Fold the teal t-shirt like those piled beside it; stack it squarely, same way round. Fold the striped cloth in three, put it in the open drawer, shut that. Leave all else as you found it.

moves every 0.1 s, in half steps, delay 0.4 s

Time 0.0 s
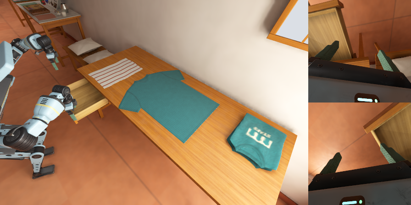C548 R369708406501600500462500593110e349664332 L298687517500600500463500593110e227654538

hold
R504484497501502498500 L504490497501500498500
R507460495502502492500 L510474494503498495500
R511438492503504488500 L513460491504498491500
R512426488503506488500 L516454490505498489500e516488494
R517418488504506487500 L519450489505498489500e518492495
R517414488503506484500 L520448487505498489500e517484493
R517406488503506484500 L522442486506496487500e517472488
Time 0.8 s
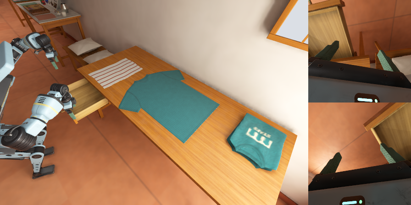C548 R370703405504600501463501593110e348663331 L299683516502600501462500592110e227653537

R518400486505506485500 L522436486507496486500
R520396485506506483500 L523434485507498486500
R520396485505508480500e480448499 L525434485507498486500
R519396485504508482500e479446503 L524436487507496486500
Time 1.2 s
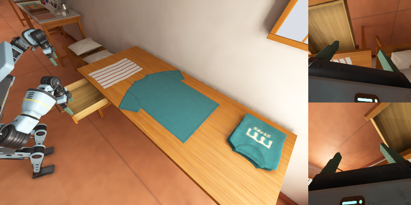C548 R374682402516599504469501595110e346652329 L304670513512599506460500592110e232649535

R519396485504508482500e479450506 L522434486505496485500e524476483
R518400486504506482500e478454509 L522436486505496485500e525480485
R518404486504506482500e479456512 L522442486506498487500
R517408488503506484500e478458514 L521444488506498487500
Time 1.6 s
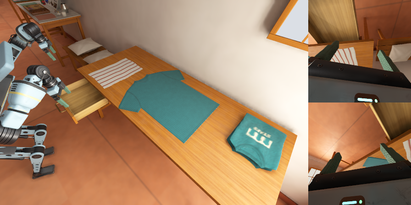C548 R378659399529595507474501597110e342642329 L309656510522597511458499591110e236642532

R517416488505506485500e480462515 L520448487506498487500
R514424489504506487500e480466515 L516452490505498489500
R512434490503506488500e480470515 L515458492504498491500
R509454495502504492500 L510470494504498493500
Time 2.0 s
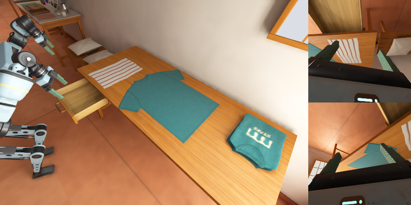C548 R382638396541591508479501598110e337632332 L314643507531594516456500590110e241637528

R505482498 L504488497
hold
hold
hold
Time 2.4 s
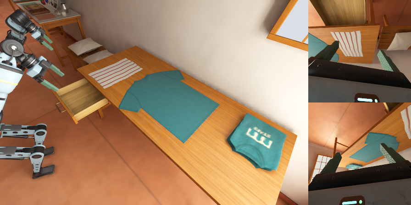C548 R384625394548587509482500598110e334626334 L317635505537591519455500589110e243633525

hold
R500500500 B501498501
B501495502
B502492503
B502490504
B503488505
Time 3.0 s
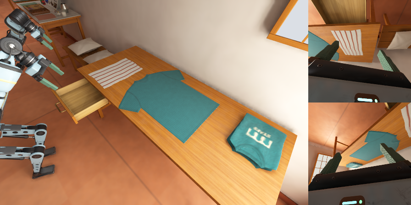C548 R384624394549587509483500598110e333625335 L317634505538591519454500589110e243632524

B504486506
B504484507
B505481507
B505479508
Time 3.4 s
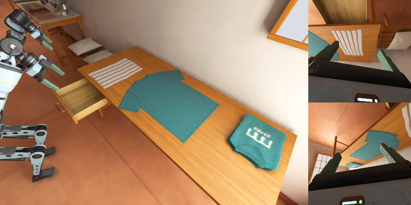C548 R387624392549587509482500598110e336625333 L318634503538591520453500588110e244632521

B506477509
B507475510
B507474511
B507472512
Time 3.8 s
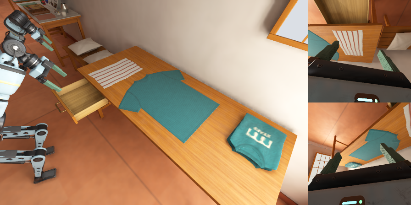C548 R391624390549587510480500598110e342625329 L320634499537591521452500588110e246632515

B508470512
B508468513
B509467513
B509466514
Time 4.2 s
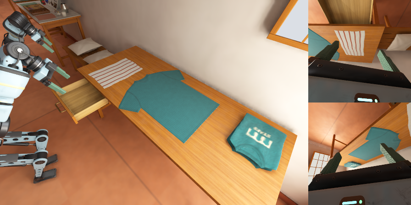C548 R398624386548587512476500597110e351625324 L324634493536591522449500586110e249632507

B509465514
B509464515
B510463515
R500500500 B511462516
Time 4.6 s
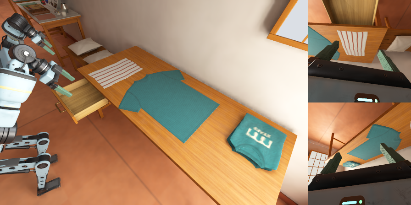C548 R407624381548587514473500596110e363625317 L328634485536591523446500584110e253632496

B511461516
B510460516
B510460516
B511460516
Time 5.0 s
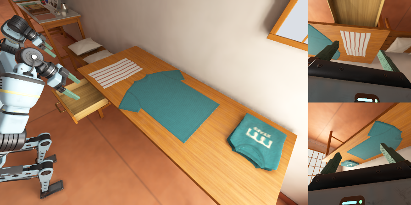C548 R415624378547587516469500595110e373625312 L333634478535591525442500582110e257632487

B511460516
B511460516
B511459517
B510459517
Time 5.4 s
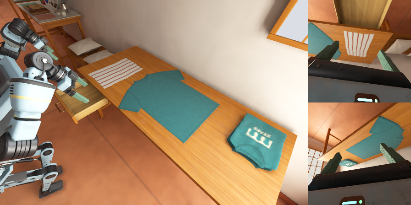C548 R428624372546587518464500593110e391625304 L340634468533591526438500578110e265632472

B510461516
B510461516
B510462515
B510463515
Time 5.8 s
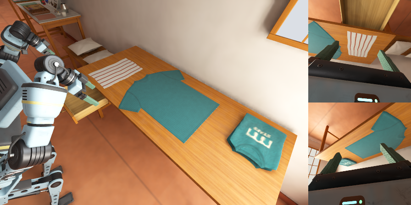C548 R440624369545587520459500591110e406625298 L347634460532591528434500575110e272632459

B510464515
B510465515
B509466514
B508467513
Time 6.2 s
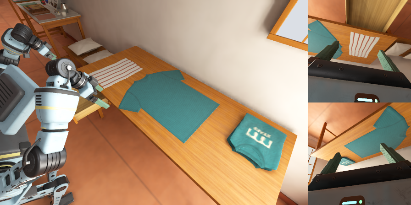C548 R451624365544587522455500589110e421625293 L354634452531591530431500572110e279632448

B508468512
B508470512
B508472512
B507474511
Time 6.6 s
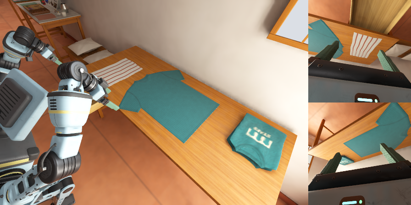C548 R460624363543587524451500587110e431625291 L360634446529591531428500569110e284632441

B506476510
B505478509
B505480508
B505482507
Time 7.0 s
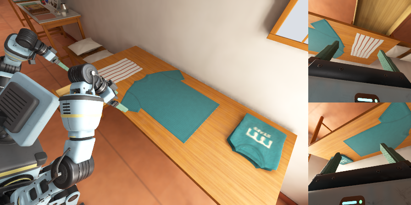C548 R470624361542587526448500585110e445625287 L367634440528591532425500566110e292632430

B504484506
B504486506
B503488505
B502491504
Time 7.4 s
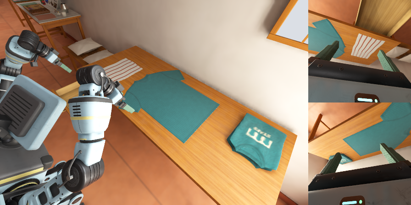C548 R476624360542587527446500584110e451625286 L371634436527591533423500564110e295632426

B501493502
B501496501
hold
B504497501
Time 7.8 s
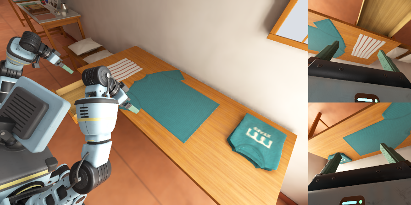C548 R481624359541587528444500583110e458625285 L374634434527591533422500563110e299632422

B511493500
B520486500
R509504500500500500500 B529480500
R506504501 B537475500
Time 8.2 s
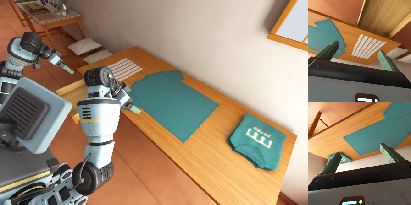C548 R482624359541587528444500583110e459625285 L375634433527591533422500563110e300632421

B543471500
B547468500
B550465500
B552465499
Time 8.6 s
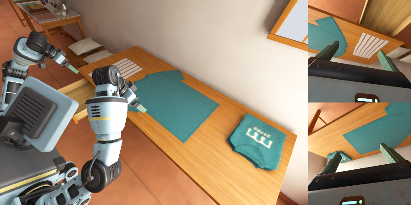C548 R493623361541587528444500583110e473625287 L386634435527590533422500563110e313632424

B552465499
B550466500
B546468500
B541472500
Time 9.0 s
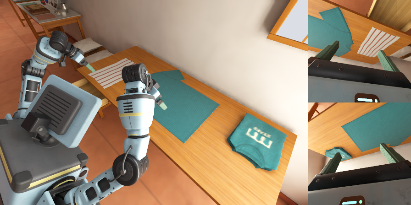C548 R514624366541587528444500583110e491625291 L407634440527591533422500563110e332632428

B535476500
B528482500
B519487500
B510493500
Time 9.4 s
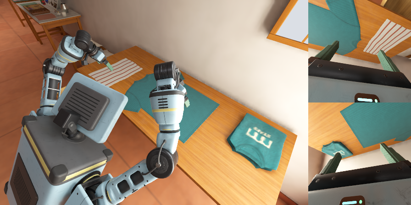C548 R541624371541587528444500583110e517625296 L434634446526591533422500563110e358632433

hold
hold
hold
hold
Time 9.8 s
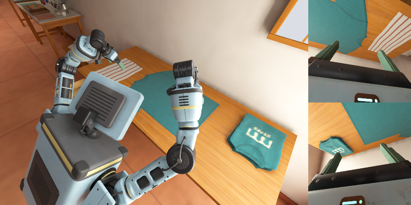C548 R556624375541587528444500583110e533625300 L449634449526591533422500563110e374632437

hold
hold
hold
R500526491495498506460 L501522489496502505460
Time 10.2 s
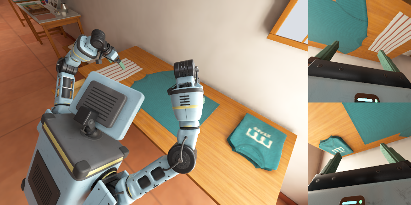C548 R556624374541587528444500583110e533625300 L449634449527591533422500563110e374632437

R500556482490494511460 L502544477491504509460
R501576476488492516460 L507560468488504512460
R498582472486492520464 L507566463485504513467
R497590470483492521500e533546474 L504574460484504514500
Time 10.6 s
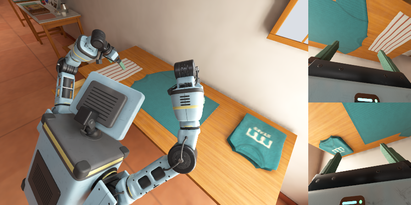C548 R556624374541587528444500583110e534626299 L449634448526591533422500563109e374633437

R497596470483490521500e531546473 L505578458481506515500
R496600467482490523500e528548474 L506580456481506515500e507522512
R498598468482490523500e527548477 L505578458483506516500e508522511
R498592468483490521500 L504574460484506514500e513522511
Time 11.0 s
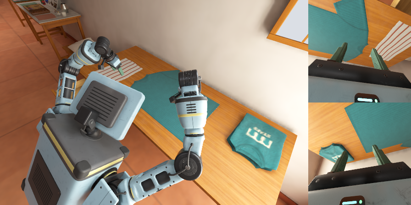C548 R556638370530593522440501580063e540633296 L450646442520595525424499565060e375636439

R497584470484492519500 L505570462484506514500
R497574474485494517500 L503562466485504513500
R499562479489494514500e509522486 L502550472488502510500
R500536487493496510500 L502528483493502505500
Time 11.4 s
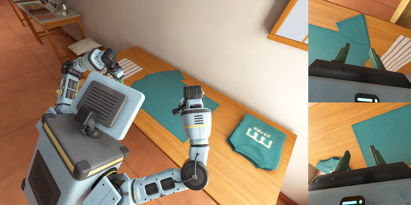C548 R555659363514598511434501575056e546644290 L451663433510599512427499568055e377641442

L501508494
hold
hold
R502520505 L501520503
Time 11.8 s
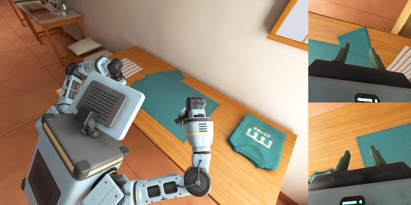C548 R555677357501600501430500571056e549652286 L452677425500600501429499571055e380647444

R504542511 L500542504
R506558514 L499556506
R506562514 L501562507
R506570514 L499570506e489528508
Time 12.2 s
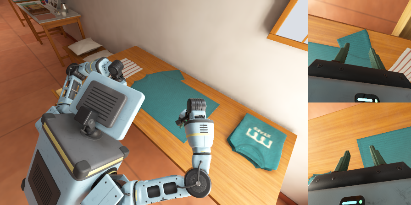C548 R555677357500600500430500571056e550652286 L452677425500600500429500571055e380647444

R508572515 L499570506e488526507
R507570517 L500568504e492530507
R506564516501500498500e504522506 L500566504e495528506
R505558513e502516505 L499560506
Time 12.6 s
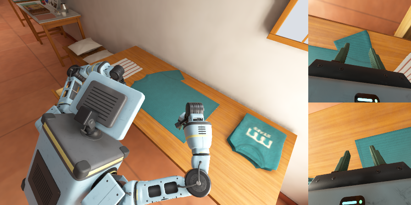C548 R556690360500600500430500571056e551659286 L452690426500600500429500571055e378654446

R504546511 L500546504501502498500
R502528505 L499526502
L500510500
hold
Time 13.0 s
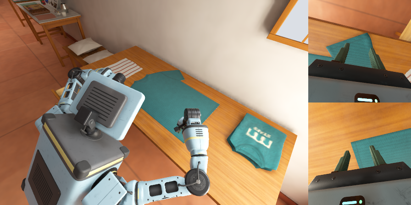C548 R558705363500600500430500571056e552664288 L452705428500600500429500571055e377659447

hold
hold
hold
R500502500
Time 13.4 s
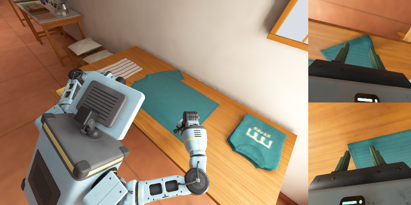C548 R558710364500600500430500571056e552665288 L452710428500600500430500571055e376661448

R500504500 L500502500
R500508500 L500506500
R500508500 L500508500
R500506500 L500506500
R500506500 L500506500
R500508500 L499506502
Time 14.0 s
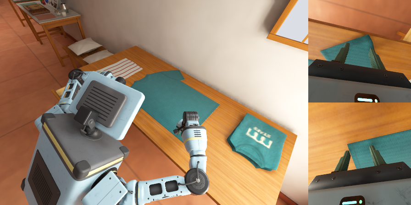C548 R558710364500600500430500571056e552666288 L452710428500600500430500571055e377661448

R500508500 L499506502
R500506500 L500506500
R500506500 L500506500
R500508500 L500506500
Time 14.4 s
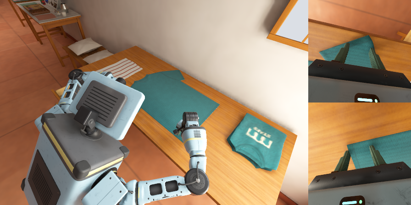C548 R558712364500600500430500571056e552666288 L452711428500600500430500571055e377662448

R500508500 L500506500
L500506500
hold
R500506500
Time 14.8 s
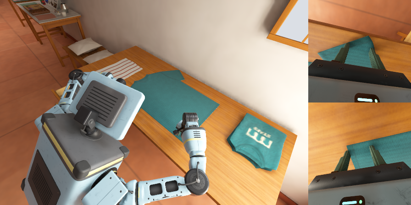C548 R558713364500600500430500571056e552667288 L452713428500600500430500571055e376662448

L502500501500500500497
L502500501500500500496
hold
L501500498500500500503
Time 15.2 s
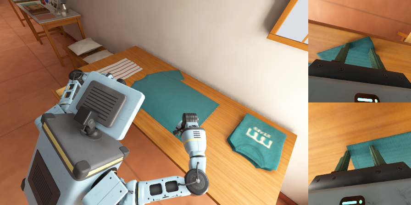C548 R558713364501600500430500571056e552667288 L451714428500600500430500571055e376663448

hold
L500500500
hold
hold
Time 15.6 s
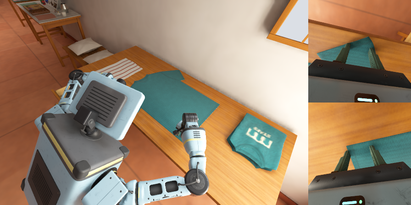C548 R558713364501600500430500571056e552667288 L452714428501600500430500571053e376663448

hold
L500504500
L500506500
L500508500
R500508500
hold
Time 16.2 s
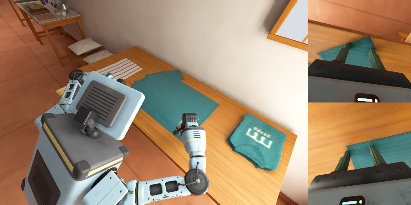C548 R558713364501600500430500571056e552667288 L452714428501600500430500571054e376663448

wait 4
R500506500499500502497 L500506500499500502497
R500506500499500502496
R500508500 L500506500499500502497
R500508500500500500497
L499506502502500501497
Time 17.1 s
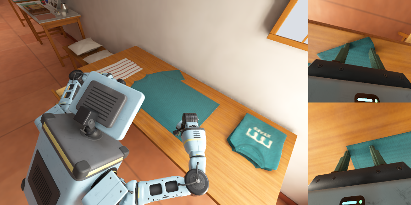C548 R558713364501600500430500571056e552667288 L452714428501600500430501571054e376663448

R500506500500500500497
L499508502500500500497
R502508501499500502497
L500506500499500502497
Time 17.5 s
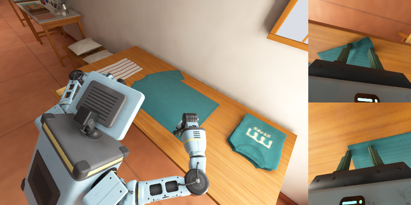C548 R558713364501600500430500571049e552667288 L452714428501600499430501571046e376663448

R500508500499500502497 L500506500501500503500
R500508500500500500500 L500506500501500503497
R500506500500500500497
L499506502500500500497
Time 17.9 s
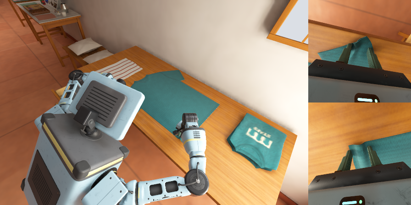C548 R558713364501600500430500571044e552667288 L452714428501600500430501571041e376663448

R500508500499500502497
L499508502500500500497
R500508500500500500497
L499506502501500503497
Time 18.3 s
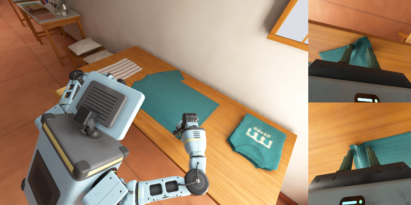C548 R558713364501600500430500571038e552667288 L452714428500600500430500571038e377663448

R502506501499500502497
L500506500500500500497
R500508500500500500497 L500506500500500500500
L499506502501500503497
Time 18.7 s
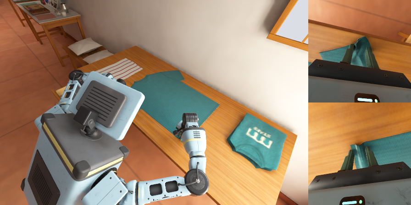C548 R558713364501600501430500571033e552667288 L452714428501600500430501571030e376663448

R500508500500500500497 L499508502501500503500
L499506502500500500497
R500508500497500501497
L499506502499500502497
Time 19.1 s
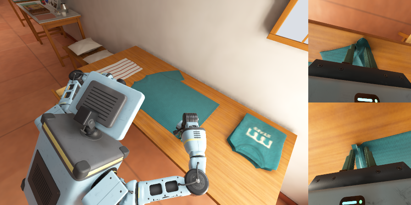C548 R558713364501600500430500571027e552667288 L452714428501600500430501571027e376663448

R500506500500500500497
L500508500502500501497
R502508501499500502497
L499506502500500500497
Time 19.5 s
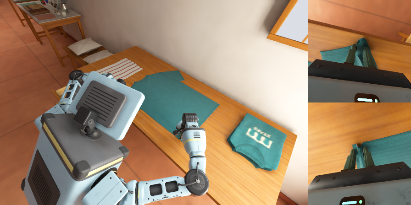C548 R558713364501600500430501571022e552667288 L452714428501600500430501571019e376663448

R500508500500500500497 L499506502499500502500
L499506502499500502497
R500508500500500500497
L500506500502500501497
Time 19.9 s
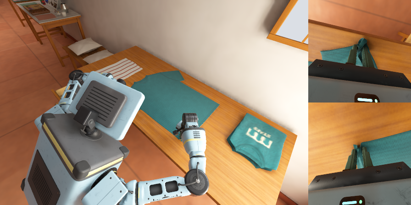C548 R558713364501600500430500571017e552667288 L452714428501600500429501571016e376663448

R502506501499500502497
L499508502499500502497
R500508500498500499497 L499506502
hold
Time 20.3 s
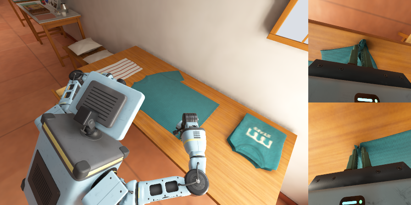C548 R558713364501600501430500571012e552667288 L452714428501600500429501571006e376663448

hold
hold
L499508502502500501508
hold
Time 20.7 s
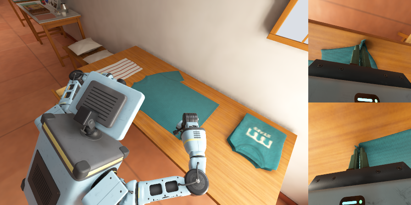C548 R558713364501600500430500571005e552667288 L452714428501600499429501571004e376663448

L499506502500500500508
hold
hold
hold
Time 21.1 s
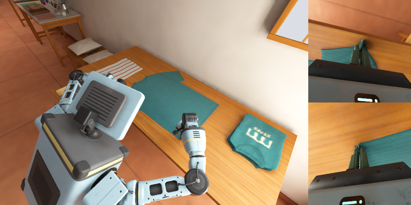C548 R558713364501600500430501571005e552667288 L452714428501600500429500571005e376663448

hold
hold
hold
L500508500
hold
L499506502
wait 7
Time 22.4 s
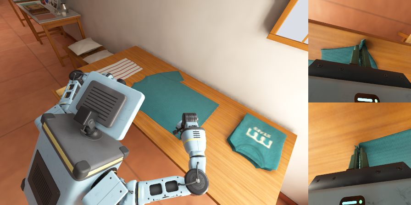C548 R558713364501600500430501571005e552667288 L452714428501600500429501571005e376663448

R493498496499500502497 L496498494501502503504
R485490495 L495490487
R481484493499498502500 L494484481
R478482491499498502504 L490480480
R474486490 L486484478498500504500
R474492490 L485490475497500505500
R473494487 L485492472496500505500
R470494483 L483492472495500506500
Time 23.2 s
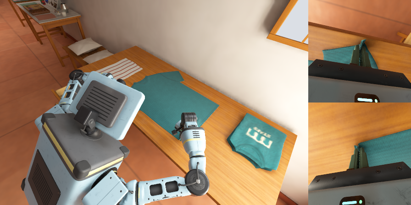C548 R555712364500600500429500571004e552667287 L451712426500600500430500571004e377662448

R469494482 L479492470493500505500
R468496480 L477492469493500505500
R467496477 L477494469495500506500
R468496473 L474494467495500506500
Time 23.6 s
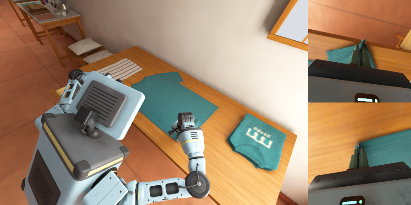C548 R549709361500600500429500571004e552666284 L447709420497600498430499571004e377661448

R468498471 L472494466493500505500
R466498470e499494475 L470494465493500505500e491492496
R466498470 L470496465494500508500
R469496467 L469496467494500508500
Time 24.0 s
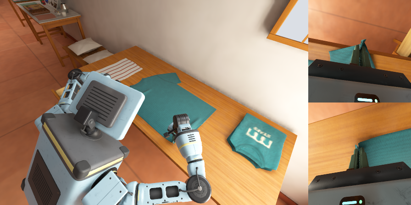C548 R542708356500600500429500571004e553666280 L442708413492600494430499571004e376660448

R470498465 L467496468493500505500
R470498465 L467498468494500504500
R470498465 L468498469496500505500
R474500467 L469498472495500506500
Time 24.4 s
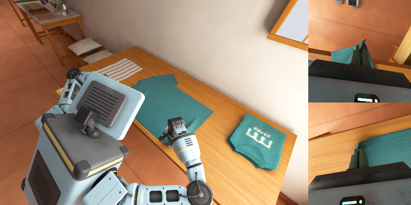C548 R535708349500600500429500571004e552665275 L436707405488599490430499571004e374659447

R476500468 L470498474495500506500
R476500468 L470500474496500505500
R479498470 L473500478496500503500
R484498474 L481500484496500503500e490494497
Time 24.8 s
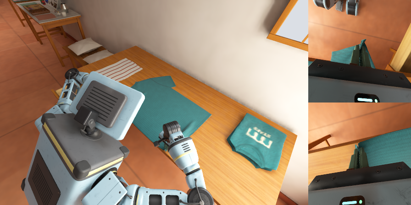C548 R528707342500600500429500571004e552666269 L429706399485598486430499571004e371659447

R489500486e498492486
Re499492493 L498500499
hold
R500500500
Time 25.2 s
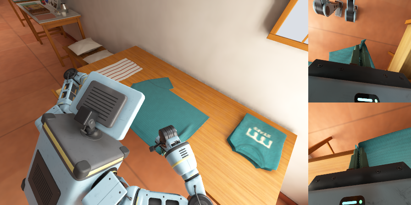C548 R524707335500600500429500571004e551666264 L423706394482597483430499571004e369659447

hold
hold
hold
R503492504499500502500 L503482504
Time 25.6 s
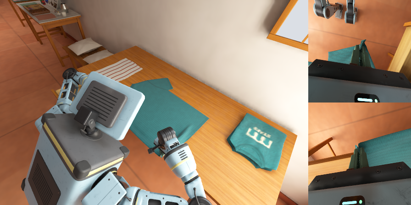C548 R523707334500600500429500571004e551665264 L422706393481597482430499571004e369659447

R505482504498500504500 L508462506
R506478505496502505500 L513452511
R505478507495502506500 L517448515
R506480510492500507500 L520444519498500499500
R507482508492500507500 L521444521
R507484508492500507500 L524446525
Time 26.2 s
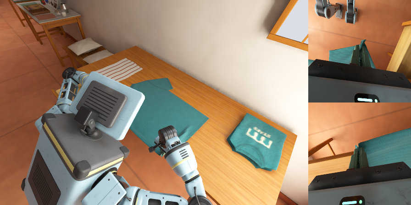C548 R523705335498600498429500571004e551664264 L423701394481597482430499571004e369657446

R507486508492500507500 L527448527
R508490506492500507500 L531452528e519474494
R506494505494500508500 L530458530e521476493
R505496504494500508500 L526462528
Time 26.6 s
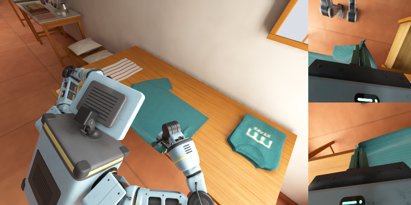C548 R525700337492599492430500571004e552663269 L428687399482597482430500571004e372652445

R505498504496500505500 L523472522
R504498502496500503500 L514484513
L505494504
hold
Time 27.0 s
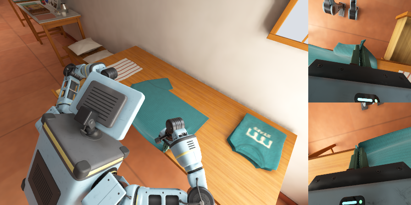C548 R526698338486598487430499571004e552662272 L435678406481596481430500571004e376648444

hold
hold
hold
B505500500
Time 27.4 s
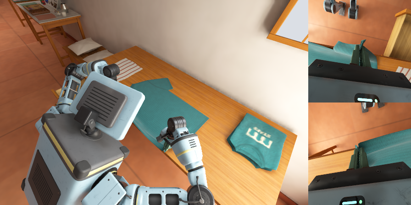C548 R527698338485598485430500571004e552662273 L437675407482597482430500571004e378647444

B517500500
B533500500
B547499500
B553499500
B551499500
B543499500
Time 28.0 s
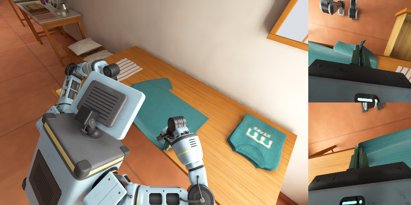C548 R529698341485598486430500571004e557662278 L439675410482597482430500571004e383647449

R496498498 B530499500
B513500500
hold
hold
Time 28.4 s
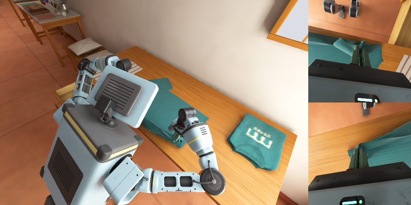C548 R546698357484598485430500571004e572662293 L455676426481596481430500571004e398647464

hold
hold
hold
hold
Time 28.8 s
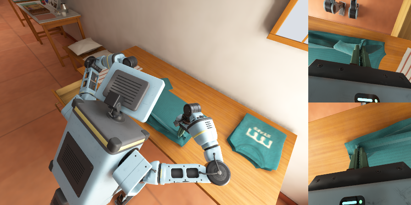C548 R549698361485598485430500571004e574662296 L459675430482597482430500571004e400647466

hold
hold
hold
hold
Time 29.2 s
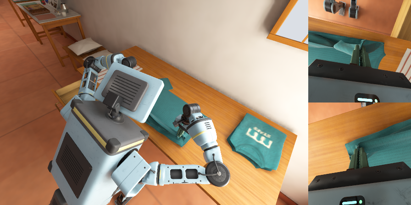C548 R549698361485598486430500571004e574662296 L459675430482597482430500571004e400647466

hold
hold
hold
hold
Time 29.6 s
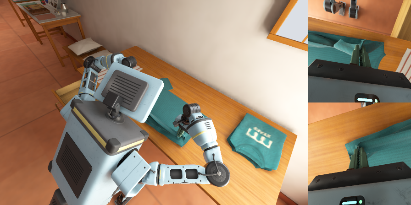C548 R549698361485598486430500571004e574662296 L459675430482597482430500571004e400647466

hold
R488488488496500505500
R477476473491500509500
R470468465488500510500
R467468464488500512500
R467472466487500514500
R471476468486500515500
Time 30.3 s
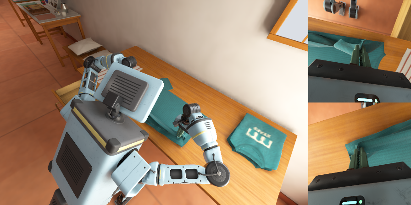C548 R547697359483597484430500571004e574662295 L459676430482597482430500571004e400647466

R477484473483500516500
R483492480483498516500
R486498484482498518500
R487502485482500518500
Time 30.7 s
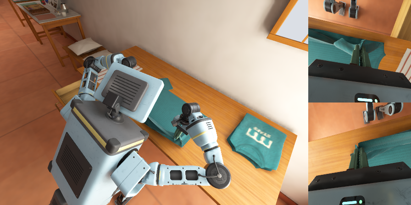C548 R541691353475594476430500571004e574660294 L459675430482597482430500571004e400647466

R488506488483500516500e500506504
R490508488483500516500e502504505
R491510491483500516500e504504502
R493516492486500515500e502506501
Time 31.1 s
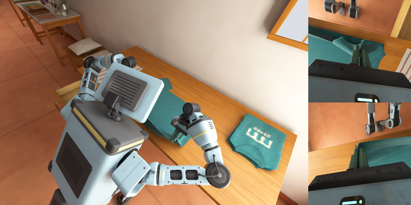C548 R537689348465587465429500571004e574661295 L459675430482597482430500571004e400647466

R495520493487500514500
R496522494488500512500
R497522496490500511500
R496522498491500509500
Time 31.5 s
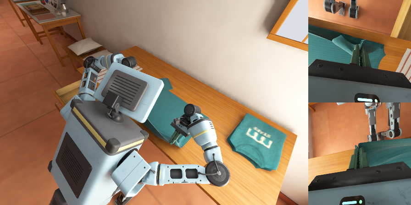C548 R535690345454576454430500571004e574663296 L459676430482597482430500571004e400647466

R498514499495500506500
hold
hold
hold
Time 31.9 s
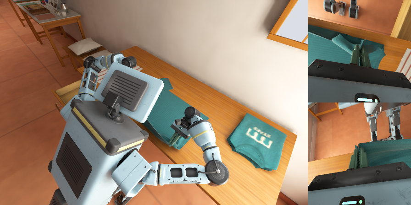C548 R534695344447566447430500571004e575667297 L459675430482597482430500571004e400647466

hold
hold
hold
hold
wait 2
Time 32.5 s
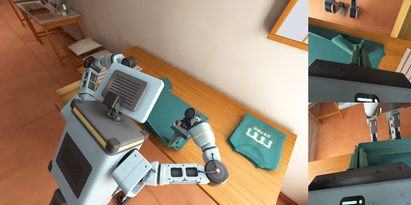C548 R534697344446565446430500571004e575667297 L459675430482597482430500571004e400647466

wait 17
R505502504e499494506 L507506508499500502500
R511504510497500501500e499486506 L516512517
R514504513e498482513 L522516524496500503500
R514504513e498484513 L523518527496500505500
R515506514e498486513 L523518527
R517508515500500500500e498488517 L525520526496500503500
R519508516499500502500e498488517 L528522529496500505500
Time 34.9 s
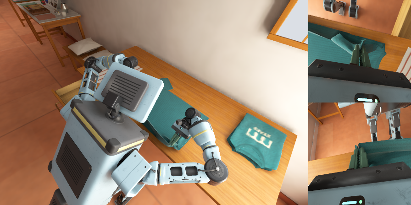C548 R535697345445564446430500571004e575666298 L461677432481596481430500571004e401647467

R519508516e499490520 L529526532496500505500
R518508518497500501500e496486522 L529526532496500505500
R518510518e496486522 L529528532496500505500e523502498
R520510519499500502500e496486522 L529530532495500506500e529498496
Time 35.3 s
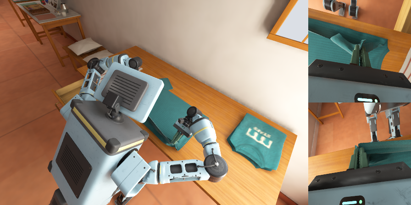C548 R539699349445563445430500571004e574662302 L467682439477595477430500571004e407651468

R521512517498500504500e495484524 L529528532495500506500e529502496
R521512517496500505500e492482530 L529532532495500506500e531500495
R519512516493500505500e492482534 L529532532495500506500e532500493
R519510516495500506500e490480535 L527530531495500506500e534504494
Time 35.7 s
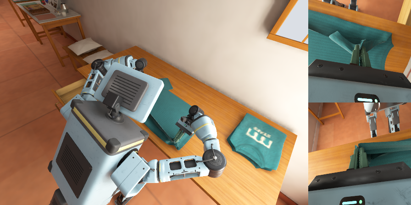C548 R543700352444562445430500571004e574660305 L473687445474593474430500571004e411653468

R517512515496500505500e489480537 L526534528494500508500e539506492
R514514516496498505500e488482539 L526534528492500507500e538504490
R515514514495498506500e486484542 L524532527493500505500e542506492
R515514514495500506500e486486542 L521532526495500506500e541508489
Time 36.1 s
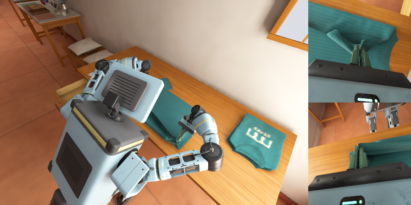C548 R547703356442557442430500571004e573656311 L479694452469590469430500571004e418653467

R516512512494500504500e485486540 L520530523495500506500e543508485
R514512511496500503500e483486539 L521526521495500506500e539510488
R511512510496500503500e483486540 L519526520496500505500
R509512509496500503500e483490539 L515526519496500505500
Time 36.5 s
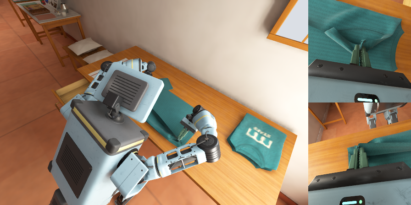C548 R551706359440552440429500571004e570652320 L485701458464586464429500571004e427654465

R509510509496500503500e483492534 L513522515496500505500
R506506505e490496526 L507514508
R504502502 L503504504502502501500
hold
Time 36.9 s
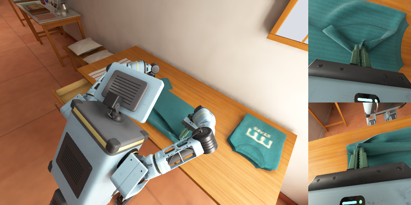C548 R553708362438549438430500571004e566649328 L489707462461583461429500571004e435657462

hold
hold
hold
hold
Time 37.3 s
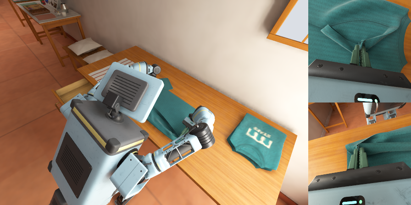C548 R554709363437547438430501571004e564648333 L490709464459582460430500571004e440660460

hold
R500502500500500500540 L500500500500500500540
R500502500500500500540 L500500500500500500540
R500500500500500500540 L500500500500500500540
L500500500500500500527
hold
R500500500
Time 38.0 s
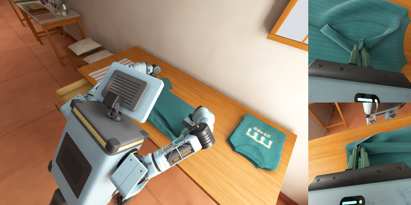C548 R554709363437547438430501571023e564648333 L490709464459582460430500571022e440660460

R502500501 L502500501
R505500504504500497500 L505496504501500498500
R505498507507500495500e504500491 L508492506504500495500
R509494509511500492500e506498483 L511488510506500492500
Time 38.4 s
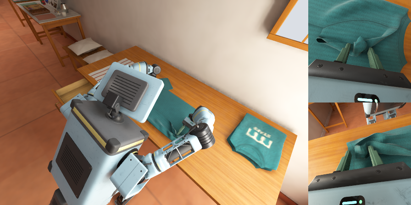C548 R554709363437547438430501571049e564648333 L490709464459582460430500571049e440660460

R513494511512500488500e507498481 L511486510509500491500
R515492514514500485500e505494480 L510480512510498489500
R516488517518498482500e507494477 L509474509512498488500
R516482517520498481500e508492470 L507470508513500486500
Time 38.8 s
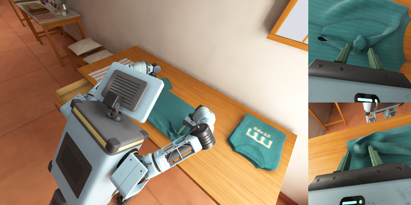C548 R555709364439551440430500571049e564648332 L491708465461584462430500571049e440659460

R518476518521500479500e505486467 L506464505514500485500
R521468517522502477500e504484464 L505456504517500484500
R521462517525500476500e503482462 L505450504517500484500
R521454517526500475500e506488461 L505446504518500482500
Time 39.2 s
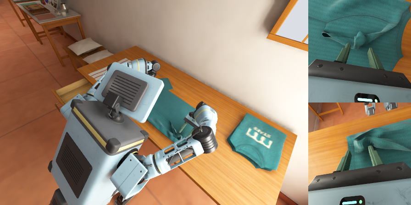C548 R559706367447567447429500570049e566647326 L494703467470590470429500571049e436654460

R522446519527500473500e506492461 L505440504518500482500
R520442519527500473500e500484464 L505438504518500482500
R515438519527500473500 L506436505518500482500
R514434518527500473500 L503434504517500484500
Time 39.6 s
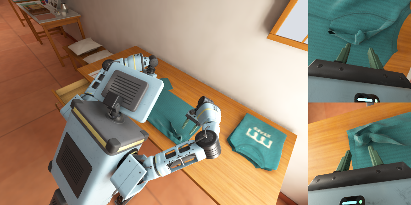C548 R564698371460583461429499571049e567643318 L495692469482597482429500571049e430646461

R511432519527500473500e492474471 L501434503515500483500
R507430517526500475500e498490477 L498436499514500485500
R506430516523500476500e500496482 L497438496513500486500
R505430518522500477500e498494490 L496440494512500488500
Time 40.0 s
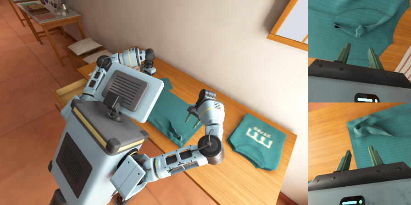C548 R567684375479596479429500571049e566638311 L496678469494600495429500571049e424639459

R505430518521500479500e496490494 L494442495512500490500e481482493
R504434515518500482500e493486496 L492446494510500489500e486490497
R502440514517500484500e494488499 L494452495509500491500
R501446512513500486500e495492502 L494458495508500493500
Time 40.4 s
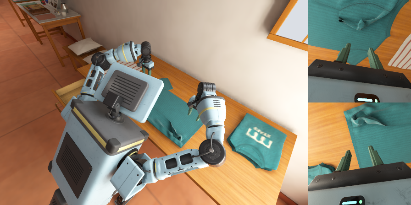C548 R569669379497600497429500571049e565636307 L495665469505600505429500571049e418632457

R502456510512500488500 L496464494507500495500e495496497
R501466507509500491500 L495474496504500495500e498504504
R499476506505500494500 L496484498502500496500e498504504
R500488504 L498492499501500498500e499502502
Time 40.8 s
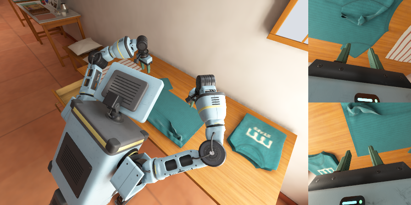C548 R569655382509599510429500571049e564634307 L494654467512599512429500571049e415629456

hold
hold
hold
hold
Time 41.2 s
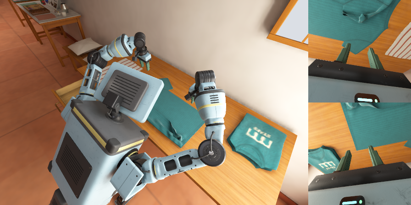C548 R569650383514598514429500571049e563632307 L493650467515598514429500571049e415630457

R478508485498500504500
R457518470494500508500
R441526460490500511500
R432530456488500512500
R428532452487500514500e511522486
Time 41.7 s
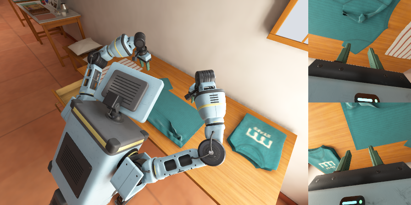C548 R569650383514598514429500571049e563632306 L493650467515598514429500571049e415630457

R427532449487500514500
R426530451487500514500
R428528452487500514500
R438526459488500512500e510518494
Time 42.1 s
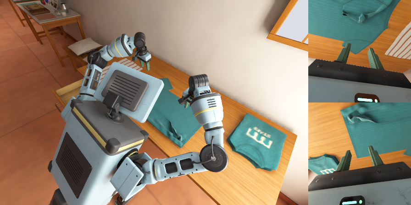C548 R556656374507600507429500571049e565635301 L493650467515598514429500571049e415630457

R450522467490500511500e511520501
R469512481
hold
hold
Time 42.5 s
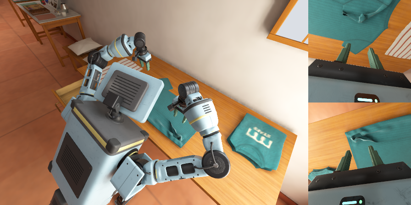C548 R540662363498600498429500571049e567639298 L493650467515598514429500571049e415630457

hold
R512520499505500494497 L496526494504500497497
R521540497512500488500 L493556488507500495500e470534525
R529552494518500482500 L490576484509500491500e459550534
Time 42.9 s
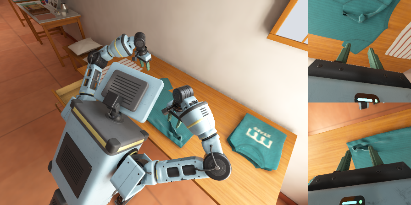C548 R535665360494600495429500571049e568640298 L493650467515598514429500571049e415630457

R532558493519500478500 L486584482507500490500e460552532
R535564492522500477500 L485590480509500491500e462562533
R537566492522500477500 L485594480510500489500
R537564492522500477500e507556450 L485594480510500489500
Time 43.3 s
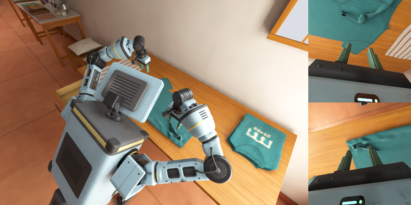C548 R538670360500600501429499571046e569644293 L492658465517597518429500571046e410636461

R534558494521500479500 L485588480509502491500
R531550495520500481500 L487576480508502493500
R525544494517500484500 L489564486505500494500
R513524495509500491500 L495536493504500495500
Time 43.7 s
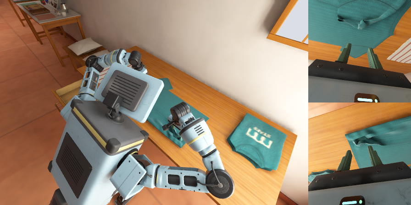C548 R546684358517597517429500571046e571654282 L489678461525594525429500571046e402648467

R504508500 L497514496
hold
R500500500
hold
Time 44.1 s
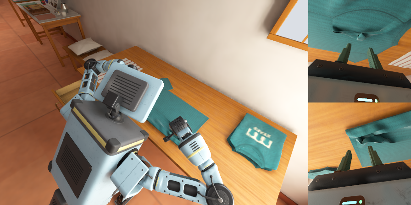C548 R552695357529591529430500571046e570662273 L486693457530591530429500571046e398654469

hold
hold
hold
hold
R499506502501500498500 L502504501502500496500
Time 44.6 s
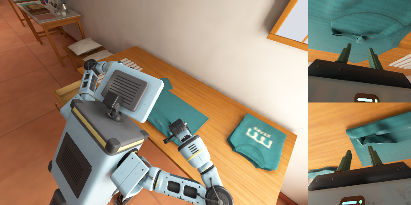C548 R552695357530591529429500571046e570662273 L486693457530590530430500571046e398654469

R500512504 L503510504506500492500
R503518508504500497500 L502514505512500490500
R505522509504500497500 L503516504512500488500
R505524507504500497500 L503522504513500486500
R506524510504500495500 L502526505514500485500
R508522511 L501528507514500485500
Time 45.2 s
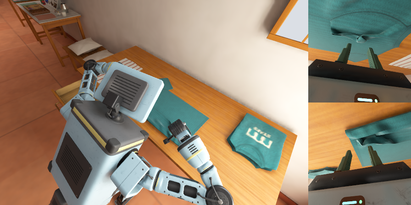C548 R553697358531590531429500571046e570663274 L486695458535587534430500571046e396655469

R506524510 L503528508513500486500
R507522508 L506530510510500489500
R508522506 L510532512505500494500e501512503
R508518506501502498500 L516532517
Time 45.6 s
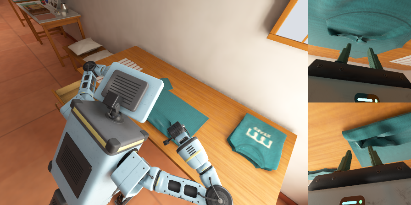C548 R554702360533589533430500571046e570664274 L487700459542580542430500571046e394659469

R508514506 L521528521
R505508504500500500500 L514518513
L505506504502500501500
hold
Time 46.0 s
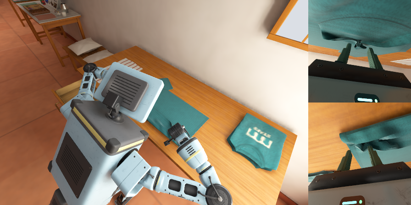C548 R556707362534588533430500571046e571667275 L489707462547575547429501571046e393663470

hold
hold
R500500500500500500494 L500500500500500500494
hold
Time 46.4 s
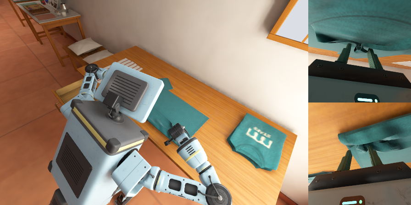C548 R556708362534588533430500571046e571668275 L491709463547575547429500571046e395664470

R500500500500500500494 L500500500500500500494
L500500500500500500494
R500500500500500500494 L500500500500500500494
L500500500500500500494
R500500500500500500494 L500500500500500500494
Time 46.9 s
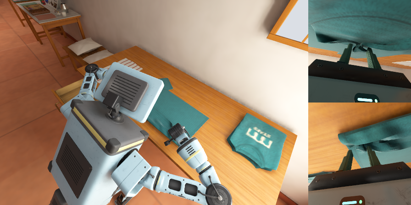C548 R556708362534588533430500571036e571668275 L491709463547575547429500571037e395664470

L500500500500500500494
R500500500500500500494 L500500500500500500494
L500500500500500500494
R500500500500500500494 L500500500500500500494
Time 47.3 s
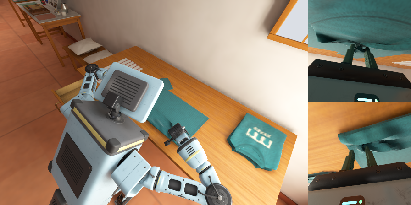C548 R556708362534588533430500571024e571668275 L491709463547574547429500571025e395664470

L500500500500500500494
R500500500500500500497 L500500500500500500496
L500500500500500500497
R500500500500500500497
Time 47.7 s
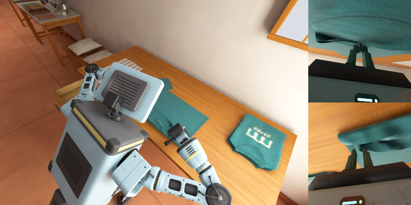C548 R556708362534588533430500571012e571668275 L491709463547574547429500571013e395664470

L500500500500500500497
hold
hold
R500500500500500500497
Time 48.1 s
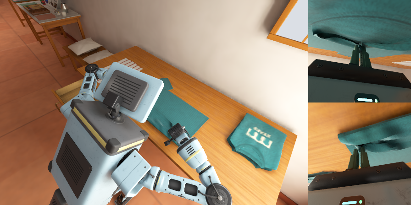C548 R556708362534588533430500571003e571668275 L491709463547574547429500571006e395664470

hold
L500500500500500500504
R500500500500500500504
hold
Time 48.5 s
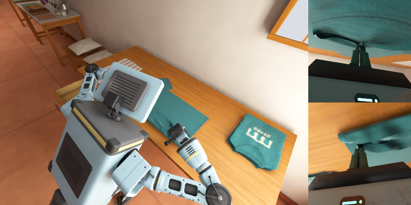C548 R556708362534588533430500571002e571668275 L491709463547574547429500571005e395664470

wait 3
R498484499496500503500 L497482496494500504500
R498468499492500507500e500478509 L493464492489500508500e498488499
R496462498490500511500e503482508 L490454488488500512500e503468495
R495462496489500513500e500478513 L488452488487500514500e504474495
R495460496488500512500 L486446484486500515500e504462493
R494458495488500512500 L483448480483500516500
R492458494487500514500 L481444480482500518500
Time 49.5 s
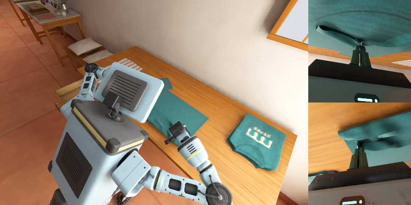C548 R556704362531590530430500571002e571665276 L490706462545578544429501571005e395663470

R490460493486500515500 L480444477482502518500
R491466491484500514500 L477448473482502518500
R489468490484500514500 L476452473481500520500
R487474489484500514500 L474458472479500521500
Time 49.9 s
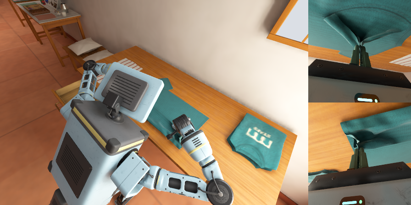C548 R555695361522595522430500571002e571660280 L486693459535587534429501571005e396654468

R487480489483500516500 L472462471480500519500e509474491
R486486489485500517500 L468468469481500520500
R484492488486500515500e499490511 L467474466481500520500
R483500485483500516500e500492509 L466476465479500521500
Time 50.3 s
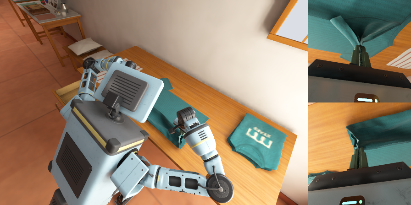C548 R552687359511599511430500571002e572657285 L481682453522595521430500571005e399648467

R480502481483500516500 L464478465479500521500
R477506478484500514500 L463480462481500520500
R475508474487500514500 L463482462482500518500
R473510473487500514500 L464484465483500516500
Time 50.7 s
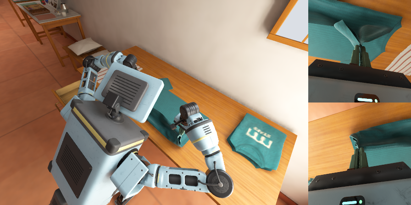C548 R549685356500600500430500571002e572655287 L475676447509599509430500571005e400645466

R473512473487500514500 L464488465483500516500
R475514474487500514500 L464490465485500517500
R475516474488500512500 L465492467486500515500
R476516475490500511500 L468494469487500514500e490496497
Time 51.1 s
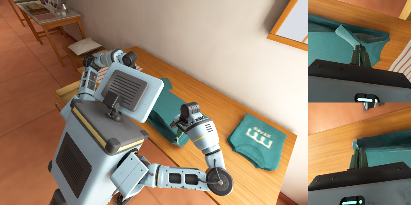C548 R545686352489599489430500571002e572655288 L467671439495600494430500571005e401643465

R479516479491500509500 L473498473488500512500
R488510488 L484498483
hold
R500500500499500502500
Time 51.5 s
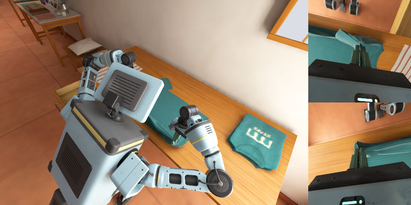C548 R539689346480596480429500571002e572657287 L460669431483597484430500571005e400642465

hold
R500500500
hold
hold
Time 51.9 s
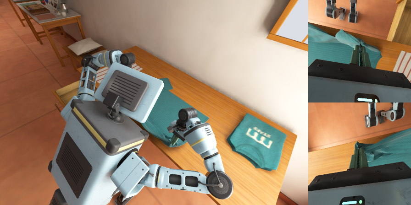C548 R536691343476594476429500571002e572659286 L456668428478595478430500571005e399642464

hold
hold
hold
hold
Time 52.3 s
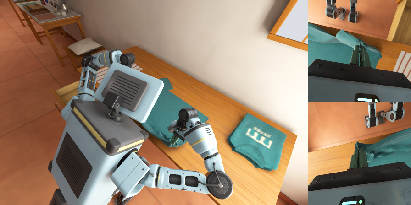C548 R536691343475594476429500571002e573659286 L456668428478595478430500571005e399642464

hold
R495508491 L489512495497500501500
R493516483 L477522489
R492520480497500501500 L473526487499500502500
R494520481496500503500 L477524489499500502500
R496518485e497504483 L484526492496500503500
R498514490498500504500 L487522494496500503500
R502506496496500505500 L492516498498500504500
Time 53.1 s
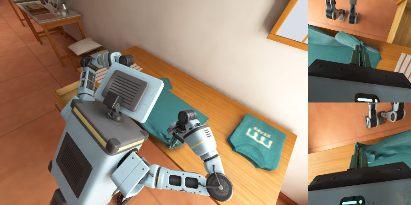C548 R535694341475594475429500571002e572661283 L452672426478595478430500571005e396644465

R509500504493500505500 L502514505498500504500
R517496515493500505500 L516510517496502503500
R524494523493500505500 L524506527496502503500
R528494525492500507500 L529506532496500503500
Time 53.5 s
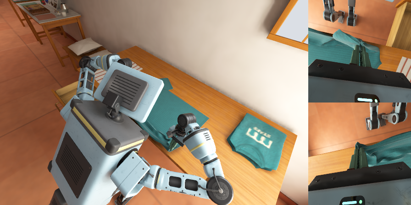C548 R535697338473592473429500571002e572662281 L449677425476594476429500571005e393646466

R526496524494500508500 L529508532496500505500
R523500520494500508500 L526510528496500505500
R520502519492500507500 L524514525496500505500
R517504515492500507500 L522518524496500505500
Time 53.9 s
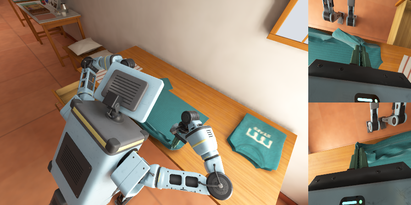C548 R539695342469590469429500571002e573662285 L453678429474593474430500571005e396648467

R515506514493500505500 L521520521495500506500
R514510513493500505500e502496519 L522520519495500506500e520506501
R512510512493500505500e500492518 L520522519496500505500
R510510512495500506500e499492515 L516522517496500503500
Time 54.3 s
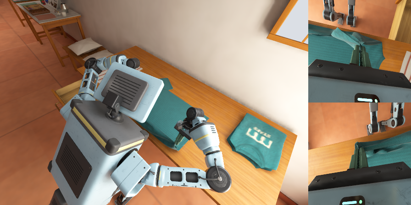C548 R543696346463586464429500571002e574663290 L458681435471591470430501571005e401650468

R511510510495500506500e500494513 L514522513496500505500
R509512509496500505500e499494515 L512522512
R507510508496500505500e500496513 L511520510498500504500
R505506504e500500509 L506512505
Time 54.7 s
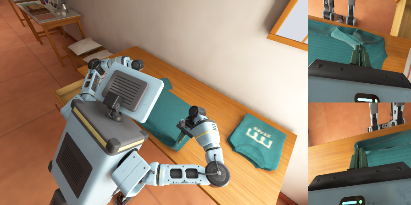C548 R546698349459581459429500571002e574662295 L463686439467588466429501571005e406653468

Re499496502
hold
hold
hold
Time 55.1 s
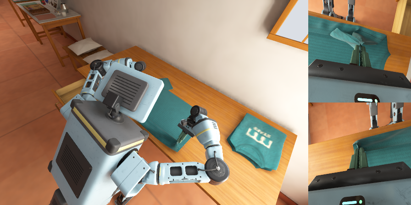C548 R548700351456579457429500571002e574661297 L465690441464586465430500571005e408654468

hold
hold
hold
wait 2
R505502504497500501500 L507504508
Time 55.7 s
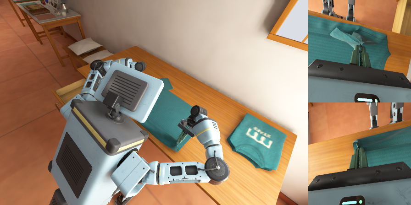C548 R548700351456579457429500571002e574661298 L465690441465587465429500571005e409655468

R509506509496500505500 L514508513497500501500
R512508512495500506500 L518510518e517496497
R512508512493500505500e499496520 L520512519499502502500e521488494
R512508512493500505500e498488523 L521512521499500502500e521490494
R514508513493500505500e497486525 L522516524499500502500
R514510513495500506500e497486525 L524516525499500502500e527498495
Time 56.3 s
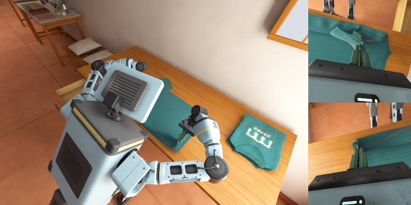C548 R549701352455577455429500571002e574661299 L467691443464586463429501571005e410655469

R514510513494500508500e496486527 L524518523499500502500e528494493
R512510512492500507500e495486529 L524518523496500503500e526498493
R512510512492500507500e494484530 L524518525e529506494
R510510512492500507500e493484532 L524520525496502505500e536504491
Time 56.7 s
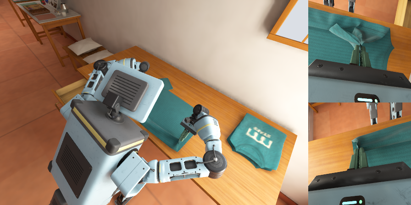C548 R552703355451572451429500571002e574659306 L473694449463585463430500571005e416654467

R511510510492500507500e490484533 L523522522495502506500e538500490
R511510510492500507500e490486533 L523522522495500506500e543506490
R511508510492500507500e489482537 L523520522495500506500e540508486
R509510509493500505500e488484534 L519520520495500506500e540504486
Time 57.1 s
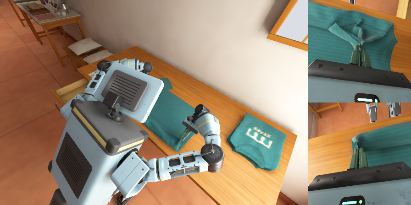C548 R555704358447566447430500571002e573657310 L477698453461583461430501571005e420654466

R507510508493500505500e488486530 L520520519495500506500e542496478
R506508505495500506500e487488531 L518520518495500506500e544492479
R506506505495500506500e487486531 L517518515496500505500e541496475
R505506504496500505500e488488530 L514518513496500505500e544496475
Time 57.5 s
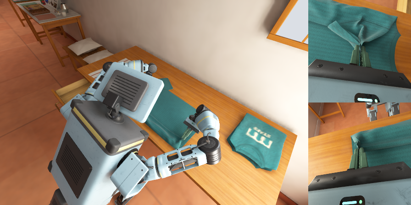C548 R557707360443559443430500571002e570652320 L483703459456579456430500571005e432655463

R503506504496500505500e488490525 L512514512e542496478
Re492494516 L507508508499502502500e523496485
hold
L500500500500500500500
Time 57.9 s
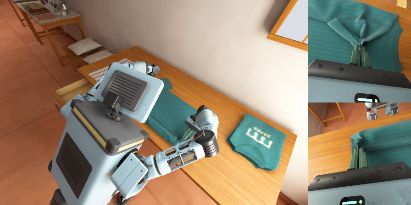C548 R558708361440554441430500571002e567650326 L486707462453575453429500571005e441654458

hold
hold
hold
hold
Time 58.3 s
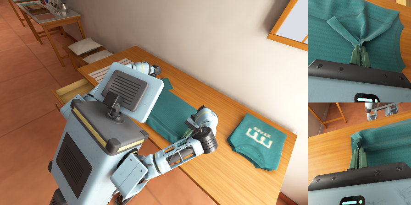C548 R558709361440553440430500571002e566649328 L487708463452574453430500571005e445654456

hold
R500500500500500500536 L500500500500500500540
L500500500500500500540
L500500500500500500540
L500500500500500500535
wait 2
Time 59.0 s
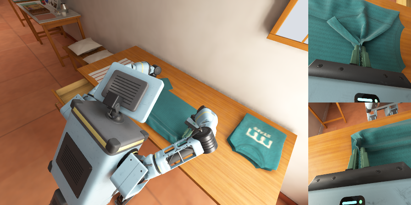C548 R558709361440553440430500571023e566649328 L487708463453574453430500571020e445654456

hold
hold
R502500501
R505498504502500496500 L503498504502500496500
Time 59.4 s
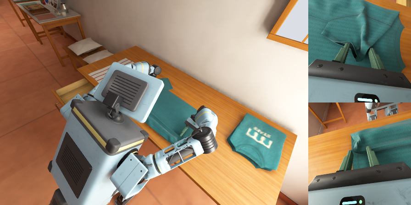C548 R558709361440553440430500571038e566649328 L487708463453574453430500571055e444654456

R508494506505500494500e504502491 L505496507504500495500
R511490510510500489500e507502481 L507492508508500493500e488496505
R513488511512500488500e508500479 L509490509512500490500e483494507
R512482512516500486500e506494474 L507484508512500488500e475488510
R508480511519500480500e508490466 L505478504514498485500e469480514
R505476509521500479500e507488459 L500468500515498483500
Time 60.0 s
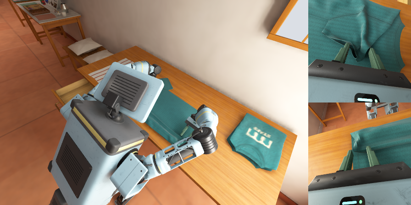C548 R560708362442557442430500571038e566649328 L488708464454576455430500571055e444653456

R501470507522500477500e506486456 L496458498518500482500
R501466507523500476500e504486451 L493448492518500482500
R501464507526500475500e504488451 L488442488518500482500e439460506
R500460504526500475500e501486452 L486442484518500482500e437468507
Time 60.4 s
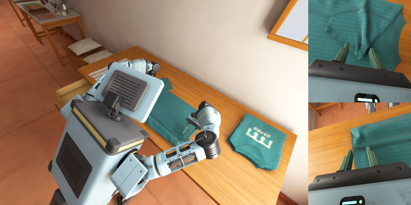C548 R562703365451572451430500571038e568647319 L489703465464586463429500571055e436648459

R497456505525500476500e498482454 L483446480518500482500e437472505
R496454505522500477500e498486459 L479452474517500484500e441482507
R490452502522500477500e499494462 L476456468513500486500e446488507
R475452497521500479500e501500461 L474460463511500487500e452498508
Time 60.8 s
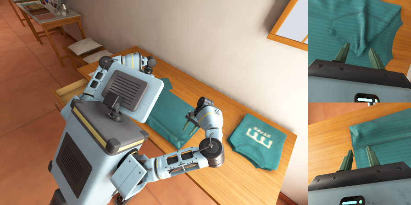C548 R562695366466588466430500571038e569644309 L487691463476594476429500571055e424639460

R462450491519500480500e501506465 L475462461510500489500e460506509
R459452489517500484500e500504473 L475468464509500491500e469510509
R461460488512500488500e501502480 L480476468508500493500e477510506
R468468489509500491500e501502489 L484482474504500495500e484508506
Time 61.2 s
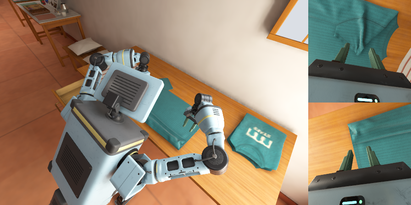C548 R559685367482597482430500571038e569643300 L482681456487598487429500571055e412636461

R477478493505500494500e499500493 L488488483502500496500e489504504
R488488497504500497500 L493494492501500498500e495504502
L499498497
hold
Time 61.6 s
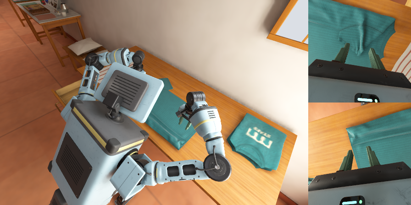C548 R551676364492599492430500571038e569643296 L477675449493600493429500571055e406638463

hold
hold
R502502501500498500507 L499500502500502500494
R507502504500490500500 L505502507503508499500
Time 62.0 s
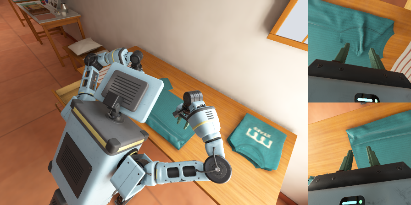C548 R549675364494600494430500571038e569643295 L476675448494600494429500571055e405639463

R513504506501484498500 L513504515503516499494
R516506508501480498500 L517506520503522499496
R518506509501476498500 L518506522505524498500
R518506509503474499500 L520506523505526498500
R518506509503472499500 L522506524505526498500
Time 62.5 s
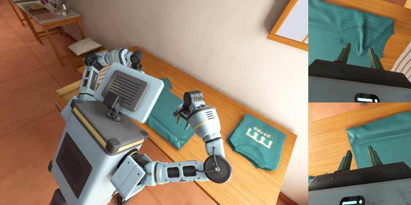C548 R550675364494600494428500569045e569643295 L477675448494600494431500573049e406639463

R522506511503470499500 L523506527505528498500
R523506511501470498500 L522506528507530499500
R523508511502470496500 L524508529507532499500
R523508511504468497500e502502505 L525508530507534499500e514502498
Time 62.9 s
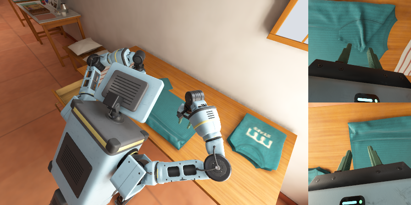C548 R554676366496600494415500553045e570645297 L481676454495600499447498585045e410641463

R525508512504466497500 L527508531508534497500e514500498
R527508513502464496500 L527506531508534497500
R526508515501464498500 L529508532506536496500
R526508515503464499500 L530508535506536496500
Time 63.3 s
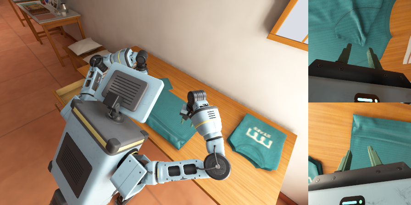C548 R559678368499600495405501533045e570647299 L487678460496600504468495595045e414642463

R524508514504464497500 L528510534507536499500
R527508513504464497500 L527508531507536499500
R527508513502464496500 L527508531508536497500
R525508512502464496500 L529508532508536497500
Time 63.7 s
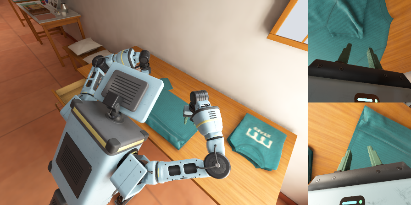C548 R565679371502600496400502506045e571649301 L493679467500600510494490599045e418644464

R524508514503466499500e501504503 L530508530508534497500
R525508512503466499500 L528506529508534497500e512502497
R523508511504468497500 L526506528505532498500
R521508512504468497500 L524506527505532498500
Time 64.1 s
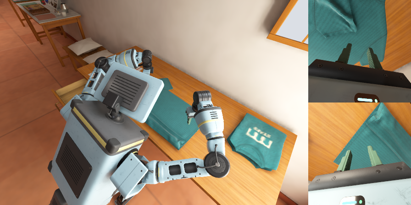C548 R570681374504600499402504482045e572651302 L498681473504599514518486597045e420646464

R522506511501470498500 L524508525505530498500
R522506511501472498500 L524506525506528496500
R519506511501474498500 L522506524505526498500
R517506511504476497500 L518504522505524498500
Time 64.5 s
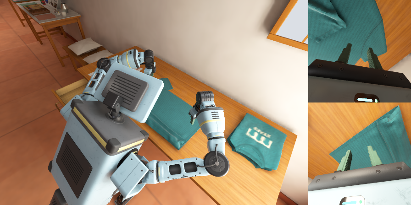C548 R575683377505600502409506458045e572652302 L504682479510598517541481589045e424647463

R515504510503478499500 L518504518505522498500
R513504506501480498500 L515504514505520498500
R507504504501488498500 L511504510503512499500
hold
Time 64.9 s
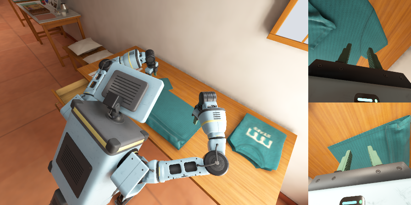C548 R579684379506600504420507440045e573654304 L509684485515597518559477577045e427649463

hold
hold
hold
hold
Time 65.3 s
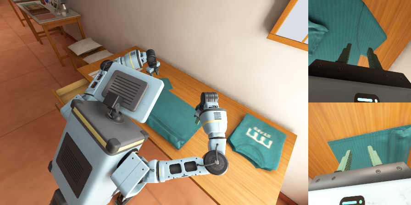C548 R582685381506600506430509429045e573655304 L512685488518597518569474568045e429651463

B508500500
B523499500
B539499500
B550499499
B555499499
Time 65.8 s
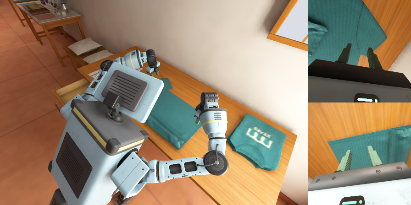C548 R582685380506600506430509430045e573655304 L512685488519597518569474568045e428651463

B553498499
B544498500
B531499500
B514500500
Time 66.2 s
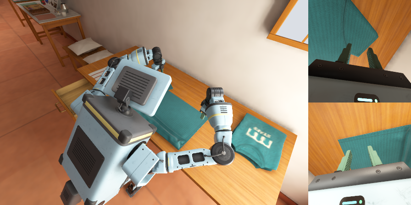C548 R597685395506600506429509430045e587655318 L527685502519597518569474568045e443651477

hold
hold
hold
hold
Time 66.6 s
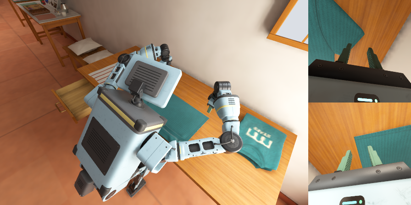C548 R608685405506600506429508430045e597655328 L538685513518597518569474568045e453651487

L501502503
hold
hold
hold
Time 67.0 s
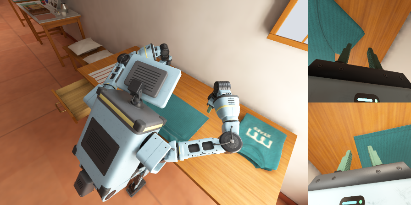C548 R607685404506600506429509430045e597655328 L537685512519597518569474568045e453651487

R501516503499500502500 L503516508496500505500
R503534504496500505500 L504534515491500509500
R505548504495500506500 L507548517488500512500
R504552506495500506500 L507554517487500514500
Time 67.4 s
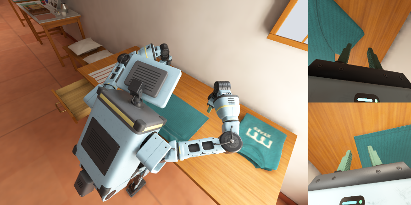C548 R607685404506600506429509430045e597655328 L537685512519597518569474568045e453651487

R503554504495500506500 L505556513487500514500
R501558503495500506500 L505558509487500514500
R500558500e504520497 L504560506490500511500
R500554500e503514495 L503558504494500508500
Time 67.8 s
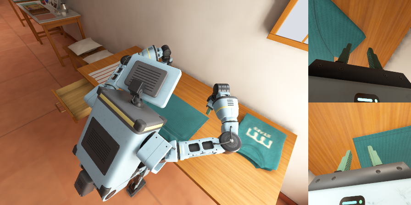C548 R608694405503600503429504430045e598659329 L538694515511599510570485570045e461655485

R500546500 L499550502495500506500
R500538500 L500540500496500505500
R500524500 L502526501
R500508500
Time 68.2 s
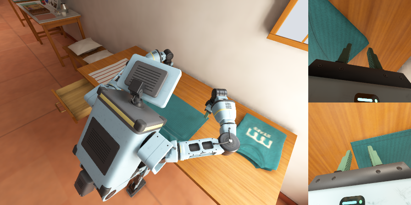C548 R608705405500600500429500430045e599663330 L539705517503600503571496570045e468660483

hold
hold
hold
R500502500 L500502500
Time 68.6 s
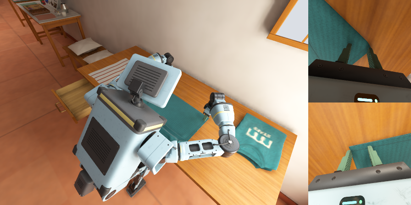C548 R608712406500600500429500430045e599666329 L539712517500600500571500570045e471665482

R500506500 L498504499
R500508500 L498508499
R500506500 L500508500
R500506500 L500506500
R500506500 L500506500
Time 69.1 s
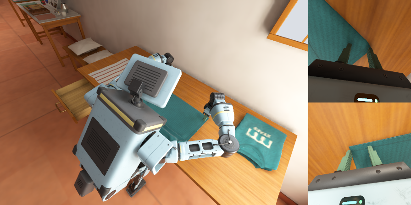C548 R608712406500600500429500430045e599666329 L539712517500600500571500570045e470665482

R500508500 L500506500
R500508500 L500508500
L500508500
hold
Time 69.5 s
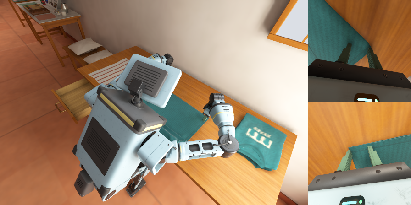C548 R608713406500600500429500430045e599667329 L539714517500600500571500570045e470666482

hold
L500508500
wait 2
R500506500500500500497 L500508500499500502497
hold
R500508500500500500497 L500508500500500500497
hold
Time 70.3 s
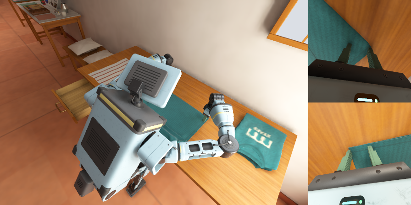C548 R608714406500600500429500430045e599667329 L539714517501600500571499570045e470666482

R502506501500500500497 L500508500500500500497
hold
R502506501500500500497 L501506503499500502497
hold
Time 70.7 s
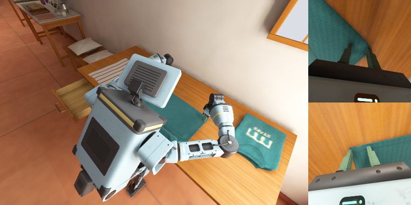C548 R607714405500600500429500429039e599667329 L539714517501600500571500570039e470666483

R502508501500500500497 L500508500500500500497
hold
R502506501501500498497 L499508502500500500497
hold
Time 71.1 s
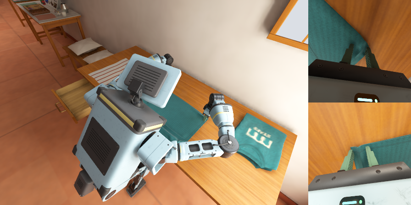C548 R607714405500600500429500429034e599667329 L539714517500600500571500570033e470666482

R502508501500500500497 L502508501499500502497
hold
R502508501500500500497 L501508503502500501497
hold
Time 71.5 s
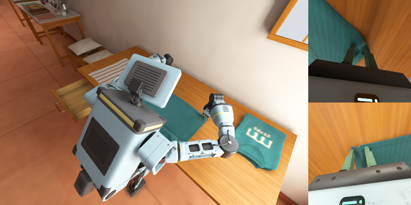C548 R607713405500600500429500429028e599667329 L539714517501600500571500570028e470666483

R502506501500500500497 L499508502500500500497
hold
R502508501500500500497 L502508501499500502497
hold
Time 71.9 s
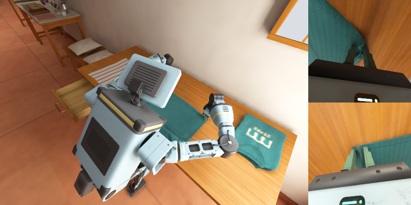C548 R607714405500600500429500429023e599667329 L539714517500600500571500570022e470666482

R502506501500500500497 L502508501500500500497
hold
R504508502500502500497 L499508502500500500497
hold
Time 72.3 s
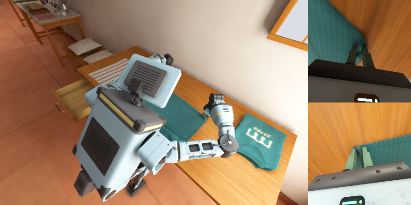C548 R607714405500600500429500429018e599667329 L539714517500600500571500570017e470666482

R502508501500500500497 L501508503499500502497
hold
R502508501500500500497 L500508500500500500497
hold
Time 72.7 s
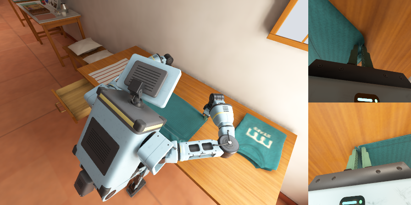C548 R607714405500600500429500430013e599667329 L539714517501600500571499570012e470666483

hold
R502506501
hold
R500508500
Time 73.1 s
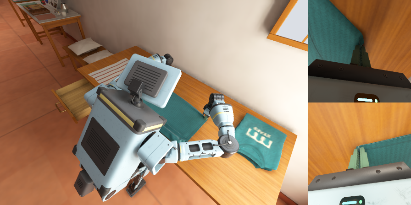C548 R607713405500600500429500430006e599667329 L539714517501600500571500570004e470666482

L498508499
R498508499
L498508499
R498506499
R499508497 L498508499
R499508497
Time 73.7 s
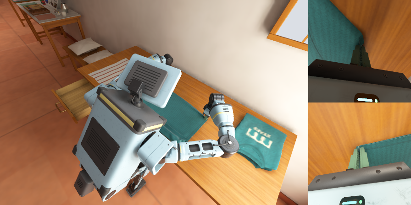C548 R607713405500600500429500430006e599667329 L539714517501600500571499570004e469666483

R497506496 L496508498
hold
R498508499 L497508496
R498508499
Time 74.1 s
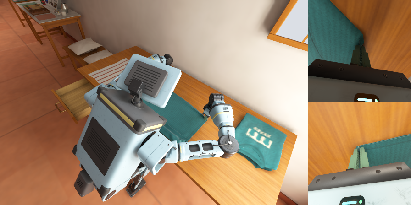C548 R607713405500600500429500430006e599667329 L539714516501600500571499570004e469666483

R496508498
L498508499
R497508496 L496508498
hold
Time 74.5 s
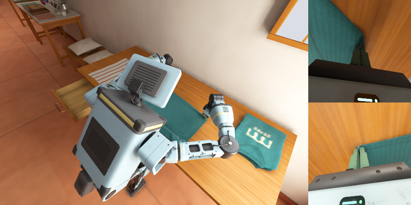C548 R607713405500600500429500430006e599667328 L538714516501600500571499570004e468666484

hold
R498506499 L497508496
R496508498
R497508496
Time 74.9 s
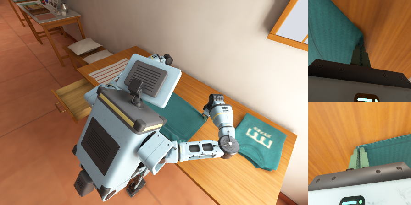C548 R606713404500600500429500430006e599667328 L538714516501600500571499570004e467666484

L498508499
L496508498
R496508498
hold
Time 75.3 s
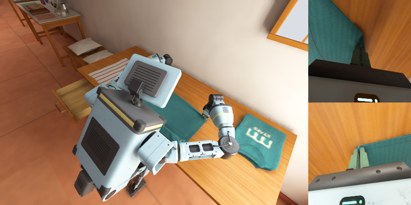C548 R606714404500600500429500430006e600667328 L538714515501600500571499570004e467666484

R497508496 L499508497
L497508496
hold
R497506496
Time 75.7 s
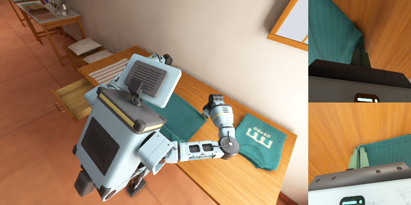C548 R606714404500600500429500430006e600667327 L537714515501600500571499570004e466666485

L498508499
R496508498 L496508498
R498508499 L497508496
hold
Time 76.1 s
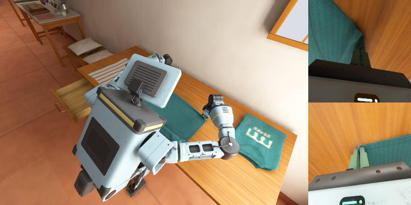C548 R606714403500600500429500430006e600667327 L537714515501600500571499570004e466666485

R499508497 L496508498
R497508496
hold
hold
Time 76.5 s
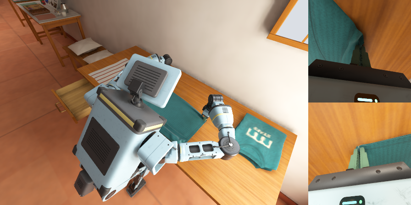C548 R605714403500600500429500430006e600667327 L537714514501600500571499570004e465666485

hold
R497502496500498500497 L493498492499500502497
R494496495 L486486487
R492490494 L484474483
R492486494500500500504 L483468480499500502504
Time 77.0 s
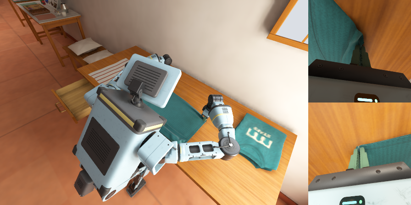C548 R605714403500600500429500430006e600667326 L537714514501600500571499570004e465666486

R493486492502500496500 L482466478502500501500
R493486492504500495500 L479466479503500499500
R493488492505500494500 L478464476504500497500
R493488492505500494500 L476464475504500495500
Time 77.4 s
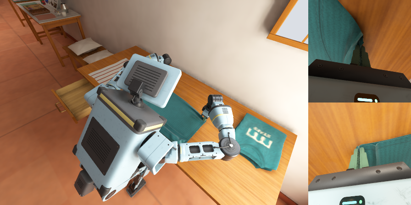C548 R604712402500600500429500429004e600667325 L534710511500600500571500570003e460664487

R491490491507500495500 L475462474505500494500
R491490491507500495500 L472462471505500494500e457480510
R492490489505500494500 L473462469505500494500e457476506
R492490489506500492500 L471462468505500494500
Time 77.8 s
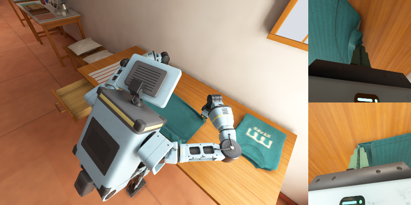C548 R602710400503600503429504430005e599666322 L530704507501600502571498570003e455661489

R492492489508500493500 L470464470504500495500
R493492492507500495500 L470462470505500494500
R493494492505500494500 L470464470505500494500
R493494492505500494500 L470464470506500492500
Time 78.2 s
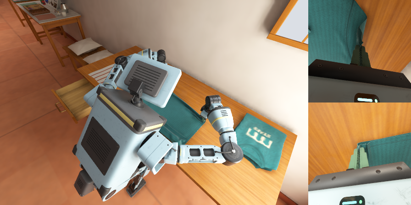C548 R600707398508599508429512430005e599666317 L523695500506600507571490570003e443656492

R493494492507500495500 L472466471506500492500
R493494492507500495500 L472468471508500493500
R493496492505500494500 L474470472507500495500
R494496495505500494500 L475474474505500494500
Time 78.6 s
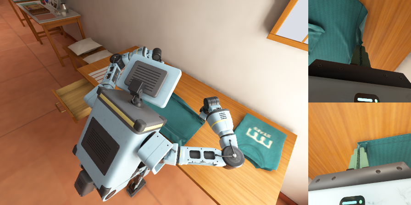C548 R599705396514598513430519431005e599666313 L517686494511599512570484569003e435653492

R495496496505500494500 L476476477505500494500e470486497
R494496495504500495500 L476476477504500495500
R495498493504500495500 L479478479504500495500
L482482482504500495500
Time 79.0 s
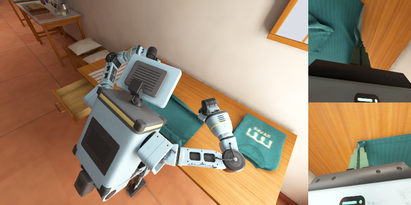C548 R597704394518597517431525432005e598666309 L511680487516597517569476568003e429651492

R499500497501500498500 L489490490
R498500499501500498500
hold
hold
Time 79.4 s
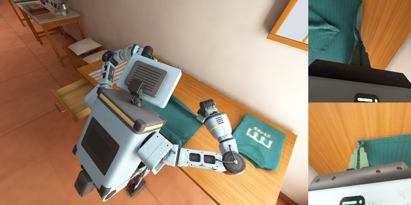C548 R596704393521596521432529433004e598666307 L506675483520596521568471567003e425649491

hold
hold
R502500501
R503500504 L502500501 B498500500
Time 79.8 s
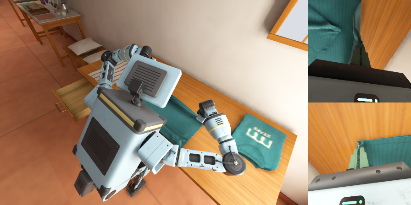C548 R596704393522595521432531433004e598666307 L505674482521595522568470567003e424649491

R505500504 L505500504 B497500500
R505500504 L506500505 B496500500
R507500508 L507500508 B495500500
R511500510 L511500510 B493500500
R513500511 L513498511 B492500500
R514500513 L514498513 B490500500
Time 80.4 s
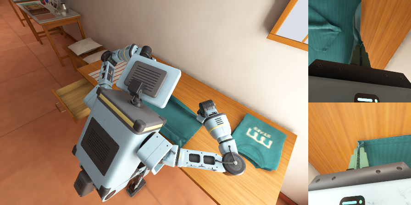C548 R596704393522595521432531433004e597666307 L505674482521595522568470567003e424649491

R514500516 L514500516 B489501500
R516500517e502492510 L514500516 B488501500
R516498517 L516500517 B488500500
R518498518 L520500519 B487500500
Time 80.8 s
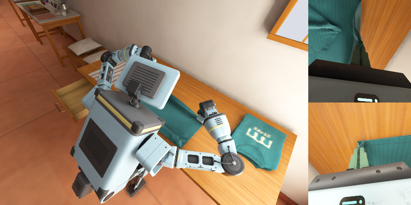C548 R596704393522595521432531433004e596666307 L505674482521595521568470567003e423649489

R522500519 L522500519 B486500500
R523500522 L521500521 B485500500
R523500522 L521500521e515492496 B484501501
R523500522 L523500522 B484501501
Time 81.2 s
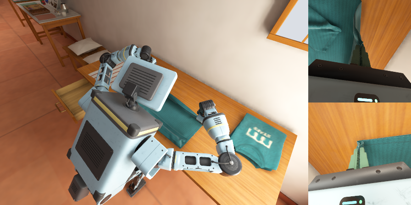C548 R596704393522595521432530433004e592665306 L505674482521595521568470567003e422649484

R523500522 L522498524 B483500500
R524500523 L524500525 B483500500
R525500521 L524500523 B483500500
R524500525 L524500523 B484501500
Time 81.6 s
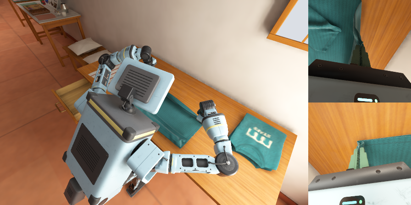C548 R596704394522595521432530433004e587665306 L505674482521595521568470567003e421648479

R524500525 L524502525 B484501500
R524500525 L524500525 B483500500
R523500522 L523500522 B483500500
R523500520 L522498519 B484500500
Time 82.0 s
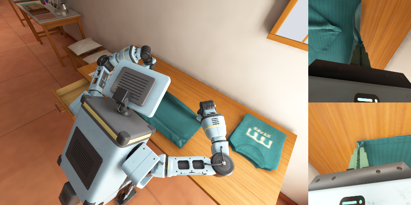C548 R596704393522595521432530433004e582665306 L505674482521595521568470567003e421649473

R523500522e498494521 L521500521 B485501500
R521502521e498490519 L521502521 B486501501
R520500519e498496521 L519500520 B487500501
R518500518 L518500518 B487500500
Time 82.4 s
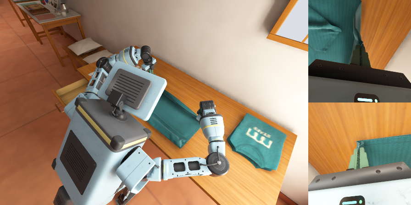C548 R596703393522595521432531433004e577666306 L505674482521595521568470567003e421649468

R517500515 L517500515 B488500500
R515498514 L514500513 B489500500
R513500515 L513500515 B491500500
R512502512 L514500513 B492501500
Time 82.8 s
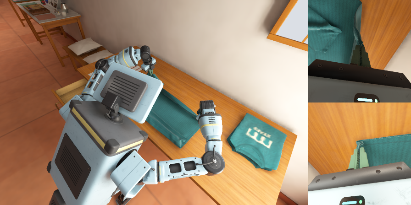C548 R596704394522595521433530433004e574665307 L504674482521595521568470567003e420649464

R511500510 L511500510 B493501500
R507498508 L507500508 B494500500
R506500505 L505500507 B495500500
R505502503
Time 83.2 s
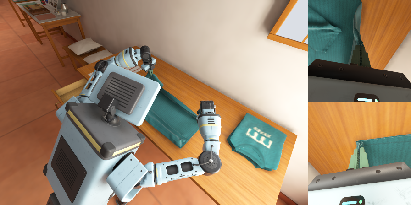C548 R596704394522595521432531433004e570665307 L504674482521595521568470567003e421649459

R503500504 L501500503 B499500500
R501500503 L501500503
hold
hold
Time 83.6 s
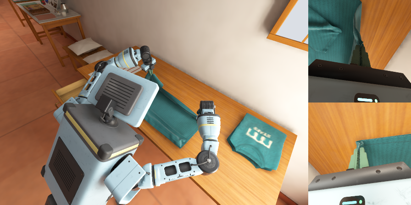C548 R595704393522595521432531433004e567665307 L504674482521595522568470567003e421649456

hold
hold
hold
hold
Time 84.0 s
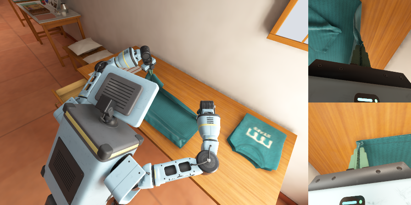C548 R596704394522595521433531433004e567665308 L504674482521595521568470567003e421649456

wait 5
R497500496501500498500 L493508492501500498500
R495500493504500495500 L486516484504500497500
R493498492507500495500 L480520481504500495500
R493498492507500495500 L479520479504500495500
R492500489505500494500 L478522476504500495500
R492502489505500494500 L476526475504500495500
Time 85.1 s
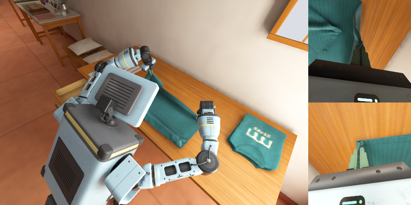C548 R595704393523595522433532433004e568665306 L503675481522595522567469567003e418650458

R492502489507500495500 L475528474503500495500
R492500489508500493500 L474530472505502494500
R490500488508502493500 L472530471505502494500
R490502488508500493500 L470530470505500494500e459510507
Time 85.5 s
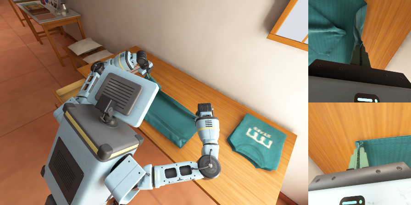C548 R594703391527593526434537435004e568666302 L499679477525593525566464566003e412652460

R492502489508500493500 L470530470505500494500
R492502489508500493500 L471532468508500493500
R491504491506500492500 L472532471508500493500
R491506491507500490500 L471530473506500492500
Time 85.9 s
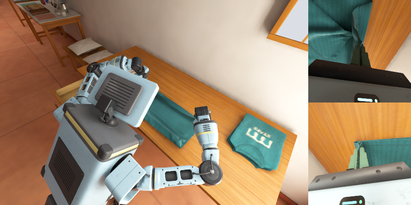C548 R591704389532589531436545438004e569667295 L493686470530591529565458564003e401657463

R491508491509500491500 L471530473506500492500
R491506491508500493500 L472530471508500493500
R493506492507500495500 L475528474508500493500
R492508494507500495500 L476528477508500493500
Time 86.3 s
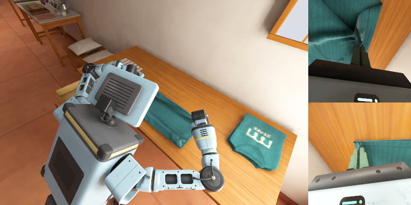C548 R590704387537585536439552440004e569668290 L486693464535587534562451561003e392660464

R494508495505500494500 L477526478505500494500
R494506495505500494500 L479522479505500494500
R494506495505500494500 L480520481504500495500e481502498
R495506496504500495500 L484518483504502495500e486504497
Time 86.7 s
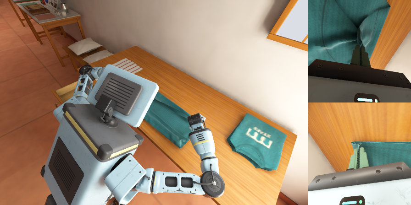C548 R588706385542581541442559443004e568670285 L480699458540583539559444558003e386664464

R499502497504500497500e499500493 L491510491e489502499
Le498502499
R500496500 L500498500
hold
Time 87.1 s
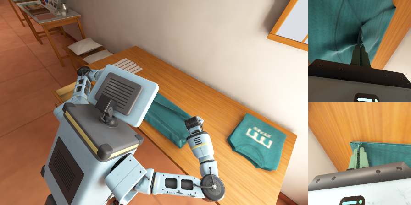C548 R587707384545578544444563446004e568671283 L476704454543580542557440556003e383666464

hold
hold
R502500501
hold
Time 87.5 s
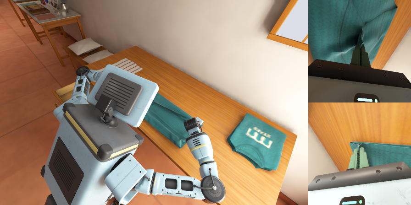C548 R586708384546577545445564446004e568671282 L475705453544579543556439555003e381666463

hold
hold
hold
hold
hold
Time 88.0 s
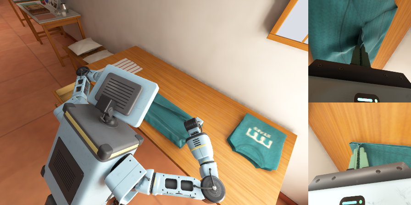C548 R587708384546577545445564446004e568671282 L475705453544579543556439555003e381666463

hold
hold
R502500501500500500529 L500500500500498500530
hold
R500500500
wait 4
R494498495 L493500492499500502500
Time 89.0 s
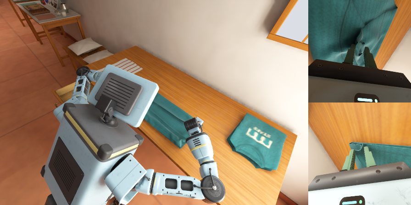C548 R587708384546577545445564446033e568671282 L475705453544579543556439556033e382666464

R484496483497500501500 L482498482496500505500
R476494477496500503500 L477494478492500507500
R474492476496502505500 L479490479492496507500
R476492477496506509500 L481490484489492508500
R478488481496510513500 L484488488486490506500
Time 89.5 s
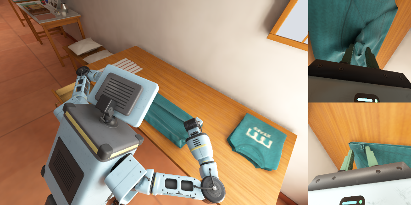C548 R585707382545577545445564446033e568671281 L473705451542580542557440557033e381666463

R478484485497514516500 L486486489484486506500
R479478488497516516500 L486482489484484506500
R480476486496518518500 L487480489483484507500
R480472486495518520500 L489478490481482506500
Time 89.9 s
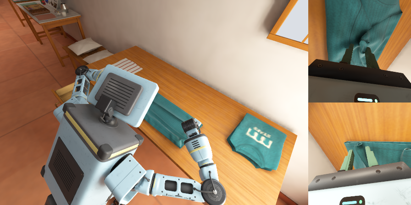C548 R580705377542581540439558447033e568670279 L469703447536586537557448564033e381664463

R480470486494520522500 L489478490479480507500
R479470488494520522500 L489476490478480509500
R477468489497524521500 L488474492480478508500
R473470487497528516500 L489474495484474506500
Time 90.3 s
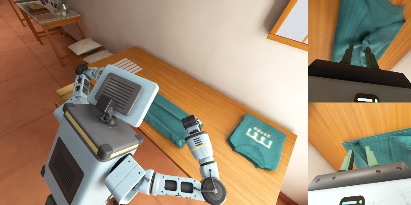C548 R575700374536587533425548454033e568667281 L466698445528591530550460577033e383661463

R470470488497530514500e497474514 L489474495488470503500e504478495
R469470490498532513500 L489472495488466501500
R470468488497534512500 L489472495490464502500
R468470489497536512500 L491472496492466503500
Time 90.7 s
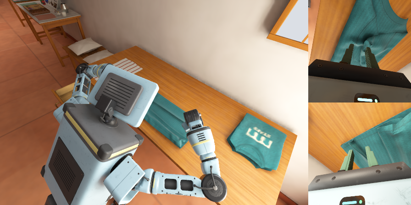C548 R571694372528592526413536465033e568664284 L464694443519596521540473588033e384659463

R466472492498536513500 L490472497493466501500
R466470492498534513500 L489472495491464500500
R465470494497534512500 L491474496491464500500
R464472496497534512500 L491474496492464503500
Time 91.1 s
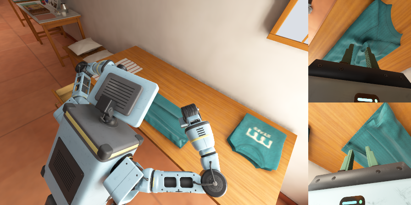C548 R563687369524596517404526491033e567658288 L462687442512598517514482597033e386654462

R464474496497534510500 L493474496492466503500
R466474497499532511500e492474516 L493474496493466501500e501480494
R465474499499532511500 L493476496493468501500e499480493
R464476500497532510500 L493478496493470501500
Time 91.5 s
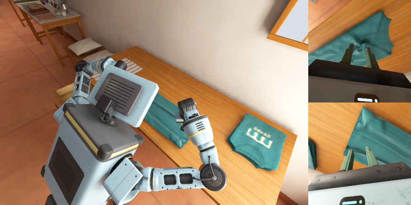C548 R557681368520597510403518513033e567655292 L460682441508599514491487599033e386652461

R466480501497530510500 L495478497493470501500
R468480502499528511500 L496480498493470501500
R470480503500526509500 L497482496493474501500
R471482504498524508500 L497482496493476501500
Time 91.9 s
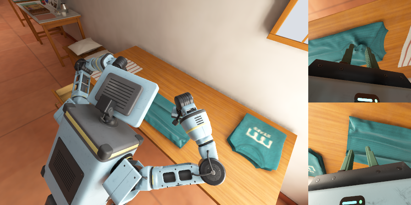C548 R548675367513599504409511539033e565649297 L458676440504600509464493593033e387647460

R473486505498522508500 L498484499496476500500
R474488503498520508500 L498486499496478500500
R477488502499518506500 L498486499496482500500
R480490504500516504500 L498488499497484501500
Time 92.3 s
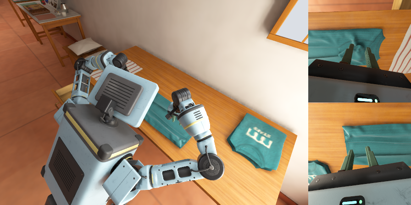C548 R541671368507600502418505556033e563646300 L457671440501600505446497584033e388645459

R483492503500512504500 L500492500497486501500
R485492504498510504500 L500492500497488501500
R490494502498508504500 L500494500497492501500
hold
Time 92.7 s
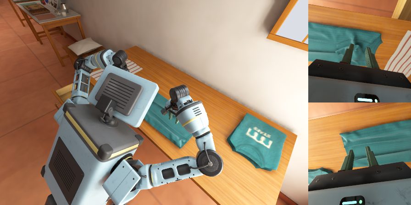C548 R536668368503600500426502567033e562643302 L457668440501600502434499575033e388644459

hold
hold
L502502501500500500517
L513504504501498498500
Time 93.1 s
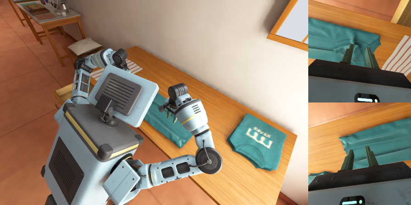C548 R534667369500600499430501571033e562642304 L457667440500600500429500571033e388643458

L528508511501496498500e516494499
L535510515501494498500
L534512517502494496500
L536514518502492496500
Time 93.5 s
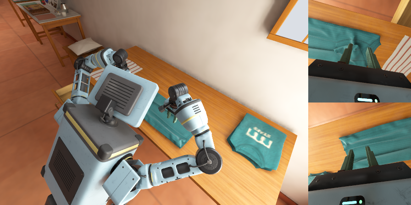C548 R534667369500600499430501571033e562642304 L458668440500600500429500570050e389643458

R499500502 L536514518504492497500
L539516517504492497500
L539520517502492496500
L538522518502492496500
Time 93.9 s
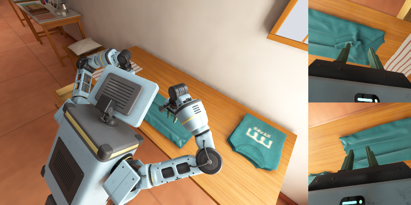C548 R534667369500600499430501571033e562642303 L466670444502600501426501567050e394643459

L536522518502492496500
L536524518502490496500
L538526518502490496500e521502499
L536528518504492497500
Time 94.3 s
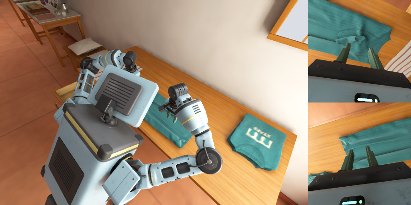C548 R534667369500600499430501571033e562642304 L474674447504600503422501562050e399644459

L534530517504490495500
L534534517503490495500
L531534518502490496500
L531534518502490496500
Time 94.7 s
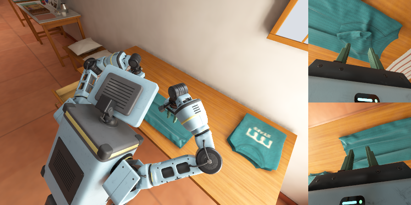C548 R534667369500600499430501571033e562642304 L482680451506600505418502557050e404645459

L530536517503490495500
L526538515504490495500
L524542514504490497500
L522546513501492498500
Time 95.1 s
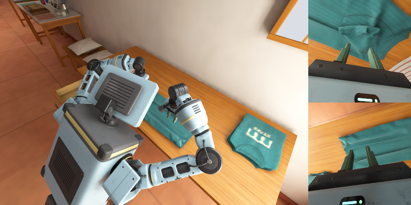C548 R534667369500600499430501571033e562642304 L488686454507599507414503551050e408648459

L521552512497494501500e517520502
L516554512496494503500e515518501
L514556509496496505500e517524502
L503548495496498503500e507520504
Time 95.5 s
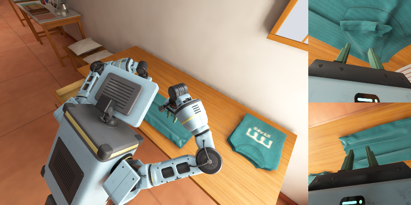C548 R534667369500600499430501571033e562642304 L494696458509599509410504544050e413653460

L491538478497498501500
L481520462
L476510453
L476500448
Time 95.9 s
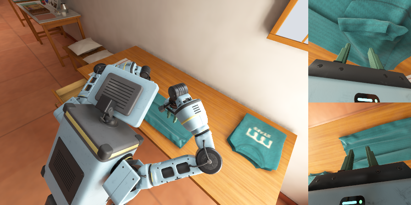C548 R534667369500600499430501571033e562642304 L497708459507600507409503541050e416657460

L476500448
L474500447e484490501
L474500449
L473492451
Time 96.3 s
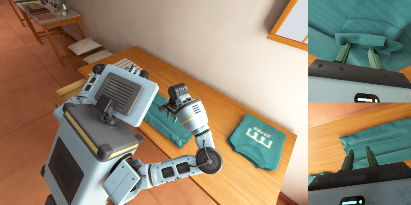C548 R534667369500600499430501571033e562642304 L492711450507600506409503540050e412658461

L472484453
L472474466499504502500
L473468482499510502500
L475460492499514502500
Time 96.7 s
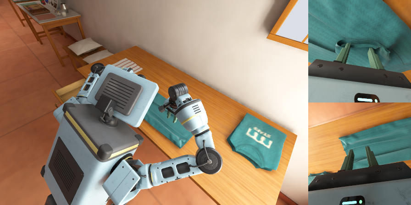C548 R534667369500600499430500571033e562642304 L486710439507600506409503540050e410656462

L476456499498514504500
L477452502498514504500e479480497
L478452505498514504500e479480497
L477454506498514504500e479482497
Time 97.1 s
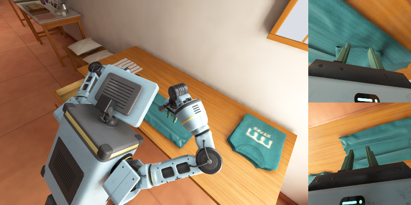C548 R534667369500600499430500571033e562642304 L481704434506600506411503545050e407654461

L477458506499514502500
L476464508499514502500
L475468510498512504500
L476470513498510504500
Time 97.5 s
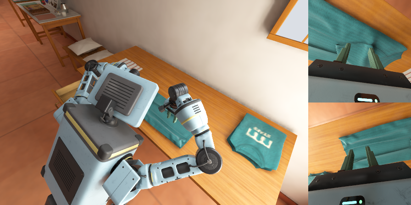C548 R534667369500600500430500571033e562642304 L475693435504600504417501555050e402649461

L475472515498510504500
L473474514498510504500
L475478515498510504500
L476480517499508502500
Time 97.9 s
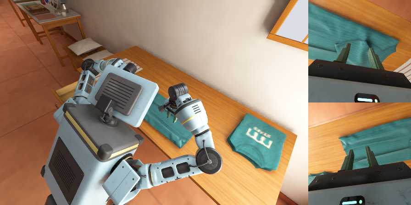C548 R534667369500600499430501571033e562642304 L470686437503600503422501563050e397648460

L475480519497508501500
L475482519496508503500
L479484516499508502500
L487490509
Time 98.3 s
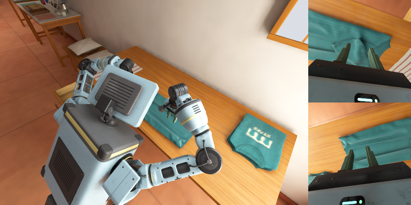C548 R534667369500600499430500571033e562642304 L465681440502600501427500568050e393648460

hold
hold
hold
L500502500499500502500
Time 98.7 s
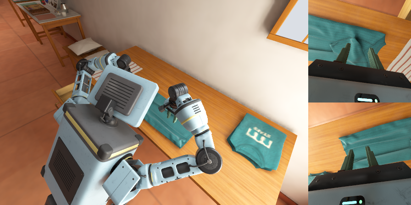C548 R534667369500600499430500571033e562642304 L461677443501600500430501572050e389648460

R500502500e498494495 Le498492499
Re499490493
L500500500
Re502494496 Le497492501
Re501490494 L502502501e496486500
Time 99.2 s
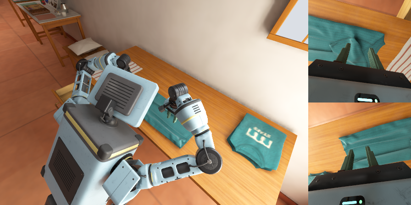C548 R534667369500600499430501571033e562642304 L460677443500600500430500572050e389648460

Re502484492 Le494482499
Re501486494 Le494486499
Re502484492 L500502500e494482499
R500504500e502484492 Le494482499
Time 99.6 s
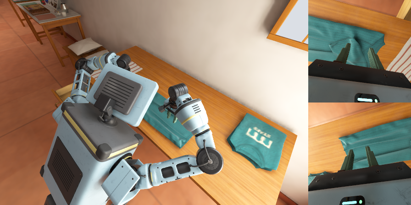C548 R534667369500600500430500571033e562640302 L461677443500600500430500572050e388645460

Re502480492 Le494478499
Re502480492 Le494478499
Re500476491 Le494474499
Re502478492 Le494476499
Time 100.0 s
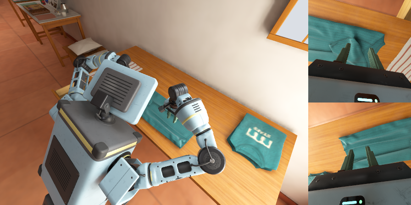C548 R534667369500600500430500571033e562637301 L460677443500600500430500572050e387643460

R500500500e502476492 Le494474499
Re501476494 Le496474498
Re501476494 Le496474498
Re501476494 Le496474498
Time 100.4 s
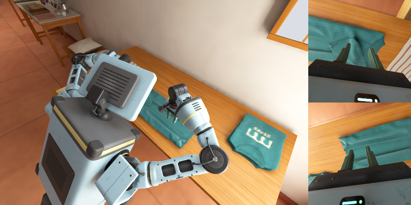C548 R534668369500600500430501571033e562631300 L460677443500600500430500572050e386636459

Re501476494 Le496474498
Re500476496 Le498474499
Re500474496 Le498472499
Re498472495 Le499470497
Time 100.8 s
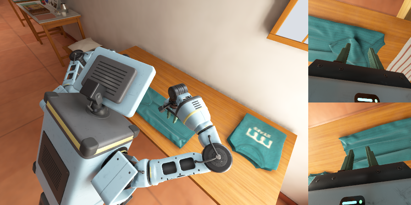C548 R534668369500600499430501571033e562627299 L460678443500600500430500572050e385632459

R498500499e498476495 Le498476499
Re498478495 Le500476500
Re497474496 Le499472497
Re497474496 Le500472496
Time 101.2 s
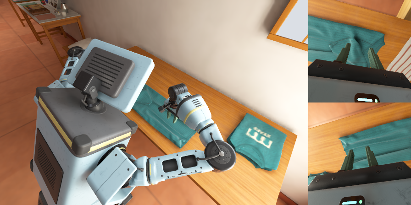C548 R534668369500600499430501571033e562622298 L460678443500600500430500572050e384626459

R500500500e497474496 Le500472496
Re495472496 Le501470494
Re495476497 Le500476496
R500498500e496482498 L500498500e500480496
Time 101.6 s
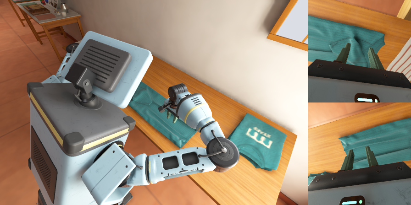C548 R534668369500600499430501571033e562616297 L460678443500600500430500572050e384620458

Re496488498 Le502486496
hold
L500496500
R500500500e499492497
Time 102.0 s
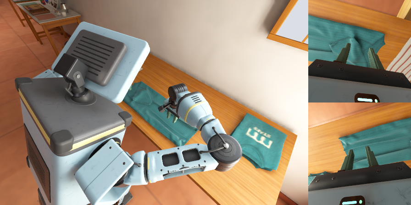C548 R534668369500600499430501571033e560610297 L460678443500600499430500572050e385614457

Re498492499
hold
R498502499500500500500
hold
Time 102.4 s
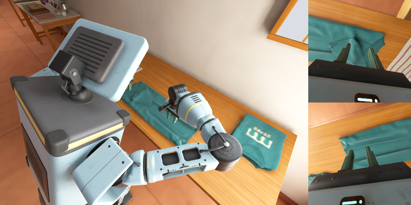C548 R534668369500600499430501571033e560609297 L460678443500600499430500572050e385613457

hold
B501500501
B504501509
B510503523
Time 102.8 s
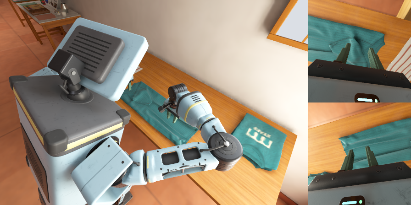C548 R534667369500600500430500571033e560608297 L460677443500600500430500572050e384612457

B518505539
L502502505500500500500 B524508552
L502502505 B529510562
B532510569
B533511572
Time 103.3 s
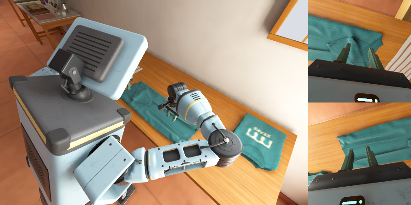C548 R533667376500600500427500568033e563608309 L456677447500600500427500568050e378612458

B532511571
B530510567
B527509559
B522507548
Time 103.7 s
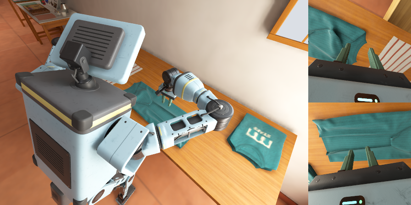C548 R526667408500600500415500553033e568608350 L437677464500600500415500553050e357612459

B515505535
R502498496 B508502520
hold
hold
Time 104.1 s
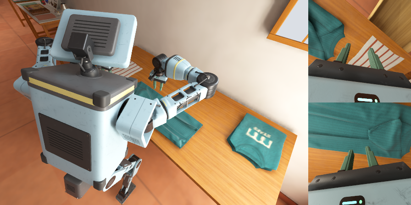C548 R512667439500600500407501536033e565608387 L414677476500600500407500536050e338612456

hold
hold
hold
R489510522500506500507 L513506491500506500494
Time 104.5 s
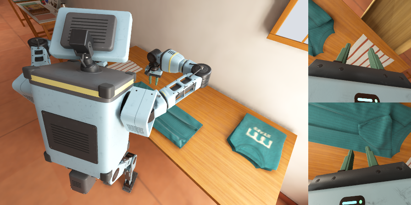C548 R508667446501600500405501531033e564608393 L408677478500600500405500531050e335612455

R481520544500512500500 L528510480500512500500
R474526558500514500500 L536514475500514500497
R469528567500516500500 L542516474500516500500
R467532573500520500500 L546516469500520500500
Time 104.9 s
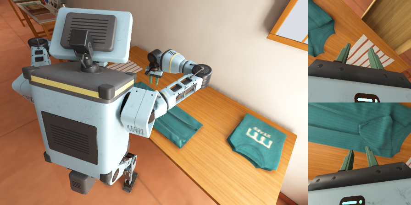C548 R508667446500600500405500532033e563608395 L408677478500600500405500532047e336612455

R466534579500520500500 L550518466500522500500
R464536583502522501500e434516557 L552520465500522500500e544502519
R463536584503522499500 L552520465500520500500e549502517
R461534584503522499500 L551518465500520500500e550506516
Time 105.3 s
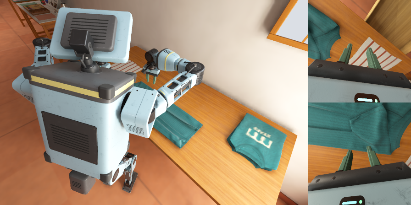C548 R502673459500600499409501542040e554612406 L417681472500600500410500543041e342613459

R463534580502520501500 L548520466500520500500e547510514
R465532576502520501500 L547518467500520500500e548508512
R469530572503518499500 L544516470500518500500
R474526563503516499500 L537514474500516500500
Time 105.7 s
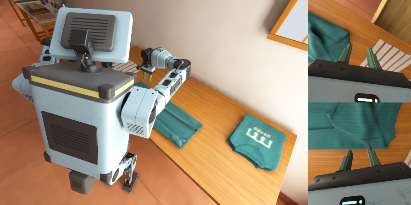C548 R494681477500600499417501556040e538616419 L428685465500600500417500556041e353615463

R477522551500514500500 L531512477500514500500
R485512531 L520506487
R495504511
R501498503503500499500
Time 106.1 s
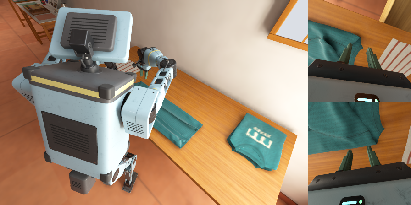C548 R487687491500600499425501567040e525621425 L437688458499600500425500567041e361616464

L500500500
hold
R502502501 L500504500
R502516501 L502516501
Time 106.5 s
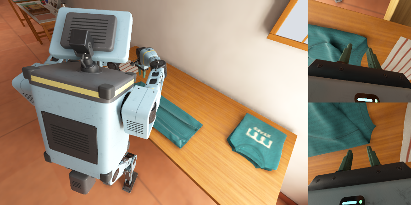C548 R484690498500600499430501571040e514625428 L441690455499600500430499571041e366617465

R502532501 L504532502
R502544501 L504546500498502499500
R502550501 L504554500
R502554501502500501500 L505556498501500498500e511526501
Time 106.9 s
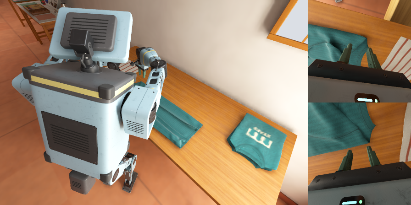C548 R484690498500600500430500571040e514625428 L441690455500600500430500571041e366618465

R502552501 L504554500
R504546500 L506548501
R502536501 L504540500
R500524500 L503524499
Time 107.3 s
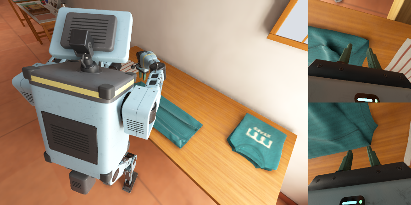C548 R485700498500600500430500571040e512632428 L442701455500600499430500572041e368624465

hold
hold
hold
hold
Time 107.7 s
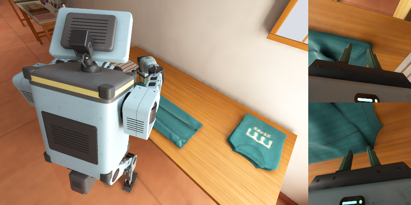C548 R485709499500600500430500571040e510636428 L443710455500600500430500571041e370629465

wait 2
R502504501 L500504500
R502506501 L500506500
R500508500 L500506500
R498506499 L500506500
R498506499 L500506500
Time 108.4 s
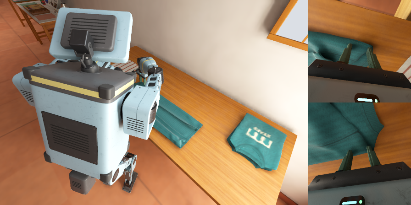C548 R485710499500600500430500571040e510636428 L443711455501600500430500571041e370629465

R500506500 L500506500
R500508500 L500506500
R500508500 L500506500
R500506500 L500506500
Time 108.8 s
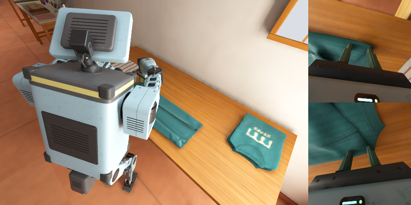C548 R485711499500600500430500571040e509638427 L443712455500600500430500571041e371630465

L500506500
R500504500
R500506500 L500504500
hold
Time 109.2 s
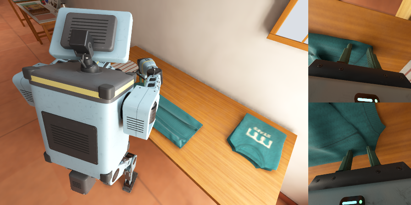C548 R485712499500600500430500571040e509638427 L443713455501600500430500571041e371631465

L500506500
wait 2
R500506500500500500497 L500504500500500500497
hold
R500506500500500500497
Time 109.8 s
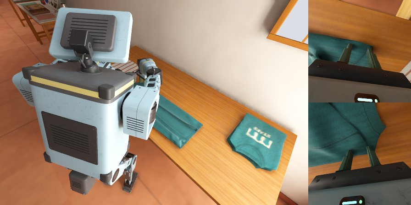C548 R485713499500600501430500571040e508638427 L443713455501600500430500571041e371631465

L499506502500500500497
R502506501499500502497
L499506502500500500497
R501506498500500500497
L499506502499500502497
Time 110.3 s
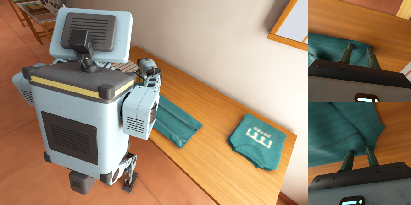C548 R485713499500600501430500571035e508638427 L443713455501600500430501571035e371631465

R500508500500500500497
L499506502500500500497
R500506500498500499497
L497506501500500500497
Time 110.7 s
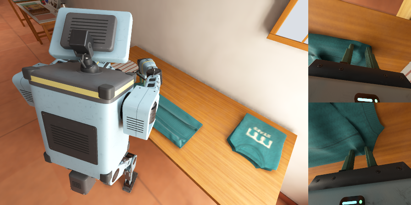C548 R485713499500600501430499571029e508638427 L443713455501600500430501571033e371631465

R500506500499500502497
L499506502500500500497
R501508498500500500497
L497506501500500500497
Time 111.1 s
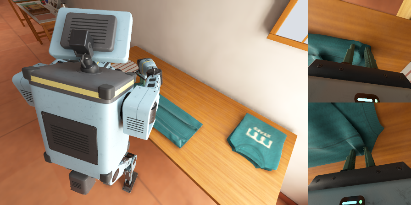C548 R485713499500600501430500571024e508639427 L443713455501600500430501572025e371631465

R500506500500500500497
L499506502499500502497
R503508499498500499497
L500506500500498500497
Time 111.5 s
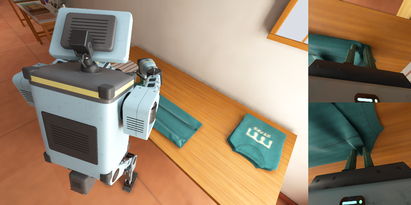C548 R485713499500600501430499571019e508639427 L443713455501600500430501572023e371631465

R500506500499500502497
L497506501500500500497
R501508498500500500497
L497506501501500503497
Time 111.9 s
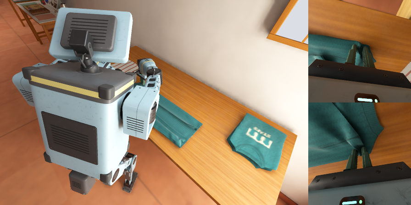C548 R485713499500600501430500571014e508639427 L443713455501600499430501572016e371631465

R501508498500500500497
L499506502500500500497
hold
R500506500
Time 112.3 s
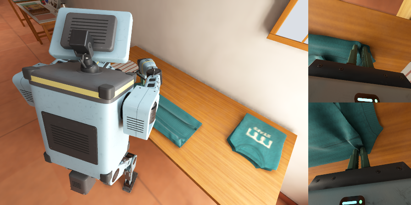C548 R485713499500600501430499571008e508639427 L443713455501600500430501572012e371631465

hold
R500508500498500499496
hold
hold
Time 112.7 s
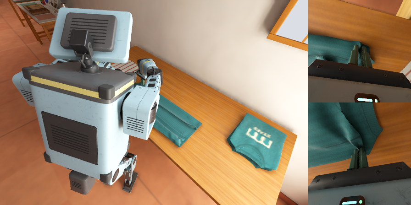C548 R485713499500600501430499571003e509639427 L443713455501600500430501572009e371631465

R501508498500500500508
hold
hold
hold
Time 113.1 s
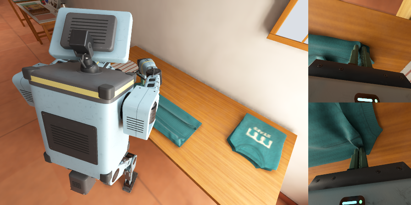C548 R485713499500600500430500571002e508639427 L443713455501600500430501572009e371631465

hold
hold
R500506500
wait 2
R500494500499500502504 L498494499499500502497
R500480500 L498480499
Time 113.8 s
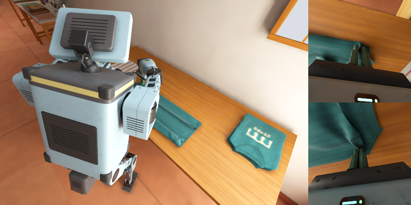C548 R485713499500600501430500571003e508639427 L443713455501600500430501572009e371631465

R503466499 L499468502500498500497
R503458499 L500460500
R500456500498500499500 L500456500
R500454500 L500454500499500502504
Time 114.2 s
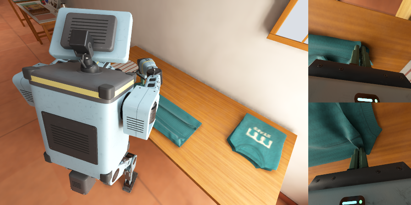C548 R485712499500600500430500571002e508638427 L443712455500600500430501572005e371631465

R500452500501500498500 L500450500
R503448499 L501448498e500464500
R503446499504500497500 L501446498
R505446498504500495500 L504446497
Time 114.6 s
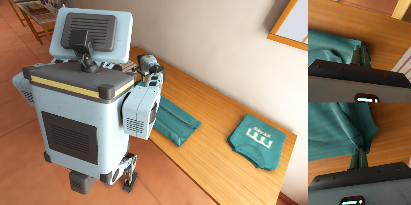C548 R485701499500600500430500571002e512633428 L443702455500600500430500571004e369625465

R504450497504500495500e519464498 L502448496
R505448498e513462500 L503446499
R504448495502500496500 L503448499
R504452495502500496500 L504452497
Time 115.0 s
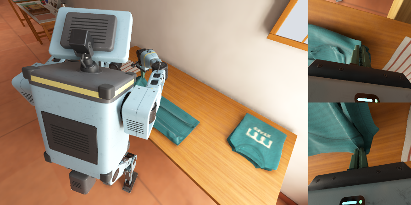C548 R486691498502600502430500571002e515627427 L443692455500600500430500571004e368620465

R504456495504500497500 L502456496
R504460495504500497500 L502460496
R502464496502500496500 L503464499
R504468497502500496500 L503470499
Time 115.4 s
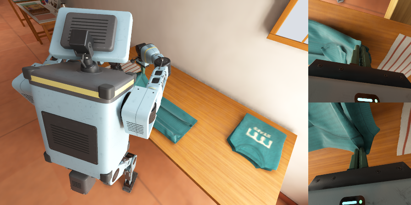C548 R487679497505600505430500571002e520618427 L444679455500600500430500571004e368613465

R501482498 L501482498
hold
hold
hold
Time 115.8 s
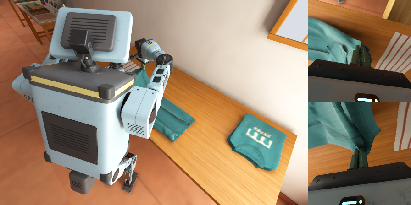C548 R488671497507600507430500571002e522614426 L444671454500600500430500571004e368609465

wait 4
B498498500
B496494500
B494489500
B492485500
B490481499
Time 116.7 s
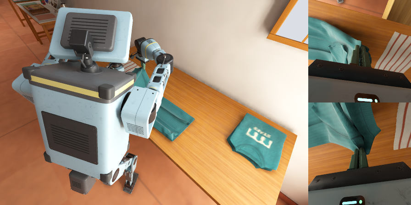C548 R488670496507600507430500571002e522614425 L444671454500600500430500571004e368609464

B487477499
B485474500
B483470500
B482468500
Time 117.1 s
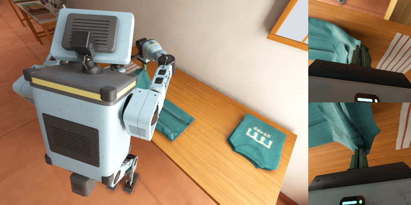C548 R491670493507600507430500571002e525614422 L448671451500600500430500571004e371609461

R503500499 B481466500
B480464500
B480463500
B479462500
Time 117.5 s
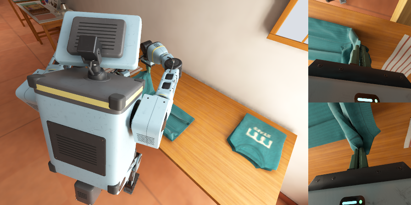C548 R501670482507600507430500571002e537614410 L458671440500600500430500571004e383609449

B479462500
B479463499
B480464499
B480465500
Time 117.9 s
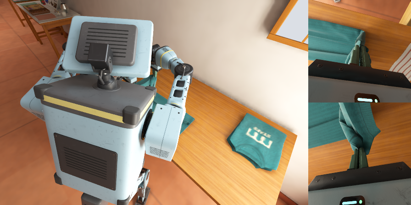C548 R512670471507600507430500571002e547614400 L469671429500600500430500571004e393609439

B482467500
B483470500
B485473500
B487476500
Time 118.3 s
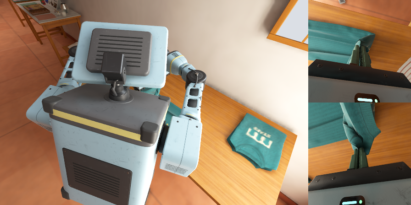C548 R526670458507600507430500571002e560614387 L482671415500600500430500572004e406609426

B489480500
B491484500
B493488500
B496493500
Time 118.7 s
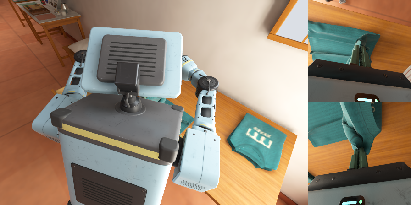C548 R538670446507600507430500571002e573614374 L494671403500600500430500571004e418609413

hold
hold
hold
hold
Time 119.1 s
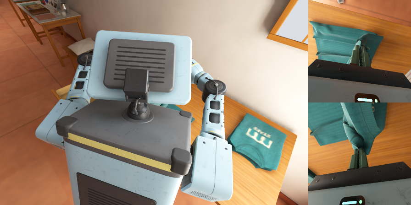C548 R542670441507600507430500571002e576614370 L499671398500600500430500571004e422609409

hold
hold
hold
hold
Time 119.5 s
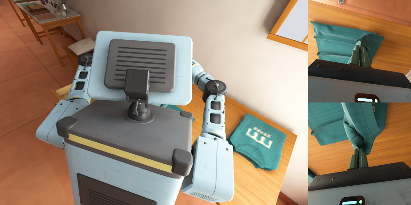C548 R542670441507600507430500571002e577614370 L499671398500600500430500571004e423609409

Le498528504
Le497552505
Le500562504
Le504558502
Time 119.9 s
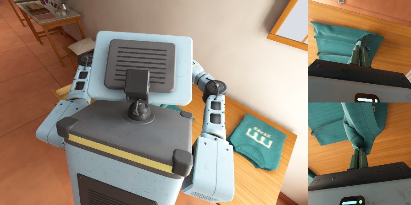C548 R543670440507600507430500571002e577614370 L499671398500600500430500571004e423609409

Le504558500
Le507556499
R504506495503500504500 L505506494501500503500
R512512488505500507500 L512514488505500504500
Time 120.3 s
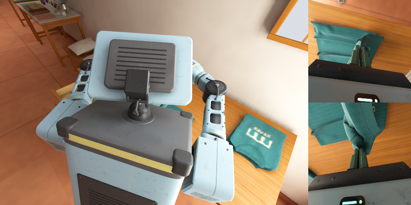C548 R543670440507600507430500571002e577614370 L499671398500600499430500572004e423621410

R520514483508500511500 L521516484508500506500
R521518479508500511500 L524520478509500509500
R524522478509500513500 L525524476509500509500e545496500
R524524478511500514500 L525526476509500509500e547488499
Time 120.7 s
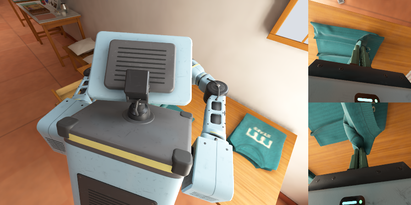C548 R544671439505599509430497571002e581614368 L500672397499600501430498572004e426628410

R527526477511500514500 L527526476509500509500e553478497
R528530474513500515500 L530528475511500510500e558484495
R528530474514500518500 L531530473511500510500e563496490
R529532472512500517500 L530532470511500510500
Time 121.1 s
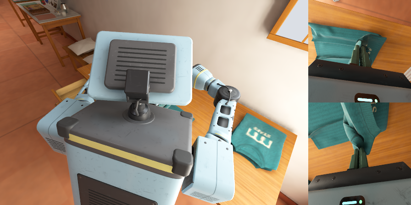C548 R549676435496599516431485571002e594618362 L506677392492599508431489571004e436627410

R528530474514500518500 L529532472511500510500e562522483
R529534472514498518500 L529534472511500510500e561526481
R529534472514498518500 L529536472511500510500e562524477
R529534472514498518500 L528534474513500511500
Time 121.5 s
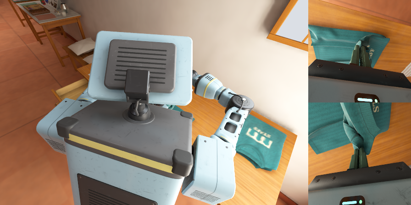C548 R555682429484595525433471568002e607623352 L512683386485598516432478570004e449626408

R529534472514498516500 L528534474511500510500
R528534474513500515500 L528534474511500510500
R526534475511500514500 L526534475509500509500
R525534476513498515500 L522532477509500509500
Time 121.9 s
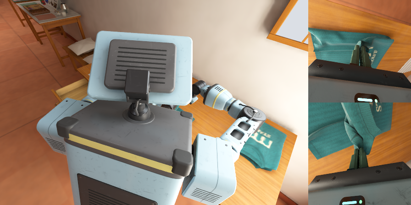C548 R561690423472590534437456564002e618630340 L518691381477594524434467567004e462631403

R524532478511498514500 L520530481507500508500
R521530479509500513500e515514460 L520528481507500508500
R520526483510500512500 L518526482508500506500
R517524484508500511500 L517522484506500505500
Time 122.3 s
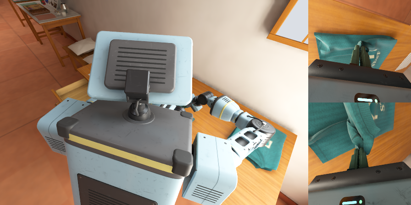C548 R567697418462582542442443558002e624636328 L524698375470591530437458565004e474635396

R512518488505500507500 L512516490505500504500
hold
hold
hold
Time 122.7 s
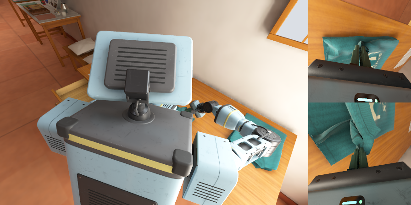C548 R571703414454575547447434554002e626640320 L528704371465587535439451562004e481638390

hold
hold
R500500500500500500540 L500500500500500500540
R500500500500500500540
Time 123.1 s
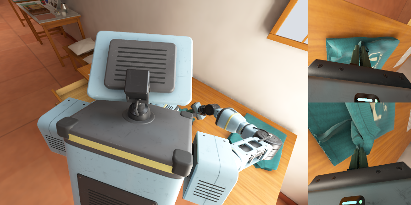C548 R572704413454574548448433553002e627640319 L528705371465586536439450562004e482639389

R500500500500500500537
hold
hold
hold
hold
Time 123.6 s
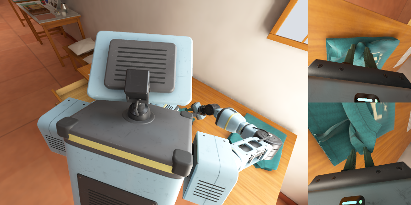C548 R572704413454574548448433553036e627640319 L528705371465587536439450562040e482639389

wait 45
R504498497 L502498496498500499500
R514490485496498498500 L510494489495502496500e501508498
R523482476494498495500 L518486482493502492500e501508498
R527474473489500490500 L520478477489500490500e499496502
R520468477486500487500 L519472480487500489500e496476509
R512460484482498482500 L512464490485500486500e485458522
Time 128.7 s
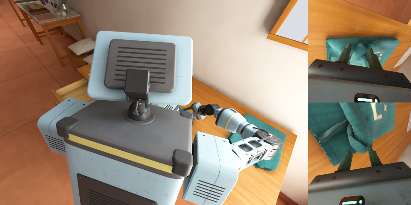C548 R572704413454574548448433553044e627640319 L529704371465587535439450562044e482639389

R503456488478498481500 L504456500482500482500e471456532
R500450491476500477500 L499450506480500481500e457466537
R499448488475500474500 L497448510480500481500
R497446483475500474500 L493446514482500482500
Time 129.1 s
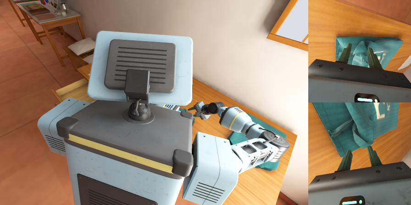C548 R578698407460582541443442558044e629634316 L533699366473592528436461566044e481635391

R495446478474500476500 L485448517484500483500
R489448472476500477500 L473450523486500487500
R486450469477500478500 L464454525487500489500
R485456466480498481500e483462530 L459460525488500492500
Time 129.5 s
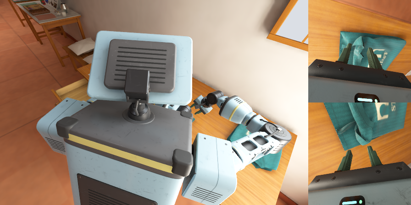C548 R578687405475593525434464567044e627626324 L533688368486598515432480570044e471629398

R486462469484498483500 L460466523492500494500
R488470474486500487500 L464472518494500495500
R492480480489500490500 L474480512495500496500
R496490489 L488490507
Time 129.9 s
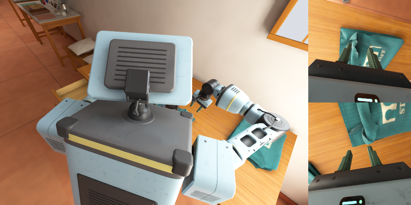C548 R575675399491599509431487571044e624618331 L526678372496600504431494572044e458627405

R499498497
hold
hold
hold
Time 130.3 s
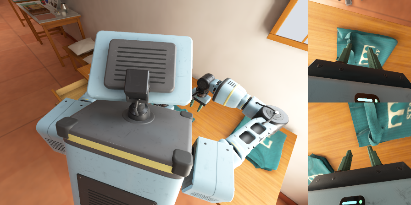C548 R573670393500600500430500571044e622614334 L520672376500600500431500572044e449626407

hold
R497500501
L499500502
hold
hold
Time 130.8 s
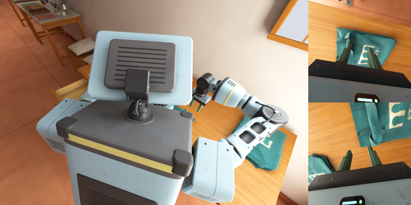C548 R573670393500600500430500571044e622614334 L520672376500600500431500572044e449626407

hold
R495502502499496502540 L488502510
R488504505499490502540 L476502522
R485506508502486501540 L468502529
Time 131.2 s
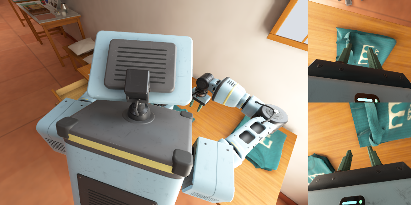C548 R573670393500600500430500571044e622614334 L520672376500600500430500572044e449626407

R485506508502486501540 L465502532
R488506507499486502532 L461504534
R487508509499486502500 L457504537
R485508508502484501500 L454504540e442496505
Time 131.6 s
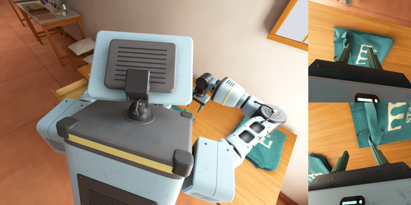C548 R571670394499600500426500568071e621615335 L516672379500600500430500572044e446626408

R485508508502484501500 L453504542e441494502
R485508508501484503500 L453502542500498500500
R485510508499484502500 L455502542
R483512507500482500500 L456504541
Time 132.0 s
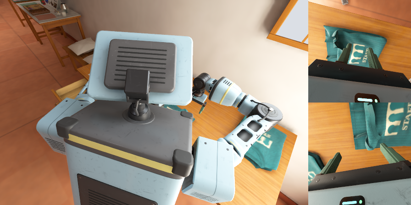C548 R568672396498600500418499558110e619616338 L506673388500600500431500572044e432627410

R482510509502482501500 L457504539
R482510509501482503500 L460504536
R484510510501482503500 L464504533
R484512510501480503500 L467502531
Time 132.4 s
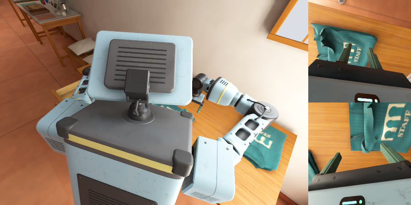C548 R564674398498600500412498547110e617617341 L497674397500600500430500571044e420627409

R482514509501480503500e489500513 L473502524
R482514509502480501500 L484502514
R484512510502480501500
R483516507499480502500 L500500500
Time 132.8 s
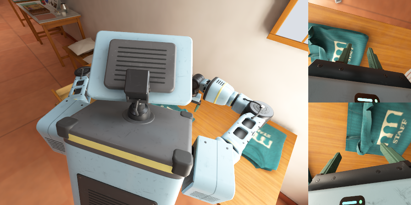C548 R561677400496600500406496534110e615619343 L489675405500600500430500571044e411627407

R482516509499478502500
R482516509501478503500
R482516509501478503500
R482516509501478503500
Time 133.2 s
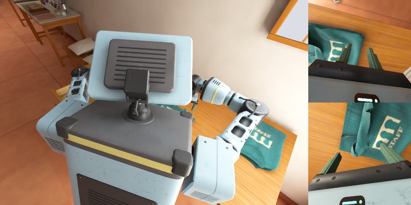C548 R557680402495600500402495519110e613620346 L486675407500600500430500571044e409627407

R482518509501478503500
R482518509501478503500
R485520508502476501500
R485520508502476501500
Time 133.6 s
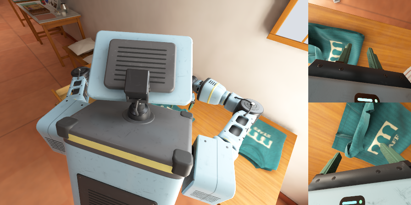C548 R553683404493600499400493502110e610622349 L486675407500600500430500571044e409627407

R483520507501476503500
R482520509501476503500
R482520509501476503500
R483522507499476502500
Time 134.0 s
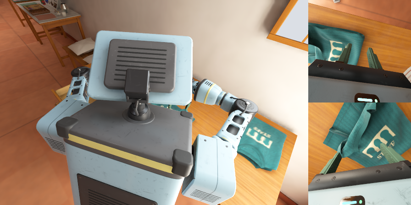C548 R549687406492600498401492485110e607625352 L486675407500600500430500571044e409627407

R482522509499476502500e481506515
R482524509499476502500
R482524509499476502500
R483526507499476502500
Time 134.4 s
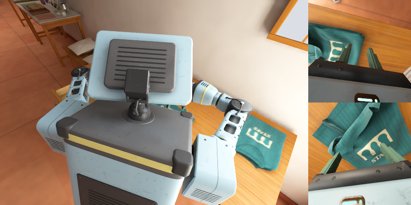C548 R546692408491600497406490467110e604628354 L486675407500600500430500571044e409627407

R485526508499476502500
R486528506498476504500
R488528505498476504500
R492530503501476503500
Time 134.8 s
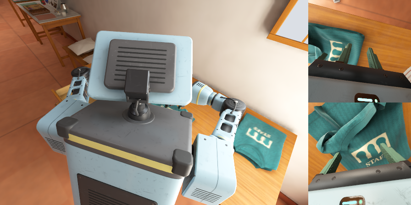C548 R542697410490599494414489451110e600630358 L486675407500600500430500571044e409627407

R498530499501478503500
R515528483499486502500
R532526467
R544516455e548498466
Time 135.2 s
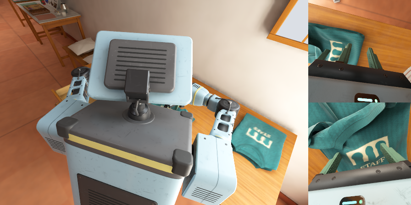C548 R539703411489599491423486437110e596633359 L486675407500600500430500571044e409627407

R546506451499500502500
R546500451496500503500
R549502450496500503500
R549502450496500503500
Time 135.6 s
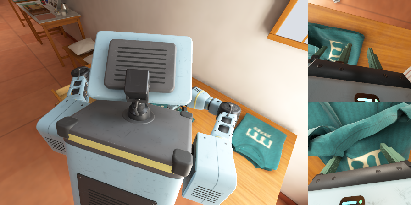C548 R544708406489599490429485431110e599637357 L486675407500600500430500571044e409627407

R549502450
R546502451496500503500
R545504453e536492453
R545504453496500503500e534488452
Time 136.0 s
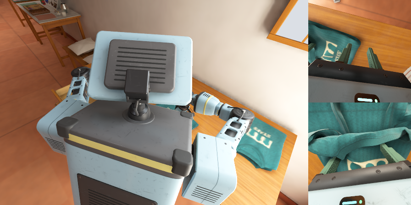C548 R555709394487599489430483431110e612636345 L486675407500600500430500571044e409627407

R545504453495502502500
R545500453
R542496454497500501500
R535484464
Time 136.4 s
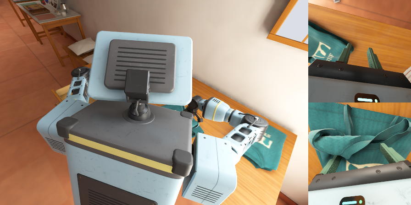C548 R564709385486598488430482431110e619635337 L486675406500600500430500571044e409627407

R526472475
R513460491501500498500
R501452503503500495500
R496446507503500495500
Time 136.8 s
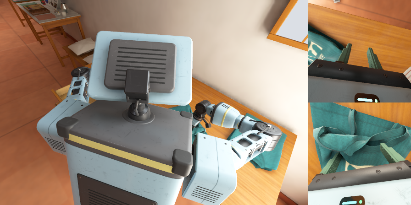C548 R574708375485598486430480431110e627632323 L487675406500600500430500571044e409627407

R496444509504500495500
R496446509504500495500e500472504
R495450511504500495500
R492452512505500494500
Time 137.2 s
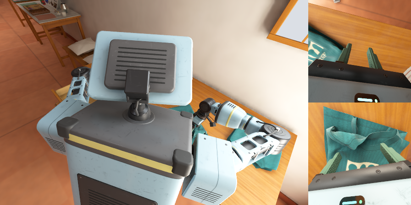C548 R575699374487598488430482431110e628629321 L486675407500600500430500571044e409627407

R493456510505500494500
R495458511505500494500
R494460513505500494500
R491462514505500494500
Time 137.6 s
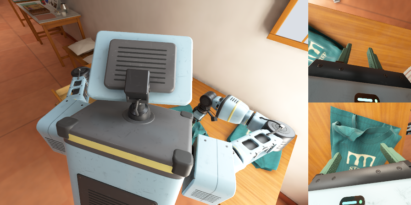C548 R574686376492599492429488431110e628623322 L486675407500600500430500571044e409627407

R492462512505500494500
R492464512507500495500
R492468512504500495500
R495482506504500497500
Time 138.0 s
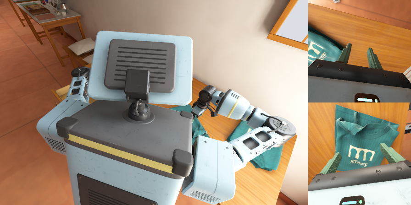C548 R573678378496600496429494430110e627620324 L487675406500600500430500571044e409627407

R499494502
hold
hold
R500500500
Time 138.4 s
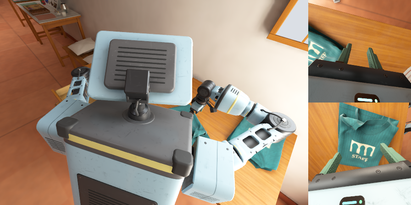C548 R571671381500600500428500430110e626617326 L486675407500600500430500571044e409627407

B500501499
B500502492
B498504479
B497507464
B496510451
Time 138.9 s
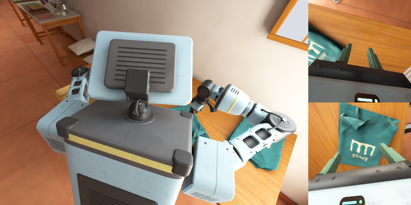C548 R571671381499600500428500430110e626617326 L487675407500600500430500571044e409627407

B495513440
B494514432
B494515428
B494515428
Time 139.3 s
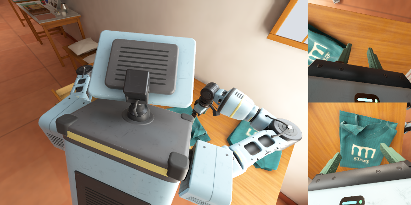C548 R575671374499600500423500436110e626617318 L493675406500600500436500576044e414627411

B495514430
B495513437
B496511447
B496509458
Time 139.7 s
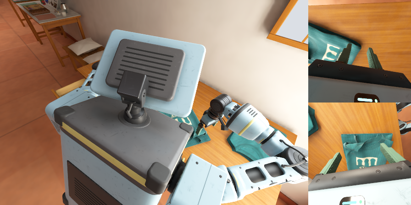C548 R583671351500600501410500455110e619617282 L510675401500600500455500589044e437627425

B498506472
B499502487
hold
hold
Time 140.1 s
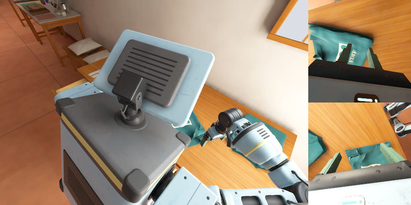C548 R585671335500600501405500470110e611617264 L521675396500600500469500595044e451627431

hold
hold
R498500532502500501493 L505508504500500500524
R496502563502498501500 L512516508500498500500
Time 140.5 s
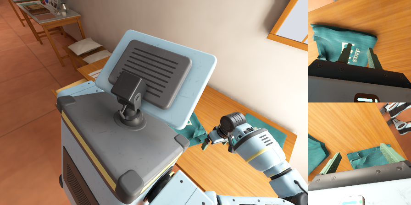C548 R586671332500600501404500473110e608617257 L524675395500600500473500596044e456627432

R495504582502498501493 L516524512
R496506587504498500500 L516526512500496500500
R495508589506496501493 L516526512
R494512590506496501500 L517528511500498500500
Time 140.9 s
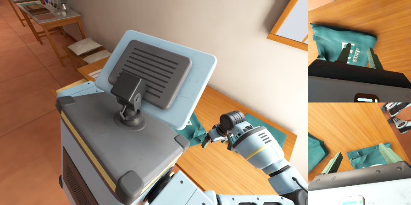C548 R585671338499600501404500473103e608617264 L525676395500600500472500596062e457628432

R494516590506498501493e483504576 L517532511500496500500
R495520589506498501500 L515534510
R496522581506496501493 L511534510500496500500
R496524572506496501500 L510536507501496498500
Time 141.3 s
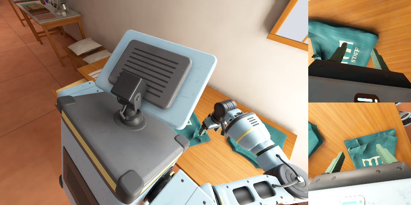C548 R584673357498600504404500470090e606619281 L529682398500600500470500595068e459631431

R497528561508496502493 L509538504501496498500
R497532552508496502500 L505538503502496501500
R497534538506498501493 L504536502
R497534525506498501500 L500536500
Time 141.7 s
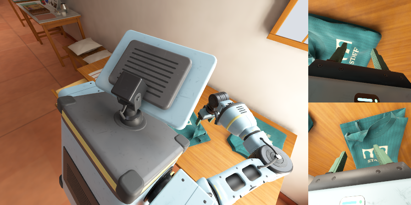C548 R583678375497600508405500468076e602621295 L532690400500600499467501594068e460635430

R497540514504498502493 L497536501e496510498
R499546506 L499534502
R498554504500500500493 L502532501
R499560502e494524504 L501532498
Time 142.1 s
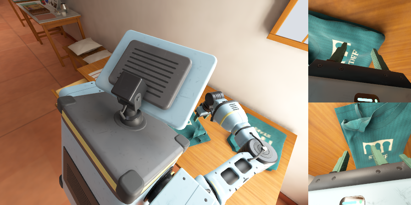C548 R582685384496599512406500466062e599626301 L532698400500600500465500594068e461639429

R499560502501500498493e494524504 L500526500
R500550500e495522502 L500522500
R498534499 L498514499
L500504500
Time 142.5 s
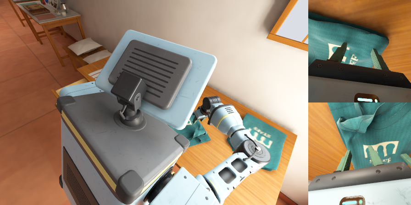C548 R582696385495599512406499466048e597632302 L532705400500600500465500594068e461642428

hold
L500500500
hold
hold
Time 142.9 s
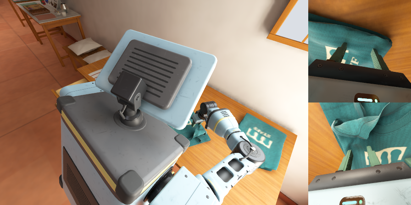C548 R582703385496599513406500466041e596635303 L532708400500600500465500594068e461643428

R501500498
L500498500
hold
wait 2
L500502500
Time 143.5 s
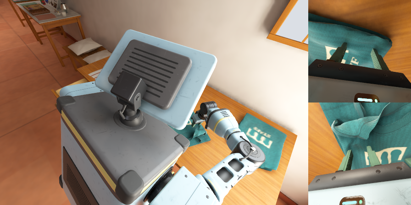C548 R582703385496599513406501466041e596635303 L532708400500600500465500594068e461643428

L500506500
L501508498
L501508498
L500508500
L500510500
L500510500
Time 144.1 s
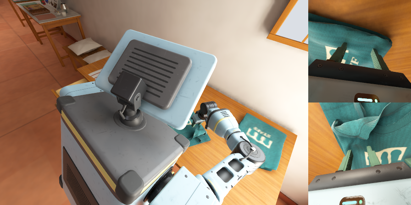C548 R582703385496599513406500466041e596635303 L532708400500600500465500594068e461643428

L500508500
L500506500
L500506500
hold
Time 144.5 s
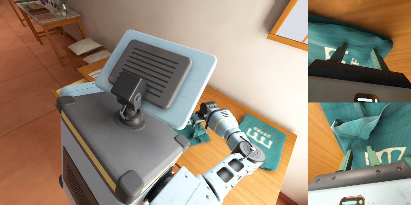C548 R582703385496599513406500466041e596635303 L533710400500600500465500594068e461644427

L500504500
L500506500
hold
hold
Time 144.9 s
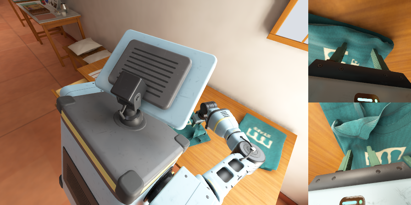C548 R582703385496599513406500466041e596635303 L532712400500600500465500594068e461645427

L500506500
hold
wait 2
R504504493504500502500 L499506502
R508506484507500504500
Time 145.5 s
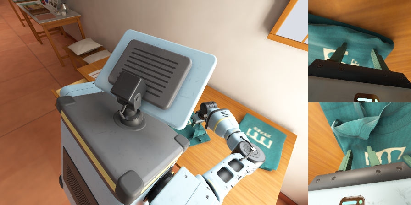C548 R582703385496599513406501466041e596635303 L532712400500600500465500594068e461645427

R511508478507500504500 L500506500
R509508478509498504500 L500508500500500500500
R510506476507498504500
R512502475505500503500
R513500473505500503500
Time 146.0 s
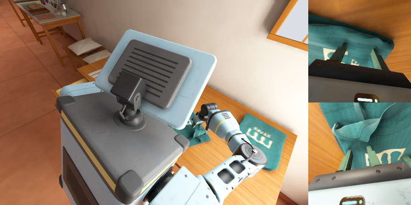C548 R583704383495599515406500466041e598635300 L532712400500600500465500594069e461645427

R512502470507500504500
R513502469505500503500
R514500467505500503500
R514500467507500504500
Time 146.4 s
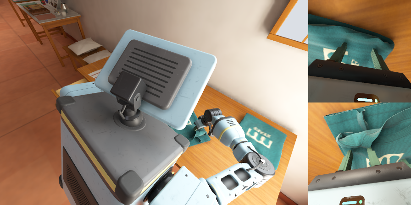C548 R585705377492597521406500465041e602637289 L532712400500600500465500594068e461645427

R515502465507500504500e512496452
R516502463505500503500
R517500461505500503497
R517502457505500503509
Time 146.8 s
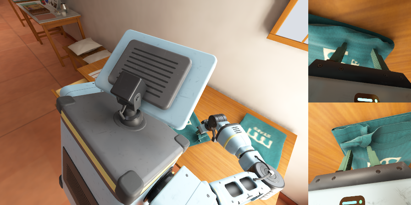C548 R588705370490596526406500465041e605638279 L532712400500600500465500594068e461645427

R518504453504500502500
R519504456504500502500
R518504458504500502500
R517506461505500503500
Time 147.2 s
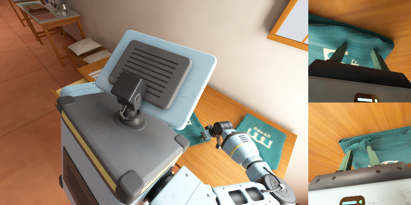C548 R591705362488595530406500465038e606637268 L532712400500600500465500594068e461645427

R514502467
R511496472498500499500
R508486479493500496500
R508476484487500496500
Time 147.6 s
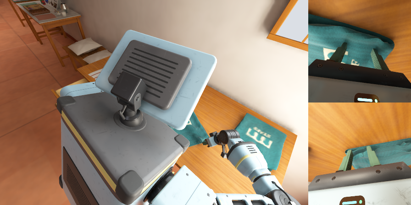C548 R595706352487593533406500465040e607637258 L532712400500600500465500594068e461645427

R507466486485500495500e505472509
R504466493485500495500
R501468498487500496500
R498474504487500496500
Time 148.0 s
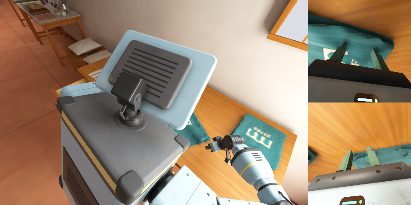C548 R598705346488594531406500465040e607635254 L532712400500600500465500594068e461645427

R498472508488500497500
R497474514488500497500
R495474520489500495500
R493476523489500495500
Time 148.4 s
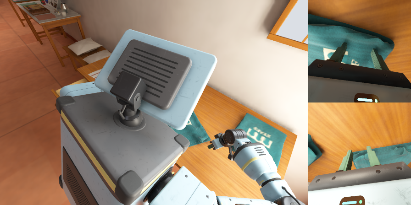C548 R598697345492597521406499465040e608630258 L532712400500600500465500594068e461645427

R492478525488500497500
R491478527490500497500
R490480529491500496500
R490480529491500496500
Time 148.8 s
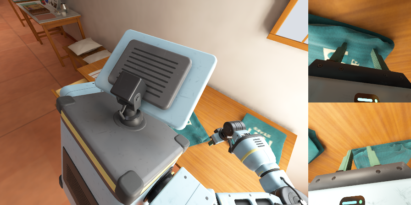C548 R597692347495599514406500465040e608628264 L532712400500600500465500594068e461645427

R490482531492500498500
R490484531492500498500
R490486529495500497500e491484540
R494492517496500498500
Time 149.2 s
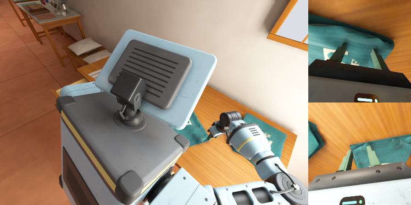C548 R595687354498600505406500465040e607625276 L532712400500600500465500594068e461645427

hold
hold
R502500501
R499502506
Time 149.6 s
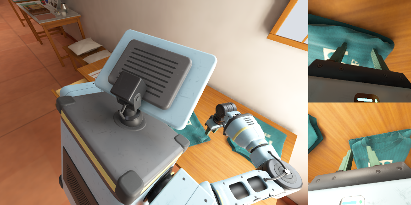C548 R593683360499600501406500465040e605622284 L532712400500600500465500594068e461645427

R493510523
R488520543
R484530557
R483538558
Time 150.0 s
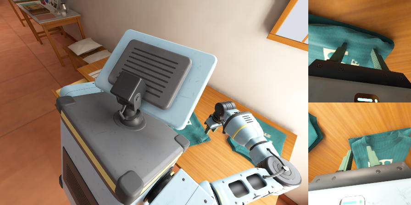C548 R593683360499600500406499465040e605622284 L532712400500600500465500594068e461645427

R484546555
R487552549501500498500
R491558542
R493558532e479526534
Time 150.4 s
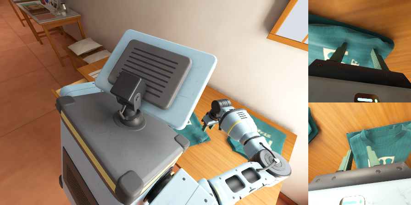C548 R590687368499600500406499465040e603625292 L532712400500600500465500594068e461645427

R496556522e481524524
R497552514e485524517
R498530508
R499512502
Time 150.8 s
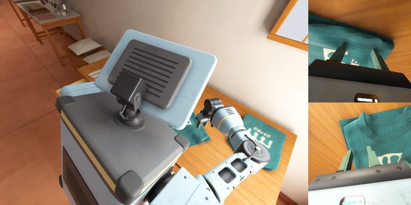C548 R587700379500600500406500465040e596632305 L532712400500600500465500594068e461645427

hold
hold
hold
R500504500
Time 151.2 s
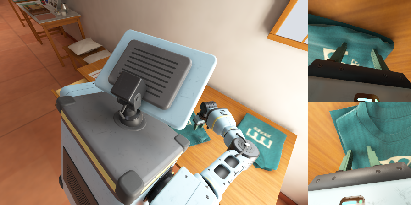C548 R587708382500600500406500465040e594636307 L532712400500600500465500594068e461645427

R500506500
R500506500
R501506503
R502506501
R500506500
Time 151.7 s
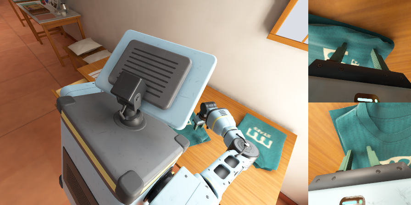C548 R587709382500600500406500465040e594636307 L532712400500600500465500594068e461645427

R500506500
R500508500
R502506501
R502506501
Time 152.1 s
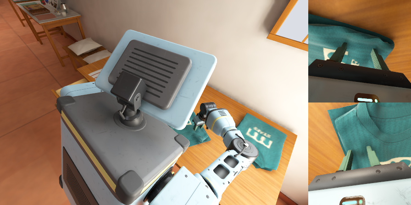C548 R587710382500600500406500465040e593637307 L532712400500600500465500594068e461645427

R499506502
hold
R500504500
hold
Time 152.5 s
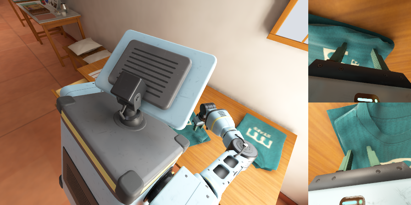C548 R587711382500600500406500465040e593637307 L532712400500600500465500594068e461645427

R500504500
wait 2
R501504498500502500500 L501506503500502500500
R500506496500506500500 L503506508500504500500
R497506492500508500500 L504506511500508500500
R496504489499508502500 L504504511502508501500
R497506488497510501500 L502504510502510501500
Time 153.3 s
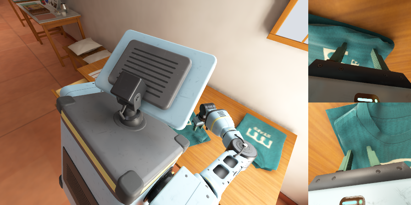C548 R587711382500600500406500465040e593638307 L532712400500600500466500594068e461645427

R495506487498510499500 L502506510500510500500
R494506484500512500500 L504506511500510500500
R493506483499512502500 L504504511500512500500
R493506483497512501500 L503504508502514501500
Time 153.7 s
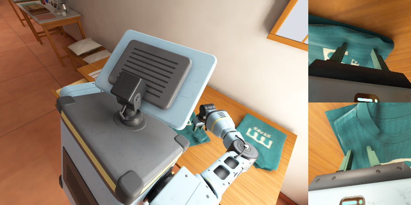C548 R586711380500600501405500470040e594638306 L533712401500600500470500595068e461645427

R492506480498514499500 L503504508502514501500
R490506480500514500500 L503506508500514500500
R488506479499514502500 L503506508500514500500
R486506478497514501500 L503504508502514501500
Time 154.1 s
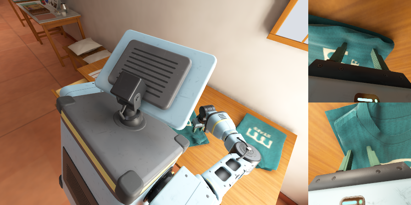C548 R585712377500600500402500479040e595638303 L534712403500600500479501598068e461644427

R485506477497516501500 L504504506502516501500
R485506475498516499500 L504504506500518500500
R486506473498516499500 L504504506500518500500
R482506473499518502500 L505504504500516500500
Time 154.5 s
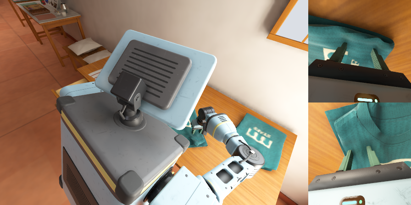C548 R583712374500600501401500489040e597638300 L535712404500600500489500599068e462644427

R480506472499518502500 L504506502502516501500
R480506472497518501500 L504504502502518501500
R478506472497518501500 L504504502500520500500
R476506471497518501500 L504506502500520500500
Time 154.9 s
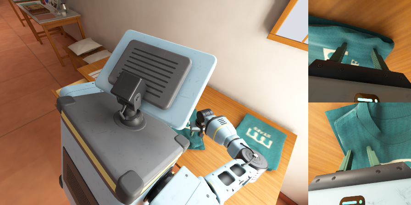C548 R579712369501600501400501501040e599639296 L535712405500600500501500600068e462644427

R476506471497518501500 L503504499500518500500
R475506470498518499500 L504504497500518500500
R475506470500518500500 L503506495500518500500
R473506469499518502500 L503504495502518501500
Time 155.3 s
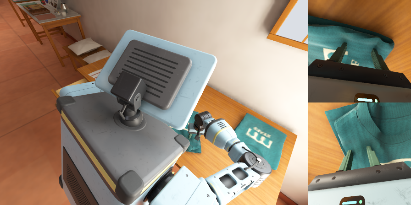C548 R576712364500600501401500513040e600639293 L536712405500600500512500599068e463643427

R473506469497518501500 L504504493502520501500
R472506471497518501500 L503506490500520500500
R472506471497516501500 L503506490500518500500
R472506471497516501500 L501504489500518500500
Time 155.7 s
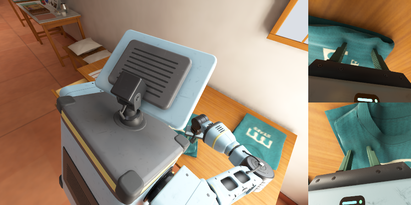C548 R570712358500600501404500528040e601641289 L537712405500600500527500596068e464643427

R472506471497518501500 L501504489499518502500
R471506473499518502500 L502506487499518502500
R471506473500516500500 L502506487500516500500
R471504473498516499500 L503504486500516500500
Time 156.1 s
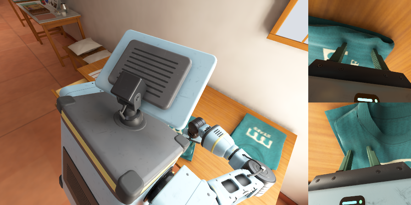C548 R565712353500600501408500538040e602642287 L538712403500600500538499593068e465643426

R471506473497516501500 L503504486500516500500
R472506475497514501500 L501506485500516500500
R474504476497514501500 L500506487500514500500
R473506478499512502500 L500504487500514500500
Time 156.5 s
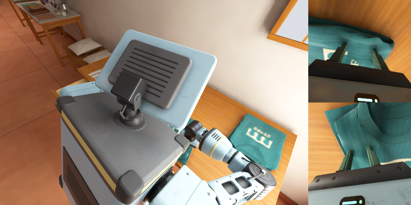C548 R559712348500600501413500549040e602644284 L538712401500600500549500587068e466643426

R475506479499512502500 L501504485500514500500
R477504480497512501500 L500506487499512502500
R477504480497512501500 L500506487499512502500
R477506482500512500500 L500506487500512500500
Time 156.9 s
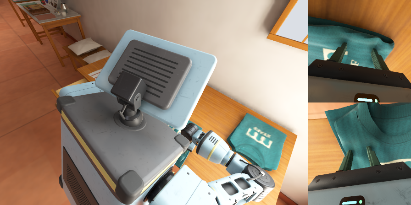C548 R553712342500600500420500560040e601647283 L539712398500600501559499580068e468643425

R479506483500510500500 L500504487500510500500
R479504483497508501500 L499504488500510500500
R483504485497508501500 L499506488498508499500
R486504489497506501500 L500506491498506499500
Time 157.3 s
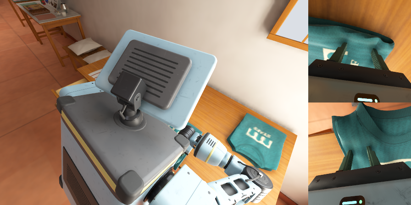C548 R548712339500600500425500567040e601649283 L539712395500600500566500575068e469643425

hold
hold
hold
hold
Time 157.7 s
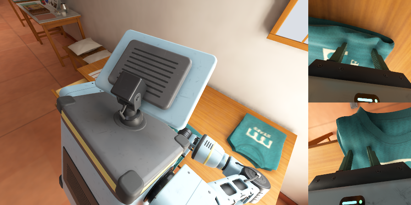C548 R545712336500600500429500571040e600650283 L539712393500600500571500571068e469643425

hold
hold
hold
hold
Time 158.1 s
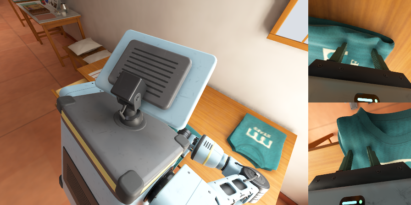C548 R544712336500600500430500571040e600650283 L539712393500600500571500570068e469643425

hold
R499476497500502500540 L499490497500502500520
R500448496500500500540 L499476497
R503436499500496500540 L498464499
R503438499499490502528 L497458501
R504440500499480502500 L499454502
R507444499498472499500e510456507 L498452504503500499500
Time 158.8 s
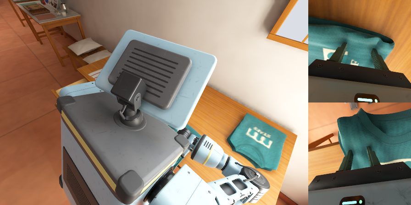C548 R543710336500600500430500572045e600650283 L539711393500600500572500570069e469643425

R511446501500468500500 L494450504504500495500
R513448502500464500500 L492448503508500493500
R515456501500466500500 L489450504509500491500
R517464502500466500500 L486452502509500491500
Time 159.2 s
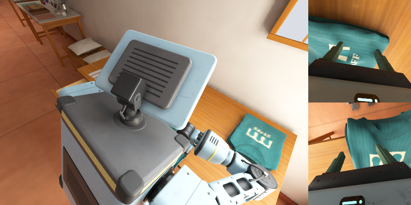C548 R544696335499600500425499566088e602643284 L538703393500600500572500569088e469639426

R517474502500468500500 L483456503508500493500e480470513
R519480502500472500500 L483458503506500492500
R517488502500476500500 L483464503505500494500
R514494503500480500500 L484470501504500495500
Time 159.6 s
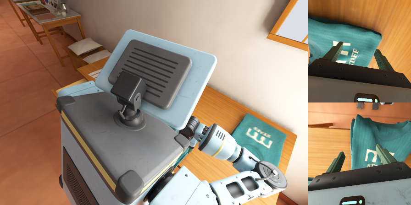C548 R547685335500600500411500545088e604634284 L537691393505600505572492569088e466633428

R508498502500488500500 L491484500
hold
L500500500
hold
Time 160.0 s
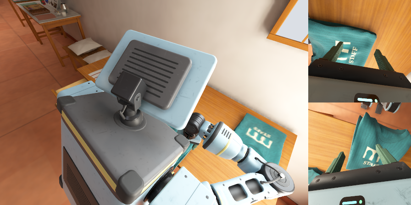C548 R551680336500600500403500523088e606631281 L532682394512599511571484568088e461627431

hold
B494500500
B483500500
B470500500
L494496495503500499500 B459499500
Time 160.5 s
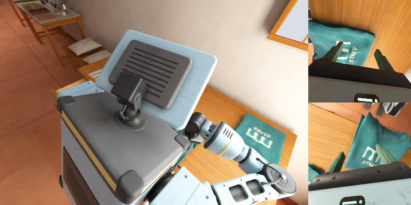C548 R552680336500600500402500519088e606631281 L532680394512599512571483568088e461627431

B450499500
B443500500
B438500500
L498500499 B435500500
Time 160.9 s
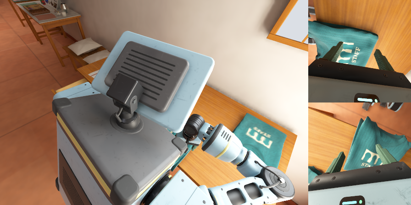C548 R547681332499600500402499519088e601631276 L528681390512599511571484568088e456627426

B435499500
B437499500
B443499500
B451500500
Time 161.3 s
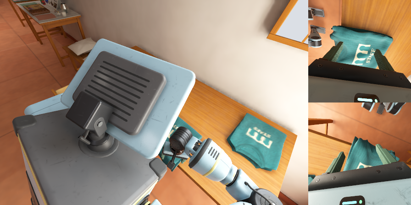C548 R528680312500600500402500519088e579631254 L508680370512599512571483568088e434627404

B459500500
B470500500
B481500500
hold
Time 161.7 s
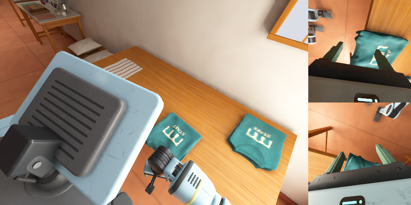C548 R511680294500600500402500519088e565631240 L491680353512598513571482568088e420627390

hold
R505502504500500500500 L503504504500500500500 B500500500
R506502505503494495500 L501504503504500495500
R509502504506488487500 L496504500509502491500
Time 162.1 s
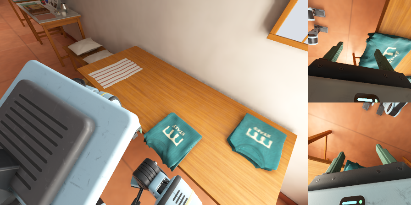C548 R501680285500600500402500519088e555631230 L481680343512598513571482568088e410627380

R512504508510486485500 L496508503510502489500
R515508514510486485500 L499512506511502487500
R517510515508484484500 L499512506511504486500
R518508513509482482500 L498512504511504486500
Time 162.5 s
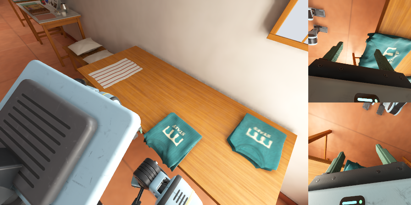C548 R502681285501600501402501518088e555631230 L481681343513598514571481568088e410627380

R518510513511480481500 L496514503512504484500
R518512513512480479500 L497514505514502485500
R517514515512480479500 L499516506515502483500
R518514518513480478500 L499518506515504483500
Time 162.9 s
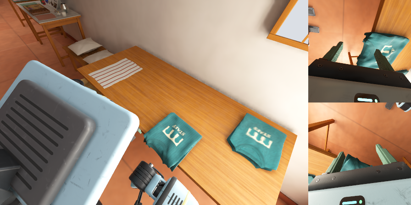C548 R505682288514599509401513506088e554630231 L481683344524594522570467564088e406629381

R519516516513478478500 L499518506516504481500
R519516516513478478500 L499518506516504481500
R519518516514478476500 L500520504516504481500
R517520515514476476500 L500520504517504479500
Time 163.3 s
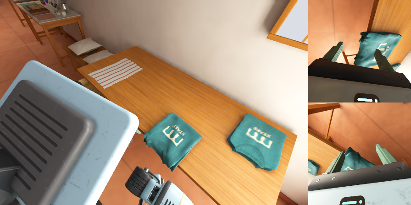C548 R508684291525595519404526494088e554630231 L480686345535589530566454559088e404632381

R516520517514474476500e501504494 L499522506519504480500e490522497
R516520517514476476500 L500522504519504480500
R516520517515476474500 L503522504517504479500
R515522514515478474500 L503524504515504478500
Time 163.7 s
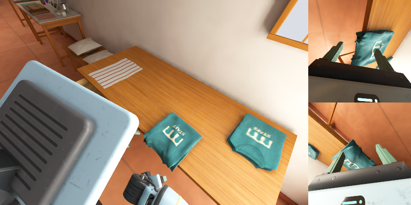C548 R513689295538585536413546481088e554633230 L480691347549577540559437550088e400638381

R515522514516482472500 L502522505515504478500
R515524514515486469500 L502522505517504479500
R514524513515488469500e491526514 L503524504517504479500
R514526511517490470500e489528513 L504526502514506480500
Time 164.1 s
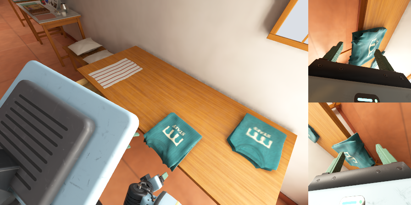C548 R516692298544575549426562473088e554634229 L480695347560565547551424540088e399642380

R513526511517490470500e488540501 L502526501514506480500
R510528512516490472500e487550489 L501524503514504480500
R509528509515490474500e486552484 L502524501511504481500
R509528509515490474500e485550480 L502524501511504481500
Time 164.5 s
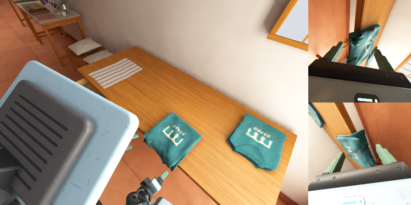C548 R520698301553555564447581474088e553641231 L481701349571547552538412528088e395651377

R510528507514490476500e485548480 L500524500512504484500
R508528506511490477500e484546479 L502524501512504484500
R504526506511492478500e483544480 L502522501511504486500
R504522506512492479500e482538482 L502518501509502486500
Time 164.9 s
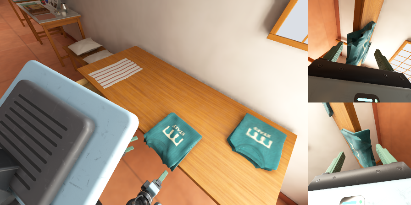C548 R522704304558536573467592481088e549652228 L482706349579531553525405518088e394657375

R503526504511492481500e483532489 L500520500508502488500
R504522502508494484500e485526490 L502518501508502488500
R501512503504496491500e490516493 L502510501
L500504500
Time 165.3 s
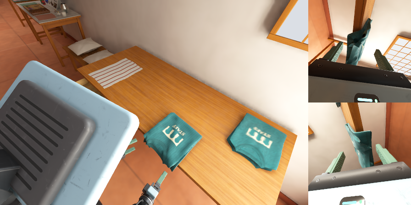C548 R524709305558521579483598487088e547659224 L482710349583518553515402510088e395661373

L498500499500500500500
R500502500500500500500
hold
R500500500
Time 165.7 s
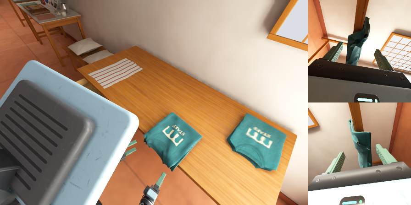C548 R524714306556509582495600492088e544665222 L482714349584509553508400505088e396665370

R502500501500500500522 L502502501500500500522
R504502506 L506504501501500498500
R505504512503500499500 L513504502
R506504514 L515504501502500496500
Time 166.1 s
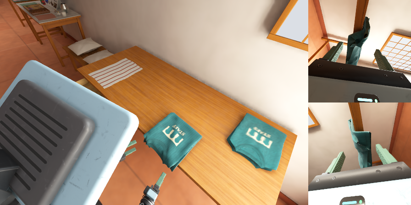C548 R524714306556509583495600493088e544665222 L482714349584509553508400505088e396665370

R509504513503500499500 L515506501
R509504513504500497500 L514506503504502497500
R506504514 L516504503
R507506517501500498500 L516506503502500496500
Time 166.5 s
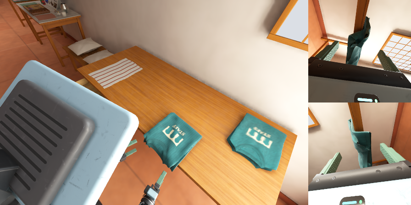C548 R525714307556508583495600494110e543665223 L484714350584508553507400504110e397666369

R508504515501500498500 L516504503
R509504513504500497500 L513504504502500496500
R508504515 L515504505
R510504516503500499500 L515504505502500496500e517500497
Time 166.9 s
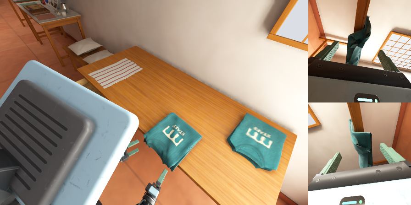C548 R526715310556506583497600495110e543666224 L487715350585505552505400502110e399667368

R510502516503500499500e498498517 L517502506
R512502517504500497500 L517500506503500499500
R512500517 L517498506503500499500
R510500516501500498500 L516500508501500498500
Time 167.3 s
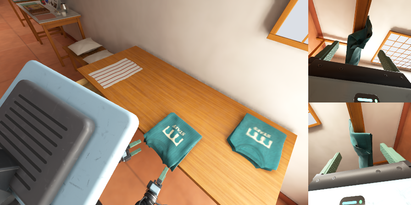C548 R528716314556503583498600497110e542667227 L491716351585502553502400501110e402668367

R510498516 L515500510
R513500515 L514500511
R514500516 L516500512
R514500516 L516500512
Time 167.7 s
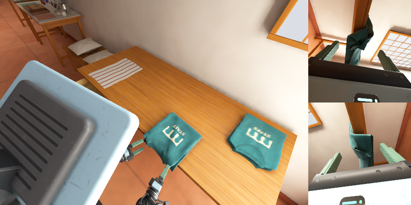C548 R531716317556501583500600499110e541667230 L494716352585500553500400500110e405668366

R514500516 L515500514
R513502515 L514500513
R513500515 L514500511
R514500516 L516500512
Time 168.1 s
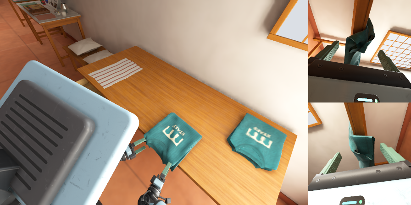C548 R534716321556500583500600500110e541666231 L498717355585500553500400500110e406668366

R514500516 L515500514
R514500518e497496514 L517500515
R514500518e498494517 L519500516
R515500519 L519498516
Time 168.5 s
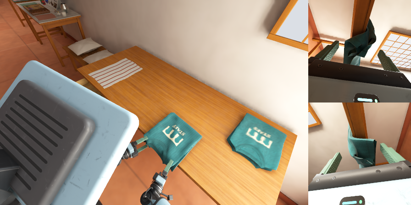C548 R537716324556500583500600500110e541666232 L501717358585500553500400500110e407667366

R517500520 L516498512e513492502
R516496517 L512496508
R510498512 L505498503
R503496504 L496494498
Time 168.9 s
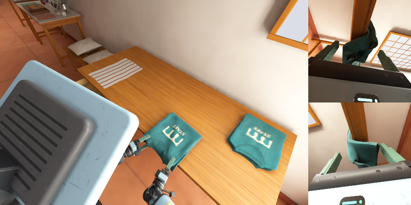C548 R539716328556500583500600500110e541665234 L504716361585500553500400500110e409667366

R495492496 L490488493
R492488489 L488486492
R490484488 L489486490
R490484488 L490486493
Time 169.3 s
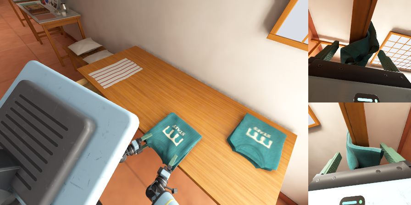C548 R543716331556500583500600500110e541664236 L507716363585500553500400500110e411666366

R492484489 L489484495
R493484492 L492484494
R495482493 L495484496
R495484496 L497484496
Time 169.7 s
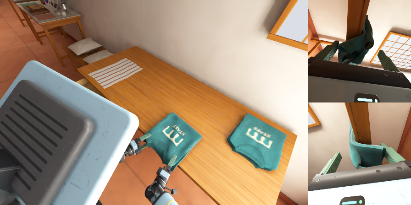C548 R541713329556501583500600499110e542663234 L504713361585500553500400500110e408664368

R499484497e506490501 L497484496
R498482499e505488503 L496484498
R499482497 L498484499
R498482499 L500484500
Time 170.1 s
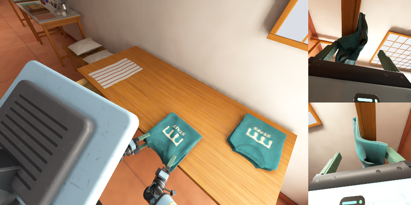C548 R539709327556500583500600499110e544661232 L503709360585500553500400500110e407663369

R500486500 L500486500e504488506
R503484504 L504484502
R505486504 L505486503
R504490502
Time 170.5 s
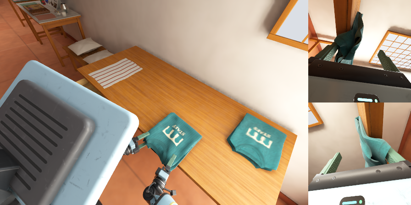C548 R539706327556501583500600499110e545659232 L502706359585500553500400500110e406661370

hold
hold
hold
hold
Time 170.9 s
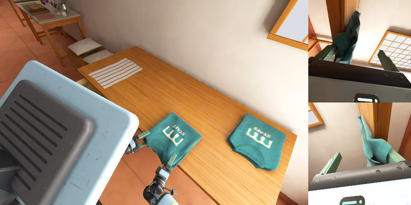C548 R539703328556500583500600499110e546658232 L503703359585500553500400500110e406660371

R499512502502500501493 L500510500500500500493
R499522502 L499520502
R500526500500500500493 L502526501500500500493
R500526500 L502526501
R498524499500500500493e491510509 L500524500500500500493
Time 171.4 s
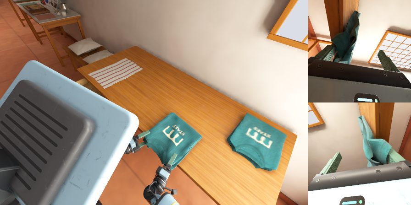C548 R539703328556500583500600500103e545658232 L503704360585500553500400500103e406660371

R498522499e493508510 L500522500
R500518500500500500493 L500518500500500500493
R501516498 L500514500
R500506500500500500493 L502506501500500500493
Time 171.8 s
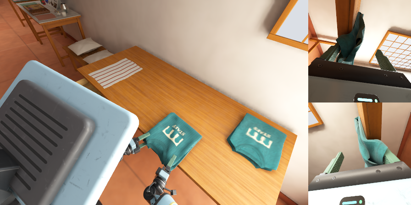C548 R539708328556500583500600500090e544661232 L503708360585500553500400500090e407662369

hold
R500500500500500500493 L500500500500500500493
hold
R500500500498500499493 L500500500500500500493
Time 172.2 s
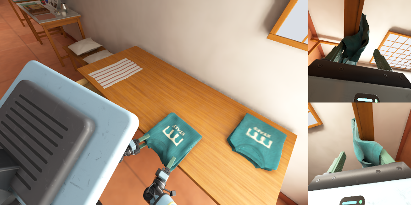C548 R539712328556500583500600500075e543663233 L503712360585500553500400500075e408665368

hold
R500500500500500500493 L500500500500500500493
hold
R500500500500500500493 L500500500500500500493
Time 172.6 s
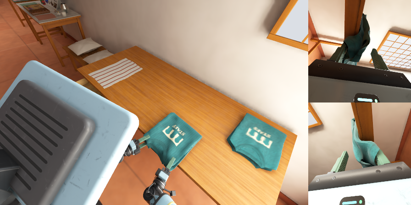C548 R539712328556500583500600500062e542663233 L503712360585500553500400500062e408665368

hold
R500500500500500500493 L500500500500500500493
hold
R500500500500500500493 L500500500500500500493
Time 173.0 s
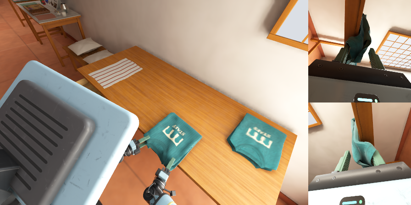C548 R539712328556500583500600500047e543663233 L503712360585500553500400500047e408665368

hold
R500500500500500500493 L500500500500500500493
hold
R500500500500500500493 L500500500500500500493
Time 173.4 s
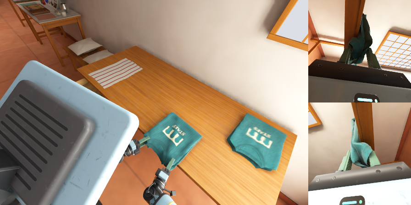C548 R539712328556500583500600500034e543663233 L503712360585500553500400500034e408665368

hold
R500500500500500500493 L500500500500500500493
hold
R500500500500500500495 L500500500500500500495
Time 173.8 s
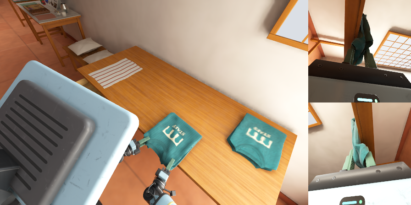C548 R539712328556500583500600500019e543663233 L503712360585500553500400500019e408665368

hold
R500500500500500500497 L500500500500500500497
hold
R500500500500500500497 L500500500500500500497
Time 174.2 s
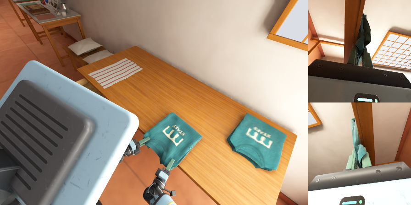C548 R539712328556500583500600500010e543663233 L503712360585500553500400500009e408665368

hold
R500500500500500500497
R500500500500500500497
R500500500500500500497
R500500500500500500497
R500500500500500500497
R500500500500500500497
R500500500500500500497
hold
R500500500500500500497
hold
R500500500500502500497
R500500500500502500497
R500498500500500500497 L500498500
R505488503500500500497 L503488504
R510472507500500500497 L509472509
R513462511500500500497 L512462512e504472515
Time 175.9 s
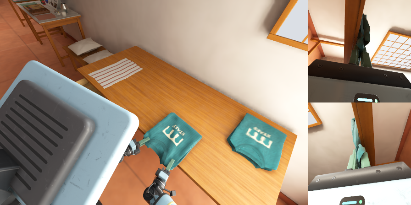C548 R539712328556500583500600500009e542663234 L503712360585500553500400500008e408665368

R514458513 L514458513
R515454514 L515454514
R517454515e517468502 L514454516
R518452518e516464503 L518450518499500502500
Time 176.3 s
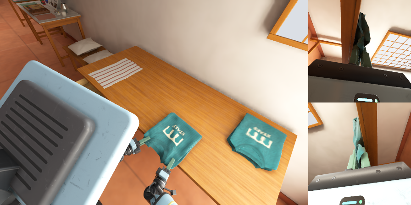C548 R540708329556500583500600500009e544660233 L505708361585500553500400500008e408661370

R520452519499500502500e515466501 L520450519
R523448520499500502500e514464498 L523448522499500502500
R524448523496500503500e513464500 L524448523
R525444526e513460502 L527444527499500502500
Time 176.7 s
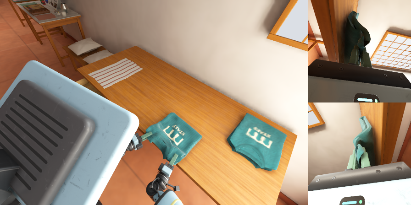C548 R544698332556500583500600500009e548653233 L508699364585500553500400500008e408655373

R527446527496500503500e513460502 L527446527498500504500
R531444528496500503500e512460503 L529444527498500504500
R532444529496500503500e509460504 L531444528498500504500
R532442531496500503500e508458506 L532442531498498504500
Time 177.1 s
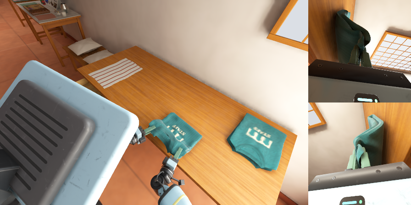C548 R549687337556502583499600498009e550646233 L513687369585502552501400501008e408648376

R533442532496500503500e505458507 L533440532498498504500
R533446532496500503500e505460509 L533446532497500505500
R533444532495500502500e504456511 L534442535496500505500
R535448533494500504500e501458512 L534446535495500506500
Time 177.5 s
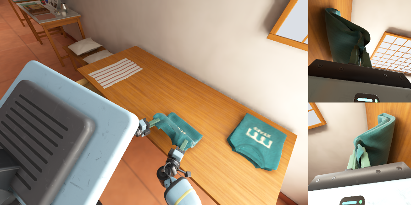C548 R555675343556505583497600496009e552637234 L519675375585505552504400502008e410639378

R538444536494500504500e499458515 L538444536497500505500
R540446537494500504500e497458516 L538446536497500505500
R538450536494500504500e496460518 L536450535496500507500
R533446532496500505500e494458517 L533444534497500505500
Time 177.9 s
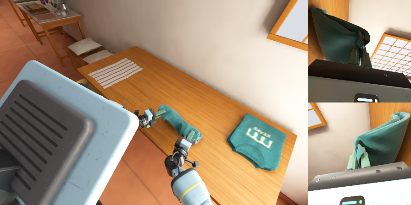C548 R563663350556509582495600493009e553628237 L527663382585509553508400505008e412630379

R529450527494500504497 L529450527497500505500
R523444522496500503500 L523444522496500505500
R519448516496500505497 L518446518496500505500
R515446514 L515446514498500504500e508456493
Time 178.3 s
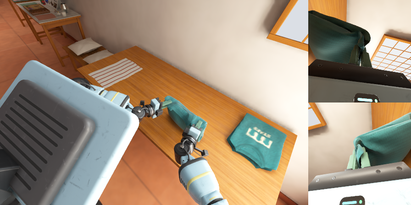C548 R571651358556514582492599489009e552620241 L535651390584514552512401507008e416621378

R512444512497500501500 L513446511e509454491
R511448510497500501500 L508446511499500502500e506458492
R510446507497500501500 L507446508498500504500e506464492
R508450506497500501497 L507452508e504464491
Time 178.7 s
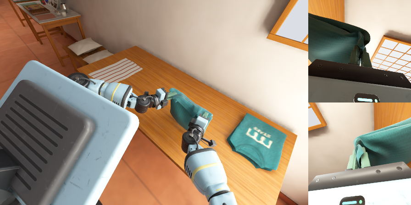C548 R575641362555517581490599486009e551613243 L539641394584517552515402509008e418615377

R506450505497500501500 L506452505499500502500e503464490
R505456504 L502454505e502468492
R503456504499500502500 L501454503499500502500e502470492
R500476500 L502476501
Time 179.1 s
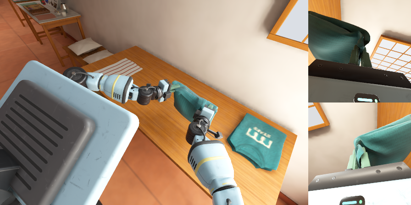C548 R578628365555519581489598484009e549604244 L542628397583520551517402510008e420604374

L502484501
hold
L500500500
R500498500
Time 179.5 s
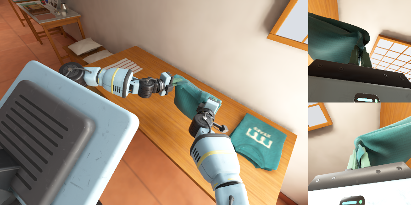C548 R579619366555520581488598483009e547598244 L543619398583521551518402511008e420598373

hold
hold
hold
hold
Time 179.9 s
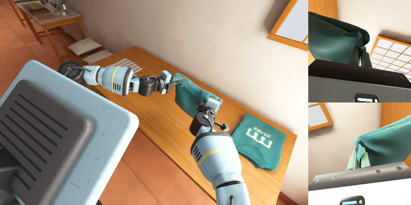C548 R579618365555521581488598483009e547598244 L543619398583521551518402511008e420598373

hold
hold
hold
hold
hold
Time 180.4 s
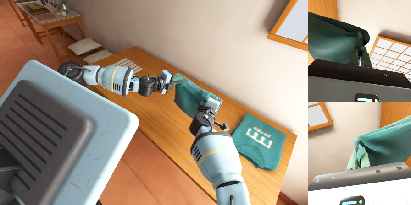C548 R579618365555520581488598483009e547598244 L543618398583521551518402511008e420598373

hold
B503497500
B506493500
B510490500
B513487500
B516483500
B519479500
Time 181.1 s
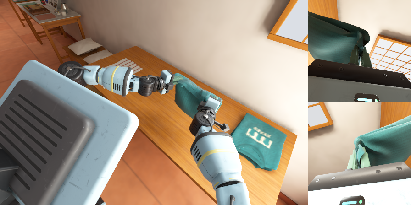C548 R579618365555520581488598483009e549598244 L543618398583521551518402511008e422598373

B522476500
B524474500
B527472500
B529470500
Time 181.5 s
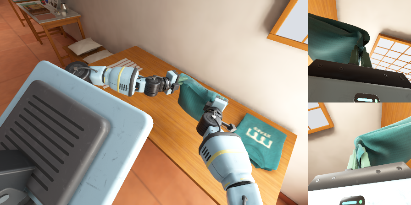C548 R588618365555520581488598483009e558598244 L552618397583521551518402511008e431598372

B531467500
B533465500
B534464500
B535462500
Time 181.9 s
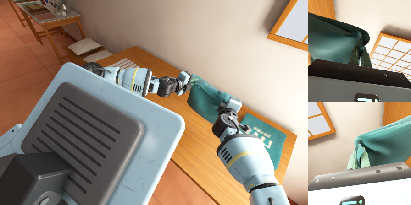C548 R602618364555520581488598483009e571598243 L566618397583521551518402511008e444598372

B536461500
B537461500
B537461500
B537461500
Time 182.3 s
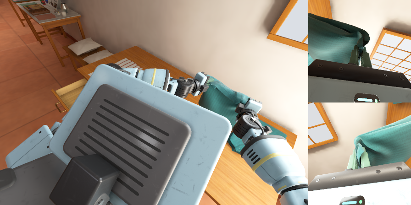C548 R626618364555520581488598483009e597598243 L590618396583521551518402511008e470598371

B537461500
B536462500
B534463500
B532465500
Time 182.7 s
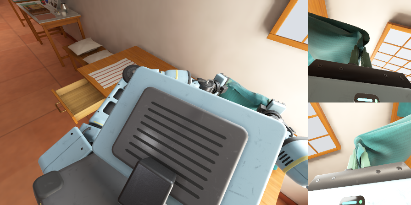C548 R649618363555521581488598483009e620598242 L613619395583521551518402511008e493598370

B531467500
B530469500
B527471500
B525473500
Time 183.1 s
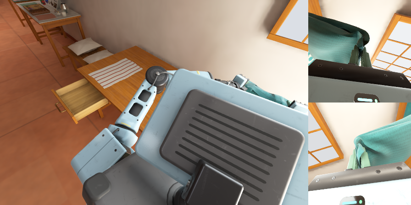C548 R669618362555521581488598483009e637598241 L633619395583521551518402511008e510598370

B522476500
B520480500
B517483500
B513486500
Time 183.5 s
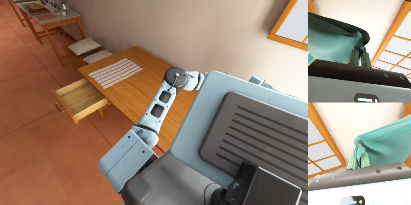C548 R690618362555521581488598483009e659598240 L654619394583521551518402511008e532598369

B510489500
B507492500
hold
hold
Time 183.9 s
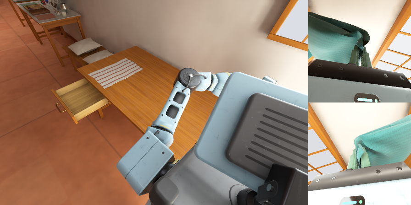C548 R700618361555521581488598483009e668598240 L664619394583521551518402511008e541598369

hold
hold
hold
hold
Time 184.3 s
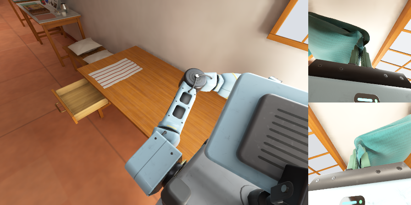C548 R705618361555521581488598483009e673598240 L669619393583521551518402511008e546598368

hold
hold
hold
hold
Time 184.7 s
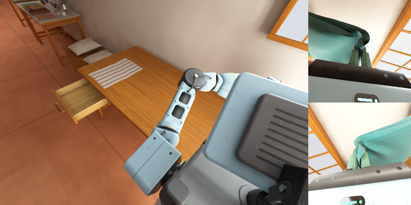C548 R704618361555520581488598483009e673598240 L668618393583521551518402511008e546598368

hold
hold
hold
hold
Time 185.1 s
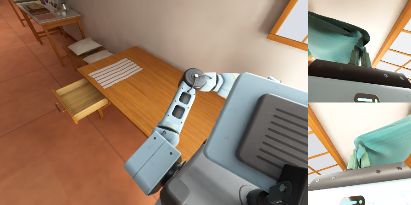C548 R705618361555520581488598483009e673598240 L669618393583521551518402511008e546598368

hold
hold
R507502504 L507502504
R514504507 L514506507
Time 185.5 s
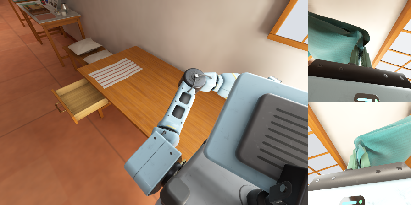C548 R705618361555520581488598483009e673598240 L669618393583521551518402511008e546598368

R518508509 L518508509
R521508508 L520508510499500502500
R522510509497500501500 L523508511
R525510512 L526508510
R527512513 L525510512499500502500
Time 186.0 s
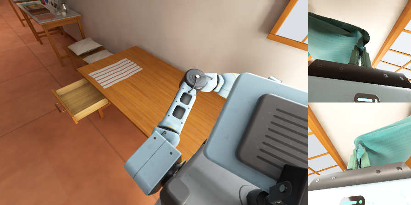C548 R707619362555521581488598483009e672599241 L671619394583521551518402511008e548599368

R528512511 L527512513
R528510511499500502500 L528512511
R530510512 L528510511499500502500
R530510512497500501500 L527510513
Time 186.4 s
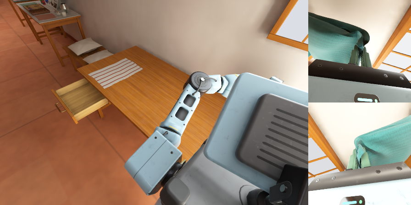C548 R712621364555522581488598482009e671601245 L676621396583522551519402511008e554601365

R528510511 L527510513
R528510511 L527512513499500502500
R526512510499502502500 L525510512
R524512510497502501500 L523510511
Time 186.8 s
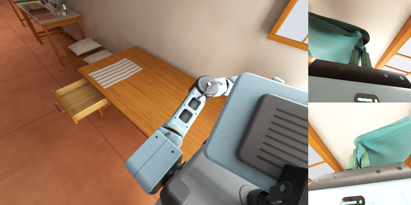C548 R718623367555522581487597482009e669603249 L682623399583523551520403512008e561604361

R522508511 L522508511
R520506510498500499497 L518506509499500502500
R517504506 L515506505
R510502503 L510502503
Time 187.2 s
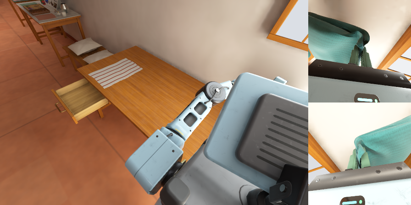C548 R723625369555523580486597481009e667605253 L687626402583524551520403512008e566606357

hold
hold
hold
hold
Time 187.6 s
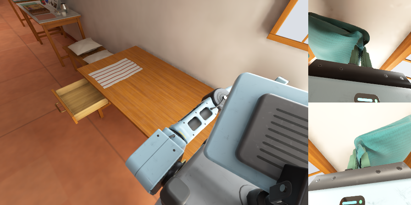C548 R728627372555524580487597480009e663607259 L692627404583525550521403513008e574610350

hold
hold
hold
R498500499 L497502501
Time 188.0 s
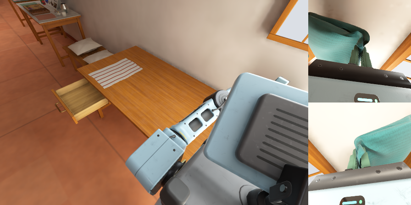C548 R728627372555524580487597480009e663607259 L692627404583524550521403513008e574610350

hold
R498500499 L498500499
hold
hold
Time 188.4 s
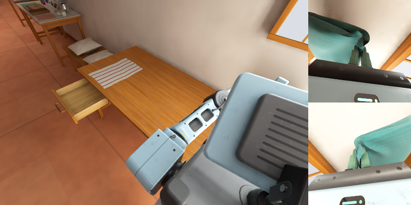C548 R728627372555524580487597480009e663607259 L692627404583524550521403513008e574610350

hold
hold
hold
hold
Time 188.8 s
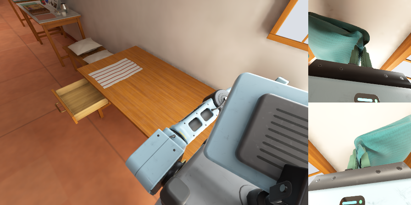C548 R728627372555524580487597480009e663607259 L692627404583524550521403513008e573610350

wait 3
R496512498 L496512500
R493524496 L492524498
R492532494 L491532496
R489530495502500501500 L490530493e485506517
R488532492 L487532494e482506518
R486532491499500502500 L486532493e481510520
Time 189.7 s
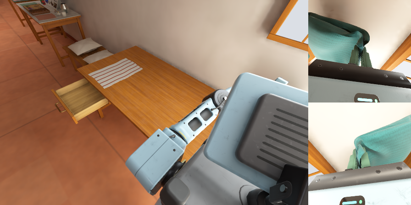C548 R727629371555524580487597480009e664607259 L691629404583524551521403513008e573610351

R486532489 L482534491e478510523
R484530488 L482530487
R481532484 L481532484
R478532481 L480532481
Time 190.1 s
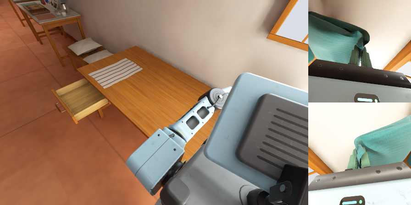C548 R725637370555524580486597480009e668613254 L688637402583525551521403513008e569613356

R478532476 L477532478
R476534475 L476534475
R476532473499500502500 L476534473
R474534472 L475532470499500502500
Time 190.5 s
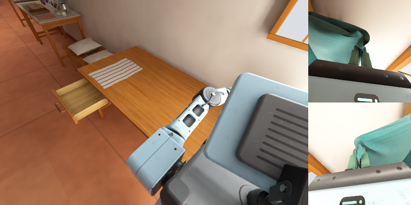C548 R721642367555525580486597480009e670616251 L685643399583525551521403513008e565615359

R473534469 L473534469
R472536471e511512472 L475536470
R472536471497500501500e510512476 L475538470
R473536473e509516473 L474538472
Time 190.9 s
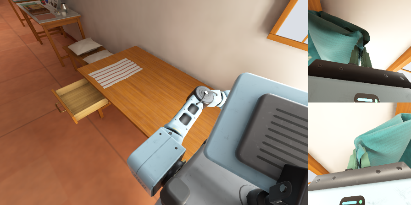C548 R716650361555525580485597480009e674620244 L680650394583525551521403513008e559618364

R474540472e508520479 L474538472499500502500
R473538473 L475540474
R473538473497500501500 L476538473499500502500e488512505
R473540473 L474542472498500504500
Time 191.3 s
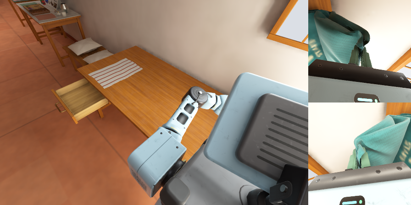C548 R710658354555526579485596479009e678625236 L673659386583525551522403513008e554623367

R476538473 L473538473
R476540473499500502500 L473540473
R473538473 L476538473497500501500
R475534474497500501500 L476538473
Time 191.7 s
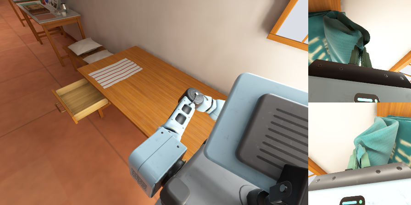C548 R704666349555527579485596478009e679628233 L668666381582527550523404514008e552626369

R475536474 L475536474499500502500
R475534474497500501500 L475534474e495512502
R475534474e500514487 L477534473498500504500
R476532475499500502500e499510488 L477532473
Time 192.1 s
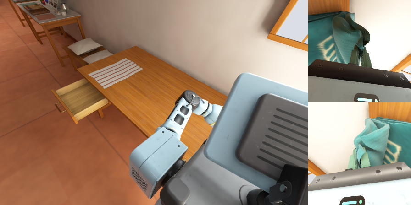C548 R698675343554528579484596477009e679634227 L662675375582528550524404515008e548632370

R476532475498500504500 L476532475
R476532475 L476532477499500502500
R476528477497500501500 L477528478
R477526478 L479526479499500502500
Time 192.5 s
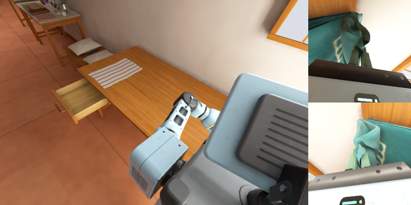C548 R693682337554529579483596476009e679637224 L657682369581529550525404516008e547635370

R479524479497500501497 L479526479498500504500
R479524479 L479524479
R481522480 L481524480
R483522480499500502500 L483524480499500502500
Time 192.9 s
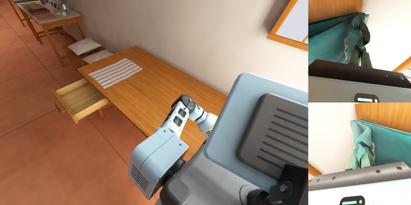C548 R688688333554531578482595475009e679640222 L652688365581530550526405516008e545638370

R484520483 L485518481
R483518485 L484518483
R489510490e502500501
Re503494504 Le504496502
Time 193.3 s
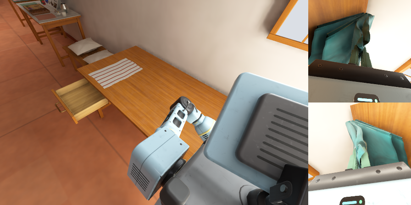C548 R684693328554532578482595474009e679644219 L648694360581532550527405517008e544643369

R500500500497500501500 L500500500
hold
L498502499499500502500
L500500500
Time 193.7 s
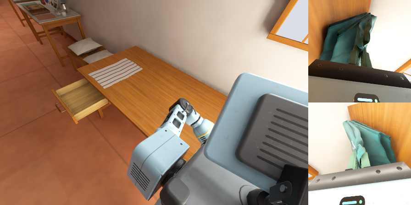C548 R681696326554532578481595474009e679645218 L645696358581532550527405517008e543644369

hold
R500500500500500500500
hold
hold
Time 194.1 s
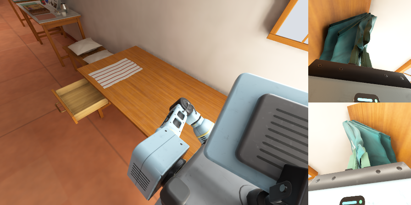C548 R681696326553533578481594473009e679645218 L645696358581532550528405517008e543644369

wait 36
R497504496 L496504498
R495510496 L494508495
R493512492 L491512491
R493512492 L489510490
R493512492 L491510491
R494510495 L492510494
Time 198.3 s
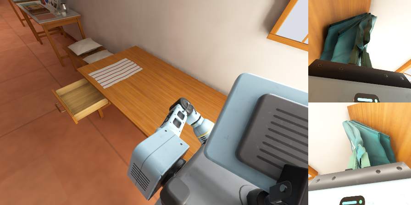C548 R681696325553533578481595473009e679645218 L645697357581532550528405517008e543644369

R495506496 L495506496
hold
hold
hold
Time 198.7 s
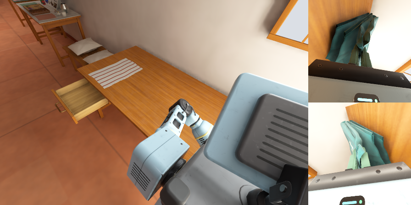C548 R680699324554533578481595473009e678647218 L643699355581532550528405517008e543646369

hold
R500500500501500498521 L498500499500500500521
hold
hold
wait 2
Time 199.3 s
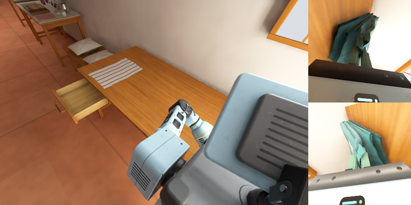C548 R679699323554532578481595473011e678648217 L643699355581532550528405517010e542646369

L502500501
hold
hold
hold
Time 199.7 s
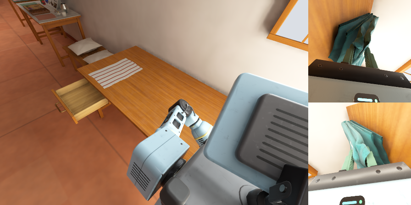C548 R679699323554531578482595474030e678648217 L643699355581532550528405517029e542646369

R494502495 L494500495
R487502489 L489498490
R483502485 L485498486
R480502481 L484498483
R481502480 L482500482e496500500
R479500479 L480500481e496500500
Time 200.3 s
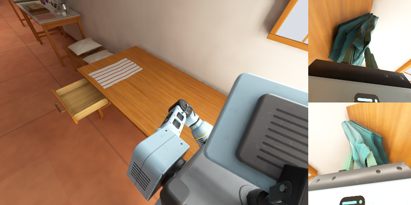C548 R679699323554531578482595474030e678648217 L642699355581532550528405517029e542647369

R477500478 L478498481499500497500e495502502
R477500478 L478500481
R477500478 L478496481
R477500478 L479498479
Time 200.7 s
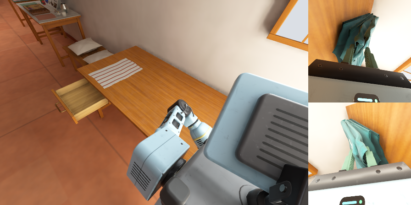C548 R675699319554531578482595474030e678648214 L638699351581532550528405517029e541647369

R481496480e501498494 L479500479
R482498482 L480500481
R481498484 L482498482
R481500484 L484498483
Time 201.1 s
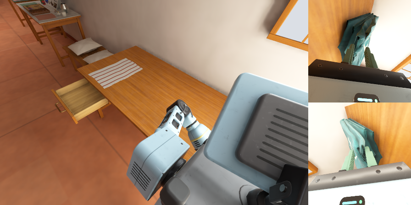C548 R671699315554532578482595474030e678649212 L634699347581532549527405517029e540648369

R485498486 L486498484
R488498488 L487500489503500499500
L492500494
L497500496500500500500
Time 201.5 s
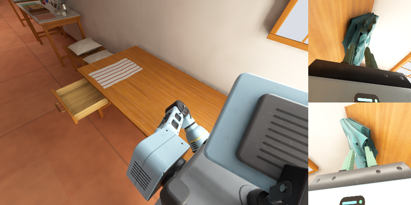C548 R666698311554532578482595474030e678650210 L629698342581532549527405517029e538650369

R500500500
hold
R500498500501500503520 L500498500498500499520
R500488496500504509500 L497486501493496501500e500488504
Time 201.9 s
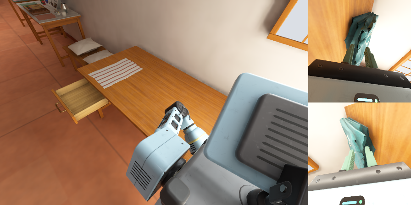C548 R664698309554532578482595474030e678650210 L627698340581531550526405516029e538651369

R499474493500506513500 L493474501487494500500e496482509
R497464492500508518500 L490466502482492500500e490480511
R496464489499510520500 L488464501479490501500
R497460488498510521500 L488458501479490503500
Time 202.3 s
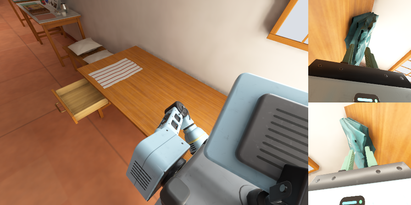C548 R664697308554533577479594474046e678650209 L627697340580532550526405519045e538650369

R499460488500512522500 L488460501477488502500
R500456491501512525500e509470495 L490458502475488501500
R500458491499512524500 L490458502475488501500
R497458492498512526500 L491456505474488503500e493474510
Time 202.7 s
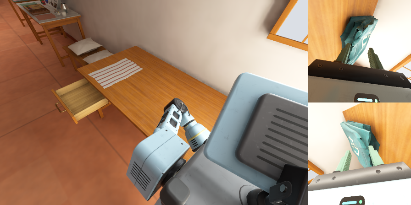C548 R663689306553541574464590476050e679645207 L624689340577541550526410534049e535646372

R497458492499514529500 L491458505472486502500e494472508
R501458494500518527500 L493458505472484502500
R502460496499520524500 L493462505474480503500
R501462498498522523500 L494462508477476502500
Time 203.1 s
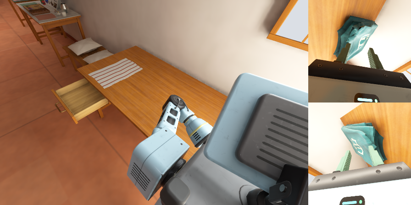C548 R663680304551551569446581480050e681639206 L622680341572551548523418553049e533642374

R502460496498526523500 L496460509479474503500
R502462496498528523500 L495460511478472505500
R504462497496528522500 L495462511478472505500
R503460499496528522500 L495462511477472502500e517478497
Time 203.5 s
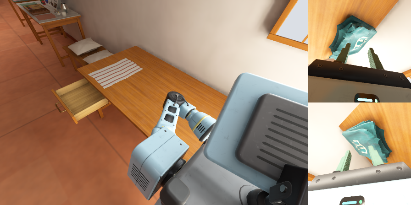C548 R663671303550561562429569489050e682634207 L620671342564561547515431571049e534637374

R503460499498528523500 L495460511477472502500
R504462497498528523500 L496460509476472504500
R505466498496528522500e500474522 L496464509478472505500e516472499
R504464500496528522500 L496464509478472505500e513456502
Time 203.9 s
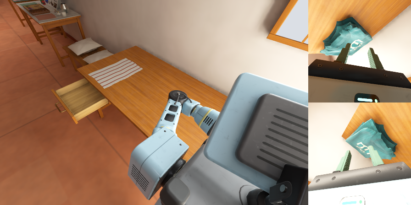C548 R663663302550571549417556504050e682630213 L619663344552571547501444583049e537634374

R504466500498528523500 L497466510478474505500e508452502
R504468500498526521500 L497468510478474505500e504454500
R504468500497526521500e497470514 L499468511479474503500e503452499
R504472500497526521500e498462513 L499472511479474503500e500454500
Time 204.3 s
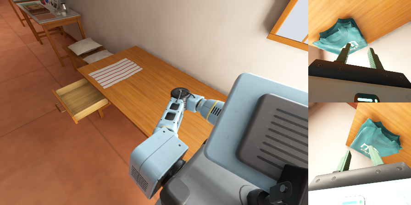C548 R664655302546580539411543519050e682626217 L618655346542579545486457589049e540630374

R505472503497526521500e498458508 L501474512479474503500e501458498
R507474504497524521500e497460505 L501474512479474503500e499458497
R507476504498524521500e497470505 L502474510480476504500e497458496
R506480501498524519500e497476505 L504480511480478504500e500466496
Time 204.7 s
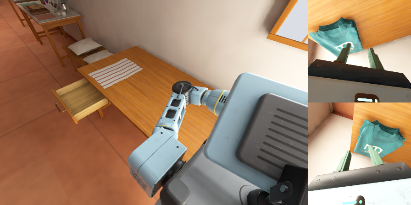C548 R665649301539587529411528536050e682621221 L618648348531587538469471591049e541619374

R507480504498522517500e496472505 L505480512481478502500e502478496
R507484504498520517500e496476503 L504482511483478503500
R507484504498520517500e496488507 L505484509483480503500
R507486504498518517500 L505488509486482502500
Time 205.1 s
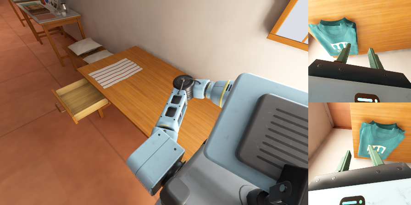C548 R666643302529593521416515552050e681613223 L618643351522593529453484587049e541610373

R506488505497518514500 L506490510486484502500e502484496
R506492505498516513500 L506492510486484502500e500476496
R505490504499514511500e497490505 L505490509488486501500
R504494502499508506500e498486499 L503494504493492501500
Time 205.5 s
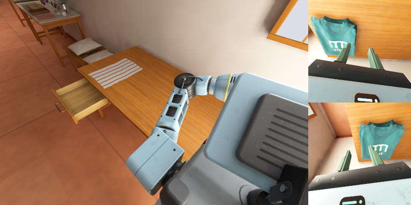C548 R668639303519597515424505565050e680609225 L619639353516597519439495579049e542607372

hold
hold
hold
hold
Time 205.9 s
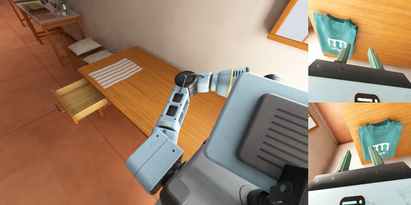C548 R669637304512598512431500572050e680607226 L620637355513599512432500573049e542604371

B499501500
B498503500
B497506500
B496508500
B495510500
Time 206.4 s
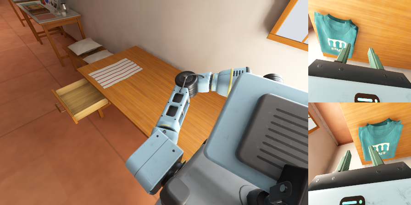C548 R669637304512598512431500572050e680607226 L621637354513599512431500573049e542604371

B494512500
B492514499
B491515499
B490517500
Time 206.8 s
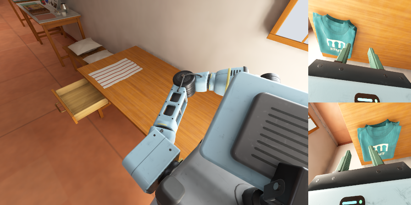C548 R665637305513598512431500572050e676607227 L617637356513599512431500573049e539604373

B489520500
B488522500
B487524499
B486525499
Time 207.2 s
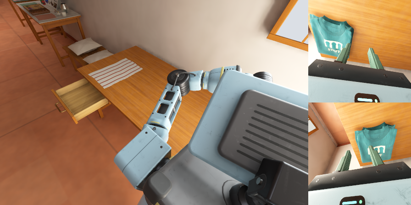C548 R658637306513598512431500572050e669607229 L610637357513598512432500573049e532604375

B485527499
B484529500
L499500502 B483530500
B483532499
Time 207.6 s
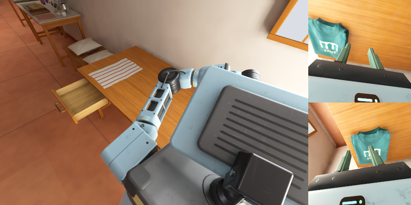C548 R647637310513598512431500572050e658607232 L599637361513599512432500573049e521604378

B482533499
B481534499
B480535500
B480536499
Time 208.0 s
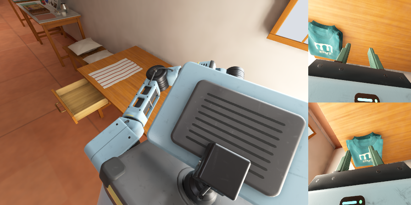C548 R633637314513598512431500573050e644607236 L585637365513598512432500573049e507604382

B479538499
B479539499
B478539500
B478540499
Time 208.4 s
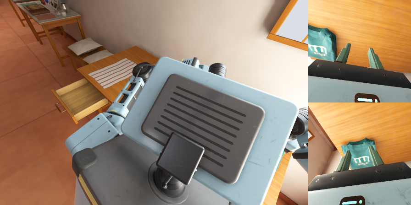C548 R616637318513598512431500573050e627607240 L569637370513598512432500573049e491604387

B478540499
B478540499
B478540499
B478541499
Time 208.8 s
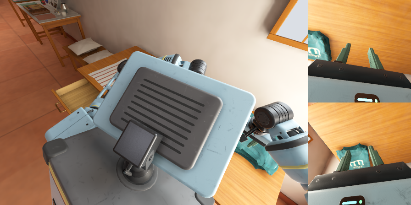C548 R598637324513598512432500573050e608607245 L550637375513598511432500573049e472604393

B478541499
B477541500
B477540500
B478540499
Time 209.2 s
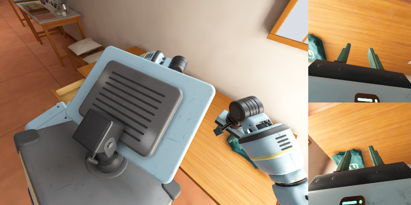C548 R579637329513598512432500573050e589607251 L531637381513598511432500574049e454604399

B478539499
B478539499
B479538499
B480538499
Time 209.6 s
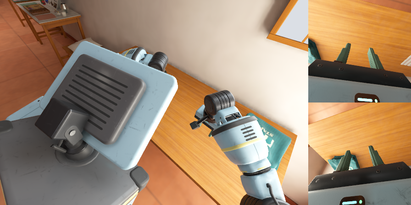C548 R562637334513598512432500573050e575607255 L514637386513598511432500574049e439604403

B480537499
B480536499
B481535499
B482533500
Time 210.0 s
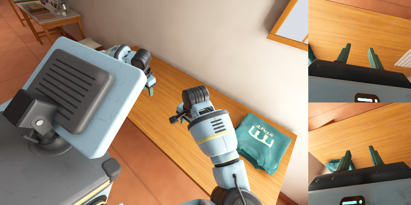C548 R544637339513598512432500573050e556607260 L497637391513598511433500574049e421604409

B482532500
B483531499
B484529499
B485527500
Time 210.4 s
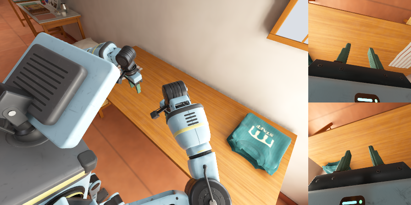C548 R525637345513598512432500574050e535607267 L478637397513598511433500574049e400604415

B486526500
B486525499
B487522499
B489520500
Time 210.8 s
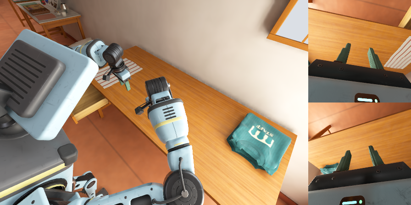C548 R513637349513598512432500574050e524607270 L466637401513598511433500574049e390604419

B490519500
B491517500
B492515499
B493512499
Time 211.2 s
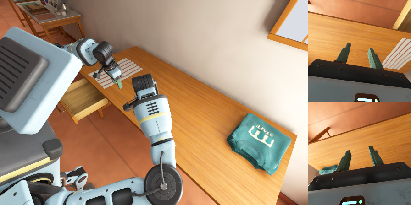C548 R500637352513598512432500574050e510607274 L453637404513598511433500574049e376604423

B494510500
B495508500
B497506500
B498504500
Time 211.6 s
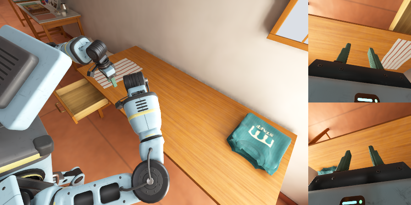C548 R494637355513598512433500574050e503607276 L447637407513598511433500574049e369604425

hold
B500502500
B500503500
B500506500
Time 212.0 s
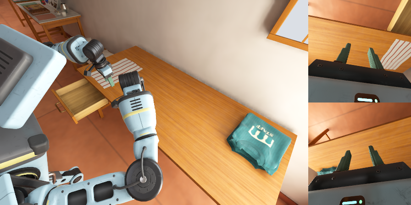C548 R491637355513598512433500574050e500607277 L444637408513598511433500574049e366604426

B500509500
B500511500
B500513500
B500516500
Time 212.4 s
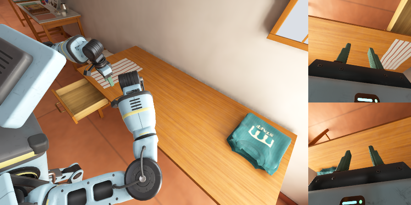C548 R490637356513598512433500574050e499607278 L443637408513599511433500574049e366604427

B500519500
B500521500
B500523500
B500525499
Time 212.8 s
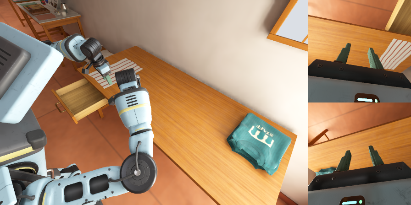C548 R486637360513598512433500574050e495607282 L439637412513598511433500574049e361604431

B500527499
B500529500
B500530500
B500532500
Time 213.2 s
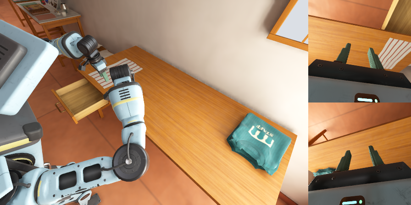C548 R479637367513598512433500574050e488607289 L432637420513598511433500574049e355604438

B500534500
B500536500
B500537500
B500537500
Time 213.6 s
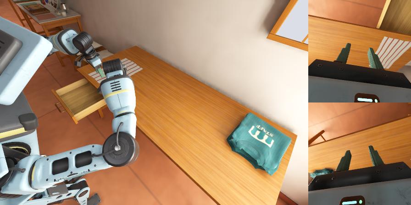C548 R470637377513598512433500574050e479607299 L423637429513598511433500575049e346604448

B500538500
B500539499
B500540499
B500540500
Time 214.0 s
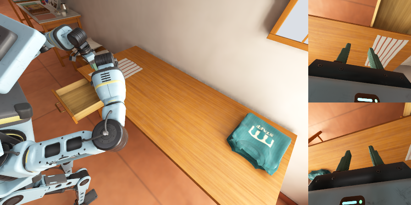C548 R461637387513598512433500574050e471607307 L414637439513598511433500575049e338604457

B500540500
B500541500
B500541500
B500540500
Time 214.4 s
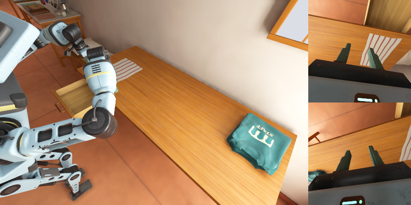C548 R449637399513598512433500574050e460607319 L402637451513598511433500575049e326604469

B500539500
B500538499
B500537499
B500537500
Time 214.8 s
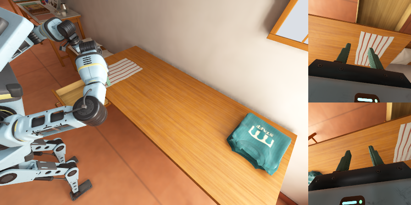C548 R437637412513598512433500574050e448607332 L390637464513598511433500575049e314604482

B500536500
B500535500
B500534500
B500532500
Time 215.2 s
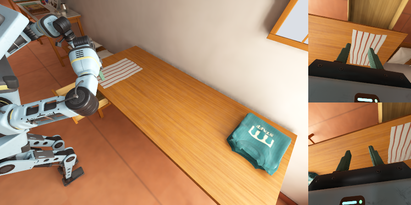C548 R426637424513598512433500574050e436607344 L379637476513598511434500575049e303604494

B500530500
B500528500
B500526500
B500524500
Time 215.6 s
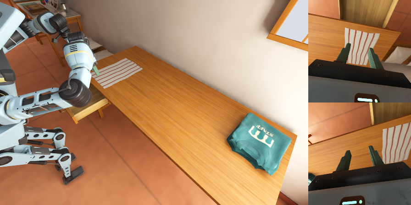C548 R414637436513598512433500574050e423607358 L368637488513598511434500575049e290604507

B500521500
B500519499
B500517499
B500515500
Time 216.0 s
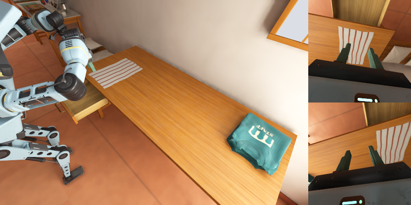C548 R407637444513598512433500574050e415607366 L360637497513598511434500575049e282604516

B500513500
B500510500
B500507500
B500504500
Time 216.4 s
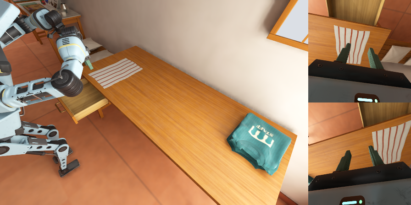C548 R402637450513598512433500574050e410607371 L355637502513598511434500575049e277604521

hold
hold
hold
R500510500e504522506 L500510500e505522503
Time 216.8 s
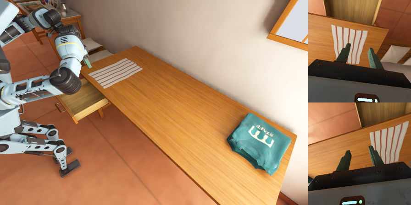C548 R399637452513598512433500574050e408607374 L352637505513598511434500575049e275604524

R501526503499500502500e507552512 L502528501499500502500e514554507
R501544503e511578519 L502546501e520580510
R502550501e511586519 L502548501e520586510
R501554498e509588518 L500554500500500500500e518590509
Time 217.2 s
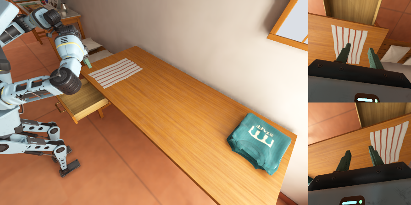C548 R399638452513598512433500574050e408608374 L353638504513598511434500575049e275606524

R500548500e508576515 L498548499e514578507
R498544499e506568514 L498544499e513570504
R500542500e505564513 L500542500e514566503
R500540500e504558511 L500540500e513562502
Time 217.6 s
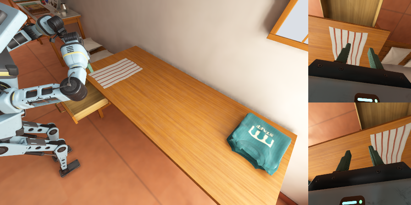C548 R400649452512599511433499574050e411627378 L353649505512599510434500575049e279624526

R500534500e505546509 L500534500e510552503
R500538500e505542504 L500538500e507550504
R500538500e505538503 L500538500e505544503
R500536500e504536500 L500536500e503538504
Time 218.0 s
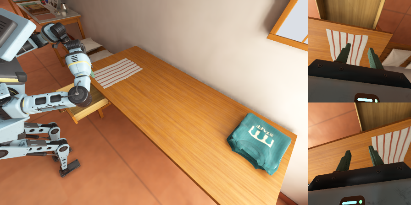C548 R400657452512599511433500574050e412638380 L353657505512599510434500575049e282636527

R500530500e504530502 L500528500e502530505
R501524498501500498500e505528503 L500524500501500498500e502528505
R499516497e503522504 L498516499e503522504
R498504499
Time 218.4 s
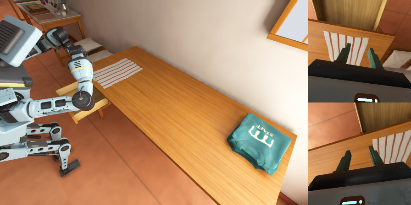C548 R399667452512599511433500574050e413649381 L353666505512599511434500575049e283648527

hold
hold
hold
hold
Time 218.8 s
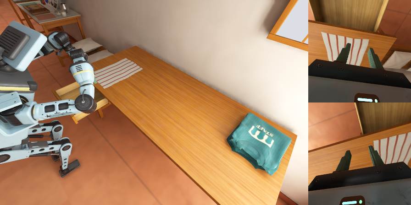C548 R399670452513598512433500574050e413654381 L353670505513599511434501575049e284653528

B503501501
B513504504
B526507508
B533508510
B528507509
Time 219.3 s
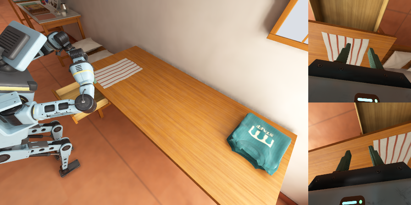C548 R399670452513598512433500574050e414653382 L353670504513599511434501575049e284653528

L501500498 B514504504
hold
hold
hold
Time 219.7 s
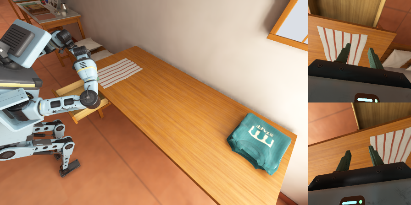C548 R404670465512598512431500573050e420653396 L356670516513599511432501573049e287653539

hold
hold
hold
hold
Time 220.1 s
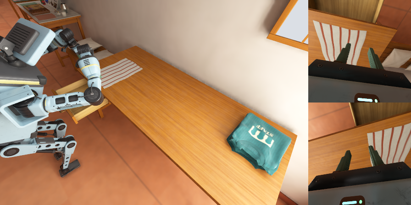C548 R404669466513598512431500572050e420653396 L356669517513598511432501573049e287652539

hold
hold
R499512511507498495492e503496490 L503512504504502493493e486498506
R499524520513496491500e505494480 L507524508510502485500e469496514
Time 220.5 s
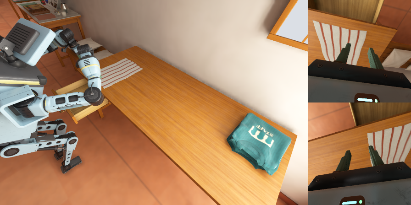C548 R404670466513598512431500572050e420653396 L356670517513599511432501573049e287652539

R498530526519494489500e505494476 L508534511511504481500e463496516
R499534529522494486500e506500474 L509538513512504479500e459500516
R501538530523494485500e503512479 L509540513514504476500e459514516
R500540531525492485500 L510540512517504475500
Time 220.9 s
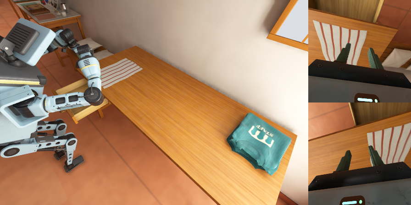C548 R404671467514598514431499572043e421653395 L357671518515598512432501574044e286652540

R498542532526490484500 L511544510518506473500
R496544531528492483500 L511544510518506471500
R496542531529492481500 L511544510517506470500
R496542531529492481500e497552483 L510544507518504471500e463554502
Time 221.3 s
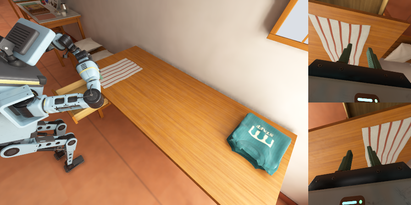C548 R405679474524592532427495568042e422655390 L359680521533592522435505576042e276655544

R498542528528494480500 L508544506520504472500
R497542525527496477500 L509542504522502473500
R496540522526498475500 L508542506524500474500
R495540520526500475500 L507540504526500475500
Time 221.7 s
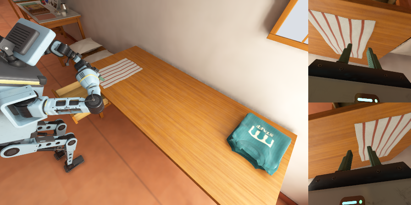C548 R404687480532581549422492563042e422662387 L361688523550581531439508579042e269662545

R496536518525500476500 L507536504525502476500
R494534517522500477500 L505532503522500477500
R495530515521500479500 L504530502521500479500e489534490
R495528511520500481500e487534498 L504528500520500481500
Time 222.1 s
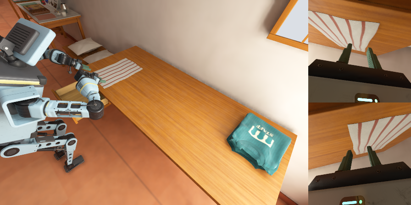C548 R403697487543561566419494558042e419675385 L363698524566561543442506581042e263675543

R496526509518500482500 L503524499517500484500
R496522507514500485500 L503520499513500486500
R498512504509500491500 L501512498509500491500
R499504502
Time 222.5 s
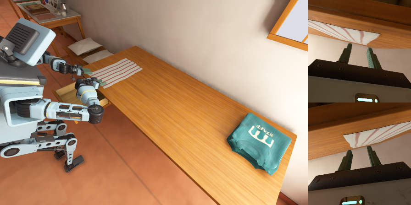C548 R402705490551542575418498558042e417684385 L364705524575542551443502582042e260683541

L500500500
hold
hold
hold
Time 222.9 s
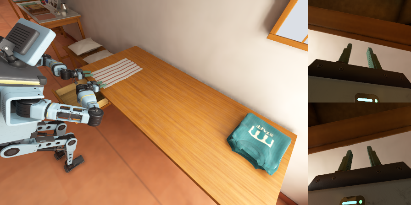C548 R401708491555531578418500558042e415688385 L365709524578531555442500582042e259687540

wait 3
L500502500
R500504500 L500504500
R500506500 L500506500
R500508500 L500508500
R500508500 L500508500
R500508500 L500508500
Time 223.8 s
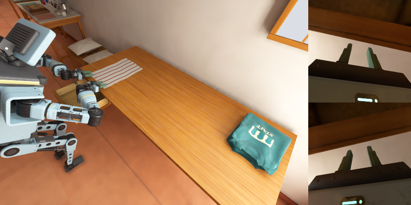C548 R401708491555531578418500558042e415688385 L365709524578531555442500582042e259687539

R500506500 L500506500
R500506500 L500506500
R500506500 L500506500
R500508500 L500508500
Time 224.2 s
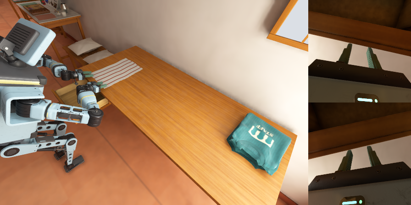C548 R401710491555531578418500558042e414689385 L365711524578531555442500582042e259688539

R500506500 L500506500
R500508500 L500508500
R500510500
hold
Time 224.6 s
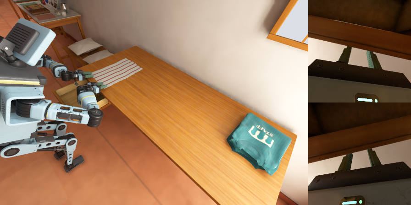C548 R401711491555531578418500558042e414690384 L365712524578531555442500582042e259689539

hold
R500510500498500504497 L501508498499500502497
R497508501498500504508 L504508497
R496510503496500503497 L504508497498500504497
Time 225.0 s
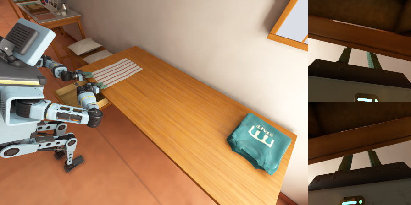C548 R401711491555529578418500558042e414690384 L365712524578530555442501582042e259689539

R496510505 L504508497
R496508505499500502497 L504508495501500503497
R496508505 L504508495
R496508505498498504497 L504508495499502502497
R496510505 L504508495
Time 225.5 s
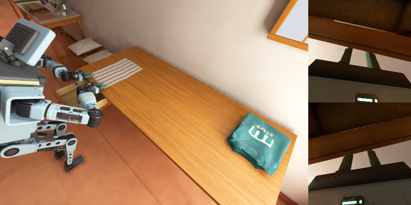C548 R401711491555530578418500558037e414691385 L365712524578530555442501582037e259689538

R496510505497500501497 L504510497498500504497
R496508505 L504510495
R496508505498500504497 L504508497498500504497
R496510505 L504508495
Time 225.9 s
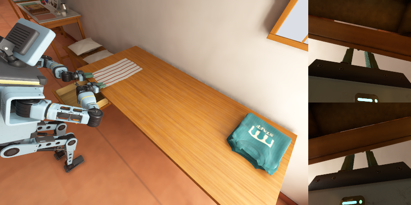C548 R400711492555530578418500557032e413691386 L366712523578530555443501582030e261690538

R496510503497500501497 L504508497499500502497
hold
R499508502498500504497 L500510500499500502497
hold
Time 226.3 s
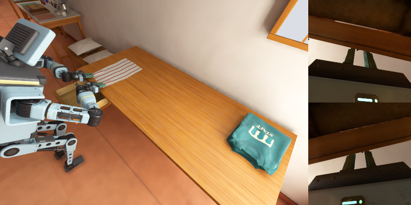C548 R399711493555530578418500558026e413692387 L367712522578530555443501582024e262690538

R500510500497498501497 L499508502498500504497
hold
R500510500497500501497 L499510502501500503497
hold
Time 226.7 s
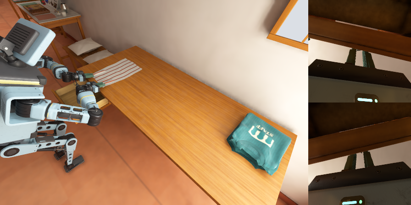C548 R399711494555530578418500558020e413692387 L367712521578530555443501582018e262691538

R500508500498500504497 L499508502498498504497
hold
R501508498497500501497 L499508502499500502497
L499508502499500502500
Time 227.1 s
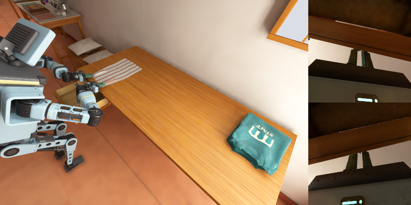C548 R399711494555530578418500557015e413692387 L367712521579530554443500582012e262691538

R501508498497500501497 L499508502498500504497
hold
hold
hold
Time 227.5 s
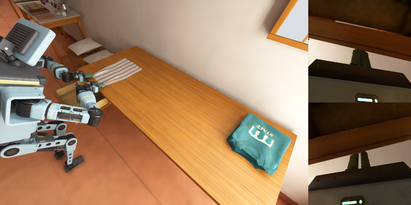C548 R399711494555530578418500557009e413692387 L367712521578530555443500582003e262691537

R501498494493502505497 L496498500495498506500
R498486490488502510500 L493486496490498511504
R495476487485502513500 L489474495489498514500
R492472485484502514504 L486472491488498516500
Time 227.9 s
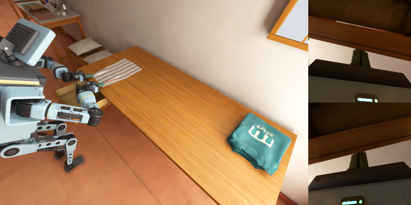C548 R398711494554530579418500557003e413692387 L367712521578530554443500582002e262691538

R489476481484502514500 L482476487485498517500
R485478480483502516500e512472508 L479480483483498516500e508472511
R481482475480500517500e508472511 L474482481482498518500
R476484471480500517500e506476510 L471484477481498520500
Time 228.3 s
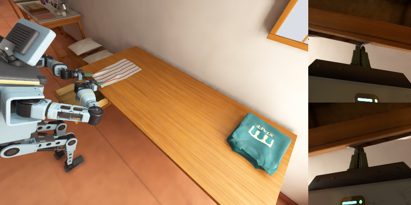C548 R397708492552540576418498557002e414689388 L366709520576540552443502582003e263688539

R472486466480502519500e506480510 L467486473481500520500
R471486464480502519500 L466486470481500520500
R469486463480500519500 L464488469481498522500
R467486462480500519500 L463488466481498522500
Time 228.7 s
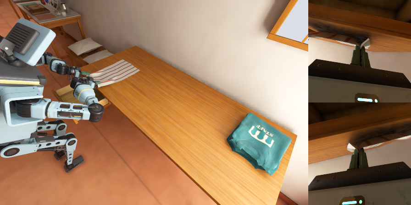C548 R392703487545557569419495558002e416683390 L361704514569557545442505581003e266682541

R467488464478500518500 L461488466481498520500
R465488463478500518500 L461488466481500520500
R466488461480502517500e502486514 L463488466481500520500e514484503
R467490462482502518500e501484512 L465490467482498518500e514482503
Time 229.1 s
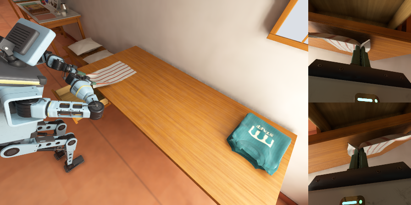C548 R385701480536572560420491559002e417680393 L354701507559572536441508580003e268679541

R470490465483500516500e505476509 L466492470485498517500e512476503
R471492468484500514500e508466506 L468492471486500515500e508466506
R473492469485500513500e509460504 L469492472487500514500e505460509
R476494473488500512500e508462502 L472494475489500513500e503462508
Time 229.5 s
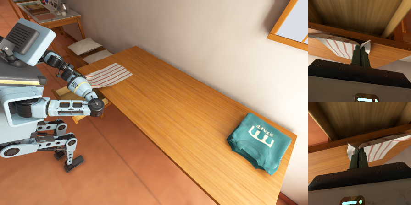C548 R377698472525584549421489561002e417678396 L346699499549583525440511579002e271677542

R486496482492500507500e504474500 L482496487493500510500e500476504
L493498496e499490502
hold
hold
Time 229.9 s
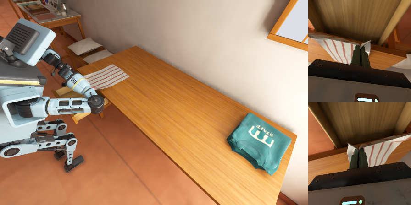C548 R371697466517590540422487562002e418670397 L340698493541590518438513578002e272669543

R501500498
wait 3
R505494503 L502492505
R510486507497500501500 L507486508497500501500
R513482511496500503500 L512482512496500503500
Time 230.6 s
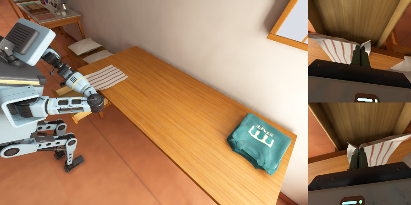C548 R370696465516591539423487562002e418669397 L339697493539591516438513578002e272668543

R514482511496500503500 L513482515
R516482512 L514482513498500504500
R516482512496498503500 L515482514496500503500
R517482515496500503500 L516482517496500503500
R519482516496500505500 L517482520496500505500
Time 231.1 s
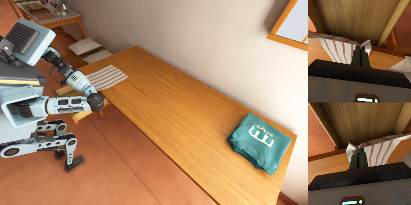C548 R371694467515591538423487562002e419668397 L341695494538591515438513577002e272667543

R521482517494500504500 L518482518496500505500
R523484518494500504500 L520482519496500505500
R523484520496500505500 L521484521495500506500
R525486521495500506500 L522486524495500506500
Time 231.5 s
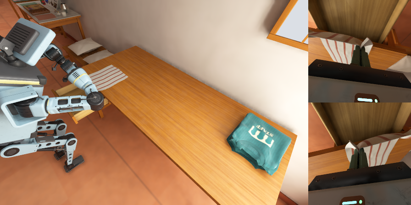C548 R375690470512593535423486562002e419665398 L344691498536593512438514577002e274664543

R525490521495500506500 L524490525495500506500
R526494524493500505500 L524494525494500508500
R528496525492500507500 L525496526494500508500
R528496525492500507500 L526496528492500507500
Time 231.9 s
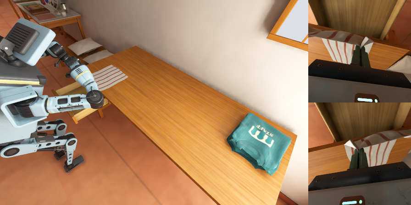C548 R379687474509594532423486563002e419663400 L348688501533594509438514577002e275663543

R528496525492500507500 L526498528492500507500
R528498525492500507500 L525500526492500507500
R528504525492500507500 L525504526493498510500
R527510522491500509500 L525508526493498510500
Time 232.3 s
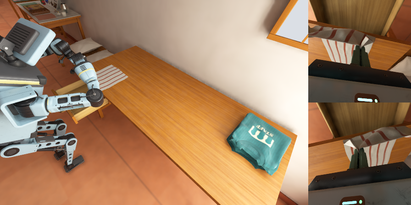C548 R384685479504596527424486563002e418662402 L354686506527596504437515576002e278662542

R525516521491500509500 L524516525492500507500
R525522521492500507500 L522522524492500507500
R523528520492500507500 L520528523491500509500
R524530519492500507500 L521530521493500510500e517500493
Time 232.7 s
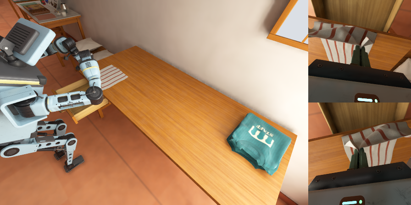C548 R390685484498598521425485564002e416661406 L360686512521598498436516575002e282661541

R524530519492500507500e492502516 L521532521493500510500
R523530518492500507500 L521528521492500507500
R523526518492500507500 L519528520492500507500
R521528517491500509500 L518528522493500510500
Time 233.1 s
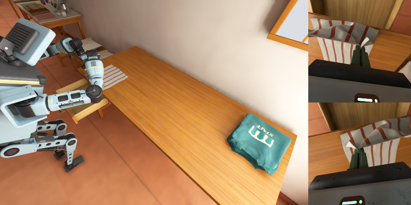C548 R396690490491599514426484565002e414663411 L365691517515598491434517574002e287662539

R521526517492500507500 L516526521493500510500
R521526517492500507500 L515526519492500507500
R519524516492502507500 L515526519492500507500
R520524514490502506500 L515524519494500508500
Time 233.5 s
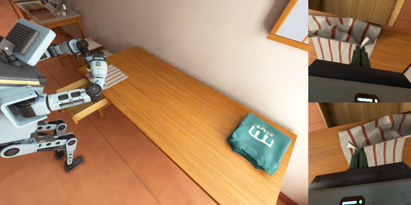C548 R400696494485598508427483566002e411663416 L370697521509598485434517573002e292663536

R520524514491500505500 L514522516494500508500
R518522513493500505500 L514522516494500508500
R516520512493500505500 L514522518494500508500
R517520511493500505500 L513520515495500506500
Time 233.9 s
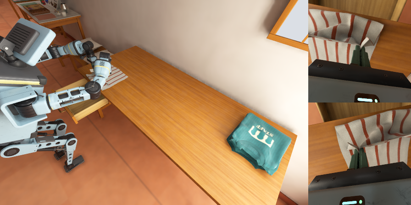C548 R404700497479598503428482567002e409664420 L373701524503598479433518572002e296664534

R517518511494500504500 L511518514495500506500
R517518511494500504500 L511518514496500507500
R515518510494500504500 L511516514496500507500
R512516508496500505500 L509514513497500505500
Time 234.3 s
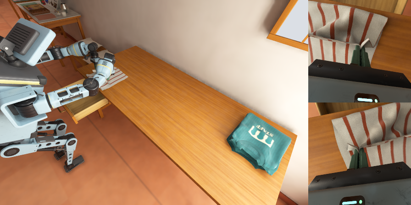C548 R407705500474596497429483568002e403663427 L377706528498596474432518571002e302663529

R507508504
R504502500498500499500
hold
L498502504
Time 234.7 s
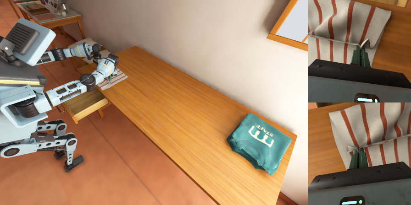C548 R410709503469595493430483569002e393659438 L380710530493595469431518570002e312661521

hold
hold
R506500496500500500540 L497502505500500500540
R509502495500498500540 L496502507499500502540
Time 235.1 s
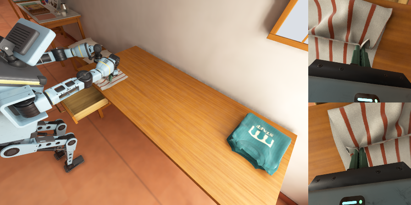C548 R410710503468595492430483570002e391658440 L380710531493595469431518570002e312661520

R509502495501498498534 L496502507499500502540
R506500496 L497502505
R509500495 L496502507
R509500495 L498502508
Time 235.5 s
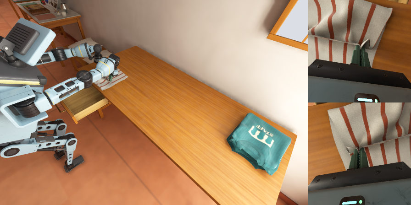C548 R411710503468595492430483569017e390658441 L380710532493595469431518570011e313661520

R506500496 L499500506
R506500496 L498500504
L499500502
hold
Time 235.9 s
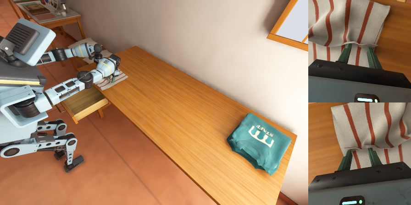C548 R413710502469595492430483569044e392658440 L380711533492595468431518570044e313660519

R500500500
hold
hold
hold
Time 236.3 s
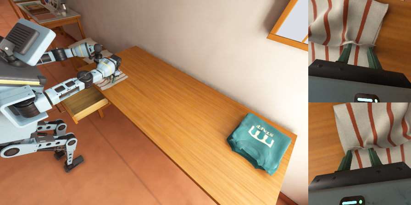C548 R414710502469595492430483569044e392658439 L379711534492595468431517570044e313660519

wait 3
R508488506504500495500 L508488506504500495500
R514474513509500491500 L515476514512500490500
R515464514513500486500 L514466516515500487500
R513462511516502486500 L510464512513500486500
R507458504516500486500 L506458505514500485500
R499454497517500484500e550496444 L500454500518500482500
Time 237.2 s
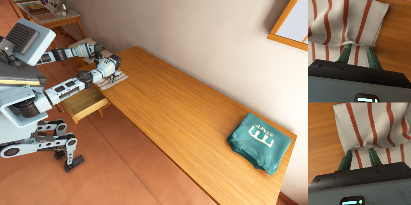C548 R415708502471596494429483568044e394657438 L381709535494595471431517570044e312659520

R494454490518500482500e549496440 L490452493519500480500
R488456483520500483500e546500438 L484456488519500480500e440492546
R484462479520500483500e541504438 L480462481518500482500e441494538
R480468472518500482500 L476468477518502482500
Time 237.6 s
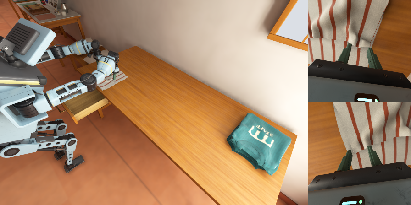C548 R417700504482598505427483567044e404657427 L383701537505598482433516572044e304658528

R473474469518500482500 L470472470518502482500
R467478466517498484500 L466476465517500484500
R465482463516498486500 L464482465515500483500
R463486462515500487500 L464486465514500485500
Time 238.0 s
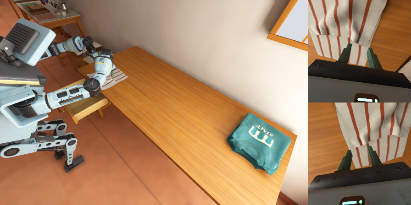C548 R415692501494598517426484565044e411657417 L379693534517598495435515574044e295657535

R464492465512500488500 L464490465512500488500
R468494469510500489500 L469494467510502489500
R481498480505500494500 L481498480505502494500
hold
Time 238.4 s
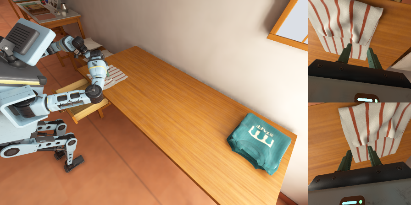C548 R408686493508595532423486563044e418659402 L371687527532594509437514577044e281659542

hold
hold
R496500498500496496538 L495500496504504500538
R492498494500492491500 L492500494509508500500
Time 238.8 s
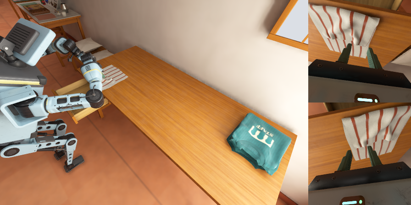C548 R402685487515592538423487562044e419660398 L366686521538591514439513578044e277660543

R491500491498490490500e503490495 L490500493511508501500
R491500491499488488500 L493500492513510502500
R491500491499488488500 L491500491513512502500
R491500491499488488500 L492500489513512502500e494488504
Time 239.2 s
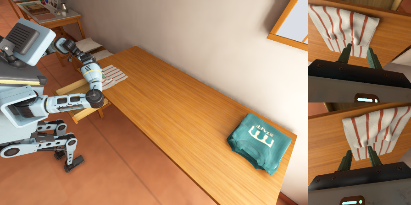C548 R402685487515591537422488561048e420660398 L365686521538591515439512579044e277659543

R491500491500488487500 L491500491513512502500
R491500491500488487500 L489500490513512502500
R489502490500486487500 L489500490513512502500
R489502490498486486500 L490500488515514501500
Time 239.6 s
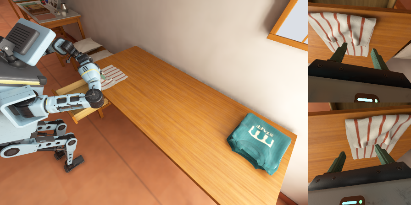C548 R400685485520590538416496554082e420659397 L363686519539590521447504584081e276658543

R489502490498486486500 L490502488515514501500
R488502492499486484500 L489504490515514501500
R487502489499484484500 L489502490515514501500
R489502490499484484500 L489502490517516502500
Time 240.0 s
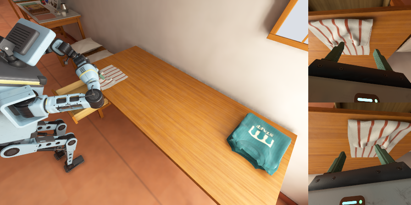C548 R398685483525588541411505545082e420658396 L361686517540588526455494589082e276656544

R489504490499484484500 L489502490517516502500
R489504490499484484500 L489504490517516502500
R489502490500484482500 L490504488517516502500
R489502490500484482500 L490504488517516502500
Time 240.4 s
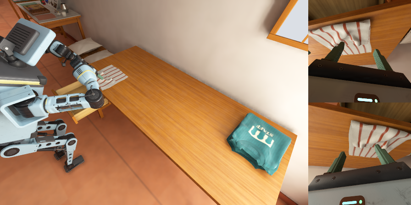C548 R395686481531585543408516534082e421657395 L359687514543585532465484592082e275656544

R488504492498482481500 L492502489519518502500
R490504493498482481500 L491504491519518502500
R490506493498482481500 L491504491520518501500
R491506491500482482500 L491506491520516501500
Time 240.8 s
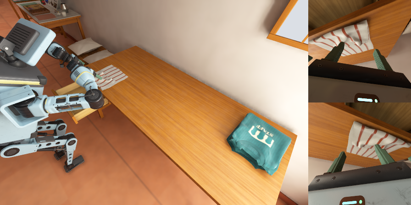C548 R393686479536581546407527525082e421657394 L357687512546581536475472593082e275655544

R491506491498484481500e502492496 L491506491519516502500
R491508491497486479500e502490501 L491508491521516503500
R491510491497486479500 L490512493521514503500
R491514491497484479500 L491514491521514503500
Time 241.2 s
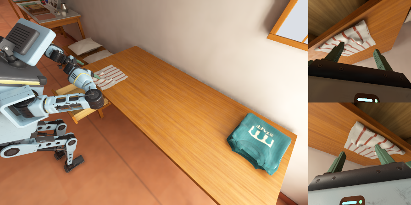C548 R391687477541576551410542510082e421657393 L354688510551575542489457590082e274655544

R493518492497484479500 L492518489521514503500
R491522491497486479500 L491520491523514502500
R491522491497486479500 L490524493523514502500e507500499
R490524493497486479500 L492524494521514503500
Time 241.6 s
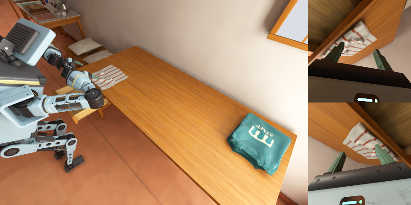C548 R389689475546570555417556500082e421656394 L352690508554570547500444583082e275654544

R491526491497486479500 L493526492521516503500
R493528492499486479500 L493528492521516503500
R494528495498484481500 L493528492521514503500
R494528495496486480500 L495528493521512503500
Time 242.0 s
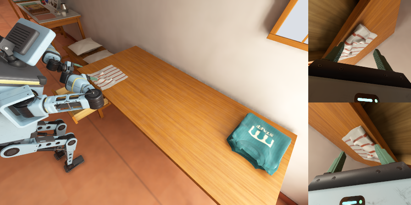C548 R387693473550564558426567491082e421657395 L351694507558563552508432573082e277655543

R494528495497486479500 L495528493519512502500
R494528495498486481500e497506505 L494528495519514502500
R494526495498488481500 L495528496519514502500
R495526497498488481500 L497526496519512502500
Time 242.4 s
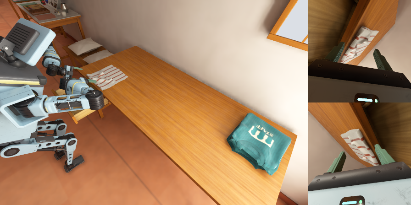C548 R385700472553556564441578481082e420661396 L349701505563555554519421559082e279658543

R496526498497488483500 L497524496519512502500e513502495
R498524499497488483500 L499524497519512502500
R498522499497488483500 L501522498516512503500
R499522502499488484500 L502522501516510503500
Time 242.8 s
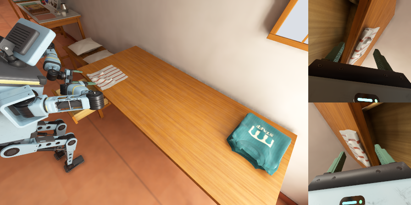C548 R384705471555549567454585475082e420662397 L348706504567549555525415546082e280660542

R507520508503492484500 L507520508514508498500
R518518518507496486500 L518518518512504493500
R530516530510498489500e497504505 L528516529512502490500e490524497
R536514535509500491500e497500505 L536514535511500492500e486524502
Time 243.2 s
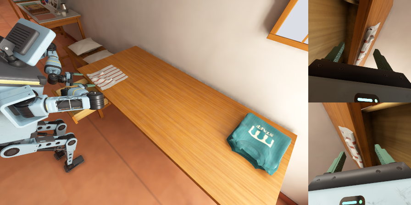C548 R384710471555544572468590470082e419664398 L348711503571543555530410532082e283661541

R536510535505500494500e498498504 L535510537507500495500
R533510532e503492499 L531508533
R530506530 L528506529
R527504527 L526504528
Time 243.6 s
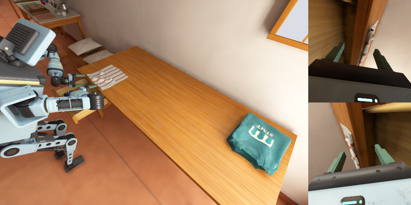C548 R388715475556533576480594474082e419666399 L352716508575533557527406520082e282665541

R516502517 L516502517
hold
hold
L500500500
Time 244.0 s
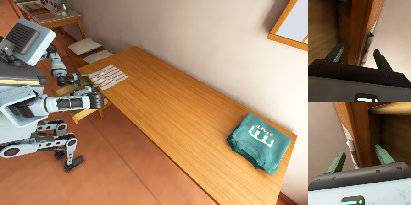C548 R394716482557531576482595475082e419665399 L359717514576531558525405518082e281664541

hold
R500506500 L500504500
R500512500 L500510500
R501516498 L500516500
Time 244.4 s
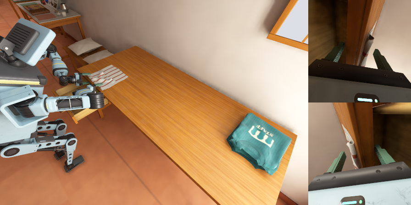C548 R396717484557531576481595475082e419665399 L361718516576531558525405518082e281664541

R501516498 L500518500
R500516500 L500516500
R498518499500502500500 L500516500
R498516499 L500516500
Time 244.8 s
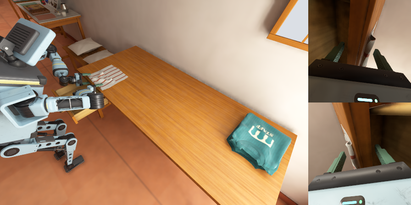C548 R396719484557531576481595475082e419666399 L361719517576531558525405518082e281665541

R500512500e496504507 L500514500e505502498
hold
R500502500
hold
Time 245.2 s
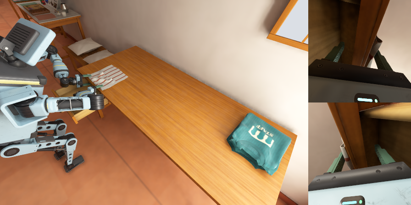C548 R396722483557531576481595475082e418669399 L361723516576531558525405519082e281668540

hold
R500502500 L501504498498502499500
L499506497
R499502502
hold
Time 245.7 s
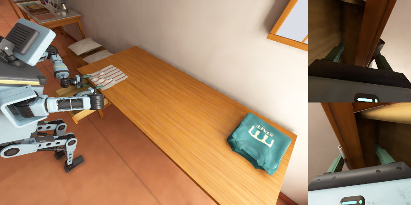C548 R396723484557531576481595475082e418669400 L361724517576531558525405518082e282668540

R500502500
hold
hold
R497502496 L497502496
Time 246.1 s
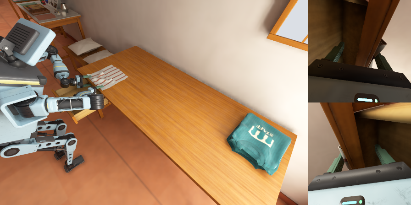C548 R396723484557531576481595475083e418669400 L361724516576531557524405519083e281668540

R495502493 L494502495
R492502489 L491502491
R490502488 L489502490e491516500
R488502488 L488502488e487522500
R486502487 L486502487e487520500
R486502487 L486502487e492514498
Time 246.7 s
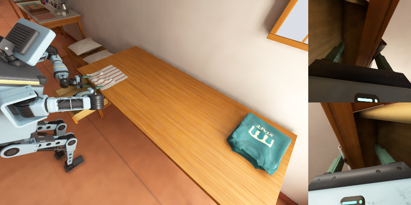C548 R396723483557531576481595475082e418669400 L360724515576531557524405519083e281668540

R486502487500498500500 L486502487
R486502487 L486502487
R487502485500500500500 L486502487
R488502488 L488502488
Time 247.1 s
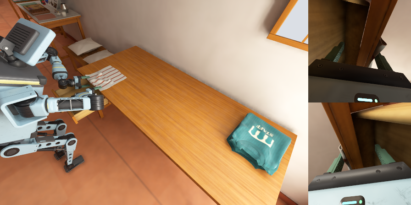C548 R393723480557531576481595475083e417670400 L357724513576531557524405519083e279672540

R488502488e499516493 L488502488
R489502490e499520488 L490502488
R491502491e499520488 L491502491e495514497
Le495512497
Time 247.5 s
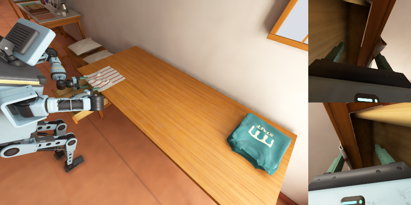C548 R390723477557530576482595476083e417671399 L355724510576531557524405519083e278674540

L498502499
hold
hold
hold
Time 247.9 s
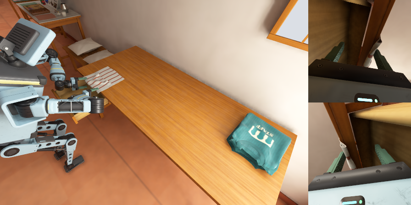C548 R388724475557530576482595476083e417675397 L353724508576531557524405519083e278676540

R502490501 L502490501501498503500
R501476503 L504476502
R502464505 L505464503
R504462506 L506460505
R504464506 L505462503
R502468505 L505468503
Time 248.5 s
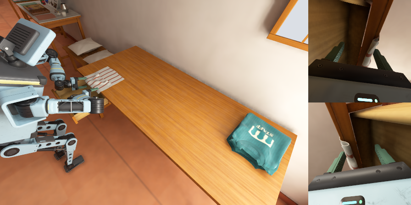C548 R388722475557531576482595475082e417675397 L353723508576531558525405518082e278676540

R501482503 L504482502
R500494500
hold
hold
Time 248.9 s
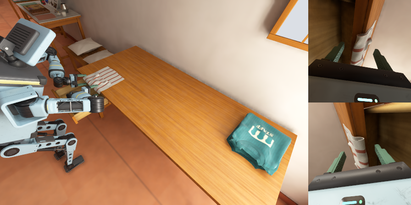C548 R389714476557531576481595475082e418671396 L354715509575531558525405519082e277672541

hold
R500500500500500500494 L500500500500500500494
Re499492506
hold
L500500500500500500494
hold
L500500500500500500494
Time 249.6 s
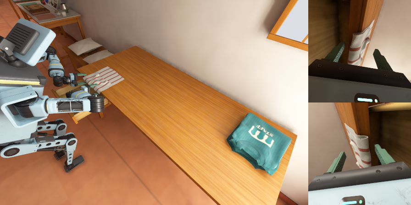C548 R389713477557531576481595475082e419669396 L354714509576531558525405518076e277670541

R500500500500500500494
L500500500500500500494
R500500500500500500494
L500500500500500500494
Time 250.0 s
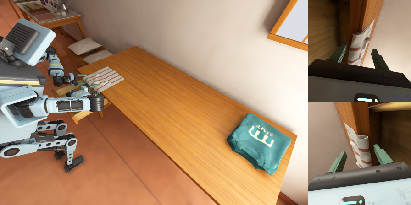C548 R389713477557531576482595475076e419669397 L354714509576531558525405518070e277670541

R500500500500500500494
L500500500500500500494
R500500500500500500494
L500500500500500500494
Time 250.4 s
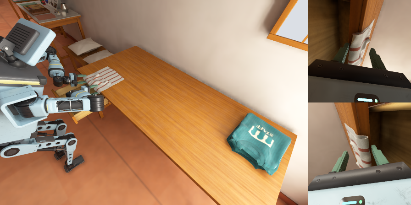C548 R389713477557531576482595475064e419669397 L354714509576531558525405518053e277670541

R500500500500500500494
L500500500500500500494
R500500500500500500494
L500500500500500500494
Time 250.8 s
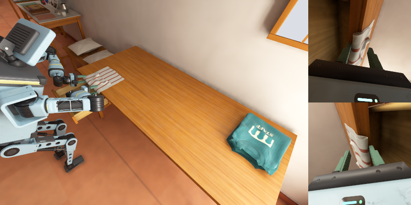C548 R389713477557531576482595475052e419669397 L354714509576531558525405518041e277670541

R500500500500500500494
L500500500500500500494
R500500500500500500494
L500500500500500500494
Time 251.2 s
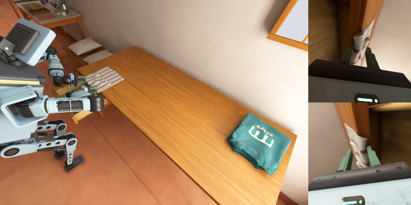C548 R389713477557531576482595475040e419669397 L354714509576531558525405518034e277670541

R500500500500500500494
L500500500500500500494
R500500500500500500494
L500500500500500500497
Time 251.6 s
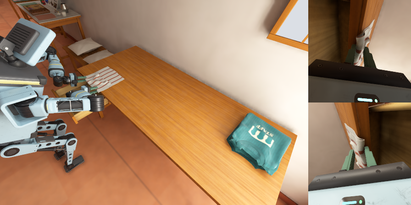C548 R389713477557531576482595475028e419669397 L354714509576531558525405518022e277670541

R500500500500500500494
L500500500500500500497
R500500500500500500496
hold
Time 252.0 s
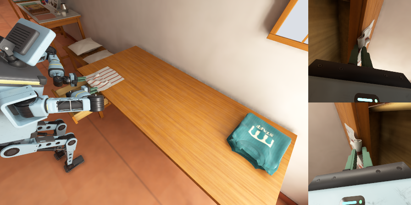C548 R389713477557531576482595475016e419669397 L354714509576531558525405518010e277670541

hold
hold
R500500500500500500497 L500502500500500500504
hold
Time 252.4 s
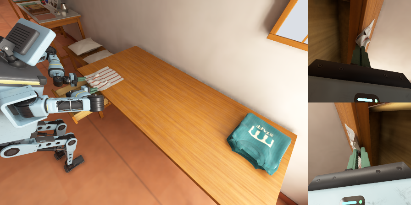C548 R389713477557531576482595475009e419669397 L354714509576531558525405518003e277670541

hold
hold
R500500500500500500497
hold
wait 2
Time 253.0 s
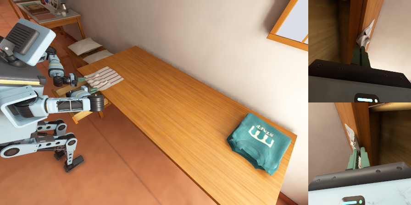C548 R389713477557531576482595475008e419669397 L354714509576531558525405518003e277670541

R500500500500500500497
R500498500497500501500 L498496499497500501500
R498494499493500505500 L496492498493500505500e498482504
R499488497491502509500 L496488498490500511500
R498484495489502513500 L496484498489500513500
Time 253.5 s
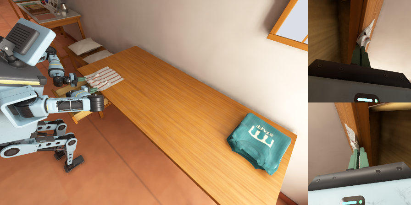C548 R389713477557531576482595475004e419669397 L354714509576531558525405518003e277670541

R495484496487500514504 L495482496488500512500
R495482496487500514500 L495480496485500513500
R497480496485500513500 L495480497484500514500
R497480496483500516500 L496480498484500514500
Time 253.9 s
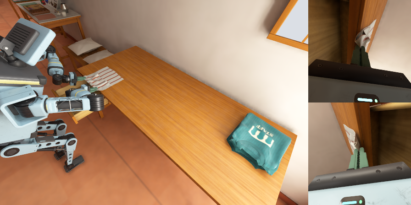C548 R388711476556537574477593471004e419667396 L354712509574538556530408523003e277667542

R499478497483500516500 L496480498483500516500
R499478497483500516500 L497476496483500516500
R497476496482500518500 L496476498482500518500
R497476496482500518500 L498476499482500518500
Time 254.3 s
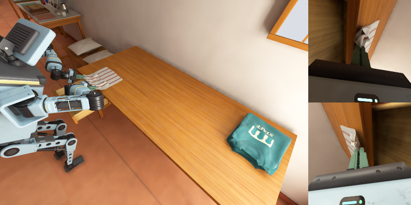C548 R388707475551551569468586461004e420661394 L353708508569551551539414533003e274662543

R499474497482500518500e498460495 L498474499482500518500
R499474497482500518500 L496474498482498518500
R496472498482500518500 L497474496482498518500e498462499
R497474496482500518500 L497474496482500518500
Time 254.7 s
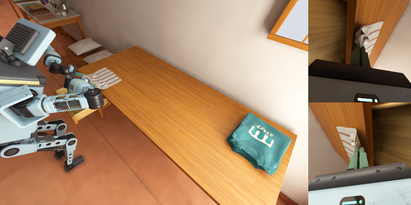C548 R387701475542567561456574449004e421652392 L352702507561567542551426545003e271654545

R497474496482500518500 L498472499482500518500
R498474499482500518500 L497474501483500516500
R500474500483500516500 L498474499483500516500
R500474500484500514500 L500474500484500514500
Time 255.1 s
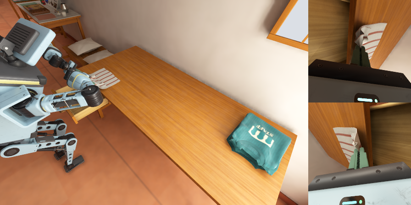C548 R386696474533579551447560441004e421645390 L351696506551580533559440554003e270647545

R502474501485500513500 L500476500486500515500
R502478501487502514500 L499478502487500514500
R502480501488502512500 L501478503488500512500
R502480501488500510500 L501482503490500511500
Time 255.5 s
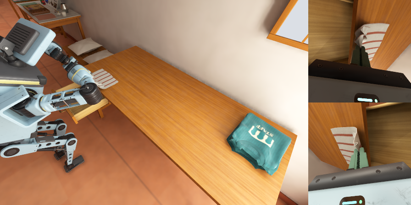C548 R386691474523588542441547435004e421642390 L351691506542588523565453560003e270644545

R500484500491500509500 L500486500491500509500
L500492500
hold
R500500500
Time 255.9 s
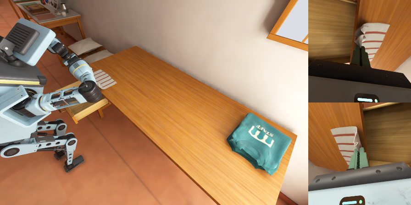C548 R386685474514594532436534431004e420638392 L351686506533594514569466564003e271640544

hold
R502496501 L502496501
R503488504496500503500 L503488504498500504500
R504480506496498505500e496484505 L504480506496500505500
R507476508496498505500 L505476509496500505500
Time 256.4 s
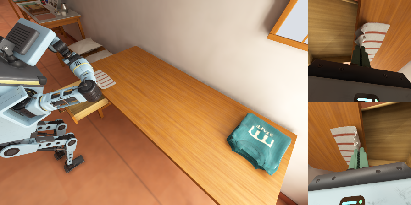C548 R386684474512594531436531430004e420638392 L351685506531594512570469564003e271640544

R508474511495500506500 L507476512495500506500
R512476512495500506500 L511478514495500506500
R515480514493500505500 L513480515495500506500
R514482516493500505500 L514482518495500506500
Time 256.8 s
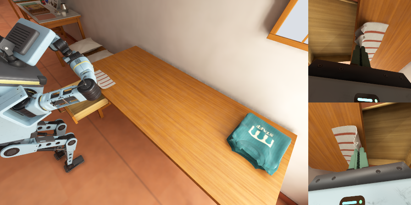C548 R387681475510595529436528429004e420637393 L352682507529595510571472565003e271639544

R516484517493500505500 L515484519495500506500
R518488518495500506500 L515488519495500506500e514490494
R518492518495500506500 L516490517495500506500e514492494
R517494515496500505500 L516494517495500506500e516498494
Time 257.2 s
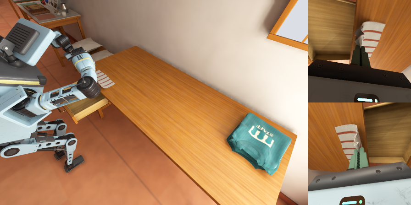C548 R390676479505597524434521428004e418634396 L355677511524597505572479566003e274637543

R514496511496500503500 L512496512e511500496
L505498507e505500498
hold
hold
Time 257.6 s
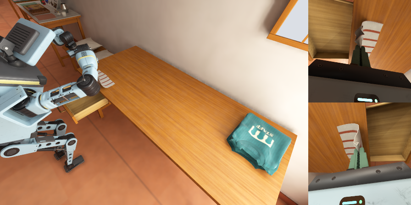C548 R393674482501598520434515427004e417634399 L358674514519598501573485567003e277636542

hold
hold
hold
R500500500
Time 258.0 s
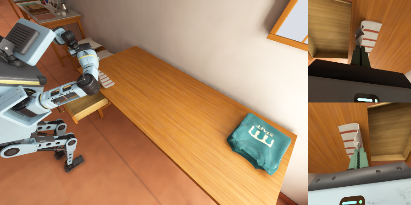C548 R394673483500598519434515427004e417634400 L359674515519598501573485567003e278636541

hold
hold
R500508500499500502500 L500508500497500501500
R498516499 L500516500
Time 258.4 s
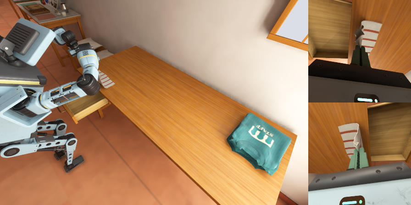C548 R394673483500598519434515427004e417634400 L359674515519598501573485567003e278636541

R500522500497500501500 L499522502499500502500
R499522502497500501500 L498522504499500502500
R497522501496502503500 L498522504496498503500
R497522501 L498524504
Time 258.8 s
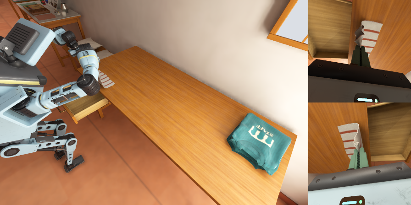C548 R394674483500598519433514427004e417634400 L359675515519598500573486567003e278636541

R499524502499500502500 L501524503496500503500
R498524504499500502500 L500522504
R502522505496500503500 L502522505498500504500
R505522507496500503500 L503522508e502502501
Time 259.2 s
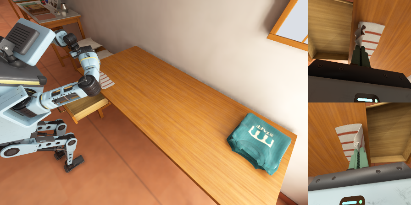C548 R394680483498599517433511427004e417637401 L359681516517598498573488568003e277640542

R510520512496500503500e497506510 L510522512496500503500
R515520514e497500512 L514520516
R518518518499500502500 L518520518496500503500
R521524517496500503500 L518522518498500504500
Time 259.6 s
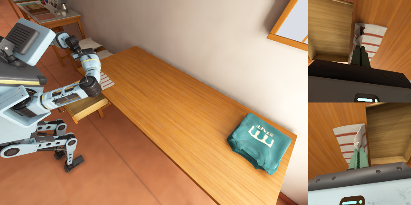C548 R394684484497599515433509427004e417640402 L359685517515599497573491568003e278642542

R521522517496500503500 L518522518498500504500
R518522518496500503500 L518522518498500504500
R516522517496500503500 L516522517496500503500
R517522515496500505500 L514522516496500503500
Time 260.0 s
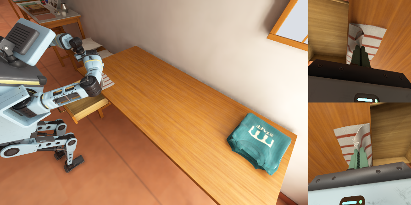C548 R398689488495599513432506427004e416642406 L363690521513599494573494568003e281644541

R515522514 L514522516496500505500
R517522515496500503500 L516522517
R517522515496500505500 L514522516498500504500
R514522516496500505500 L514522516496500505500
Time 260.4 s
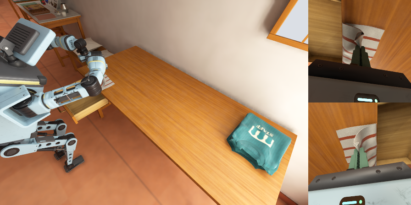C548 R401694492492599510432502426004e415645410 L367695524511599492573497568003e284647540

R515520514496500503500 L514522516496500505500
R515520514496500503500 L514520516496500503500
R515520514496500503500 L513520515498500504500
R514520513496500503500 L513520515498500504500
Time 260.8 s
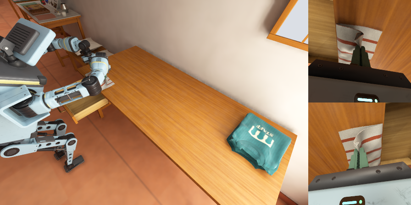C548 R405699495489599507432498426004e413648414 L370700527508599489574502568003e289650538

R514518511 L513520515498500504500
R513518511498500504500 L511518514496500503500
R514518511 L512516512496500503500
R514516513496502503500 L512516512
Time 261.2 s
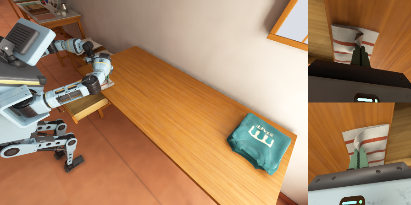C548 R408703498487599505433495426004e411651419 L373704531505599486574505568003e293652536

R513514511 L510514512499500502500
R509514509497500501500 L507514512498500504500
R510512507497500501500 L508512511
R510512507496500503500 L509512509499500502500
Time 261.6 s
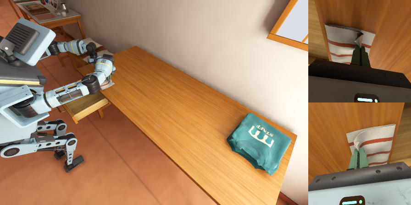C548 R411707501484599503432492427004e408653423 L376708533504599484573508567003e297654534

R506506505 L504508506499500502500
R504502502500500500500 L501506503
hold
hold
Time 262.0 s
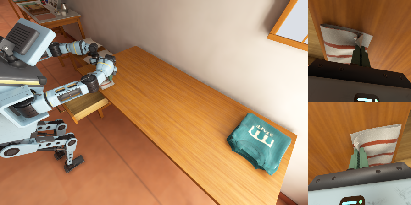C548 R413710503483598502433489427004e405655427 L378710535502598483573510567003e301655531

R500500500
L500500500
hold
hold
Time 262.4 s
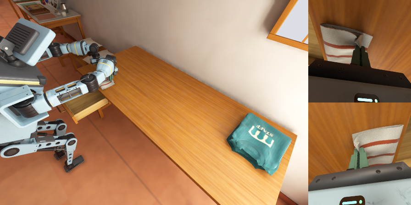C548 R413710503483598502433489427004e404655427 L378710536501598482573511567003e302656530

hold
L500500500
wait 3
R500500500500500500518 L500502500500500500519
hold
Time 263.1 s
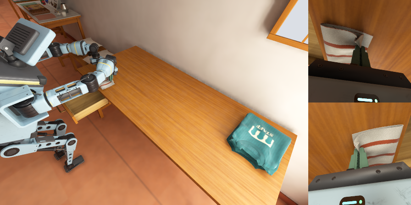C548 R413710503483598502433489427004e404655427 L378710535501598483573511567003e302655530

L500500500
R500500500
hold
hold
R501496503501498498500 L503502504501500498500
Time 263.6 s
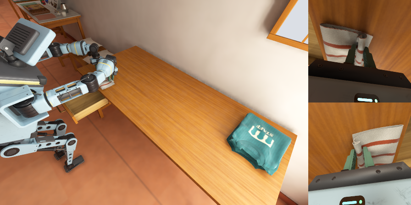C548 R413710503483599502432489427022e404655427 L378710536501598483573511567022e302656530

R503492508502498496500 L505502509504500495500
R507492512504500495500 L509500513505500494500
R513494515505500494500 L513496515505500494500
R517492515507500495500 L515494514505500494500
R517490515507500495500 L516490517507500495500
R515488514506500492500 L514488516507500495500
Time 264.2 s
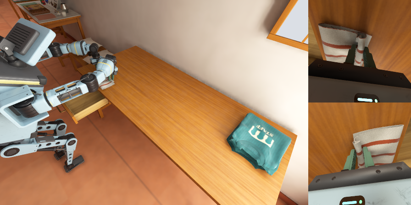C548 R413709504484599503433491426022e404654428 L379710537503599484573508567022e301655531

R513486515506500492500 L514484513508500493500
R512482512508500493500 L513480511508500493500
R507478508508500493500 L509478509508500493500
R504476502508500493500 L505476503506500492500
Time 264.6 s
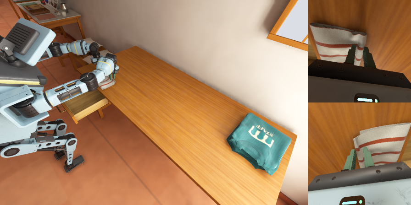C548 R417707507488599507433497426022e403653429 L382709540507599488574503568022e302655530

R498474499507500495500 L498474499505500494500
R493472492505500494500 L492472494505500494500
R488470488505500494500 L488470488508500493500
R486470484507500495500 L485468486508500493500
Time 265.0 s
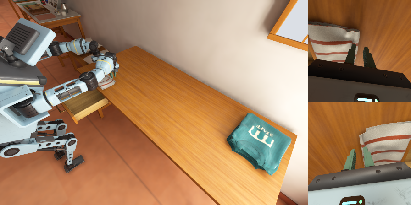C548 R419703510494599513433506426022e405651427 L385705542513599494573494568022e301652531

R484472483507500495500e521478466 L484470483505500494500e472478517
R484476483505500494500 L486476484505500494500
R485480486506500492500 L486480484505500494500
R483484485508500493500 L483484485507500495500
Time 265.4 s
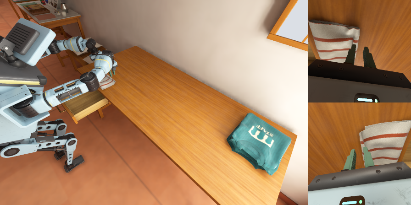C548 R417697508499598517433512427022e409648421 L383698541518598500573487567022e295649535

R484484483507500495500 L484484483508500493500
R485486481507500495500 L485486481506500492500
R482488482505500494500 L484488483505500494500
R484488483505500494500 L482490482505500494500
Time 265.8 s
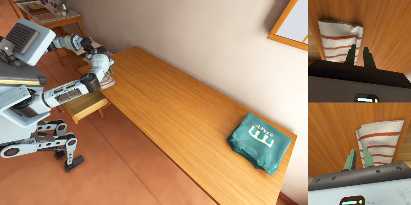C548 R414692504505597523434520428022e413644414 L379693537523597504572480567022e289646538

R484490483505498494500 L482490482507500495500
R482492482507498495500 L482490482507500495500
R482492482507500495500 L484492483505500494500
R484494483505500494500 L484496483505500494500
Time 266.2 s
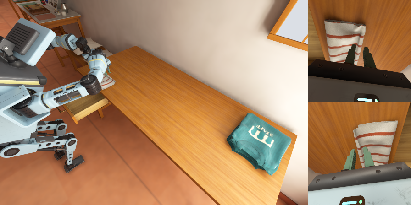C548 R410689501509596527435526429022e415643410 L376691534528596509571474565022e284645540

R483496485504500495500 L484496483504500495500
R485498486504500495500e507492486 L486498484504500495500e485490504
R486498487504500497500e503488486 L486498487504500495500
R493500492e503494490
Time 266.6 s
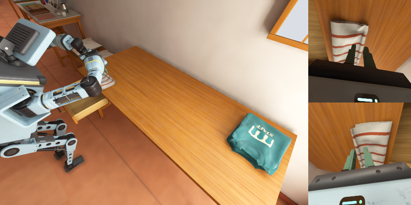C548 R406687497514594533437533430022e417642404 L372689530533593514569466564022e279644542

R497500496
R500500500 L500500500
hold
R500500500501500498500
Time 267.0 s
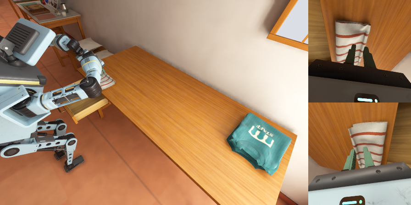C548 R403686494516592535438537431022e418640401 L369688527536592517568462563022e276643543

hold
R495502496501500498540 L495502496501500498540
R486504487504500497540 L488506488504500497540
R481508480505500494540 L480508481505500494540
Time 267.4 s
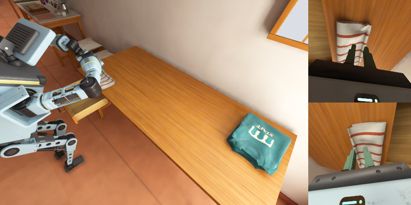C548 R403686494516592535438537431022e418640401 L369688526536592517568462563022e276643543

R478510476506500492540 L476508477507500495540
R476510475508500493534 L474510476508500493533
R476512475508500493500 L476510477508500493500
R476512475508500493500 L475512474508502493500
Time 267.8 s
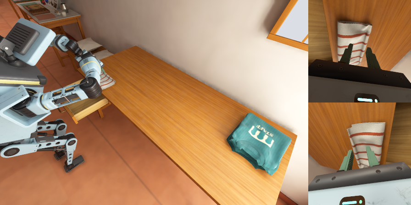C548 R402687492518591537438539432043e418640400 L367689525537591518568460562045e275643543

R475512474508500493500 L475512474508502493500
R475514474508500493500 L474512476508500493500
R475516474509500491500 L475514474509500491500
R476516475507500490500 L476514475509500491500e492506503
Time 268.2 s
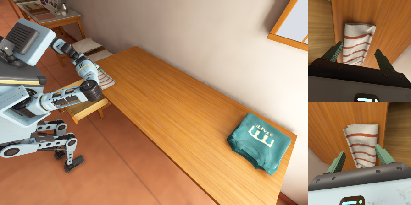C548 R396690486524587542441548435092e420642395 L361691519542587524565452559092e270645545

R476516475509500491500e502502496 L476516477509500491500e496506500
R477516478510500489500 L477516478510500489500e497510501
R479516479510500489500 L479516479510500489500e500510500
R482518482510500489500 L480516481512500490500e502514501
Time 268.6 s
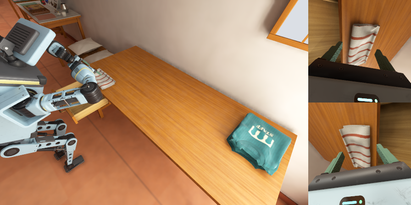C548 R391693481529583548445556438092e421644393 L356694514548583529562444555092e268646545

R486518484512500490500 L484518483512500490500
R486520487510500489500 L488520488512500490500
R490520488511500487500 L491520491512500490500
R491522491511500487500 L490520493512500490500
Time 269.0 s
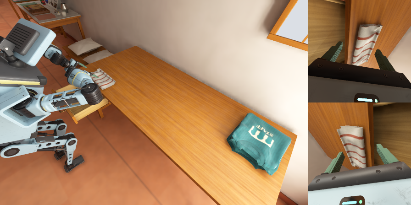C548 R386696476535576554449564442092e421645393 L351697510554576535557436551092e268649546

R493522492512500488500 L493522492512500488500
R492522494512500488500 L494522490511502487500
R494522495512500490500 L493522492510500489500
R494524495512500490500 L494524495512500490500
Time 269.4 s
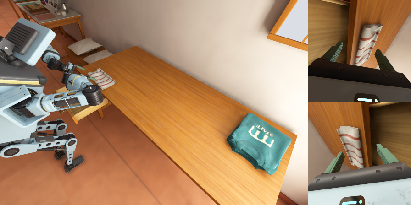C548 R384700473542568560455573448092e421650394 L348701507560569542552427545092e269654545

R495524496511500487500 L495524496512500488500
R497524496511500487500 L495524496512500488500e513526495
R499522497512500488500 L497522496512500488500
R499520497512500488500e493522514 L500520500512500490500
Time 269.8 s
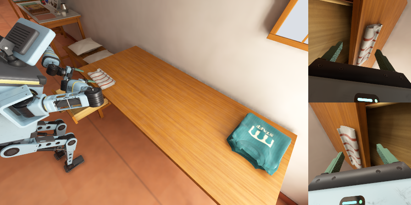C548 R382705472547559566462581455092e420657397 L347706505565559547545420539092e271660545

R500518500510500489500 L500518500510500489500
R505518507509500491500 L505520507509500491500
R515520514508500493500 L516518517508500493500
R526518524505500494500 L525516526505500494500
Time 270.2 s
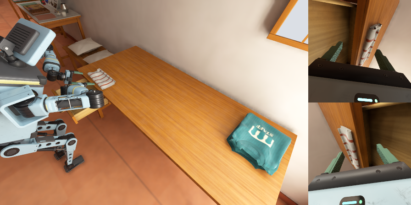C548 R382710471551550570468587461092e419662398 L346710505570550551539414532092e273665544

R532514531505500494500 L532514531505500494500e499496502
R533512534504500495500 L533512534504500495500
R530508530 L530508530
R527506527e502488501 L526506528
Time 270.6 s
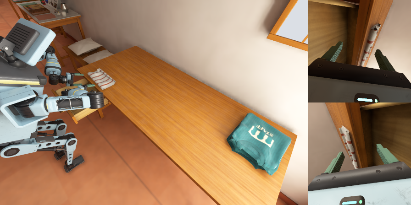C548 R384714473555540573475591468092e418666400 L349715507573541555532409525092e274669543

R525502526 L524504527
R525502526 L525502526
R524504523 L523502522
R522506519 L520506519
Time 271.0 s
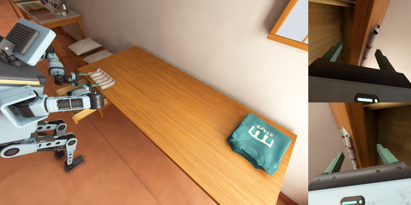C548 R390716480556537574478593470092e418666400 L355717513574538556530407523092e274668543

R518510518 L518510518e504496500
R515514514 L514514516e508498497
R512518512 L514518513
R509516509 L509516509
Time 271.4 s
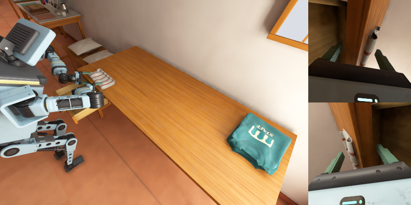C548 R396717486556537574478593470092e418664400 L360718519574538556530407523092e273667543

R505508504
hold
hold
hold
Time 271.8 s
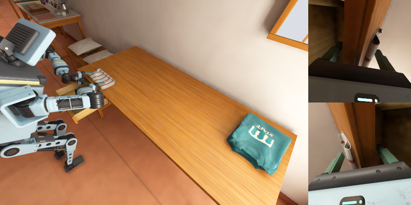C548 R399720488556537574478593470092e418665400 L363721522574538556530407523092e274667543

hold
R500504500 L500504500
R500506500 L500506500502500501500
R499508502 L500508500
R499508502 L500508500
R498508499 L500510500
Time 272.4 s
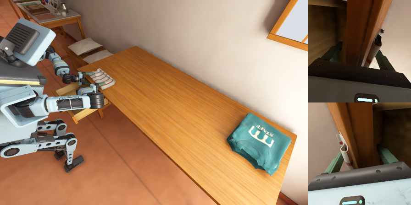C548 R399721489556537574478593470092e418666400 L364722522574538555530407523092e275668543

R498508499e498502504 L500510500
R500508500e500496504 L500508500
R502506501 L500506500
hold
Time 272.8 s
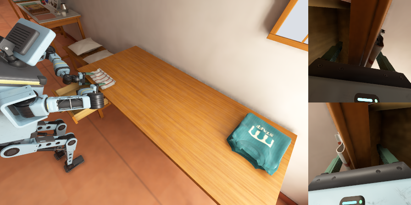C548 R399722489556537574478593470092e418667401 L364723523574538556530407523092e275669542

hold
L502502501500500500500
R500504500499500502500 L501504503
R500506500 L501506503
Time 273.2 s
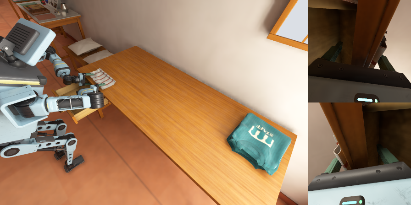C548 R399724489556537574478593470092e417667401 L364725522574537556530407523092e275670542

R501506498
R501506498499500502500 L500506500
hold
R500506500499500502500
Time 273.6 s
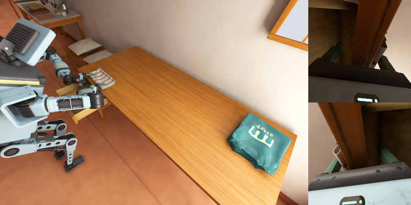C548 R399724489556537574477593471092e417667401 L364725523574537556529407522092e275670542

R501506498499500502488 L500504500497500501487
R496504494 L495504496
R492502489 L489504490499500502500
R489510486497500501500 L485510486
R490508488 L486508487
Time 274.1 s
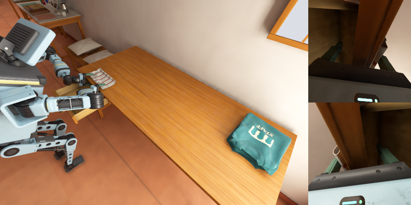C548 R399724489556537575477593471091e418668401 L364725523575536556528407522089e275670542

R493508492 L491508491
hold
L496508498
hold
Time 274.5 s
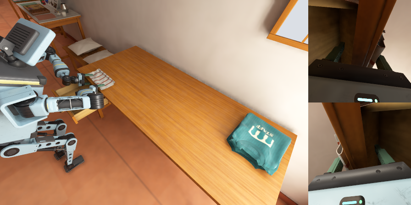C548 R398723487556535575478594472081e418668401 L362724521575535556528406521081e275671542

R497508496497500501487 L496508498497500501487
R493506492 L492506494
R488506488497500501500 L487504489499500502500e503498499
R486512482497500501500 L486502487
R487510485 L488500488
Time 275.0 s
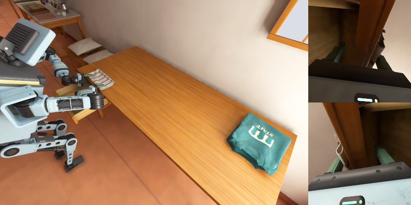C548 R397723487556535575479594472079e418668401 L362724520575535556528406522080e274671542

R492510489 L491506491
hold
L496510498
hold
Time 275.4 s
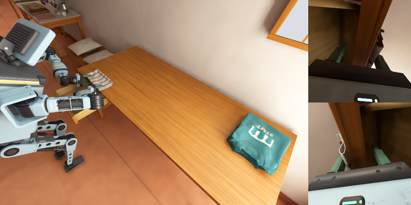C548 R395722485557533575480594473070e417668401 L360722518575534557527406521069e275671542

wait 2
R495508493497500501487 L494508495499500502487
R490506488 L488506488
R486510484 L485506486499500502500
R487512485496500503500 L486512487
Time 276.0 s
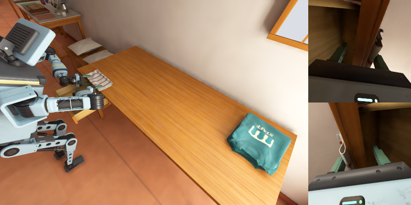C548 R395722485557534575480594473069e417669400 L359722518575534557527406521069e274671542

L491512491
hold
hold
hold
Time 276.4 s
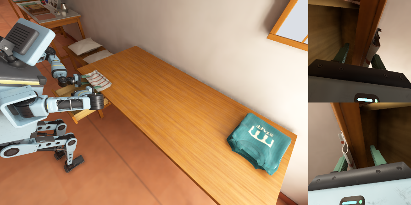C548 R393720483557532576481595474058e417669400 L357721516576532557526405519057e274672542

hold
R493510492496500503486 L493510492498500504487
R490508488e501496503 L490506488
R486510487 L488504488
R488514488495500502500 L486512487
R491514491 L491512491
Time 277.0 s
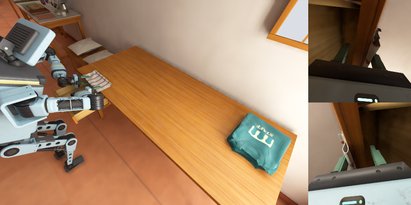C548 R392720482557532576481595474058e417670400 L357721515575532557526405519057e274672542

hold
hold
hold
R493508492496498503487 L490508493499502502486
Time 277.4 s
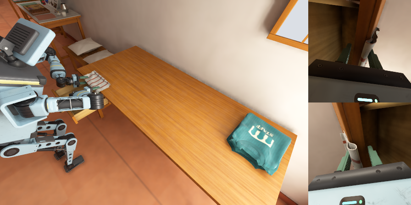C548 R390719481558531576482595475046e417669401 L355720513576531558525405518046e275673542

R488504488497498501500 L486504489500502500500e500500500
R492504489 L487508489
R492510489496500503500
hold
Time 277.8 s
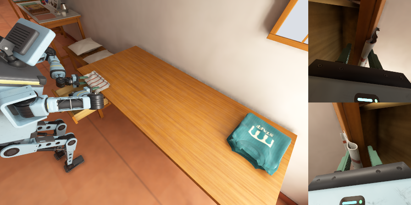C548 R390719480557531576482595475044e417669401 L355719513576530557524405518039e274673542

L488510492496500505504
R494510490495500502504
L489510490497500505500
hold
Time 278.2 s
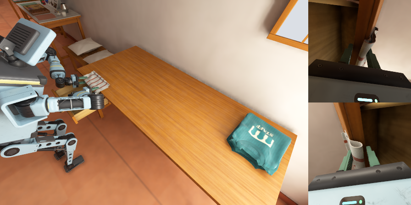C548 R390718480557529577483596477038e417670401 L355719513577529557523404517038e275673542

hold
hold
R498500499500500500500 L498500499500500500500
hold
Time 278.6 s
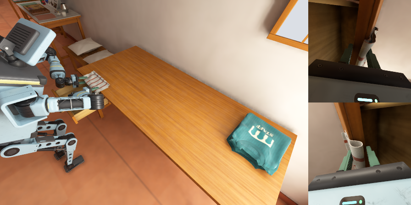C548 R389718480557529577483596477038e417670401 L355719513577528558523404517038e275673541

hold
hold
R500500500500500500500 L500500500500500500500
hold
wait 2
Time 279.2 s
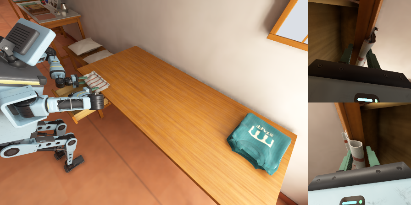C548 R389718480557528577483596477038e417670401 L354719513577528558522404517038e275673541

R500500500500500500510 L500500500500500500510
R500500500500500500504 L500500500500500500504
hold
hold
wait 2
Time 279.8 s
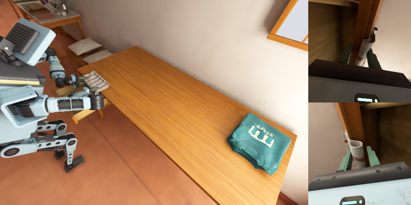C548 R389718480558528577483596478042e417670401 L354719513577528558522404517042e275673541

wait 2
R495506496495500502500 L494506495498500504500
R493512492492500503500 L488512492496500507500
R493512492492500503500 L490512493496500507500
R496512494 L493512496497498505500
R498512495
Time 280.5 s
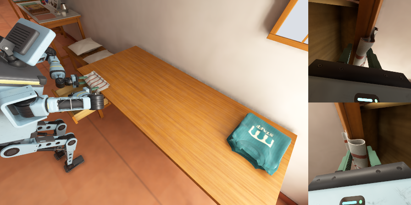C548 R389718480557529576483596476042e417670401 L354719512577529557523404517042e275673541

R496512494 L495510496
R495510493 L494510495
R493510492 L492510494
R493510492 L492510494
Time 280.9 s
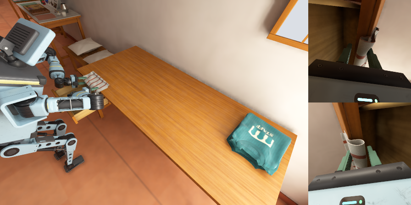C548 R389719479557531576482595474043e417670401 L353720511576531558525405518043e275673541

R493510492 L494510495
hold
L500500500
L500500500499500502500
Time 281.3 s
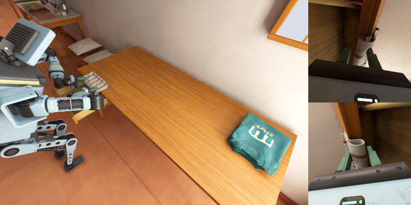C548 R388719478557531576482595474043e417670401 L352720510576531558525405518042e275674541

hold
hold
R500508500498500504490 L503496504501500498490
R502504501499500502490 L506490505502500496500
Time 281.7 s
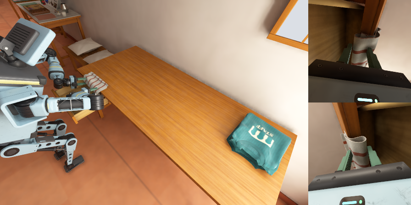C548 R387719477557531576483595474043e417671401 L351721510575532558526405519042e275675541

R502510501499500502494 L508488506502500496496
R505508504 L508490506502502496500
L505494503
R506504505
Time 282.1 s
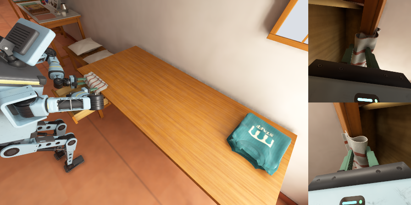C548 R387718478557530576483595475035e417671401 L351720510575532558526405518032e275674541

hold
hold
R502502501500500500503
hold
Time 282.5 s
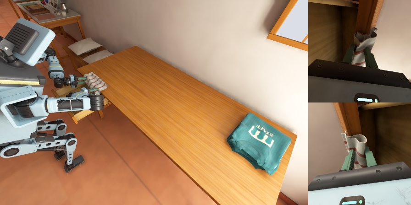C548 R387718477557530576483595476029e417671401 L352718511576529557524404517029e274673541

R501502503
hold
hold
R502500501500500500497
R501500503500500500490 L502500501500500500490
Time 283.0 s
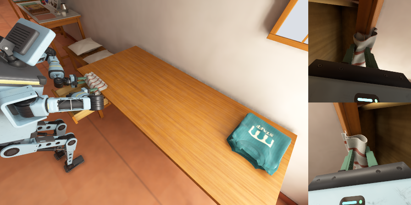C548 R387718477557530576483595476032e417671401 L353718511576529557524404517029e274673541

R503496504500500500490 L502496501
R503492504500500500494 L502496501
R505490504 L503496504500498500497
R505492504 L501494503
hold
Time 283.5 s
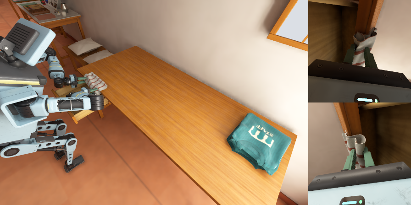C548 R387718478558530576483595476020e417671401 L353718511577529557524404517020e274673541

hold
hold
R504500502500500500503
R504498502500500500492 L502498501500500500492
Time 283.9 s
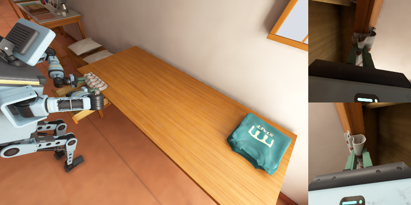C548 R387716478557530576483595476016e417670400 L353717511576529558524404517017e274673541

R502494501501500498490 L504494502500500500492
R502490501501500498492 L503492504500500500494
R504490502500500500495 L501490503500500500495
R502492501500500500495 L501494503500500500500
hold
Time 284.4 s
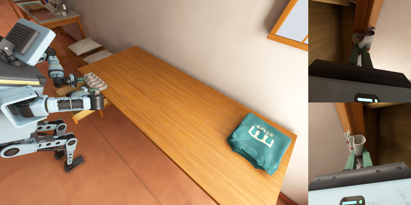C548 R387715478558530576483596476011e417670400 L353716511576530558524404517011e275673542

hold
hold
R502500501502500501490
hold
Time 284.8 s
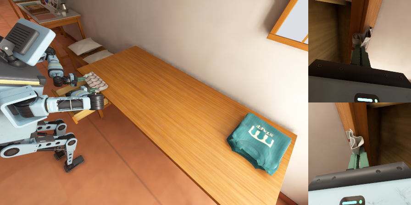C548 R387714478558529576483596476006e418669400 L353714511576529558524404517003e274672542

hold
hold
hold
L498502499500500500540
L495504497500500500540
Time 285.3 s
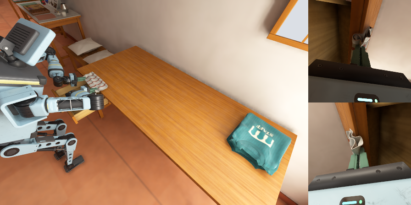C548 R387714478557530576482596476005e418669400 L353714511576529558524404517003e274672542

L495504497500500500540
L495504497500500500529
L497506496
L499508497
L500510500
L500512500
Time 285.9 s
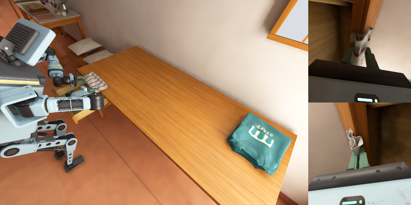C548 R387714478557530576482596476005e418669400 L352715510576529558524404517046e274672542

L502512501
L504512502
L503508504
L503506504
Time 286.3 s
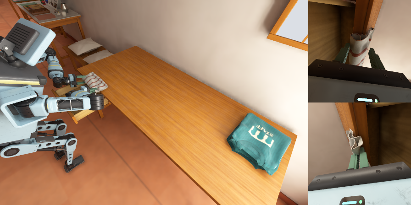C548 R387714478557530576482596476005e418669400 L352716510576529558524404517054e274673542

L503502504
L505502504e504492502
L506500505
L506500505
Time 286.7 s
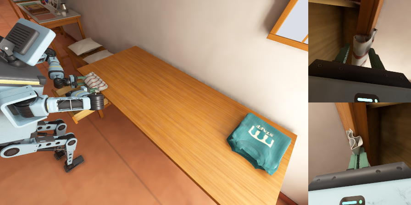C548 R387714478557530576482596476005e418669400 L352719510576529558524404517054e274675541

L505500507
L505500507
hold
L502500501
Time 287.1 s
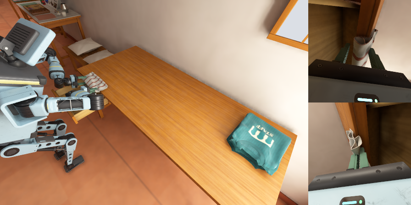C548 R387714478557529576482596476005e418669400 L353719511576529558524404517054e274674541

hold
hold
hold
L500498500
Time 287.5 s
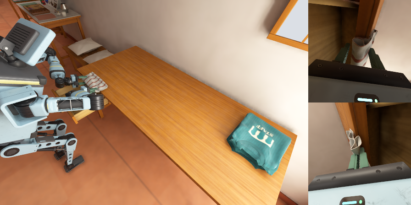C548 R387714478557529576483596476004e418669400 L354719512576529558524404517054e274673541

L500494500
L500490500
L500490500
L500490500
L498492499
L497492496
L495492496
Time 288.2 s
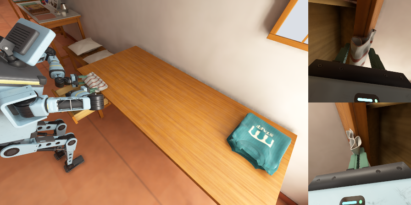C548 R387714478557529576483596476004e418669400 L354717512576529558524404517054e274673542

L495492493
L495494493
L494496490
L493498492
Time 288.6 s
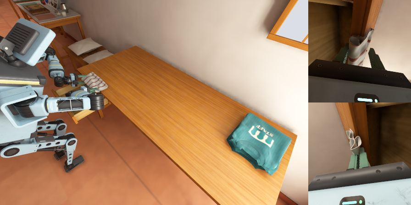C548 R387714478557529576483596476004e418669400 L353715512576529558524404517054e274672542

L493498492
L493498492
hold
hold
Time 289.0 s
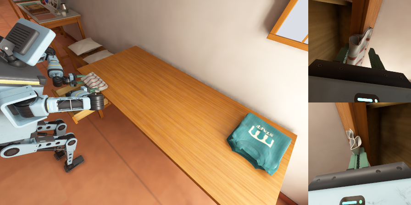C548 R387714478557529576483596476004e418669400 L352714510576529558524404517054e274672542

hold
L500502500500500500496
hold
L500500500500500500496
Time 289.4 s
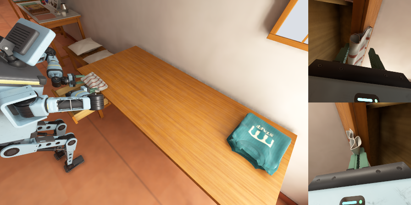C548 R387714478557529576483596476004e418669400 L351714509576529558524404517054e274673542

hold
L502500501500500500496
Le504494500
L500500500500500500496
hold
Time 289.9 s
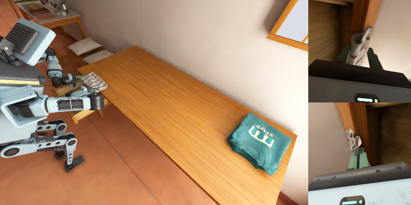C548 R387714478557529576483596476004e418669400 L351714509576529558524404517046e274673542

L500500500500500500496
hold
L500500500500500500496
hold
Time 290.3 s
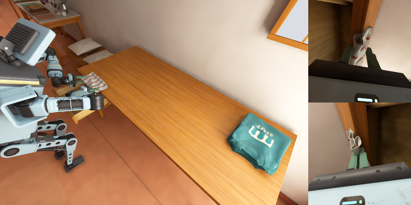C548 R387714478557529576482596476004e418669400 L351714509576529558524404517038e275672542

L500502500500500500496
hold
L501500503500500500496
hold
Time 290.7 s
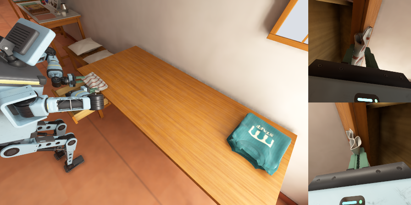C548 R387714478557529576483596476004e418669400 L351714509576529558524404517030e275672542

L500500500500500500496
hold
L500500500500500500496
hold
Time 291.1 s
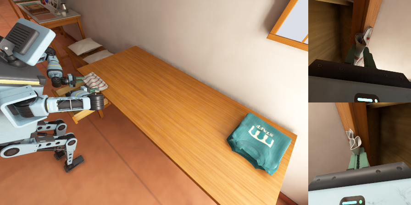C548 R387714478557529576483596476004e418669400 L351714509576529558524404517022e274672542

L502500501500500500496
hold
L500500500500500500497
hold
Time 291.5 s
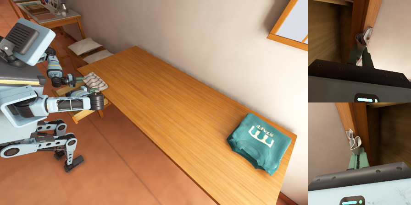C548 R387714478557529576483596476004e418669400 L351714509576529558524404517014e274672542

L500500500500500500497
hold
hold
hold
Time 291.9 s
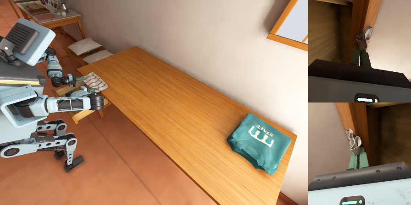C548 R387714478557529576483596476004e418669400 L351714509576529558524404517005e275672542

hold
L500502500499500502505
hold
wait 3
R501494503497500501505 L500494500497500501500
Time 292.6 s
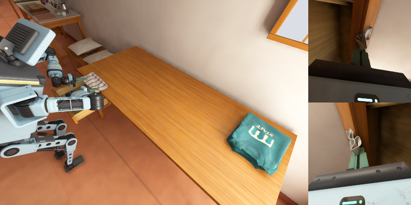C548 R387714478557529576483596476004e418669400 L351714509576530558524404517003e275672542

R500490500494500504500 L500490500494500504500
R500488500492500507500 L499488497492500507500
R498486499491500509500 L499486497491500509500
R499484497491500509500e504476497 L499484497491500509500
R497484496491500509500e506472496 L497484496490500511500
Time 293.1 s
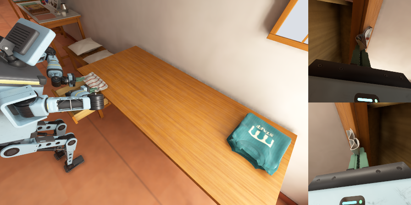C548 R387713478557531576482595475004e418669400 L351713508576531557525405518003e274672542

R497484496488500510500 L497482496488500510500
R495482496488500512500 L497480496488500510500
R495480496488500512500 L497480496488500512500
R495480496488500512500 L497480496488500512500
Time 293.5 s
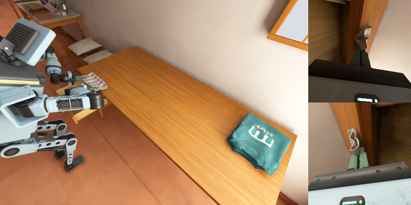C548 R387710477555539574476592469004e419665399 L350710508574539555531408524003e273669543

R497480496488500512500 L497480496488500512500
R495480496488500512500 L497478496488500512500e499466502
R495480496488500512500 L497478496487500514500
R494480495487500514500 L497478496487500514500
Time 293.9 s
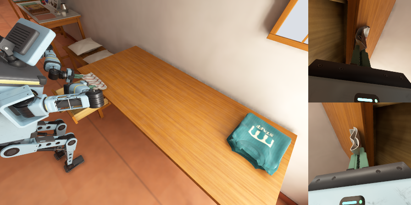C548 R386705476551551569468586460004e420658397 L350706507569551550539414533003e272663544

R495478496487500514500 L497476496488500512500
R495476496488500512500 L496476498488500512500
R495476496488500512500 L495474497488500512500
R495476496489502513500 L495474496488500512500
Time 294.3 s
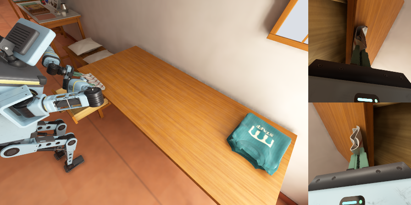C548 R385701475546562564460578452004e421652395 L349701506564562545547422541003e271656545

R494474495489500513500 L495472496489500513500
R494474495488500512500 L497472496489500513500
R495474496488500510500e500470496 L497472496488500510500
R495474496491500509500 L497474496488500510500
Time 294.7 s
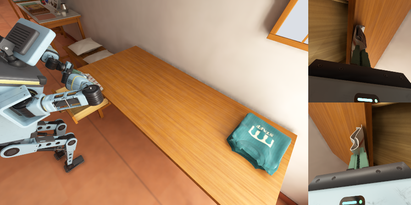C548 R384697474540571558454571446004e421648394 L348696505559570539553429547003e269652545

R495476496491500509500 L495474496491500509500
R495476496491500509500 L497474496493500510500
R497478496491500509500 L496478498494500508500
R497480496492500507500 L498480499492500507500
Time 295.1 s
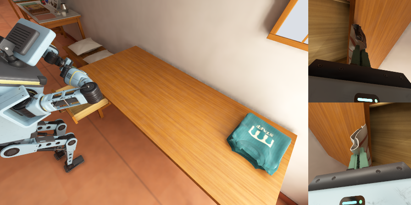C548 R383690473534579552448561441004e421641392 L347689504552579532559439553003e268646545

L498488499
R498496499
L500500500
hold
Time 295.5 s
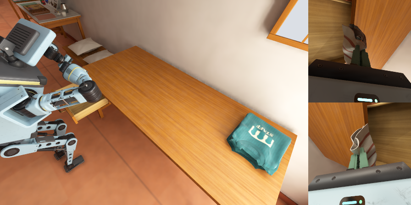C548 R382685472529584546444554437004e420638391 L346684504547584528563446556003e268643545

hold
hold
hold
hold
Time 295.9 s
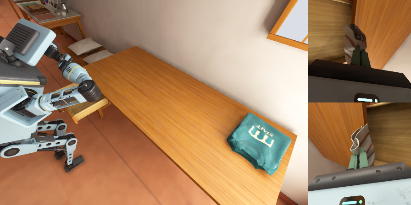C548 R382685472528584546444554437004e420638392 L346684504547584528563447556003e268642545

hold
hold
hold
hold
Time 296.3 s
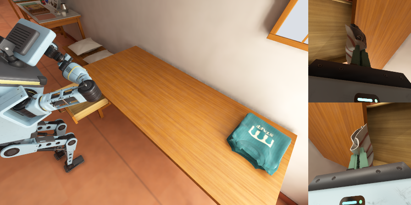C548 R382685472528584546444554437004e420638392 L346684504547584528563447556003e268642545

hold
hold
hold
hold
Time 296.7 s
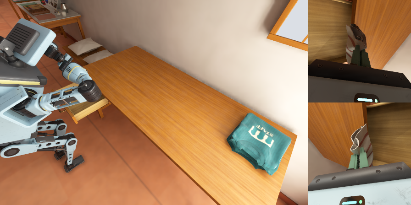C548 R382685472528584546444554437004e420638392 L346684504547584528563447556003e268642545

hold
R496506494 L496506494e503494499
R493512488 L493512488
R490516484 L492516485
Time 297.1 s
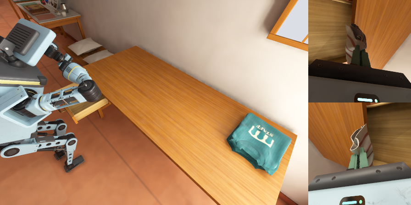C548 R382685472528584546444554437004e420638392 L346684504547584528563447556003e268642545

R491518487501500503500 L492520485
R494520490 L495522491
R496522494 L498524495
R497526496 L499528497
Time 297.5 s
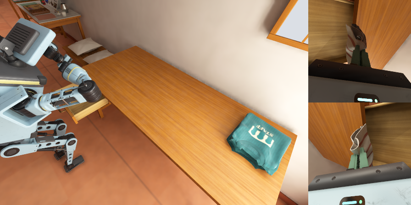C548 R381687470528584546444554437004e420638391 L345685502547584528563447556003e268642545

R499528497 L501530498
R501530498 L501532498
R501532498 L501534498
R500534500e501514503 L500536500
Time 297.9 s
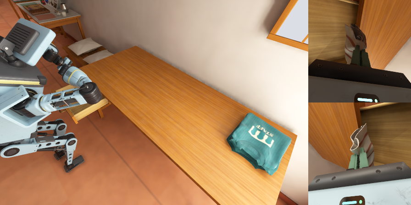C548 R379692468528584547444553437004e421642391 L344691500547584528563447556003e270646545

R498536499 L498536499
R499536497 L498536499
R499536497 L499538497
R499538497 L501538498e506518496
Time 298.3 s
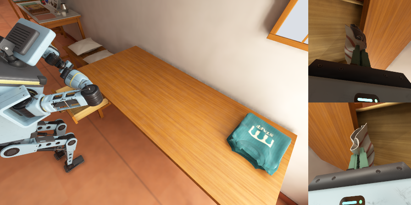C548 R380698468528584547444553437004e421645391 L345698500547584527563447557003e270649545

R498538499 L500540500e504516497
R498538499 L498538499
R499536497 L497538496
R498536495 L495538493499500502500
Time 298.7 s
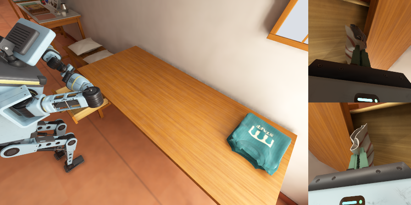C548 R380706468528584547444554437004e422649391 L345706500547584528563447557003e271654545

R496534494499502502500 L492536489498500504500
R489532490496502503500 L486532487
R485532486496500503500e496514507 L482532482499500502500
R482530482 L480532481496500503500
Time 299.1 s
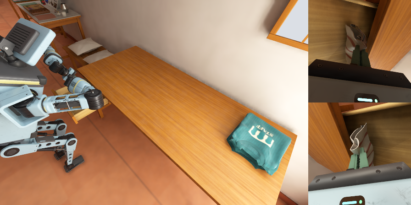C548 R379715467528584547444553437004e421656392 L344715499546584527563447557003e271660545

R483530480498500504500 L480532481
R482528482496500503500 L482530482498500504500
R484528483496500503500 L484528483496500505500
R483528485496500505500 L486526484496500505500
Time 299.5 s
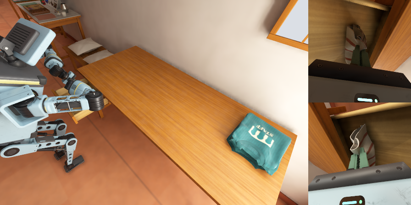C548 R377721465527585545443552436004e421659393 L341721496545585527564449557003e272664544

R485526486496500505500 L484528483496500505500
R485524486496500505500 L484526483496500505500e504510497
R486522484496500505500 L483524485496500505500
R486522484496500505500 L486522487496500505500
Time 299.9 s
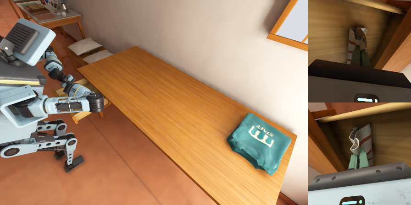C548 R373728461524587543441548435004e420665393 L337728492542587524565452559003e272670543

R485522486496500505500 L485524486496500505500
R486520487495500506500 L486522487496500505500
R488518488495500506500 L486520487496500505500
R488516488495500506500 L488518488496500505500
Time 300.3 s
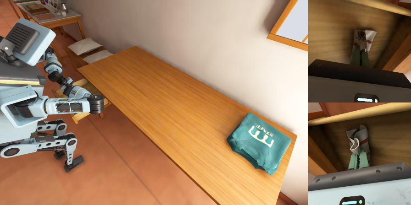C548 R370733458522589540440545434004e420668393 L334734488539589521567456560003e272672542

R489514490496500505500e498502504 L490514488496500505500
R494510495496500503500 L495508493496500503500
L496504498
hold
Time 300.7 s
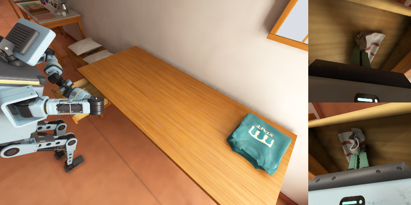C548 R367737455518591537438539432004e419671392 L331738486536591519568460562003e272676541

L500500500
hold
hold
hold
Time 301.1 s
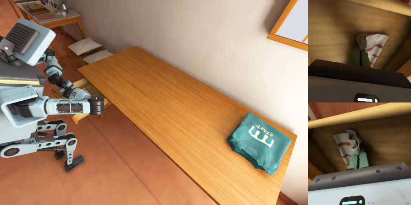C548 R366739454517592535438538432004e419671393 L330739485535592517568462562003e272676541

R500500500500500500520 L500500500500500500521
hold
hold
hold
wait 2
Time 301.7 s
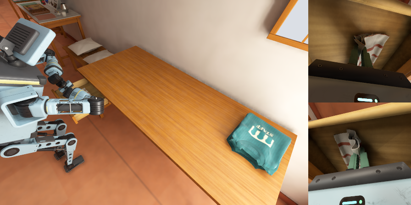C548 R366739454517592536438538432020e419671393 L330739485535592517568462562024e272676541

hold
R497498496497500501500 L498500499498500504500
R496498494496500503500 L497500496496500505500
R495498493496498505500 L497498496494500504500
R493498492495498506500 L495498496496500505500
R491498491493500505500 L495498493495502506500
R490498488493500505500 L491498491492502507500
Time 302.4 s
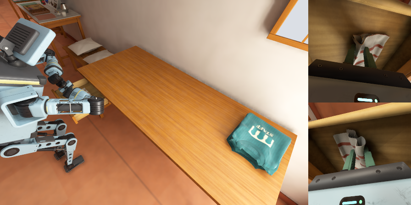C548 R365738454516592534437537431024e419670393 L330739485534593516569464563024e272676541

R488498488492500507500 L489498490492500507500
R486496487494500508500 L488498488495500506500
R485494486494500508500 L486496487495500506500
R484492483492500507500 L486492484492500507500
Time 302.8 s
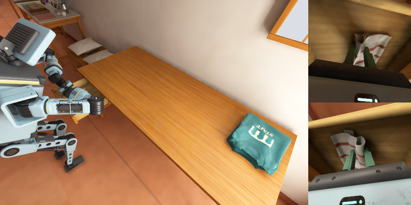C548 R364738452512594530436531429024e419670393 L329739483531594512571469563024e271675542

R482486482493500505500 L484484483492500507500
R480478481495500506500 L484478483495500506500
R485472486496500505500 L488472488496500505500
R493470492496500503500 L493468492496500505500
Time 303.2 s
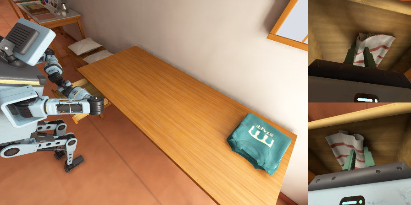C548 R361737449507596526435524428024e420669392 L326738481526596507572476565024e271675542

R498468499 L498468499e507474504
R504468502 L501466503e507470504
R505466504 L505466504
R506464505e504468500 L506466505
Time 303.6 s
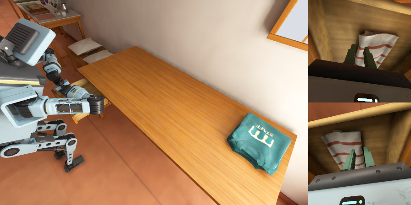C548 R358732445504598522434519427024e420666393 L323733477522598503573482566024e272672542

R508466506 L508466506
R507466508 L507464508
R507468508 L507466508
R507468508 L507468508
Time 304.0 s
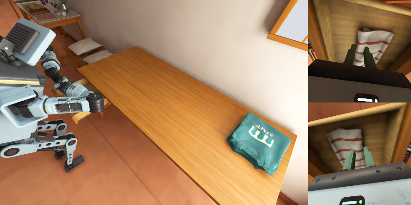C548 R358726446503598522434518427024e421663393 L323726478521598503573483566024e272668543

R509470509 L507472508
R509472509 L509472509
R509476509 L509474509
R509476509 L511474510
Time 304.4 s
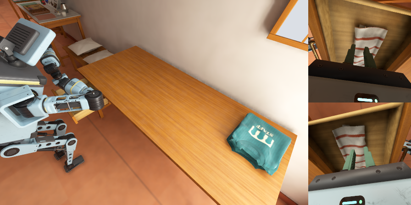C548 R360717447503598521434518427024e421656392 L325718479521598502573483566024e273661544

R510476512 L511476510
R510478512 L511478510
R511480510 L511480510
R509480509 L511482510
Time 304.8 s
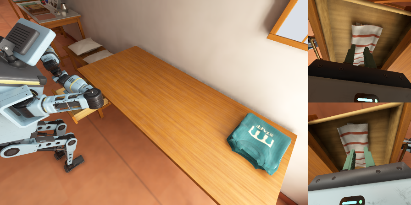C548 R361712449503598521434518427024e422653392 L326713481521598503573483566024e272659544

R509482509 L509484509
R509486509 L507486508
R506492505 L505490504
hold
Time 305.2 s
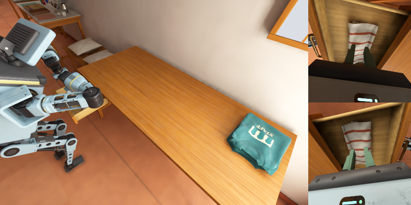C548 R363707451503598521434518427024e422650391 L329708483521598503573483566024e272655545

hold
hold
R505508507501500498512e498494504 L509508509503498499512
R514518513503502495500e500502504 L517516515504498495500
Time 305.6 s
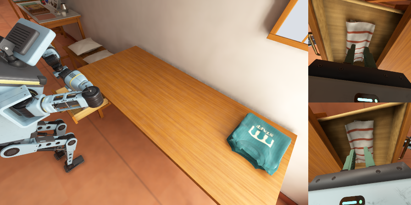C548 R365704453503598521434518427024e422648390 L330705485521598502573483566024e272654545

R518522518504502493500e498510508 L520522519506498496500
R520526519504502493500e498514508 L522526519506498496500
R521528521504502493500 L523528520507498495500
R521532521504502493500 L523532520509498495500
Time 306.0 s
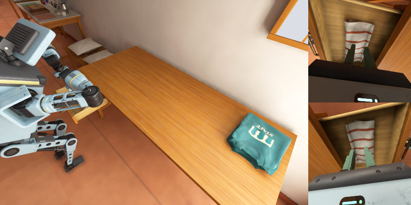C548 R366706454505597522434520428036e421648391 L332706486522597504573481566036e272654545

R521534521506502492500 L523532522509498495500e508508497
R522536519506502492500 L523534522509498495500
R520538519504502491500 L521536521510498494500
R518540518504500491500 L520540519508498493500
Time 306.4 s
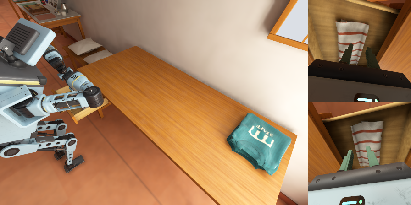C548 R371712459510596524434525429036e421651393 L337712491525596510571475566036e273658544

R516542517505500494500 L518542518507500495500
R516540517506500496500 L516542517504500495500
R515540514506500496500 L514542516504500495500
R512540512504500495500 L512540512504500495500
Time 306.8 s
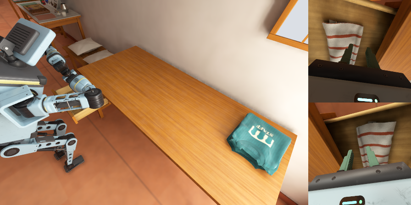C548 R375719462516595527435531431036e421655394 L341719495528595516569469565036e274660544

R507538508e497514505 L509538509
R506534505501500498500 L507536508501500498500
R505532504 L504532506
R503528504 L503528504
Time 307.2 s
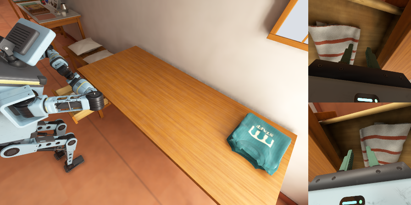C548 R378728466519593531436536432036e420661394 L345728498531593520568464564036e274665543

R502516501 L504516502
L500506500
hold
hold
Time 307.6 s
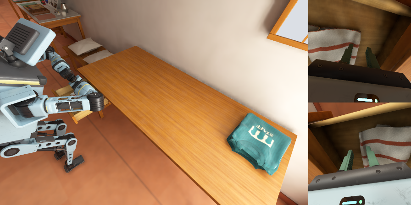C548 R379736467520593532437537432036e420665396 L346737500532592520567463564036e274671542

hold
R499502502 L500502500
R501502503
R502504501 L502502501
L502502501
R500504500 L502504501
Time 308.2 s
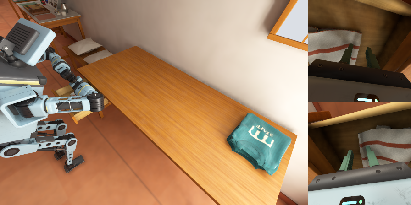C548 R380737467520593532437537432036e419666396 L346737500532592520567463564036e274671542

hold
R499502502 L500502500
R501502503 L500502500
R502504501 L502504501
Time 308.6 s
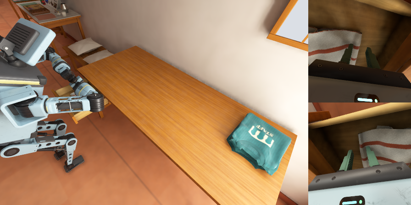C548 R380737467520593532437537432036e419666396 L347738500532593520567463564036e274671542

hold
R500502500
hold
hold
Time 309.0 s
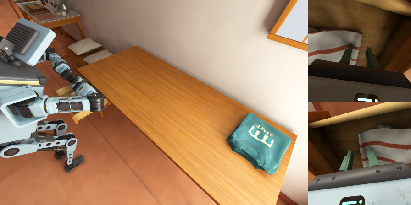C548 R380738468520593532437537432036e419666396 L347738500532593520567463564036e274672542

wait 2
R498502499 L498502499
R498504499 L498504499
R498504499 L498506499
R498504499 L499506497
R499506497 L499504497
L498504499
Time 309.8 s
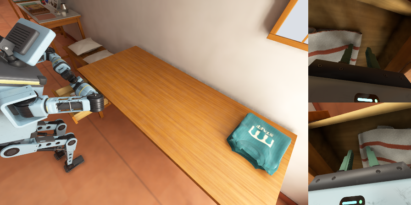C548 R380739468520593532437537432036e419667396 L347739500532592520567463564036e274672542

R500504500 L500504500
hold
R500504500 L502502501
R502502501
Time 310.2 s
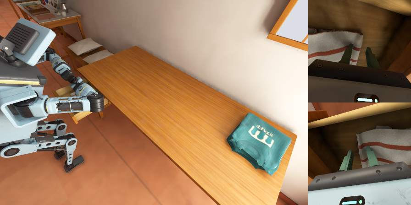C548 R380740467520593532437537432036e419668396 L346740500532592520567463564036e274673542

R502502501 L500504500
R501502503
R501504503 L502502501
L502502501
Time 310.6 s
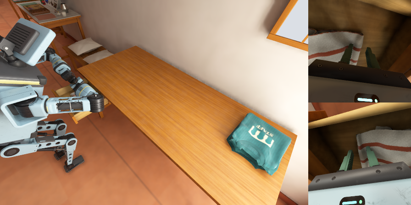C548 R379740468520593532437537432036e419668396 L347741500532593520567463564036e274673541

hold
hold
R499502497499500502500 L498504499499500502500
R495504496496500505500 L497504496496500505500
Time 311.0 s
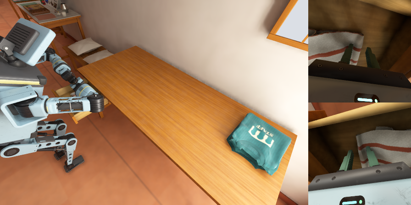C548 R380741468520593532437537432036e419668396 L347741500532593520567463564036e274673541

R494506495492500507500 L495506493492500507500
R494506495491500509500 L492506494492500507500
R493504492491500509500 L492506494491500509500
R493504492494500508500 L492506494491500509500
R494506495494500508500 L493506492491500509500
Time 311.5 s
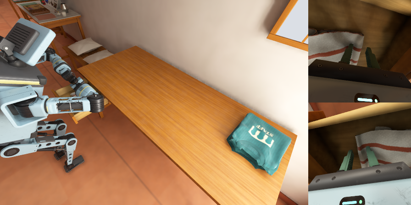C548 R379741467518594529436533431036e419668396 L346741499530594517568466565036e275673541

R494506495491500509500 L493506492491500509500
R493506492491500509500 L492506494491500509500
R493504492491500509500 L492506494491500509500
R493504492491500509500 L493506492491500509500
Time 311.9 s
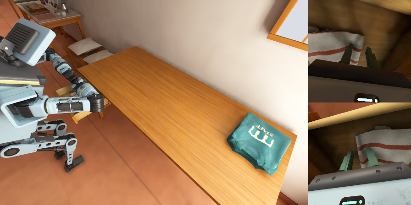C548 R378742466512596524434525430036e419668396 L345742498524596512570475567036e274673541

R492506494492500507500 L493504492491500509500
R494504495493500505500 L494504495
L497504496496500503500
L498502499
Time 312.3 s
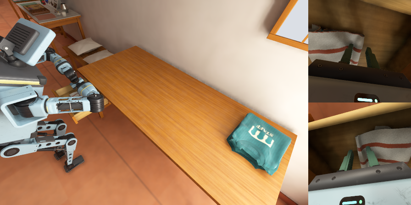C548 R376742464505598517432516428036e419668396 L343742496517598505572484568036e275673541

hold
hold
R500502500500500500497 L498502499500500500497
hold
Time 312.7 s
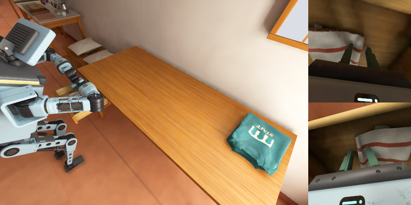C548 R375743464503599514432512428036e419668397 L343743496515599502572488568036e275673541

R500502500500500500497 L500502500500500500497
hold
R502500501502500501497 L502502501500500500497
hold
R502502501500500500497 L500500500501500498497
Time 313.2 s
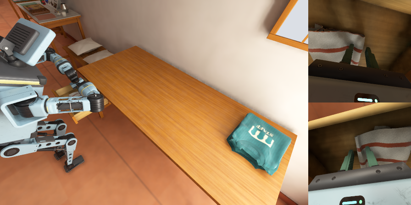C548 R375743464503599514432512428033e419668397 L342743496515599502572488568033e275673541

hold
R499500502501500498497 L500502500500500500497
L502502501
R500500500500500500497 L502500501500500500497
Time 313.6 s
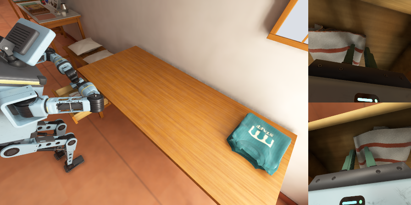C548 R375743463502599514432512428024e419668396 L342743496514599502572488568024e275673541

hold
R500500500500500500497 L500500500500500500497
hold
R500500500500500500497 L500500500500500500497
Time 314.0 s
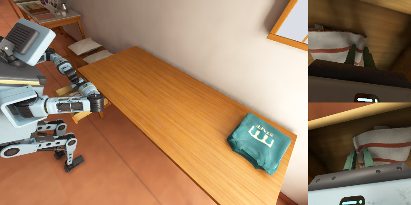C548 R375743464503599514432513428018e419668397 L342743496514599502572488568018e275673541

hold
R500500500500500500497 L500500500500500500497
hold
R500500500500500500497 L500502500500500500497
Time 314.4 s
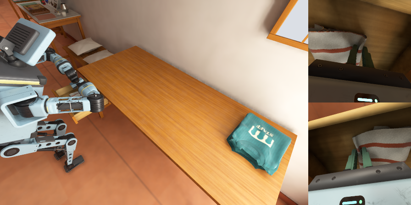C548 R375743464503599514432512428015e419668397 L342743496514599502572488568015e275673541

hold
R500502500500500500497
hold
hold
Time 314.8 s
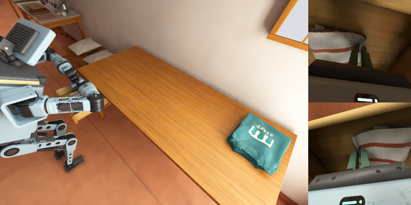C548 R375743464503599514432512428003e419668397 L342743496515599502572488568008e275673541

R500502500500500500507
hold
hold
hold
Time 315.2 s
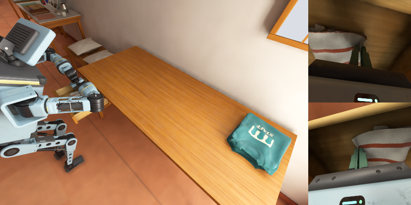C548 R375742464503599514432512428002e419668397 L342743496515599502572488568008e275673541

hold
R502494501500500500505 L500494500500500500497
R500486500 L500486500
R500480500 L500480500
R499478497 L498478499502500501500
R499474497 L499476497
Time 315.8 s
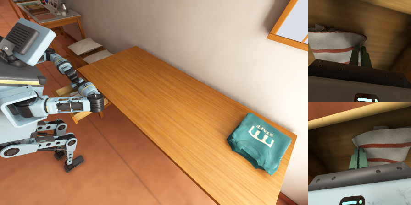C548 R375742464503599514432512428002e419668396 L342742496515599502572488568007e275673541

R498472499 L499472497500500500497
R498472499 L497472496
R497472496 L497472496
R497472496 L497472496500500500505
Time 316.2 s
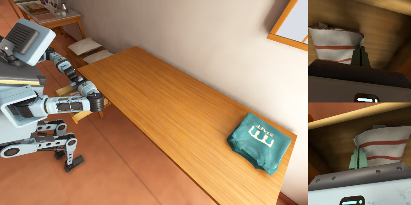C548 R375737463503599514432512428002e420665396 L342737495514599503572487568002e275671542

R497472496 L495472496
R495474496 L495476496
R494478495 L495478496
R495480496e502480501 L495480496
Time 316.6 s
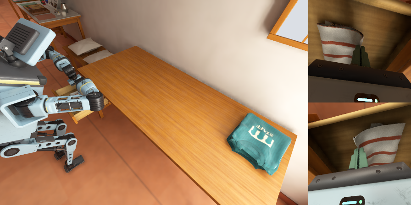C548 R375732463503599515432513428002e420663395 L342732495514599503572488568002e275668542

R497482496e501482503 L497482496e502486501
R496490498 Le504488500
hold
L500500500
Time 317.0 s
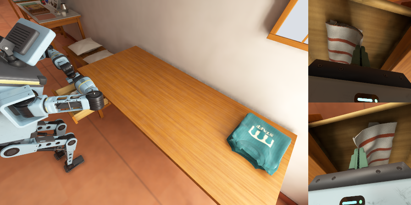C548 R374726462503599515432513428002e420659395 L341726494515599503572487568002e274665543

hold
R500498500 L498498499
R499488497 L496488498
R497478496497500501500 L497478496
R495470496 L495470496499500502500
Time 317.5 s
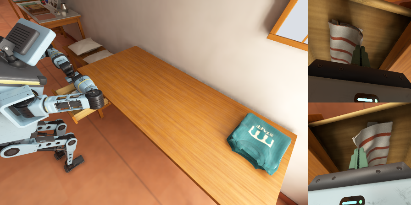C548 R373725461503599514432512428002e421658395 L340725493514599503572488568002e275664543

R495468496 L495468496
R495466496 L495464496
R495462497499500502500 L495462496
R496460498 L495460496499500502500
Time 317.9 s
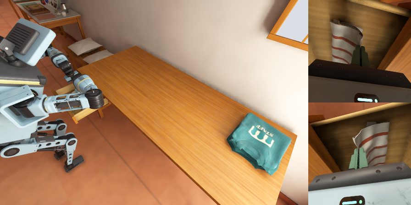C548 R373721461502599513432511428002e421657395 L340722493514599503572488568002e275663543

R498458499 L499458497
R499456497 L499456497
R500454500499500502500 L500454500
R502454501e498468499 L502452501497500501500e501466498
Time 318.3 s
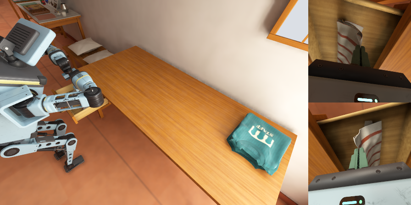C548 R372713460502599513432511428002e421653395 L339714492514599502572488568002e275659544

R503452504497500501500 L504450502e501464498
R505450504 L505450504e501472498
R504452506 L505452504499500502500
R505450507 L506450505
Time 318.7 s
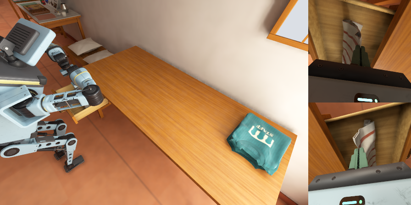C548 R372702460501599513432510428002e421646394 L339703492513599502572490568002e275652544

R506452505499500502500 L505452507
R508452506 L505454507
R507456508 L506454505499500502500
R507456508 L508456506
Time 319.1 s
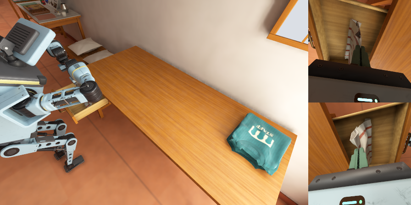C548 R373692461501599512432509427002e420640394 L340692493512599501572491568002e276646543

R507458508497500501500 L508458506
R507460508 L507460508
R507462508 L507460508498500499500
R507466508 L507464508e500478496
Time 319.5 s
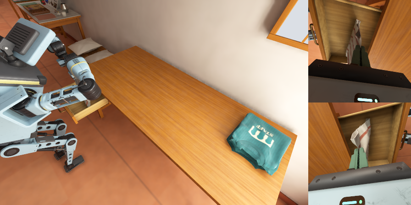C548 R374682463500599512432508427002e419636394 L341682494511599500573492568002e276641543

R508468506 L505468507499500502500
R508470506 L506472505
R505476507 L506476505
R503486504499500502500e496486500 L505484504
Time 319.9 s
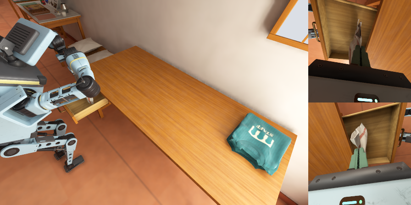C548 R376673464499599510432507427002e418632395 L343673496511599500573492568002e277637542

Re497490496
hold
hold
hold
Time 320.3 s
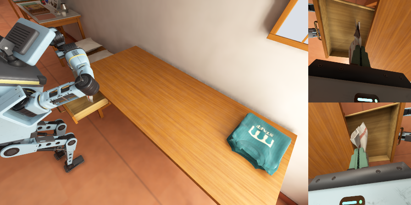C548 R377668465499599510432507427002e417631396 L344668497510599499573493568002e277635541

hold
R500500500
hold
hold
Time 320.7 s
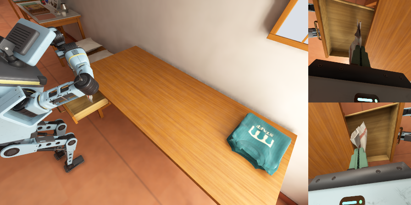C548 R377668465499599510432506427002e417629395 L344668497511599500573493568002e278635541

hold
hold
hold
hold
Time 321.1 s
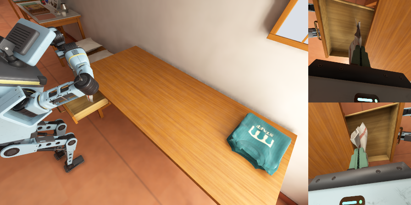C548 R377668465499599510432506427002e417629395 L344668497511599500573493568002e278635541

hold
hold
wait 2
R508502506 L505502507
R516506512 L510506516
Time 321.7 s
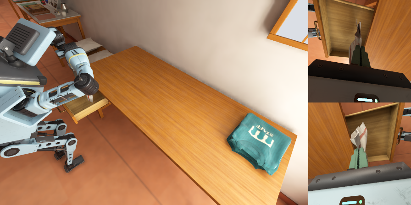C548 R377668465499599510432506427002e417629395 L344668497511599499573493568002e278635541

R518510513501502498500 L512510517
R514510509 L508512511498498499500
R504512502 L500514500
R495514496 L494516495500500500500
R491518491 L489518490
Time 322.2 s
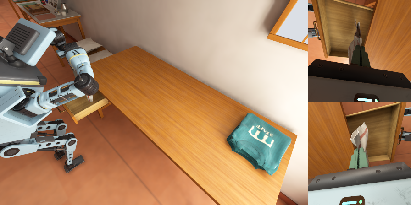C548 R379669467499599510432506427002e417630396 L345669499510599499573493568002e278636541

R486520487 L485520486
R484522483 L484522483e492500503
R484522483 L484522483e492500503
R484522483499500502500 L484522483e494508504
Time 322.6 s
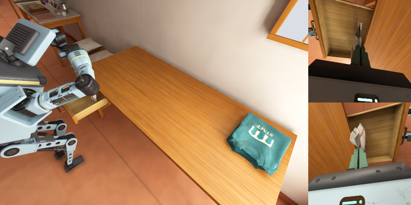C548 R379672467500599511431507428002e418632395 L345672499511599499572493569002e277638542

R484522483 L484522483497500501500
R482522482499500502500 L484522483
R482522482 L484522483499500502500
R482524482499500502500 L482522482
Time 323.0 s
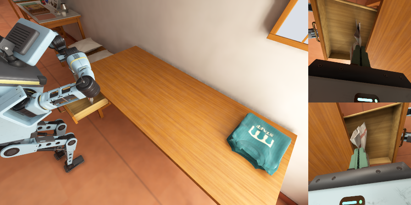C548 R376677464500599511431507428002e419634394 L341677495511599499572493569002e276639542

R482524482 L481522480499500502500
R480522481497500501500 L480522481
R481522480497500501500 L482522482497500501500
R479522479e502502496 L482522482
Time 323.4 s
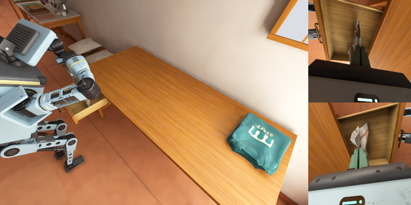C548 R372682460499599510431506428002e419636393 L338682492510599498572494569002e275641543

R480522481499500502500 L481522480499500502500
R480522481 L481522480499502502500
R481524480498500504500 L481524480
R480520481 L480522481496500503500
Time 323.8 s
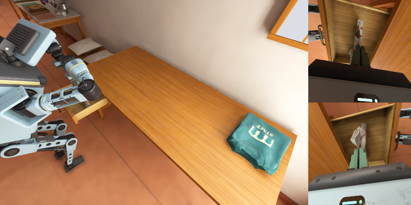C548 R368687456498600509431505428002e420638393 L334687487509600497572495569002e275644544

R482520482496500503500 L480520481
R482520482 L482520482
R482520482496500503500 L483520480499500502500
R482520482 L485520481496500503500
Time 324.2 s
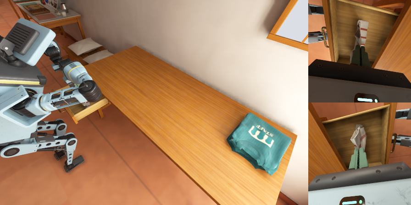C548 R364692452496600508431503428002e420640392 L330692483508600496573496569002e275646544

R482518482 L484518483496500503500
R482518482499498502500 L483518485
R484516483498498504500 L484516483499500502500
R486516484496500503500 L486516484498500504500
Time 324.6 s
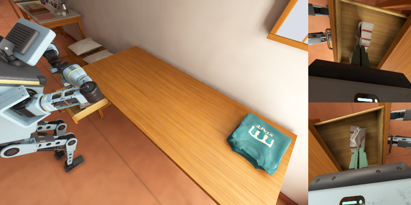C548 R360695448495600506431501428002e420642393 L326696480507600495573498569002e275648544

R486516487 L486516487
R486514487499500502500 L486514487497500501500
R486512487499500502500e499498502 L486512487497500501500
R486512487e498500504 L488512488e502502501
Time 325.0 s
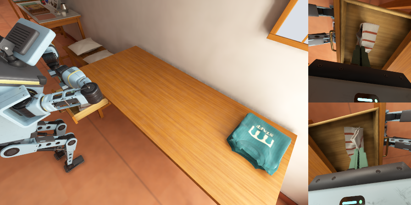C548 R357699445493600505431499427002e421644393 L322699476505600493572501569002e276650544

R489510490499500502500 L490512488499500502500
R494506495 L495506493
R499502497
hold
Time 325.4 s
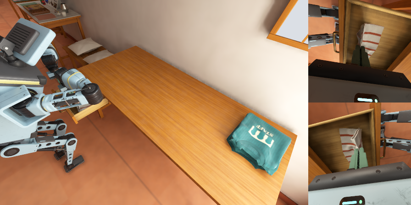C548 R353703441492600504431498427002e420646395 L319703473504600492572503569002e277653543

hold
hold
hold
hold
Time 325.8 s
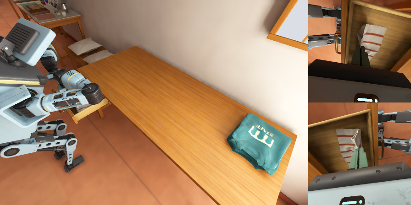C548 R352704440492600504431497428002e421646394 L318704472503600492572503569002e278653543

hold
hold
R498508499497500501500 L500508500499500502500
R496516498496500503500 L498518499496500503500
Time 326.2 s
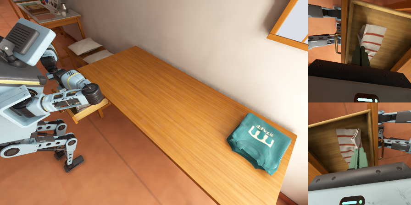C548 R352704440492600504431497427002e421646394 L318704472503600492572503569002e278653543

R496522498496500503500 L499522502496502503500
R498520499496500503500 L501522503496502503500
R498520499496500503500 L501522503496500503500
R498522499496500503500 L499522502496500503500
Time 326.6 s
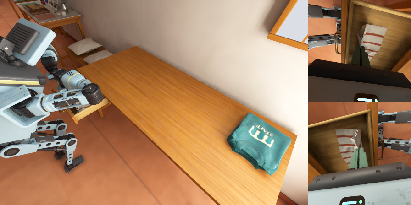C548 R352705440491600503431496428002e421647395 L318705471502600491572504569002e277653543

R498524499496500505500 L501524503496500503500
R498524499 L502524505498500504500
R502524501499500502500 L505524509
R506524505 L506524510
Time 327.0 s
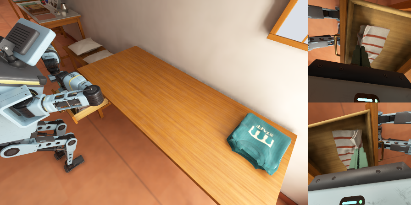C548 R352710440489599500431492428002e421650395 L318710472500599488573508568002e276657543

R510524512 L512524512
R513524515 L514524516
R514524518 L515524519
R515526519 L515524519
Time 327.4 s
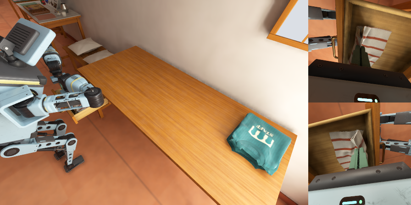C548 R352716440487599498432490428002e421655395 L319716474498599487573510568002e275662544

R516524517e500504500 L516522517
R514524516 L516522517
R514524516 L514524516
R514524516 L514524516
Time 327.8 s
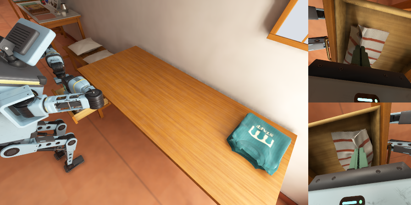C548 R355721444487599498432490428002e420658395 L322721477498599487573510568002e273664544

R517522515501500498500 L516524517501500498500
R517522515 L516522517e501502498
R515522514 L516522517
R515522514 L516522517503500499500
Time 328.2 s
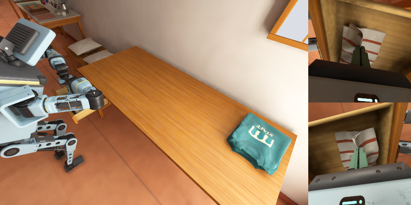C548 R358726447487599498432490428002e420660395 L326726481499599487573510568002e273667543

R515522514503500499500 L515522514
R515520514 L515520514501500498500
R514520513 L515518514
R514520513 L514518516
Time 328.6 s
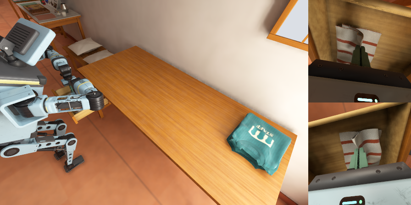C548 R361731450488599498432490428002e420662396 L329730484499599487573509568002e273667543

R512518512 L512518512
R512516512501500498500 L512518512503500499500
R512514512 L512516512
R510514512 L510514512
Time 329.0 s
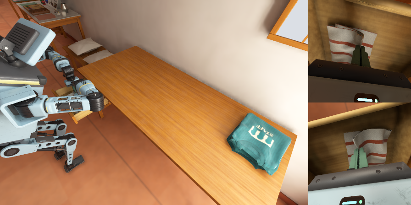C548 R365736453488599499431492428002e420665396 L333735487500599488573508568002e273670543

R511514510 L508514511
R509512509 L509512509
L506508505
R502502501
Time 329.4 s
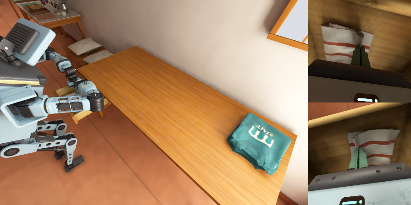C548 R367739456489599500431492428002e419666397 L335739490500599489573507568002e274671542

hold
hold
hold
R500500500501500498518 L500500500500500500518
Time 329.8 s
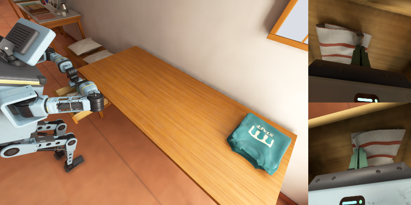C548 R368741457489599500431492428002e419667397 L337741491500599489573507568002e274672542

hold
hold
hold
hold
hold
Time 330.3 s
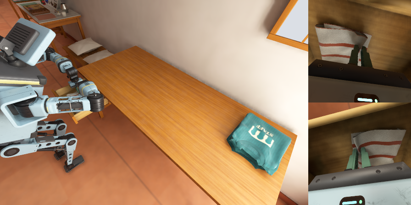C548 R368741457490599500431493428020e419667397 L337741491501599489573507568020e274672542

R503498504503498499500 L502498501502500496500
R504498506505498498500 L505496504504500495500
R505498507506500496500 L505496507504500495500
R506498505506500496500 L506498505504500495500
R508498506506500496500 L506498505505500494500
R507498508507500495500 L507498508506500492500
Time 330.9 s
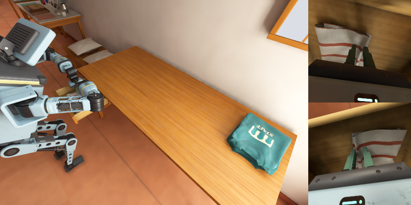C548 R369740458491600502432495427020e419667397 L337740492502600491573505568020e274672542

R507498508505500494500 L507498508508500493500
R507498508505500494500 L509496509507500495500
R507496508508500493500 L509496509507500495500
R507496508508500493500 L507494508506500492500
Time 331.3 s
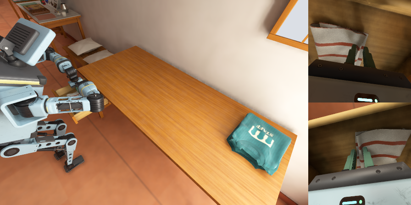C548 R371740459494600507432501427020e419667396 L338740493507600494573499568020e273672542

R507494508508500493500e501490503 L507492508507500490500
R507490508508500493500 L508490506509500491500e501490503
R507486508508500493500 L506488505508500493500e504486502
R510484507509500491500 L506484505508500493500
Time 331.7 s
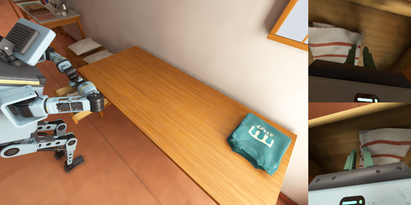C548 R372739461498599511432507427020e419666396 L340739495511599499573493568020e274671542

R506484505506500492500 L505482504508500493500
R503480504505500494500 L503478504507500495500
R502476501 L498474499
R499472497 L497470496
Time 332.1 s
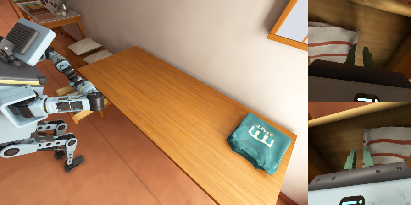C548 R374736463505598518433517428020e420664396 L342736496518598506572483568020e274669543

R497468496 L495468493
R495466496 L493464492
R494464495 L492462494
R495464493 L491464491
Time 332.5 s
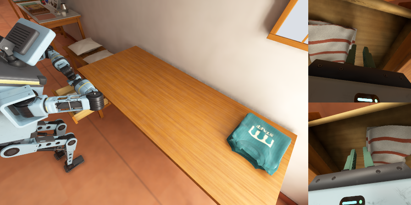C548 R374732463508598520433520428020e420662396 L342732496520598509571479567020e274667543

R495462493 L491464491
R495464493 L492466489
R492468494 L491468491
R493472492497500501500 L489472490497500501500
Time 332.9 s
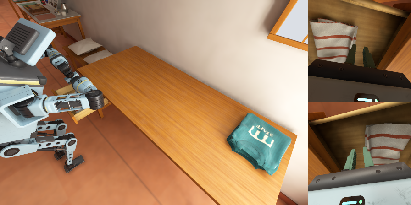C548 R373724462508598521433520428020e421657395 L340723494520598509571479567020e273663544

R491474491e500478500 L489474490496500503500e502480501
R491474491498500504500e497478501 L490474488496500503500
R489474490498500504500 L488474488496500503500
R490476488496500503500 L488478488
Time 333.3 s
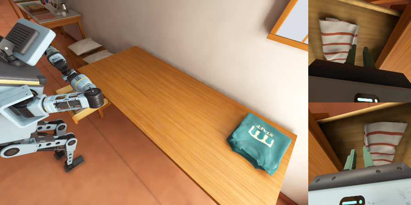C548 R372717460508598520433520428020e421655394 L338717493520598509571479567020e273660544

R490478488 L487480489498500504500
R489480490497500501500 L488480488
R489480490498500504500 L490480488497500501500
R491482491498500504500 L490482488497500501500
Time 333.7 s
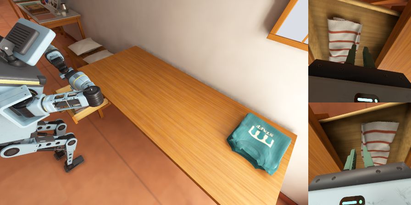C548 R369711458505598518433517428020e421650394 L335711490518598506572482567020e273656544

R491484491 L489484490
R491486491497500501500 L491486491499500502500
hold
R499498497 L499498497499500502500
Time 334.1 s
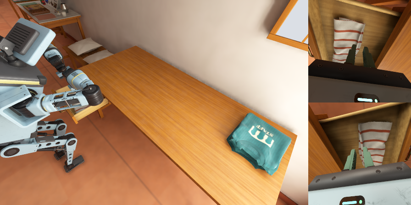C548 R367707456504599517433515428020e421647393 L333706487517598505572485568020e273653544

R500500500
hold
B499500500
B493500500
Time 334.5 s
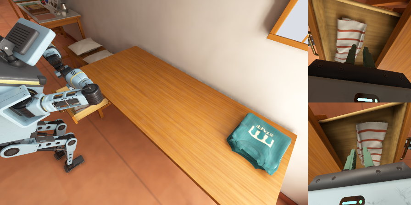C548 R366705454503599516433514428020e421646394 L331705486516599504572486568020e274652544

B481500500
B467500501
B454500501
B445499501
B441499501
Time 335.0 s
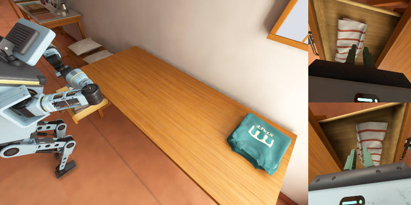C548 R366705454503599515432514428020e420646393 L331705486516599504572486568020e273652543

L500500500 B438499501
B440500501
B445500501
B452500501
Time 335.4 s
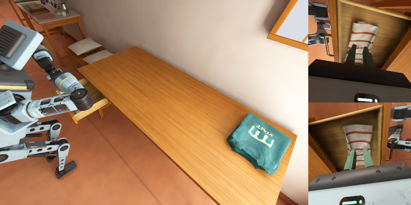C548 R352705441503599516433514427020e407646381 L318705473516599504572486568020e260652531

B464500500
B476500500
B490500500
hold
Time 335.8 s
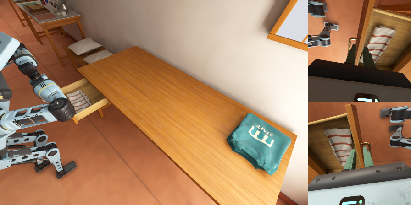C548 R334705423503599516433514427020e389646363 L299704454516599504572486568020e241652512

hold
R488510507502502496480 L493494510502500501500 B499500500
R470520512502504492500 L481484515504498502500
R460528518503504488500 L473478523504498502500
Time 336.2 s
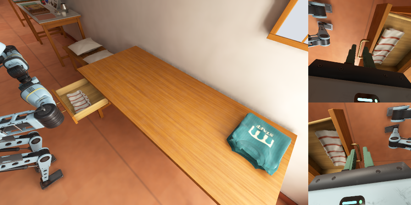C548 R325705415504599516433514427020e381646355 L291704446516599504572485568020e233652504

R464534525503504488500 L473478529503498504500
R467540526504504487500 L473478533503498504500
R470542525504504487500 L469476532505498504500
R473548527506504487500 L465476534505496503500
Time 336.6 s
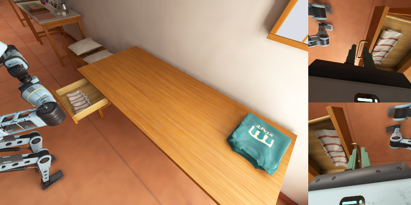C548 R322708417507598517432517429000e378648363 L288702449515599506571485569020e229651505

R480552528508502488500 L466476537505496503500
R486554529510502489500e470528543 L468478538
R489554528510500489500 L472478535502500501500
R490554524510500489500 L470482534
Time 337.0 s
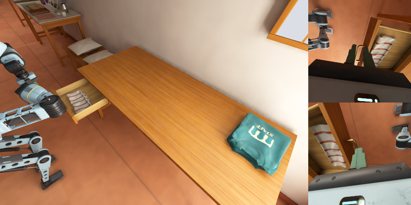C548 R315716422518597519432526431000e372653377 L282697456513599509571485569020e220648506

R492552521509500491500 L473484533503500499500
R494548517508500493500 L477486529
R495540515507500495500 L482490523e464492496
R496524509 L489494514
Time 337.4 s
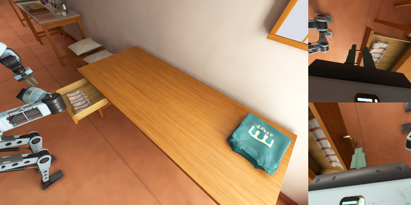C548 R312728429526593525434536434000e366660386 L275693463512599511570484570020e208646507

hold
hold
hold
R508500506503500499500
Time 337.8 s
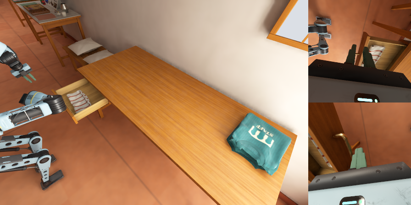C548 R311737432530590530436543436000e362665389 L271690469512599512570483570020e201646506

R513500511
R515500514
R516500517
R518500518501500498500
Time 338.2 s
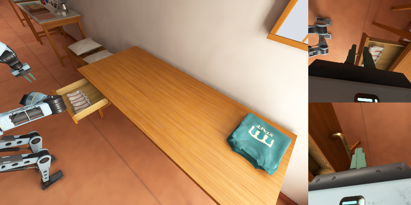C548 R311738433531590531436544437000e362666389 L271690469512599512570483570020e200645506

R520498519
R524498523e504488497
R525498526e506486496
R525498526503500499500
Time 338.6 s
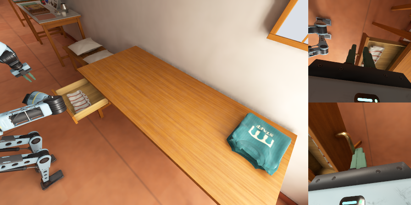C548 R314738436531590531436544437000e363665388 L271690469512599512570483570020e200645506

R527498527
R529498527
R530498530502500496500
R530498530
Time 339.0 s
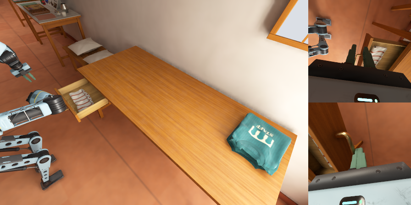C548 R318738440531590532437545437000e364663387 L270690469512599512570483570020e200645506

R532498531
R532498531
R532498531503502499500e499492502
R532498531
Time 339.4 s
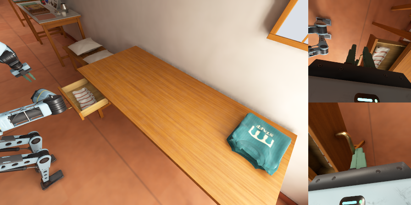C548 R323738445532589532437546437000e365662386 L271690469512599512570483570020e200645506

R533498532504500497500
R533498532
R533498532
R533498532
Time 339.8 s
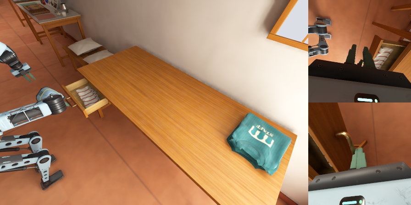C548 R330738452532589533437546437000e365661386 L271690469512599512570483570020e200645506

R533498532
R532498531504500497500
R530498530e494496508
R528498529e493496510
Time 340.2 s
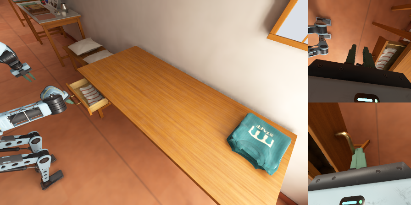C548 R337738459533588534438547437000e365661386 L270690469512599512570483570020e200645506

R529498527e493500510
R527498527e494500508
R527498527
R525498526504502497500
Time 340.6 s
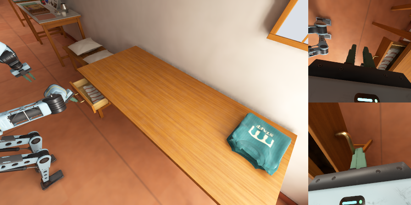C548 R342738464534588534438548438000e365661386 L271690469512599512570483570020e200645506

R524498523
R523498522
R522498519501500498500
R520498519
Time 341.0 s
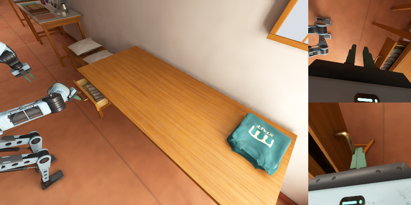C548 R348738470534587535438549438000e363661388 L271690469512599512570483570020e200645506

R518498518
R518498518
R515498514
R509498509
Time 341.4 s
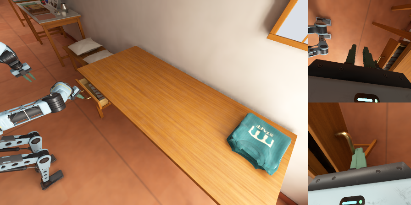C548 R352738474535587535439549438000e362662389 L271690469512599512570483570020e200645506

hold
hold
hold
R505498504503500499500
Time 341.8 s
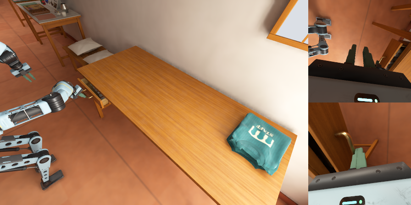C548 R355738477535587535439549439000e361663390 L271690469512599512570483570020e200645506

R507498508504500497500
R509498509
R509498509
R509498509
R509498509
R509498509
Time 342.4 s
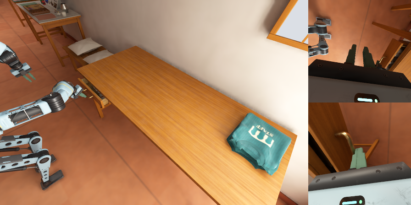C548 R356738478535586536439550439000e361663391 L271690469512599512570483570020e200645506

R509498509
R509498509
R511498510
R511498510
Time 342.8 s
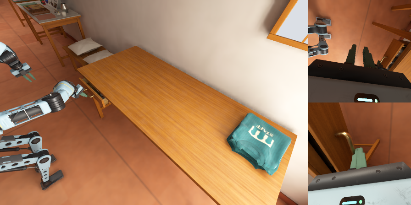C548 R358738480536586536439551439000e360664391 L271690469512599512570483570020e200645506

R509498509
R509498509
R511498510
R511498510
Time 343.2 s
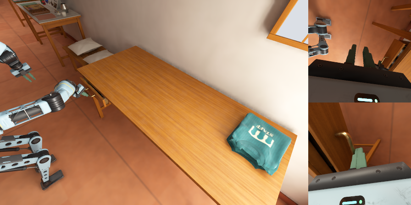C548 R360738482536586536439551439000e359664392 L270690469512599512570483570020e200645506

R509498509
R509498509
R509498509e495494506
R511498510
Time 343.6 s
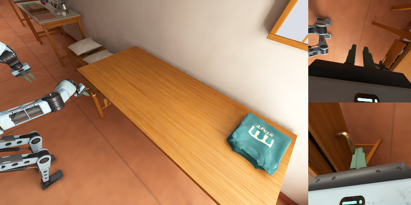C548 R362738484536586536439551439000e358665393 L271690469512599512570483570020e200645506

R511498510
R511498510
R509498509
R509498509
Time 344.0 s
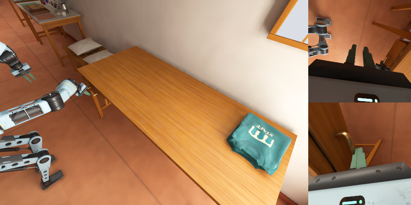C548 R363738485536586536439551439000e357664394 L271690469512599512570483570020e200645506

R512498512
R500500500500500500500
hold
hold
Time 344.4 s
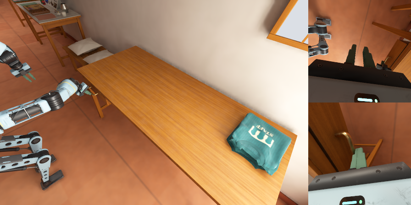C548 R365738487535586536439550439000e356665395 L270690469512599512570483570020e200645506

hold
hold
hold
R488492488
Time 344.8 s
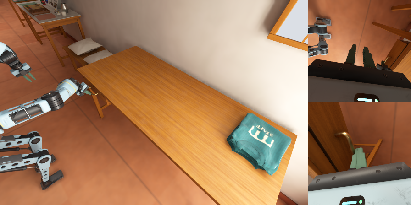C548 R365738487535587536439550438000e356665395 L271690470512599512570483570020e200645506

R474486472500502500500
R465486458497502501500
R462486455
R463486457496500503500e520478481
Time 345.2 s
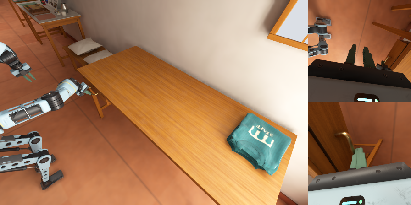C548 R364737486535586536439550439000e357664394 L271690470512599512570483570020e200645506

R468488465
R483494480
hold
hold
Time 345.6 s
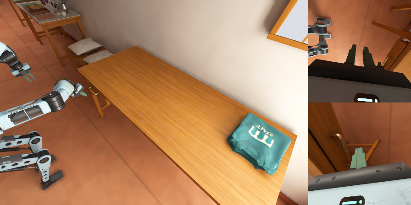C548 R357734478535587535438549439000e361662391 L271690469512599512570483570020e200645506

R497500501
R496498498499500502540 L500500500500500500540
R492490485498500504540 L500500500500500500540
R486478469496500503540 L500500500500500500540
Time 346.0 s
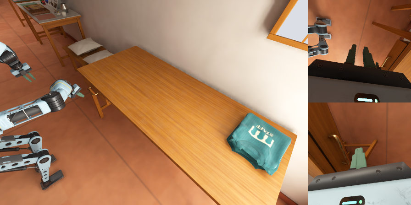C548 R354733474535588534438548438000e363659389 L271690469512599512570483570020e200645506

R483470458496500505540 L500500500500500500540
R480466455495500506540 L500500500500500500540
R480464450495500506540 L500500500500500500540
R477462447493500505540e521468470 L500500500500500500528
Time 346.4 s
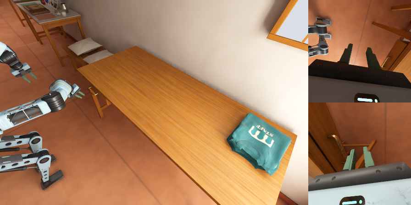C548 R353732472533588533437547438029e364659388 L271690470512599512570483570046e200645506

R477456442493500505530e519462469
R477454438492500507500e518464467
R480454437492500507500
R480454437492500507500 L500500500
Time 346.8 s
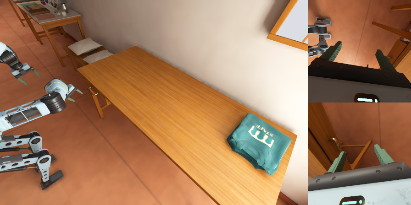C548 R347723460529591529435541436094e370652380 L271690469512599512570483570110e200645506

R481452438492500507500
R483452438492500507500
R485452439495500506500
R486454442495500506500e511470459
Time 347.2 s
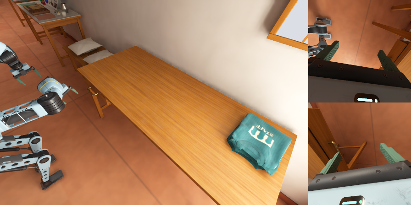C548 R343714448525593525434536434110e373646375 L271690469512599512570483570110e200645506

R488458447493500505500e509472464
R489462450493500505500e505472467
R492466458496500505500e507480468
R495470464496500503500e504484473
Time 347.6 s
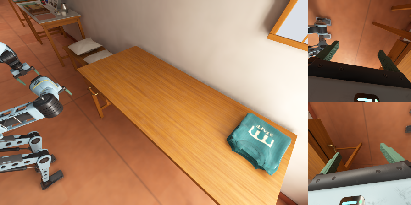C548 R339703434520596521432529433110e377639363 L271690469512599512570483570110e200645506

R497484479496500503500 L500500500
hold
hold
R500500500
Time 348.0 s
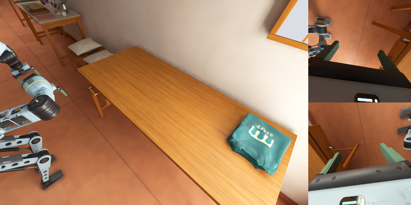C548 R338696425517597518431525432110e378635358 L271689470512599512570483570110e200645506

hold
hold
hold
hold
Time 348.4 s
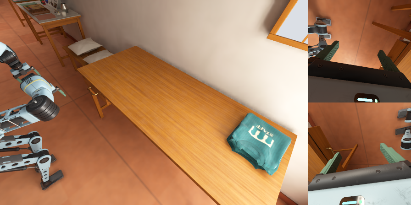C548 R337695423516597517431524431110e379634356 L271690470512599512570483570110e200645506

hold
hold
hold
hold
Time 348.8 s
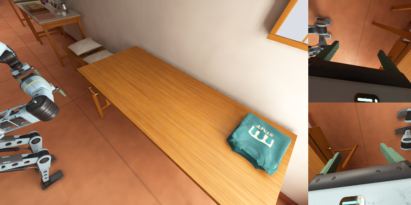C548 R337695423516597517431524431110e379634356 L271690470512599512570483570110e200645506

hold
hold
hold
hold
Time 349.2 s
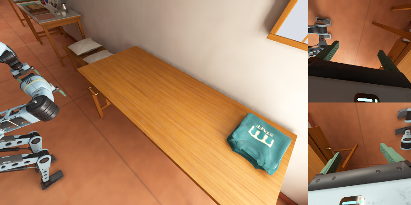C548 R337695423516597517431524431110e379634356 L271690470512599512570483570110e200645506

done
